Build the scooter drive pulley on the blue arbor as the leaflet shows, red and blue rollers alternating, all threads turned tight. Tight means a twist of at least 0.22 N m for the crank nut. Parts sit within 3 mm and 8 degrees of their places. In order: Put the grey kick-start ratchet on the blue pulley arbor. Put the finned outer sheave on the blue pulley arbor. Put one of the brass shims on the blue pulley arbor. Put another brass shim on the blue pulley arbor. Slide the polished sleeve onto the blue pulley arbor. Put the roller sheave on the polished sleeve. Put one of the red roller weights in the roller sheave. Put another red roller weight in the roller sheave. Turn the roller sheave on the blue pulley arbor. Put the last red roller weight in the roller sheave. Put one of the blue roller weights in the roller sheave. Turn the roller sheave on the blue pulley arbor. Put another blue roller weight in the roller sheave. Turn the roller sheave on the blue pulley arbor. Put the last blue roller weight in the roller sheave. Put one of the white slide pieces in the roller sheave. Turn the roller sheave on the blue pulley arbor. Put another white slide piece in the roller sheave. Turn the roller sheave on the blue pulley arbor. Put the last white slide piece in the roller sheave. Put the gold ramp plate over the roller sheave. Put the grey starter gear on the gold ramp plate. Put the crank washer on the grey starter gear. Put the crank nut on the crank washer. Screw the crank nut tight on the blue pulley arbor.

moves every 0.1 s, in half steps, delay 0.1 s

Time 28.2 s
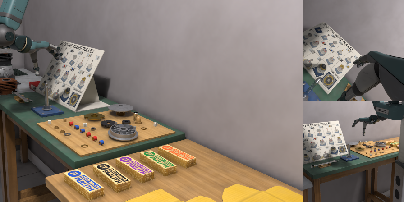C515 R396566611526588540554452569096t515488623i521606624m504606625e388450592

hold
Rm500498500
Ri498500500m500481499
Ri496500500m500456485
Ri495500500m501444462
Rm502457456
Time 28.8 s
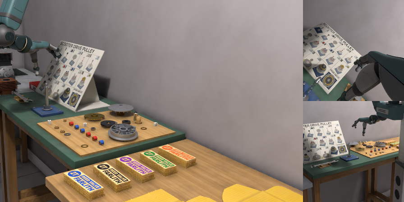C515 R396566611526588540554452569087t515488623i519605624m504574619e388450592

Ri498500500m502480467
Rm501495486
Rm501498493
Rt500501500i499499500m500500495
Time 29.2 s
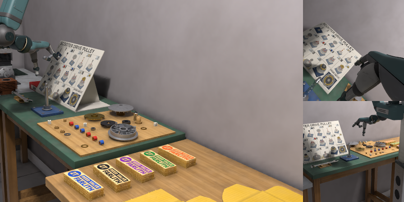C515 R396566611526588540554452569072t515488623i516605624m506544579e388450592

R515508496500506504500t500511501i499489501
R538520493502516510500t500514501
R561530490504524515500t500515501i500485501
R574536487505528518500t500513500i500487500
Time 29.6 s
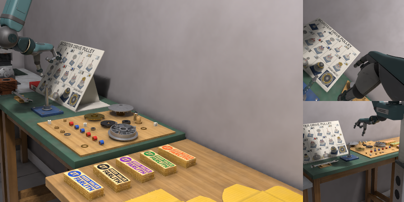C515 R402568610524588540561454564055t515499624i515595625m506544574e390451591

R577540484507530519500t500513500i500487500
R580540483507530519500t500512500i500489500
R583540482506530520500t500507500i500495500
R585540481509530519500t501516498i502485498m500500497
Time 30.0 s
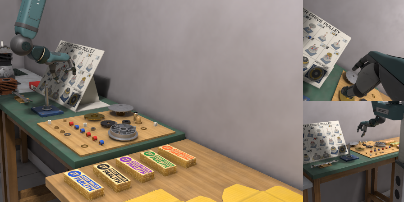C515 R418577608520590539579461547033t515514624i515580625m506544574e400455585

R585542481509530519500t500502500i500498500m501500500
R588544480509530519500t500508499i501490499m500500499
R589544479510530518500t499495501i499505501m500500502
R589544479511530518500
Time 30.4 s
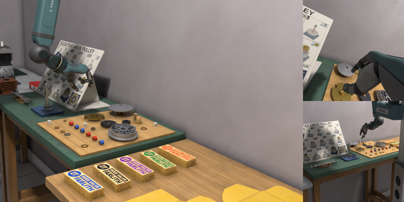C515 R435586605516589542592472526021t516521624i516571625m506544573e408460578

R589544479511530518500m500500501
R590546479511528518500
R593546478511528518500
R594548477511528518500
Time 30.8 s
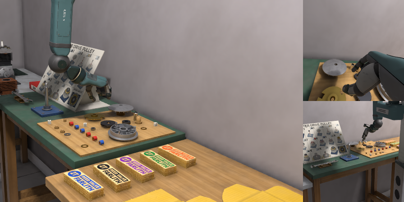C515 R456597601512587547599485501028t515517625i515576625m506544574e416469570

R592546476512528517500
R589544479513526515500
R573540480510522511500
R551538484507516510500
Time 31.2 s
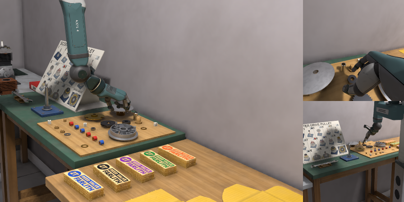C515 R474607598512584553598497482028t515517625i515576625m506544574e420479564

R529526489
hold
R502502496
hold
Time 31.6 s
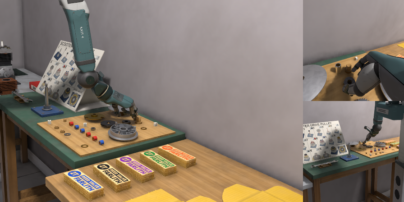C515 R478610597512584553598500478028t515517625i515576625m506544574e421483563

hold
R501508498
R503522499
R503528499500502500500
R501528498
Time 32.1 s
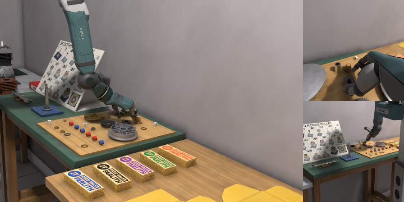C515 R478613597512584553598500478028t515517625i515576625m506544574e421487563

R498518499
R498508499500500500500
Rt500507500i500495500
hold
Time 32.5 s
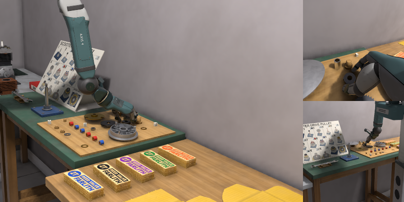C515 R478616597512584553597500478027t515518625i515576625m506544574e421489563

Ri500495500
Rt499506500i500495500
Rt499505500i500495500
Rt499505500i500495500
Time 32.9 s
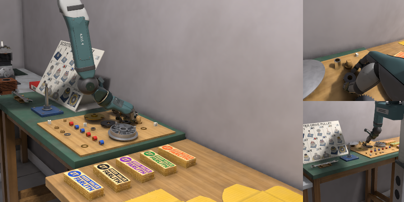C515 R478616597512584553597500478020t516522625i515571626m506543574e421489563

Rt499502499i500498499
Rt499507498i500494498m500500499
Rt499512497i501489497m500500497
Rt500515496i502487497
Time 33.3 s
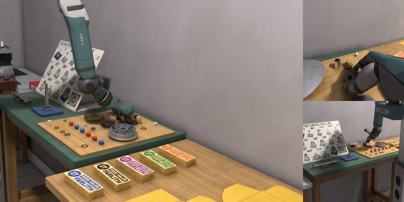C515 R478616597512584553597500478017t517524625i515569625m506544574e421489563

Rm500500497
Rm500500497
Rt499513497i501488497m500500497
Rm500500497
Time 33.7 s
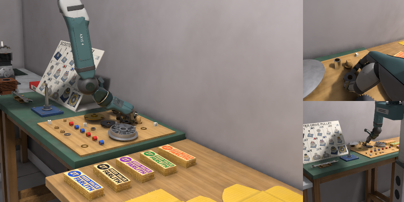C515 R478616597512584553597500478016t517525624i516568625m506544570e421489563

hold
R500500500m500500497
R500490500
R492476503t499511498i501490498m500500497
R463462514500494500500t500507499i501494499m500500497
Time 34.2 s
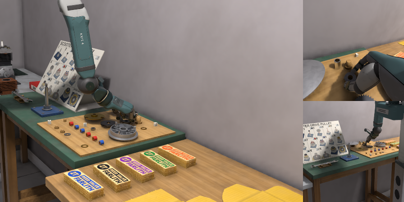C515 R478615597512584553598500478016t515525624i515568625m507544566e421488563

R429458525500490500500t501505499i501495499m500501498
R411454532500486500500t501507499i501493499
R405454536500484500500t501508498i501492498
R401456539500484500500t501510498i501490498
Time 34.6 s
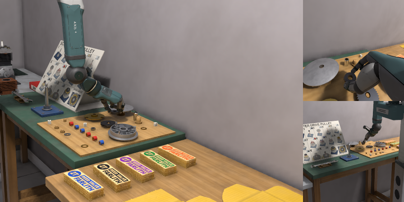C515 R463606601508584554599500485017t516525624i515569625m506544563e419478567

R401458539500482500500t501511497i501489497
R399458540500482500500t501513497i501488497m500500499
R398460542502480501500
R398464542502480501500i502488497
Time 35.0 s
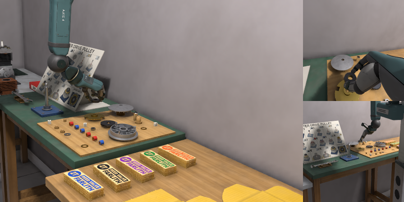C515 R442597609501584554600500498016t516525624i515568625m506545563e412467575

R398468542500478500500
R396470541500476500500
R396472541499476502500
R395474543501476503500
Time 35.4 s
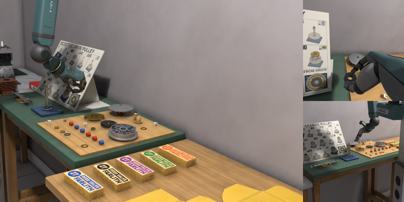C515 R421590616493584554599499514016t516525624i515568625m507545563e403460584

R395474543502474501500
R397478539500474500500
R404482538500474500500
R422490531500480500500
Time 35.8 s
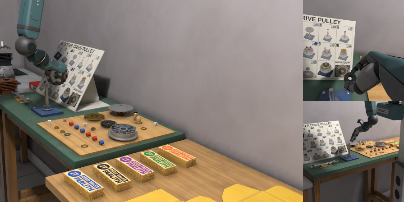C515 R400585624483584552595500532016t516525624i515568625m507545563e391456593

R444498521502486501500
R470502513502492501500
hold
Rt501509498i501492498
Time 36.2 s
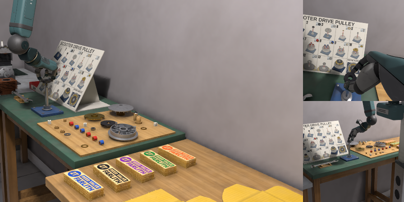C515 R390584628478584550591500541016t516525624i515568625m507545563e383455598

Rt501505499i500495499
Rm500500501
R499502502m500500502
R499506502
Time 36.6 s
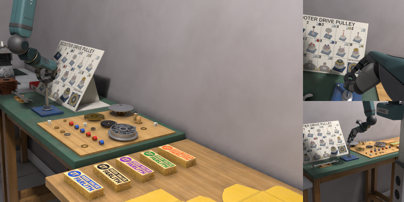C515 R390585628478584550591500541017t516525624i515569625m507545563e383455598

R499514502
R500522500
R500528500
R501534498
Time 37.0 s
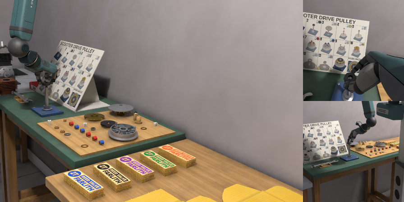C515 R389589628478584550591500541017t516525624i515569625m507545564e383460600

R501546498
R500558500
R500566500
R500568500t500506499i501494499
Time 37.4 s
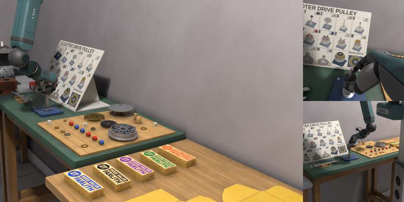C515 R389600628478584550591500541017t516525624i514569625m507545564e385472602

R501560498
R501546498t500504499i501495499
R500524500t500501500i500499500
R500508500t500499500i500501500
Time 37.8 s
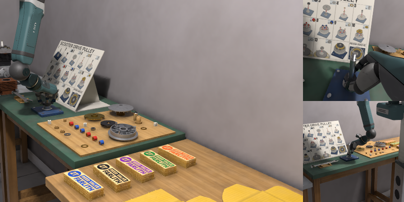C515 R389610628478584550591500541017t516525624i515569625m507545564e385481603

Rt501497500i500503500
Rt501495500i500505500
Ri500504500
Rt499497500m500499503
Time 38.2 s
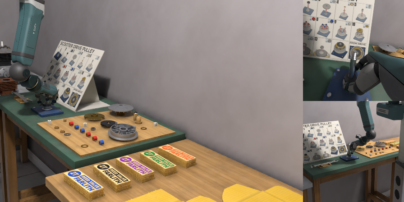C515 R389610628478584550591500541023t516521624i515573625m507545564e385482603

Rm500500506
Rm500500506
Rm500500506
hold
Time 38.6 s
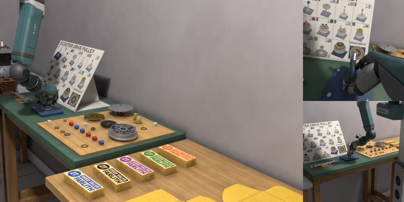C515 R389610628478584550591500541025t516519624i514575625m507544570e385482603

Rm500499503
Rm500500502
Rt500499500i501501500
Rt499492501i501510500m499501506
Rt499474499i501524497m498515526
Rt499457491i504542489m497550540
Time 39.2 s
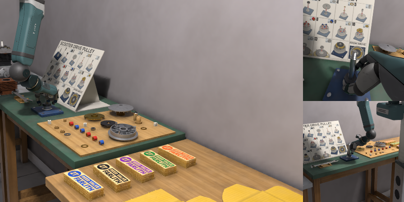C515 R389610628478584550591500541032t515515625i515580625m506544577e385482603

Rt500455484i506545482m498572531
Rt499469485m500569510
Rt499484487
Rt501493493m501521493
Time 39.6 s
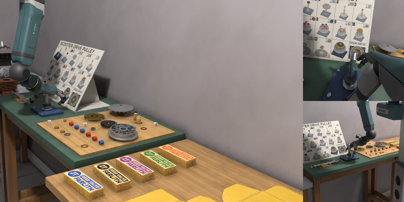C515 R389610628478584550591500541096t514469612i521627609m504617614e385482603

Rt501497496m500509496
R508498497498500499500t501503504i500493506m500495506
R536490492494502493500t500512510i500488510m500489510
R567482487490502489500i500488509m500488509
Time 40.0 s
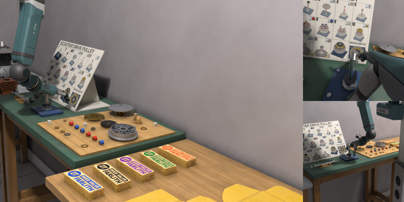C515 R390610628478584550591500541096t515465607i521628608m504628610e385482603

R589478483484502486500t500510507i500494504m500494504
R600476482482502485500t501502502i500499500m500499500
R606478484482500485500t500498498i500498501m500499500
R610480486482498485500t500497498i500498502m500499501
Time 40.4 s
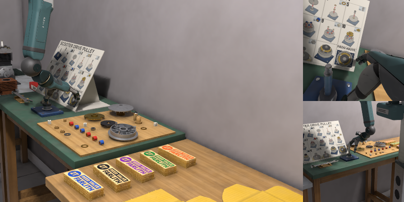C515 R407606625487590542592495540096t515477617i521618616m504617619e395474596

R610484490481496485500t500500499
R611490493480494486500t500503502i500501500m500501500
R613494498479492488500t500505502i500497501m500498501
R611496502479492488500t500501501i500499500m499500500
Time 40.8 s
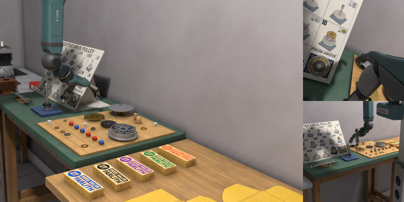C515 R430604623496596529590491543096t515476616i521616618m504617619e403469587

R610500508481490489500t501501500m500499500
R610504510481488489500i500501500
R604508512481486489500t499500500
R595510512483486490500t499500500
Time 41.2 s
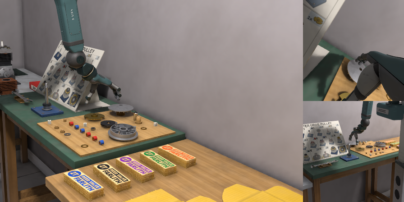C515 R453604624501599514586492551096t516478617i521615618m504616619e408471582

R572514511487490494500
R546516505493494497500
R522512501497496497500
hold
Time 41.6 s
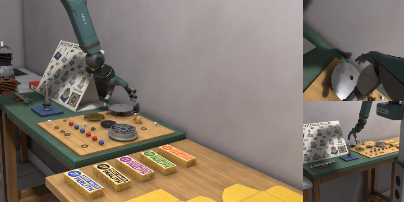C515 R469607626505600504581493558096t515478617i521616618m504616619e411479579

hold
R500502500
R502514501
R502526501
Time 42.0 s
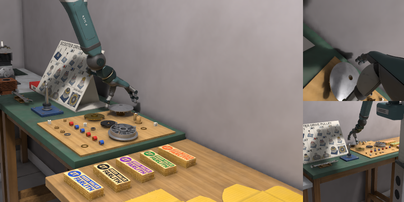C515 R470608626506600504580493559096t515478617i521616618m504616619e411481579

R500528500
R498524499
R500514500
hold
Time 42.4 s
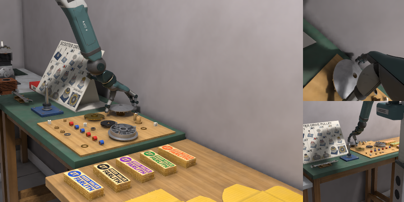C515 R470613626506600504581493559096t515478617i521616618m504616619e412486579

hold
Rt500504503i500494503m500496503
hold
Ri500495503m500496503
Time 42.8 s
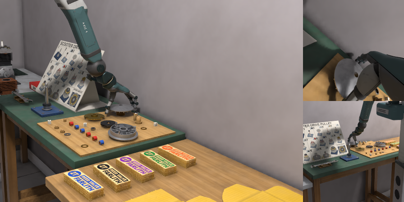C515 R470614626506600504580493559096t515480619i521612621m504613621e412486579

Ri500497502m500495503
Rt500506503i500497502m500495503
Ri500496503m500494503
Rt500503501i500499500m500494501
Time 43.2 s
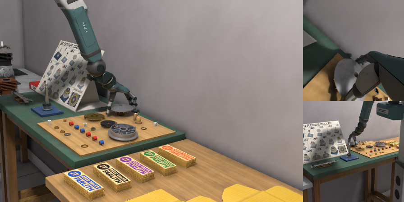C515 R470613626506600504580493559096t515483621i521610622m504608625e412486579

Rt501500499i500499500m500494500
Rm500495500
R498502499m500495500
Rm500494500
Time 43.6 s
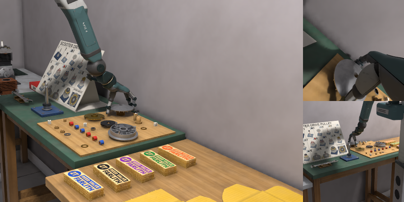C515 R470613627506600504580492559096t516483620i521608623m504602625e412486579

Ri500497501m500499500
Rt500507503i500492503m500498501
Rt499515504i500489504m500496501
Rt499519505i500487504m500493501
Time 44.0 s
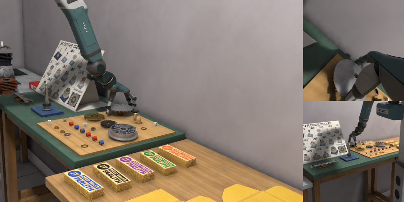C515 R470613627506600504580492559096t516483621i521607624m504601625e412486579

Ri499487504
Rt500515503i499485504m500492500
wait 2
R500488500
R502474501
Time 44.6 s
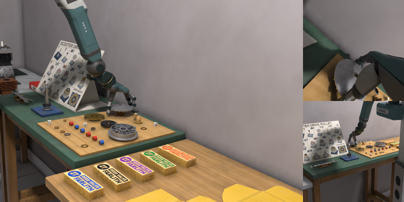C515 R470613626506600504580492559096t516487622i521608623m504602625e411485579

R502466501
R495464498
R463464494499498502500t499512502m501490500
R430462490500494500500
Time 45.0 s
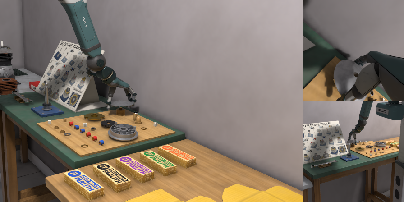C515 R469606626506600504580493559096t516488622i522607624m504602625e411476580

R406460489500490500500
R398458487500490500500
R395460490500488500500
R393464494499486502500
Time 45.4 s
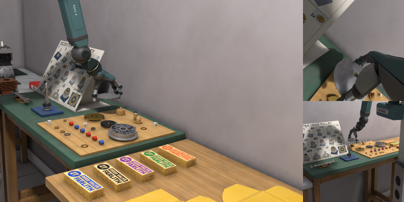C515 R452599624506600505577492563096t516488622i522607624m504602625e407466582

R393466498499486502500
R392470502499484502500
R389474507500482500500
R389476512500480500500t498511502i498484504m502490501
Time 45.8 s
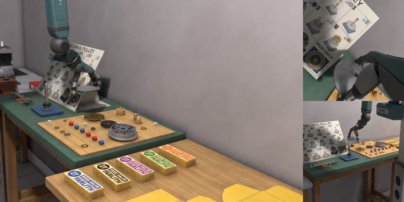C515 R427591623505600505569492572096t516488622i522607624m504602625e396453587

R390478516500478500500
R390480521499476502500
R393486522499476502500
R402492524500476500500
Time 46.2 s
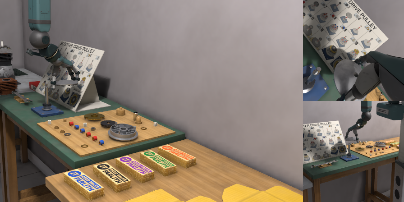C515 R405587626505600506556492582096t516488622i522607624m504602625e385448594

R418500520502480501500
R441504515501486503500
R466504507
R488502503
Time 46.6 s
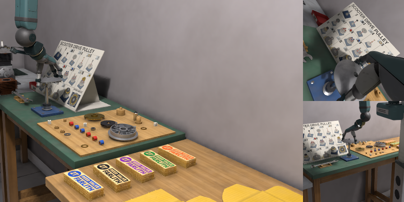C515 R391587629504600507546492589096t516488622i522607624m504602625e378449598

hold
hold
R498500499504504502500
R499500497507508503500
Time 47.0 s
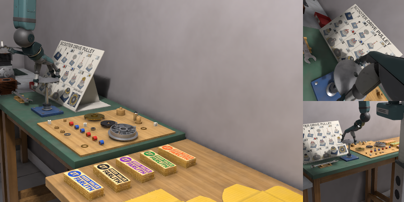C515 R389587629503600507545492589096t516488622i522607624m504602625e378449598

R501502498508510506500
R501504498506510505500
R501512498505506502500
R499522497
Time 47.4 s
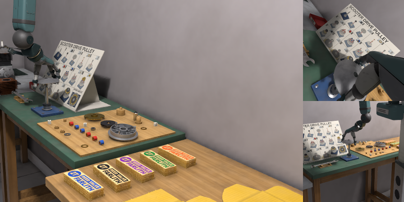C515 R389588629500599512552489585096t516487622i522607624m504602626e379452599

R500528500
R500530500
R500536500
R500544500
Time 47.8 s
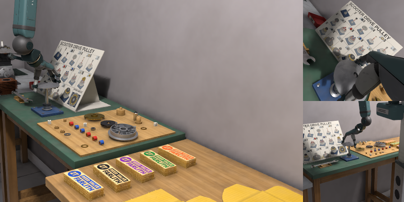C515 R389594629500599513552489585096t515487622i522606624m504601626e379457601

R500548500
R500548500
R501542498t500511503i497486504
R500532500t500508502i498489503m501493501
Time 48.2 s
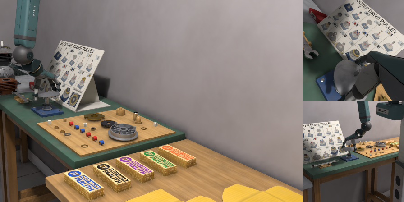C515 R389605629500599513552489585096t515487622i522606624m504601626e381469604

R500518500t500503501i499496501m500498500
Rt500500499i500501499m500502500
Rt500498498i500503498m500504500
Rt500495497i500505497m501505499
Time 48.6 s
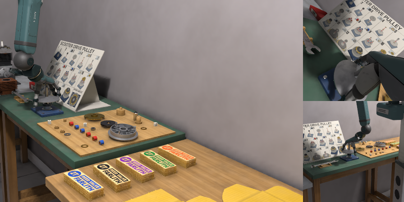C515 R389608629500599513552489585096t515485621i521607624m504602626e381471604

Rt500492496i500508495m500512494
Rt499494498i500506497m500511494
Rt500498499i500504498
Rt502501500
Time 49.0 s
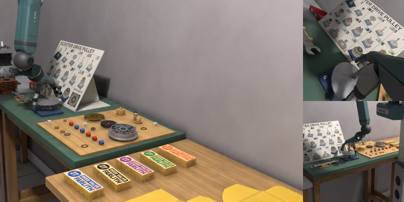C515 R389608630500599513552489585096t514477617i521614619m504614621e381471604

Rt501501501
Rt501500500
hold
hold
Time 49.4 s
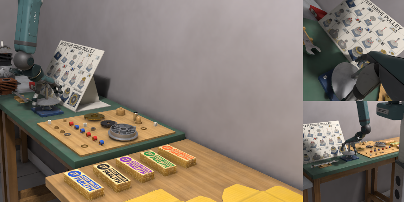C515 R389608630500599513552489585096t515479618i521615619m504616620e381471604

R500474496
R502448496
R503432499t499500500
R501434498
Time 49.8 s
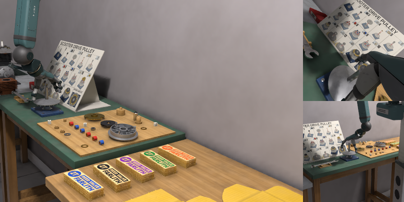C515 R389601629500599513552489585096t516479618i521615619m504616620e381466603

R500456500
hold
R500498500
hold
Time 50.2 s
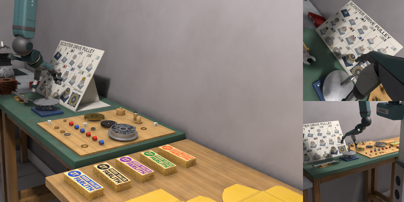C515 R389593629501599513552489585096t515479618i521615619m504616620e379457601

hold
Rt500501501i499499501m500493501
Rt500503503i497496503m500466499
Rt500508505i495493504m501441482
Rt500508504i495492504m502439461
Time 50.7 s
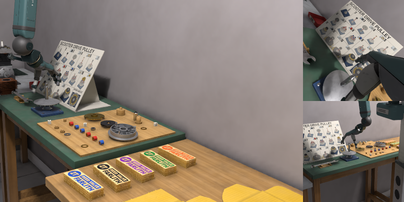C515 R389593629501599513552489585096t515480620i520613621m504595621e379457601

Rm501462461
hold
hold
Rm501498493
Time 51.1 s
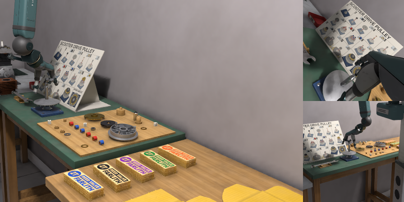C515 R389593629501599513552489585074t515487623i516606623m506545580e379457601

R502500495500502500500t500506502i499490502
R518500471499510502500t500512502i499482499
R537502442500520504500i500483497m500500499
R551504420502530505500t500512500i500487490
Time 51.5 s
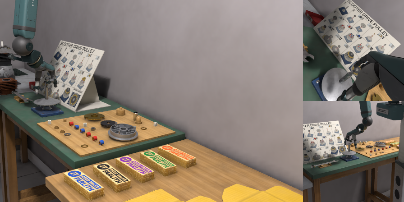C515 R391594625500599513556489582058t515495625i515592625m506543574e381457600

R557508407502534505500t500509496i501488484
R559508404502536505500t500509491i501489487
R558510405502536505500t501512483i502490492
R558510405502538505500t501510485i501498498
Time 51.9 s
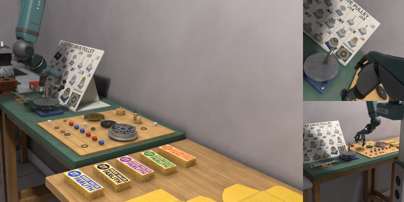C515 R403595607499599515575491566037t515508620i516576609m506543575e394459592

R559512408502538505500t501511490i501496500
R556514409500536504500t499500501i500498500m500500499
R556514409503536503500t499502502i501493498m500500498
R556516411503538503500t500502499i500499500m500500499
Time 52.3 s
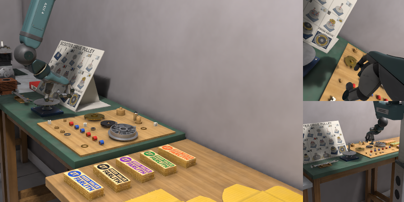C515 R414598588499599516590493543026t516517609i517572608m506544574e408463580

R554518410503538503500t500506496i500497499m500500499
R554520410503538503500t501509495i501495498m500500497
R554522410503538503500t501502499i500502501m500500501
R555524408503538503500
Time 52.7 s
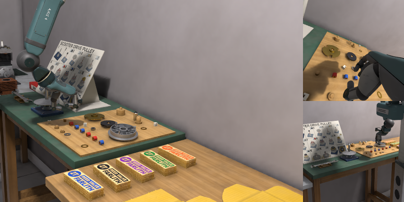C515 R425602571501598519599495516016t516524606i518567606m506544572e418467564

R555524406503536503500t500498501i499505502
R556528405503536503500
R556528405504536502500
R553528407504534502500
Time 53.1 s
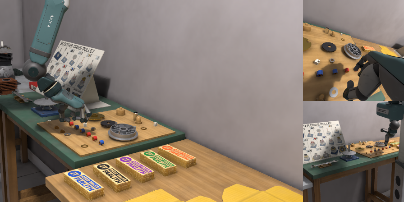C515 R437607552504598522599498490020t517522607i517571608m506543574e425471546

R548528414504530502500
R537528433502524501500
R525528454502516501500
R513518475
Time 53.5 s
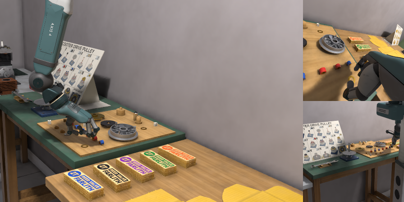C515 R446613537507597523595500470020t517522606i517572608m506543574e427475531

hold
hold
hold
R498512499
R498526499
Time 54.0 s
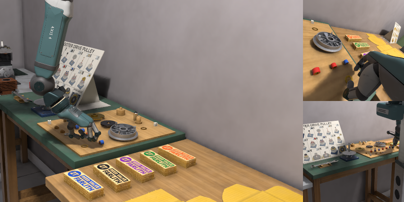C515 R447615535508597523595500468020t517522606i517572608m506543574e428478528

R500530500
R500524500
R500514500
hold
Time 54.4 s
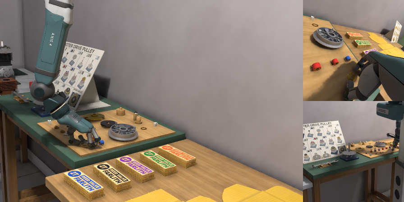C515 R447620535508597523595500468020t517522606i517572608m506543574e428483528

Rt501505500i501495500
R500502500
Ri500495500
Ri500495500
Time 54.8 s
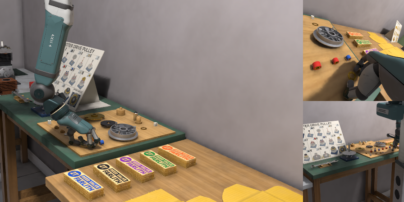C515 R447621535507597523595500468015t517526606i518567608m506543574e428483528

Ri500495500
Rt500502500i501495500
Rt500503500i501495500
Rt500504500i501495500
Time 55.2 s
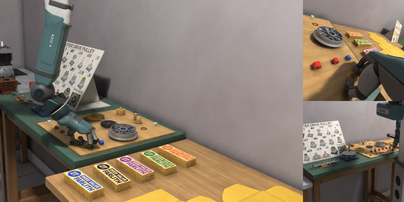C515 R447621535507597523595500468011t518527606i518563608m506543574e428483528

Rt500501499i500499499
Rt499503499i500497498m500500497
hold
Rm500500497
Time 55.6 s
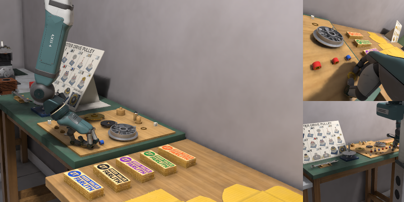C515 R447621535508597523595500468010t518528607i518563608m506544572e428483528

Rt500502499m500500497
hold
Rm500500497
R500500500
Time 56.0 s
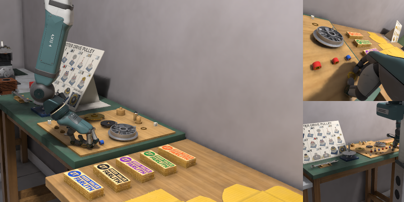C515 R447621535507597523595500468010t518529607i518563608m506544569e428483528

R500490500m500500497
R498478505m500500497
R482468531500492500500t499500499i501497499m500501498
R464466561500482500500m500500501
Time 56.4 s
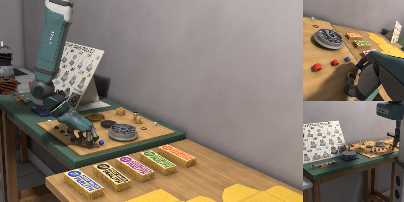C515 R446618536507597523595500469010t518529607i518563608m506544566e428481528

R454464578500476500500
R451462585500474500500
R449462589500472500500
R449464589500472500500t500503499i500496499
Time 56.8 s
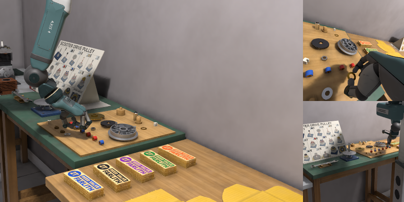C515 R435609554503597524599500488010t517528607i518563608m506544567e425473545

R449466589502472501500i500496498
R448466591502470501500i500495498m500501499
R447468593500468500500t500503498m500501498
R445470592500468500500
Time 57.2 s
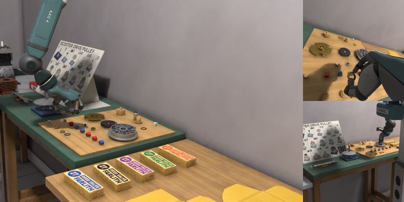C515 R424602572498597524599500510010t518529607i518563608m506544566e419466562

R445470592502468501500
R445472592502468501500m500500499
R445474592502468501500
R445476594502468501500
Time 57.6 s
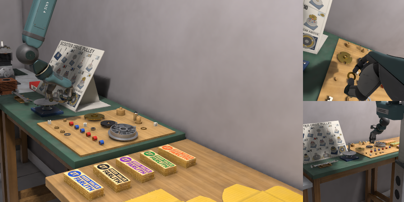C515 R415596588493597523595500530010t518529607i518563609m506545565e411461574

R445478594502468501500
R445480594500470500500
R445480594500470500500
R443482593502472501500
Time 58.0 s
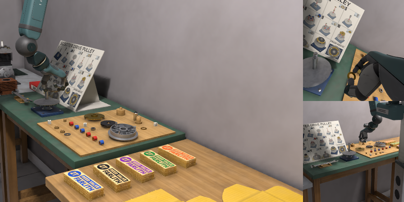C515 R403592607488597521586500551010t518529607i518563609m506545565e398455587

R444484589502474501500
R450486583499476502500
R460492565499482502500
R468498547502488501500
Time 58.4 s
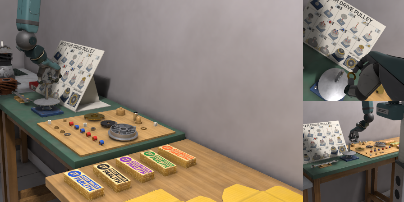C515 R392589626484597517575501567010t518529607i518563609m506545565e382450596

R482502525502494501500t500502499i501496498
Rt500501499m500500502
R497500501t499501499m500499502
Rm500499502
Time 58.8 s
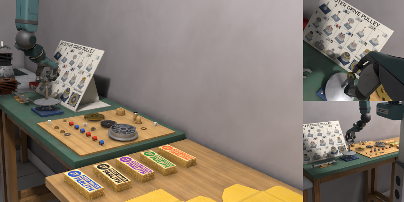C515 R389589629483597517573500569010t518529607i518563608m506544566e380450598

Rm500500502
hold
R501500498t500502498m500500501
R501502498502504501500i501495498
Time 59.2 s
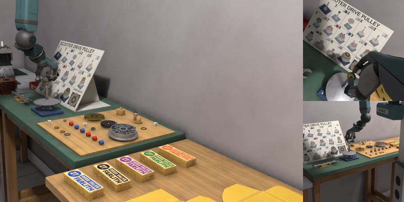C515 R389589629483597518573500569010t517528607i518563608m506544568e380450598

R501502498503506503500m500500499
R503502499503506503500
R503504499
R501512498502502501500m500500499
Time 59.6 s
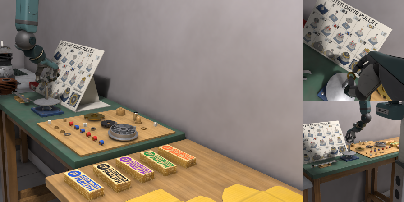C515 R390590629482596520575501566010t518529607i518563609m506544567e381451598

R501518498
R500520500
R500520500
R500518500
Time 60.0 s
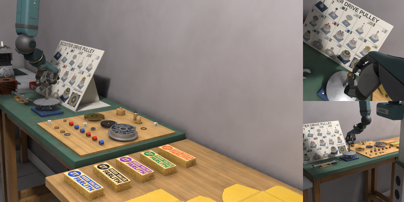C515 R390593629482596520576500566010t518529607i518563609m506544566e381455599

R501524498
R500534500
R500540500
R500544500
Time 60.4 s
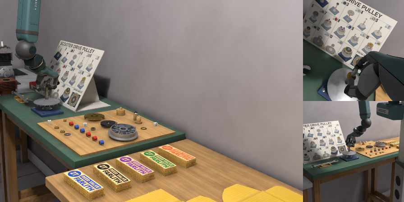C515 R390599629482596520576500566010t517529607i518563609m506544566e382460601

R500540500
R500534500
R501522498t500501499i500497499
Rt501500500i500499500
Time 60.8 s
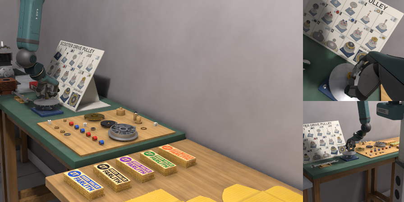C515 R390607629482596520576500566010t517529607i518563609m506544566e383468602

Rt500498500i500502500
Rt499495501i500505500
R500500500t499493501i499509499m500500502
Rt499496500i499506499m500499505
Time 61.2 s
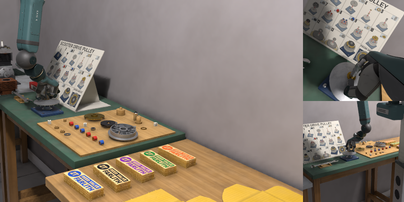C515 R390608628482596520576500566015t517526607i518566609m506544566e383470603

Rt500499499m500500506
Rm500500505
Rm500500503
Rm500500502
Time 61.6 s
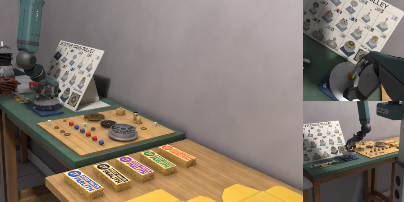C515 R390608629482596520576500566019t517523606i517571608m506544574e383470603

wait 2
R500496500
R507494499500502500500t500499500i500501500
R538492484500510500500
R569492468498518499500
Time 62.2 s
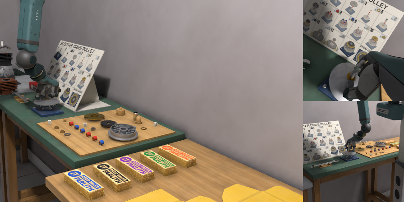C515 R390607629482596521576500565019t517523606i517571608m506544574e384469602

R591492460498522499500
R599494457498524499500
R601496456498524499500
R601496456499524497500
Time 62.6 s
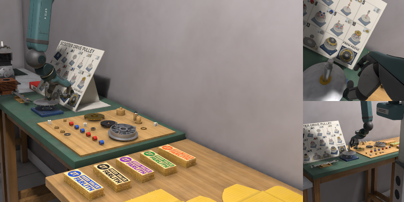C515 R410605621486596522586501551020t517522606i517572608m506544574e397467592

R603498456499524497500
R604498455498522499500
R602500454498522499500
R602502454498520499500
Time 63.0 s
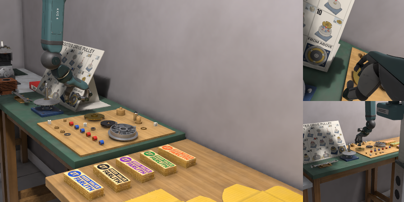C515 R431605612490597523593501536020t517522606i517572608m506544574e408467581

R599504455498518499500
R602506454499518497500
R602508454499518497500
R600510453498516499500
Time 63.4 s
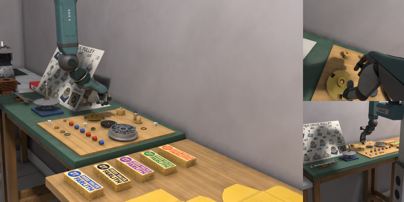C515 R449606605494597524597500525020t517522606i517572608m506544574e413469574

R599512455498514499500
R599514455498514499500
R599514455498514499500
R599514455498512499500
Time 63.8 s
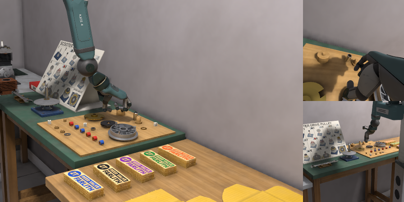C515 R470609596496597523599500514020t517522606i517572608m506544574e419474565

R596514458498512499500
R586516460498510499500
R565520468499508497500
R543522478
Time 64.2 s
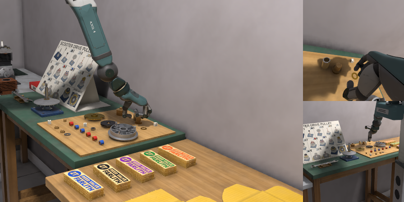C515 R492612587498598522600501504020t517522606i517572608m506544574e423486556

R521514488
hold
hold
R500500500500500500500
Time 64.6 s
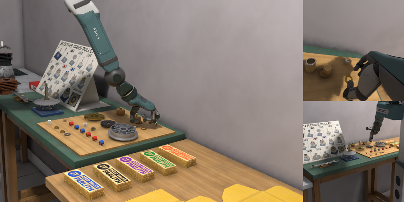C515 R496615585499598521600500503020t517522606i517572608m506544574e424489555

hold
R500500500
R500502500
R500512500
R500526500
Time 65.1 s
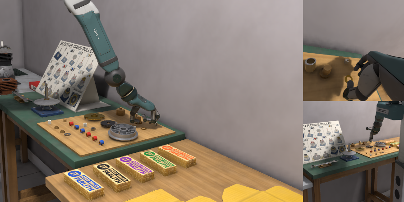C515 R496616585499598521600500503020t517522606i517572608m506544574e424490555

R500530500
R500524500
R498514499
hold
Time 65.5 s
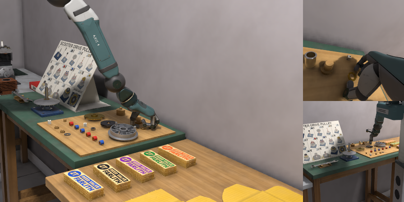C515 R496621585499598521600500503020t517522606i517571608m506544574e423495555

Rt500505500i500495500
hold
Ri500495500
Ri501495500
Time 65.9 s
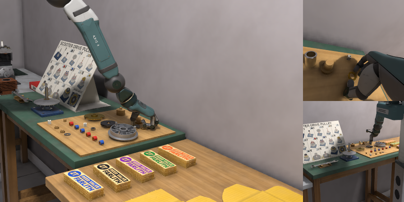C515 R496621585499598521600500503015t517526606i517567608m506544574e423495555

Rt500502500i501495500
Ri500495500
Rt500503500i500495500
Ri500497500
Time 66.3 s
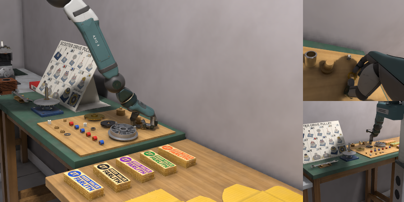C515 R496621585499598521600500503011t517527606i518562608m506544574e423495555

Rt500501500i500498499
Rt500503499i501497498m500500497
Rt500502498
Ri501496498m500500497
Rm500500497
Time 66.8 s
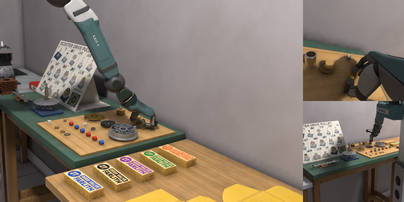C515 R496621585499598521600500503010t518528607i518563608m506544571e423495555

hold
Rm500500497
R500500500
R500490500m500500497
R495478502i500496498m500500497
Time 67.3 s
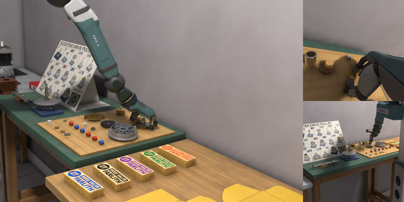C515 R496620585499598521600500503010t518528606i518563608m506544567e423494555

R467468516500496500500t499500499i500497498m500500498
R432464529500490500500i500497499m500500501
R413462538500488500500
R407462541500486500500m500500502
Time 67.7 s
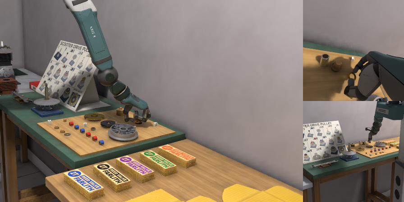C515 R487614588499598521600500507011t517528606i518563608m506544566e423486558

R404464542500486500500
R401464543499486502500t501503499i501496498
R401464543499484502500
R402466546499484502500t500503499m500500499
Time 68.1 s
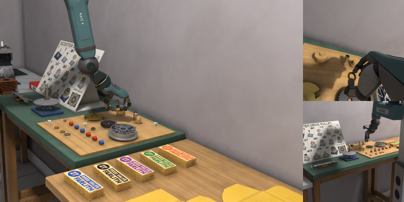C515 R464605598496598521598499519010t518528607i518563608m506544567e417469567

R402468546500482500500i501495498m500501498
R401470545500482500500
R399472544499480502500m500500498
R398474546499480502500m500500499
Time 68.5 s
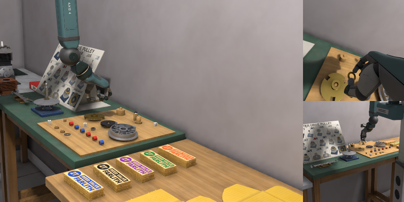C515 R443598606494598520595499532010t518529607i518563608m506545565e410461575

R400474547499478502500
R400476547500478500500
R398478546502476501500
R396480545502476501500
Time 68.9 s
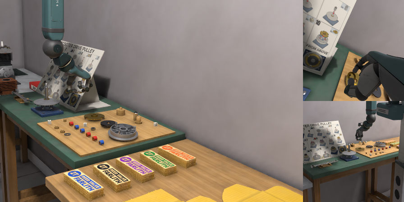C515 R425594614491598519589500546010t518529607i518563608m506545565e403456582

R398482546499474502500
R398484546499474502500
R399484544500474500500
R407486541502476501500
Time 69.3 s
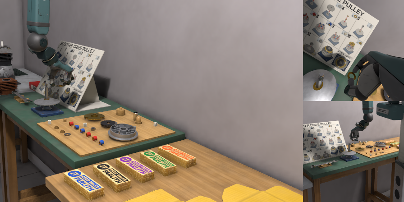C515 R404590623487598517579500561010t518529607i518563608m506545565e391452591

R423492533500480500500
R445500525500486500500
R469502515499492502500
Rt499501499i500496498m500500501
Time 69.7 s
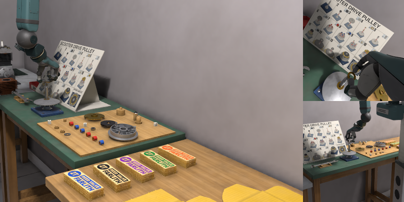C515 R390589628485598515570500571010t518529607i518563608m506545565e381450597

Rm500500502
R498500499502500501500
Rm500499502
hold
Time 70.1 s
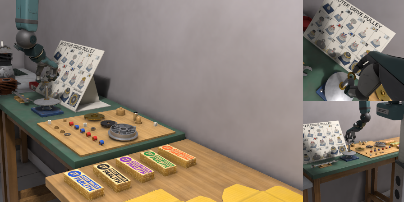C515 R389589629485598515570500571010t517528607i518563608m506544567e380450598

hold
R500500500502502501500
R500502500m500500499
R501510498502502501500t500502498
R501516498
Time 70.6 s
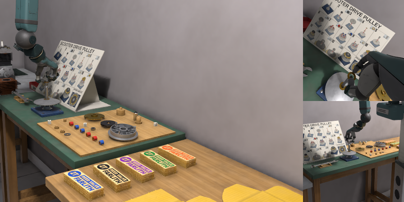C515 R389589629485597516571500571010t517528607i518563608m506544567e380450598

R500520500
R502518501
R500520500
R500522500
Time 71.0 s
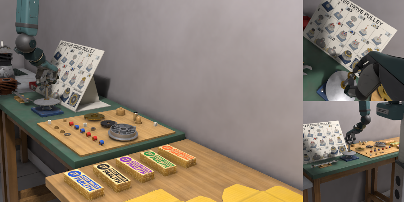C515 R389593629484597516571500570010t518528607i518563608m506544567e381454599

R500538500
R501554498
R500558500i501495498m500501499
R500546500i501496498
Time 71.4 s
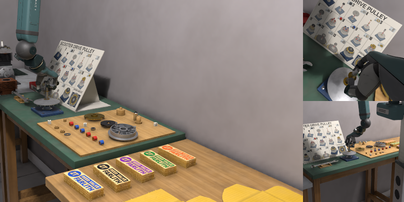C515 R389601629484597516571500570010t518529606i518563608m506544567e382462601

R501526498t500501500i500499500m500500499
Rt500499500i500501500m500499501
Rt499496500i499503500
R500500500t499494500i499506500
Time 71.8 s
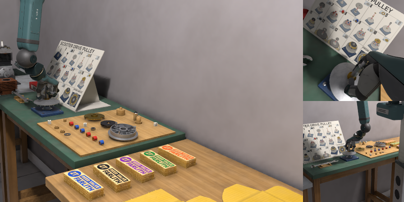C515 R390607629484597516571499570010t518529606i518564608m507544566e383469603

Ri499507499m500500504
Rm500500505
Rm500500506
hold
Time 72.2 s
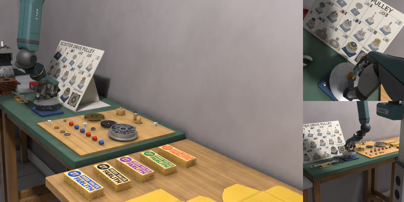C515 R389607629484597516571499570019t517523606i517571608m507543571e383469603

hold
R507468499500502500500m500500501
R518438495500504500500
R537436490500510500500
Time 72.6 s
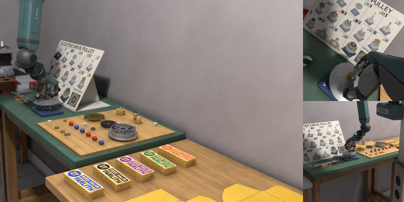C515 R390605629484597517571499570019t517523606i517571607m506543573e383467602

R559456487500514500500
R582484484500520500500
R599504481500522500500
R603514476498522499500
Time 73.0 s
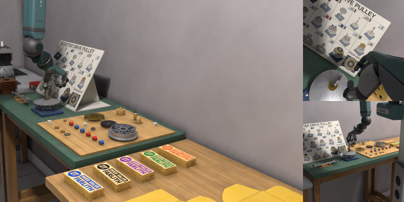C515 R404596626486597519579499561019t517523606i517571607m506543574e391458594

R603514476498522499500
R603516476500522500500
R605514477500520500500
R606514475498518499500
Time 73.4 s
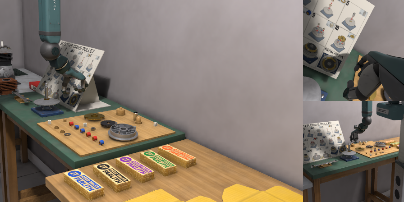C515 R423598623489597520587500549019t517523606i517571607m506543574e399460588

R606514475499518497500
R606514475501518498500
R604516474500516500500
R603514476498516499500
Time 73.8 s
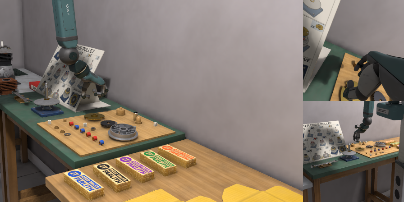C515 R447602618492597521593500536019t517523606i517571607m506543574e409467579

R603514476500514500500
R603514476501514498500
R603514476501512498500
R598514476499512497500
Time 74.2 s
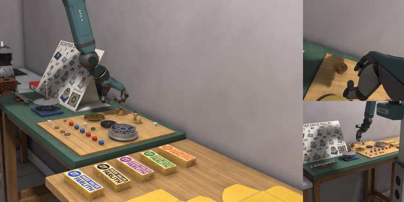C515 R466605614494598521596500527019t517523606i517571607m506543574e414473574

R591514478500510500500
R569518483500508500500
R543520488
R521514492501502498500
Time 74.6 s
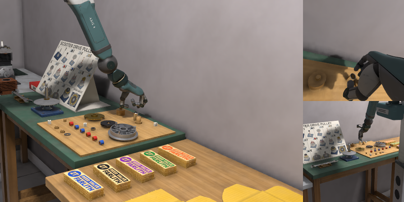C515 R485609610495598521598501519019t517523606i517571607m506543574e418485568

hold
hold
hold
R500512500
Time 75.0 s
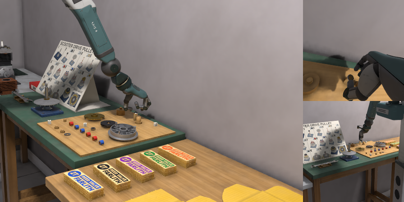C515 R487610610496598521598500519019t517523606i517571607m506543574e419486568

R501526498
R499530497
R498524499
R500514500
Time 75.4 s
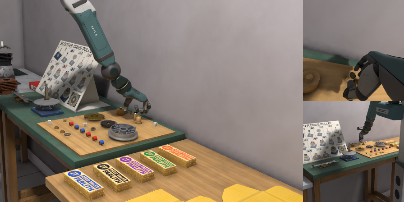C515 R487614609496598521598500519019t517523606i517571607m506543574e419490567

hold
hold
Rt501505500i501495500
hold
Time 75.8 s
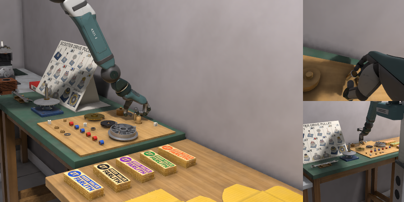C515 R487616609496598521598500519019t517523606i517571607m506543574e418492567

hold
Rt500502500i500495500
Ri500495500
Rt500501500
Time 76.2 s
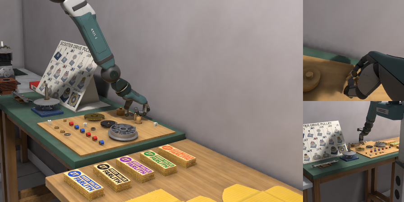C515 R487616609496598521598500519010t518528606i518564608m506543574e418492567

Rt500503500i501495500
Rt500504500i500495500
Rt500502500i500499500
Rt500501499i500499499
Rt501503498i501497498m500500497
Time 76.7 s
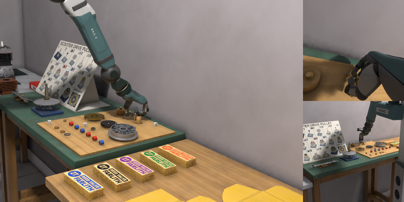C515 R487616609496598521598500519007t517530607i518561608m507543574e418492567

Rt500505497i501495497
Rm500500497
Rt500505498i501493497m500500497
Rm500500497
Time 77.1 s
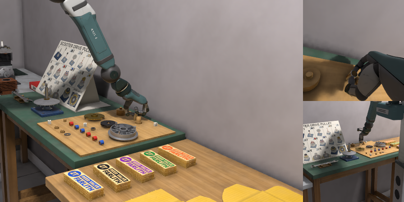C515 R487616609496598521598500519006t518531606i518561608m507543571e418492567

Rm500500497
Rm500500497
R500498500
R500488500m500500497
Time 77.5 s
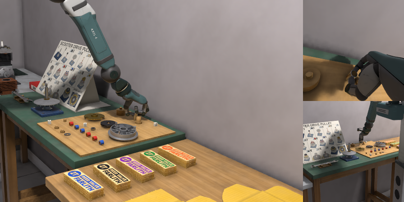C515 R487616609496598521598500519006t518531606i518561608m507543567e418492567

R493476501
R464466508500496500500
R433464513500492500500m500501498
R411460517500488500500
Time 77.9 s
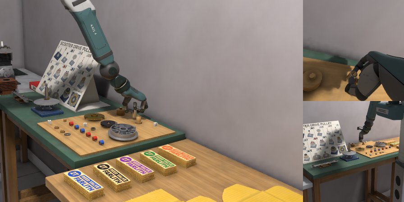C515 R484612610496598521598500520006t518531606i518561608m507543565e418486568

R403458520499488502500
R402460522499488502500
R402460524500486500500
R400462523500486500500
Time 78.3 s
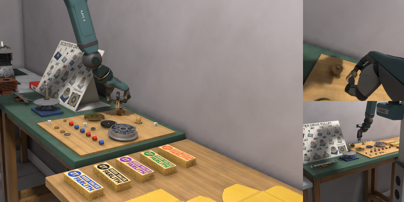C515 R465603613494598521596500528006t518531606i518561608m507544563e414471574

R400464523499484502500
R400466523499484502500
R397468524499482502500
R394470525499482502500
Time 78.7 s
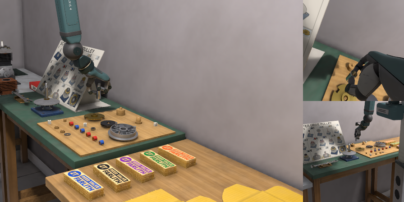C515 R445595617493598520592499538006t518531606i518561608m507544563e407459579

R396472526499482502500
R397476524500480500500
R394478525500480500500
R394478525502478501500
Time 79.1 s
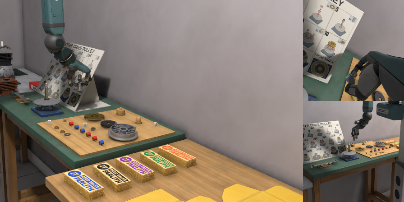C515 R423589622490598518586499551006t518531606i518561608m507544563e397452586

R394480525499478502500
R397482524499476502500
R405484521500478500500
R424490518502482501500
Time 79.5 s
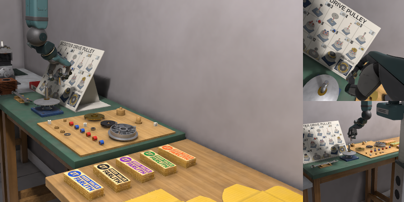C515 R402585626487598516577500564006t518531606i518561608m507544563e386447592

R444500512499488502500
R470502508499494502500
R488502503
hold
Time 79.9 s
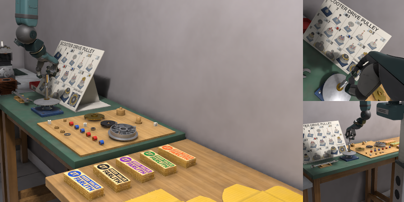C515 R390584629485598515570500571006t518531606i518561608m507544563e379445596

hold
R497502501503500499500
R497504501
R498514499
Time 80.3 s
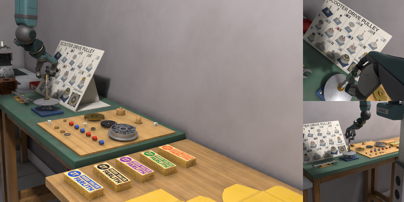C515 R389584629485598516570499571006t518531606i518561608m507544563e379446596

R500522500502502501500
R502528501
R502532501500500500500
R501544498
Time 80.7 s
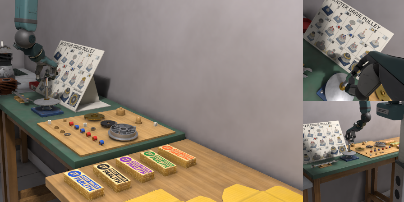C515 R389590629485597517571499571006t518531606i518561608m507544563e380452598

R501554498
R498554499
R498546499t500503499i501494498m500501500
R498526499t500501499i500498499m500501500
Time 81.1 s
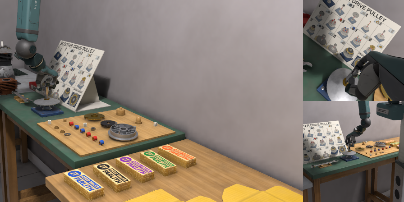C515 R389599629485597517571499571006t517531606i518561608m507544563e382461601

R500510500t501499500i500501500m500499500
Rt501496500i500503499m500499500
Rt500494500i499505499
Rt499492501i499507499m500499505
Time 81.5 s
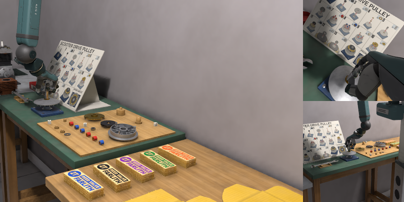C515 R389602629485597517571499571010t518529606i518564608m507544563e382464602

Rt499496500m500500506
Rt500499500i500503500m500501507
Rm500500506
Rm500500505
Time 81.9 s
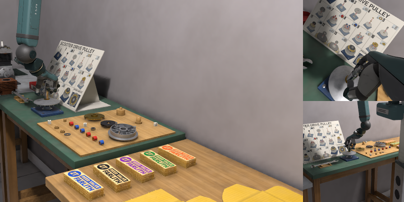C515 R389602629485597517571499571018t517524607i517570607m507544569e382464602

Ri500499500
hold
Rm500500501
hold
R500496500
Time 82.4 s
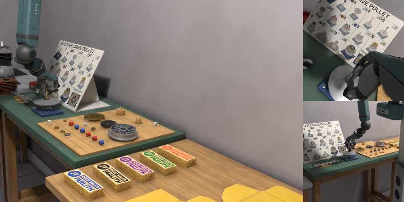C515 R389602629485597517571499571017t517525607i517569607m507544574e382464602

R500494500
R501494498
hold
R500500500
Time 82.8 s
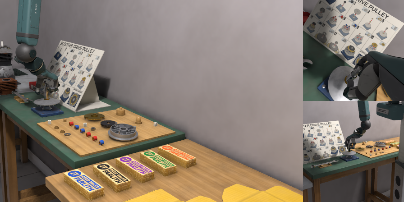C515 R389601629485597517571499571017t517525607i517569607m507544574e382463602

hold
Ri500501500
Rt500496505i499508504m499501505
Rt500480514i499527508m498512524
Rt500459512i501547504m497546540
Rt498449499i504547498m498577530
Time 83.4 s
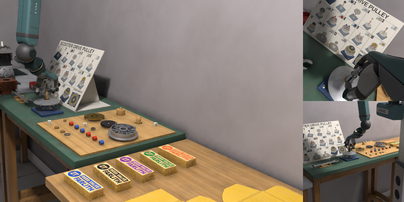C515 R389602629485597517571499571037t518514616i516585614m505548589e382463602

Rt497458489i505535492m499575510
Rt497476487i504517493
Rt499491492i502507496m501519493
Rt500497495
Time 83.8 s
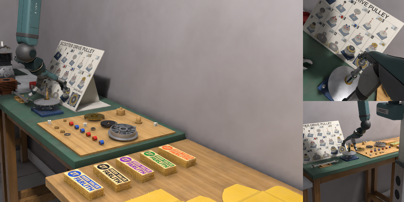C515 R389602629485597517571499571096t515466609i521628608m504627610e382463602

R504498495t501502502i500494505m500495505
R525496478499506497500t500512509i500488510m500488510
R551492459497510497500t500511509i500488510m500488510
R570490446495514496500t500510507i500488509m500487509
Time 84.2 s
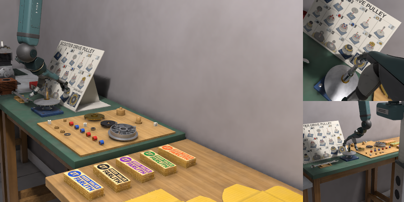C515 R395601625487598516573498568096t515473614i521620616m504620617e386462599

R580490440494516495500t500506503i500488507m500488507
R584492435492516494500t500505502i500493504m500494503
R585492433492516494500t500504502i500494503m500495503
R585494433494516495500t500505503
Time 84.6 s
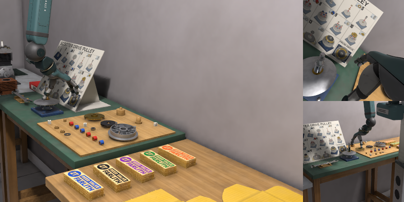C515 R409599614492599513580499560096t515479618i521610622m504611623e395460592

R585494433494516495500t500504503i500499500m500499500
R585496433492516494500t500500499i500496501m500497500
R587498434491516496500t500499500i500500501m500499500
R588502432491514496500t500502500
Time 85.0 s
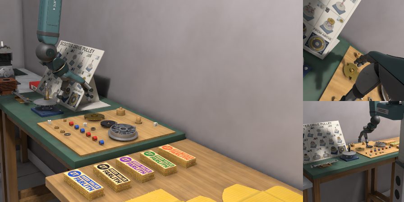C515 R429598599497600508587499550096t515482620i521606623m504608624e408458577

R586502431491514496500t500507503i500498501m500499501
R583504432493514497500t500511503i500494501m500497500
R585506433493512497500t500509503m500497501
R585510433490510498500t500498500i500503499m500502500
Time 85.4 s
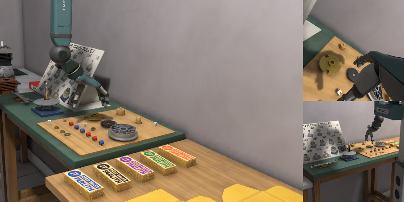C515 R447599585499600502591500541096t515492623i521602624m504606624e416459565

R585510433492510499500t500494499m500503500
R585512433492510499500i500505499
R583512432492508499500
R580514435492506499500
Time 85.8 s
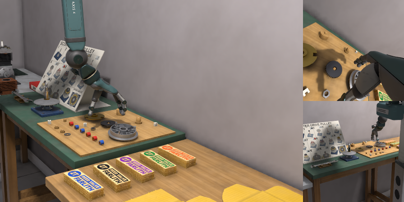C515 R465602571500600496594502535096t515486622i521608623m504608624e421463554

R575514442492506499500
R555518455
R535518470496502498500
R516512485
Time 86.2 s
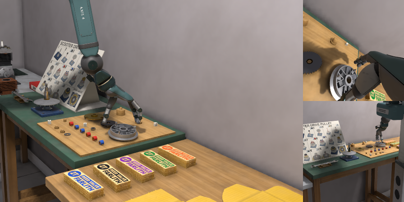C515 R476605563500600492595503532096t515486622i521608623m504608624e424467548

R505504494
hold
hold
R500514500
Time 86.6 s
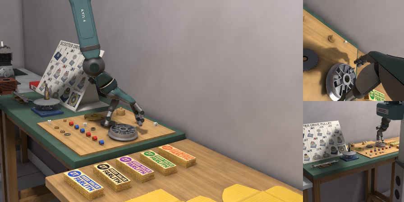C515 R477606561500600492595502532096t515486622i521608623m504608624e424469547

R499526502
R499530502
R500524500
R500514500
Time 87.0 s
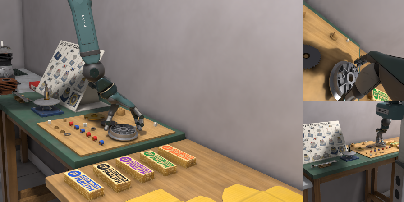C515 R477611561500600492595502532096t515486622i521608623m504608624e425473547

hold
R500500500
Rt500505502i500495502m500495501
hold
hold
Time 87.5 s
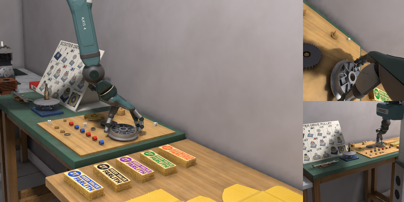C515 R477612561500600492595502532096t515487623i521606624m504606625e425475547

Rt500503501i500498501m500494500
Rt500504501i500494501
Rt500506500i500495500m500495500
Rt500505500i500502499m500495500
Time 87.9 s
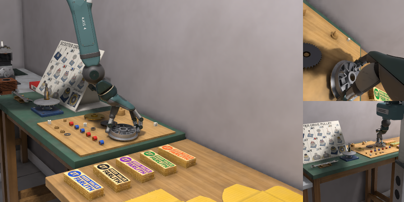C515 R477612561500600492595502532094t515492624i521601626m504600625e425475547

Rt500501500i500504499m500495500
Rt500500501m500495500
Rt500508502i500501500m500499501
Rt500517502i500495501m500497500
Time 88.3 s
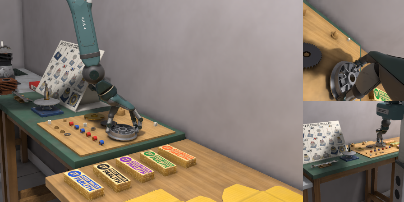C515 R477612561500600492595502532094t515490624i521603625m504596625e425475547

Rt500524502i500489502m500495500
Rt500522502i500490503m500491500
Rt500519501i500490502m500488500
hold
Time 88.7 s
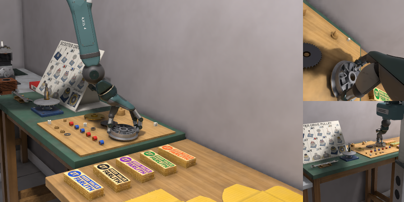C515 R477612561500600492595502532088t516496625i521600626m504598625e425475547

hold
R500488500i499491502
R494476504
R470466522500492500500
R444462543499486497500
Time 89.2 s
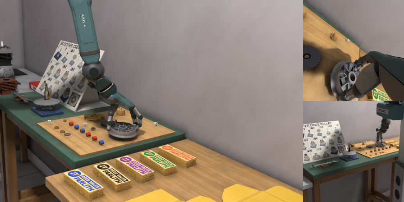C515 R476609562500600492595502532088t516496624i521600626m504598625e425472547

R426460557499480497500
R422460561498478499500
R419462562498476499500
R417464563498476499500
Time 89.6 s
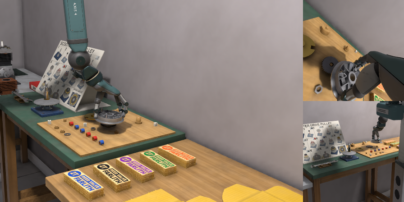C515 R461601573504599491589501545088t516496624i521600626m504598625e421463555

R417464563498476499500t498519501m501490500
R418466564498474499500
R418466566498474499500
R418468566498472499500
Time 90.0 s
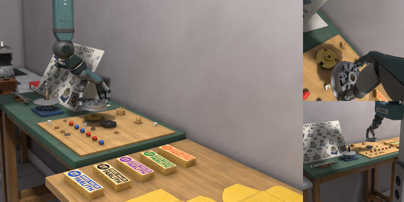C515 R442593588507599490578501563088t515496624i521600626m504598625e411452568

R416470565498472499500
R415472567498470499500
R415474567499470497500
R413476566499470497500
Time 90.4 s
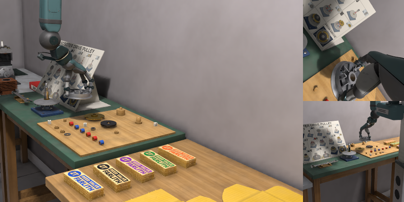C515 R425587601511599490562501578088t514496624i521599626m504598625e401446578

R413478566499468497500
R412480568498468499500
R412482568498468499500t501519502
R413482566501468498500
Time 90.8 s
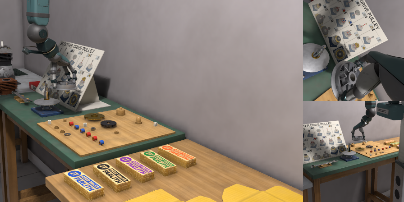C515 R407583614515599492542501591088t515496624i521599626m504598625e388442588

R415482562501470498500
R421486559501472498500
R435492547501478498500
R454498534500484500500
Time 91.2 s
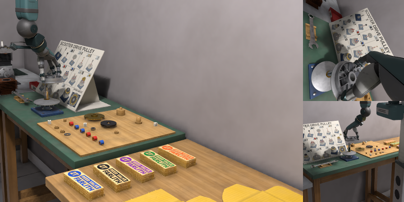C515 R392581626518598496524500597088t515496624i521599626m504598625e376440594

R474500519500492500500
hold
hold
hold
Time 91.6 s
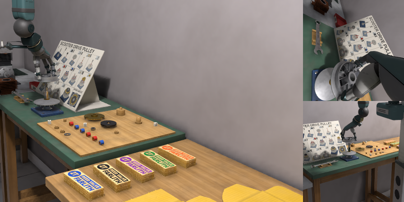C515 R389581629518598496520500598088t515496624i521599626m504598625e374440595

R499500502502502501500
R499500502504504502500
R500500500505506502500
R500502500505506502500
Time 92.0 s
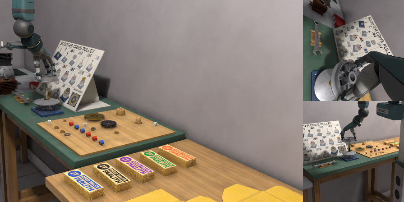C515 R388581629517598498522499598088t515496624i521599626m504598625e374441595

R500512500
R500524500
R500532500
R501532498
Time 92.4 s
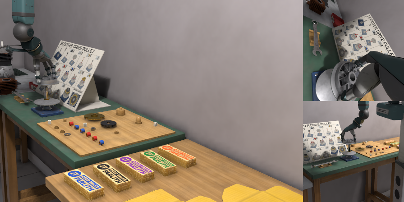C515 R388586629516599499524497597088t515496624i521599626m504598625e375446598

R501532498
R498532499
R498534499
R500536500
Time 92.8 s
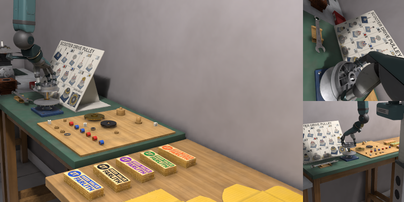C515 R388593629516599499524497597088t515496624i521599626m504598625e377453601

R500532500
R500526500t499514501i499493501m501492500
R500514500t500505501i500498501m500497500
Rt500499500i500501500m500501500
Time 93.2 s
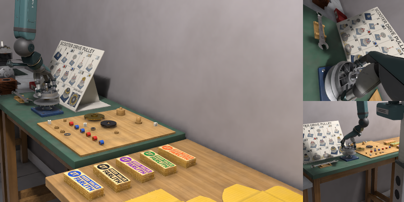C515 R388599629516599499524497597088t515495624i521599626m504598625e377458602

Rt500497500i500503499m500504500
Rt500496499i500505498m500505500
Rt500494499i500508497m500508500
R499500497t500495499i500510496m500505500
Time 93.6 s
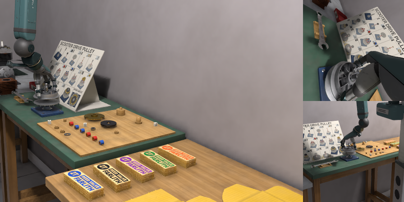C515 R388599629516599499524497597096t515491624i521602625m504603625e378459603

Ri500509496
Ri500501500
Rt500501500
hold
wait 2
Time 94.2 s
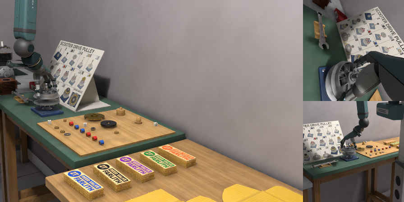C515 R388599629516599499524497597096t515488623i521606624m504606625e378459603

R500480500
R500464500
R500472500
hold
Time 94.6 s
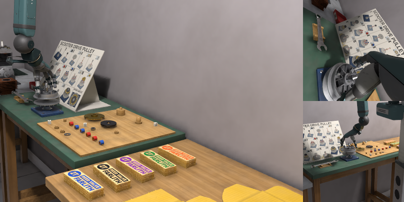C515 R388594629516599499524497597096t515488623i521606624m504606625e377455601

R502498501
hold
hold
hold
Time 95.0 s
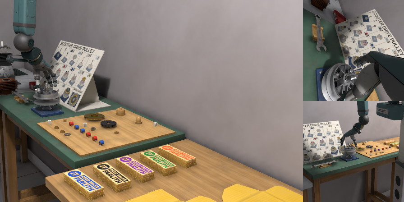C515 R388594629516599499524497597096t515488623i521606624m504606625e377454601

Ri499500500m500488501
Ri497500500m500456487
Ri495500500m501441463
Rm502453454
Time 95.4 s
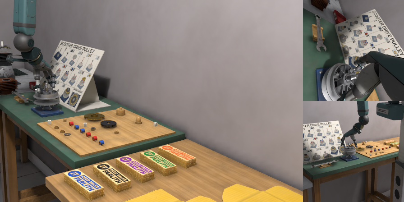C515 R388594629516599499524497597089t515488623i519606624m504577621e377454601

Ri497500500m502479465
Rm501489476
Rm501498492
Rm500499494
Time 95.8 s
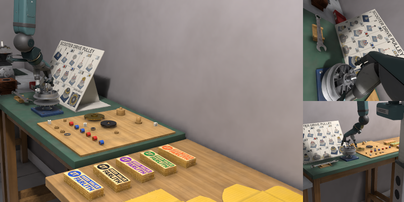C515 R388594629516599499524497597072t515488623i515606624m506544578e377454601

Rm500500497
R506490492500502500500t500515502i500489502m500500498
R518470475500508500500t500517499i500483500
R535474457501516503500t500516497i500484498
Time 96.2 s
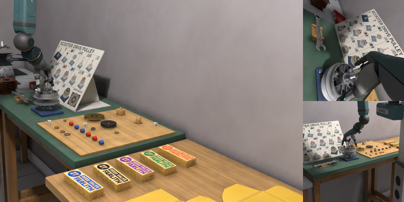C515 R389592628516599499525497597062t515495624i515600625m506544574e377453600

R554504439501524503500t500511490i500488490
R563530428499526502500t501512484i501488483
R566538422499528502500t501511486i501490486
R566538422499530502500t501512491i501490492
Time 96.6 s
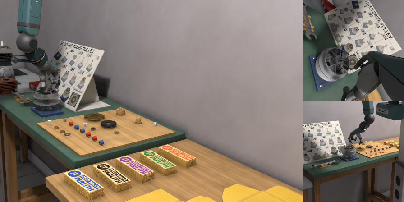C515 R400594615514599496541497591033t516513612i516579612m506544574e386453595

R567538420499532502500t501510497i501490498
R567540420498532504500t500505499i500495499
R566542422499530502500t501507500i501495500
R563542423499530502500t499497500i500499500
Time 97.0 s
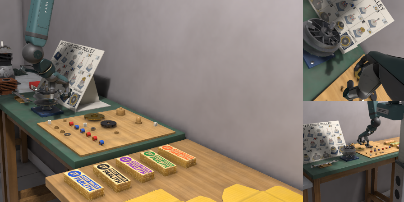C515 R413602599510599493561499579019t517523607i517570608m506544574e401461587

R560542426499528502500t500499499i501496499m500500498
R549542439499524502500t500501500i500497500m500500499
R535538457500516500500i500498500m500500501
R520528474500510500500t501504500m500500501
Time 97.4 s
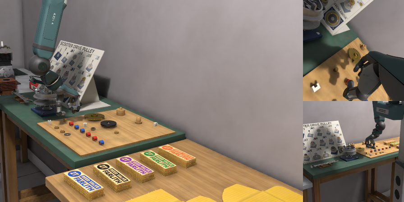C515 R424611586507599492574500567016t517524606i517566607m506544573e412470577

R509514489t500502499i500497499
Rt500504498i501494498m500500497
Rt500500499i500499500m500500499
R501498498t500500501i500502501m500500501
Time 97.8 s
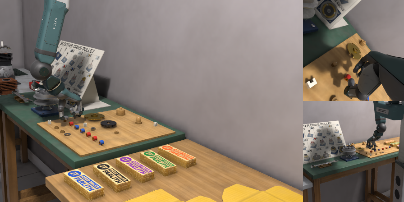C515 R426614584507599492576500565010t517528605i518563606m506544573e414474574

hold
Rt500500501
hold
hold
R500510500
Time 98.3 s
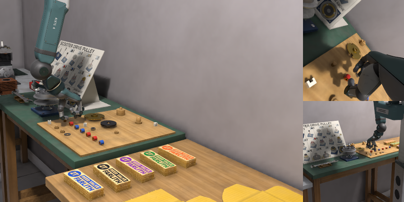C515 R426614583507599491576500565012t517528606i518566608m506544574e414474574

R500520500
R500520500502502501500
R500514500
R500508500500500500500
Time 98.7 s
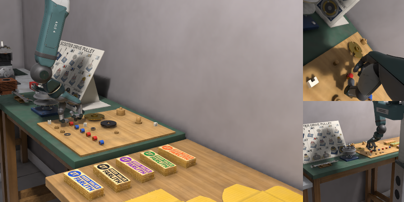C515 R426617583507599492577500564012t517528606i518566608m506544574e415478574

hold
hold
Rt500505500i500495500
hold
Ri500495500
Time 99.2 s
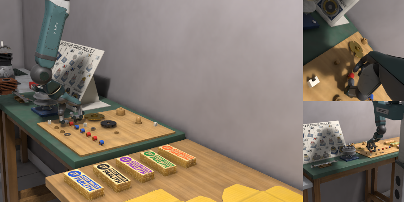C515 R426618584507599492577500564011t517528606i518565608m506544574e415478574

Ri500495500
Rt500501500i500495500
Rt500502500i501495500
Rt500503500i501495500
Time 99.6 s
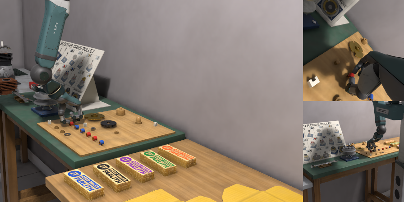C515 R426618584507599492577500564003t517533607i518559608m506544574e415478574

Rt500500499i500498499m500500499
Rt501502498i501497497m500500497
Rt501504497i501496496
Rm500500497
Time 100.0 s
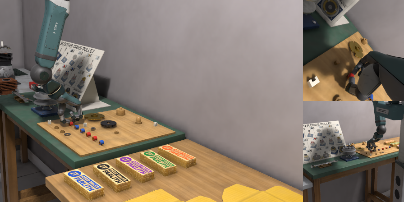C515 R426618584507599492577500564002t518533606i519557608m506544572e415478574

Rt500505498i500494498m500500497
Rm500500497
Ri501494498m500500497
Rm500500497
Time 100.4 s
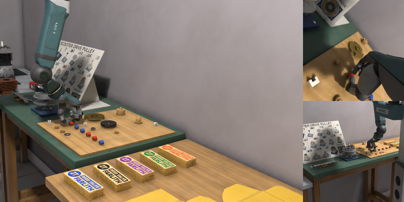C515 R426618584507599492577500564002t518534606i518557608m506544569e415478574

R500500500
R500492500m500500497
R497480503
R478466525500492500500m500500497
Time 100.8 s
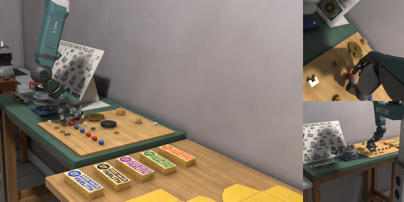C515 R426616584507599492577500564002t518534607i519557608m506544565e414476574

R456456548500482500500
R444450565502478501500
R440448570502476501500m500501499
R437448571501476503500
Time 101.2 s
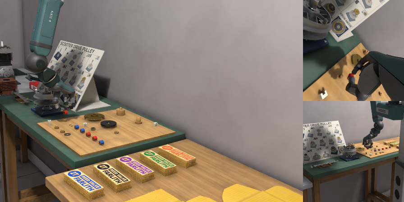C515 R417607594508599493568500573002t518534607i519557608m506544564e408469581

R437448571501476503500
R437448571501476503500
R437448572502476501500
R437448572502476501500
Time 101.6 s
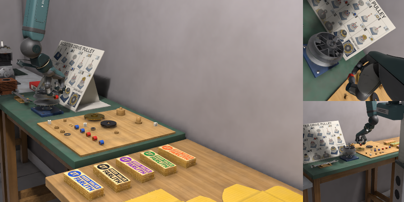C515 R404596608508600495554500584002t518534607i519557608m506545563e395457590

R436448570501476503500
R435450572501478503500
R437462571501480503500
R447504559501482503500
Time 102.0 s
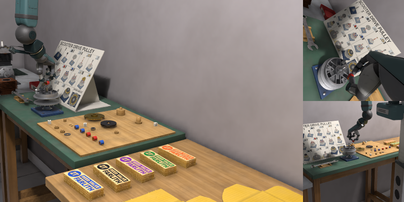C515 R391585623507600497539500592002t518534607i519557608m506545563e381446595

R461544542501488503500
R477560522502494501500
R489554510500496500500
R495532502500498500500
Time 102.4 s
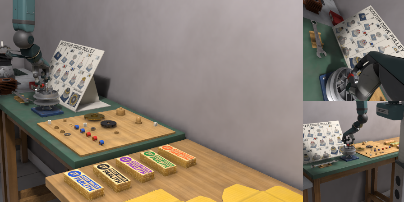C515 R385594630507600498532500595002t518534607i519557608m506545563e375451601

hold
hold
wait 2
R498502504504502500500
R498508504508504501500
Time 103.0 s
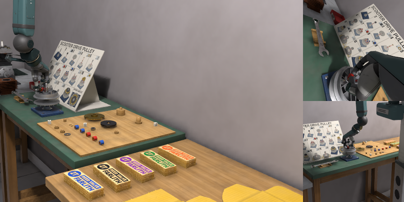C515 R384596631507600498531500595002t518534607i519557608m506545563e375455602

R497516501
R500522500t501504498i501496498
R500516500t500501499i500499499
Rt500499500i500501500
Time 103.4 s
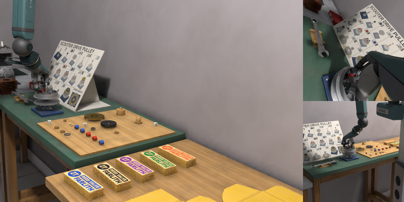C515 R384599631506600501533497594002t518534607i519557608m506545563e375459604

Rt500496501i499503500
Rt500494502i499505500
Rt500494500i499507500m500499505
Rt500495499m500498507
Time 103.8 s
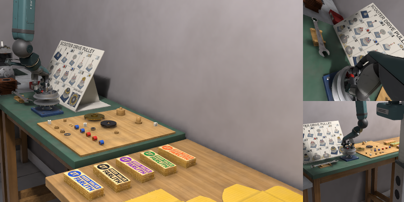C515 R384600631506600501533497594007t517530607i518560608m506545563e375460604

Ri500502500m500498508
Ri500500499m500500506
Rm500501504
Rt501501500m500501503
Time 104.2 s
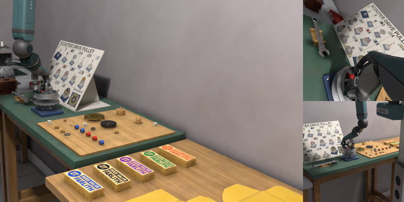C515 R384600631506600501533497594013t517526606i518564608m506543571e375460604

hold
hold
R500484500t501501500
R498470499t500504500i500499500
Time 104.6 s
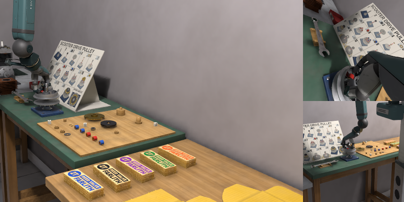C515 R384600631506600501533497594012t517527606i518564607m506543574e375460604

R494468493497494497500t500502499i500498499
R491480485495486491500t500504499i501496499m500500497
R490496484493482490500t500502500i500499500m500500501
R491508487493484490500t500501500i500499500m499500500
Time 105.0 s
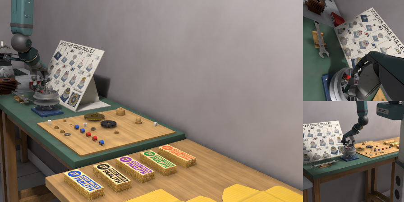C515 R383594629510599499527498596007t518530606i518562607m507543573e374454602

R493520490495490496500t500501501i500501501m500500502
R495526496i500501501
R497520507501506507500
R495508520503516512500
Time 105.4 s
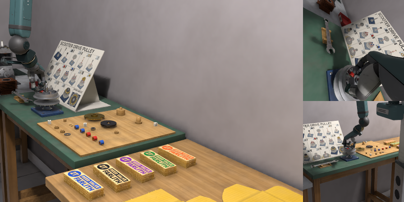C515 R381598628514599497521500598006t518532606i518562608m506543574e373457604

R497500527505520518500
R502498529505522518500
R507500527506524516500
R510500526508524517500
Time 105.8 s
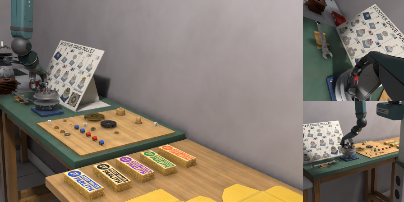C515 R381599633503600499534500594007t518532607i518563608m507543574e373458604

R512500523507522514500
R513500519506520511500
R509500509504512506500
R505500502
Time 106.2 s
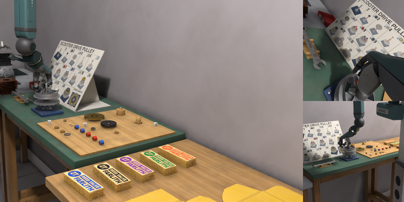C515 R383599638492600504550500587007t518532607i518563608m507543574e374459604

hold
R500500500500500500500
hold
R500492500
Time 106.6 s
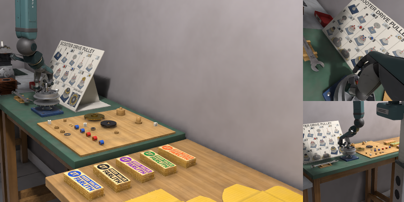C515 R383599639492600505551500586007t518532607i518563608m507543574e374459604

R500476500
R511458485501502498500t500496500i499503500
R529444460498504495500
R548454438497504492500
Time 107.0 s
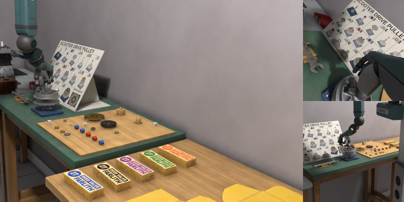C515 R385593637493600505551499586009t518530607i518564608m507543574e375451600

R559484423496506489500
R565510415494508489500
R567524414494510489500
R568528412495510487500
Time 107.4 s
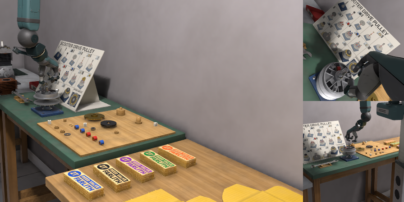C515 R397590621500600502555498583012t518528607i517566608m507543574e387451594

R569528410492510488500
R568528412492512488500
R570528413492512488500
R568528412490512489500
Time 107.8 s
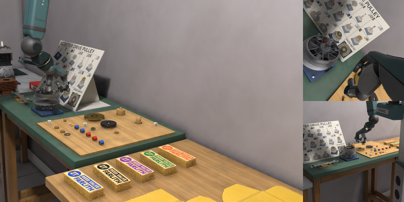C515 R411596603509600497562497579012t518528607i517566608m507543574e401458585

R569526410490514489500
R571526411490514489500
R571528411489514491500
R568528412488512492500
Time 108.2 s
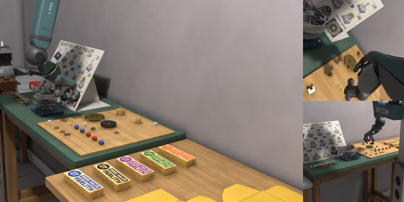C515 R424601587515598490568497573012t518528607i517566608m507543574e410463576

R568530412488512492500
R567528414489512491500
R564528417488510492500
R554528430489508495500
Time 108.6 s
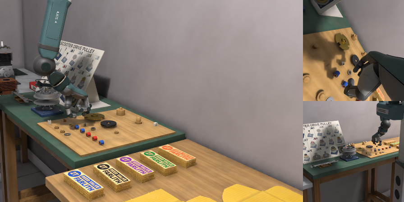C515 R438607569519596481574498567012t518528607i517566608m507543574e420469561

R539530447493506497500
R521524468495504498500
R508510486
hold
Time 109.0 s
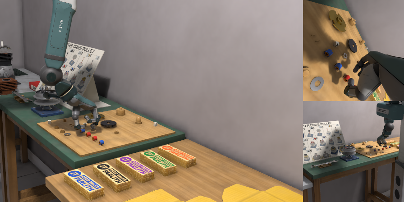C515 R447614557521594474577500564012t518528607i517566608m507543574e424475552

hold
hold
R500512500
R500522500
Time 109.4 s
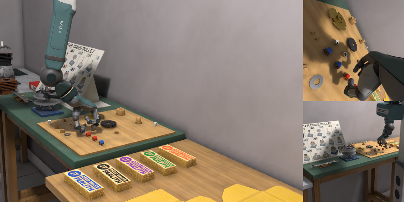C515 R447614557521594474577500564012t518528607i517566608m507543574e424475552

R500522500
R500514500
R500506500
hold
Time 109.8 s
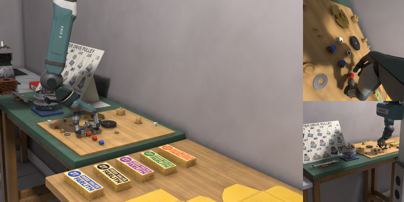C515 R447618557521594474577500564012t518528607i517566608m507543574e425479552

hold
Rt500505500i501495500
hold
Ri501495500
Ri501494500
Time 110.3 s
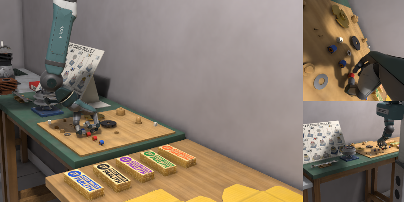C515 R447618557521594474577500564006t518532607i518562608m507543574e425479552

Rt500502500i500495500
Rt500498500i500495500
Rt500498499i500499499
Rt500501498i500498498m500500499
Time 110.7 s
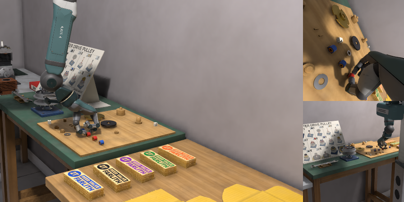C515 R447618557521594474577500564003t518532607i518557609m507543574e425479552

Rt501505497i501497497m500500497
Ri501495498
Rt500504499m500500497
Rm500500497
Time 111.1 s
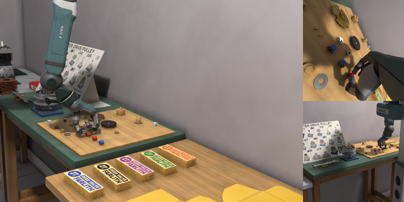C515 R447618557521594474577500564002t518533606i519557608m507543572e425479552

Ri501494497m500500497
Rm500500497
hold
R500496500m500500497
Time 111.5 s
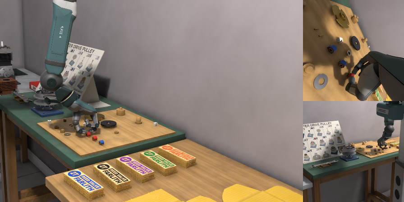C515 R447618557521594474577500564002t518533606i519557608m507544568e424479552

R500486500
R489474515502498501500m500500497
R470464541504492502500
R454462563505486502500m500501498
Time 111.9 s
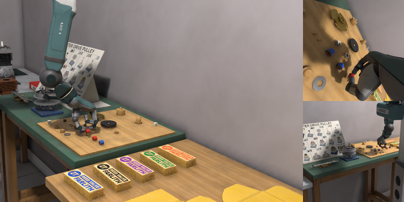C515 R445614559521595475576500565002t518533607i519557608m507544565e424476553

R447466575505484504500
R442468579505482504500
R440470580506482505500
R439472582506482505500
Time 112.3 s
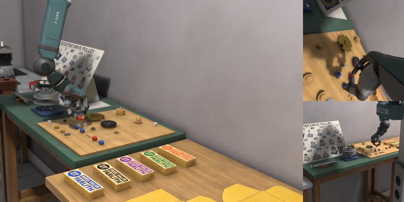C515 R432606577521596482567499575002t518533607i519557608m507545564e416467568

R441472583506482507500
R441474583504480506500
R441476583504480506500
R438478584504480506500
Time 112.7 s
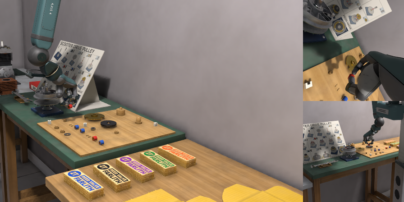C515 R420600594519597488556500583002t518533607i519557608m507545564e406461581

R438480584504482506500
R438482584504482506500
R438482584504482506500
R439484582504482506500
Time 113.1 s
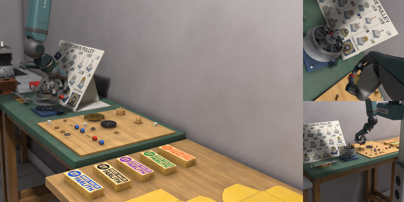C515 R409597609517598492545500589002t518533607i519557608m507545564e396457589

R440486578503484508500
R450494567501488507500
R461506553502492505500
R474512532501494503500
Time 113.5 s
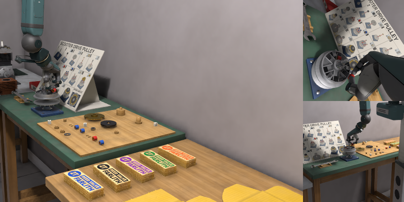C515 R398595624513599495536500593002t518533607i519557608m507545564e385454596

hold
hold
R498500499
hold
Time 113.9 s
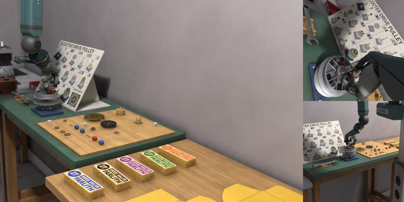C515 R396596627512599495534500594002t518533607i519557608m507545564e382455599

hold
hold
R500500500
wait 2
R497502501502502501500
R497504501503506503500
R497504501505508504500
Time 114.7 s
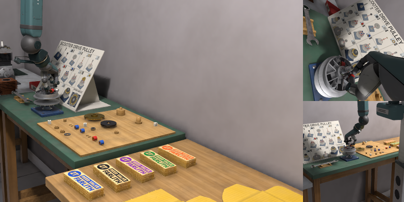C515 R396596627512599496534500594002t518533607i519557608m507545564e382456599

R499506502505506504500
R500514500
R500520500t500503498i501496498m500500499
R500514500500500500500t500501499i500499499
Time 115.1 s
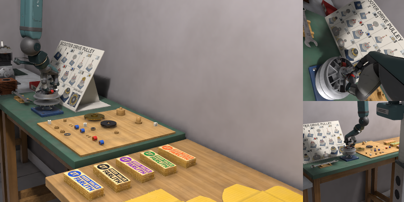C515 R395599627509600498538499592003t518533607i519557608m507545564e383459600

Rt500499500i500501500m500500501
Rt500496501i499503500m500500501
Rt500494502i499505500
Rt500497500i499507500m500499504
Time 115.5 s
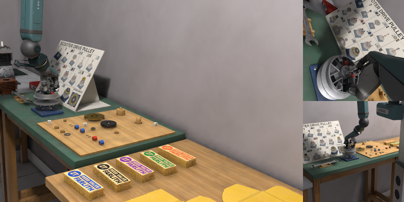C515 R395600627509600498538499592004t518532607i519558608m507545564e383459600

Rm500500506
Rm500500506
Rt500501499m500500506
Rm500499505
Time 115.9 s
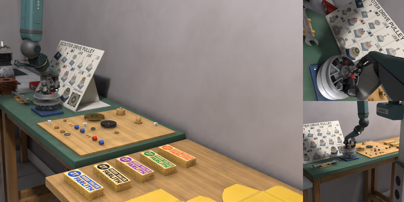C515 R395600627509600498538499592010t518529607i518564608m507544569e383459600

Ri500499500
hold
hold
R500488500
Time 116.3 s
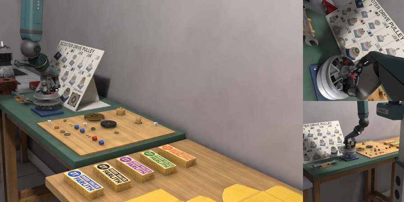C515 R395600627509600498538499592009t518530606i518564608m507543574e383459600

R502476501i500499499
R507474508496492494500t500503499i501497498m500500499
R516482514494482489500t500501500i500499500m499500500
R516504514494484489500t500502499i500498499
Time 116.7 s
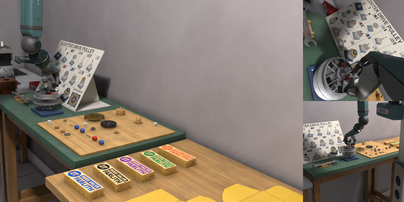C515 R396596628512599497534499594007t518531606i518562607m507543574e382456599

R510522507496492494500t500503499i500497499m500500497
R508520493501506503500t500500501i500500501m500501501
R507508479504520511500t500499501i500501501
R502500470506528516500
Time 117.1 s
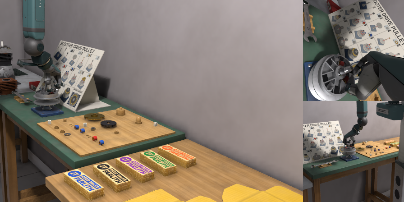C515 R399599629514599495533500594005t518533606i518561607m506543573e383458599

R499500469508528517500i500501500m500500501
R494500469509528515500
R492500470509526515500
R488500473509524515500
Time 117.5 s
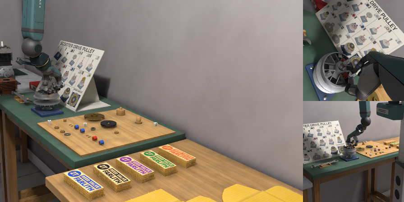C515 R397599622500600500554500584007t518531606i518563608m506544574e386458597

R488500479508520512500
R492502488504512506500
hold
R500500500500500500500
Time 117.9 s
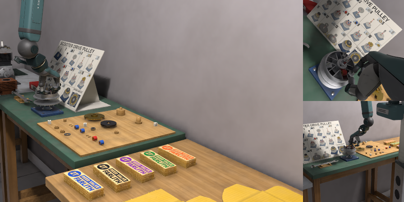C515 R395599619495600504561500579007t518531606i518563608m506544574e387459597

hold
R500498500
R500488500
R503480493t499496500i499503500
R524482467498502495500
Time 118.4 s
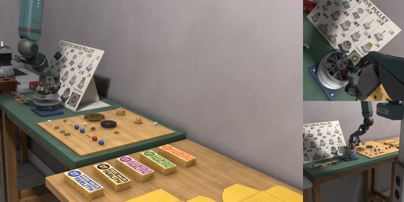C515 R395597619495600504561500579007t518531606i518563608m506544575e387458597

R549492441496506489500
R563502423495508487500t500499500
R567506419493508486500
R568508417491508485500
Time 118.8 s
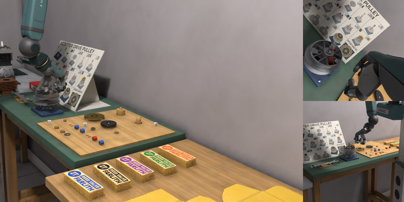C515 R407596605504600500565497576012t517528606i517566608m506544575e397457588

R569510415489508486500
R570512413489510486500
R572514414489510486500
R569516415488510488500
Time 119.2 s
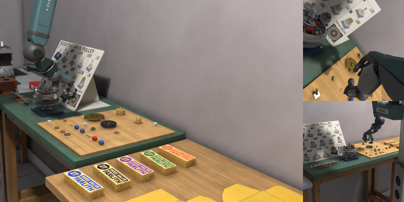C515 R420598589512599494569496572012t517528606i517566608m506544575e407459579

R569520415488510488500
R569524415486508487500
R568526417485508489500
R568528417484508491500
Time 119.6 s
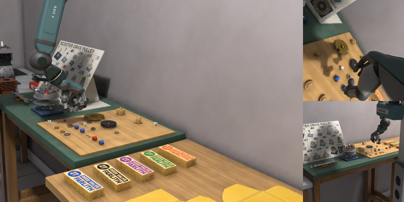C515 R435603572520597483573496568012t517528606i517566608m506544575e417464566

R567528419484506491500
R564530421484506491500
R560530426486504492500
R545530444490504493500
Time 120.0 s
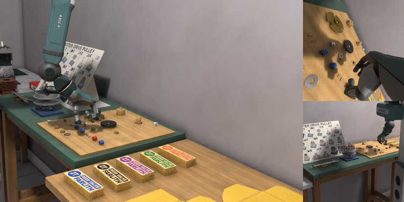C515 R449609555525593473576499565012t517528606i517566608m506544575e423470552

R528528462493502497500
R514516480
R506504492498500499500
R501500498
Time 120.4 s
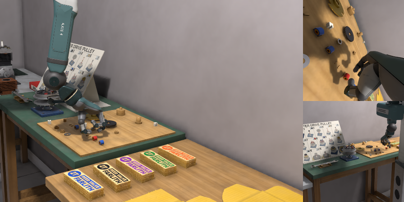C515 R454613548526591468577500564012t517528606i517566608m506544575e426476545

hold
R500502500
R499510502
R499520502
R500520500
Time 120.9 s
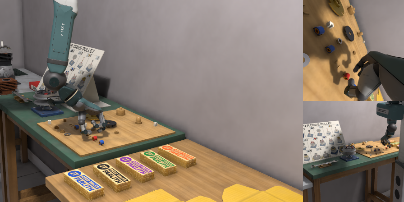C515 R454615548527591468577500564012t517528606i517566608m506544575e426478545

R500514500
hold
hold
R500500500
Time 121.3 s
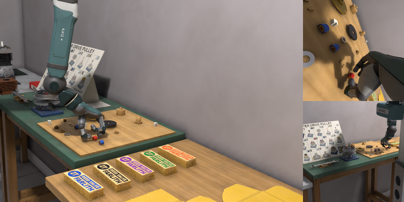C515 R454618548527591468577500564012t517528606i517566608m506544575e426480545

Rt501505500i501495500
hold
Ri501495500
Rt500502500i501495500
Ri500495500
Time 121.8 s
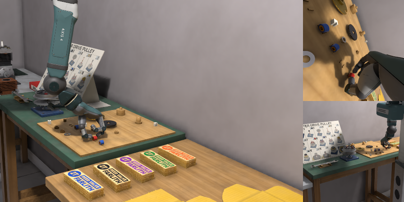C515 R454618548527591468577500564006t518532606i518562608m506544574e426480545

Rt499497500i500495500
Ri500494500
Rt500501499i500498498m500500499
Rt501504498i501498497m500500497
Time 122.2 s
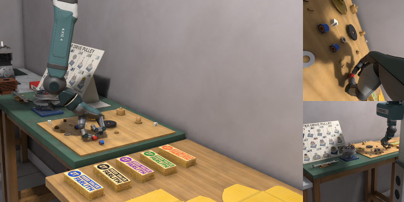C515 R454618548527591468577500564004t517531606i518556608m506543574e426480545

Rt501506498i501498497
Rm500500497
Ri501495498m500500497
Rm500500497
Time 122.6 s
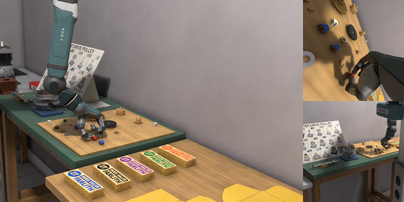C515 R454618548527591468577500564002t518533606i519557607m506544571e426480545

Rm500500497
hold
R500496500m500500497
R500486500
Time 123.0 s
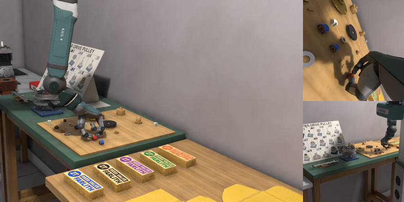C515 R454617548527591468577500564002t518533606i519557608m506544568e426480545

R486476516502498501500
R462470544505494502500m500500497
R443466569509490504500
R432466577508486506500
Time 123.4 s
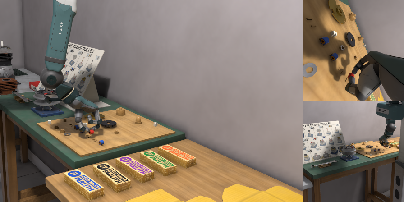C515 R447611557526592472574499567002t518533606i519557608m506544564e424474552

R431466581508486506500m500501499
R430466582509484509500
R430466582507484508500
R429468584507482508500
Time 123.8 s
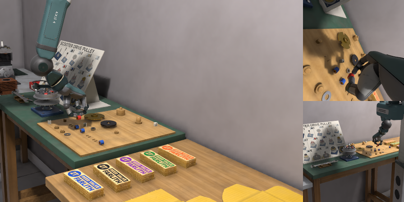C515 R434605571525595479567499574002t518533606i519557608m506545563e419468563

R431468585507482508500
R431468585507482508500
R429466584507482510500
R427466583507482510500
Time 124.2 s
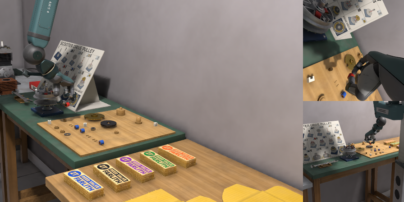C515 R420598589522597487557498582002t518533606i519557608m506545563e409461577

R429466584507482510500
R429468584505482509500
R429468584504482511500
R427468583504482511500
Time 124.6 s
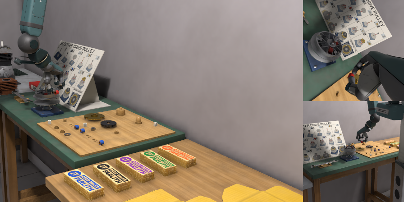C515 R403590608515599494544499590002t518533606i519557608m506545563e391450590

R429466584504484511500
R429466584504486511500
R435488576502488510500
R446528561501490507500
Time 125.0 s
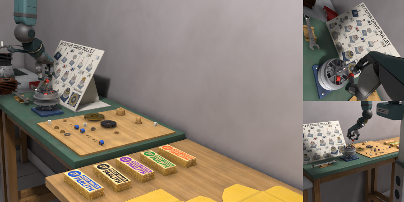C515 R389585625509600497535500594002t518533606i519557608m506545563e377444596

R464556541500492504500t499504497i500495498
R481560522501496503500
R491544509
R495520502
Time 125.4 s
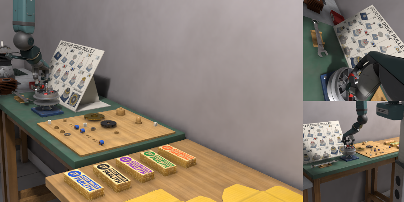C515 R384596631507600497531500595002t518534606i518557608m506545563e375455602

R498504499
hold
hold
R500502500503498499500
R497502501506498496500
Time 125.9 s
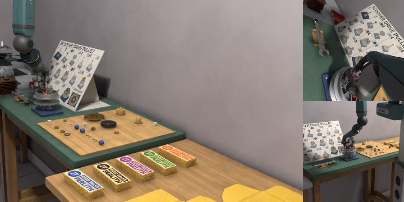C515 R384596631507600498531500595002t517534606i518557608m506545563e375456603

R498504499506498496500
R498504499506498496500
R498512499503498497500
R498520499t500502498i501496498
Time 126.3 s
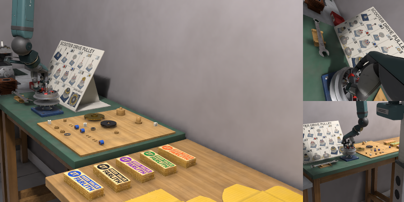C515 R384597631510600502530495595002t517534606i518557608m506545563e375458603

R500516500t500501499i500499499
Rt500499500i500501500
Rt500496502i499503500
Rt500494502i499505500
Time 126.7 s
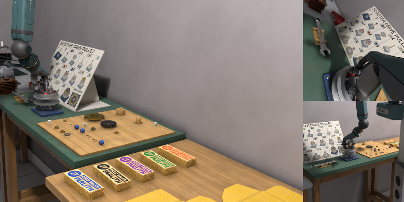C515 R384600631510599502529495595002t517534606i518558608m506545563e375461604

hold
Rt500496501
Rt500497499
hold
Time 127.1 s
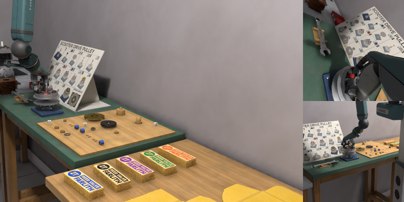C515 R384600631510599502529495595010t517529607i518563609m506545563e375461604

Rt501498498
Rt501499499
Rt501500499
hold
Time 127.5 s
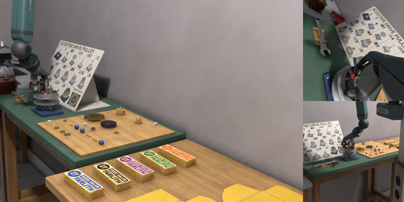C515 R384600631510599502529495595012t517527606i518563609m506545563e375461604

R500496500
R500474500
R504450495t500499500i499504499m500499503
R521438479500508500500t500499501m500500506
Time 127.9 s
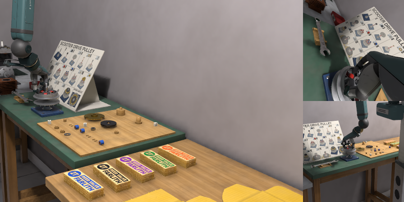C515 R384598631510599502529495595012t517527605i518563609m506545563e375459604

R538446456499516502500t500501501i500503499m500500506
R555478437499522502500m500500506
R566510427499526502500m500500505
R570532422499528502500m500499504
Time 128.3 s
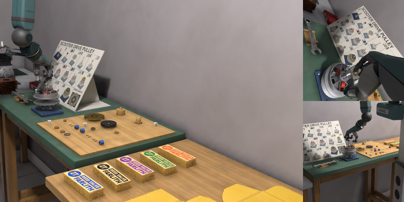C515 R392589621509600501541495591013t518527606i517567607m506544570e383450596

R570536422497530501500m500500503
R571538420498530504500
R571538420499532502500m500500501
R571536420499532502500
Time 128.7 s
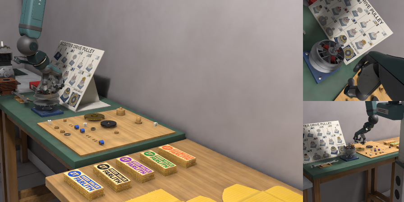C515 R404595607507600498558497582012t518528606i518567607m506544574e394456590

R571536420499532502500
R571538420499532502500
R569538419499530502500
R566538422499528502500
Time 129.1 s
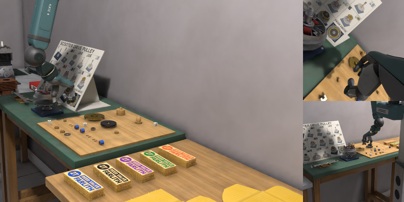C515 R419603591505600497575498566012t518528606i518567607m506544574e408464579

R561538429499526502500
R547536444499520502500
R530530463500514500500
R515518481
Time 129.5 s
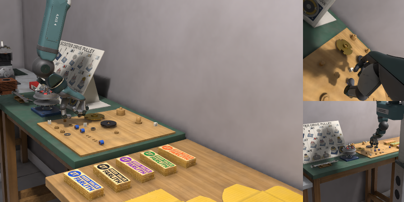C515 R431611577502600496586500551012t518528606i518567607m506543574e418471567

R506506492
hold
hold
R500512500498498499500
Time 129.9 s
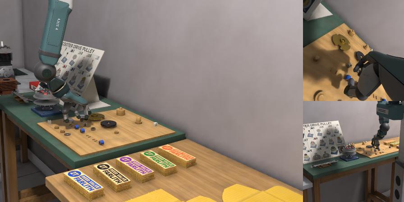C515 R433614575503600496588500548012t518528606i518567607m506543574e419474565

R500522500
R500520500498498499500
R500512500
R498508499
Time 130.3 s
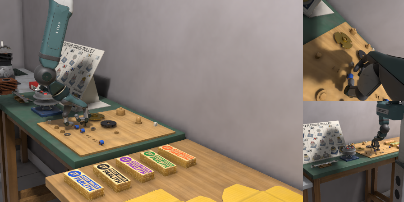C515 R433617575503600495587500550012t518528606i518567607m506543574e419477565

hold
R502500501
Rt500505500i500495500
hold
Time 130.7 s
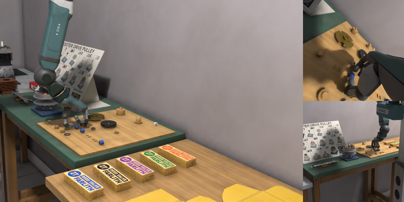C515 R433618575503600495587500550012t518528606i518567607m506543574e420478565

hold
Ri501495500
Ri501495500
Rt500501500
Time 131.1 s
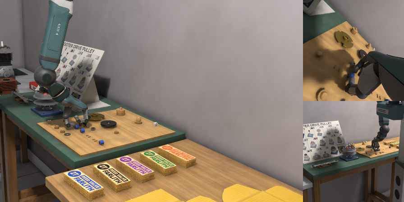C515 R433618575503600495587500550004t518533606i518561608m506543574e420478565

Rt500502500i500495500
Rt500499500i500499500
Rt500501498i500498498m500500499
Rt501504497i501496497m500500497
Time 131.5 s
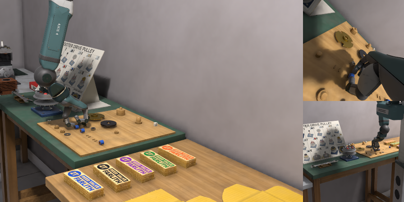C515 R433618575503600495587500550003t518533607i518558608m506543574e419478565

hold
Ri501495498m500500497
Rt500504499m500500497
Rm500500497
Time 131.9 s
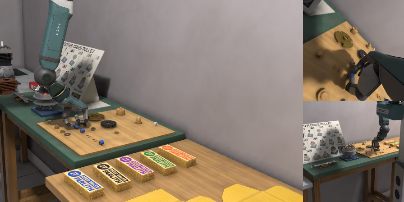C515 R433618575503600495587500550002t518534606i519558608m506544571e419478565

Rm500500497
R500500500
R500492500m500500497
R496480505500498500500
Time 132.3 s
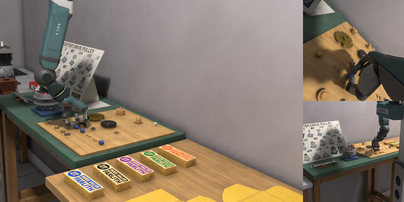C515 R433618575503600495587500550002t518534606i519558608m506544567e419477565

R479468528498488499500
R460460554498478499500m500500497
R450456572496470498500
R444454580497468497500
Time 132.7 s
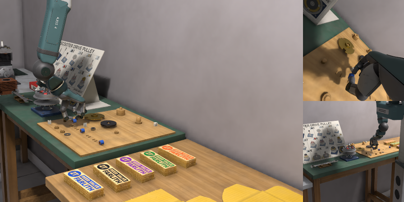C515 R429612580504600494582500557002t518534606i519558608m506544565e416472570

R441456581497466497500m500501499
R441460583498466499500
R438462584498466499500
R437464586499466497500
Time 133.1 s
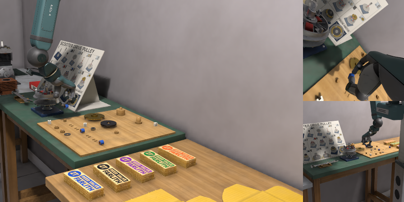C515 R416602599508599493564500577002t518534606i519558608m506544563e401460586

R438466584499468497500
R438466584499468497500
R441470583499470497500
R443482577499472497500
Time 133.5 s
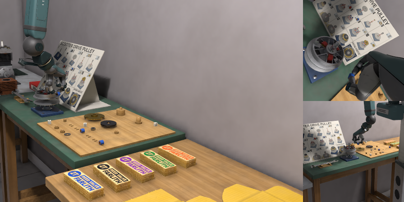C515 R405595614512599494547500588002t518534606i519558608m506545563e391454592

R457506557498480499500
R471524535500488500500
R485522518500494500500
hold
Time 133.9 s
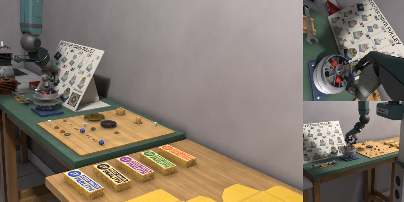C515 R396595626514599495532500595002t518534606i519558608m506545563e382454598

hold
R498500499
hold
R500502500504504502500
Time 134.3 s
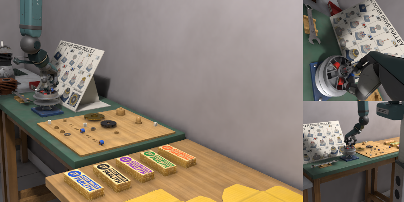C515 R396596627514599495531500595002t518534606i519558608m506545563e382456599

R498502499505508502500
R499502497506510505500
R499502497506510505500
R501502498506508505500
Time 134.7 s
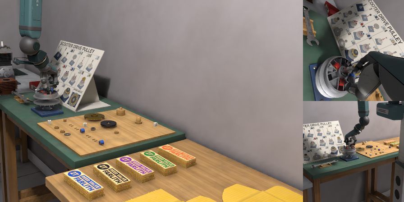C515 R395597627512599498536498593002t518534606i519558608m506545563e382457599

R500504500505508504500
R500512500
R500518500502502501500t500503499i501496498
R499514497t500501499i500499499
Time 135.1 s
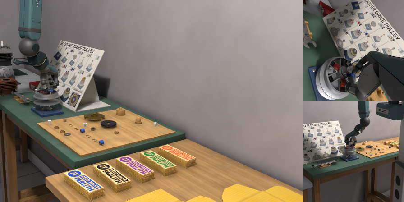C515 R395599627509600500541496591002t518534606i519557608m506545563e383460600

R500506500t500499500i500501500
Rt500496500i499504500
Rt500494500i499505500
Rt500495501
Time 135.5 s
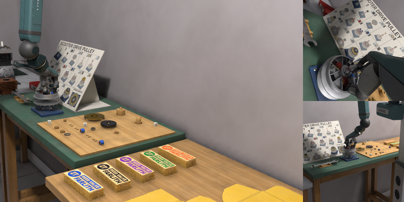C515 R395600627509600501541496591005t518532606i518559608m506545563e383460600

Rt500497500i500503500
hold
hold
Rt501498501i500502501
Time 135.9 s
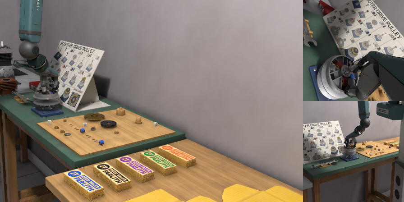C515 R395600627509600501541496591010t517529606i518562607m506545563e383460600

hold
hold
hold
R500484500
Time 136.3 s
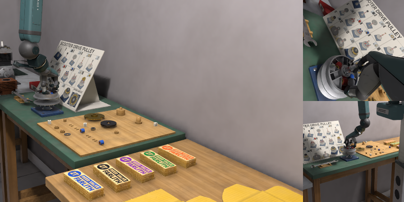C515 R395600627509600501541496591010t517528606i518563607m506545563e383460600

R496464500500498500500t501502501i500501501m500499512
R479442502498492499500t500502499i500498499m500499511
R459438503495484498500t500504498i501495498m500500506
R444478508493478497500t500502500i500499500m500501503
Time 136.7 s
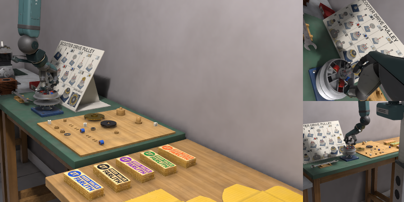C515 R393593627509600501539496592009t518529607i518563608m507543571e381453599

R439528510493476497500t500502500i500499500m500500501
R453554507495482498500t500501501i499502501m500500502
R475550506
R488530512501504507500
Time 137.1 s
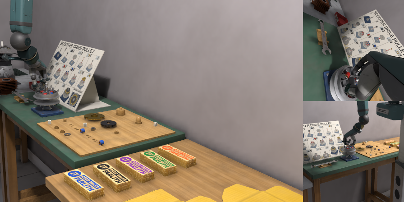C515 R382595628512599497524500597006t518532606i518561608m507544573e374454602

R493510521503514512500
R497500525504520515500
R504500526506522516500
R508500526507522514500
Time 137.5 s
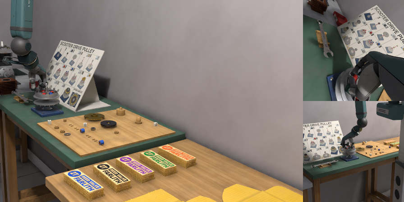C515 R381599632504600498532500595007t518531607i518562608m507544574e373458604

R511500525507522514500
R511500520507522514500
R512500517506518511500
R509500509504510506500
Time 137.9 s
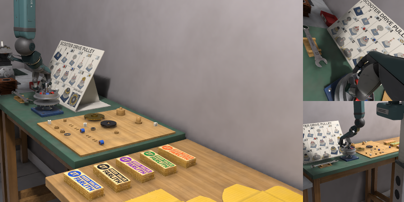C515 R382599637494600503547500588007t518532607i518562608m507544574e374459604

hold
hold
R500500500500500500500
hold
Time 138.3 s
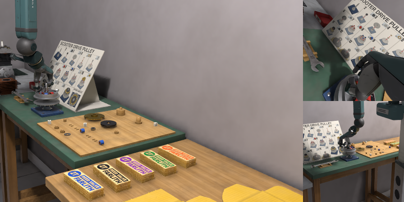C515 R383599639491599505551500586007t518532607i518562608m507544574e374459604

hold
hold
R501488498
R502474495t500496500i500504500
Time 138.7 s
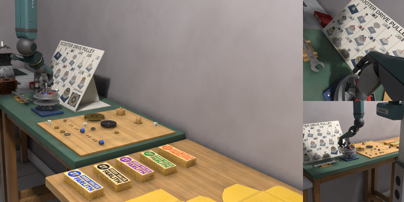C515 R383599639491599505551500586007t518532607i518562608m507544574e374459604

R520454474499502497500
R538446449498504495500
R554468428495506491500
R564500417496508489500
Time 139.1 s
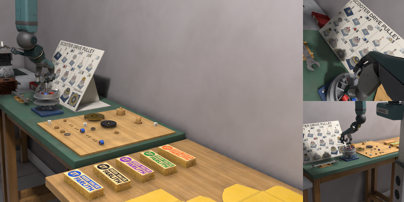C515 R387591633494600505552499585012t518528606i518566608m507544574e376451600

R567520414494510489500
R567528414494510489500
R568532412494512489500
R570530413492512490500
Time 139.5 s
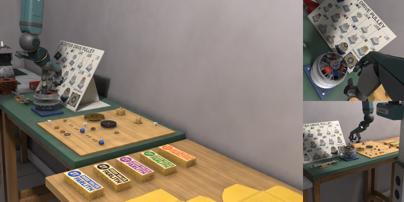C515 R402594614503600501559498581013t518528607i518566608m507544574e392455592

R571530411492514490500
R568530412492514490500
R569532410492514490500
R571530411491514491500
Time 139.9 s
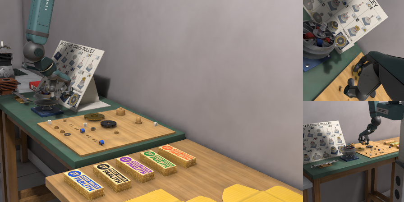C515 R417600596510599494566498575013t518528607i518566608m507544574e406462581

R569532410489514491500
R568532412489514491500
R566530416490514493500
R562530421490512493500
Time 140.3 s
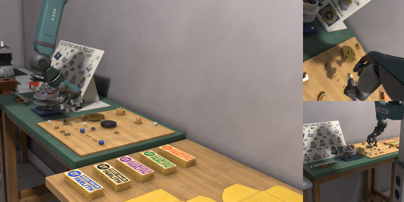C515 R431607578514598486573499568013t518528607i518566608m507544574e417469567

R548530438492508494500
R530528457495506498500
R514518478
hold
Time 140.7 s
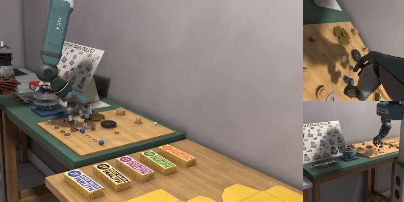C515 R440613566516597481577500563013t518528607i518566608m507544574e422474559

hold
R501500498
hold
hold
R500510500
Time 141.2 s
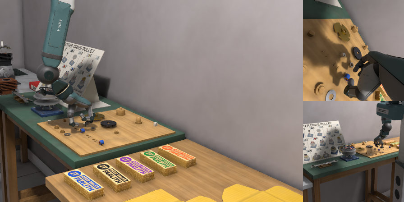C515 R440614566516597480577500563013t518528607i518566608m507544574e422474559

R500520500
R501520498
R501514498
R500508500
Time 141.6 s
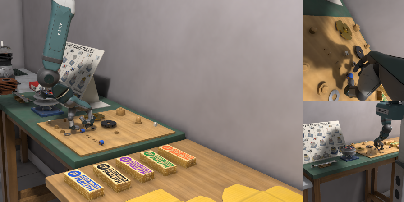C515 R440617566516597480577500563013t518528607i518566608m507544574e422477559

hold
hold
Rt500505500i500495500
hold
Ri501495500
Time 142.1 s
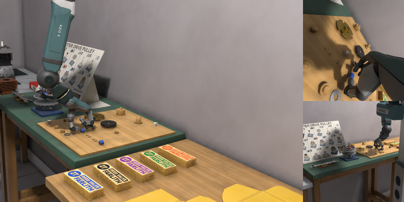C515 R440618566516597480577500563009t518530607i518564608m507544574e422478559

Ri501495500
Rt500501500i501495500
Rt500501500i500495500
Rt500503500i500495500
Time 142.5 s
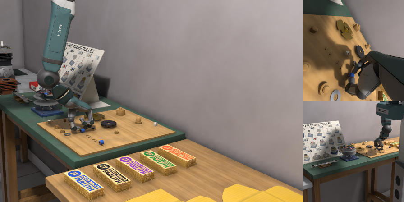C515 R440618566516597480577500563003t518533607i519558608m507544574e422478559

Rt500500499i500499499
R500500500500500500500t500502498i501497498m500500499
Rt500504497i501496496m500500497
hold
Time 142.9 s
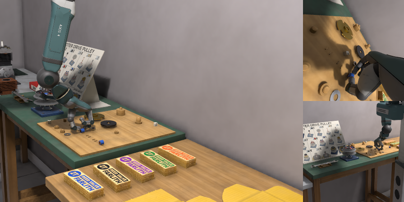C515 R440618566516597480577500563002t518533606i519557608m507544573e422478559

Rt500505498i500494497m500500497
Ri501494498m500500497
Rm500500497
Rm500500497
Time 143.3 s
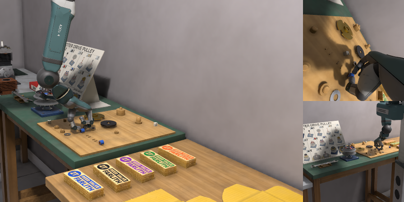C515 R440618566516597480577500563002t518534606i518557608m507544569e422478559

R500500500
R500492500m500500497
R497482503
R478470525502494501500
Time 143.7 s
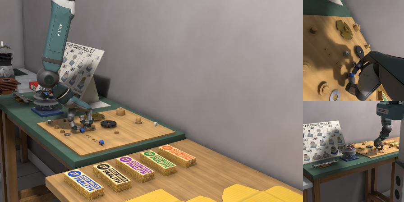C515 R440616566516597480577500563002t518534607i519557608m507544566e422476559

R455466552504488502500m500501497
R443462569505484502500
R438462573505482504500
R438460573505482504500
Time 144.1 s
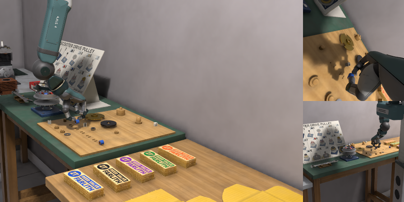C515 R431609577516597484571499570002t518534607i519557608m507545563e416469570

R436462574506482505500
R435462576506482507500
R435462576504480506500
R437462577504480506500
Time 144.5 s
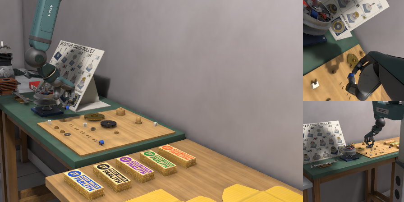C515 R419602590515598489563499578003t518534607i519557608m507545563e408463580

R435462576504482506500
R435462576504482506500
R435462576504482506500
R435462576504482506500
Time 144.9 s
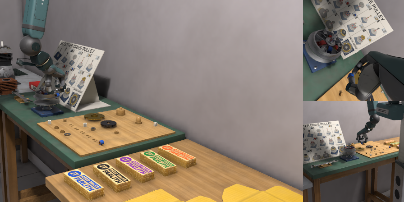C515 R406594606512599494551499586002t518534607i519557608m507545563e394453589

R435462576504484506500
R435464576503484508500
R436472574501486507500
R447510559502488505500
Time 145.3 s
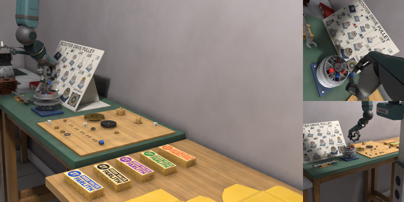C515 R391585623507600497539500592002t518534607i519557608m507545563e377444595

R463548543503492503500
R479562523501496503500
R491552511
R497530503
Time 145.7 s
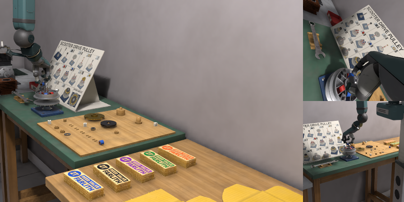C515 R385593631505600498534500594002t518534607i519557608m507545563e375452601

R498512499
hold
hold
R499502497504502500500
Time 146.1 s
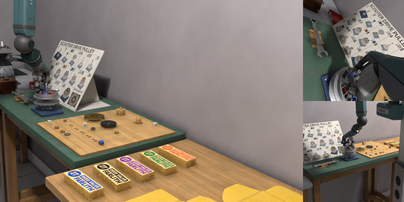C515 R385597631505600498534500594002t518534607i519557608m507545563e375456602

R497506497507504499500
R499514497
R500518500t501503498i501496497
R500514500t500501499i500498499
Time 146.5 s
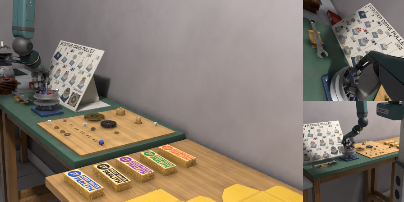C515 R384598631505600501535497593002t518534607i519557608m507545563e375458603

Rt500499500i500501500
Rt500496501i500503500
Rt499494501i499506500
Rt500497500i499507500m500499505
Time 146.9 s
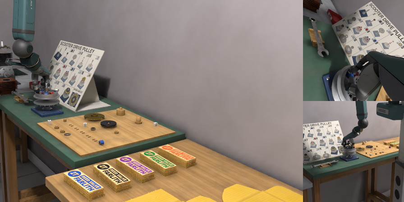C515 R384600631505600501535497593004t518532607i519558608m507545563e376460604

Ri499504500m500499506
Rt500501499m500500507
Rm500500506
Rm500500505
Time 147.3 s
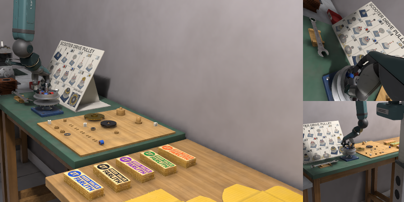C515 R384600631505600501535497593010t518529607i518564608m507544568e376460604

hold
Rm499500502
hold
R500496500
R500472500m500500501
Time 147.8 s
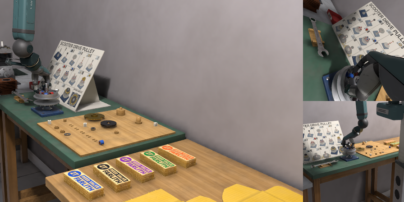C515 R384600631505600501535497593009t518530606i518564608m506544574e376460604

R504446500i500499500
R526438496496496494500t500503499i500497499m500500499
R551450494492492488500t500501500i500499500m500500501
R562494495491490485500t500502499i500498499m500500499
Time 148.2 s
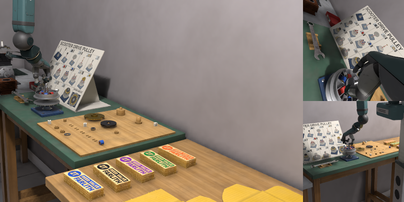C515 R386591631507600501534497594009t518530606i518563608m506544574e375451600

R557538495491492487500t500500501i500501500m500500501
R538556498493494490500i500500499
R521548496497498497500i500500501
R508528486502510505500i500499500
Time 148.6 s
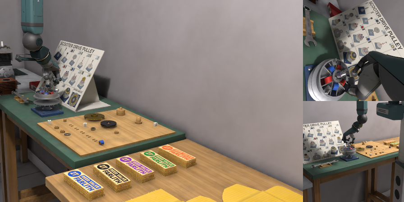C515 R398595630516599495529500596007t518531607i518563608m506543574e381454599

R506510476506522511500
R504500471506528516500
R501500470506528516500
R494500469509528515500
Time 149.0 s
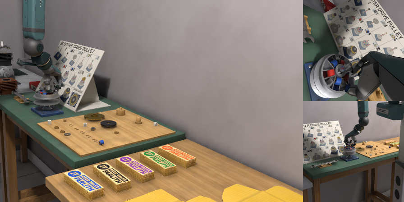C515 R399599626507600497543500590007t518531607i518563608m506543574e385458598

R490500469509526515500
R488500473509524513500
R489500480508520510500
R492502488504512506500
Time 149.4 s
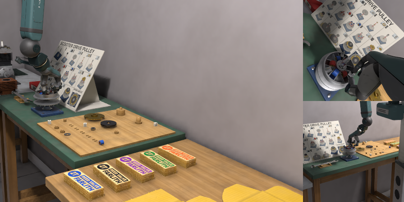C515 R397599621498600502557499582007t518531607i518563608m506543574e386458597

R497500497501504503500
hold
hold
R500490500
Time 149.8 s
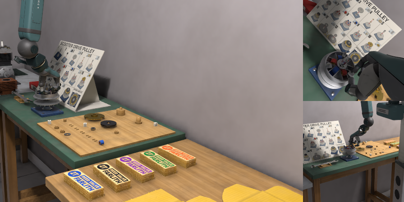C515 R395599619495600504562500579007t518531607i518563608m506543574e387458597

R502480495t500497500i500503500
R523482469498502495500
R549492441496504489500
R563502423495508487500
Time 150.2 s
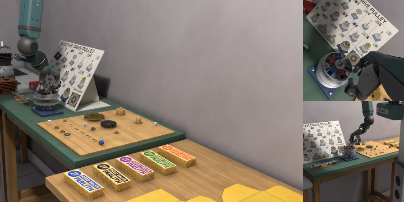C515 R397596617497600504562499578010t518529607i518565608m506543574e388456595

R568506417493508486500
R569506415491508485500
R569506415491510485500
R569508415491510487500
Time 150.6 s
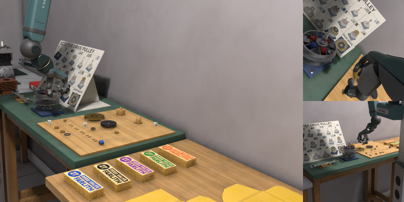C515 R411597600507600499566496575011t518528607i518566608m506544574e400457586

R570512413489510486500
R569514415489510486500
R569514415488510488500
R569518415486508487500
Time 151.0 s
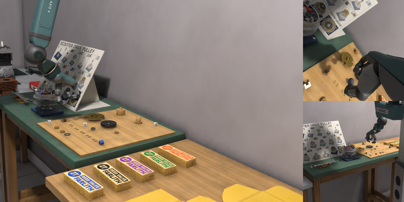C515 R427599581517598490572495569011t518528607i518566608m506544574e414462569

R569520415486508487500
R568522417485508489500
R568524417484508491500
R566526418484506491500
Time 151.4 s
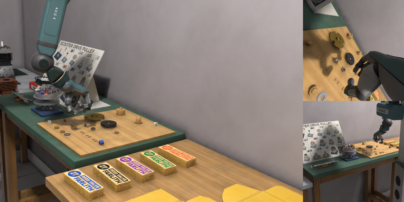C515 R442603563524595479575496566011t518528607i518566608m506544574e422467555

R566528418484506491500
R564526421484504491500
R559526428485504493500
R543528443489502495500
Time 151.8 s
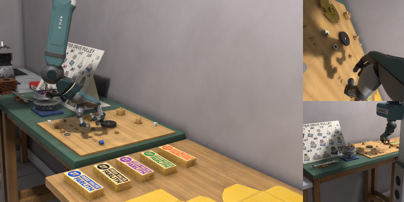C515 R454608549528591469577498564011t518528607i518566608m506544574e425472545

R528526462493502497500
R513516482496500498500
R505506494
hold
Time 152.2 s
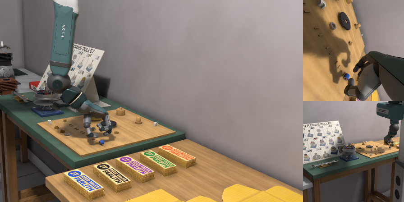C515 R461613540530588463578500563011t518528607i518566608m506544574e427477539

hold
R497510501498498499500
R497520501
R498520499
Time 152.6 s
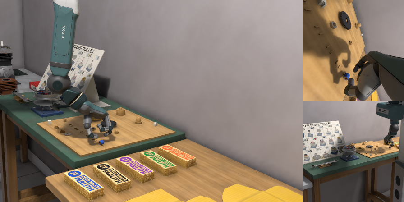C515 R461614540530588463578500563011t518528607i518566608m506544574e427478539

R500514500
hold
hold
R500500500t500505500i500495500
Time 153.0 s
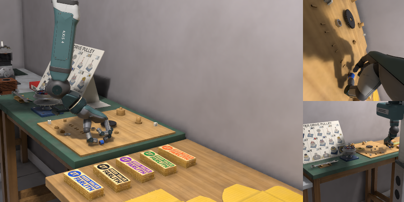C515 R461617540530588463577500563011t518528607i518566608m506544574e427481539

hold
Ri500495500
Ri501495500
Rt500501500i501495500
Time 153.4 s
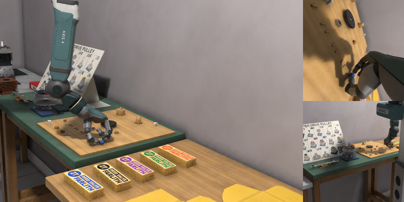C515 R461618540530588462577500563005t518533607i518561608m506543574e427481539

Rt500502500i501495500
Rt500500499i500499499
Ri500498498m500500499
Rt500502498i500497498m500500497
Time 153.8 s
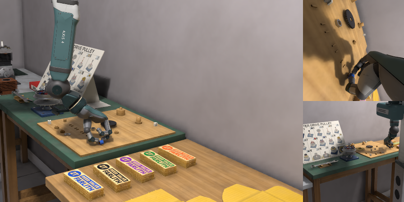C515 R461617540530588462577500563002t518533607i519558608m506543574e427481539

hold
Rt501504498i501496499m500500497
Rt501504498i501495498m500500497
Rt501505498m500500497
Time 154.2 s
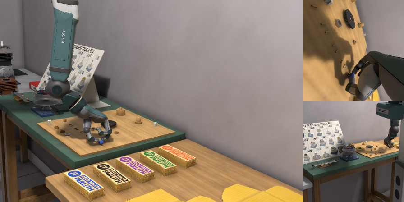C515 R461617540530588462577500563002t518533606i519557608m506544571e427481539

Rm500500497
hold
R500500500m500500497
R500492500
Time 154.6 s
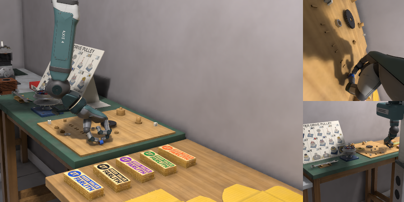C515 R461617540530588462577500563002t518533607i519557608m506544568e427481539

R498482505t500505497i501495498m500500497
R478474530504496502500
R457472557505492502500m500501498
R445470574507488503500
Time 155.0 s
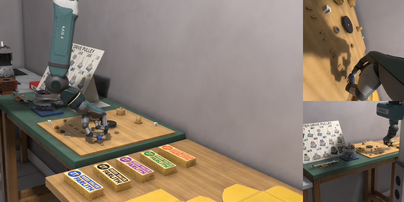C515 R458613544530588465576500565002t518534607i519557608m506544565e427478541

R440470578508486506500
R440470578508486506500
R440472580508486506500
R439474582507484508500
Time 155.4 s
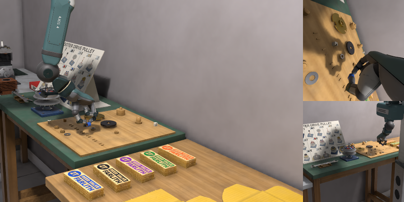C515 R445607560530591472569499572002t518534606i519557608m506545564e423471553

R440476585507484508500
R438478584507484508500
R438478584507482508500
R438478584507482510500
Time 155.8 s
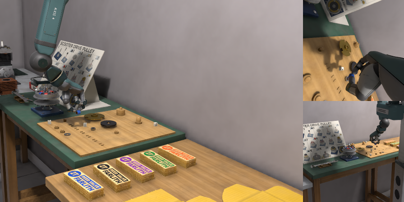C515 R433602577528594481561498580002t518534606i519557608m506545564e416465567

R438480584505482509500
R438482584505482509500
R437480586505482509500
R435480585505482509500
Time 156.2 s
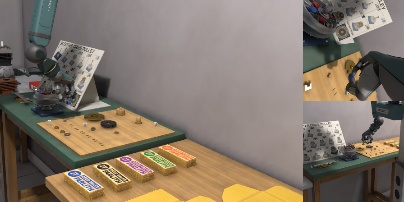C515 R420598595525596487550499587002t518534606i519557608m506545564e406460580

R435480585505484509500
R437480586504484511500
R438480584502484510500
R440484580502486510500
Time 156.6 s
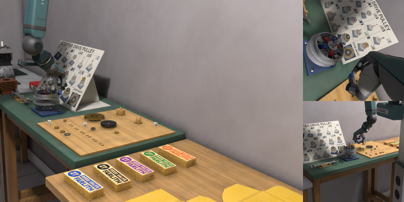C515 R405593615519598493537499593002t518534606i519557608m506545564e390453593

R443494573503488508500
R457512557502490505500
R471526535500494504500
R485522518
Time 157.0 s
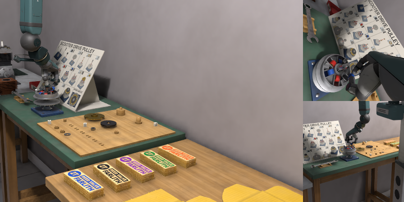C515 R396595626515599495531500595002t518534606i519557608m506545564e382454598

hold
hold
hold
hold
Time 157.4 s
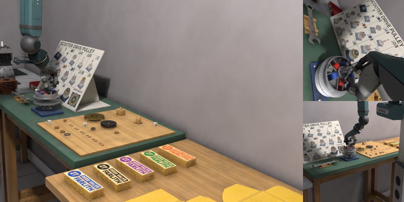C515 R396596627514599495531500595002t518534606i519557608m506545564e382455599

R498504499503500499500
R498508499
R498516499
R500520500t501503499m500500499
R500514500t500501499i500498499
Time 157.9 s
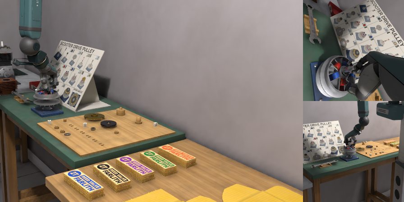C515 R395599627515599496531499595002t518534606i519557608m506545564e382459600

R501506498t500499500i500501500m500500501
Rt500496501i500504500m500500501
Rt500494501i500506500
Rt500494501i499508500m500499504
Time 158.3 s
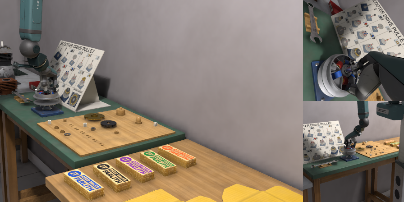C515 R395600627515599496531499595005t518532607i519559608m506545564e382459600

Ri499507500m500500506
Rt500497499i498506500m500500506
Rm500500506
Rm500499505
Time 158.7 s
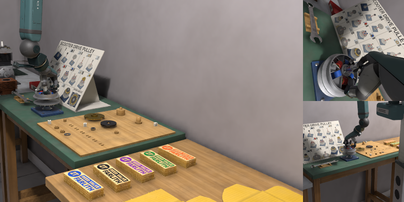C515 R395600627515599496531499595012t517528607i518566607m506544569e382459600

R500500500i499500500
Rt501500500
Ri500498501
hold
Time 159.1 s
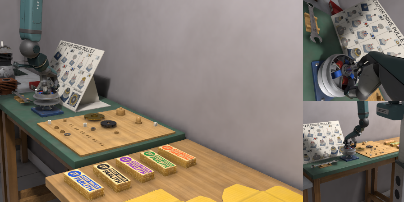C515 R395600627515599496531499595013t517527606i517567607m506543574e382459600

hold
Rt501500501i499498500
Ri500498500
Rt501500501
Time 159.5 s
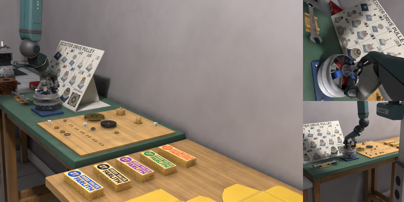C515 R395600627515599496531499595012t517528606i517565608m506543574e382459600

hold
hold
hold
R500486500
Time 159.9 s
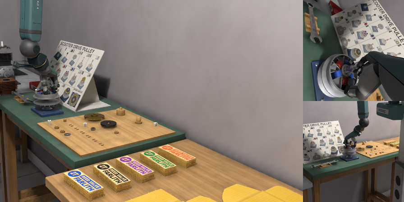C515 R395600627515599496531499595011t517528606i518564608m506543574e382459600

R503474497500502500500t501499501
R520472480503514503500i500501499
R539480463506526507500t500501500
R550494452507532510500i500501500
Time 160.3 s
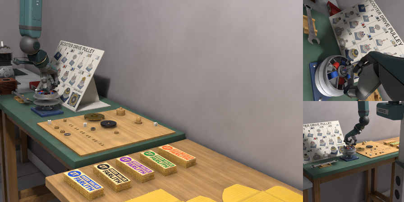C515 R397596626514599496534499594011t518528607i518564608m506543574e383455598

R553508450507536510500t499501499
R554516448508536510500
R555518446509536509500
R555516446509536509500
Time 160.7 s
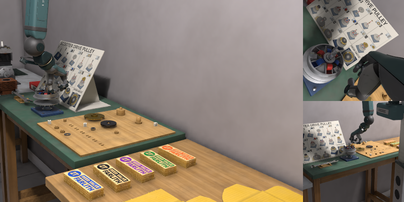C515 R407597616506600499557497582011t518529606i518565608m506543574e392456592

R553516445508536510500
R553518445509536509500
R555520446509536509500
R553524445509536509500
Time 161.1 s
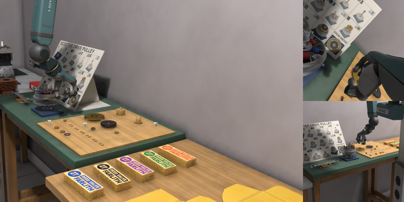C515 R417600605500600505577497564011t517529606i518565608m506543574e402461585

R553526445510536507500
R554530443510536507500
R554530443510536507500
R551532444510534507500
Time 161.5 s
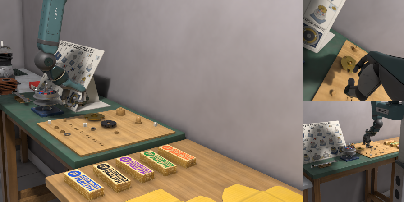C515 R429607593496599514592498538011t517529606i518565608m506543574e413468574

R547532449509532504500
R538532460507524503500
R526530472505516502500
R514518484502508501500
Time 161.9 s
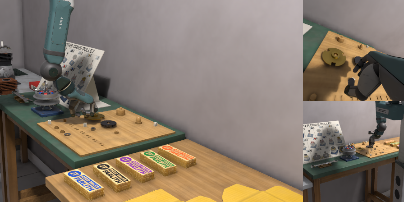C515 R438613585496598521598500518011t517529606i518565608m506543574e418475567

R506506492
hold
hold
R498510499
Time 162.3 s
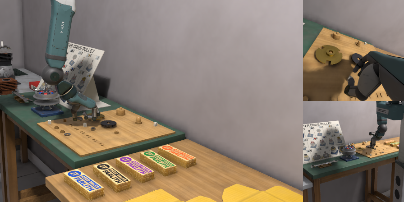C515 R439615583496598522599500516011t517529606i518565608m506543574e419476566

R498520499
R500520500
R500514500
hold
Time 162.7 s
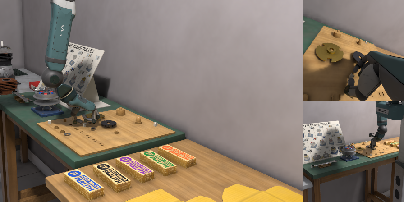C515 R439618583496598522599500516011t517529606i518565608m506543574e419480566

R500502500
hold
Rt500505500i500495500
hold
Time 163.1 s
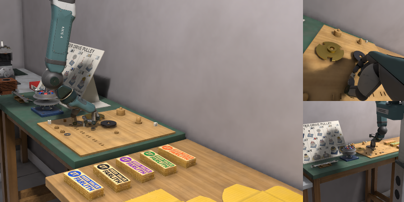C515 R439619583496598522599500516011t517529606i518565608m506543574e419480566

Ri500495500
Ri501495500
Rt500501500i501495500
Rt500497500i501494499
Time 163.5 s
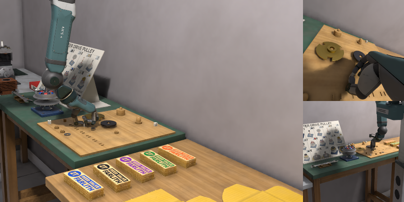C515 R439619583496598522599500516002t517534606i518558609m506543574e419480566

Rt500499500i500499499
Rt501502498i500498498m500500498
Rt501505498m500500497
Rm500500497
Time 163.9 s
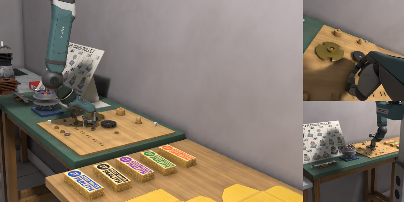C515 R439619583496598522599500516002t518533606i519557608m506543573e419480566

Rt500504499i501496499m500500497
Ri501495498m500500497
Rm500500497
Rm500500497
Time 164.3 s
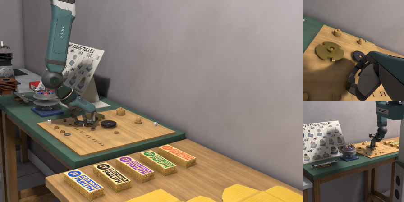C515 R439619583496598522599500516001t518534606i519557608m506543569e419480566

hold
R501494498m500500497
R501486498
R489474510500496500500m500500497
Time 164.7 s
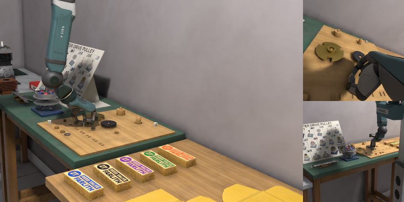C515 R439618583496598522599500516001t518534606i519557608m506543566e419480566

R465462530500488500500
R447454549500482500500
R440452556498478499500m500501499
R436452559500476500500
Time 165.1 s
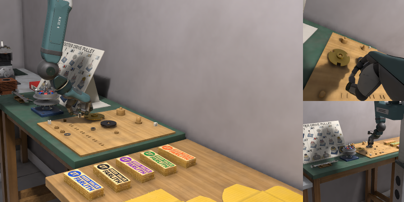C515 R431610590494598521597500525001t518534606i519557608m506543564e416473571

R433456560500476500500
R433460562500476500500
R432464564500474500500
R429466565500474500500
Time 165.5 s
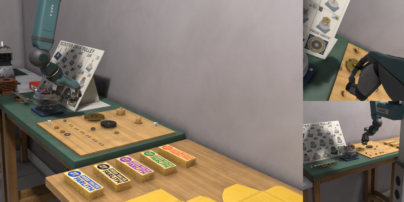C515 R418601602492598519591499542002t518534606i519557608m506544563e407463581

R428470566499474502500
R429474565499474502500
R433476562500476500500
R441484552500478500500
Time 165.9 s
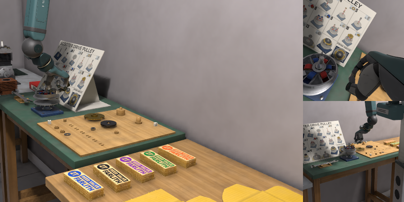C515 R404595615488598517581500559002t518534606i519557608m506544563e395457591

R453498540500484500500
R471506526502490501500
hold
hold
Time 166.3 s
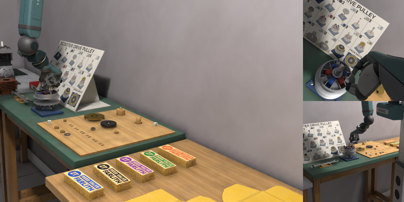C515 R395594622487598515575500567002t518534606i519557608m506544563e387455596

R497500501
hold
R500502500500498500500
R500504500502496496500
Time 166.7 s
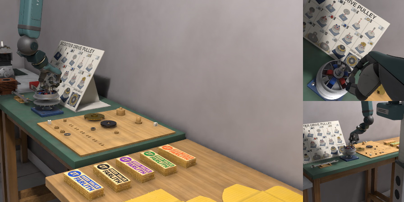C515 R395594622487598515574500567002t518534606i519557608m506544563e386456596

R500508500
R500512500
R500514500
R501512498
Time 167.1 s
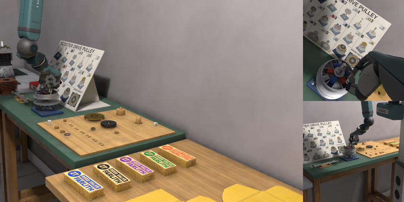C515 R395597622488598516573498568002t518534606i519557608m506544563e387458597

R502512496
R502512496
R501508498500500500500t500502499i500497499
Rt500499500i500499500
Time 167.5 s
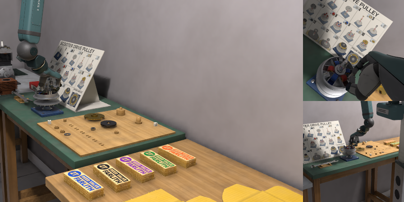C515 R395599622488598516574498568002t518534606i518557608m506544563e387461598

Rt500498500i500502500
Rt500495502i500504500
Rt500495501i500505500
Rt500497500i499505500m500500501
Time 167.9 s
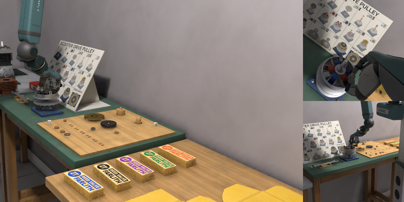C515 R395599622488598516574498568008t518530607i518561608m506544563e387461598

Rt500500499m500499505
R500500500m500500506
Rm500500506
Rm500500506
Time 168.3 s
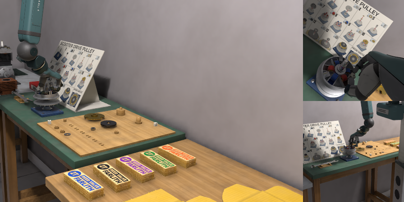C515 R395599622488598516574498568009t518530606i518564608m506544568e387461598

Rm500500505
Rm500500502
Ri500500499m500500502
R500494500
R500484500
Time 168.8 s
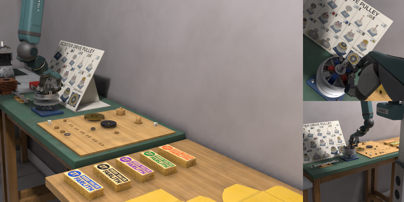C515 R395599622488598516574498568009t518530606i518564608m506543573e387460598

R495474502497492497500t500502500i500498500
R486468507493482490500t500504499i501496499m500500498
R477466512491474487500t500501500i500499500m499500500
R472464514489470486500m500500501
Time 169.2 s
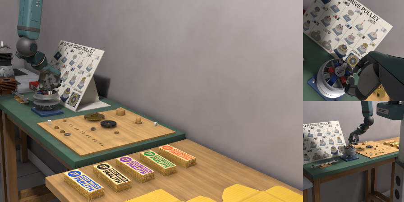C515 R394593623491599512567497574006t518532606i518562607m506543573e384454597

R470470513490468484500
R473484512490468484500
R471498511490468484500
R470504513490468484500
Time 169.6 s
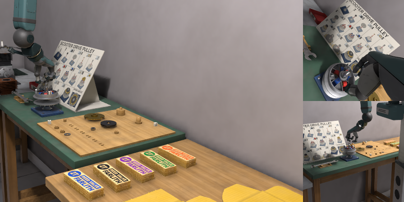C515 R388589625501600503548497588007t518531606i518563608m506543574e378449598

R470516513491468485500
R473530512491470487500
R478540510492476488500
R484544506495482491500
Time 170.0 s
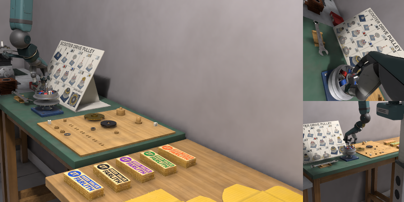C515 R384592627510599498529499596007t518531606i518563608m506543575e375451601

R489536510500496500500
R491518520503512512500
R495504531505522518500
R500500533506526520500
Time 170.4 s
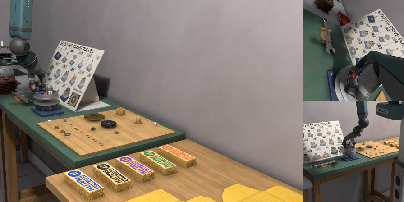C515 R381599630508600498527500596007t518531606i518563608m506543575e373458604

R508500532507526519500
R511498529508526517500
R509500519506518511500
R505500509504508506500
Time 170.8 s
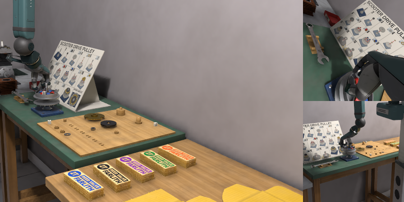C515 R382599636496600502543500590007t518531606i518563608m506543575e373458604

R502500501
R503498499500500500500
hold
R500492500
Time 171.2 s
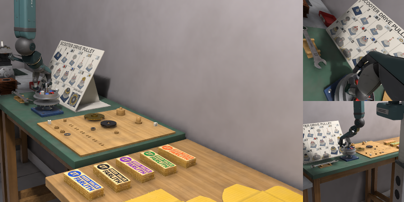C515 R382599637494600503546500589007t518531606i518563608m506543575e374458604

R498478499
R506462483502506501500t500498500i500502500
R519452458503514503500
R530458434502520505500
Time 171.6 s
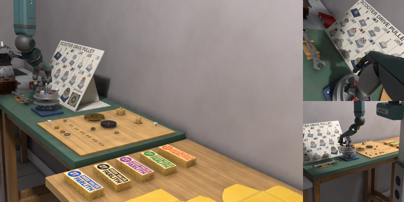C515 R383593635494600504549500587009t518530606i518564608m506543575e375452601

R534478419502526505500
R537506413504528506500
R536534415505530504500
R537550418505530504500
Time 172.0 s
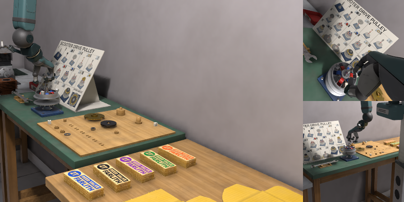C515 R389590621491599507563500578010t518529606i518565608m506543575e381450597

R537556418505530504500
R537554418505532504500
R536554415505532504500
R534552419504532502500
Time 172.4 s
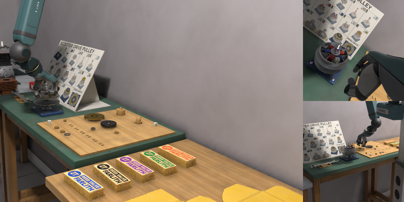C515 R396601604490599513578500562010t518529606i518565608m506543575e395464593

R533550423504532502500
R528544438504528502500
R521540454502520501500
R511530472500512500500
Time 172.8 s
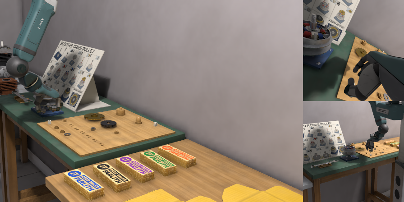C515 R402611589491598519590500543010t518529606i518565608m506543575e407478585

R506514487
hold
R501498498500500500500
hold
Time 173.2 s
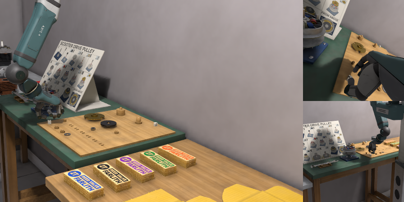C515 R404615586492598520592500538010t518529606i518565608m506543575e409483582

R500506500
R500516500
R500520500
R501516498
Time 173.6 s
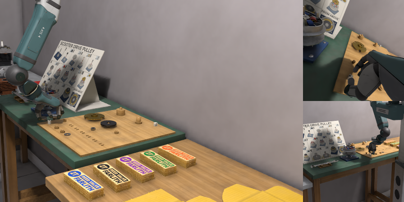C515 R404617586492598520592500538010t518529606i518565608m506543575e409485582

R501510498
hold
hold
R500500500t500505500i500495500
hold
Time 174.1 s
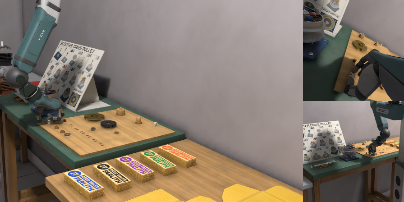C515 R404619586492598520592500538010t518529606i518565608m506543575e410486582

hold
Ri501495500
Rt500501500i501495500
Rt500502500i501495500
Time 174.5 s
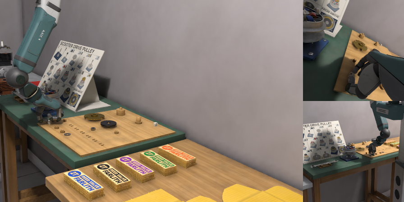C515 R404619586492598520592500538003t518534606i518560608m506543575e410486582

Rt500499499i500499499m500500499
Rt500502498i500498498m500500497
hold
Rt500504498i500496498m500500497
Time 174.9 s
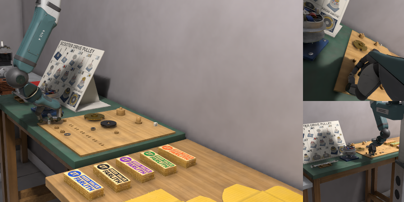C515 R404619586492598520592500538002t518533606i519557607m507543573e410486582

Rm500500497
Rm500500497
Rm500500497
R500498500m500500497
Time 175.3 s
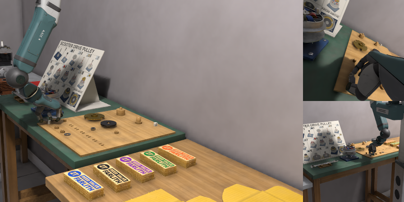C515 R404619586492598520592500538001t518534606i518557608m507544569e410486582

R500490500
R498480504500498500500t500503499i501495498m500500497
R489466528500490500500
R478454554500482500500m500500497
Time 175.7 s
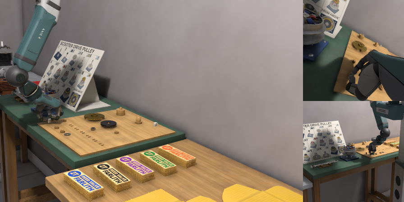C515 R404616587492598519592500539001t518534606i518557608m507544566e408482584

R471446570500476500500
R466444575500476500500
R466442575500476500500m500501499
R465442577500476500500
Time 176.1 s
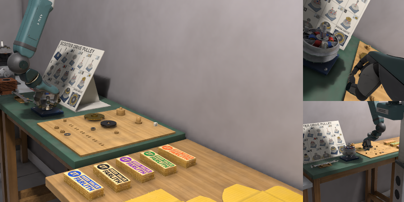C515 R398605601489598518584500554001t518534606i519557608m507544564e397467593

R465444578500478500500
R465444578500480500500
R465446578500480500500
R465452578500480500500
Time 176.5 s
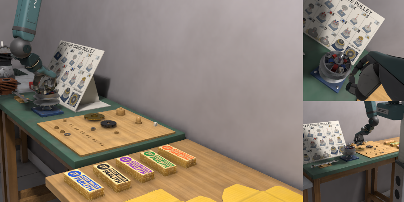C515 R392594614487598516576500566002t518534606i519557608m507545563e387456596

R466480575500482500500
R470510567500486500500
R476528553502490501500
R482532536502494501500
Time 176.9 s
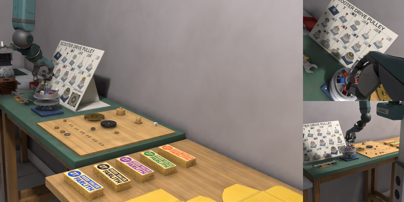C515 R384590631484598513566500576002t518534606i519557608m507545563e376452601

R490520517500496500500
hold
R500500500
hold
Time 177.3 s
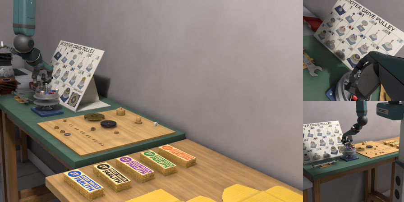C515 R383594634484598513564500577002t518534606i519557608m507545563e375455602

hold
R500502500504504502500
R503504499505508504500
R503504499505508504500
R503506499505508504500
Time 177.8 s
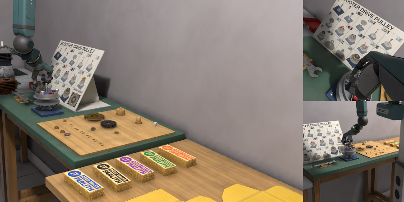C515 R383594635483597515566500575002t518534606i519557608m507545563e376456602

R501508498
R500512500
R499512502
R497512501
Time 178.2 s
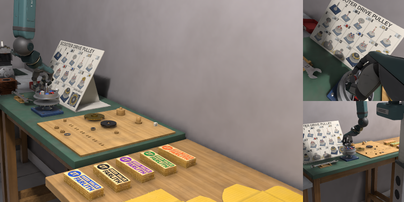C515 R383596635482597518568499573002t518534606i519557608m507545563e376458603

R497512501
R500510500t501503499i501497498
R500506500t500501500i500499500
Rt500499500i500501500
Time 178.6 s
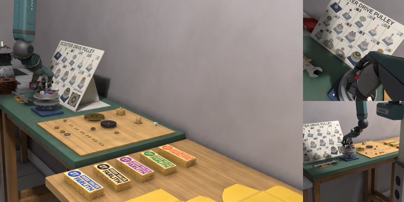C515 R383599635482597518568499573002t518534606i519557608m507545563e376461604

Rt500496501i499503500
Rt500494502i499505500
hold
Rt500499499i500504500m500499504
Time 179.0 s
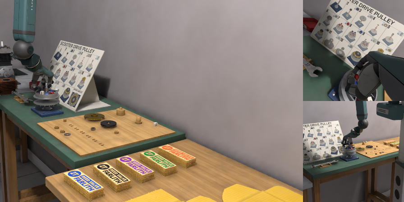C515 R383599635482597518568499573007t518531607i518560608m507545563e376461604

Rm500499507
Rm500498507
Rm500500506
Rm500500505
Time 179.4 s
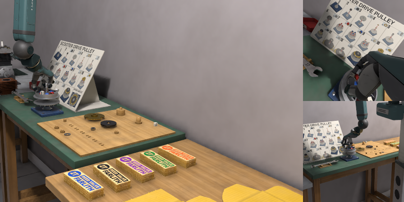C515 R383599635482597518568500573009t518529606i518564608m507543569e376461604

hold
hold
R500490500
R503478499i500499499
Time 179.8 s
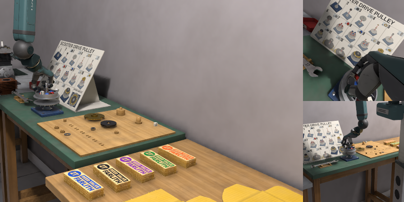C515 R383599635482597518568500573009t518530606i518564608m507543574e376461604

R510464498495490491500t500503500i500497499m500500499
R519458497492480483500t500501500i499500500m500501500
R524462495489476480500t500502499i500498499
R527472494488474479500t499500500i500500501
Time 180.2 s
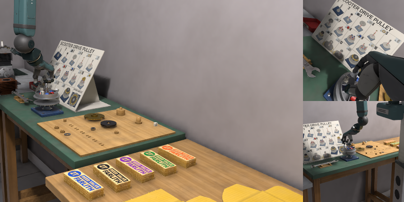C515 R386591634488598513561497579007t518531606i518563607m507543573e377452600

R525484494487472476500t500500501
R524492495488472477500t500500501
R526496496488474477500
R527502494488474479500
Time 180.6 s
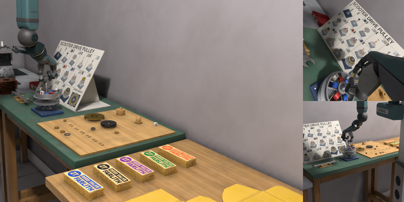C515 R391589633501600504546496589007t518531607i518562608m507544574e378449598

R525522494488474479500
R520542494489476482500
R517548497491482485500
R513542495495490491500
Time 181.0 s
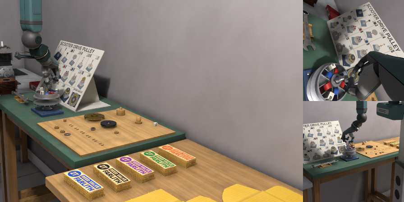C515 R397594632517598496527499596007t518532607i518562608m507544574e381455599

R510526487499504502500
R509508480502518510500
R507500475504526515500
R505500474506526516500
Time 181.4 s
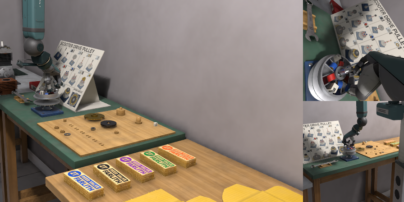C515 R399599629516599495530500596007t518532607i518562608m507544574e383458599

R502500477507524514500
R499500478506520511500
R498500484504512506500
hold
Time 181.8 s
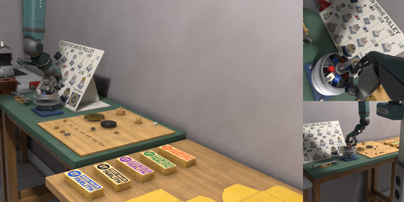C515 R398599624505600497546500589007t518532607i518562608m507544574e385458598

hold
hold
hold
hold
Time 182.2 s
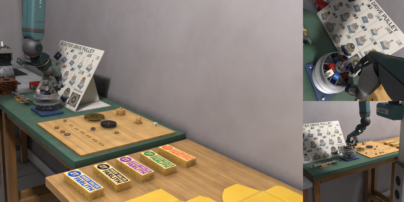C515 R398599624505600498547500588007t518532607i518562608m507544574e386458598

hold
R500488500
R507480499500502500500t500497500i500503500
R538484489498508499500
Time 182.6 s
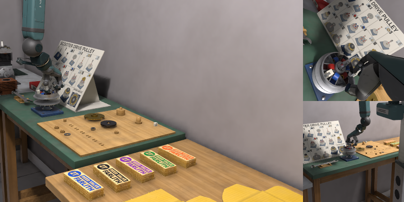C515 R398598624505600498547500588007t518532607i518562608m507544574e386457597

R573494480498516499500
R597500474499520497500i500501499
R605504471499520497500
R604506470497518497500
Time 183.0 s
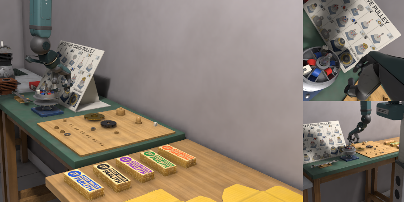C515 R414596620505600496557500582011t518529607i518565608m507544574e395456590

R604508468497518497500
R606508469497518497500
R608508470497516497500
R606510469497514497500
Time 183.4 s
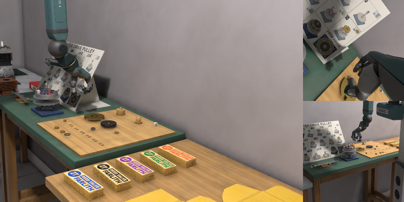C515 R436598614506600494567500574011t518529607i518565607m507544574e405459581

R604512468497514497500
R604514468499514497500
R604516468499512497500
R604518468497512497500
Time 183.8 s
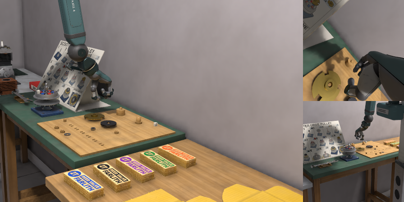C515 R458601608507599492575500567011t518529607i518565607m507544574e413465574

R604518468497510497500
R604522470497510497500
R601524471497508497500
R601524471497508497500
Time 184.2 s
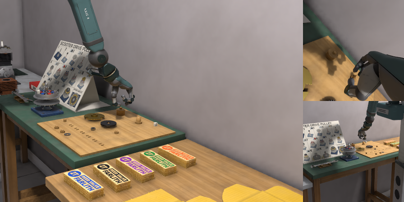C515 R480605602508599489579501561011t518529607i518565607m507544574e418476567

R601524471499508497500
R596526471499508497500
R588526474499506497500
R568526480499504497500
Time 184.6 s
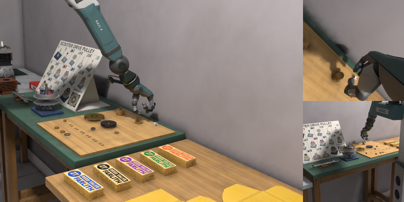C515 R498610597508599487582501557011t518529607i518565607m507544574e421489562

R545526487499502497500
R520516494
R505506498
hold
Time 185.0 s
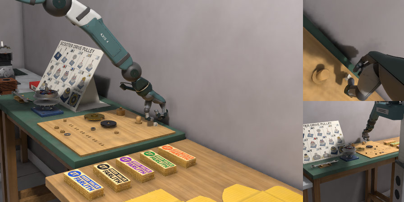C515 R508615594508599486584501555011t518529607i518565607m507544574e420503559

hold
R502512501
R502520501
R500522500
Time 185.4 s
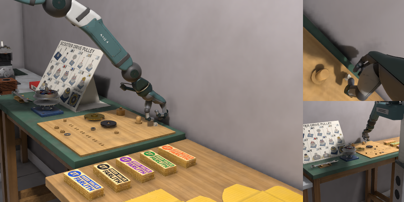C515 R508616594509599486583500555011t518529607i518565607m507544574e420507558

R500514500
hold
hold
R500500500
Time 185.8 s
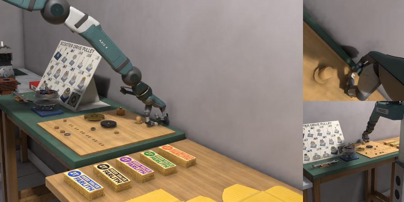C515 R509619594509599486583500555011t518529607i518565607m507544574e419509558

Rt500505500i500496501
hold
Ri500495500
Ri501494500
Rt500501500i501494500
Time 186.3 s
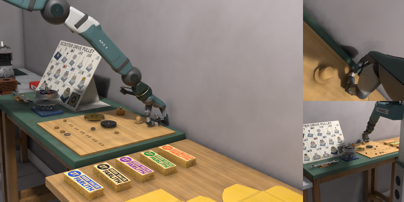C515 R509619594509599486583500555005t518533607i518562608m507544574e419509558

Rt500497500i501495500
Rt500499499i500499499
Rt500502498i500498498m500500498
Rt500505498m500500497
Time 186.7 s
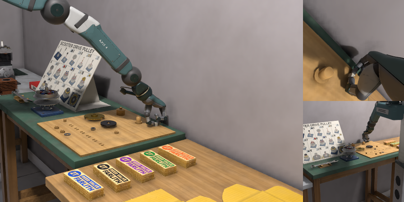C515 R509619594509599486583500555004t518532606i519557608m507544574e419509558

Ri501497498m500500497
Rt501504499i501496499m500500497
Ri501496498m500500497
Rm500500497
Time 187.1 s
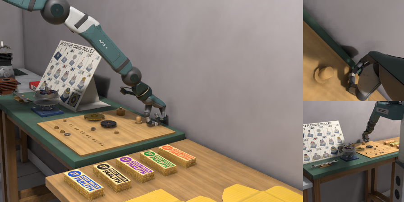C515 R509619594509599486583500555002t518534606i519557608m507544570e419509558

Rt500504498i500495498m500500497
hold
R500494500m500500497
R500486500
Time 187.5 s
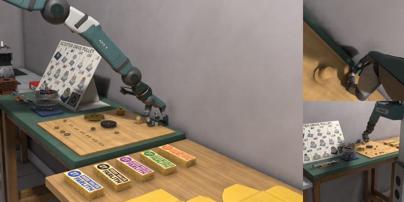C515 R508619594509599486583500555002t518534606i518557608m507544567e419509558

R482474505m500500497
R449462516500496500500
R419456523500492500500
R404460527500490500500m500501499
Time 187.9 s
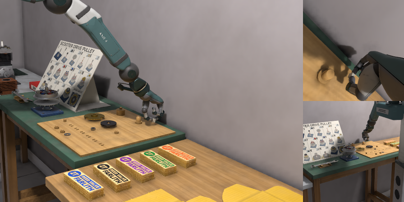C515 R504614595509599487583500556002t518534606i518557608m507544564e421497561

R402468528499488502500
R398474531499488502500
R396478532499486502500
R396478532499486502500
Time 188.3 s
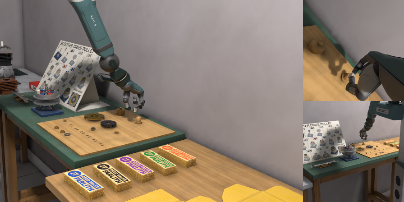C515 R484606601511599487578499563002t518534606i518557608m507545563e419478567

R396480532499486502500
R396480532500484500500
R396480532500484500500
R396480532499484502500
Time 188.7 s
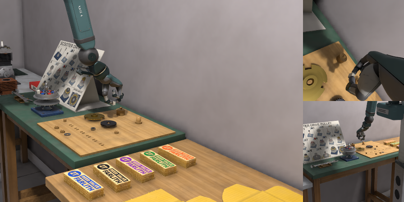C515 R462602607512599488571499571002t518534606i518557608m507545563e413467574

R396480532499482502500
R395482534499480502500
R395484534500480500500
R395486534500480500500
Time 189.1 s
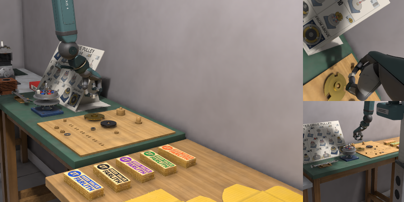C515 R438597614514599490559500581002t518534606i518557608m507545563e402458584

R396488532499478502500
R395486534499478502500
R396488532500478500500
R398488531502476501500
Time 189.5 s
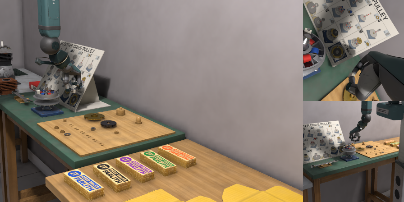C515 R416594621515599492545500589002t518534606i518557608m507545563e392454592

R413494527500480500500
R434502521499484502500
R457506513499490502500
hold
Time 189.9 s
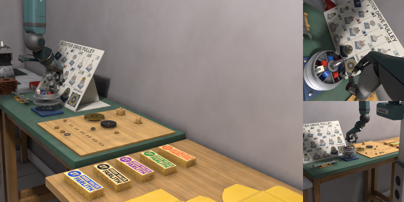C515 R401593625516599494534500594002t518534606i518557608m507545563e385453596

hold
Rt500503499i501495497
hold
R499502502503500499500
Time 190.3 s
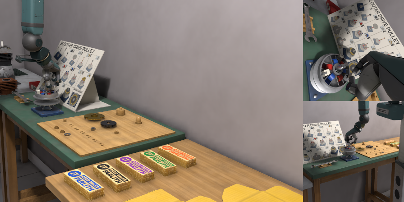C515 R399594626515599494532500595002t518534606i518557608m507545563e383453597

R500504500507502499500
R498504499508504497500
R500504500510504498500
R500506500
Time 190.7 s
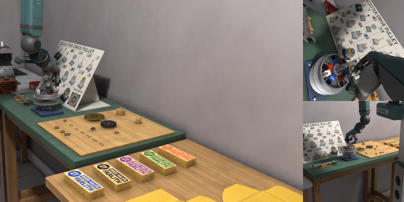C515 R399595626517599499533496594002t518534606i518557608m507545563e384455598

R501510498
R501512498
R503512499
R503512499
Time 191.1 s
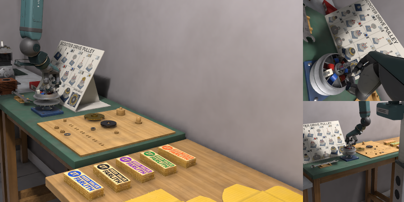C515 R399597626517599500534494594002t518534606i518557608m507545563e384458599

R503512499
R500508500t500502499i500497498
R500504500t500501500i500499500
Rt500498500i500502500
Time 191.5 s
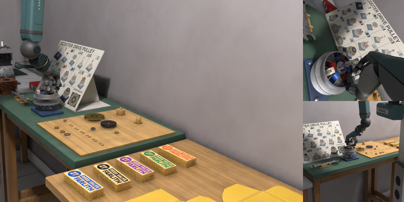C515 R399599626517599500534494594002t518534606i518557608m507545563e385460599

Rt500495502i499504500
Rt500493501i499508499m500499503
Rt500495500m500499507
Rt500500499i500503500m500498507
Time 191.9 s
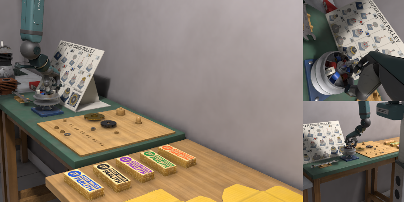C515 R399599626517599500534494594010t518528608i518563608m507545564e385460599

Rm499499507
Rm499500505
hold
hold
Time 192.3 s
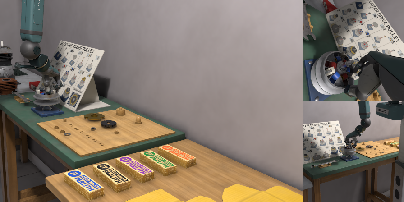C515 R399599626517599500534494594010t518529607i518564608m506543573e385460599

R500488500
R500476500t499498500i499502500m500500501
R502478501501508507500
R503488499500516515500t500498500
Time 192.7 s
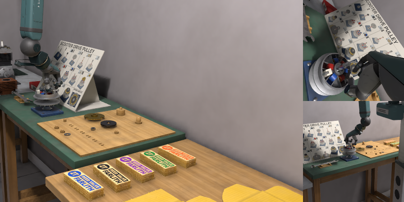C515 R399596626517599500535494594011t517529607i518565608m506543574e384458598

R504496500501520518500
R504504500499520517500
R503516499499514513500
R504524502499508506500
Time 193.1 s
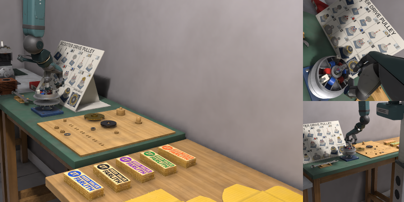C515 R399596626504600499548499588012t517527607i517566608m506543574e385455597

R507518510497494497500
R511506520494482489500
R511500525493478486500
R508500521495480487500
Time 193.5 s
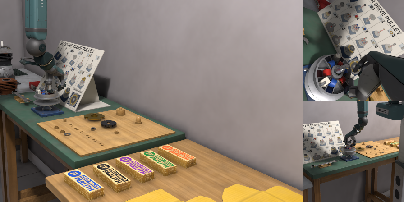C515 R401599629508600496542500591013t517527607i517566608m506543574e385458598

R505500513497488492500
hold
hold
hold
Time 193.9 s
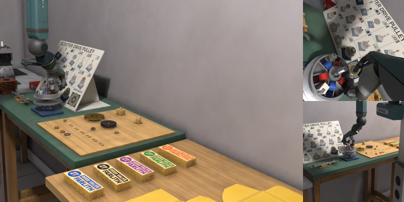C515 R402599631513599495535500594013t517527607i517566608m506543574e385458599

R500488500
R503478497500502500500t499495500i499506500
R524482487503512503500t499493501i499507499
R546496475506524507500
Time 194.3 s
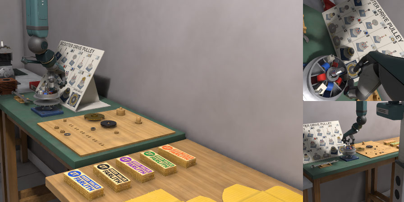C515 R404596630512599495538500592019t517523607i517571608m506543574e385456597

R560506468507532510500t500497500
R566510466507534510500t500499499i500501500
R567514464507534510500
R567516462508536510500
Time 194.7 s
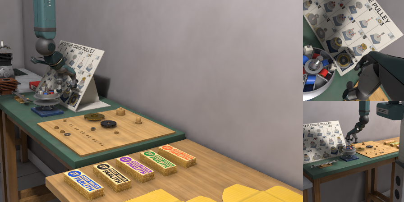C515 R416598623504600498559499580023t517520606i517573607m506543574e394458592

R568520461509536509500
R569524459509534509500
R570530461509534509500
R568534461509534509500
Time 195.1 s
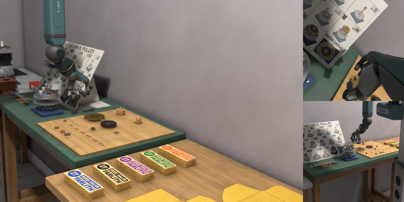C515 R428602617498600504576499565023t517520606i517573607m506543574e401462587

R566536460510532507500
R563536463508530506500
R548536471506524505500
R533532480505516502500
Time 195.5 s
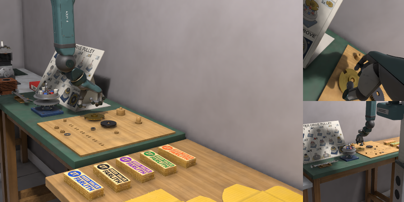C515 R441610610494599511589500546023t517520606i517573607m506543574e409470580

R517520488
hold
hold
hold
R502512501
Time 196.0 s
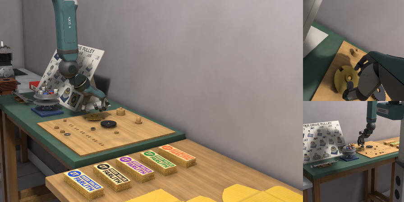C515 R444613608494599513591500541023t517520606i517573607m506543574e412475578

R502522501
R500522500
R501516498
hold
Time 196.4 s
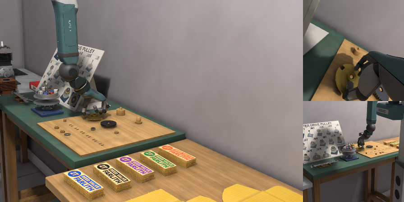C515 R444617608494599513591500541023t517520606i517573607m506543574e412478578

hold
Rt500505500i500495500
hold
hold
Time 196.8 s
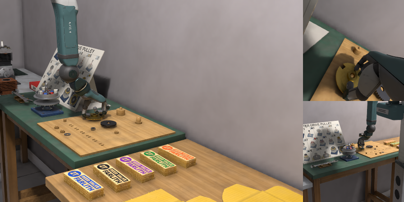C515 R445618608494599513591500541022t517521606i517573607m506543574e412479578

Rt501503500i501495500
Ri501495500
Ri501495500
Rt500498500i499500500
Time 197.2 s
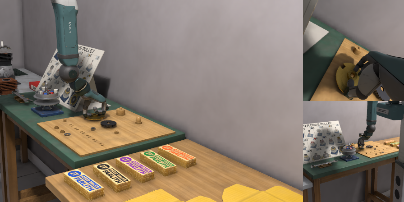C515 R445618608494599513591500541014t517526606i518566608m506543574e412479578

Rt500502499i500497499m500500499
Rt500506498i501494497m500500497
Rt501509497i502491496
Rt500508497m500500497
Rt501510497i502489496m500500497
Rm500500497
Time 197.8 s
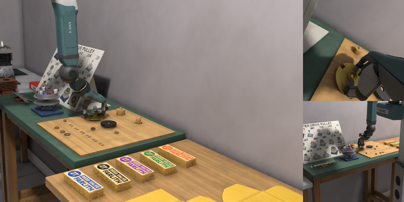C515 R445618608494599513591500541012t517527606i518565607m506544571e412479578

Rm500500497
Rm501500497
hold
R500494500m500500497
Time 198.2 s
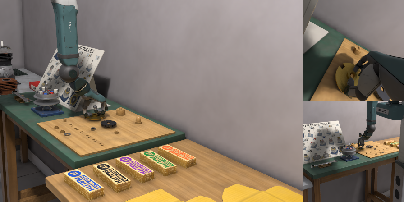C515 R445617608494599513591500541012t518527607i518565608m506544567e412479578

R500486500
R500478500m500500497
R495470502
R473460512500494500500
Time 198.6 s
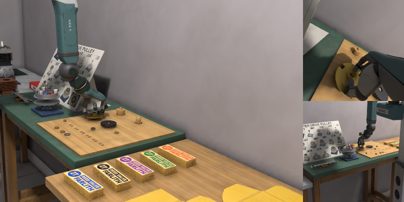C515 R444614608494599513591500541012t518527607i518564608m506544564e412475578

R446452522500488500500m500501499
R429448527500486500500
R422448531500484500500
R420450532500482500500
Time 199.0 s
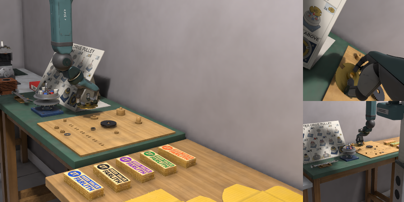C515 R435606612494599513588500547012t518527607i518564608m507544563e407467582

R417452533499480502500
R416454535499480502500
R414456536500480500500
R412460535500478500500
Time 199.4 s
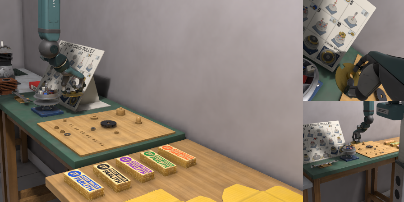C515 R416594619492599511580500561012t518527607i518564608m507545563e395454589

R412462535500478500500
R415472534500478500500
R419482534500480500500
R433496527499484502500
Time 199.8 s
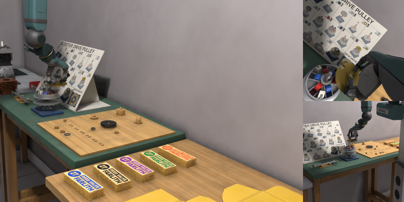C515 R401588625491599510570499571012t518527607i518564608m507545563e386448593

R452502520499488502500
R471504511
R489502506502498501500
R497500501
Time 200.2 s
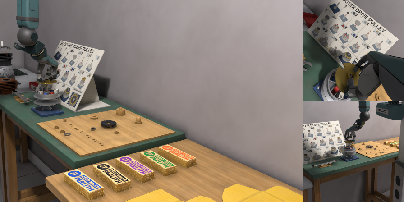C515 R390588629489599509563500577012t518527607i518564608m507545563e379448597

hold
R500500500
R500512500
R501524498499502502500
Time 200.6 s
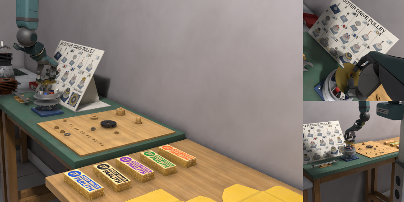C515 R390588629489599509563500577012t518527607i518564608m507545563e379448597

R501530498
R501530498500500500500
R500520500
hold
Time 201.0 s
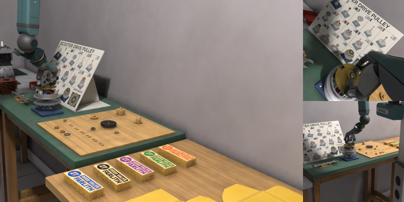C515 R390594629488599509564500577012t518527607i518564608m507545563e380454599

hold
hold
hold
R502500501502502501500
R502502501499498497500
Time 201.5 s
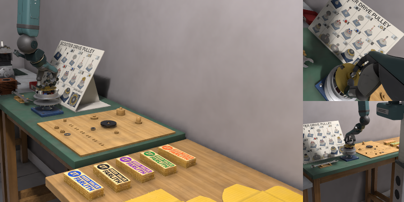C515 R390595629488599509564500577012t517527607i518564608m507545563e381455599

R501502503494488493500
hold
R502500501503504503500
R502500501508518510500
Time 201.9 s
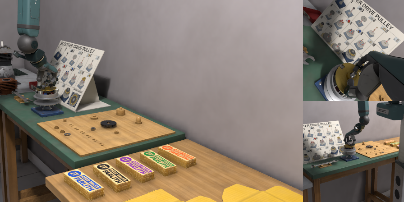C515 R390595629490599508561500579012t517527607i518564608m507545563e381455600

R503500499510522511500
hold
R501500503499496497500
R499500502493484490500
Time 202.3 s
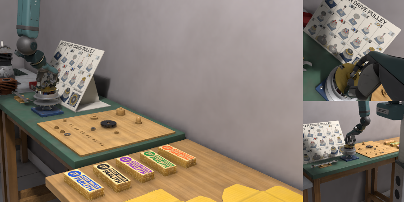C515 R390595629486598513568500573012t517527607i518564608m507545563e381456600

R499500502490478489500t502510495i501490495
R501500503
R502500501501504503500
R502500501508518510500
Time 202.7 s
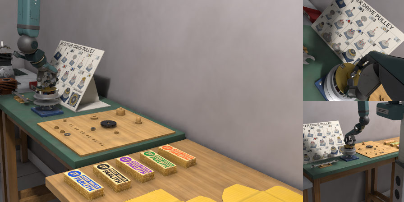C515 R390595629490599508561500579012t518527607i517564608m507545563e381455600

R503500499512522512500
hold
R501500503499496497500
R501500503491484491500
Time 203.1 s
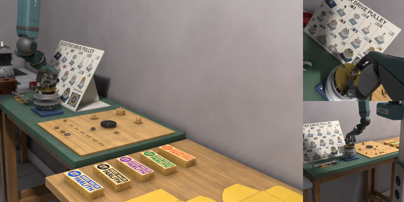C515 R390596629487598512567500574012t518527607i517564608m507545563e381456600

R501500503490480489500
hold
R499500502503504503500
R500500500508516510500
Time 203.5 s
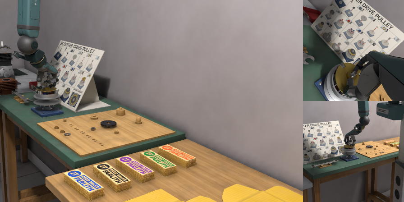C515 R390596629490599508562500579012t519527607i517564608m507545563e381456600

R503500499510522511500
R502500501506512507500
R501500503499496497500
R501500503493484490500
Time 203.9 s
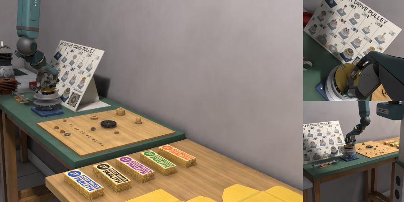C515 R390596629486598513568500573012t518527607i517564608m507545563e381457600

R501500503490480489500
hold
R501500503501504503500
R500500500508516510500
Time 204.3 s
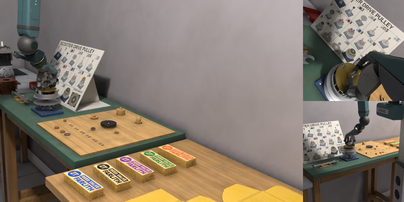C515 R390596629491599507560500580012t519527607i518564608m507545563e381456600

R502500501512522512500
R502500501
R501500503499496497500
R501500503491484491500
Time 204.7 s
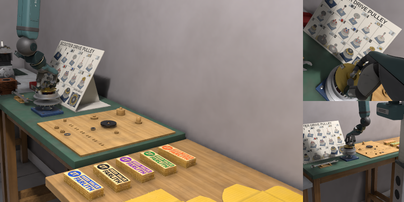C515 R390596629486598514568500573012t518527607i517564608m507545563e381457600

R501500503490480489500
hold
R501500503501504503500
R500500500506512507500t499510495
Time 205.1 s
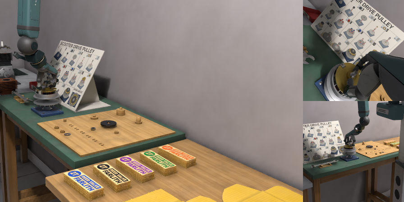C515 R390596629490599508562500579012t519527607i518564608m507545563e381456600

R500502500
R500504500
R500504500
R501504498
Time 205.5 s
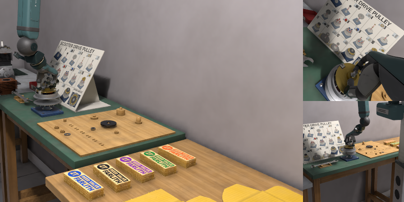C515 R390597629488599510564500577012t518527607i517564608m507545563e381457600

hold
hold
hold
Rt500507497i501492497
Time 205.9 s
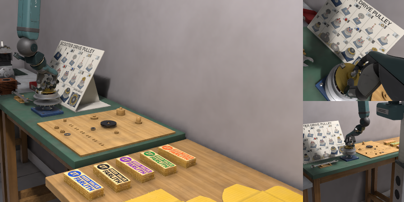C515 R390597628488599510564500577012t518527607i517564608m507545563e381458600

Rt500503499i500497499
Rt500499500i500501500
Rt500497501i500503500
Rt500497500
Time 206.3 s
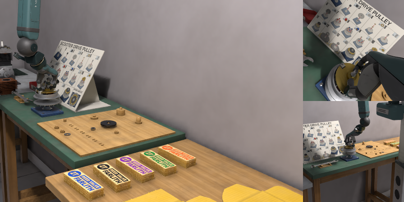C515 R390597628488599510564500577014t518526607i517566609m507545563e381458600

hold
R500498500
R498482499
R498466499t500501500m500499503
R500472500i500500499m500499506
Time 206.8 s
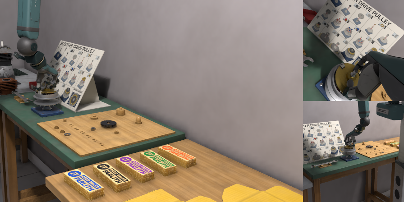C515 R390596628488599510564500577017t518524607i517567609m507545563e381456600

Rt500502499m500500507
Rm500500506
Rm500500506
hold
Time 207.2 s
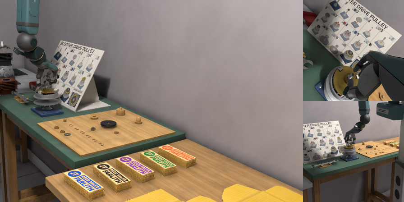C515 R390592628488599510564500577015t518526607i517567608m507544570e380453599

Rt500498504i499504506
Rt500488514i497516515
Rt501474517i497529516
Rt498468513i499532509
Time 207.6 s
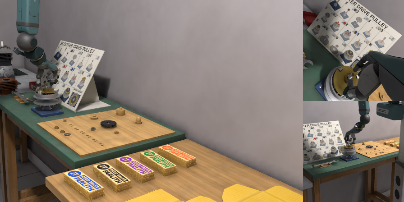C515 R390592628488599510564500577026t518520615i515578619m507544574e380453599

Rt499474505
Rt498486500i502510499
Rt498494498i501502499
hold
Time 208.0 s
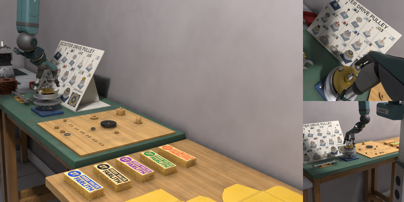C515 R390592628488599510564500577069t517491624i515605624m507544574e380453599

R503498497500502500500t499508500i500495501
R524494485498506499500t500509501i500489501
R550492472499510497500t500509501
R571498460497514497500t500507501
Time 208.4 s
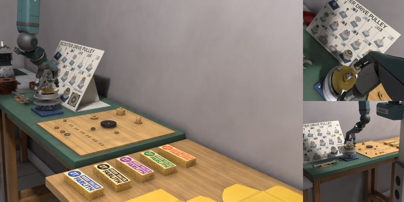C515 R393592627489599510566500575058t515496624i516594627m507544574e384452596

R581506451497518497500t500509501i500502500
R587510447495518496500t500503500i500500499
R589510448495518496500t500505500i500494500
R590512446495518496500t500511500i500486500m500500497
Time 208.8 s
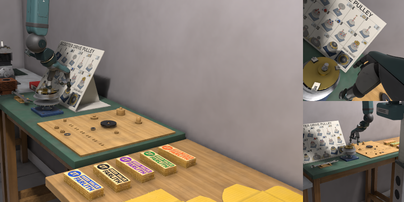C515 R410593617493599508575500566049t515503625i516592626m507544574e395453588

R590514446495518496500t500501500i500499500m500500501
R590516446495516496500t500496500i500505500
R589516448495516496500
R587520447495514496500
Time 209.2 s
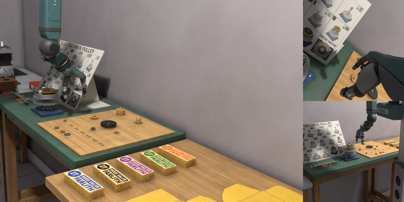C515 R426596608496600507582500557044t516507625i516587626m507543574e403455581

R587524447495514496500
R586528446495514498500
R585528448495512498500
R581528451495510498500
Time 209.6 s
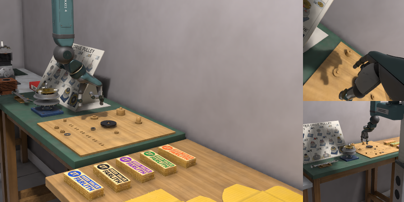C515 R447602596498600503588500547050t515502625i516591626m507544575e414463570

R575528455496510498500
R555528466496508498500
R535526476
R517516488499502497500
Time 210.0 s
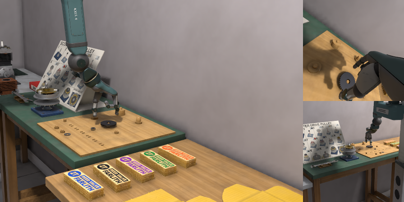C515 R459607589499600500591501542050t515502625i516591626m507544575e418468565

hold
hold
hold
R501512498
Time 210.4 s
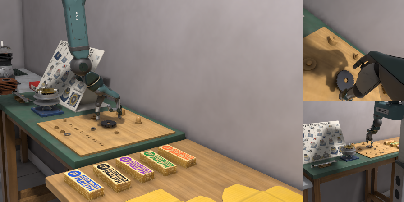C515 R461609587500600500591500541050t515502625i516591626m507544575e419470564

R501526498
R501530498
R501524498
R500514500
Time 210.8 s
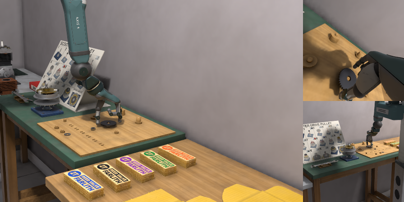C515 R462614587500600500591500541050t515502625i516591626m507544575e420474564

R500504500
hold
Rt500503500i500498500
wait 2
Rt500503500i500498500
Rt500503500i500498500
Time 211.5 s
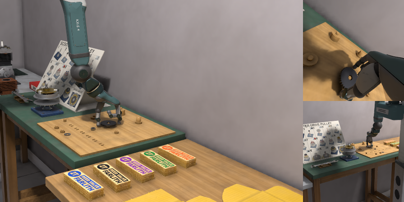C515 R462615587500600500591500541045t515506625i516589626m507544575e420476564

Rt500503500i500498500
Rt500503500i500498500
Rt500503500i500498500
Ri500497500
Rt500498500
Ri499498500
Ri499497500
hold
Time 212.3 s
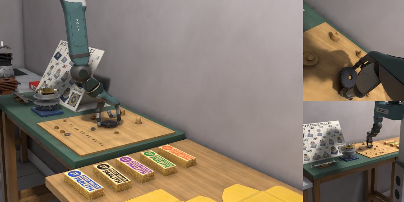C515 R462615587500600500591500541042t515507625i515584626m507544575e420476564

Rt500498500
Ri500497500
Rt500499500i500501500
Rt500504500i501498500m500500499
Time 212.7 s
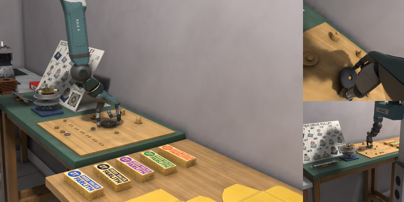C515 R462615587500600500591500541042t515505625i515582626m507544575e420476564

Rt500510500i501493499m500500497
Rt500514499i501488498
Rm500500497
Rt501514499i501487499m500500497
Rm500500497
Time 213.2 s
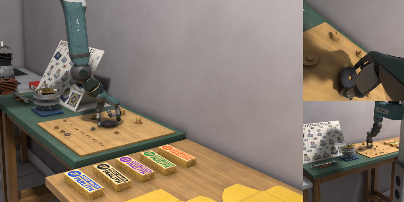C515 R462615587500600500591500541038t515509625i515581625m507544571e420476564

Ri501486499m500500497
Rm500500497
hold
R500498500m500500497
R500492500
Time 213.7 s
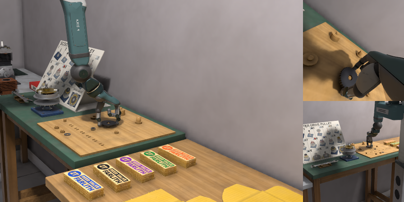C515 R462615587500600500591500541038t515509625i515580626m507544567e420476564

R500486500m500500497
R500478500
R497472503
R470464517500494500500m500501499
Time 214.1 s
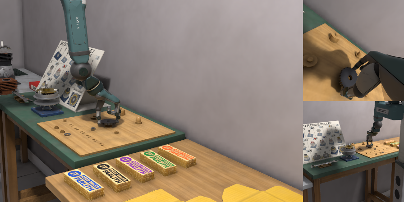C515 R462612587500600500591500541038t515509625i515580626m507544564e419472564

R443460534500488500500
R426458543500484500500
R421458548500482500500
R421460550500480500500
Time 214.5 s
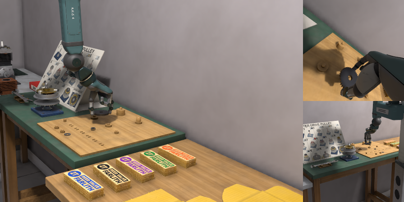C515 R450603594501600500587499549038t515509625i515580626m507545563e414463571

R419462549499480502500
R416462550499480502500
R415464552500478500500
R414468554500478500500
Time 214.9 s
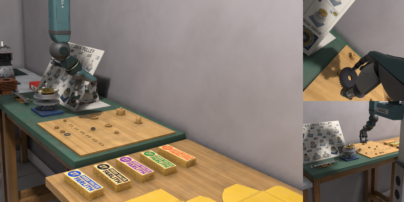C515 R433595604500600500579500562038t515509625i515580626m507545563e405454579

R414470554499478502500
R413472553499476502500
R413474553500476500500
R413476553502476501500
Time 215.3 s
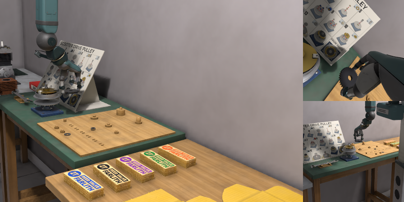C515 R417590613500600499569500573038t515509625i515580626m507545563e396449585

R412478555502474501500
R413482551500474500500
R420486547500476500500
R437494537499482502500
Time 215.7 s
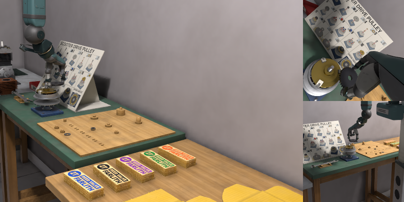C515 R400585623501600500554500584038t515509625i515580626m507545563e384445592

R453502527501488503500
R474504514502494501500
hold
hold
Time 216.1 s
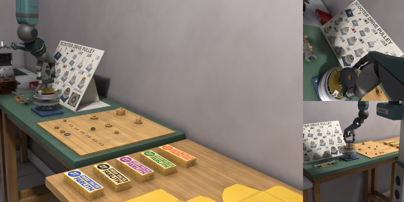C515 R390585629501600500545500589038t515509625i515580626m507545563e377445596

hold
R497500501501504503500
R497504501504508506500
R500514500
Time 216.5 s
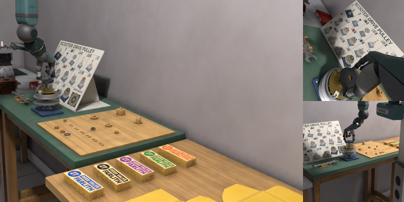C515 R390585629500600501546500589038t515509625i515580626m507545563e377445596

R501524498
R501528498
R500526500500500500500t500511499i501490499
Rt500504500i500497500
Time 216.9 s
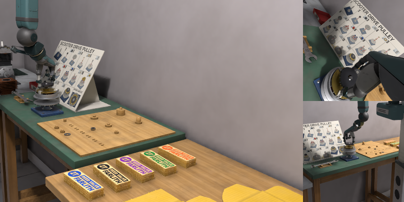C515 R389590629498600502549499587038t515509625i515580626m507545563e378449598

R500504500t500499500i500501500
Rt501497500i500503500
Rt501495500i500505500
Rt500494500i500508500m500499505
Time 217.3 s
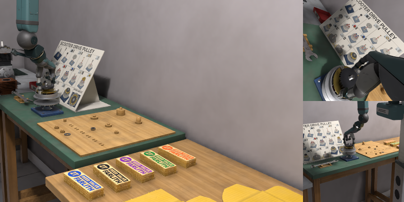C515 R389592629498600502549499587042t515507625i515583626m507545563e378451599

Rt500497500i500506500m500498507
Rt500501500i500503500m500498508
Rt500502500m500500506
Rm500501504
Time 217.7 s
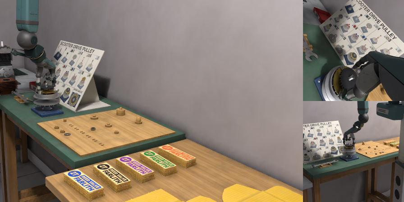C515 R389592629498600502549499587048t515503625i515589626m507543569e378451599

hold
Rm500500502
hold
hold
R500492500
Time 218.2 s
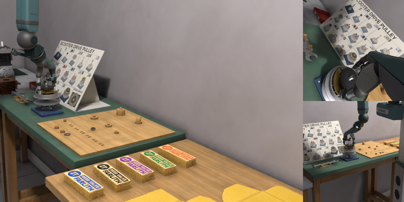C515 R389592629498600502549499587047t515505625i515589626m507543574e378451599

R500486500
R501488498
hold
R500498500
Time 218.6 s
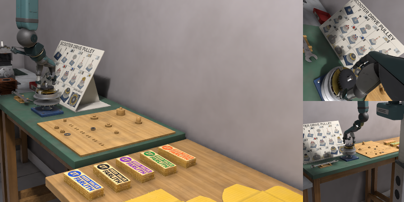C515 R389590629498600502549499587047t515505625i515589626m507543574e378449598

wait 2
Rt500498500i500502500
Rt500493500i500508500
Rt500487500i500513499
Rt500486498i500513498
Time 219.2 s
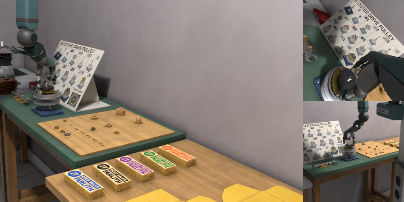C515 R389590629498600502549499587053t515501625i515594626m507543574e378449598

Rt500490498i500509498
hold
hold
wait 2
R517500468500508500500t500506501i500496501
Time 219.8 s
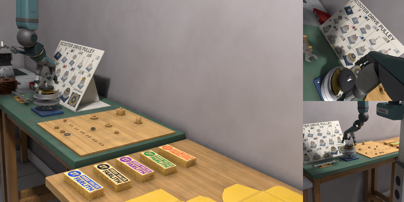C515 R389590629498600502549499587071t515488623i515606623m507543574e378449598

R534500434500516500500t500516501i500488502
R546508413500522500500t500517497
R552518405498524499500t500515493i500486496
R553524401498526499500t500514484i500489491
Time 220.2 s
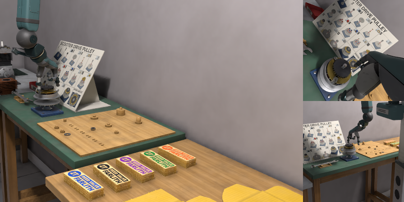C515 R396591616498600502559499581050t515504623i515594625m507543574e388451593

R553526401498528499500t501510486i501487484
R555528402498530499500t501511490i501489486
R556530400498530499500t500504496i501490491
R554532399498532499500t500503499i501495497
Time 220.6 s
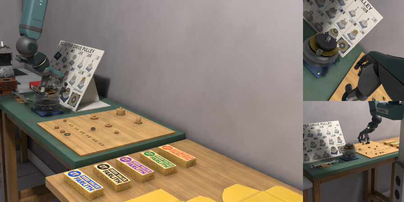C515 R407596596499600501574500567027t516518608i516577609m507543574e403458583

R553536401498532499500t501504499i501496499
R553540403499532497500t500501499i500499499
R552542405499532497500t500504499i500496499m500500498
R551542407498530499500t500498500i500499500m500501500
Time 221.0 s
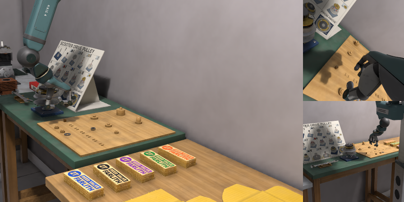C515 R417603579500600501586500550022t517521607i517573607m507543574e414465572

R548540414498528499500t500501500i500497500m500500499
R535538432498522499500t500498500i500499500m500500501
R523534453498514499500t500502499i500497499m500500499
R511522476t500501500i500499500m500500501
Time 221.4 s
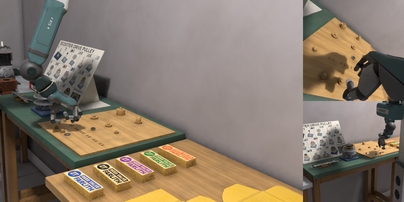C515 R426613561500600500595500531021t516521606i517570607m507543574e423476555

R504508491500502500500t500504500i500497500m500500499
Rt501501501i500502501m500500501
R501498498500500500500
hold
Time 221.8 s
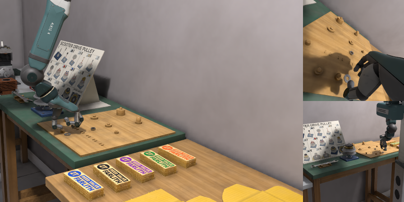C515 R427615559500600500596500529018t517524606i517569607m507543574e424477554

Rt500499500
R500508500
R500520500
R500528500
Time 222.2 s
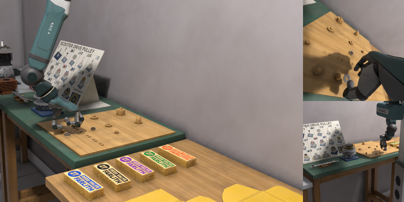C515 R427615559500600500596500529019t517523607i517571608m507543574e424477554

R500526500
R500518500
R500508500
hold
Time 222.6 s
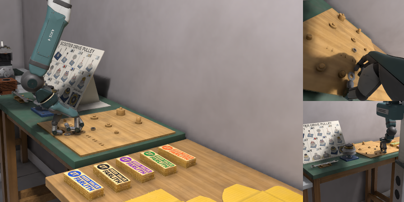C515 R427620559500600500596500529020t517523607i517571608m507543574e424483554

hold
Rt500505500i500495500
hold
Ri500495500
Ri500495500
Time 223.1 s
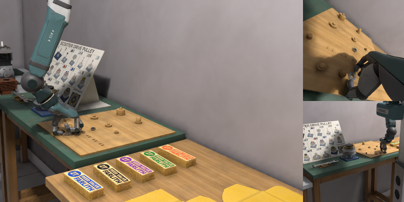C515 R427620559500600500596500529014t517526607i517567608m507543574e424483554

Rt500502500i500495500
Rt500497500i501495500
Ri501495500
Rt500500499i500499499
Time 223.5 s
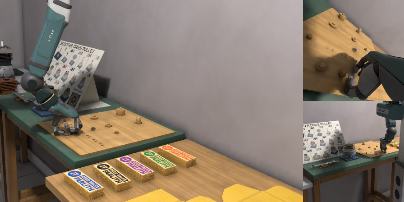C515 R427620559500600500596500529010t517528607i518562608m507543574e424483554

Rt500504499i500498499m500500498
Rt500506499m500500497
Ri501497499
Rt500503499i501496498m500500497
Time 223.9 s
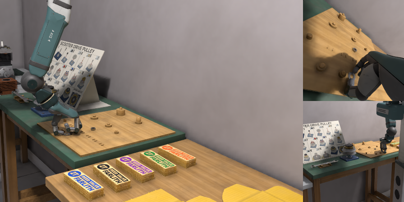C515 R427620559500600500596500529010t517528607i518562608m507544573e424483554

Rm500500497
Rm500500497
hold
R501496498m500500497
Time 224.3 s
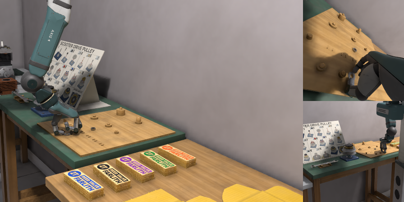C515 R427620559500600500596500529009t517529607i518562608m507544569e424483554

R501484498
R493470516500494500500
R476460548500484500500m500501498
R460452574500474500500
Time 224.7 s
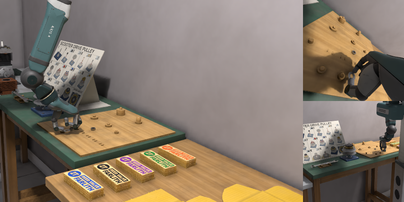C515 R426616561500600500595500532009t518529607i518562608m507544566e424479555

R454450587500470500500
R453450589500468500500
R451452590500468500500
R450454592500468500500
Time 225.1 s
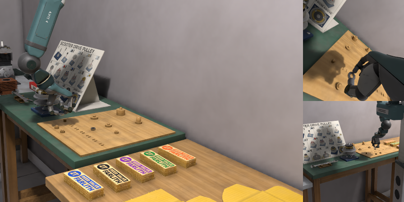C515 R417605578500600500585500552010t518529607i518562608m507545565e416469570

R450456596502468501500
R448458595502468501500
R447462597502468501500
R447468597499470502500
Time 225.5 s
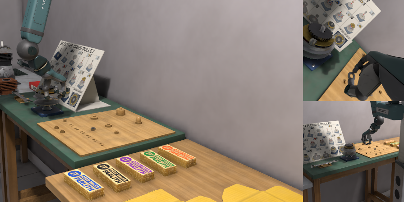C515 R406595600501600500569500573010t518529607i518562608m507545565e398456587

R447470599499472502500
R447472597502472501500
R447474593502474501500
R455482581502478501500
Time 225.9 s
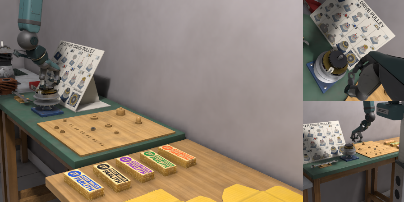C515 R396590617500600500555500584010t518529607i518562608m507545565e387450593

R463492562502484501500
R476498539502490501500
R487500518
hold
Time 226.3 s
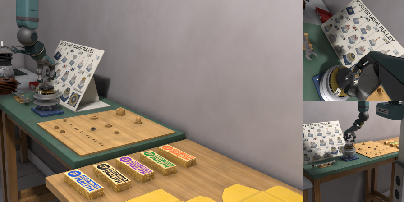C515 R390589629500600500546500589010t518529607i518562608m507545565e378448597

hold
hold
R501502498499500502500t499504497i501493497m500500499
R503506499497502503500t499505497i501492496
R503512499m500500498
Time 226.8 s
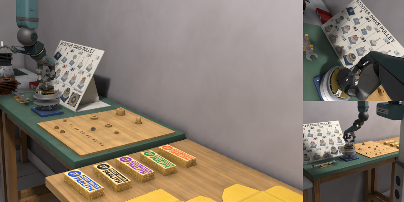C515 R390589629500600500546500589010t517529607i518562608m507545564e378448598

R501518498
R500520500
R500520500t500504498i501494497
Rt500501499i500498499
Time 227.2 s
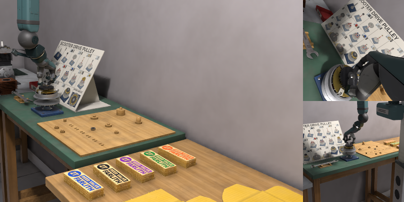C515 R390593629499600499547502588010t517529607i518562608m507545563e379452599

R500504500t500499500i500501500m500500501
Rt500496500i500503500
Rt499494500i499506500
Ri499507500m500499505
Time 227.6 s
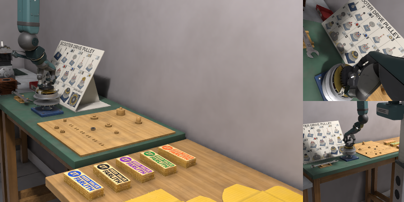C515 R390594629499600499547502588014t517526607i518565608m507545564e379453599

Rm500499507
Rt500500499m500499507
Rm500500506
hold
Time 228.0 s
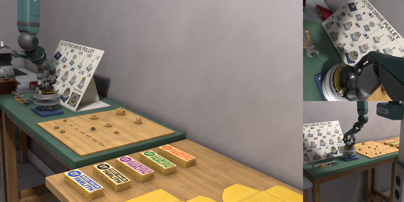C515 R390594629499600499547502588018t517523607i517570608m507543571e379453599

hold
R501496498
R501492498t500502500i500499499m500500501
R504484500499490493500i500497499m499500500
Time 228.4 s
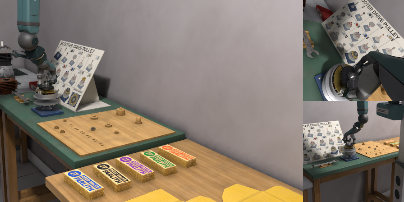C515 R390593629499600499547502588018t517524606i517570608m507544573e379452599

R511478500498482486500t501505499i501495498m500500497
R513484499497476481500t500501500i500499500m500500501
R513496499496474479500t500503499i500498499m500500499
R513504499497474477500t500498500i500500501m500500502
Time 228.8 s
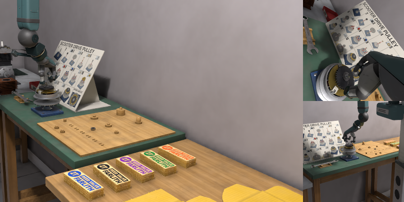C515 R393590629512599498532498595013t517527606i517567607m506543573e379450598

R513506499497476477500t500501500i500497500m500500499
R513506499496476479500t500499500i500500501m500500501
R513504499495476478500t500503499i500497499m500500499
R514504498495476476500t500500501i500501500m500500501
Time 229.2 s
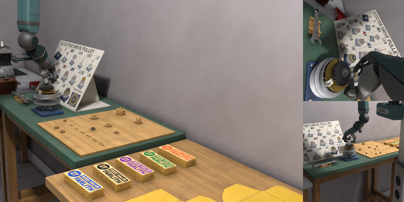C515 R396591629527596498516497599012t517527606i517566607m506543573e380452599

R514506498497476477500t500500501m500500501
R514510498496478479500
R512516499496482480500
R509524500498486486500
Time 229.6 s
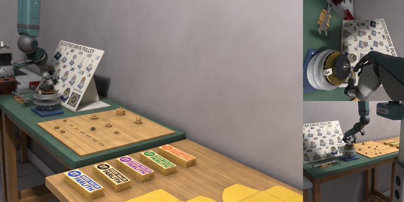C515 R400593629544590502498499600012t517528606i518566607m506543574e381456600

R505530498
R502520495499506506500
R500508491499518517500
R500500491502524521500
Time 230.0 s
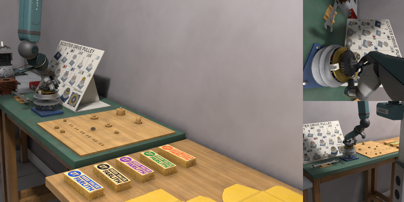C515 R400597628543590500499500600012t517528606i518566607m506543574e382460600

R502500490504526521500i500500501
R502500490504526521500
R500500489502526521500
R499500488504526521500
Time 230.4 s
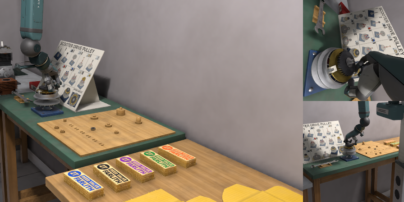C515 R400597626528596496518499598012t517528606i518567608m506543574e384458599

R500500489504526520500
R500500491505524518500
R500500491504520515500
R501500494503512508500
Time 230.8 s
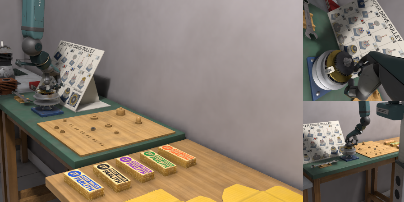C515 R399598623513599495537500593012t517528606i518566608m506543574e385457598

Ri499500500
hold
hold
R500494500
R504488495500502500500t500497500i499503499
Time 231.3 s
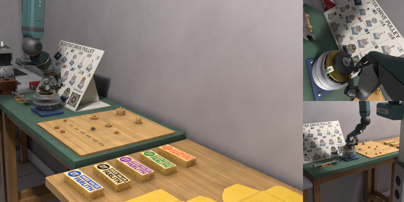C515 R399597623512599495539500592012t517528606i517567608m506543574e385457597

R528490471501514503500
R556498444502526505500i500502500
R575506426502534505500
R580512420503536503500
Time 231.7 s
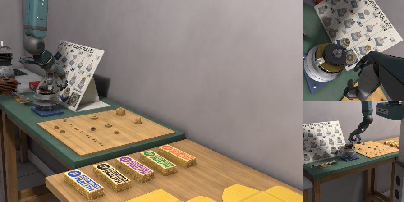C515 R407596616509599495550500587016t517525606i517569608m506543574e390455594

R580516420503538503500
R582518421503538503500
R582522421503538503500
R580528420504536502500
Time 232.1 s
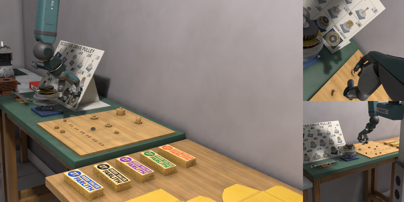C515 R423600600504600496572500570016t517525606i517569608m506543574e403458583

R577534421504534502500
R577536423504534502500
R574538424504532502500
R569538430504530502500
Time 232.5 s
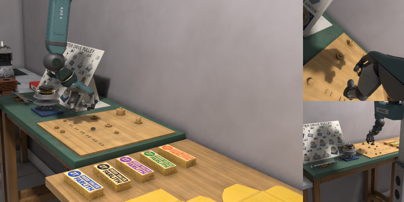C515 R439607584501600498587500549016t517525606i517569608m506543574e415465570

R551538444502522501500
R534532463502514501500
R517520481
hold
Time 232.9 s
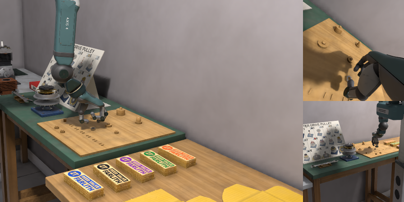C515 R448614575499600500593500536016t517525606i517569608m506543574e421473561

hold
hold
R499512497
R499526497500500500500
R498530499
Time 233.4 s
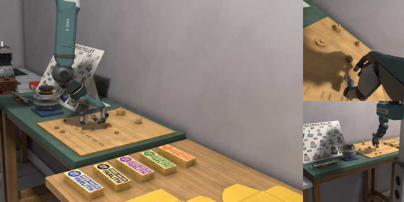C515 R448615574500600500593500536016t517525606i517569608m506543574e422475560

R500524500
R500514500
hold
hold
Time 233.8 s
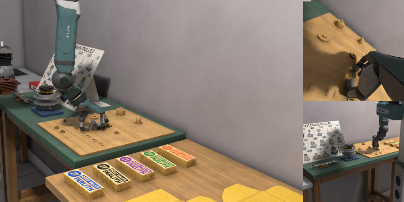C515 R448620574500600500593500536016t517525606i517569608m506543574e422480560

Rt500505500i500495500
hold
hold
Ri501495500
Ri501495500
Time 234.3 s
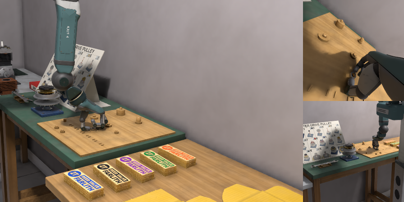C515 R448621574500600500593500536009t517529607i518564608m506543574e422480560

Rt501501500
Rt500503500i500495500
Rt500502500i499500500
Rt500501499i500498499m500500499
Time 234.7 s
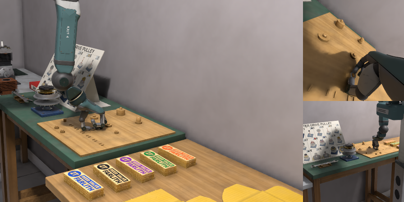C515 R448621574500600500593500536006t518531607i518560608m506543574e422480560

Rt501503498i501497498m500500497
hold
Rt501504498i501495498m500500497
Rm500500497
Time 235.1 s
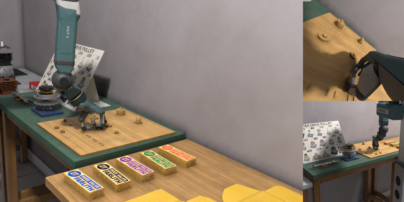C515 R448621574500600500593500536005t518532606i518560607m506543572e422480560

Rt499503498m500500497
Rm500500497
R500498500
R500488500t500503499m500500497
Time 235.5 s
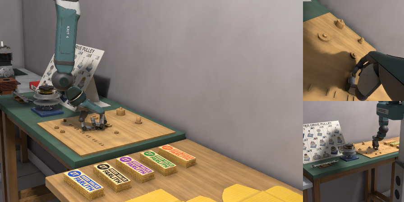C515 R448621574500600500593500536005t518532606i518560608m506543568e422480560

R497476503
R477466522500492500500
R456458544500486500500m500501497
R441454557500480500500
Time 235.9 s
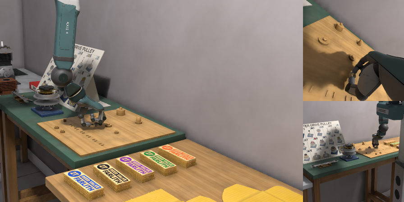C515 R446616576500600500592500538005t518532606i518560608m507543565e421475561

R434454563500478500500
R432456564500478500500
R434456564500478500500
R431458565500476500500
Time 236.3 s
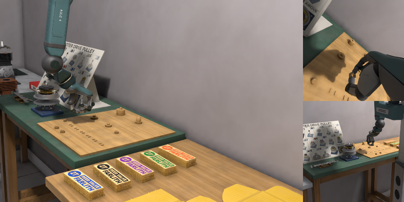C515 R432605589500600500584500554005t518532606i518560608m507544563e412463574

R430460567500476500500
R430462567500474500500
R428464568500474500500
R427468570501474503500
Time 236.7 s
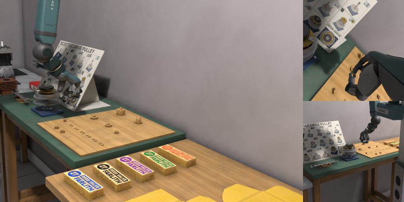C515 R418597603501600500573500568005t518532606i518560608m507544563e400455585

R427470570501474503500
R427470570500474500500
R426472567500474500500
R429474565500476500500
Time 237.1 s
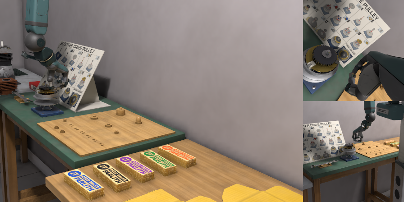C515 R405591615501600500561500579005t518532606i518560608m507544563e390450591

R435478561502478501500
R449496545502484501500
R466512531500490500500
R482514516
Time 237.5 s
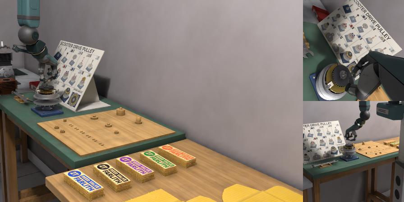C515 R391588627501600500547500588005t518532606i518560608m507544563e379448597

hold
R498500499500500500500
hold
Rt499502498m500501500
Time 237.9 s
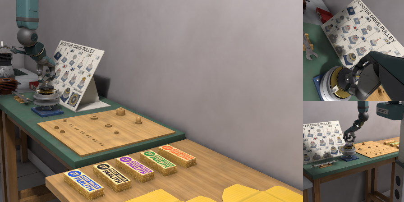C515 R390589629500600500546500589005t518532606i518560608m507544563e378448598

R500502500503502499500
R499504497505502498500
R499508497
R501510498
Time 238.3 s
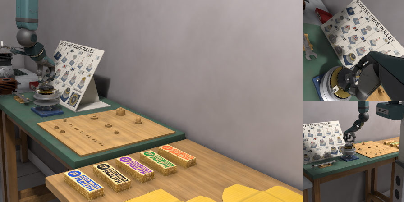C515 R390590628501600502546498589006t518532606i518560608m507545563e378450598

R502510501
R500508500
R500506500
R500506500t500502499i501496498
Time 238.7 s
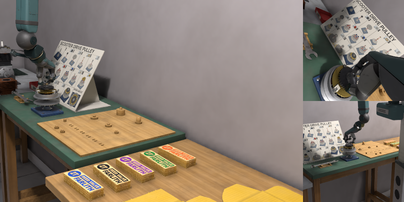C515 R390592629501600502546498589006t517532606i518560608m507545563e379452599

Rt500501500i500498500
Rt500499500i500501500
Rt500496500i500503500
Rt500494500i500505500
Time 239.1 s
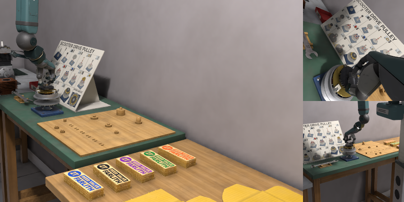C515 R390592629501600502546497589008t517531606i518562608m507545563e379452599

Rt500492501i499508499m500499505
Rt500496500m500498507
Ri499503500m500498507
Rm500500506
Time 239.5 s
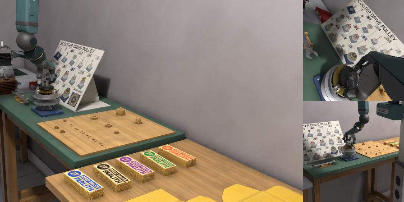C515 R390592629501600502546498589017t517525607i517569607m507543569e379452599

Rm500500505
hold
hold
R500494500
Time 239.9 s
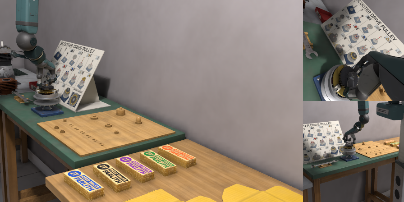C515 R390592629501600502546497589016t517525606i517568608m506543574e379452599

R502486501t499495500i499506499
R510476511499502502500t498488507i498516510
R521470522497502501500t498483514i498520517
R523484526497502501500t500482516
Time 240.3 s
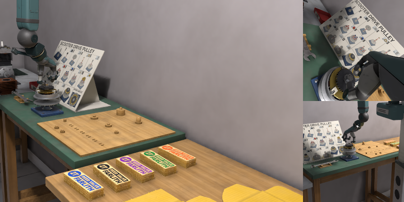C515 R392588631501600502547498588034t516515613i515583618m506543574e379448597

R521504521497502501500t500488511
R512510512i500503502
R505504504
Rt501498501
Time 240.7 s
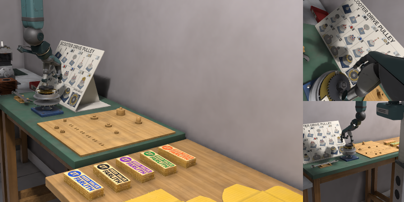C515 R395589634500600500548500588050t516503624i515591625m506543574e379449597

Rt500498500
R498500504t499499500
R488500521500494500500
R477500536500490500500
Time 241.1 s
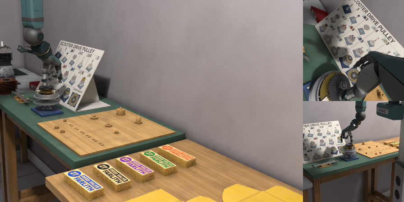C515 R394589635500600500546500589053t515500624i515592625m506543574e378449598

R481500537500492500500
R493500530500496500500
R507498523t501507501
R515498516500502500500t499508501
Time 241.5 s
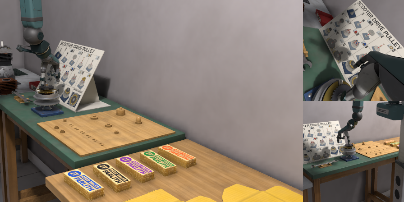C515 R392589641500600500543500590056t518497624i515592625m506543574e376450599

R521498507500504500500t497508501
R523500497500504500500t495506500
R522500490500504500500t493503500
R518500484500506500500t493499499
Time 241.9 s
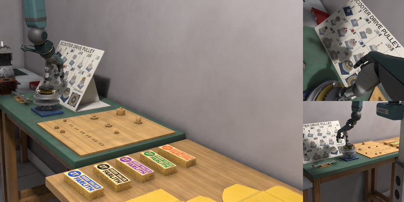C515 R396589642500600500546500589046t516507625i515592625m506543574e378450598

R511500481t496497499
R505500480t500496500
R495500482t501495500
R487500485t503495500
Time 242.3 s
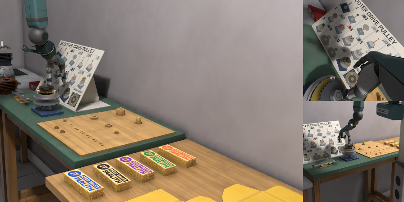C515 R397589638500600500548500588049t512504624i515592625m506543574e380449597

R479500493500496500500t503496500
R476500500500496500500t505495500
R476500509500494500500t508496500
R479500517t510500501
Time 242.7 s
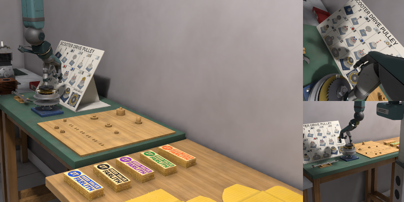C515 R394589637500600500545500589055t509497624i515592625m506543574e378449598

R490500522502496501500t509504501
R500500524t506506501
R507500519500500500500t502505500
R514500513500502500500t498503500
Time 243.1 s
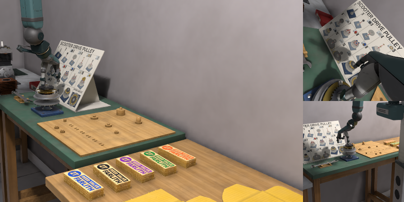C515 R392589641500600500543500590053t520500624i515592625m506543574e376450599

R520500505500504500500t496501500
R523500497500504500500t495500500
R525500489500506500500t492501500
R522500481t489499500
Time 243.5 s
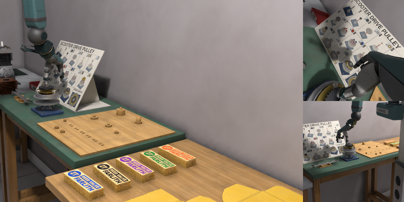C515 R397589642500600500546500589049t518504625i515592625m506543574e378450598

R510500478500504500500t493497499
R499500478t495495499
R491500481t499496499
R487500485500498500500t501497500
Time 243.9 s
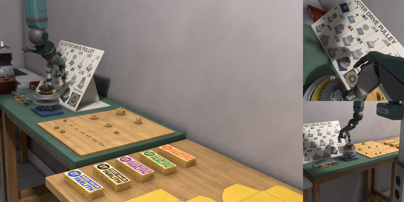C515 R398589638500600500548500588051t511502624i515592625m506543574e380450597

R481500494500496500500t503497500
R478500501500494500500t505498501
R478500510500494500500t505500501
R481500518500494500500t507502501
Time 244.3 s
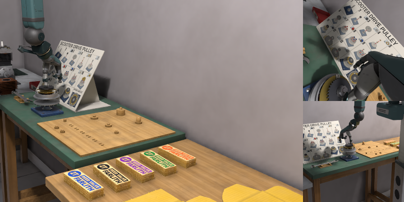C515 R393589637500600500545500589057t510496623i515592625m506543574e378449598

R488500521t508505501
R498500523t506508501
R508500521t503509501
R515500516t500508501
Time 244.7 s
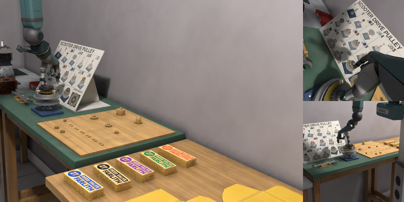C515 R392589641500600500543500590054t518499624i515592625m506543574e376450599

R520500505500504500500
R523500497500506500500t497502500
R524500491500506500500
R521500483500504500500t493499500
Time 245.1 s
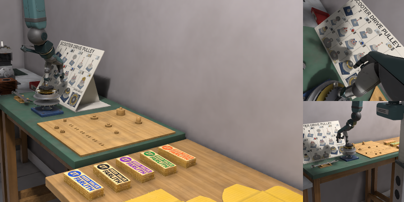C515 R396589642500600500546500589047t518506625i515592625m506543574e378450598

R512500479500504500500t495497499
R503500479t496496499
R491500481t497493499
R485500484500498500500t499492499
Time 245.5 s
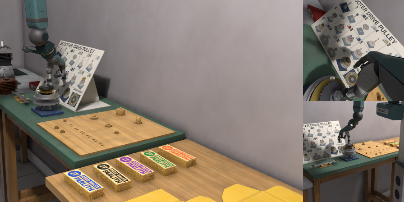C515 R398589638500600500548500588045t513507624i515592625m506543574e380450598

R478500490500496500500t502491500
R477500498500496500500t504492500
R482500501500496500500t507493500
Rt509498500
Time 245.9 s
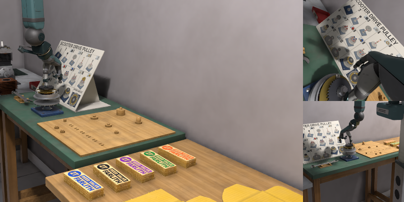C515 R394589637500600500546500589056t509497624i515592625m506543574e378450598

Rt507502501
Rt506504501
R501500503t504505501
R494500508500498500500t502506501
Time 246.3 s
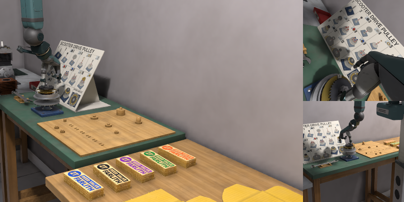C515 R393589637500600500545500589057t518495624i515592625m506543574e378450598

R489498515500496500500t500507501
R491498520500496500500t498507500
R496500523t498507500
R504500520t496507500
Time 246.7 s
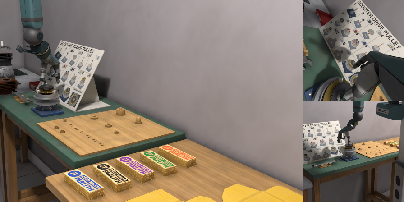C515 R392589641500600500543500590052t519501624i515592625m506543574e376450599

R514500513t496504500
R520500505500504500500t496502500
R523500497500506500500t495500500
R522500490500506500500
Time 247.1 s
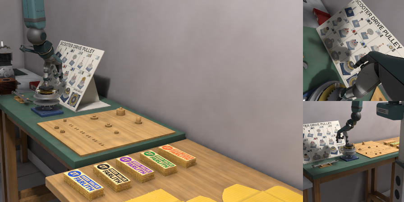C515 R395589642500600500545500589048t518505624i515592625m506543574e377450599

R518502484500504500500t496498500
R511500481500504500500t500497500
R504500477t500495500
R494500480t501494500
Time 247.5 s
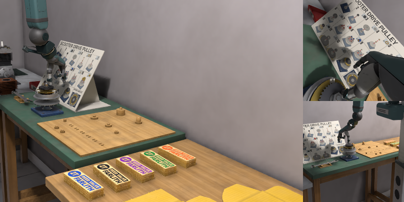C515 R398589639500600500548500588047t513506624i515592625m506543574e380450598

R488500483500498500500t502494500
R479500493500496500500t503495500
R476500500500496500500t505495500
R476500509500496500500t508496500
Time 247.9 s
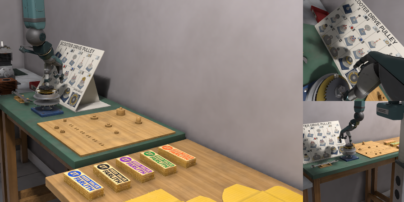C515 R394590637500600500546500589054t509498624i515592625m506543574e378450598

R481498518500496500500t509500500
R490498522500496500500t508504501
R498500523t505506501
R505500518t501506501
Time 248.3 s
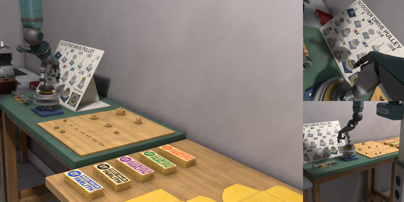C515 R391589640500600500543500590056t519497624i515592625m506543574e376450599

R512500512
R519500506500504500500t498503500
R522500499500506500500t496502500
R524500491500506500500t494501500
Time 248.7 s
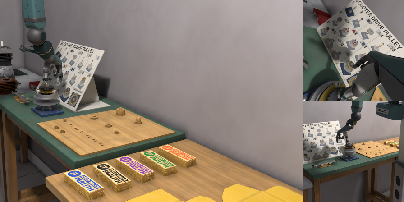C515 R394589643500600500545500589050t521503625i515592625m506543574e377450599

R521500483501504498500t494499499
R510500478501504498500t494497499
R502500477t496496499
R494500480t497494499
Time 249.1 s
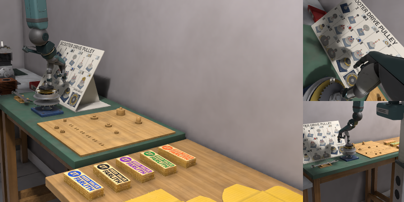C515 R398589639500600501548499588046t514507624i515592625m506543574e380450598

R486500483t499492499
R479500493500496500500t501492500
R476500500500494500500t504493500
R476500509500494500500t506495500
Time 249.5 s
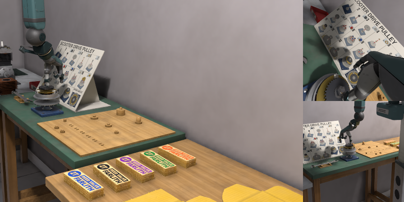C515 R395589637500600500546500589052t508500624i515592625m506543574e379450598

R479500517500496500500t508499500
R488498521500496500500t508502501
R498498523t506504501
R507498523t503505501
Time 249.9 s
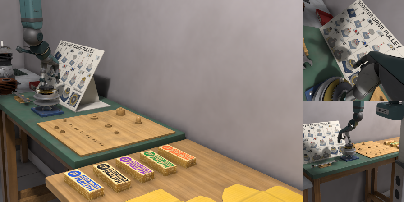C515 R391589640500600500543500590058t517495623i515592625m506543574e376450599

R514500517500502500500t501507501
R519500506500504500500t498506501
R523500497500504500500
R522500490500506500500t494502500
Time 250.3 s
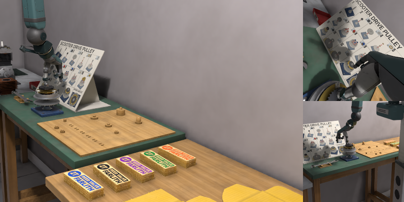C515 R394589642500600500545500589050t522502625i515592625m506543574e377450599

R521500483500506500500t491501500
R512500479t491498499
R502500477
R491500481t495494499
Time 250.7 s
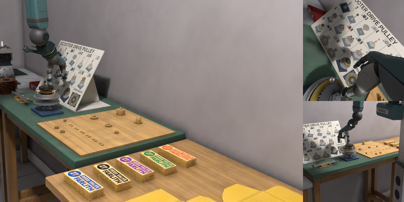C515 R398589639500600500548500588046t515507625i515592625m506543574e380450598

R485500484t499494499
R481500494500498500500
R478500501500496500500t503496500
R484500502t505496500
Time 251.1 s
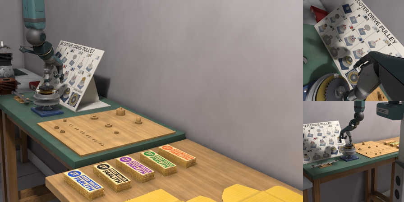C515 R395590637500600500546500589052t507500623i515592625m506543574e378450598

R493498501t508498501
R499498502500500500500t509501501
Rt508503501
Rt507505501
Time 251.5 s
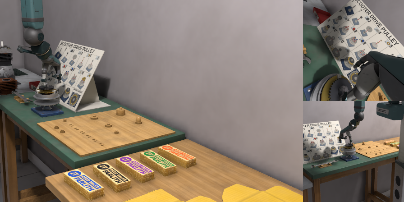C515 R393589637500600500545500589057t513496624i515592625m506543574e378449598

Rt506506501
Rt504507501
Rt503507501
R501500503t502508501
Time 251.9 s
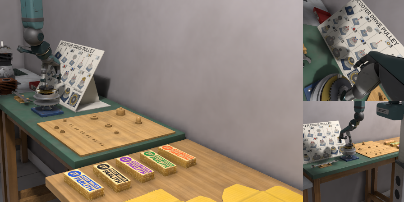C515 R393589637500600500545500589056t517497624i515592625m506543574e378449598

R497500507500498500500t501508501
R492500514t501509501
R491498520502496501500t500509501
R494498524t499509501
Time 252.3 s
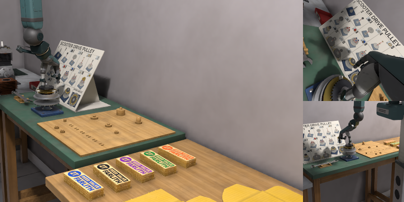C515 R392590638500600499544501590054t518499624i515592625m506543574e377450599

R503498523t498509501
R510500518t497506500
R517500510500500500500t497503500
R521500503500502500500t498497500
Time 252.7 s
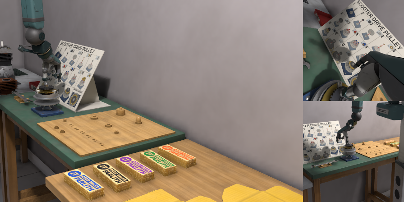C515 R393589642500600500544500590045t517508625i515592625m506543574e376450599

R524500495500504500500t499494500
R523500488500506500500
R516500483500506500500t499496499
R508500477500504500500t499495499
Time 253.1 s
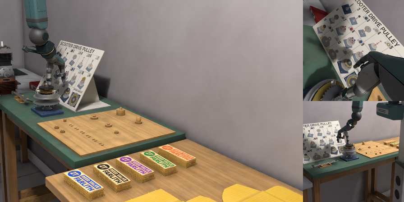C515 R398589641500600500547500588047t516506625i515592625m506543574e379450598

R499500478
R489500480t498491499
R482500485500498500500t500490499
R476500494500496500500t503489499
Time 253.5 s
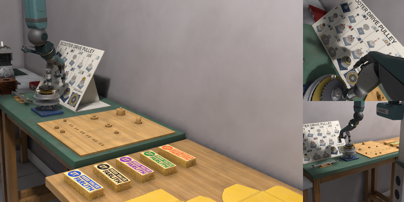C515 R396589637500600500547500588049t511504624i515592625m506543574e379450598

R475500502500494500500t505491499
R475500511500494500500t508495500
R483500519t508500500
R492500523500498500500t505503500
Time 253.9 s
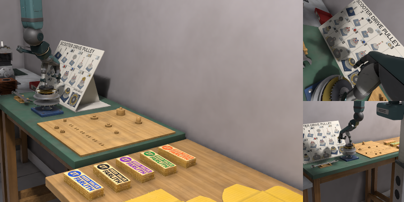C515 R392589638500600500544500590059t515494623i515592625m506543574e377450599

R500498520500498500500t503505500
R508498517t500505501
R516500509500502500500t499504501
R521500503500504500500t497504501
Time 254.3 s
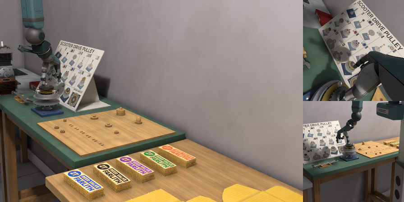C515 R393589642500600500543500590054t521498624i515592625m506543574e377450599

R524500495500506500500t495504501
R525502489500506500500t492504500
R519502482501504498500t490504500
R510502478501502498500t484503500
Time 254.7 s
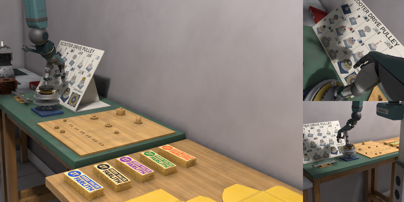C515 R397589641499600500548500588050t530503624i515592625m506543574e379450598

R497502477t481498500
R485500480t487495499
R478500490500496500500t496496500
R479500497500496500500t502497500
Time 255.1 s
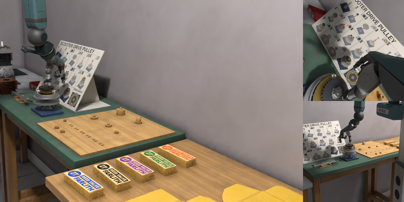C515 R396589637500600500548500588049t508504624i515592625m506543574e379450598

R486500498500496500500t506497501
Rt509496501
Rt510499501
Rt510501500
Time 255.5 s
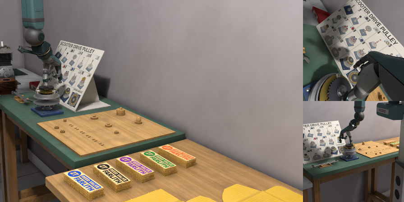C515 R394589637500600500546500589054t510499624i515592625m506543574e378450598

R504500500t510503500
R508496493500504500500t510504501
R514492484500506500500t510505501
R512488488t508505501
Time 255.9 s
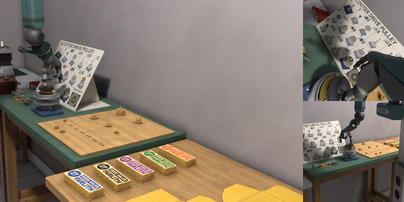C515 R395589636500600500547500589054t516498624i515592625m506543574e379449598

R504488491501504503500t501503500i500496497
R488494483505512509500t496500500i501488485
R476502471509520513500t494499500i501487483
R474514471509520513500i501490486
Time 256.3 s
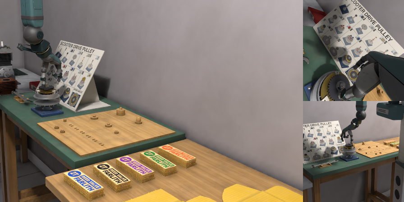C515 R394587633497600502552500585046t518501624i515582617m506543574e379447596

R478522477506516511500i501491494
R488524488504508506500i501490499
R495520496i501495500
R498514499i500495500
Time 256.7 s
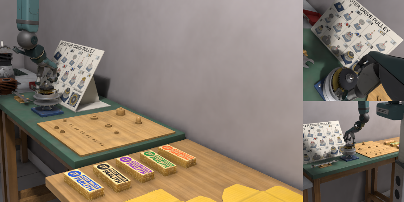C515 R390592629491599507560500580041t515500624i517570608m506543574e379451598

R500510500500500500500t500507499i500498499
Rt501519497i501493497m500500498
Rt501508494i500498500m499500500
R502500501t501506489i501496501m500500501
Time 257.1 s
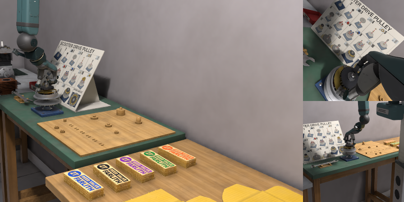C515 R390593629491599507560500580031t514508623i518565606m506543573e380453599

Rt501499496i500497501m500500501
Rt500499500i500495500
Ri500495500
Ri501495501
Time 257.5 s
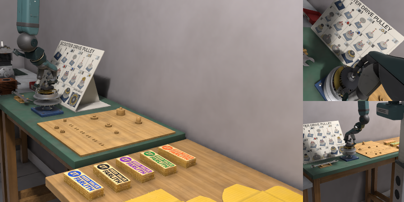C515 R390593629491599507560500580030t515507618i518562608m506543574e380453599

Ri500495500
Rt501506497i501498498
Rt501515496i501493495m500500498
Rt502525494i503488492m500500497
Rt502528494i503484490m500500497
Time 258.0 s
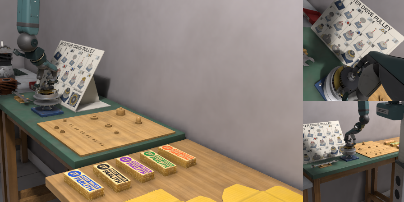C515 R390593629491599507560500580027t515510617i518559608m506543573e380453599

Rm500500497
Rt502525494i500483489m500500497
Rt503525494m500500497
Rm500500497
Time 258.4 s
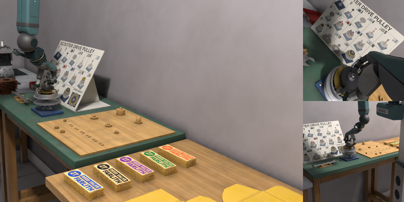C515 R390593629490599507560500580025t514512616i519560608m506543569e380453599

Rm500500497
Rt504523495i503482487m500500497
Rt504521496i503482487m500500497
hold
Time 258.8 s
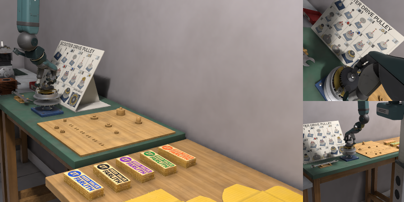C515 R390593629490599506560501580023t514514615i519559609m506543566e380453599

Rm500501498
hold
Rm500501499
Ri504482487m500501499
hold
Rt505522496
hold
Ri504482486
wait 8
Ri504482485
Rt505521496
hold
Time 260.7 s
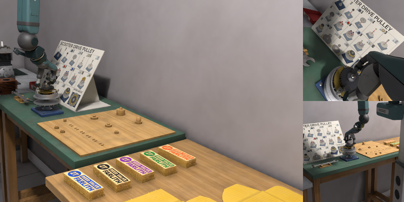C515 R390593629490599506560501580024t514513615i518559608m506545562e380452599

hold
hold
hold
hold
hold
Rt506522497
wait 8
Ri505482485
hold
hold
Rt507522496
hold
hold
R502506496507510503500
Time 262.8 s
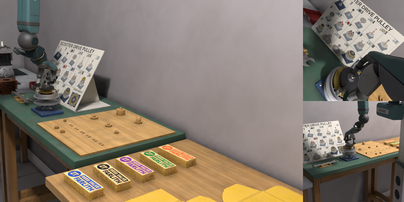C515 R390593629490599506560501580024t514513616i518559608m506545562e379452599

R502506495512518508500
R503508493514522508500
R504508491513524510500
R504508491515524511500
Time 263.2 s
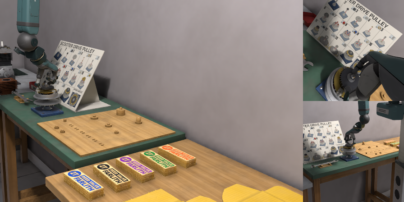C515 R390593629486598512567501574024t513513616i518559608m506545562e380453599

R504510491516524509500t509522496
R504510491517522510500t507522496
R504510491517524510500t509522496
R502510490518522508500
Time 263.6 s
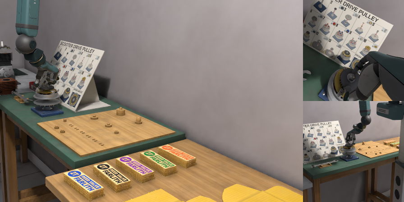C515 R390593629480595523578501563024t513513616i518559607m506545562e381455599

R503512488518522508500
R505512489520522509500t504524495i503483490
R505512489520522509500i504483490
R503512488521520507500
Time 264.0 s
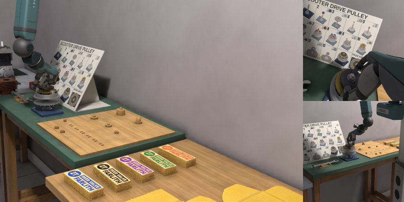C515 R389592629477590537586501551024t514513615i518560607m506545562e382458600

R504514491521520507500
R505514489523518508500
R504516491521518507500i504482489
R504516491517514506500i504482488
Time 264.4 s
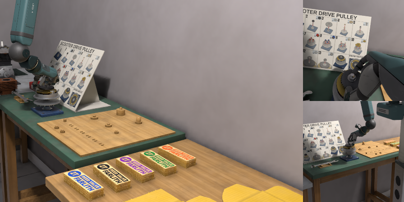C515 R389592629477581554592500538024t510514615i518561609m506545562e383465601

R504516491514512504500t507522496i504481488
hold
R507514494504504500500
R507514494
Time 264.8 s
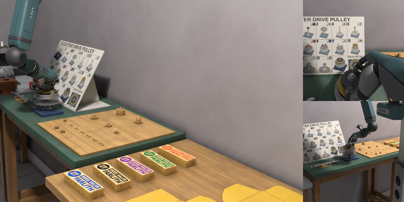C515 R389592629478576561594501534024t510515614i519562609m506545562e384468602

hold
hold
R499500502500500500500
hold
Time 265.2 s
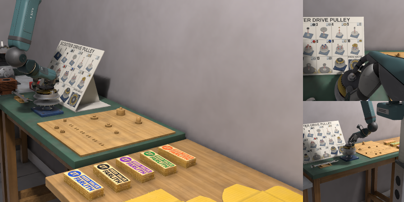C515 R389592629478576561594501533024t510515614i519562609m506545562e384468602

hold
Rt504521495
hold
R498500499500500500500
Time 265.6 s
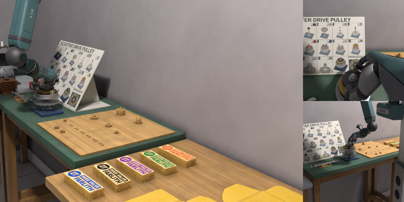C515 R389592630477576561594501534023t513516615i518562609m506545562e383467602

Rt503521495
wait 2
R501502498t503518496i503481488m500500499
R505508494501502498500i503482489
R509514491502502496500t503520496i503481488
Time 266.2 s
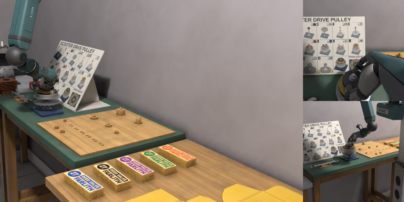C515 R388592630477576561594502534022t512516615i519562609m506545562e383467602

R507516490502502496500t502521495m500500501
R505514489m500500501
R505512489500502500500t502522495i502482488
hold
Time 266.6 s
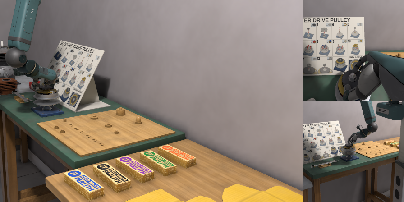C515 R389592630478576562594500533023t516515615i519561609m506545562e384469602

hold
hold
hold
Ri502482488
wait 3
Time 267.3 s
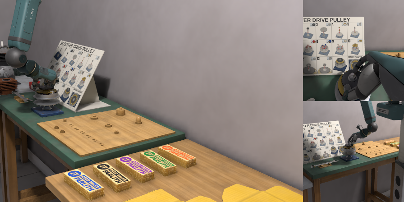C515 R389592629478576562594500533023t516515615i519561609m506545563e384469602

hold
hold
hold
hold
hold
hold
hold
hold
hold
hold
Rt500522495
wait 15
Rt499522495
hold
hold
hold
hold
hold
hold
hold
hold
hold
hold
hold
hold
hold
R505510494490492493500
R505508494479484488500
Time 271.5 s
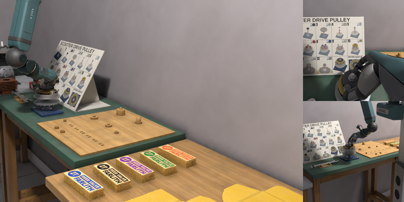C515 R389592630478576561594500534023t516515615i519561609m506545563e384467602

R504508495474480484500t501522494
R503506497474476484500t499522494
R503504497474476484500
R503504497473474486500t495522495
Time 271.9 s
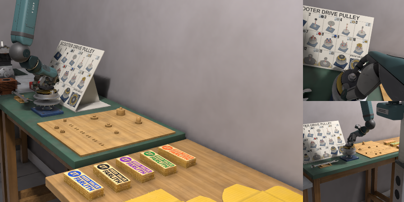C515 R389593630478586545589499546023t521515616i518560608m506545563e383462601

R501502498476472485500t493523494i504484490
R501502498479470484500t490523494i503484491
R499502497480470482500
R499502497481468483500t486522494
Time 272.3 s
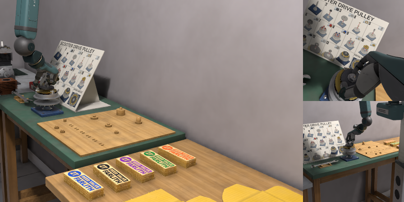C515 R389593630481595526579499562022t527515616i518558607m506545563e381456600

R499502497482468481500
R500502496484468482500t484522494
R500504496485466480500t482522494i502485490
R500504496488466479500t489522494i502484489
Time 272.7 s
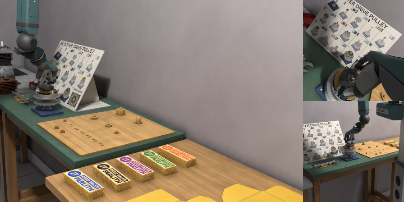C515 R389593630488599510564500577021t529515616i519558608m506545563e380453599

R500504496488466479500t488521495
R500504496488464477500
R498504495490464478500t485520496
R498506495493466477500
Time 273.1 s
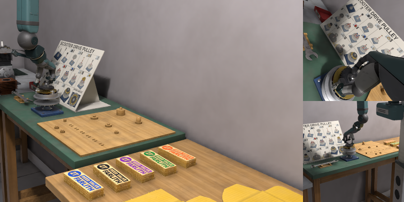C515 R390593630501600500545500589019t536518614i520558608m506545563e379452599

R502506495494466475500
R505506494495466476500t483515497
R505508494496468474500
R505508494498468475500i502485489
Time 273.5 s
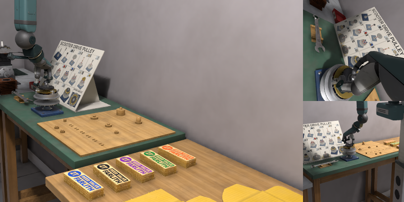C515 R389592630518598496521500598012t540524612i520557608m506545563e376452600

R507508494497472477500t474494500i498508500m500498512
R509510495498476479500t476507495i499501500
R511510496499484487500t477508496
R511506505t482509495i500496499m500501503
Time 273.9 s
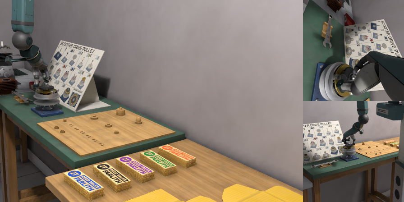C515 R389592628532595498503501600018t532520611i518563609m506543573e376453601

Rt487516492i501488495m500501498
Rt488522488i502482490m500500497
Rt489527485i504478487m500500497
Rm500500497
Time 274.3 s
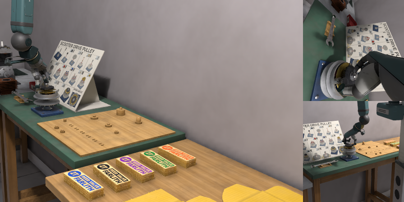C515 R389593628533594498502501600019t531521610i517565609m506544572e376453601

R511502509m500500497
Rm500500497
Rm500500497
Ri503479488m500500497
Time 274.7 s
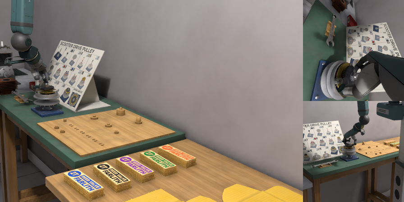C515 R388593628533594498501501600018t530521610i518563608m506544569e376453601

Rm500500497
Ri503480489m500500497
Rm500500497
Rm500501498
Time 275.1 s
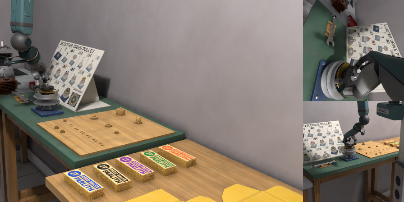C515 R388593628533594498501502600017t529521610i520562608m506544565e375454601

hold
Rt493525487i502492496m500501499
Ri500499502
hold
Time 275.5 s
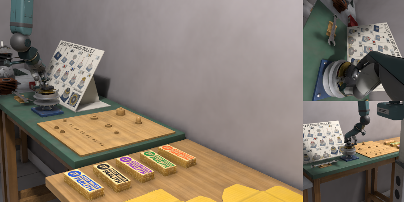C515 R388593627533594498501502600006t528525609i521547599m507545563e376454601

hold
Ri500498500
Ri500498499
Ri500499499
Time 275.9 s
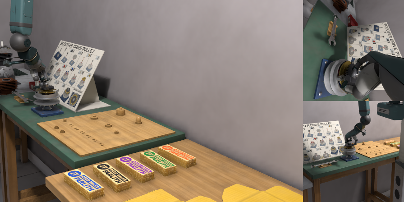C515 R388593625533594498501502600000t528530609i521545601m507545563e376454601

hold
hold
hold
hold
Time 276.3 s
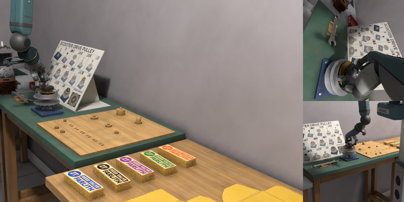C515 R388593625533594498501502600000t528530609i521545600m507545563e376454601

hold
hold
hold
R520498529505508502500
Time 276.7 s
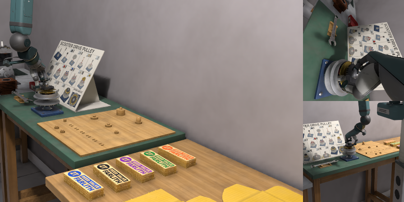C515 R388593625533595498501502600000t528530609i521545600m507545563e376454601

R520498529507516510500
R522498530507522514500
R523500528507522514500i500500501
R523500528507522514500
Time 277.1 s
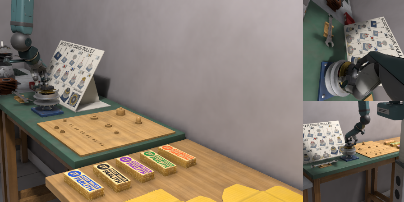C515 R387593626524597496513501599000t528530609i521544600m507545563e376453601

R525500527507524514500
R529500524507526514500i500501501
R530500522507526514500
R530500520507526514500i500502502
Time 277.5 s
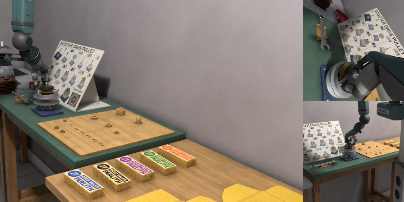C515 R387593626514599496526501597000t528530610i521543598m507545563e377453600

R529502519509526515500i499504504
R529502519509526515500
R529502518508528517500
R511504500499500502500t494518487 B500500500
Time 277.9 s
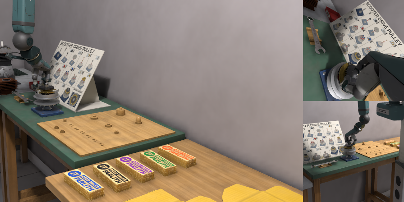C515 R387593626505600498540500592000t527530611i522541596m507545562e378453600

R511504500t495517489i498507506m500500502
Rt495512494i497511511m500499507
Rt494507497i497513510m500500507
Rt494505498i497514510m500499509
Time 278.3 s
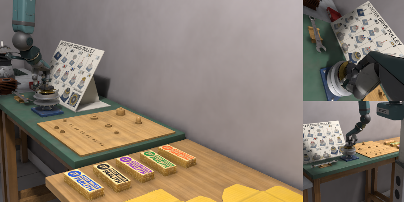C515 R387593625507600497536500593000t525536608i522540596m507544566e378452600

R508508512t496503499i496517512
Rt496503498i495520513
Rt496503498i495523514m500500502
R508508512499502502500i494526515
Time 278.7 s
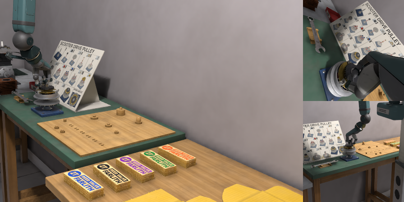C515 R387593625506600498537500593000t520536608i522542597m507543574e378452600

Rt497503498i494528515
R510510511i494529515
R509512504i494526513
R503508497i495522511
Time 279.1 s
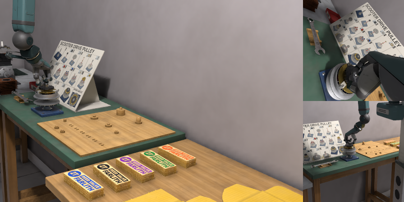C515 R387592627507600498537499593000t517539607i519556605m507544574e377452600

R502506496498502504500i495521512
R500502500i495518510
R500500500497500503500i496514508
R502496501i496512507
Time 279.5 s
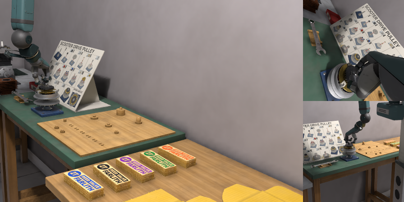C515 R386591626506600498537499593000t517539606i517563611m507544574e377451599

R504494502t500494500i496516504
R505494502i497514502
R505496502t500489501i497518498
Ri500500495
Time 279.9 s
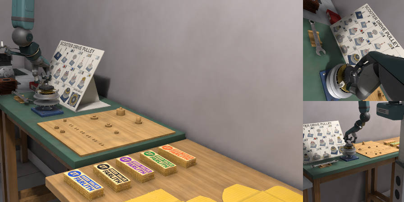C515 R386589626505600497536501593013t517533606i515578615m507544574e376448598

Rt500494501i502490494
R498500499t500498499i502486495
hold
hold
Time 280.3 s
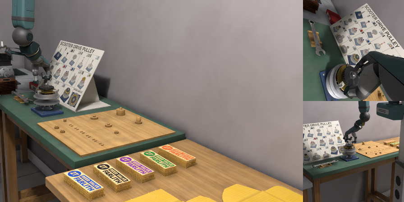C515 R386589626505600497537501593014t517527607i517569609m507544574e376448598

hold
R501500498i500499500
hold
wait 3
R520498500500492491500
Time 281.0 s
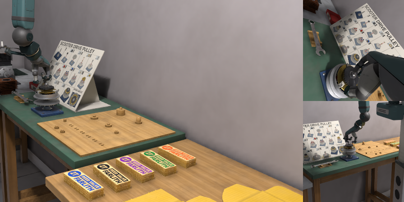C515 R386589626505600497537501593012t517528606i517566608m507544574e376448598

R540500503497484483500
R554512502495480478500
R554528502493480477500
R539538502495486482500
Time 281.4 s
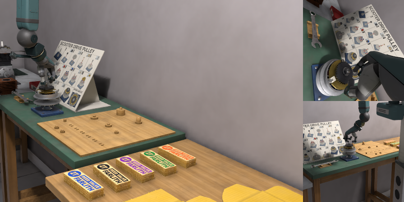C515 R395591626518598495526500597012t517528606i517566608m507544574e379449598

R522542501
R509528495502506501500
R502510490504516511500
R501500487504522515500
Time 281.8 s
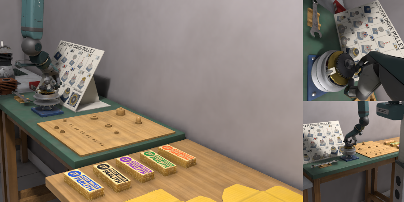C515 R399598626522598495525499597012t517528606i517566608m507543574e383457599

R501500487504522515500
R500500489505520513500
R500502491504518511500
hold
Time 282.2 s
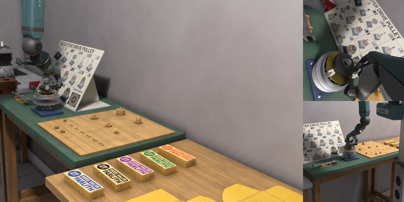C515 R399597624511599496539500592013t517528606i517568608m507544574e385457598

R500500496501504503500i500499499
R501500498
hold
hold
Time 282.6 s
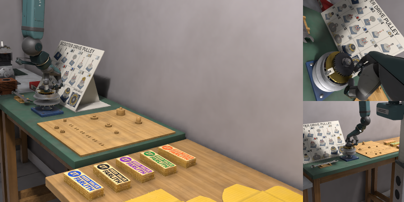C515 R399598623508600496543500590013t517528606i517567607m507544574e385457597

hold
R500494500
R498486499501498498500
R495476502499488493500t500502500i500498500m500500498
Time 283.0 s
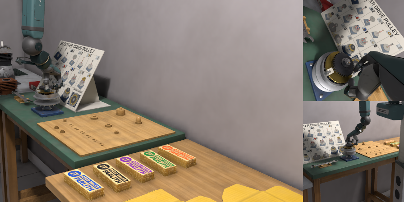C515 R399597623509600496542500591012t517528606i517567607m507544574e385456597

R489470506498478486500t500500501i500499501m499500500
R485476509497472481500
R485484509498472479500m500500501
R485490509498472479500
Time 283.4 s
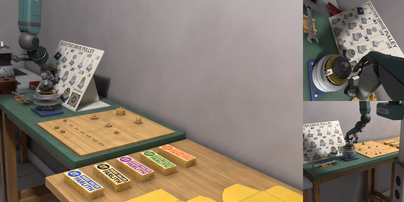C515 R397592625520598497527497596012t517528607i517566608m506543574e382452597

R483490508498472479500
R482492510498472479500
R482492510497472477500
R483494508497472477500
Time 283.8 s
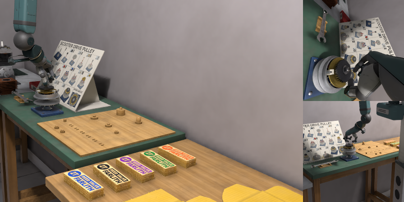C515 R394590627535594502506496600012t517528607i517566608m506543574e379452599

R483494508499472478500
R483496508499474478500
R486500507499474478500
R489508506499480482500
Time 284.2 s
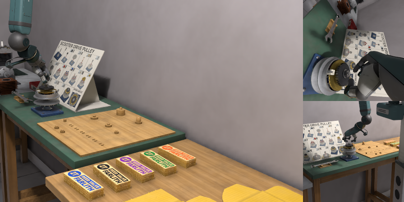C515 R391588629549587509486498599012t517528607i517566608m506543574e376453601

R492514503499486487500
R495516502499492493500
R497516501
R500514500
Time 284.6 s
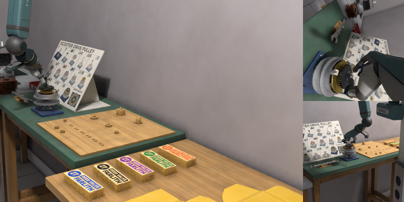C515 R390591630555582513476500597012t517528607i517566608m506543574e375458603

R500510500
R498506499
hold
R500500500
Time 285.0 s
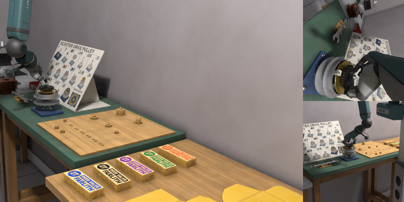C515 R390593629555582513477500597012t517528607i517566608m506543574e375459604

Rt501505500i501495500
hold
Ri500494500
Rt500499499i500499499
Rt500502497i501496497m500500499
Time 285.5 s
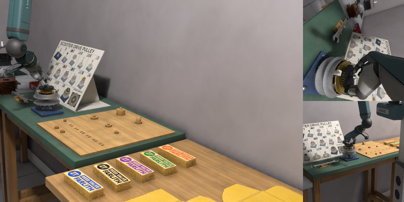C515 R390593629555582513477500597008t518530608i518562609m506543574e375459604

Rm500500498
Rt500504498i500496498
Rt500503500i500496499m500500498
hold
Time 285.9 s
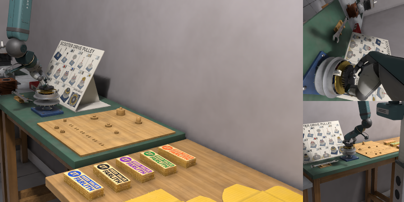C515 R390593629555582513477500597006t517531606i518561607m507543572e375459604

Rt501503499i501496499m500500498
Rt501504498i501495498
Rt501505498i501494498
Rm500500499
Rt500506498i501493497m500500499
R502502501499506506500t501506497
R504502502498514514500t501507497i502492496m500500499
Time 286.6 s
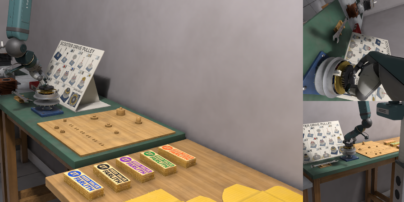C515 R390592629555583513477500597005t517532606i518560608m507543570e375459604

R505502502498518519500
R505502502498518519500t501508496i501491495m500500498
R506502501498518519500
R506502501498520519500t501509496i501491496
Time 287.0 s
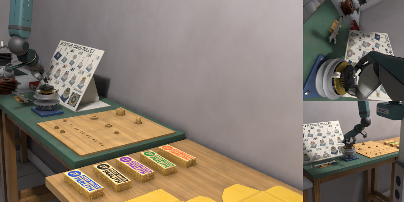C515 R390593629545589506489499599005t517532606i518560607m507544568e375456602

R508502501498520519500t501510495i502490495
R508502501500522520500
R506504501501522518500t501511495i502489495m500501499
R506504501501522518500i502488494
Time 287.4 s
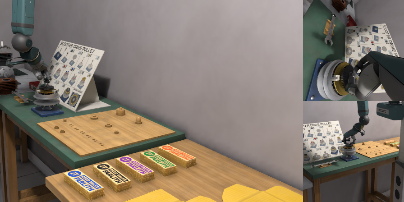C515 R390593629534594500502499600005t518532606i518560607m507543567e376454601

R506504501502522516500
R506504501503522517500t500512494i502487493m500500499
R507504499503522517500
R507504499503522517500t500513493i503486492m500500499
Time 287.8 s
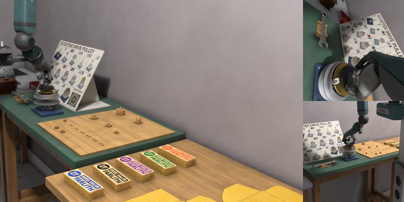C515 R390593629522597497517499599005t519532606i518560607m507544566e377453600

R505504498504522515500
R505504498504522515500t500514493i503485492m500500499
R505504498506524516500t500515492m500500499
R505506498506524516500
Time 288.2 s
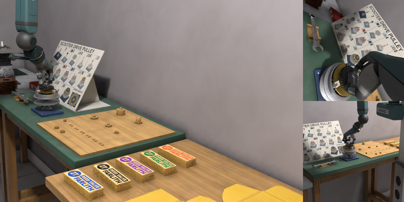C515 R390593629511599497532499595005t519532606i519560607m507544565e378452600

R503506497506524516500t500516491i502484491m500500499
R503506497507522514500
R503506497507522514500t500517490i502483490m500501499
R504506495507522514500
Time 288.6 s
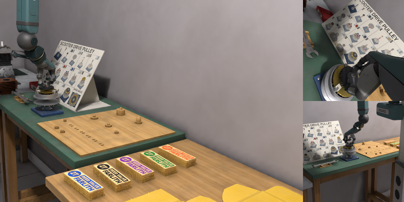C515 R390593629499600502549499587005t519532606i518560608m507544564e379453599

R504506495506518511500
R503506497505514509500
hold
hold
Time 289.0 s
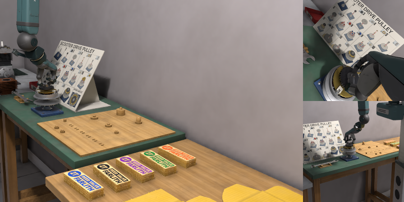C515 R390593629492600506558499581005t519532607i519560608m507545564e380453599

hold
R502500501500500500500
hold
hold
hold
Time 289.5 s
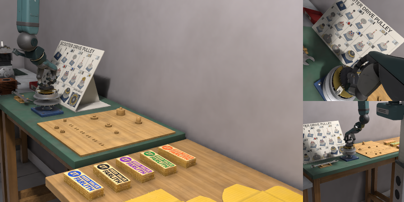C515 R390593629492600506558499581005t519532607i519559608m507545564e380453599

R500500500
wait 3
R503504499t500513493i502488493m500500499
R503506497t500504498i500496498m500500499
Rt500499500i499501500m500500501
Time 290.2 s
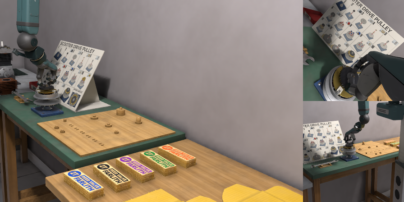C515 R390593629492599506559499581005t519532607i521559608m507545563e380453599

Rt499496500i498504500m500500501
Rt499494501i499507500
Rt498494501i499507500m500499505
Rt499497500i499504500m500500506
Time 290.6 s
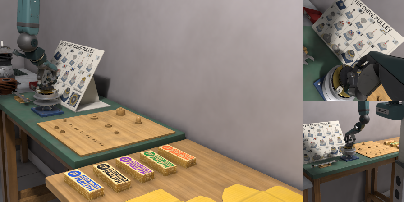C515 R391594628492600506559499581010t519529607i519563608m507545564e380453599

Rt499500499i499501500m500500506
R497500501497494497500t499502499m500500505
R495498502494484493500t500503500i500497500m499499505
R496496505495486491500t500505500i500495500
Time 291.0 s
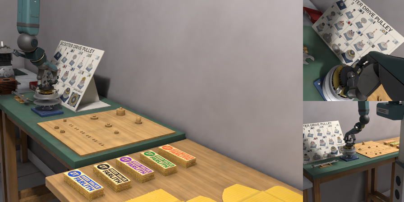C515 R390594628493600505557500582014t517526607i518567608m507545571e380453599

R497498501497492497500i500495500m500499502
R500500500i500495500
R500500500500500500500t500502500i501495500
Rt500497500i501495500
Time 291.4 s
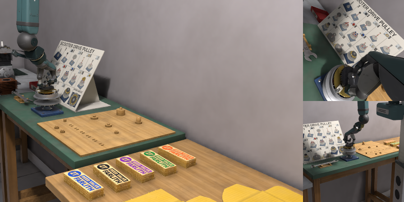C515 R390593629496600502552500586006t518531607i518561608m506543574e379453599

Rt500499499i500499499
Rt501507496i501493495m500500498
Rt502515493i503487491m500500497
Rt502518492i504484490m500500497
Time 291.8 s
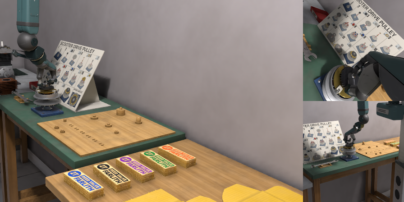C515 R390593629496600503552500586005t518531606i520559608m507543573e379453599

Rm500500497
Rt502517491i499482489m500500497
Rt503518490m500500497
Rm500500497
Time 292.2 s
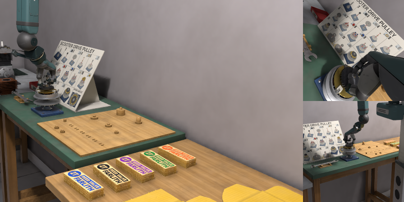C515 R390593629496600503552500586004t517532607i518560608m507543569e379453599

Ri503481488m500500497
hold
Rm500500497
hold
hold
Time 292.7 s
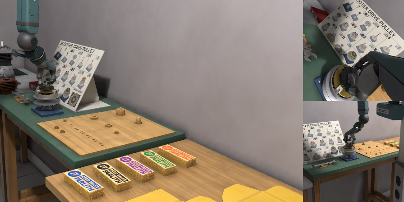C515 R390593629496600503552500586004t517532607i519559609m507543565e379453599

R501502498503508503500m500501498
R503504497507516510500
R503504497508520512500
R504504495509522513500
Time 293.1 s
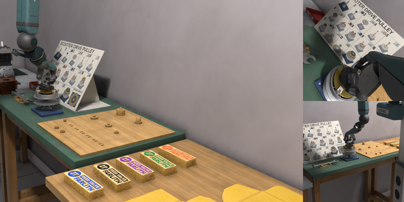C515 R390593629492599507559499581005t517532607i519559609m507544563e380453599

R504506495510522511500
R505506494510522511500
R505506494510522511500
R505506494512522512500
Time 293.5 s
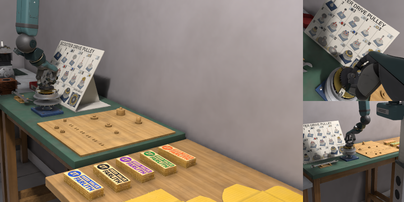C515 R390593629485598516571499571005t518532607i519559609m507544563e381455599

R502506495512522512500
R502506495512520512500
R502506495512520512500
R502506495515520511500
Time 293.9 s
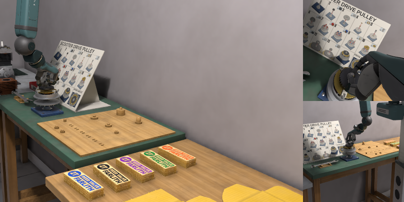C515 R390593629481595526579499562005t518532607i519559609m507544563e382456599

R501508494515520511500
R501508494517520512500
R501508494517520512500
R501508494517518510500
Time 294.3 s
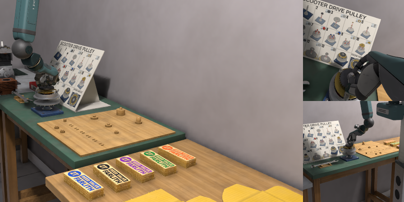C515 R390593629479590539587499550005t518532607i519559609m507544563e383460600

R501508494517518510500
R501508494517518510500
R501508494517516510500
R501508494518516508500
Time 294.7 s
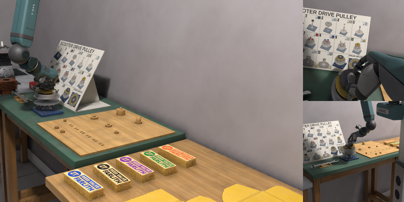C515 R390593629478581554592499538005t518532607i519559609m507544563e384466601

R501508494516512507500
R501506494510510507500
R501506494505506504500
hold
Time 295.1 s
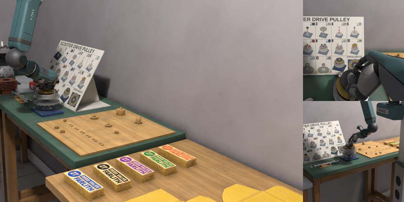C515 R390593629479576562594499533005t518532607i519559609m507544563e385470602

R501506494501502503500
hold
hold
R501500498500500500500
hold
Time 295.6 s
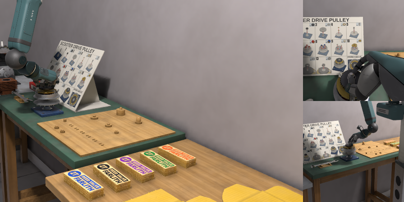C515 R390593629479575562594499533005t518532607i519559609m507544563e385470602

hold
hold
R500500500500500500500
hold
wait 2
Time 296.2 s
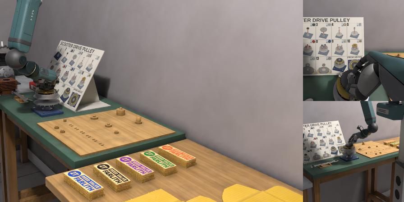C515 R390593629479576562594498534005t517532607i519560609m507544563e384470602

R500500500500500500500
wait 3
R501504498501502503500t503515492i503485491
R502506495500504504500t501506497i501494497
Rt501499500i501501500
Rt500497500i500503500
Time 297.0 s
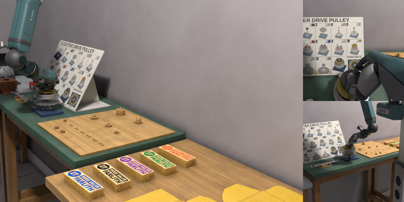C515 R390593629479575562595499532005t518532607i518560609m507544563e385470602

Rt499495500i500505500
Rt498493501i499508500m500499505
Rm500498507
R500502500498500499500t497495500i499502499m500499509
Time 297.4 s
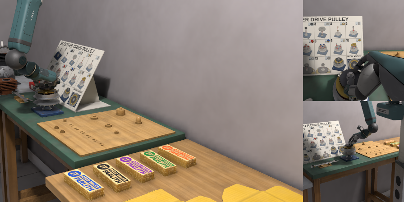C515 R390594628479575562595500532013t518527607i518566608m507544565e385470602

R499500502489492495500t499500499
R498498504481484489500t499501499m500501504
R500498504475478487500i500498499
R500496504473476486500t500504499i501496499m500501500
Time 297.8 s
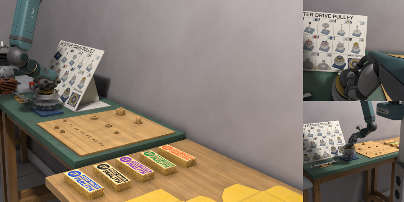C515 R390594629479582553592498539014t517526606i517566608m507543573e384467601

R500496504473474486500t500506498i501494498m500500497
R499496506473474486500t501501501i500501501m500500501
R499496506475472487500t500499501
R498498504478472486500
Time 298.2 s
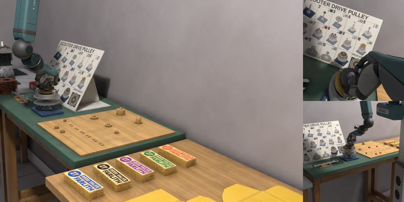C515 R390594629480592532583498556009t517530606i518563607m507543572e383460600

R498498504481472485500
R498498504481470483500
R498498504481470483500
R499498502483470484500
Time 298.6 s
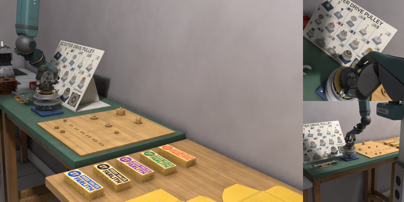C515 R390593629486598515569499573012t517528606i518566608m507544574e381455599

R498498504486470483500
R497500503489468482500
R497500501489468482500
R497500501489468480500
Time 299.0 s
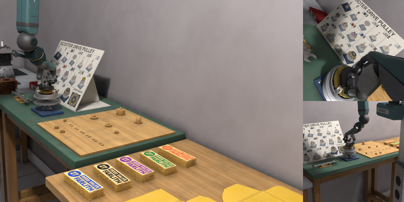C515 R390593629499600502548499588012t517528606i518566608m507544574e379453599

R497500501491468481500
R497500501491470481500
R497498501494470480500
R497498501495468478500
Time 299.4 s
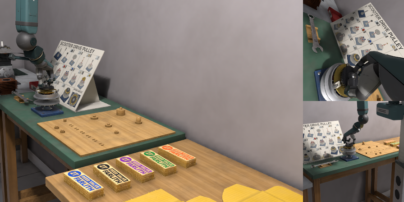C515 R390593629512599497529499596012t517528606i518566608m507544574e378453600

R496500500495470476500
R496502500497470477500
R497500501496474479500
R497500501497478483500
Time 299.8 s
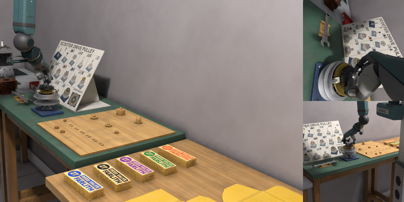C515 R390593629531595499505499600012t517528606i518566608m507544574e376454601

R498500499498488490500
R500500500500496496500
hold
R500500500t500505500i500495500
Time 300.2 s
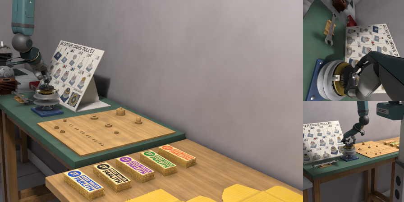C515 R390593629536593501499500600012t517528606i518566608m507544574e376454602

hold
Ri500495500
Rt501498500i501495500
Ri501495500
Rt501500499i501497499
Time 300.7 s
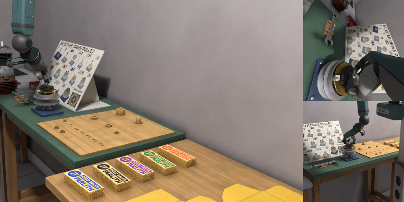C515 R390593629536593501499500600007t517531607i518561608m507544574e376454602

Rt500505498i500497498m500500498
Rt500504498i500498498
Rt500505498i500496498m500500498
Rm500500498
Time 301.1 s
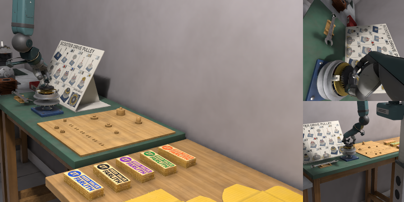C515 R390593629536593501499500600005t518532606i518560608m507544571e376454602

Ri501495498
Rt500504498i501494498m500500498
hold
Rt500505497i501493497
hold
Rt500506497i501492496m500500499
R502502501500506504500t501507497i502492496
R504502500501514512500
R504502500502520516500t501508496i502491495m500500499
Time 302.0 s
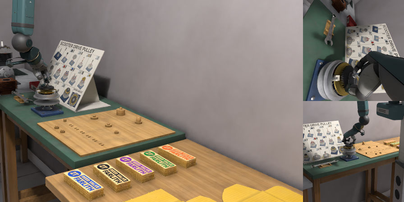C515 R390593629534594500501500600005t517532607i518559608m507544569e376454601

R506502501502522516500
R507502499502522516500t501509495i501490495m500500498
R507502499502522516500
R507504499503522517500t502510494i502489494
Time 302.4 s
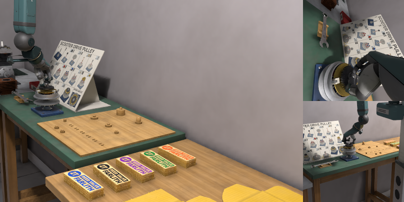C515 R390593629523597497515499599005t517532607i519560608m507544568e377453601

R507504499504522515500
R508504497504522515500t503512493i502487493m500501499
R506504496504524515500
R506504496506524516500
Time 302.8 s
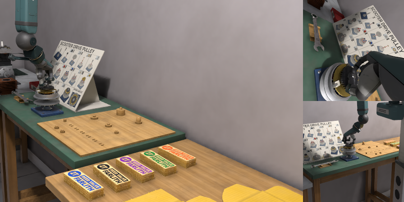C515 R390593629512599497530499596005t517532607i521560608m507544567e378452600

R508504497506524516500t503514492i500486492m500500499
R508504497507524514500
R509504495507524514500i502484491m500500499
R506504496507522514500t503515491m500500499
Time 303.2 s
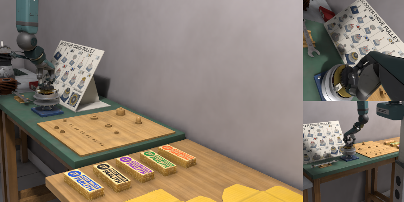C515 R390593629500600501546499589006t517532607i518560608m507545565e379453599

R504504495507522514500
R503504497509524513500t503516491i503483490m500500499
R503504497509524513500t503517490i502482489m500500499
R504504495509522513500
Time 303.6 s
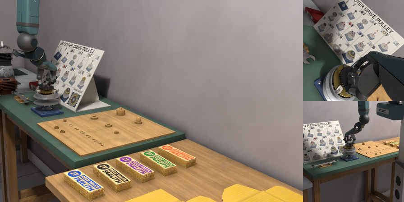C515 R390593629492599508560499580006t516532607i518560608m507545564e380454599

R504504495509522513500
R503504497510522511500
R502504496510520511500
R501502498508518510500
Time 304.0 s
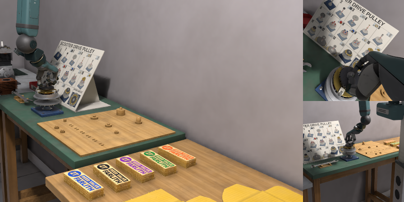C515 R390593628485597517571499570006t516532607i519560608m507545564e381455599

R501502498507514508500t504518490m500501499
hold
hold
hold
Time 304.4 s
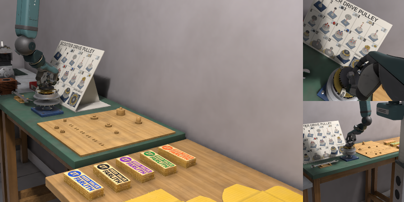C515 R390593628482596522576499564006t516532606i519560609m507545563e382456599

Rt503510495i502489494
Rt500501500i500499500
Rt500498500i500502500
Rt499495501i499504500
Rt499494500i499505500
R500502500
Rt500499500i499503500m500499503
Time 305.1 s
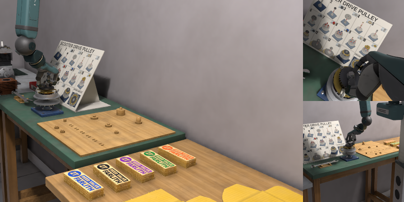C515 R390594628482596522577500564011t516528607i519564609m507546563e382456599

Rt501501500i499502499m500499506
hold
Rt502501499i500500499m499500506
Rm499499505
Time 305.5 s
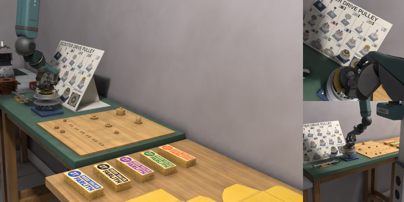C515 R390594628482596522577500564013t516527607i517567608m507544568e382456599

Rt501500500m500499505
hold
R499500502497496497500
R498498504491484491500
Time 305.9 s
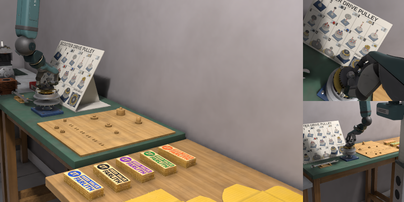C515 R390594628482596522576500564012t517527606i518566608m506543574e382456599

R498496505487474485500
R496496505485470484500
R496498505486470483500
R498498504486468483500
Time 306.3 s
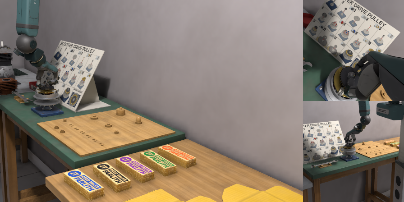C515 R390593629488599512565499576013t517527606i518566608m507543574e380454599

R498498504487468481500
R497500501489470482500
R497500501491470481500
R497500501491468481500
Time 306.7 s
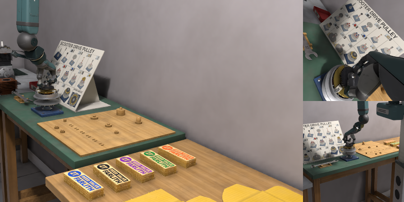C515 R390593629502600500544499590013t517527607i518566608m507543574e379453600

R497498501491468481500
R497498501494470480500
R497500501496472480500
R497500501495476482500
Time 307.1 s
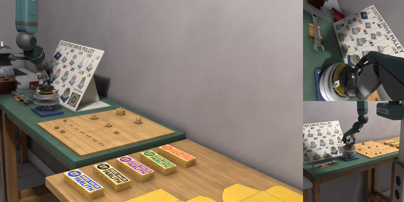C515 R390593629517598497523499597013t517527607i518566608m507543574e377453600

R497500501497482488500
R498500499499490493500
hold
hold
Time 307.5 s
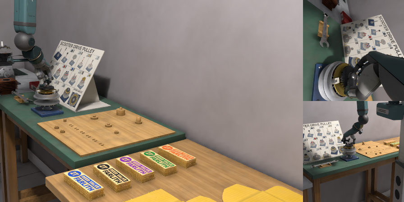C515 R390593629526597497512500599013t517527607i518566608m507543574e377453601

Rt500505500i500495500
hold
Ri500495500
Rt500499500i501495500
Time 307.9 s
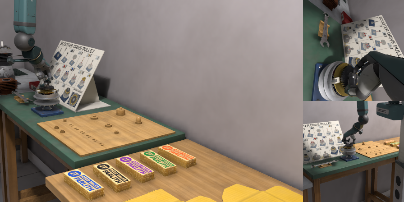C515 R390593629526597497512500599007t517531607i518562608m507543574e377453601

Rt500497500i501495500
Rt500498500i500499500
Rt501504498i501497498m500500499
Rt500504498i500498498m500500498
Rt501505498i501496498m500500497
Rt500504499i500495498
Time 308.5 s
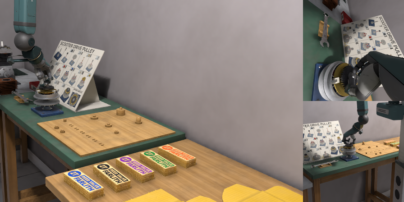C515 R390593629526597497512500599005t518531606i518560608m507543573e377453601

Ri501494498m500500498
Rt500505498i501493497m500500498
hold
Rt501506497i502492496m500500498
hold
Rt501507496i502491495
hold
R500502500501504503500
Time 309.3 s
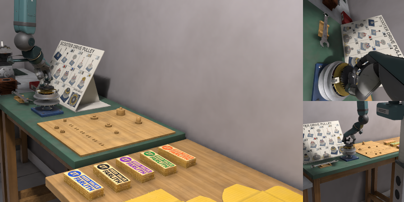C515 R390593629526597497512500599005t518532607i519559608m507543569e377453601

R502502501502512510500t500509495i501489494m500500499
R503502499502518514500
R504502500502520514500
R507502499504522515500t502510494i502488493m500501499
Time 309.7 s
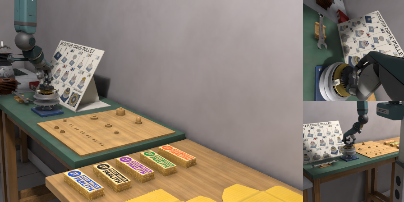C515 R390593629517598496522500597005t516532607i518560608m507543568e377452600

R508504497504524515500
R508504497504524515500t503512494i503487493m500501498
R508504497506524516500i503486492
R508504497507524514500
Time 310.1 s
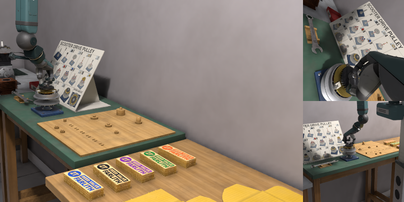C515 R390593629507600498536500593005t516532607i520560608m507545566e378452600

R506504496507524514500t503514492i500485491
R506504496507524514500
R506504496507524514500
R503504497508522512500t504516491i497485490m500500499
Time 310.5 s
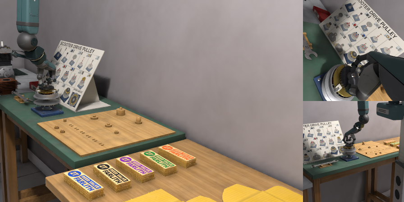C515 R390593629497600502551499586005t517532607i525559608m507545566e379453599

R503504499507516510500
R503504497504512506500t505516490i497483489m500500498
hold
Rt507517489
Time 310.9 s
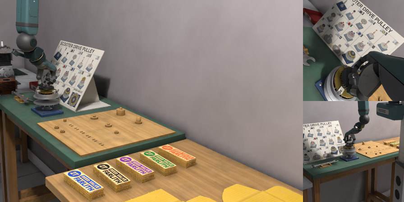C515 R389593629492599507559499581005t514532607i520560609m507545564e380453599

R509504495
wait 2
R503500499500500500500
Rt508518489i502481488m500500499
hold
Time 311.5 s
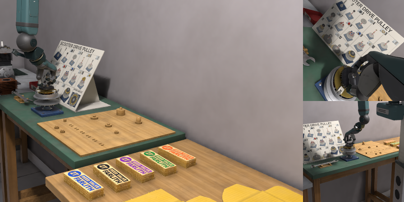C515 R389593629492599507559499581005t515532607i520560609m507545564e380453599

hold
R500500500500500500500
hold
hold
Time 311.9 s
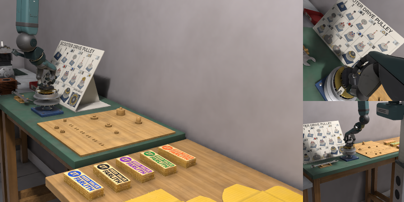C515 R389593629492599507558499582006t515532607i518561609m507545563e379453599

hold
R509502495499504502500t506514493i503485491
R511504494499506502500t502505498i501495498
R510506493t500499500i500501500
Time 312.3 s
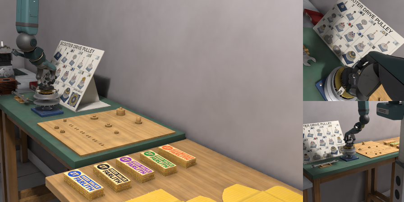C515 R389593629492599507558499581006t516532607i518561609m507545563e379453599

Rt499497500i499503500
Rt499495500i499505500
R506502496t500494500i499507499m500499505
Rt501495500i499504499m500498507
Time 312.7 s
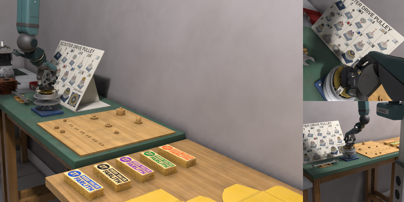C515 R390594628491599507560499580011t515528607i518564609m507545563e380454599

R499486497t501490501i499510499m500498507
R495462496498498499500t498486508i498515507m499500506
R490442484497492497500t498487508m499501505
R480434467493484490500i499510506
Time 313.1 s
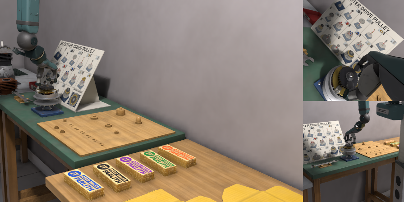C515 R390589628492599506559500581029t515516611i516578612m506543571e379447596

R475440458492480488500t500495502
R477448459494482489500i500502501
R485464471494488493500i500501501
R492482488497494497500
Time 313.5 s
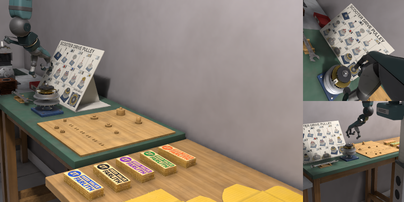C515 R386578620499600502549499587040t515509615i515584616m506544574e376437592

R496496498498498499500
hold
hold
hold
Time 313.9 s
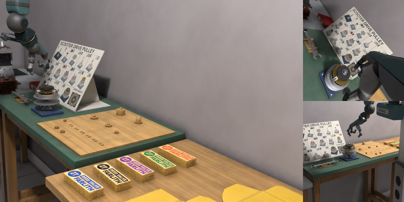C515 R385575618500600500547500589040t515509615i515584616m506544574e375435590

hold
hold
hold
hold
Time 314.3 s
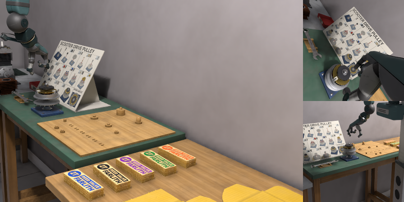C515 R385575619500600500547500588040t515509615i515584617m506544574e375435590

hold
hold
hold
hold
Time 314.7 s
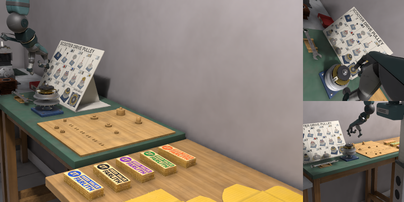C515 R385575618500600500547500588040t515509615i515584617m506544574e375435590

done
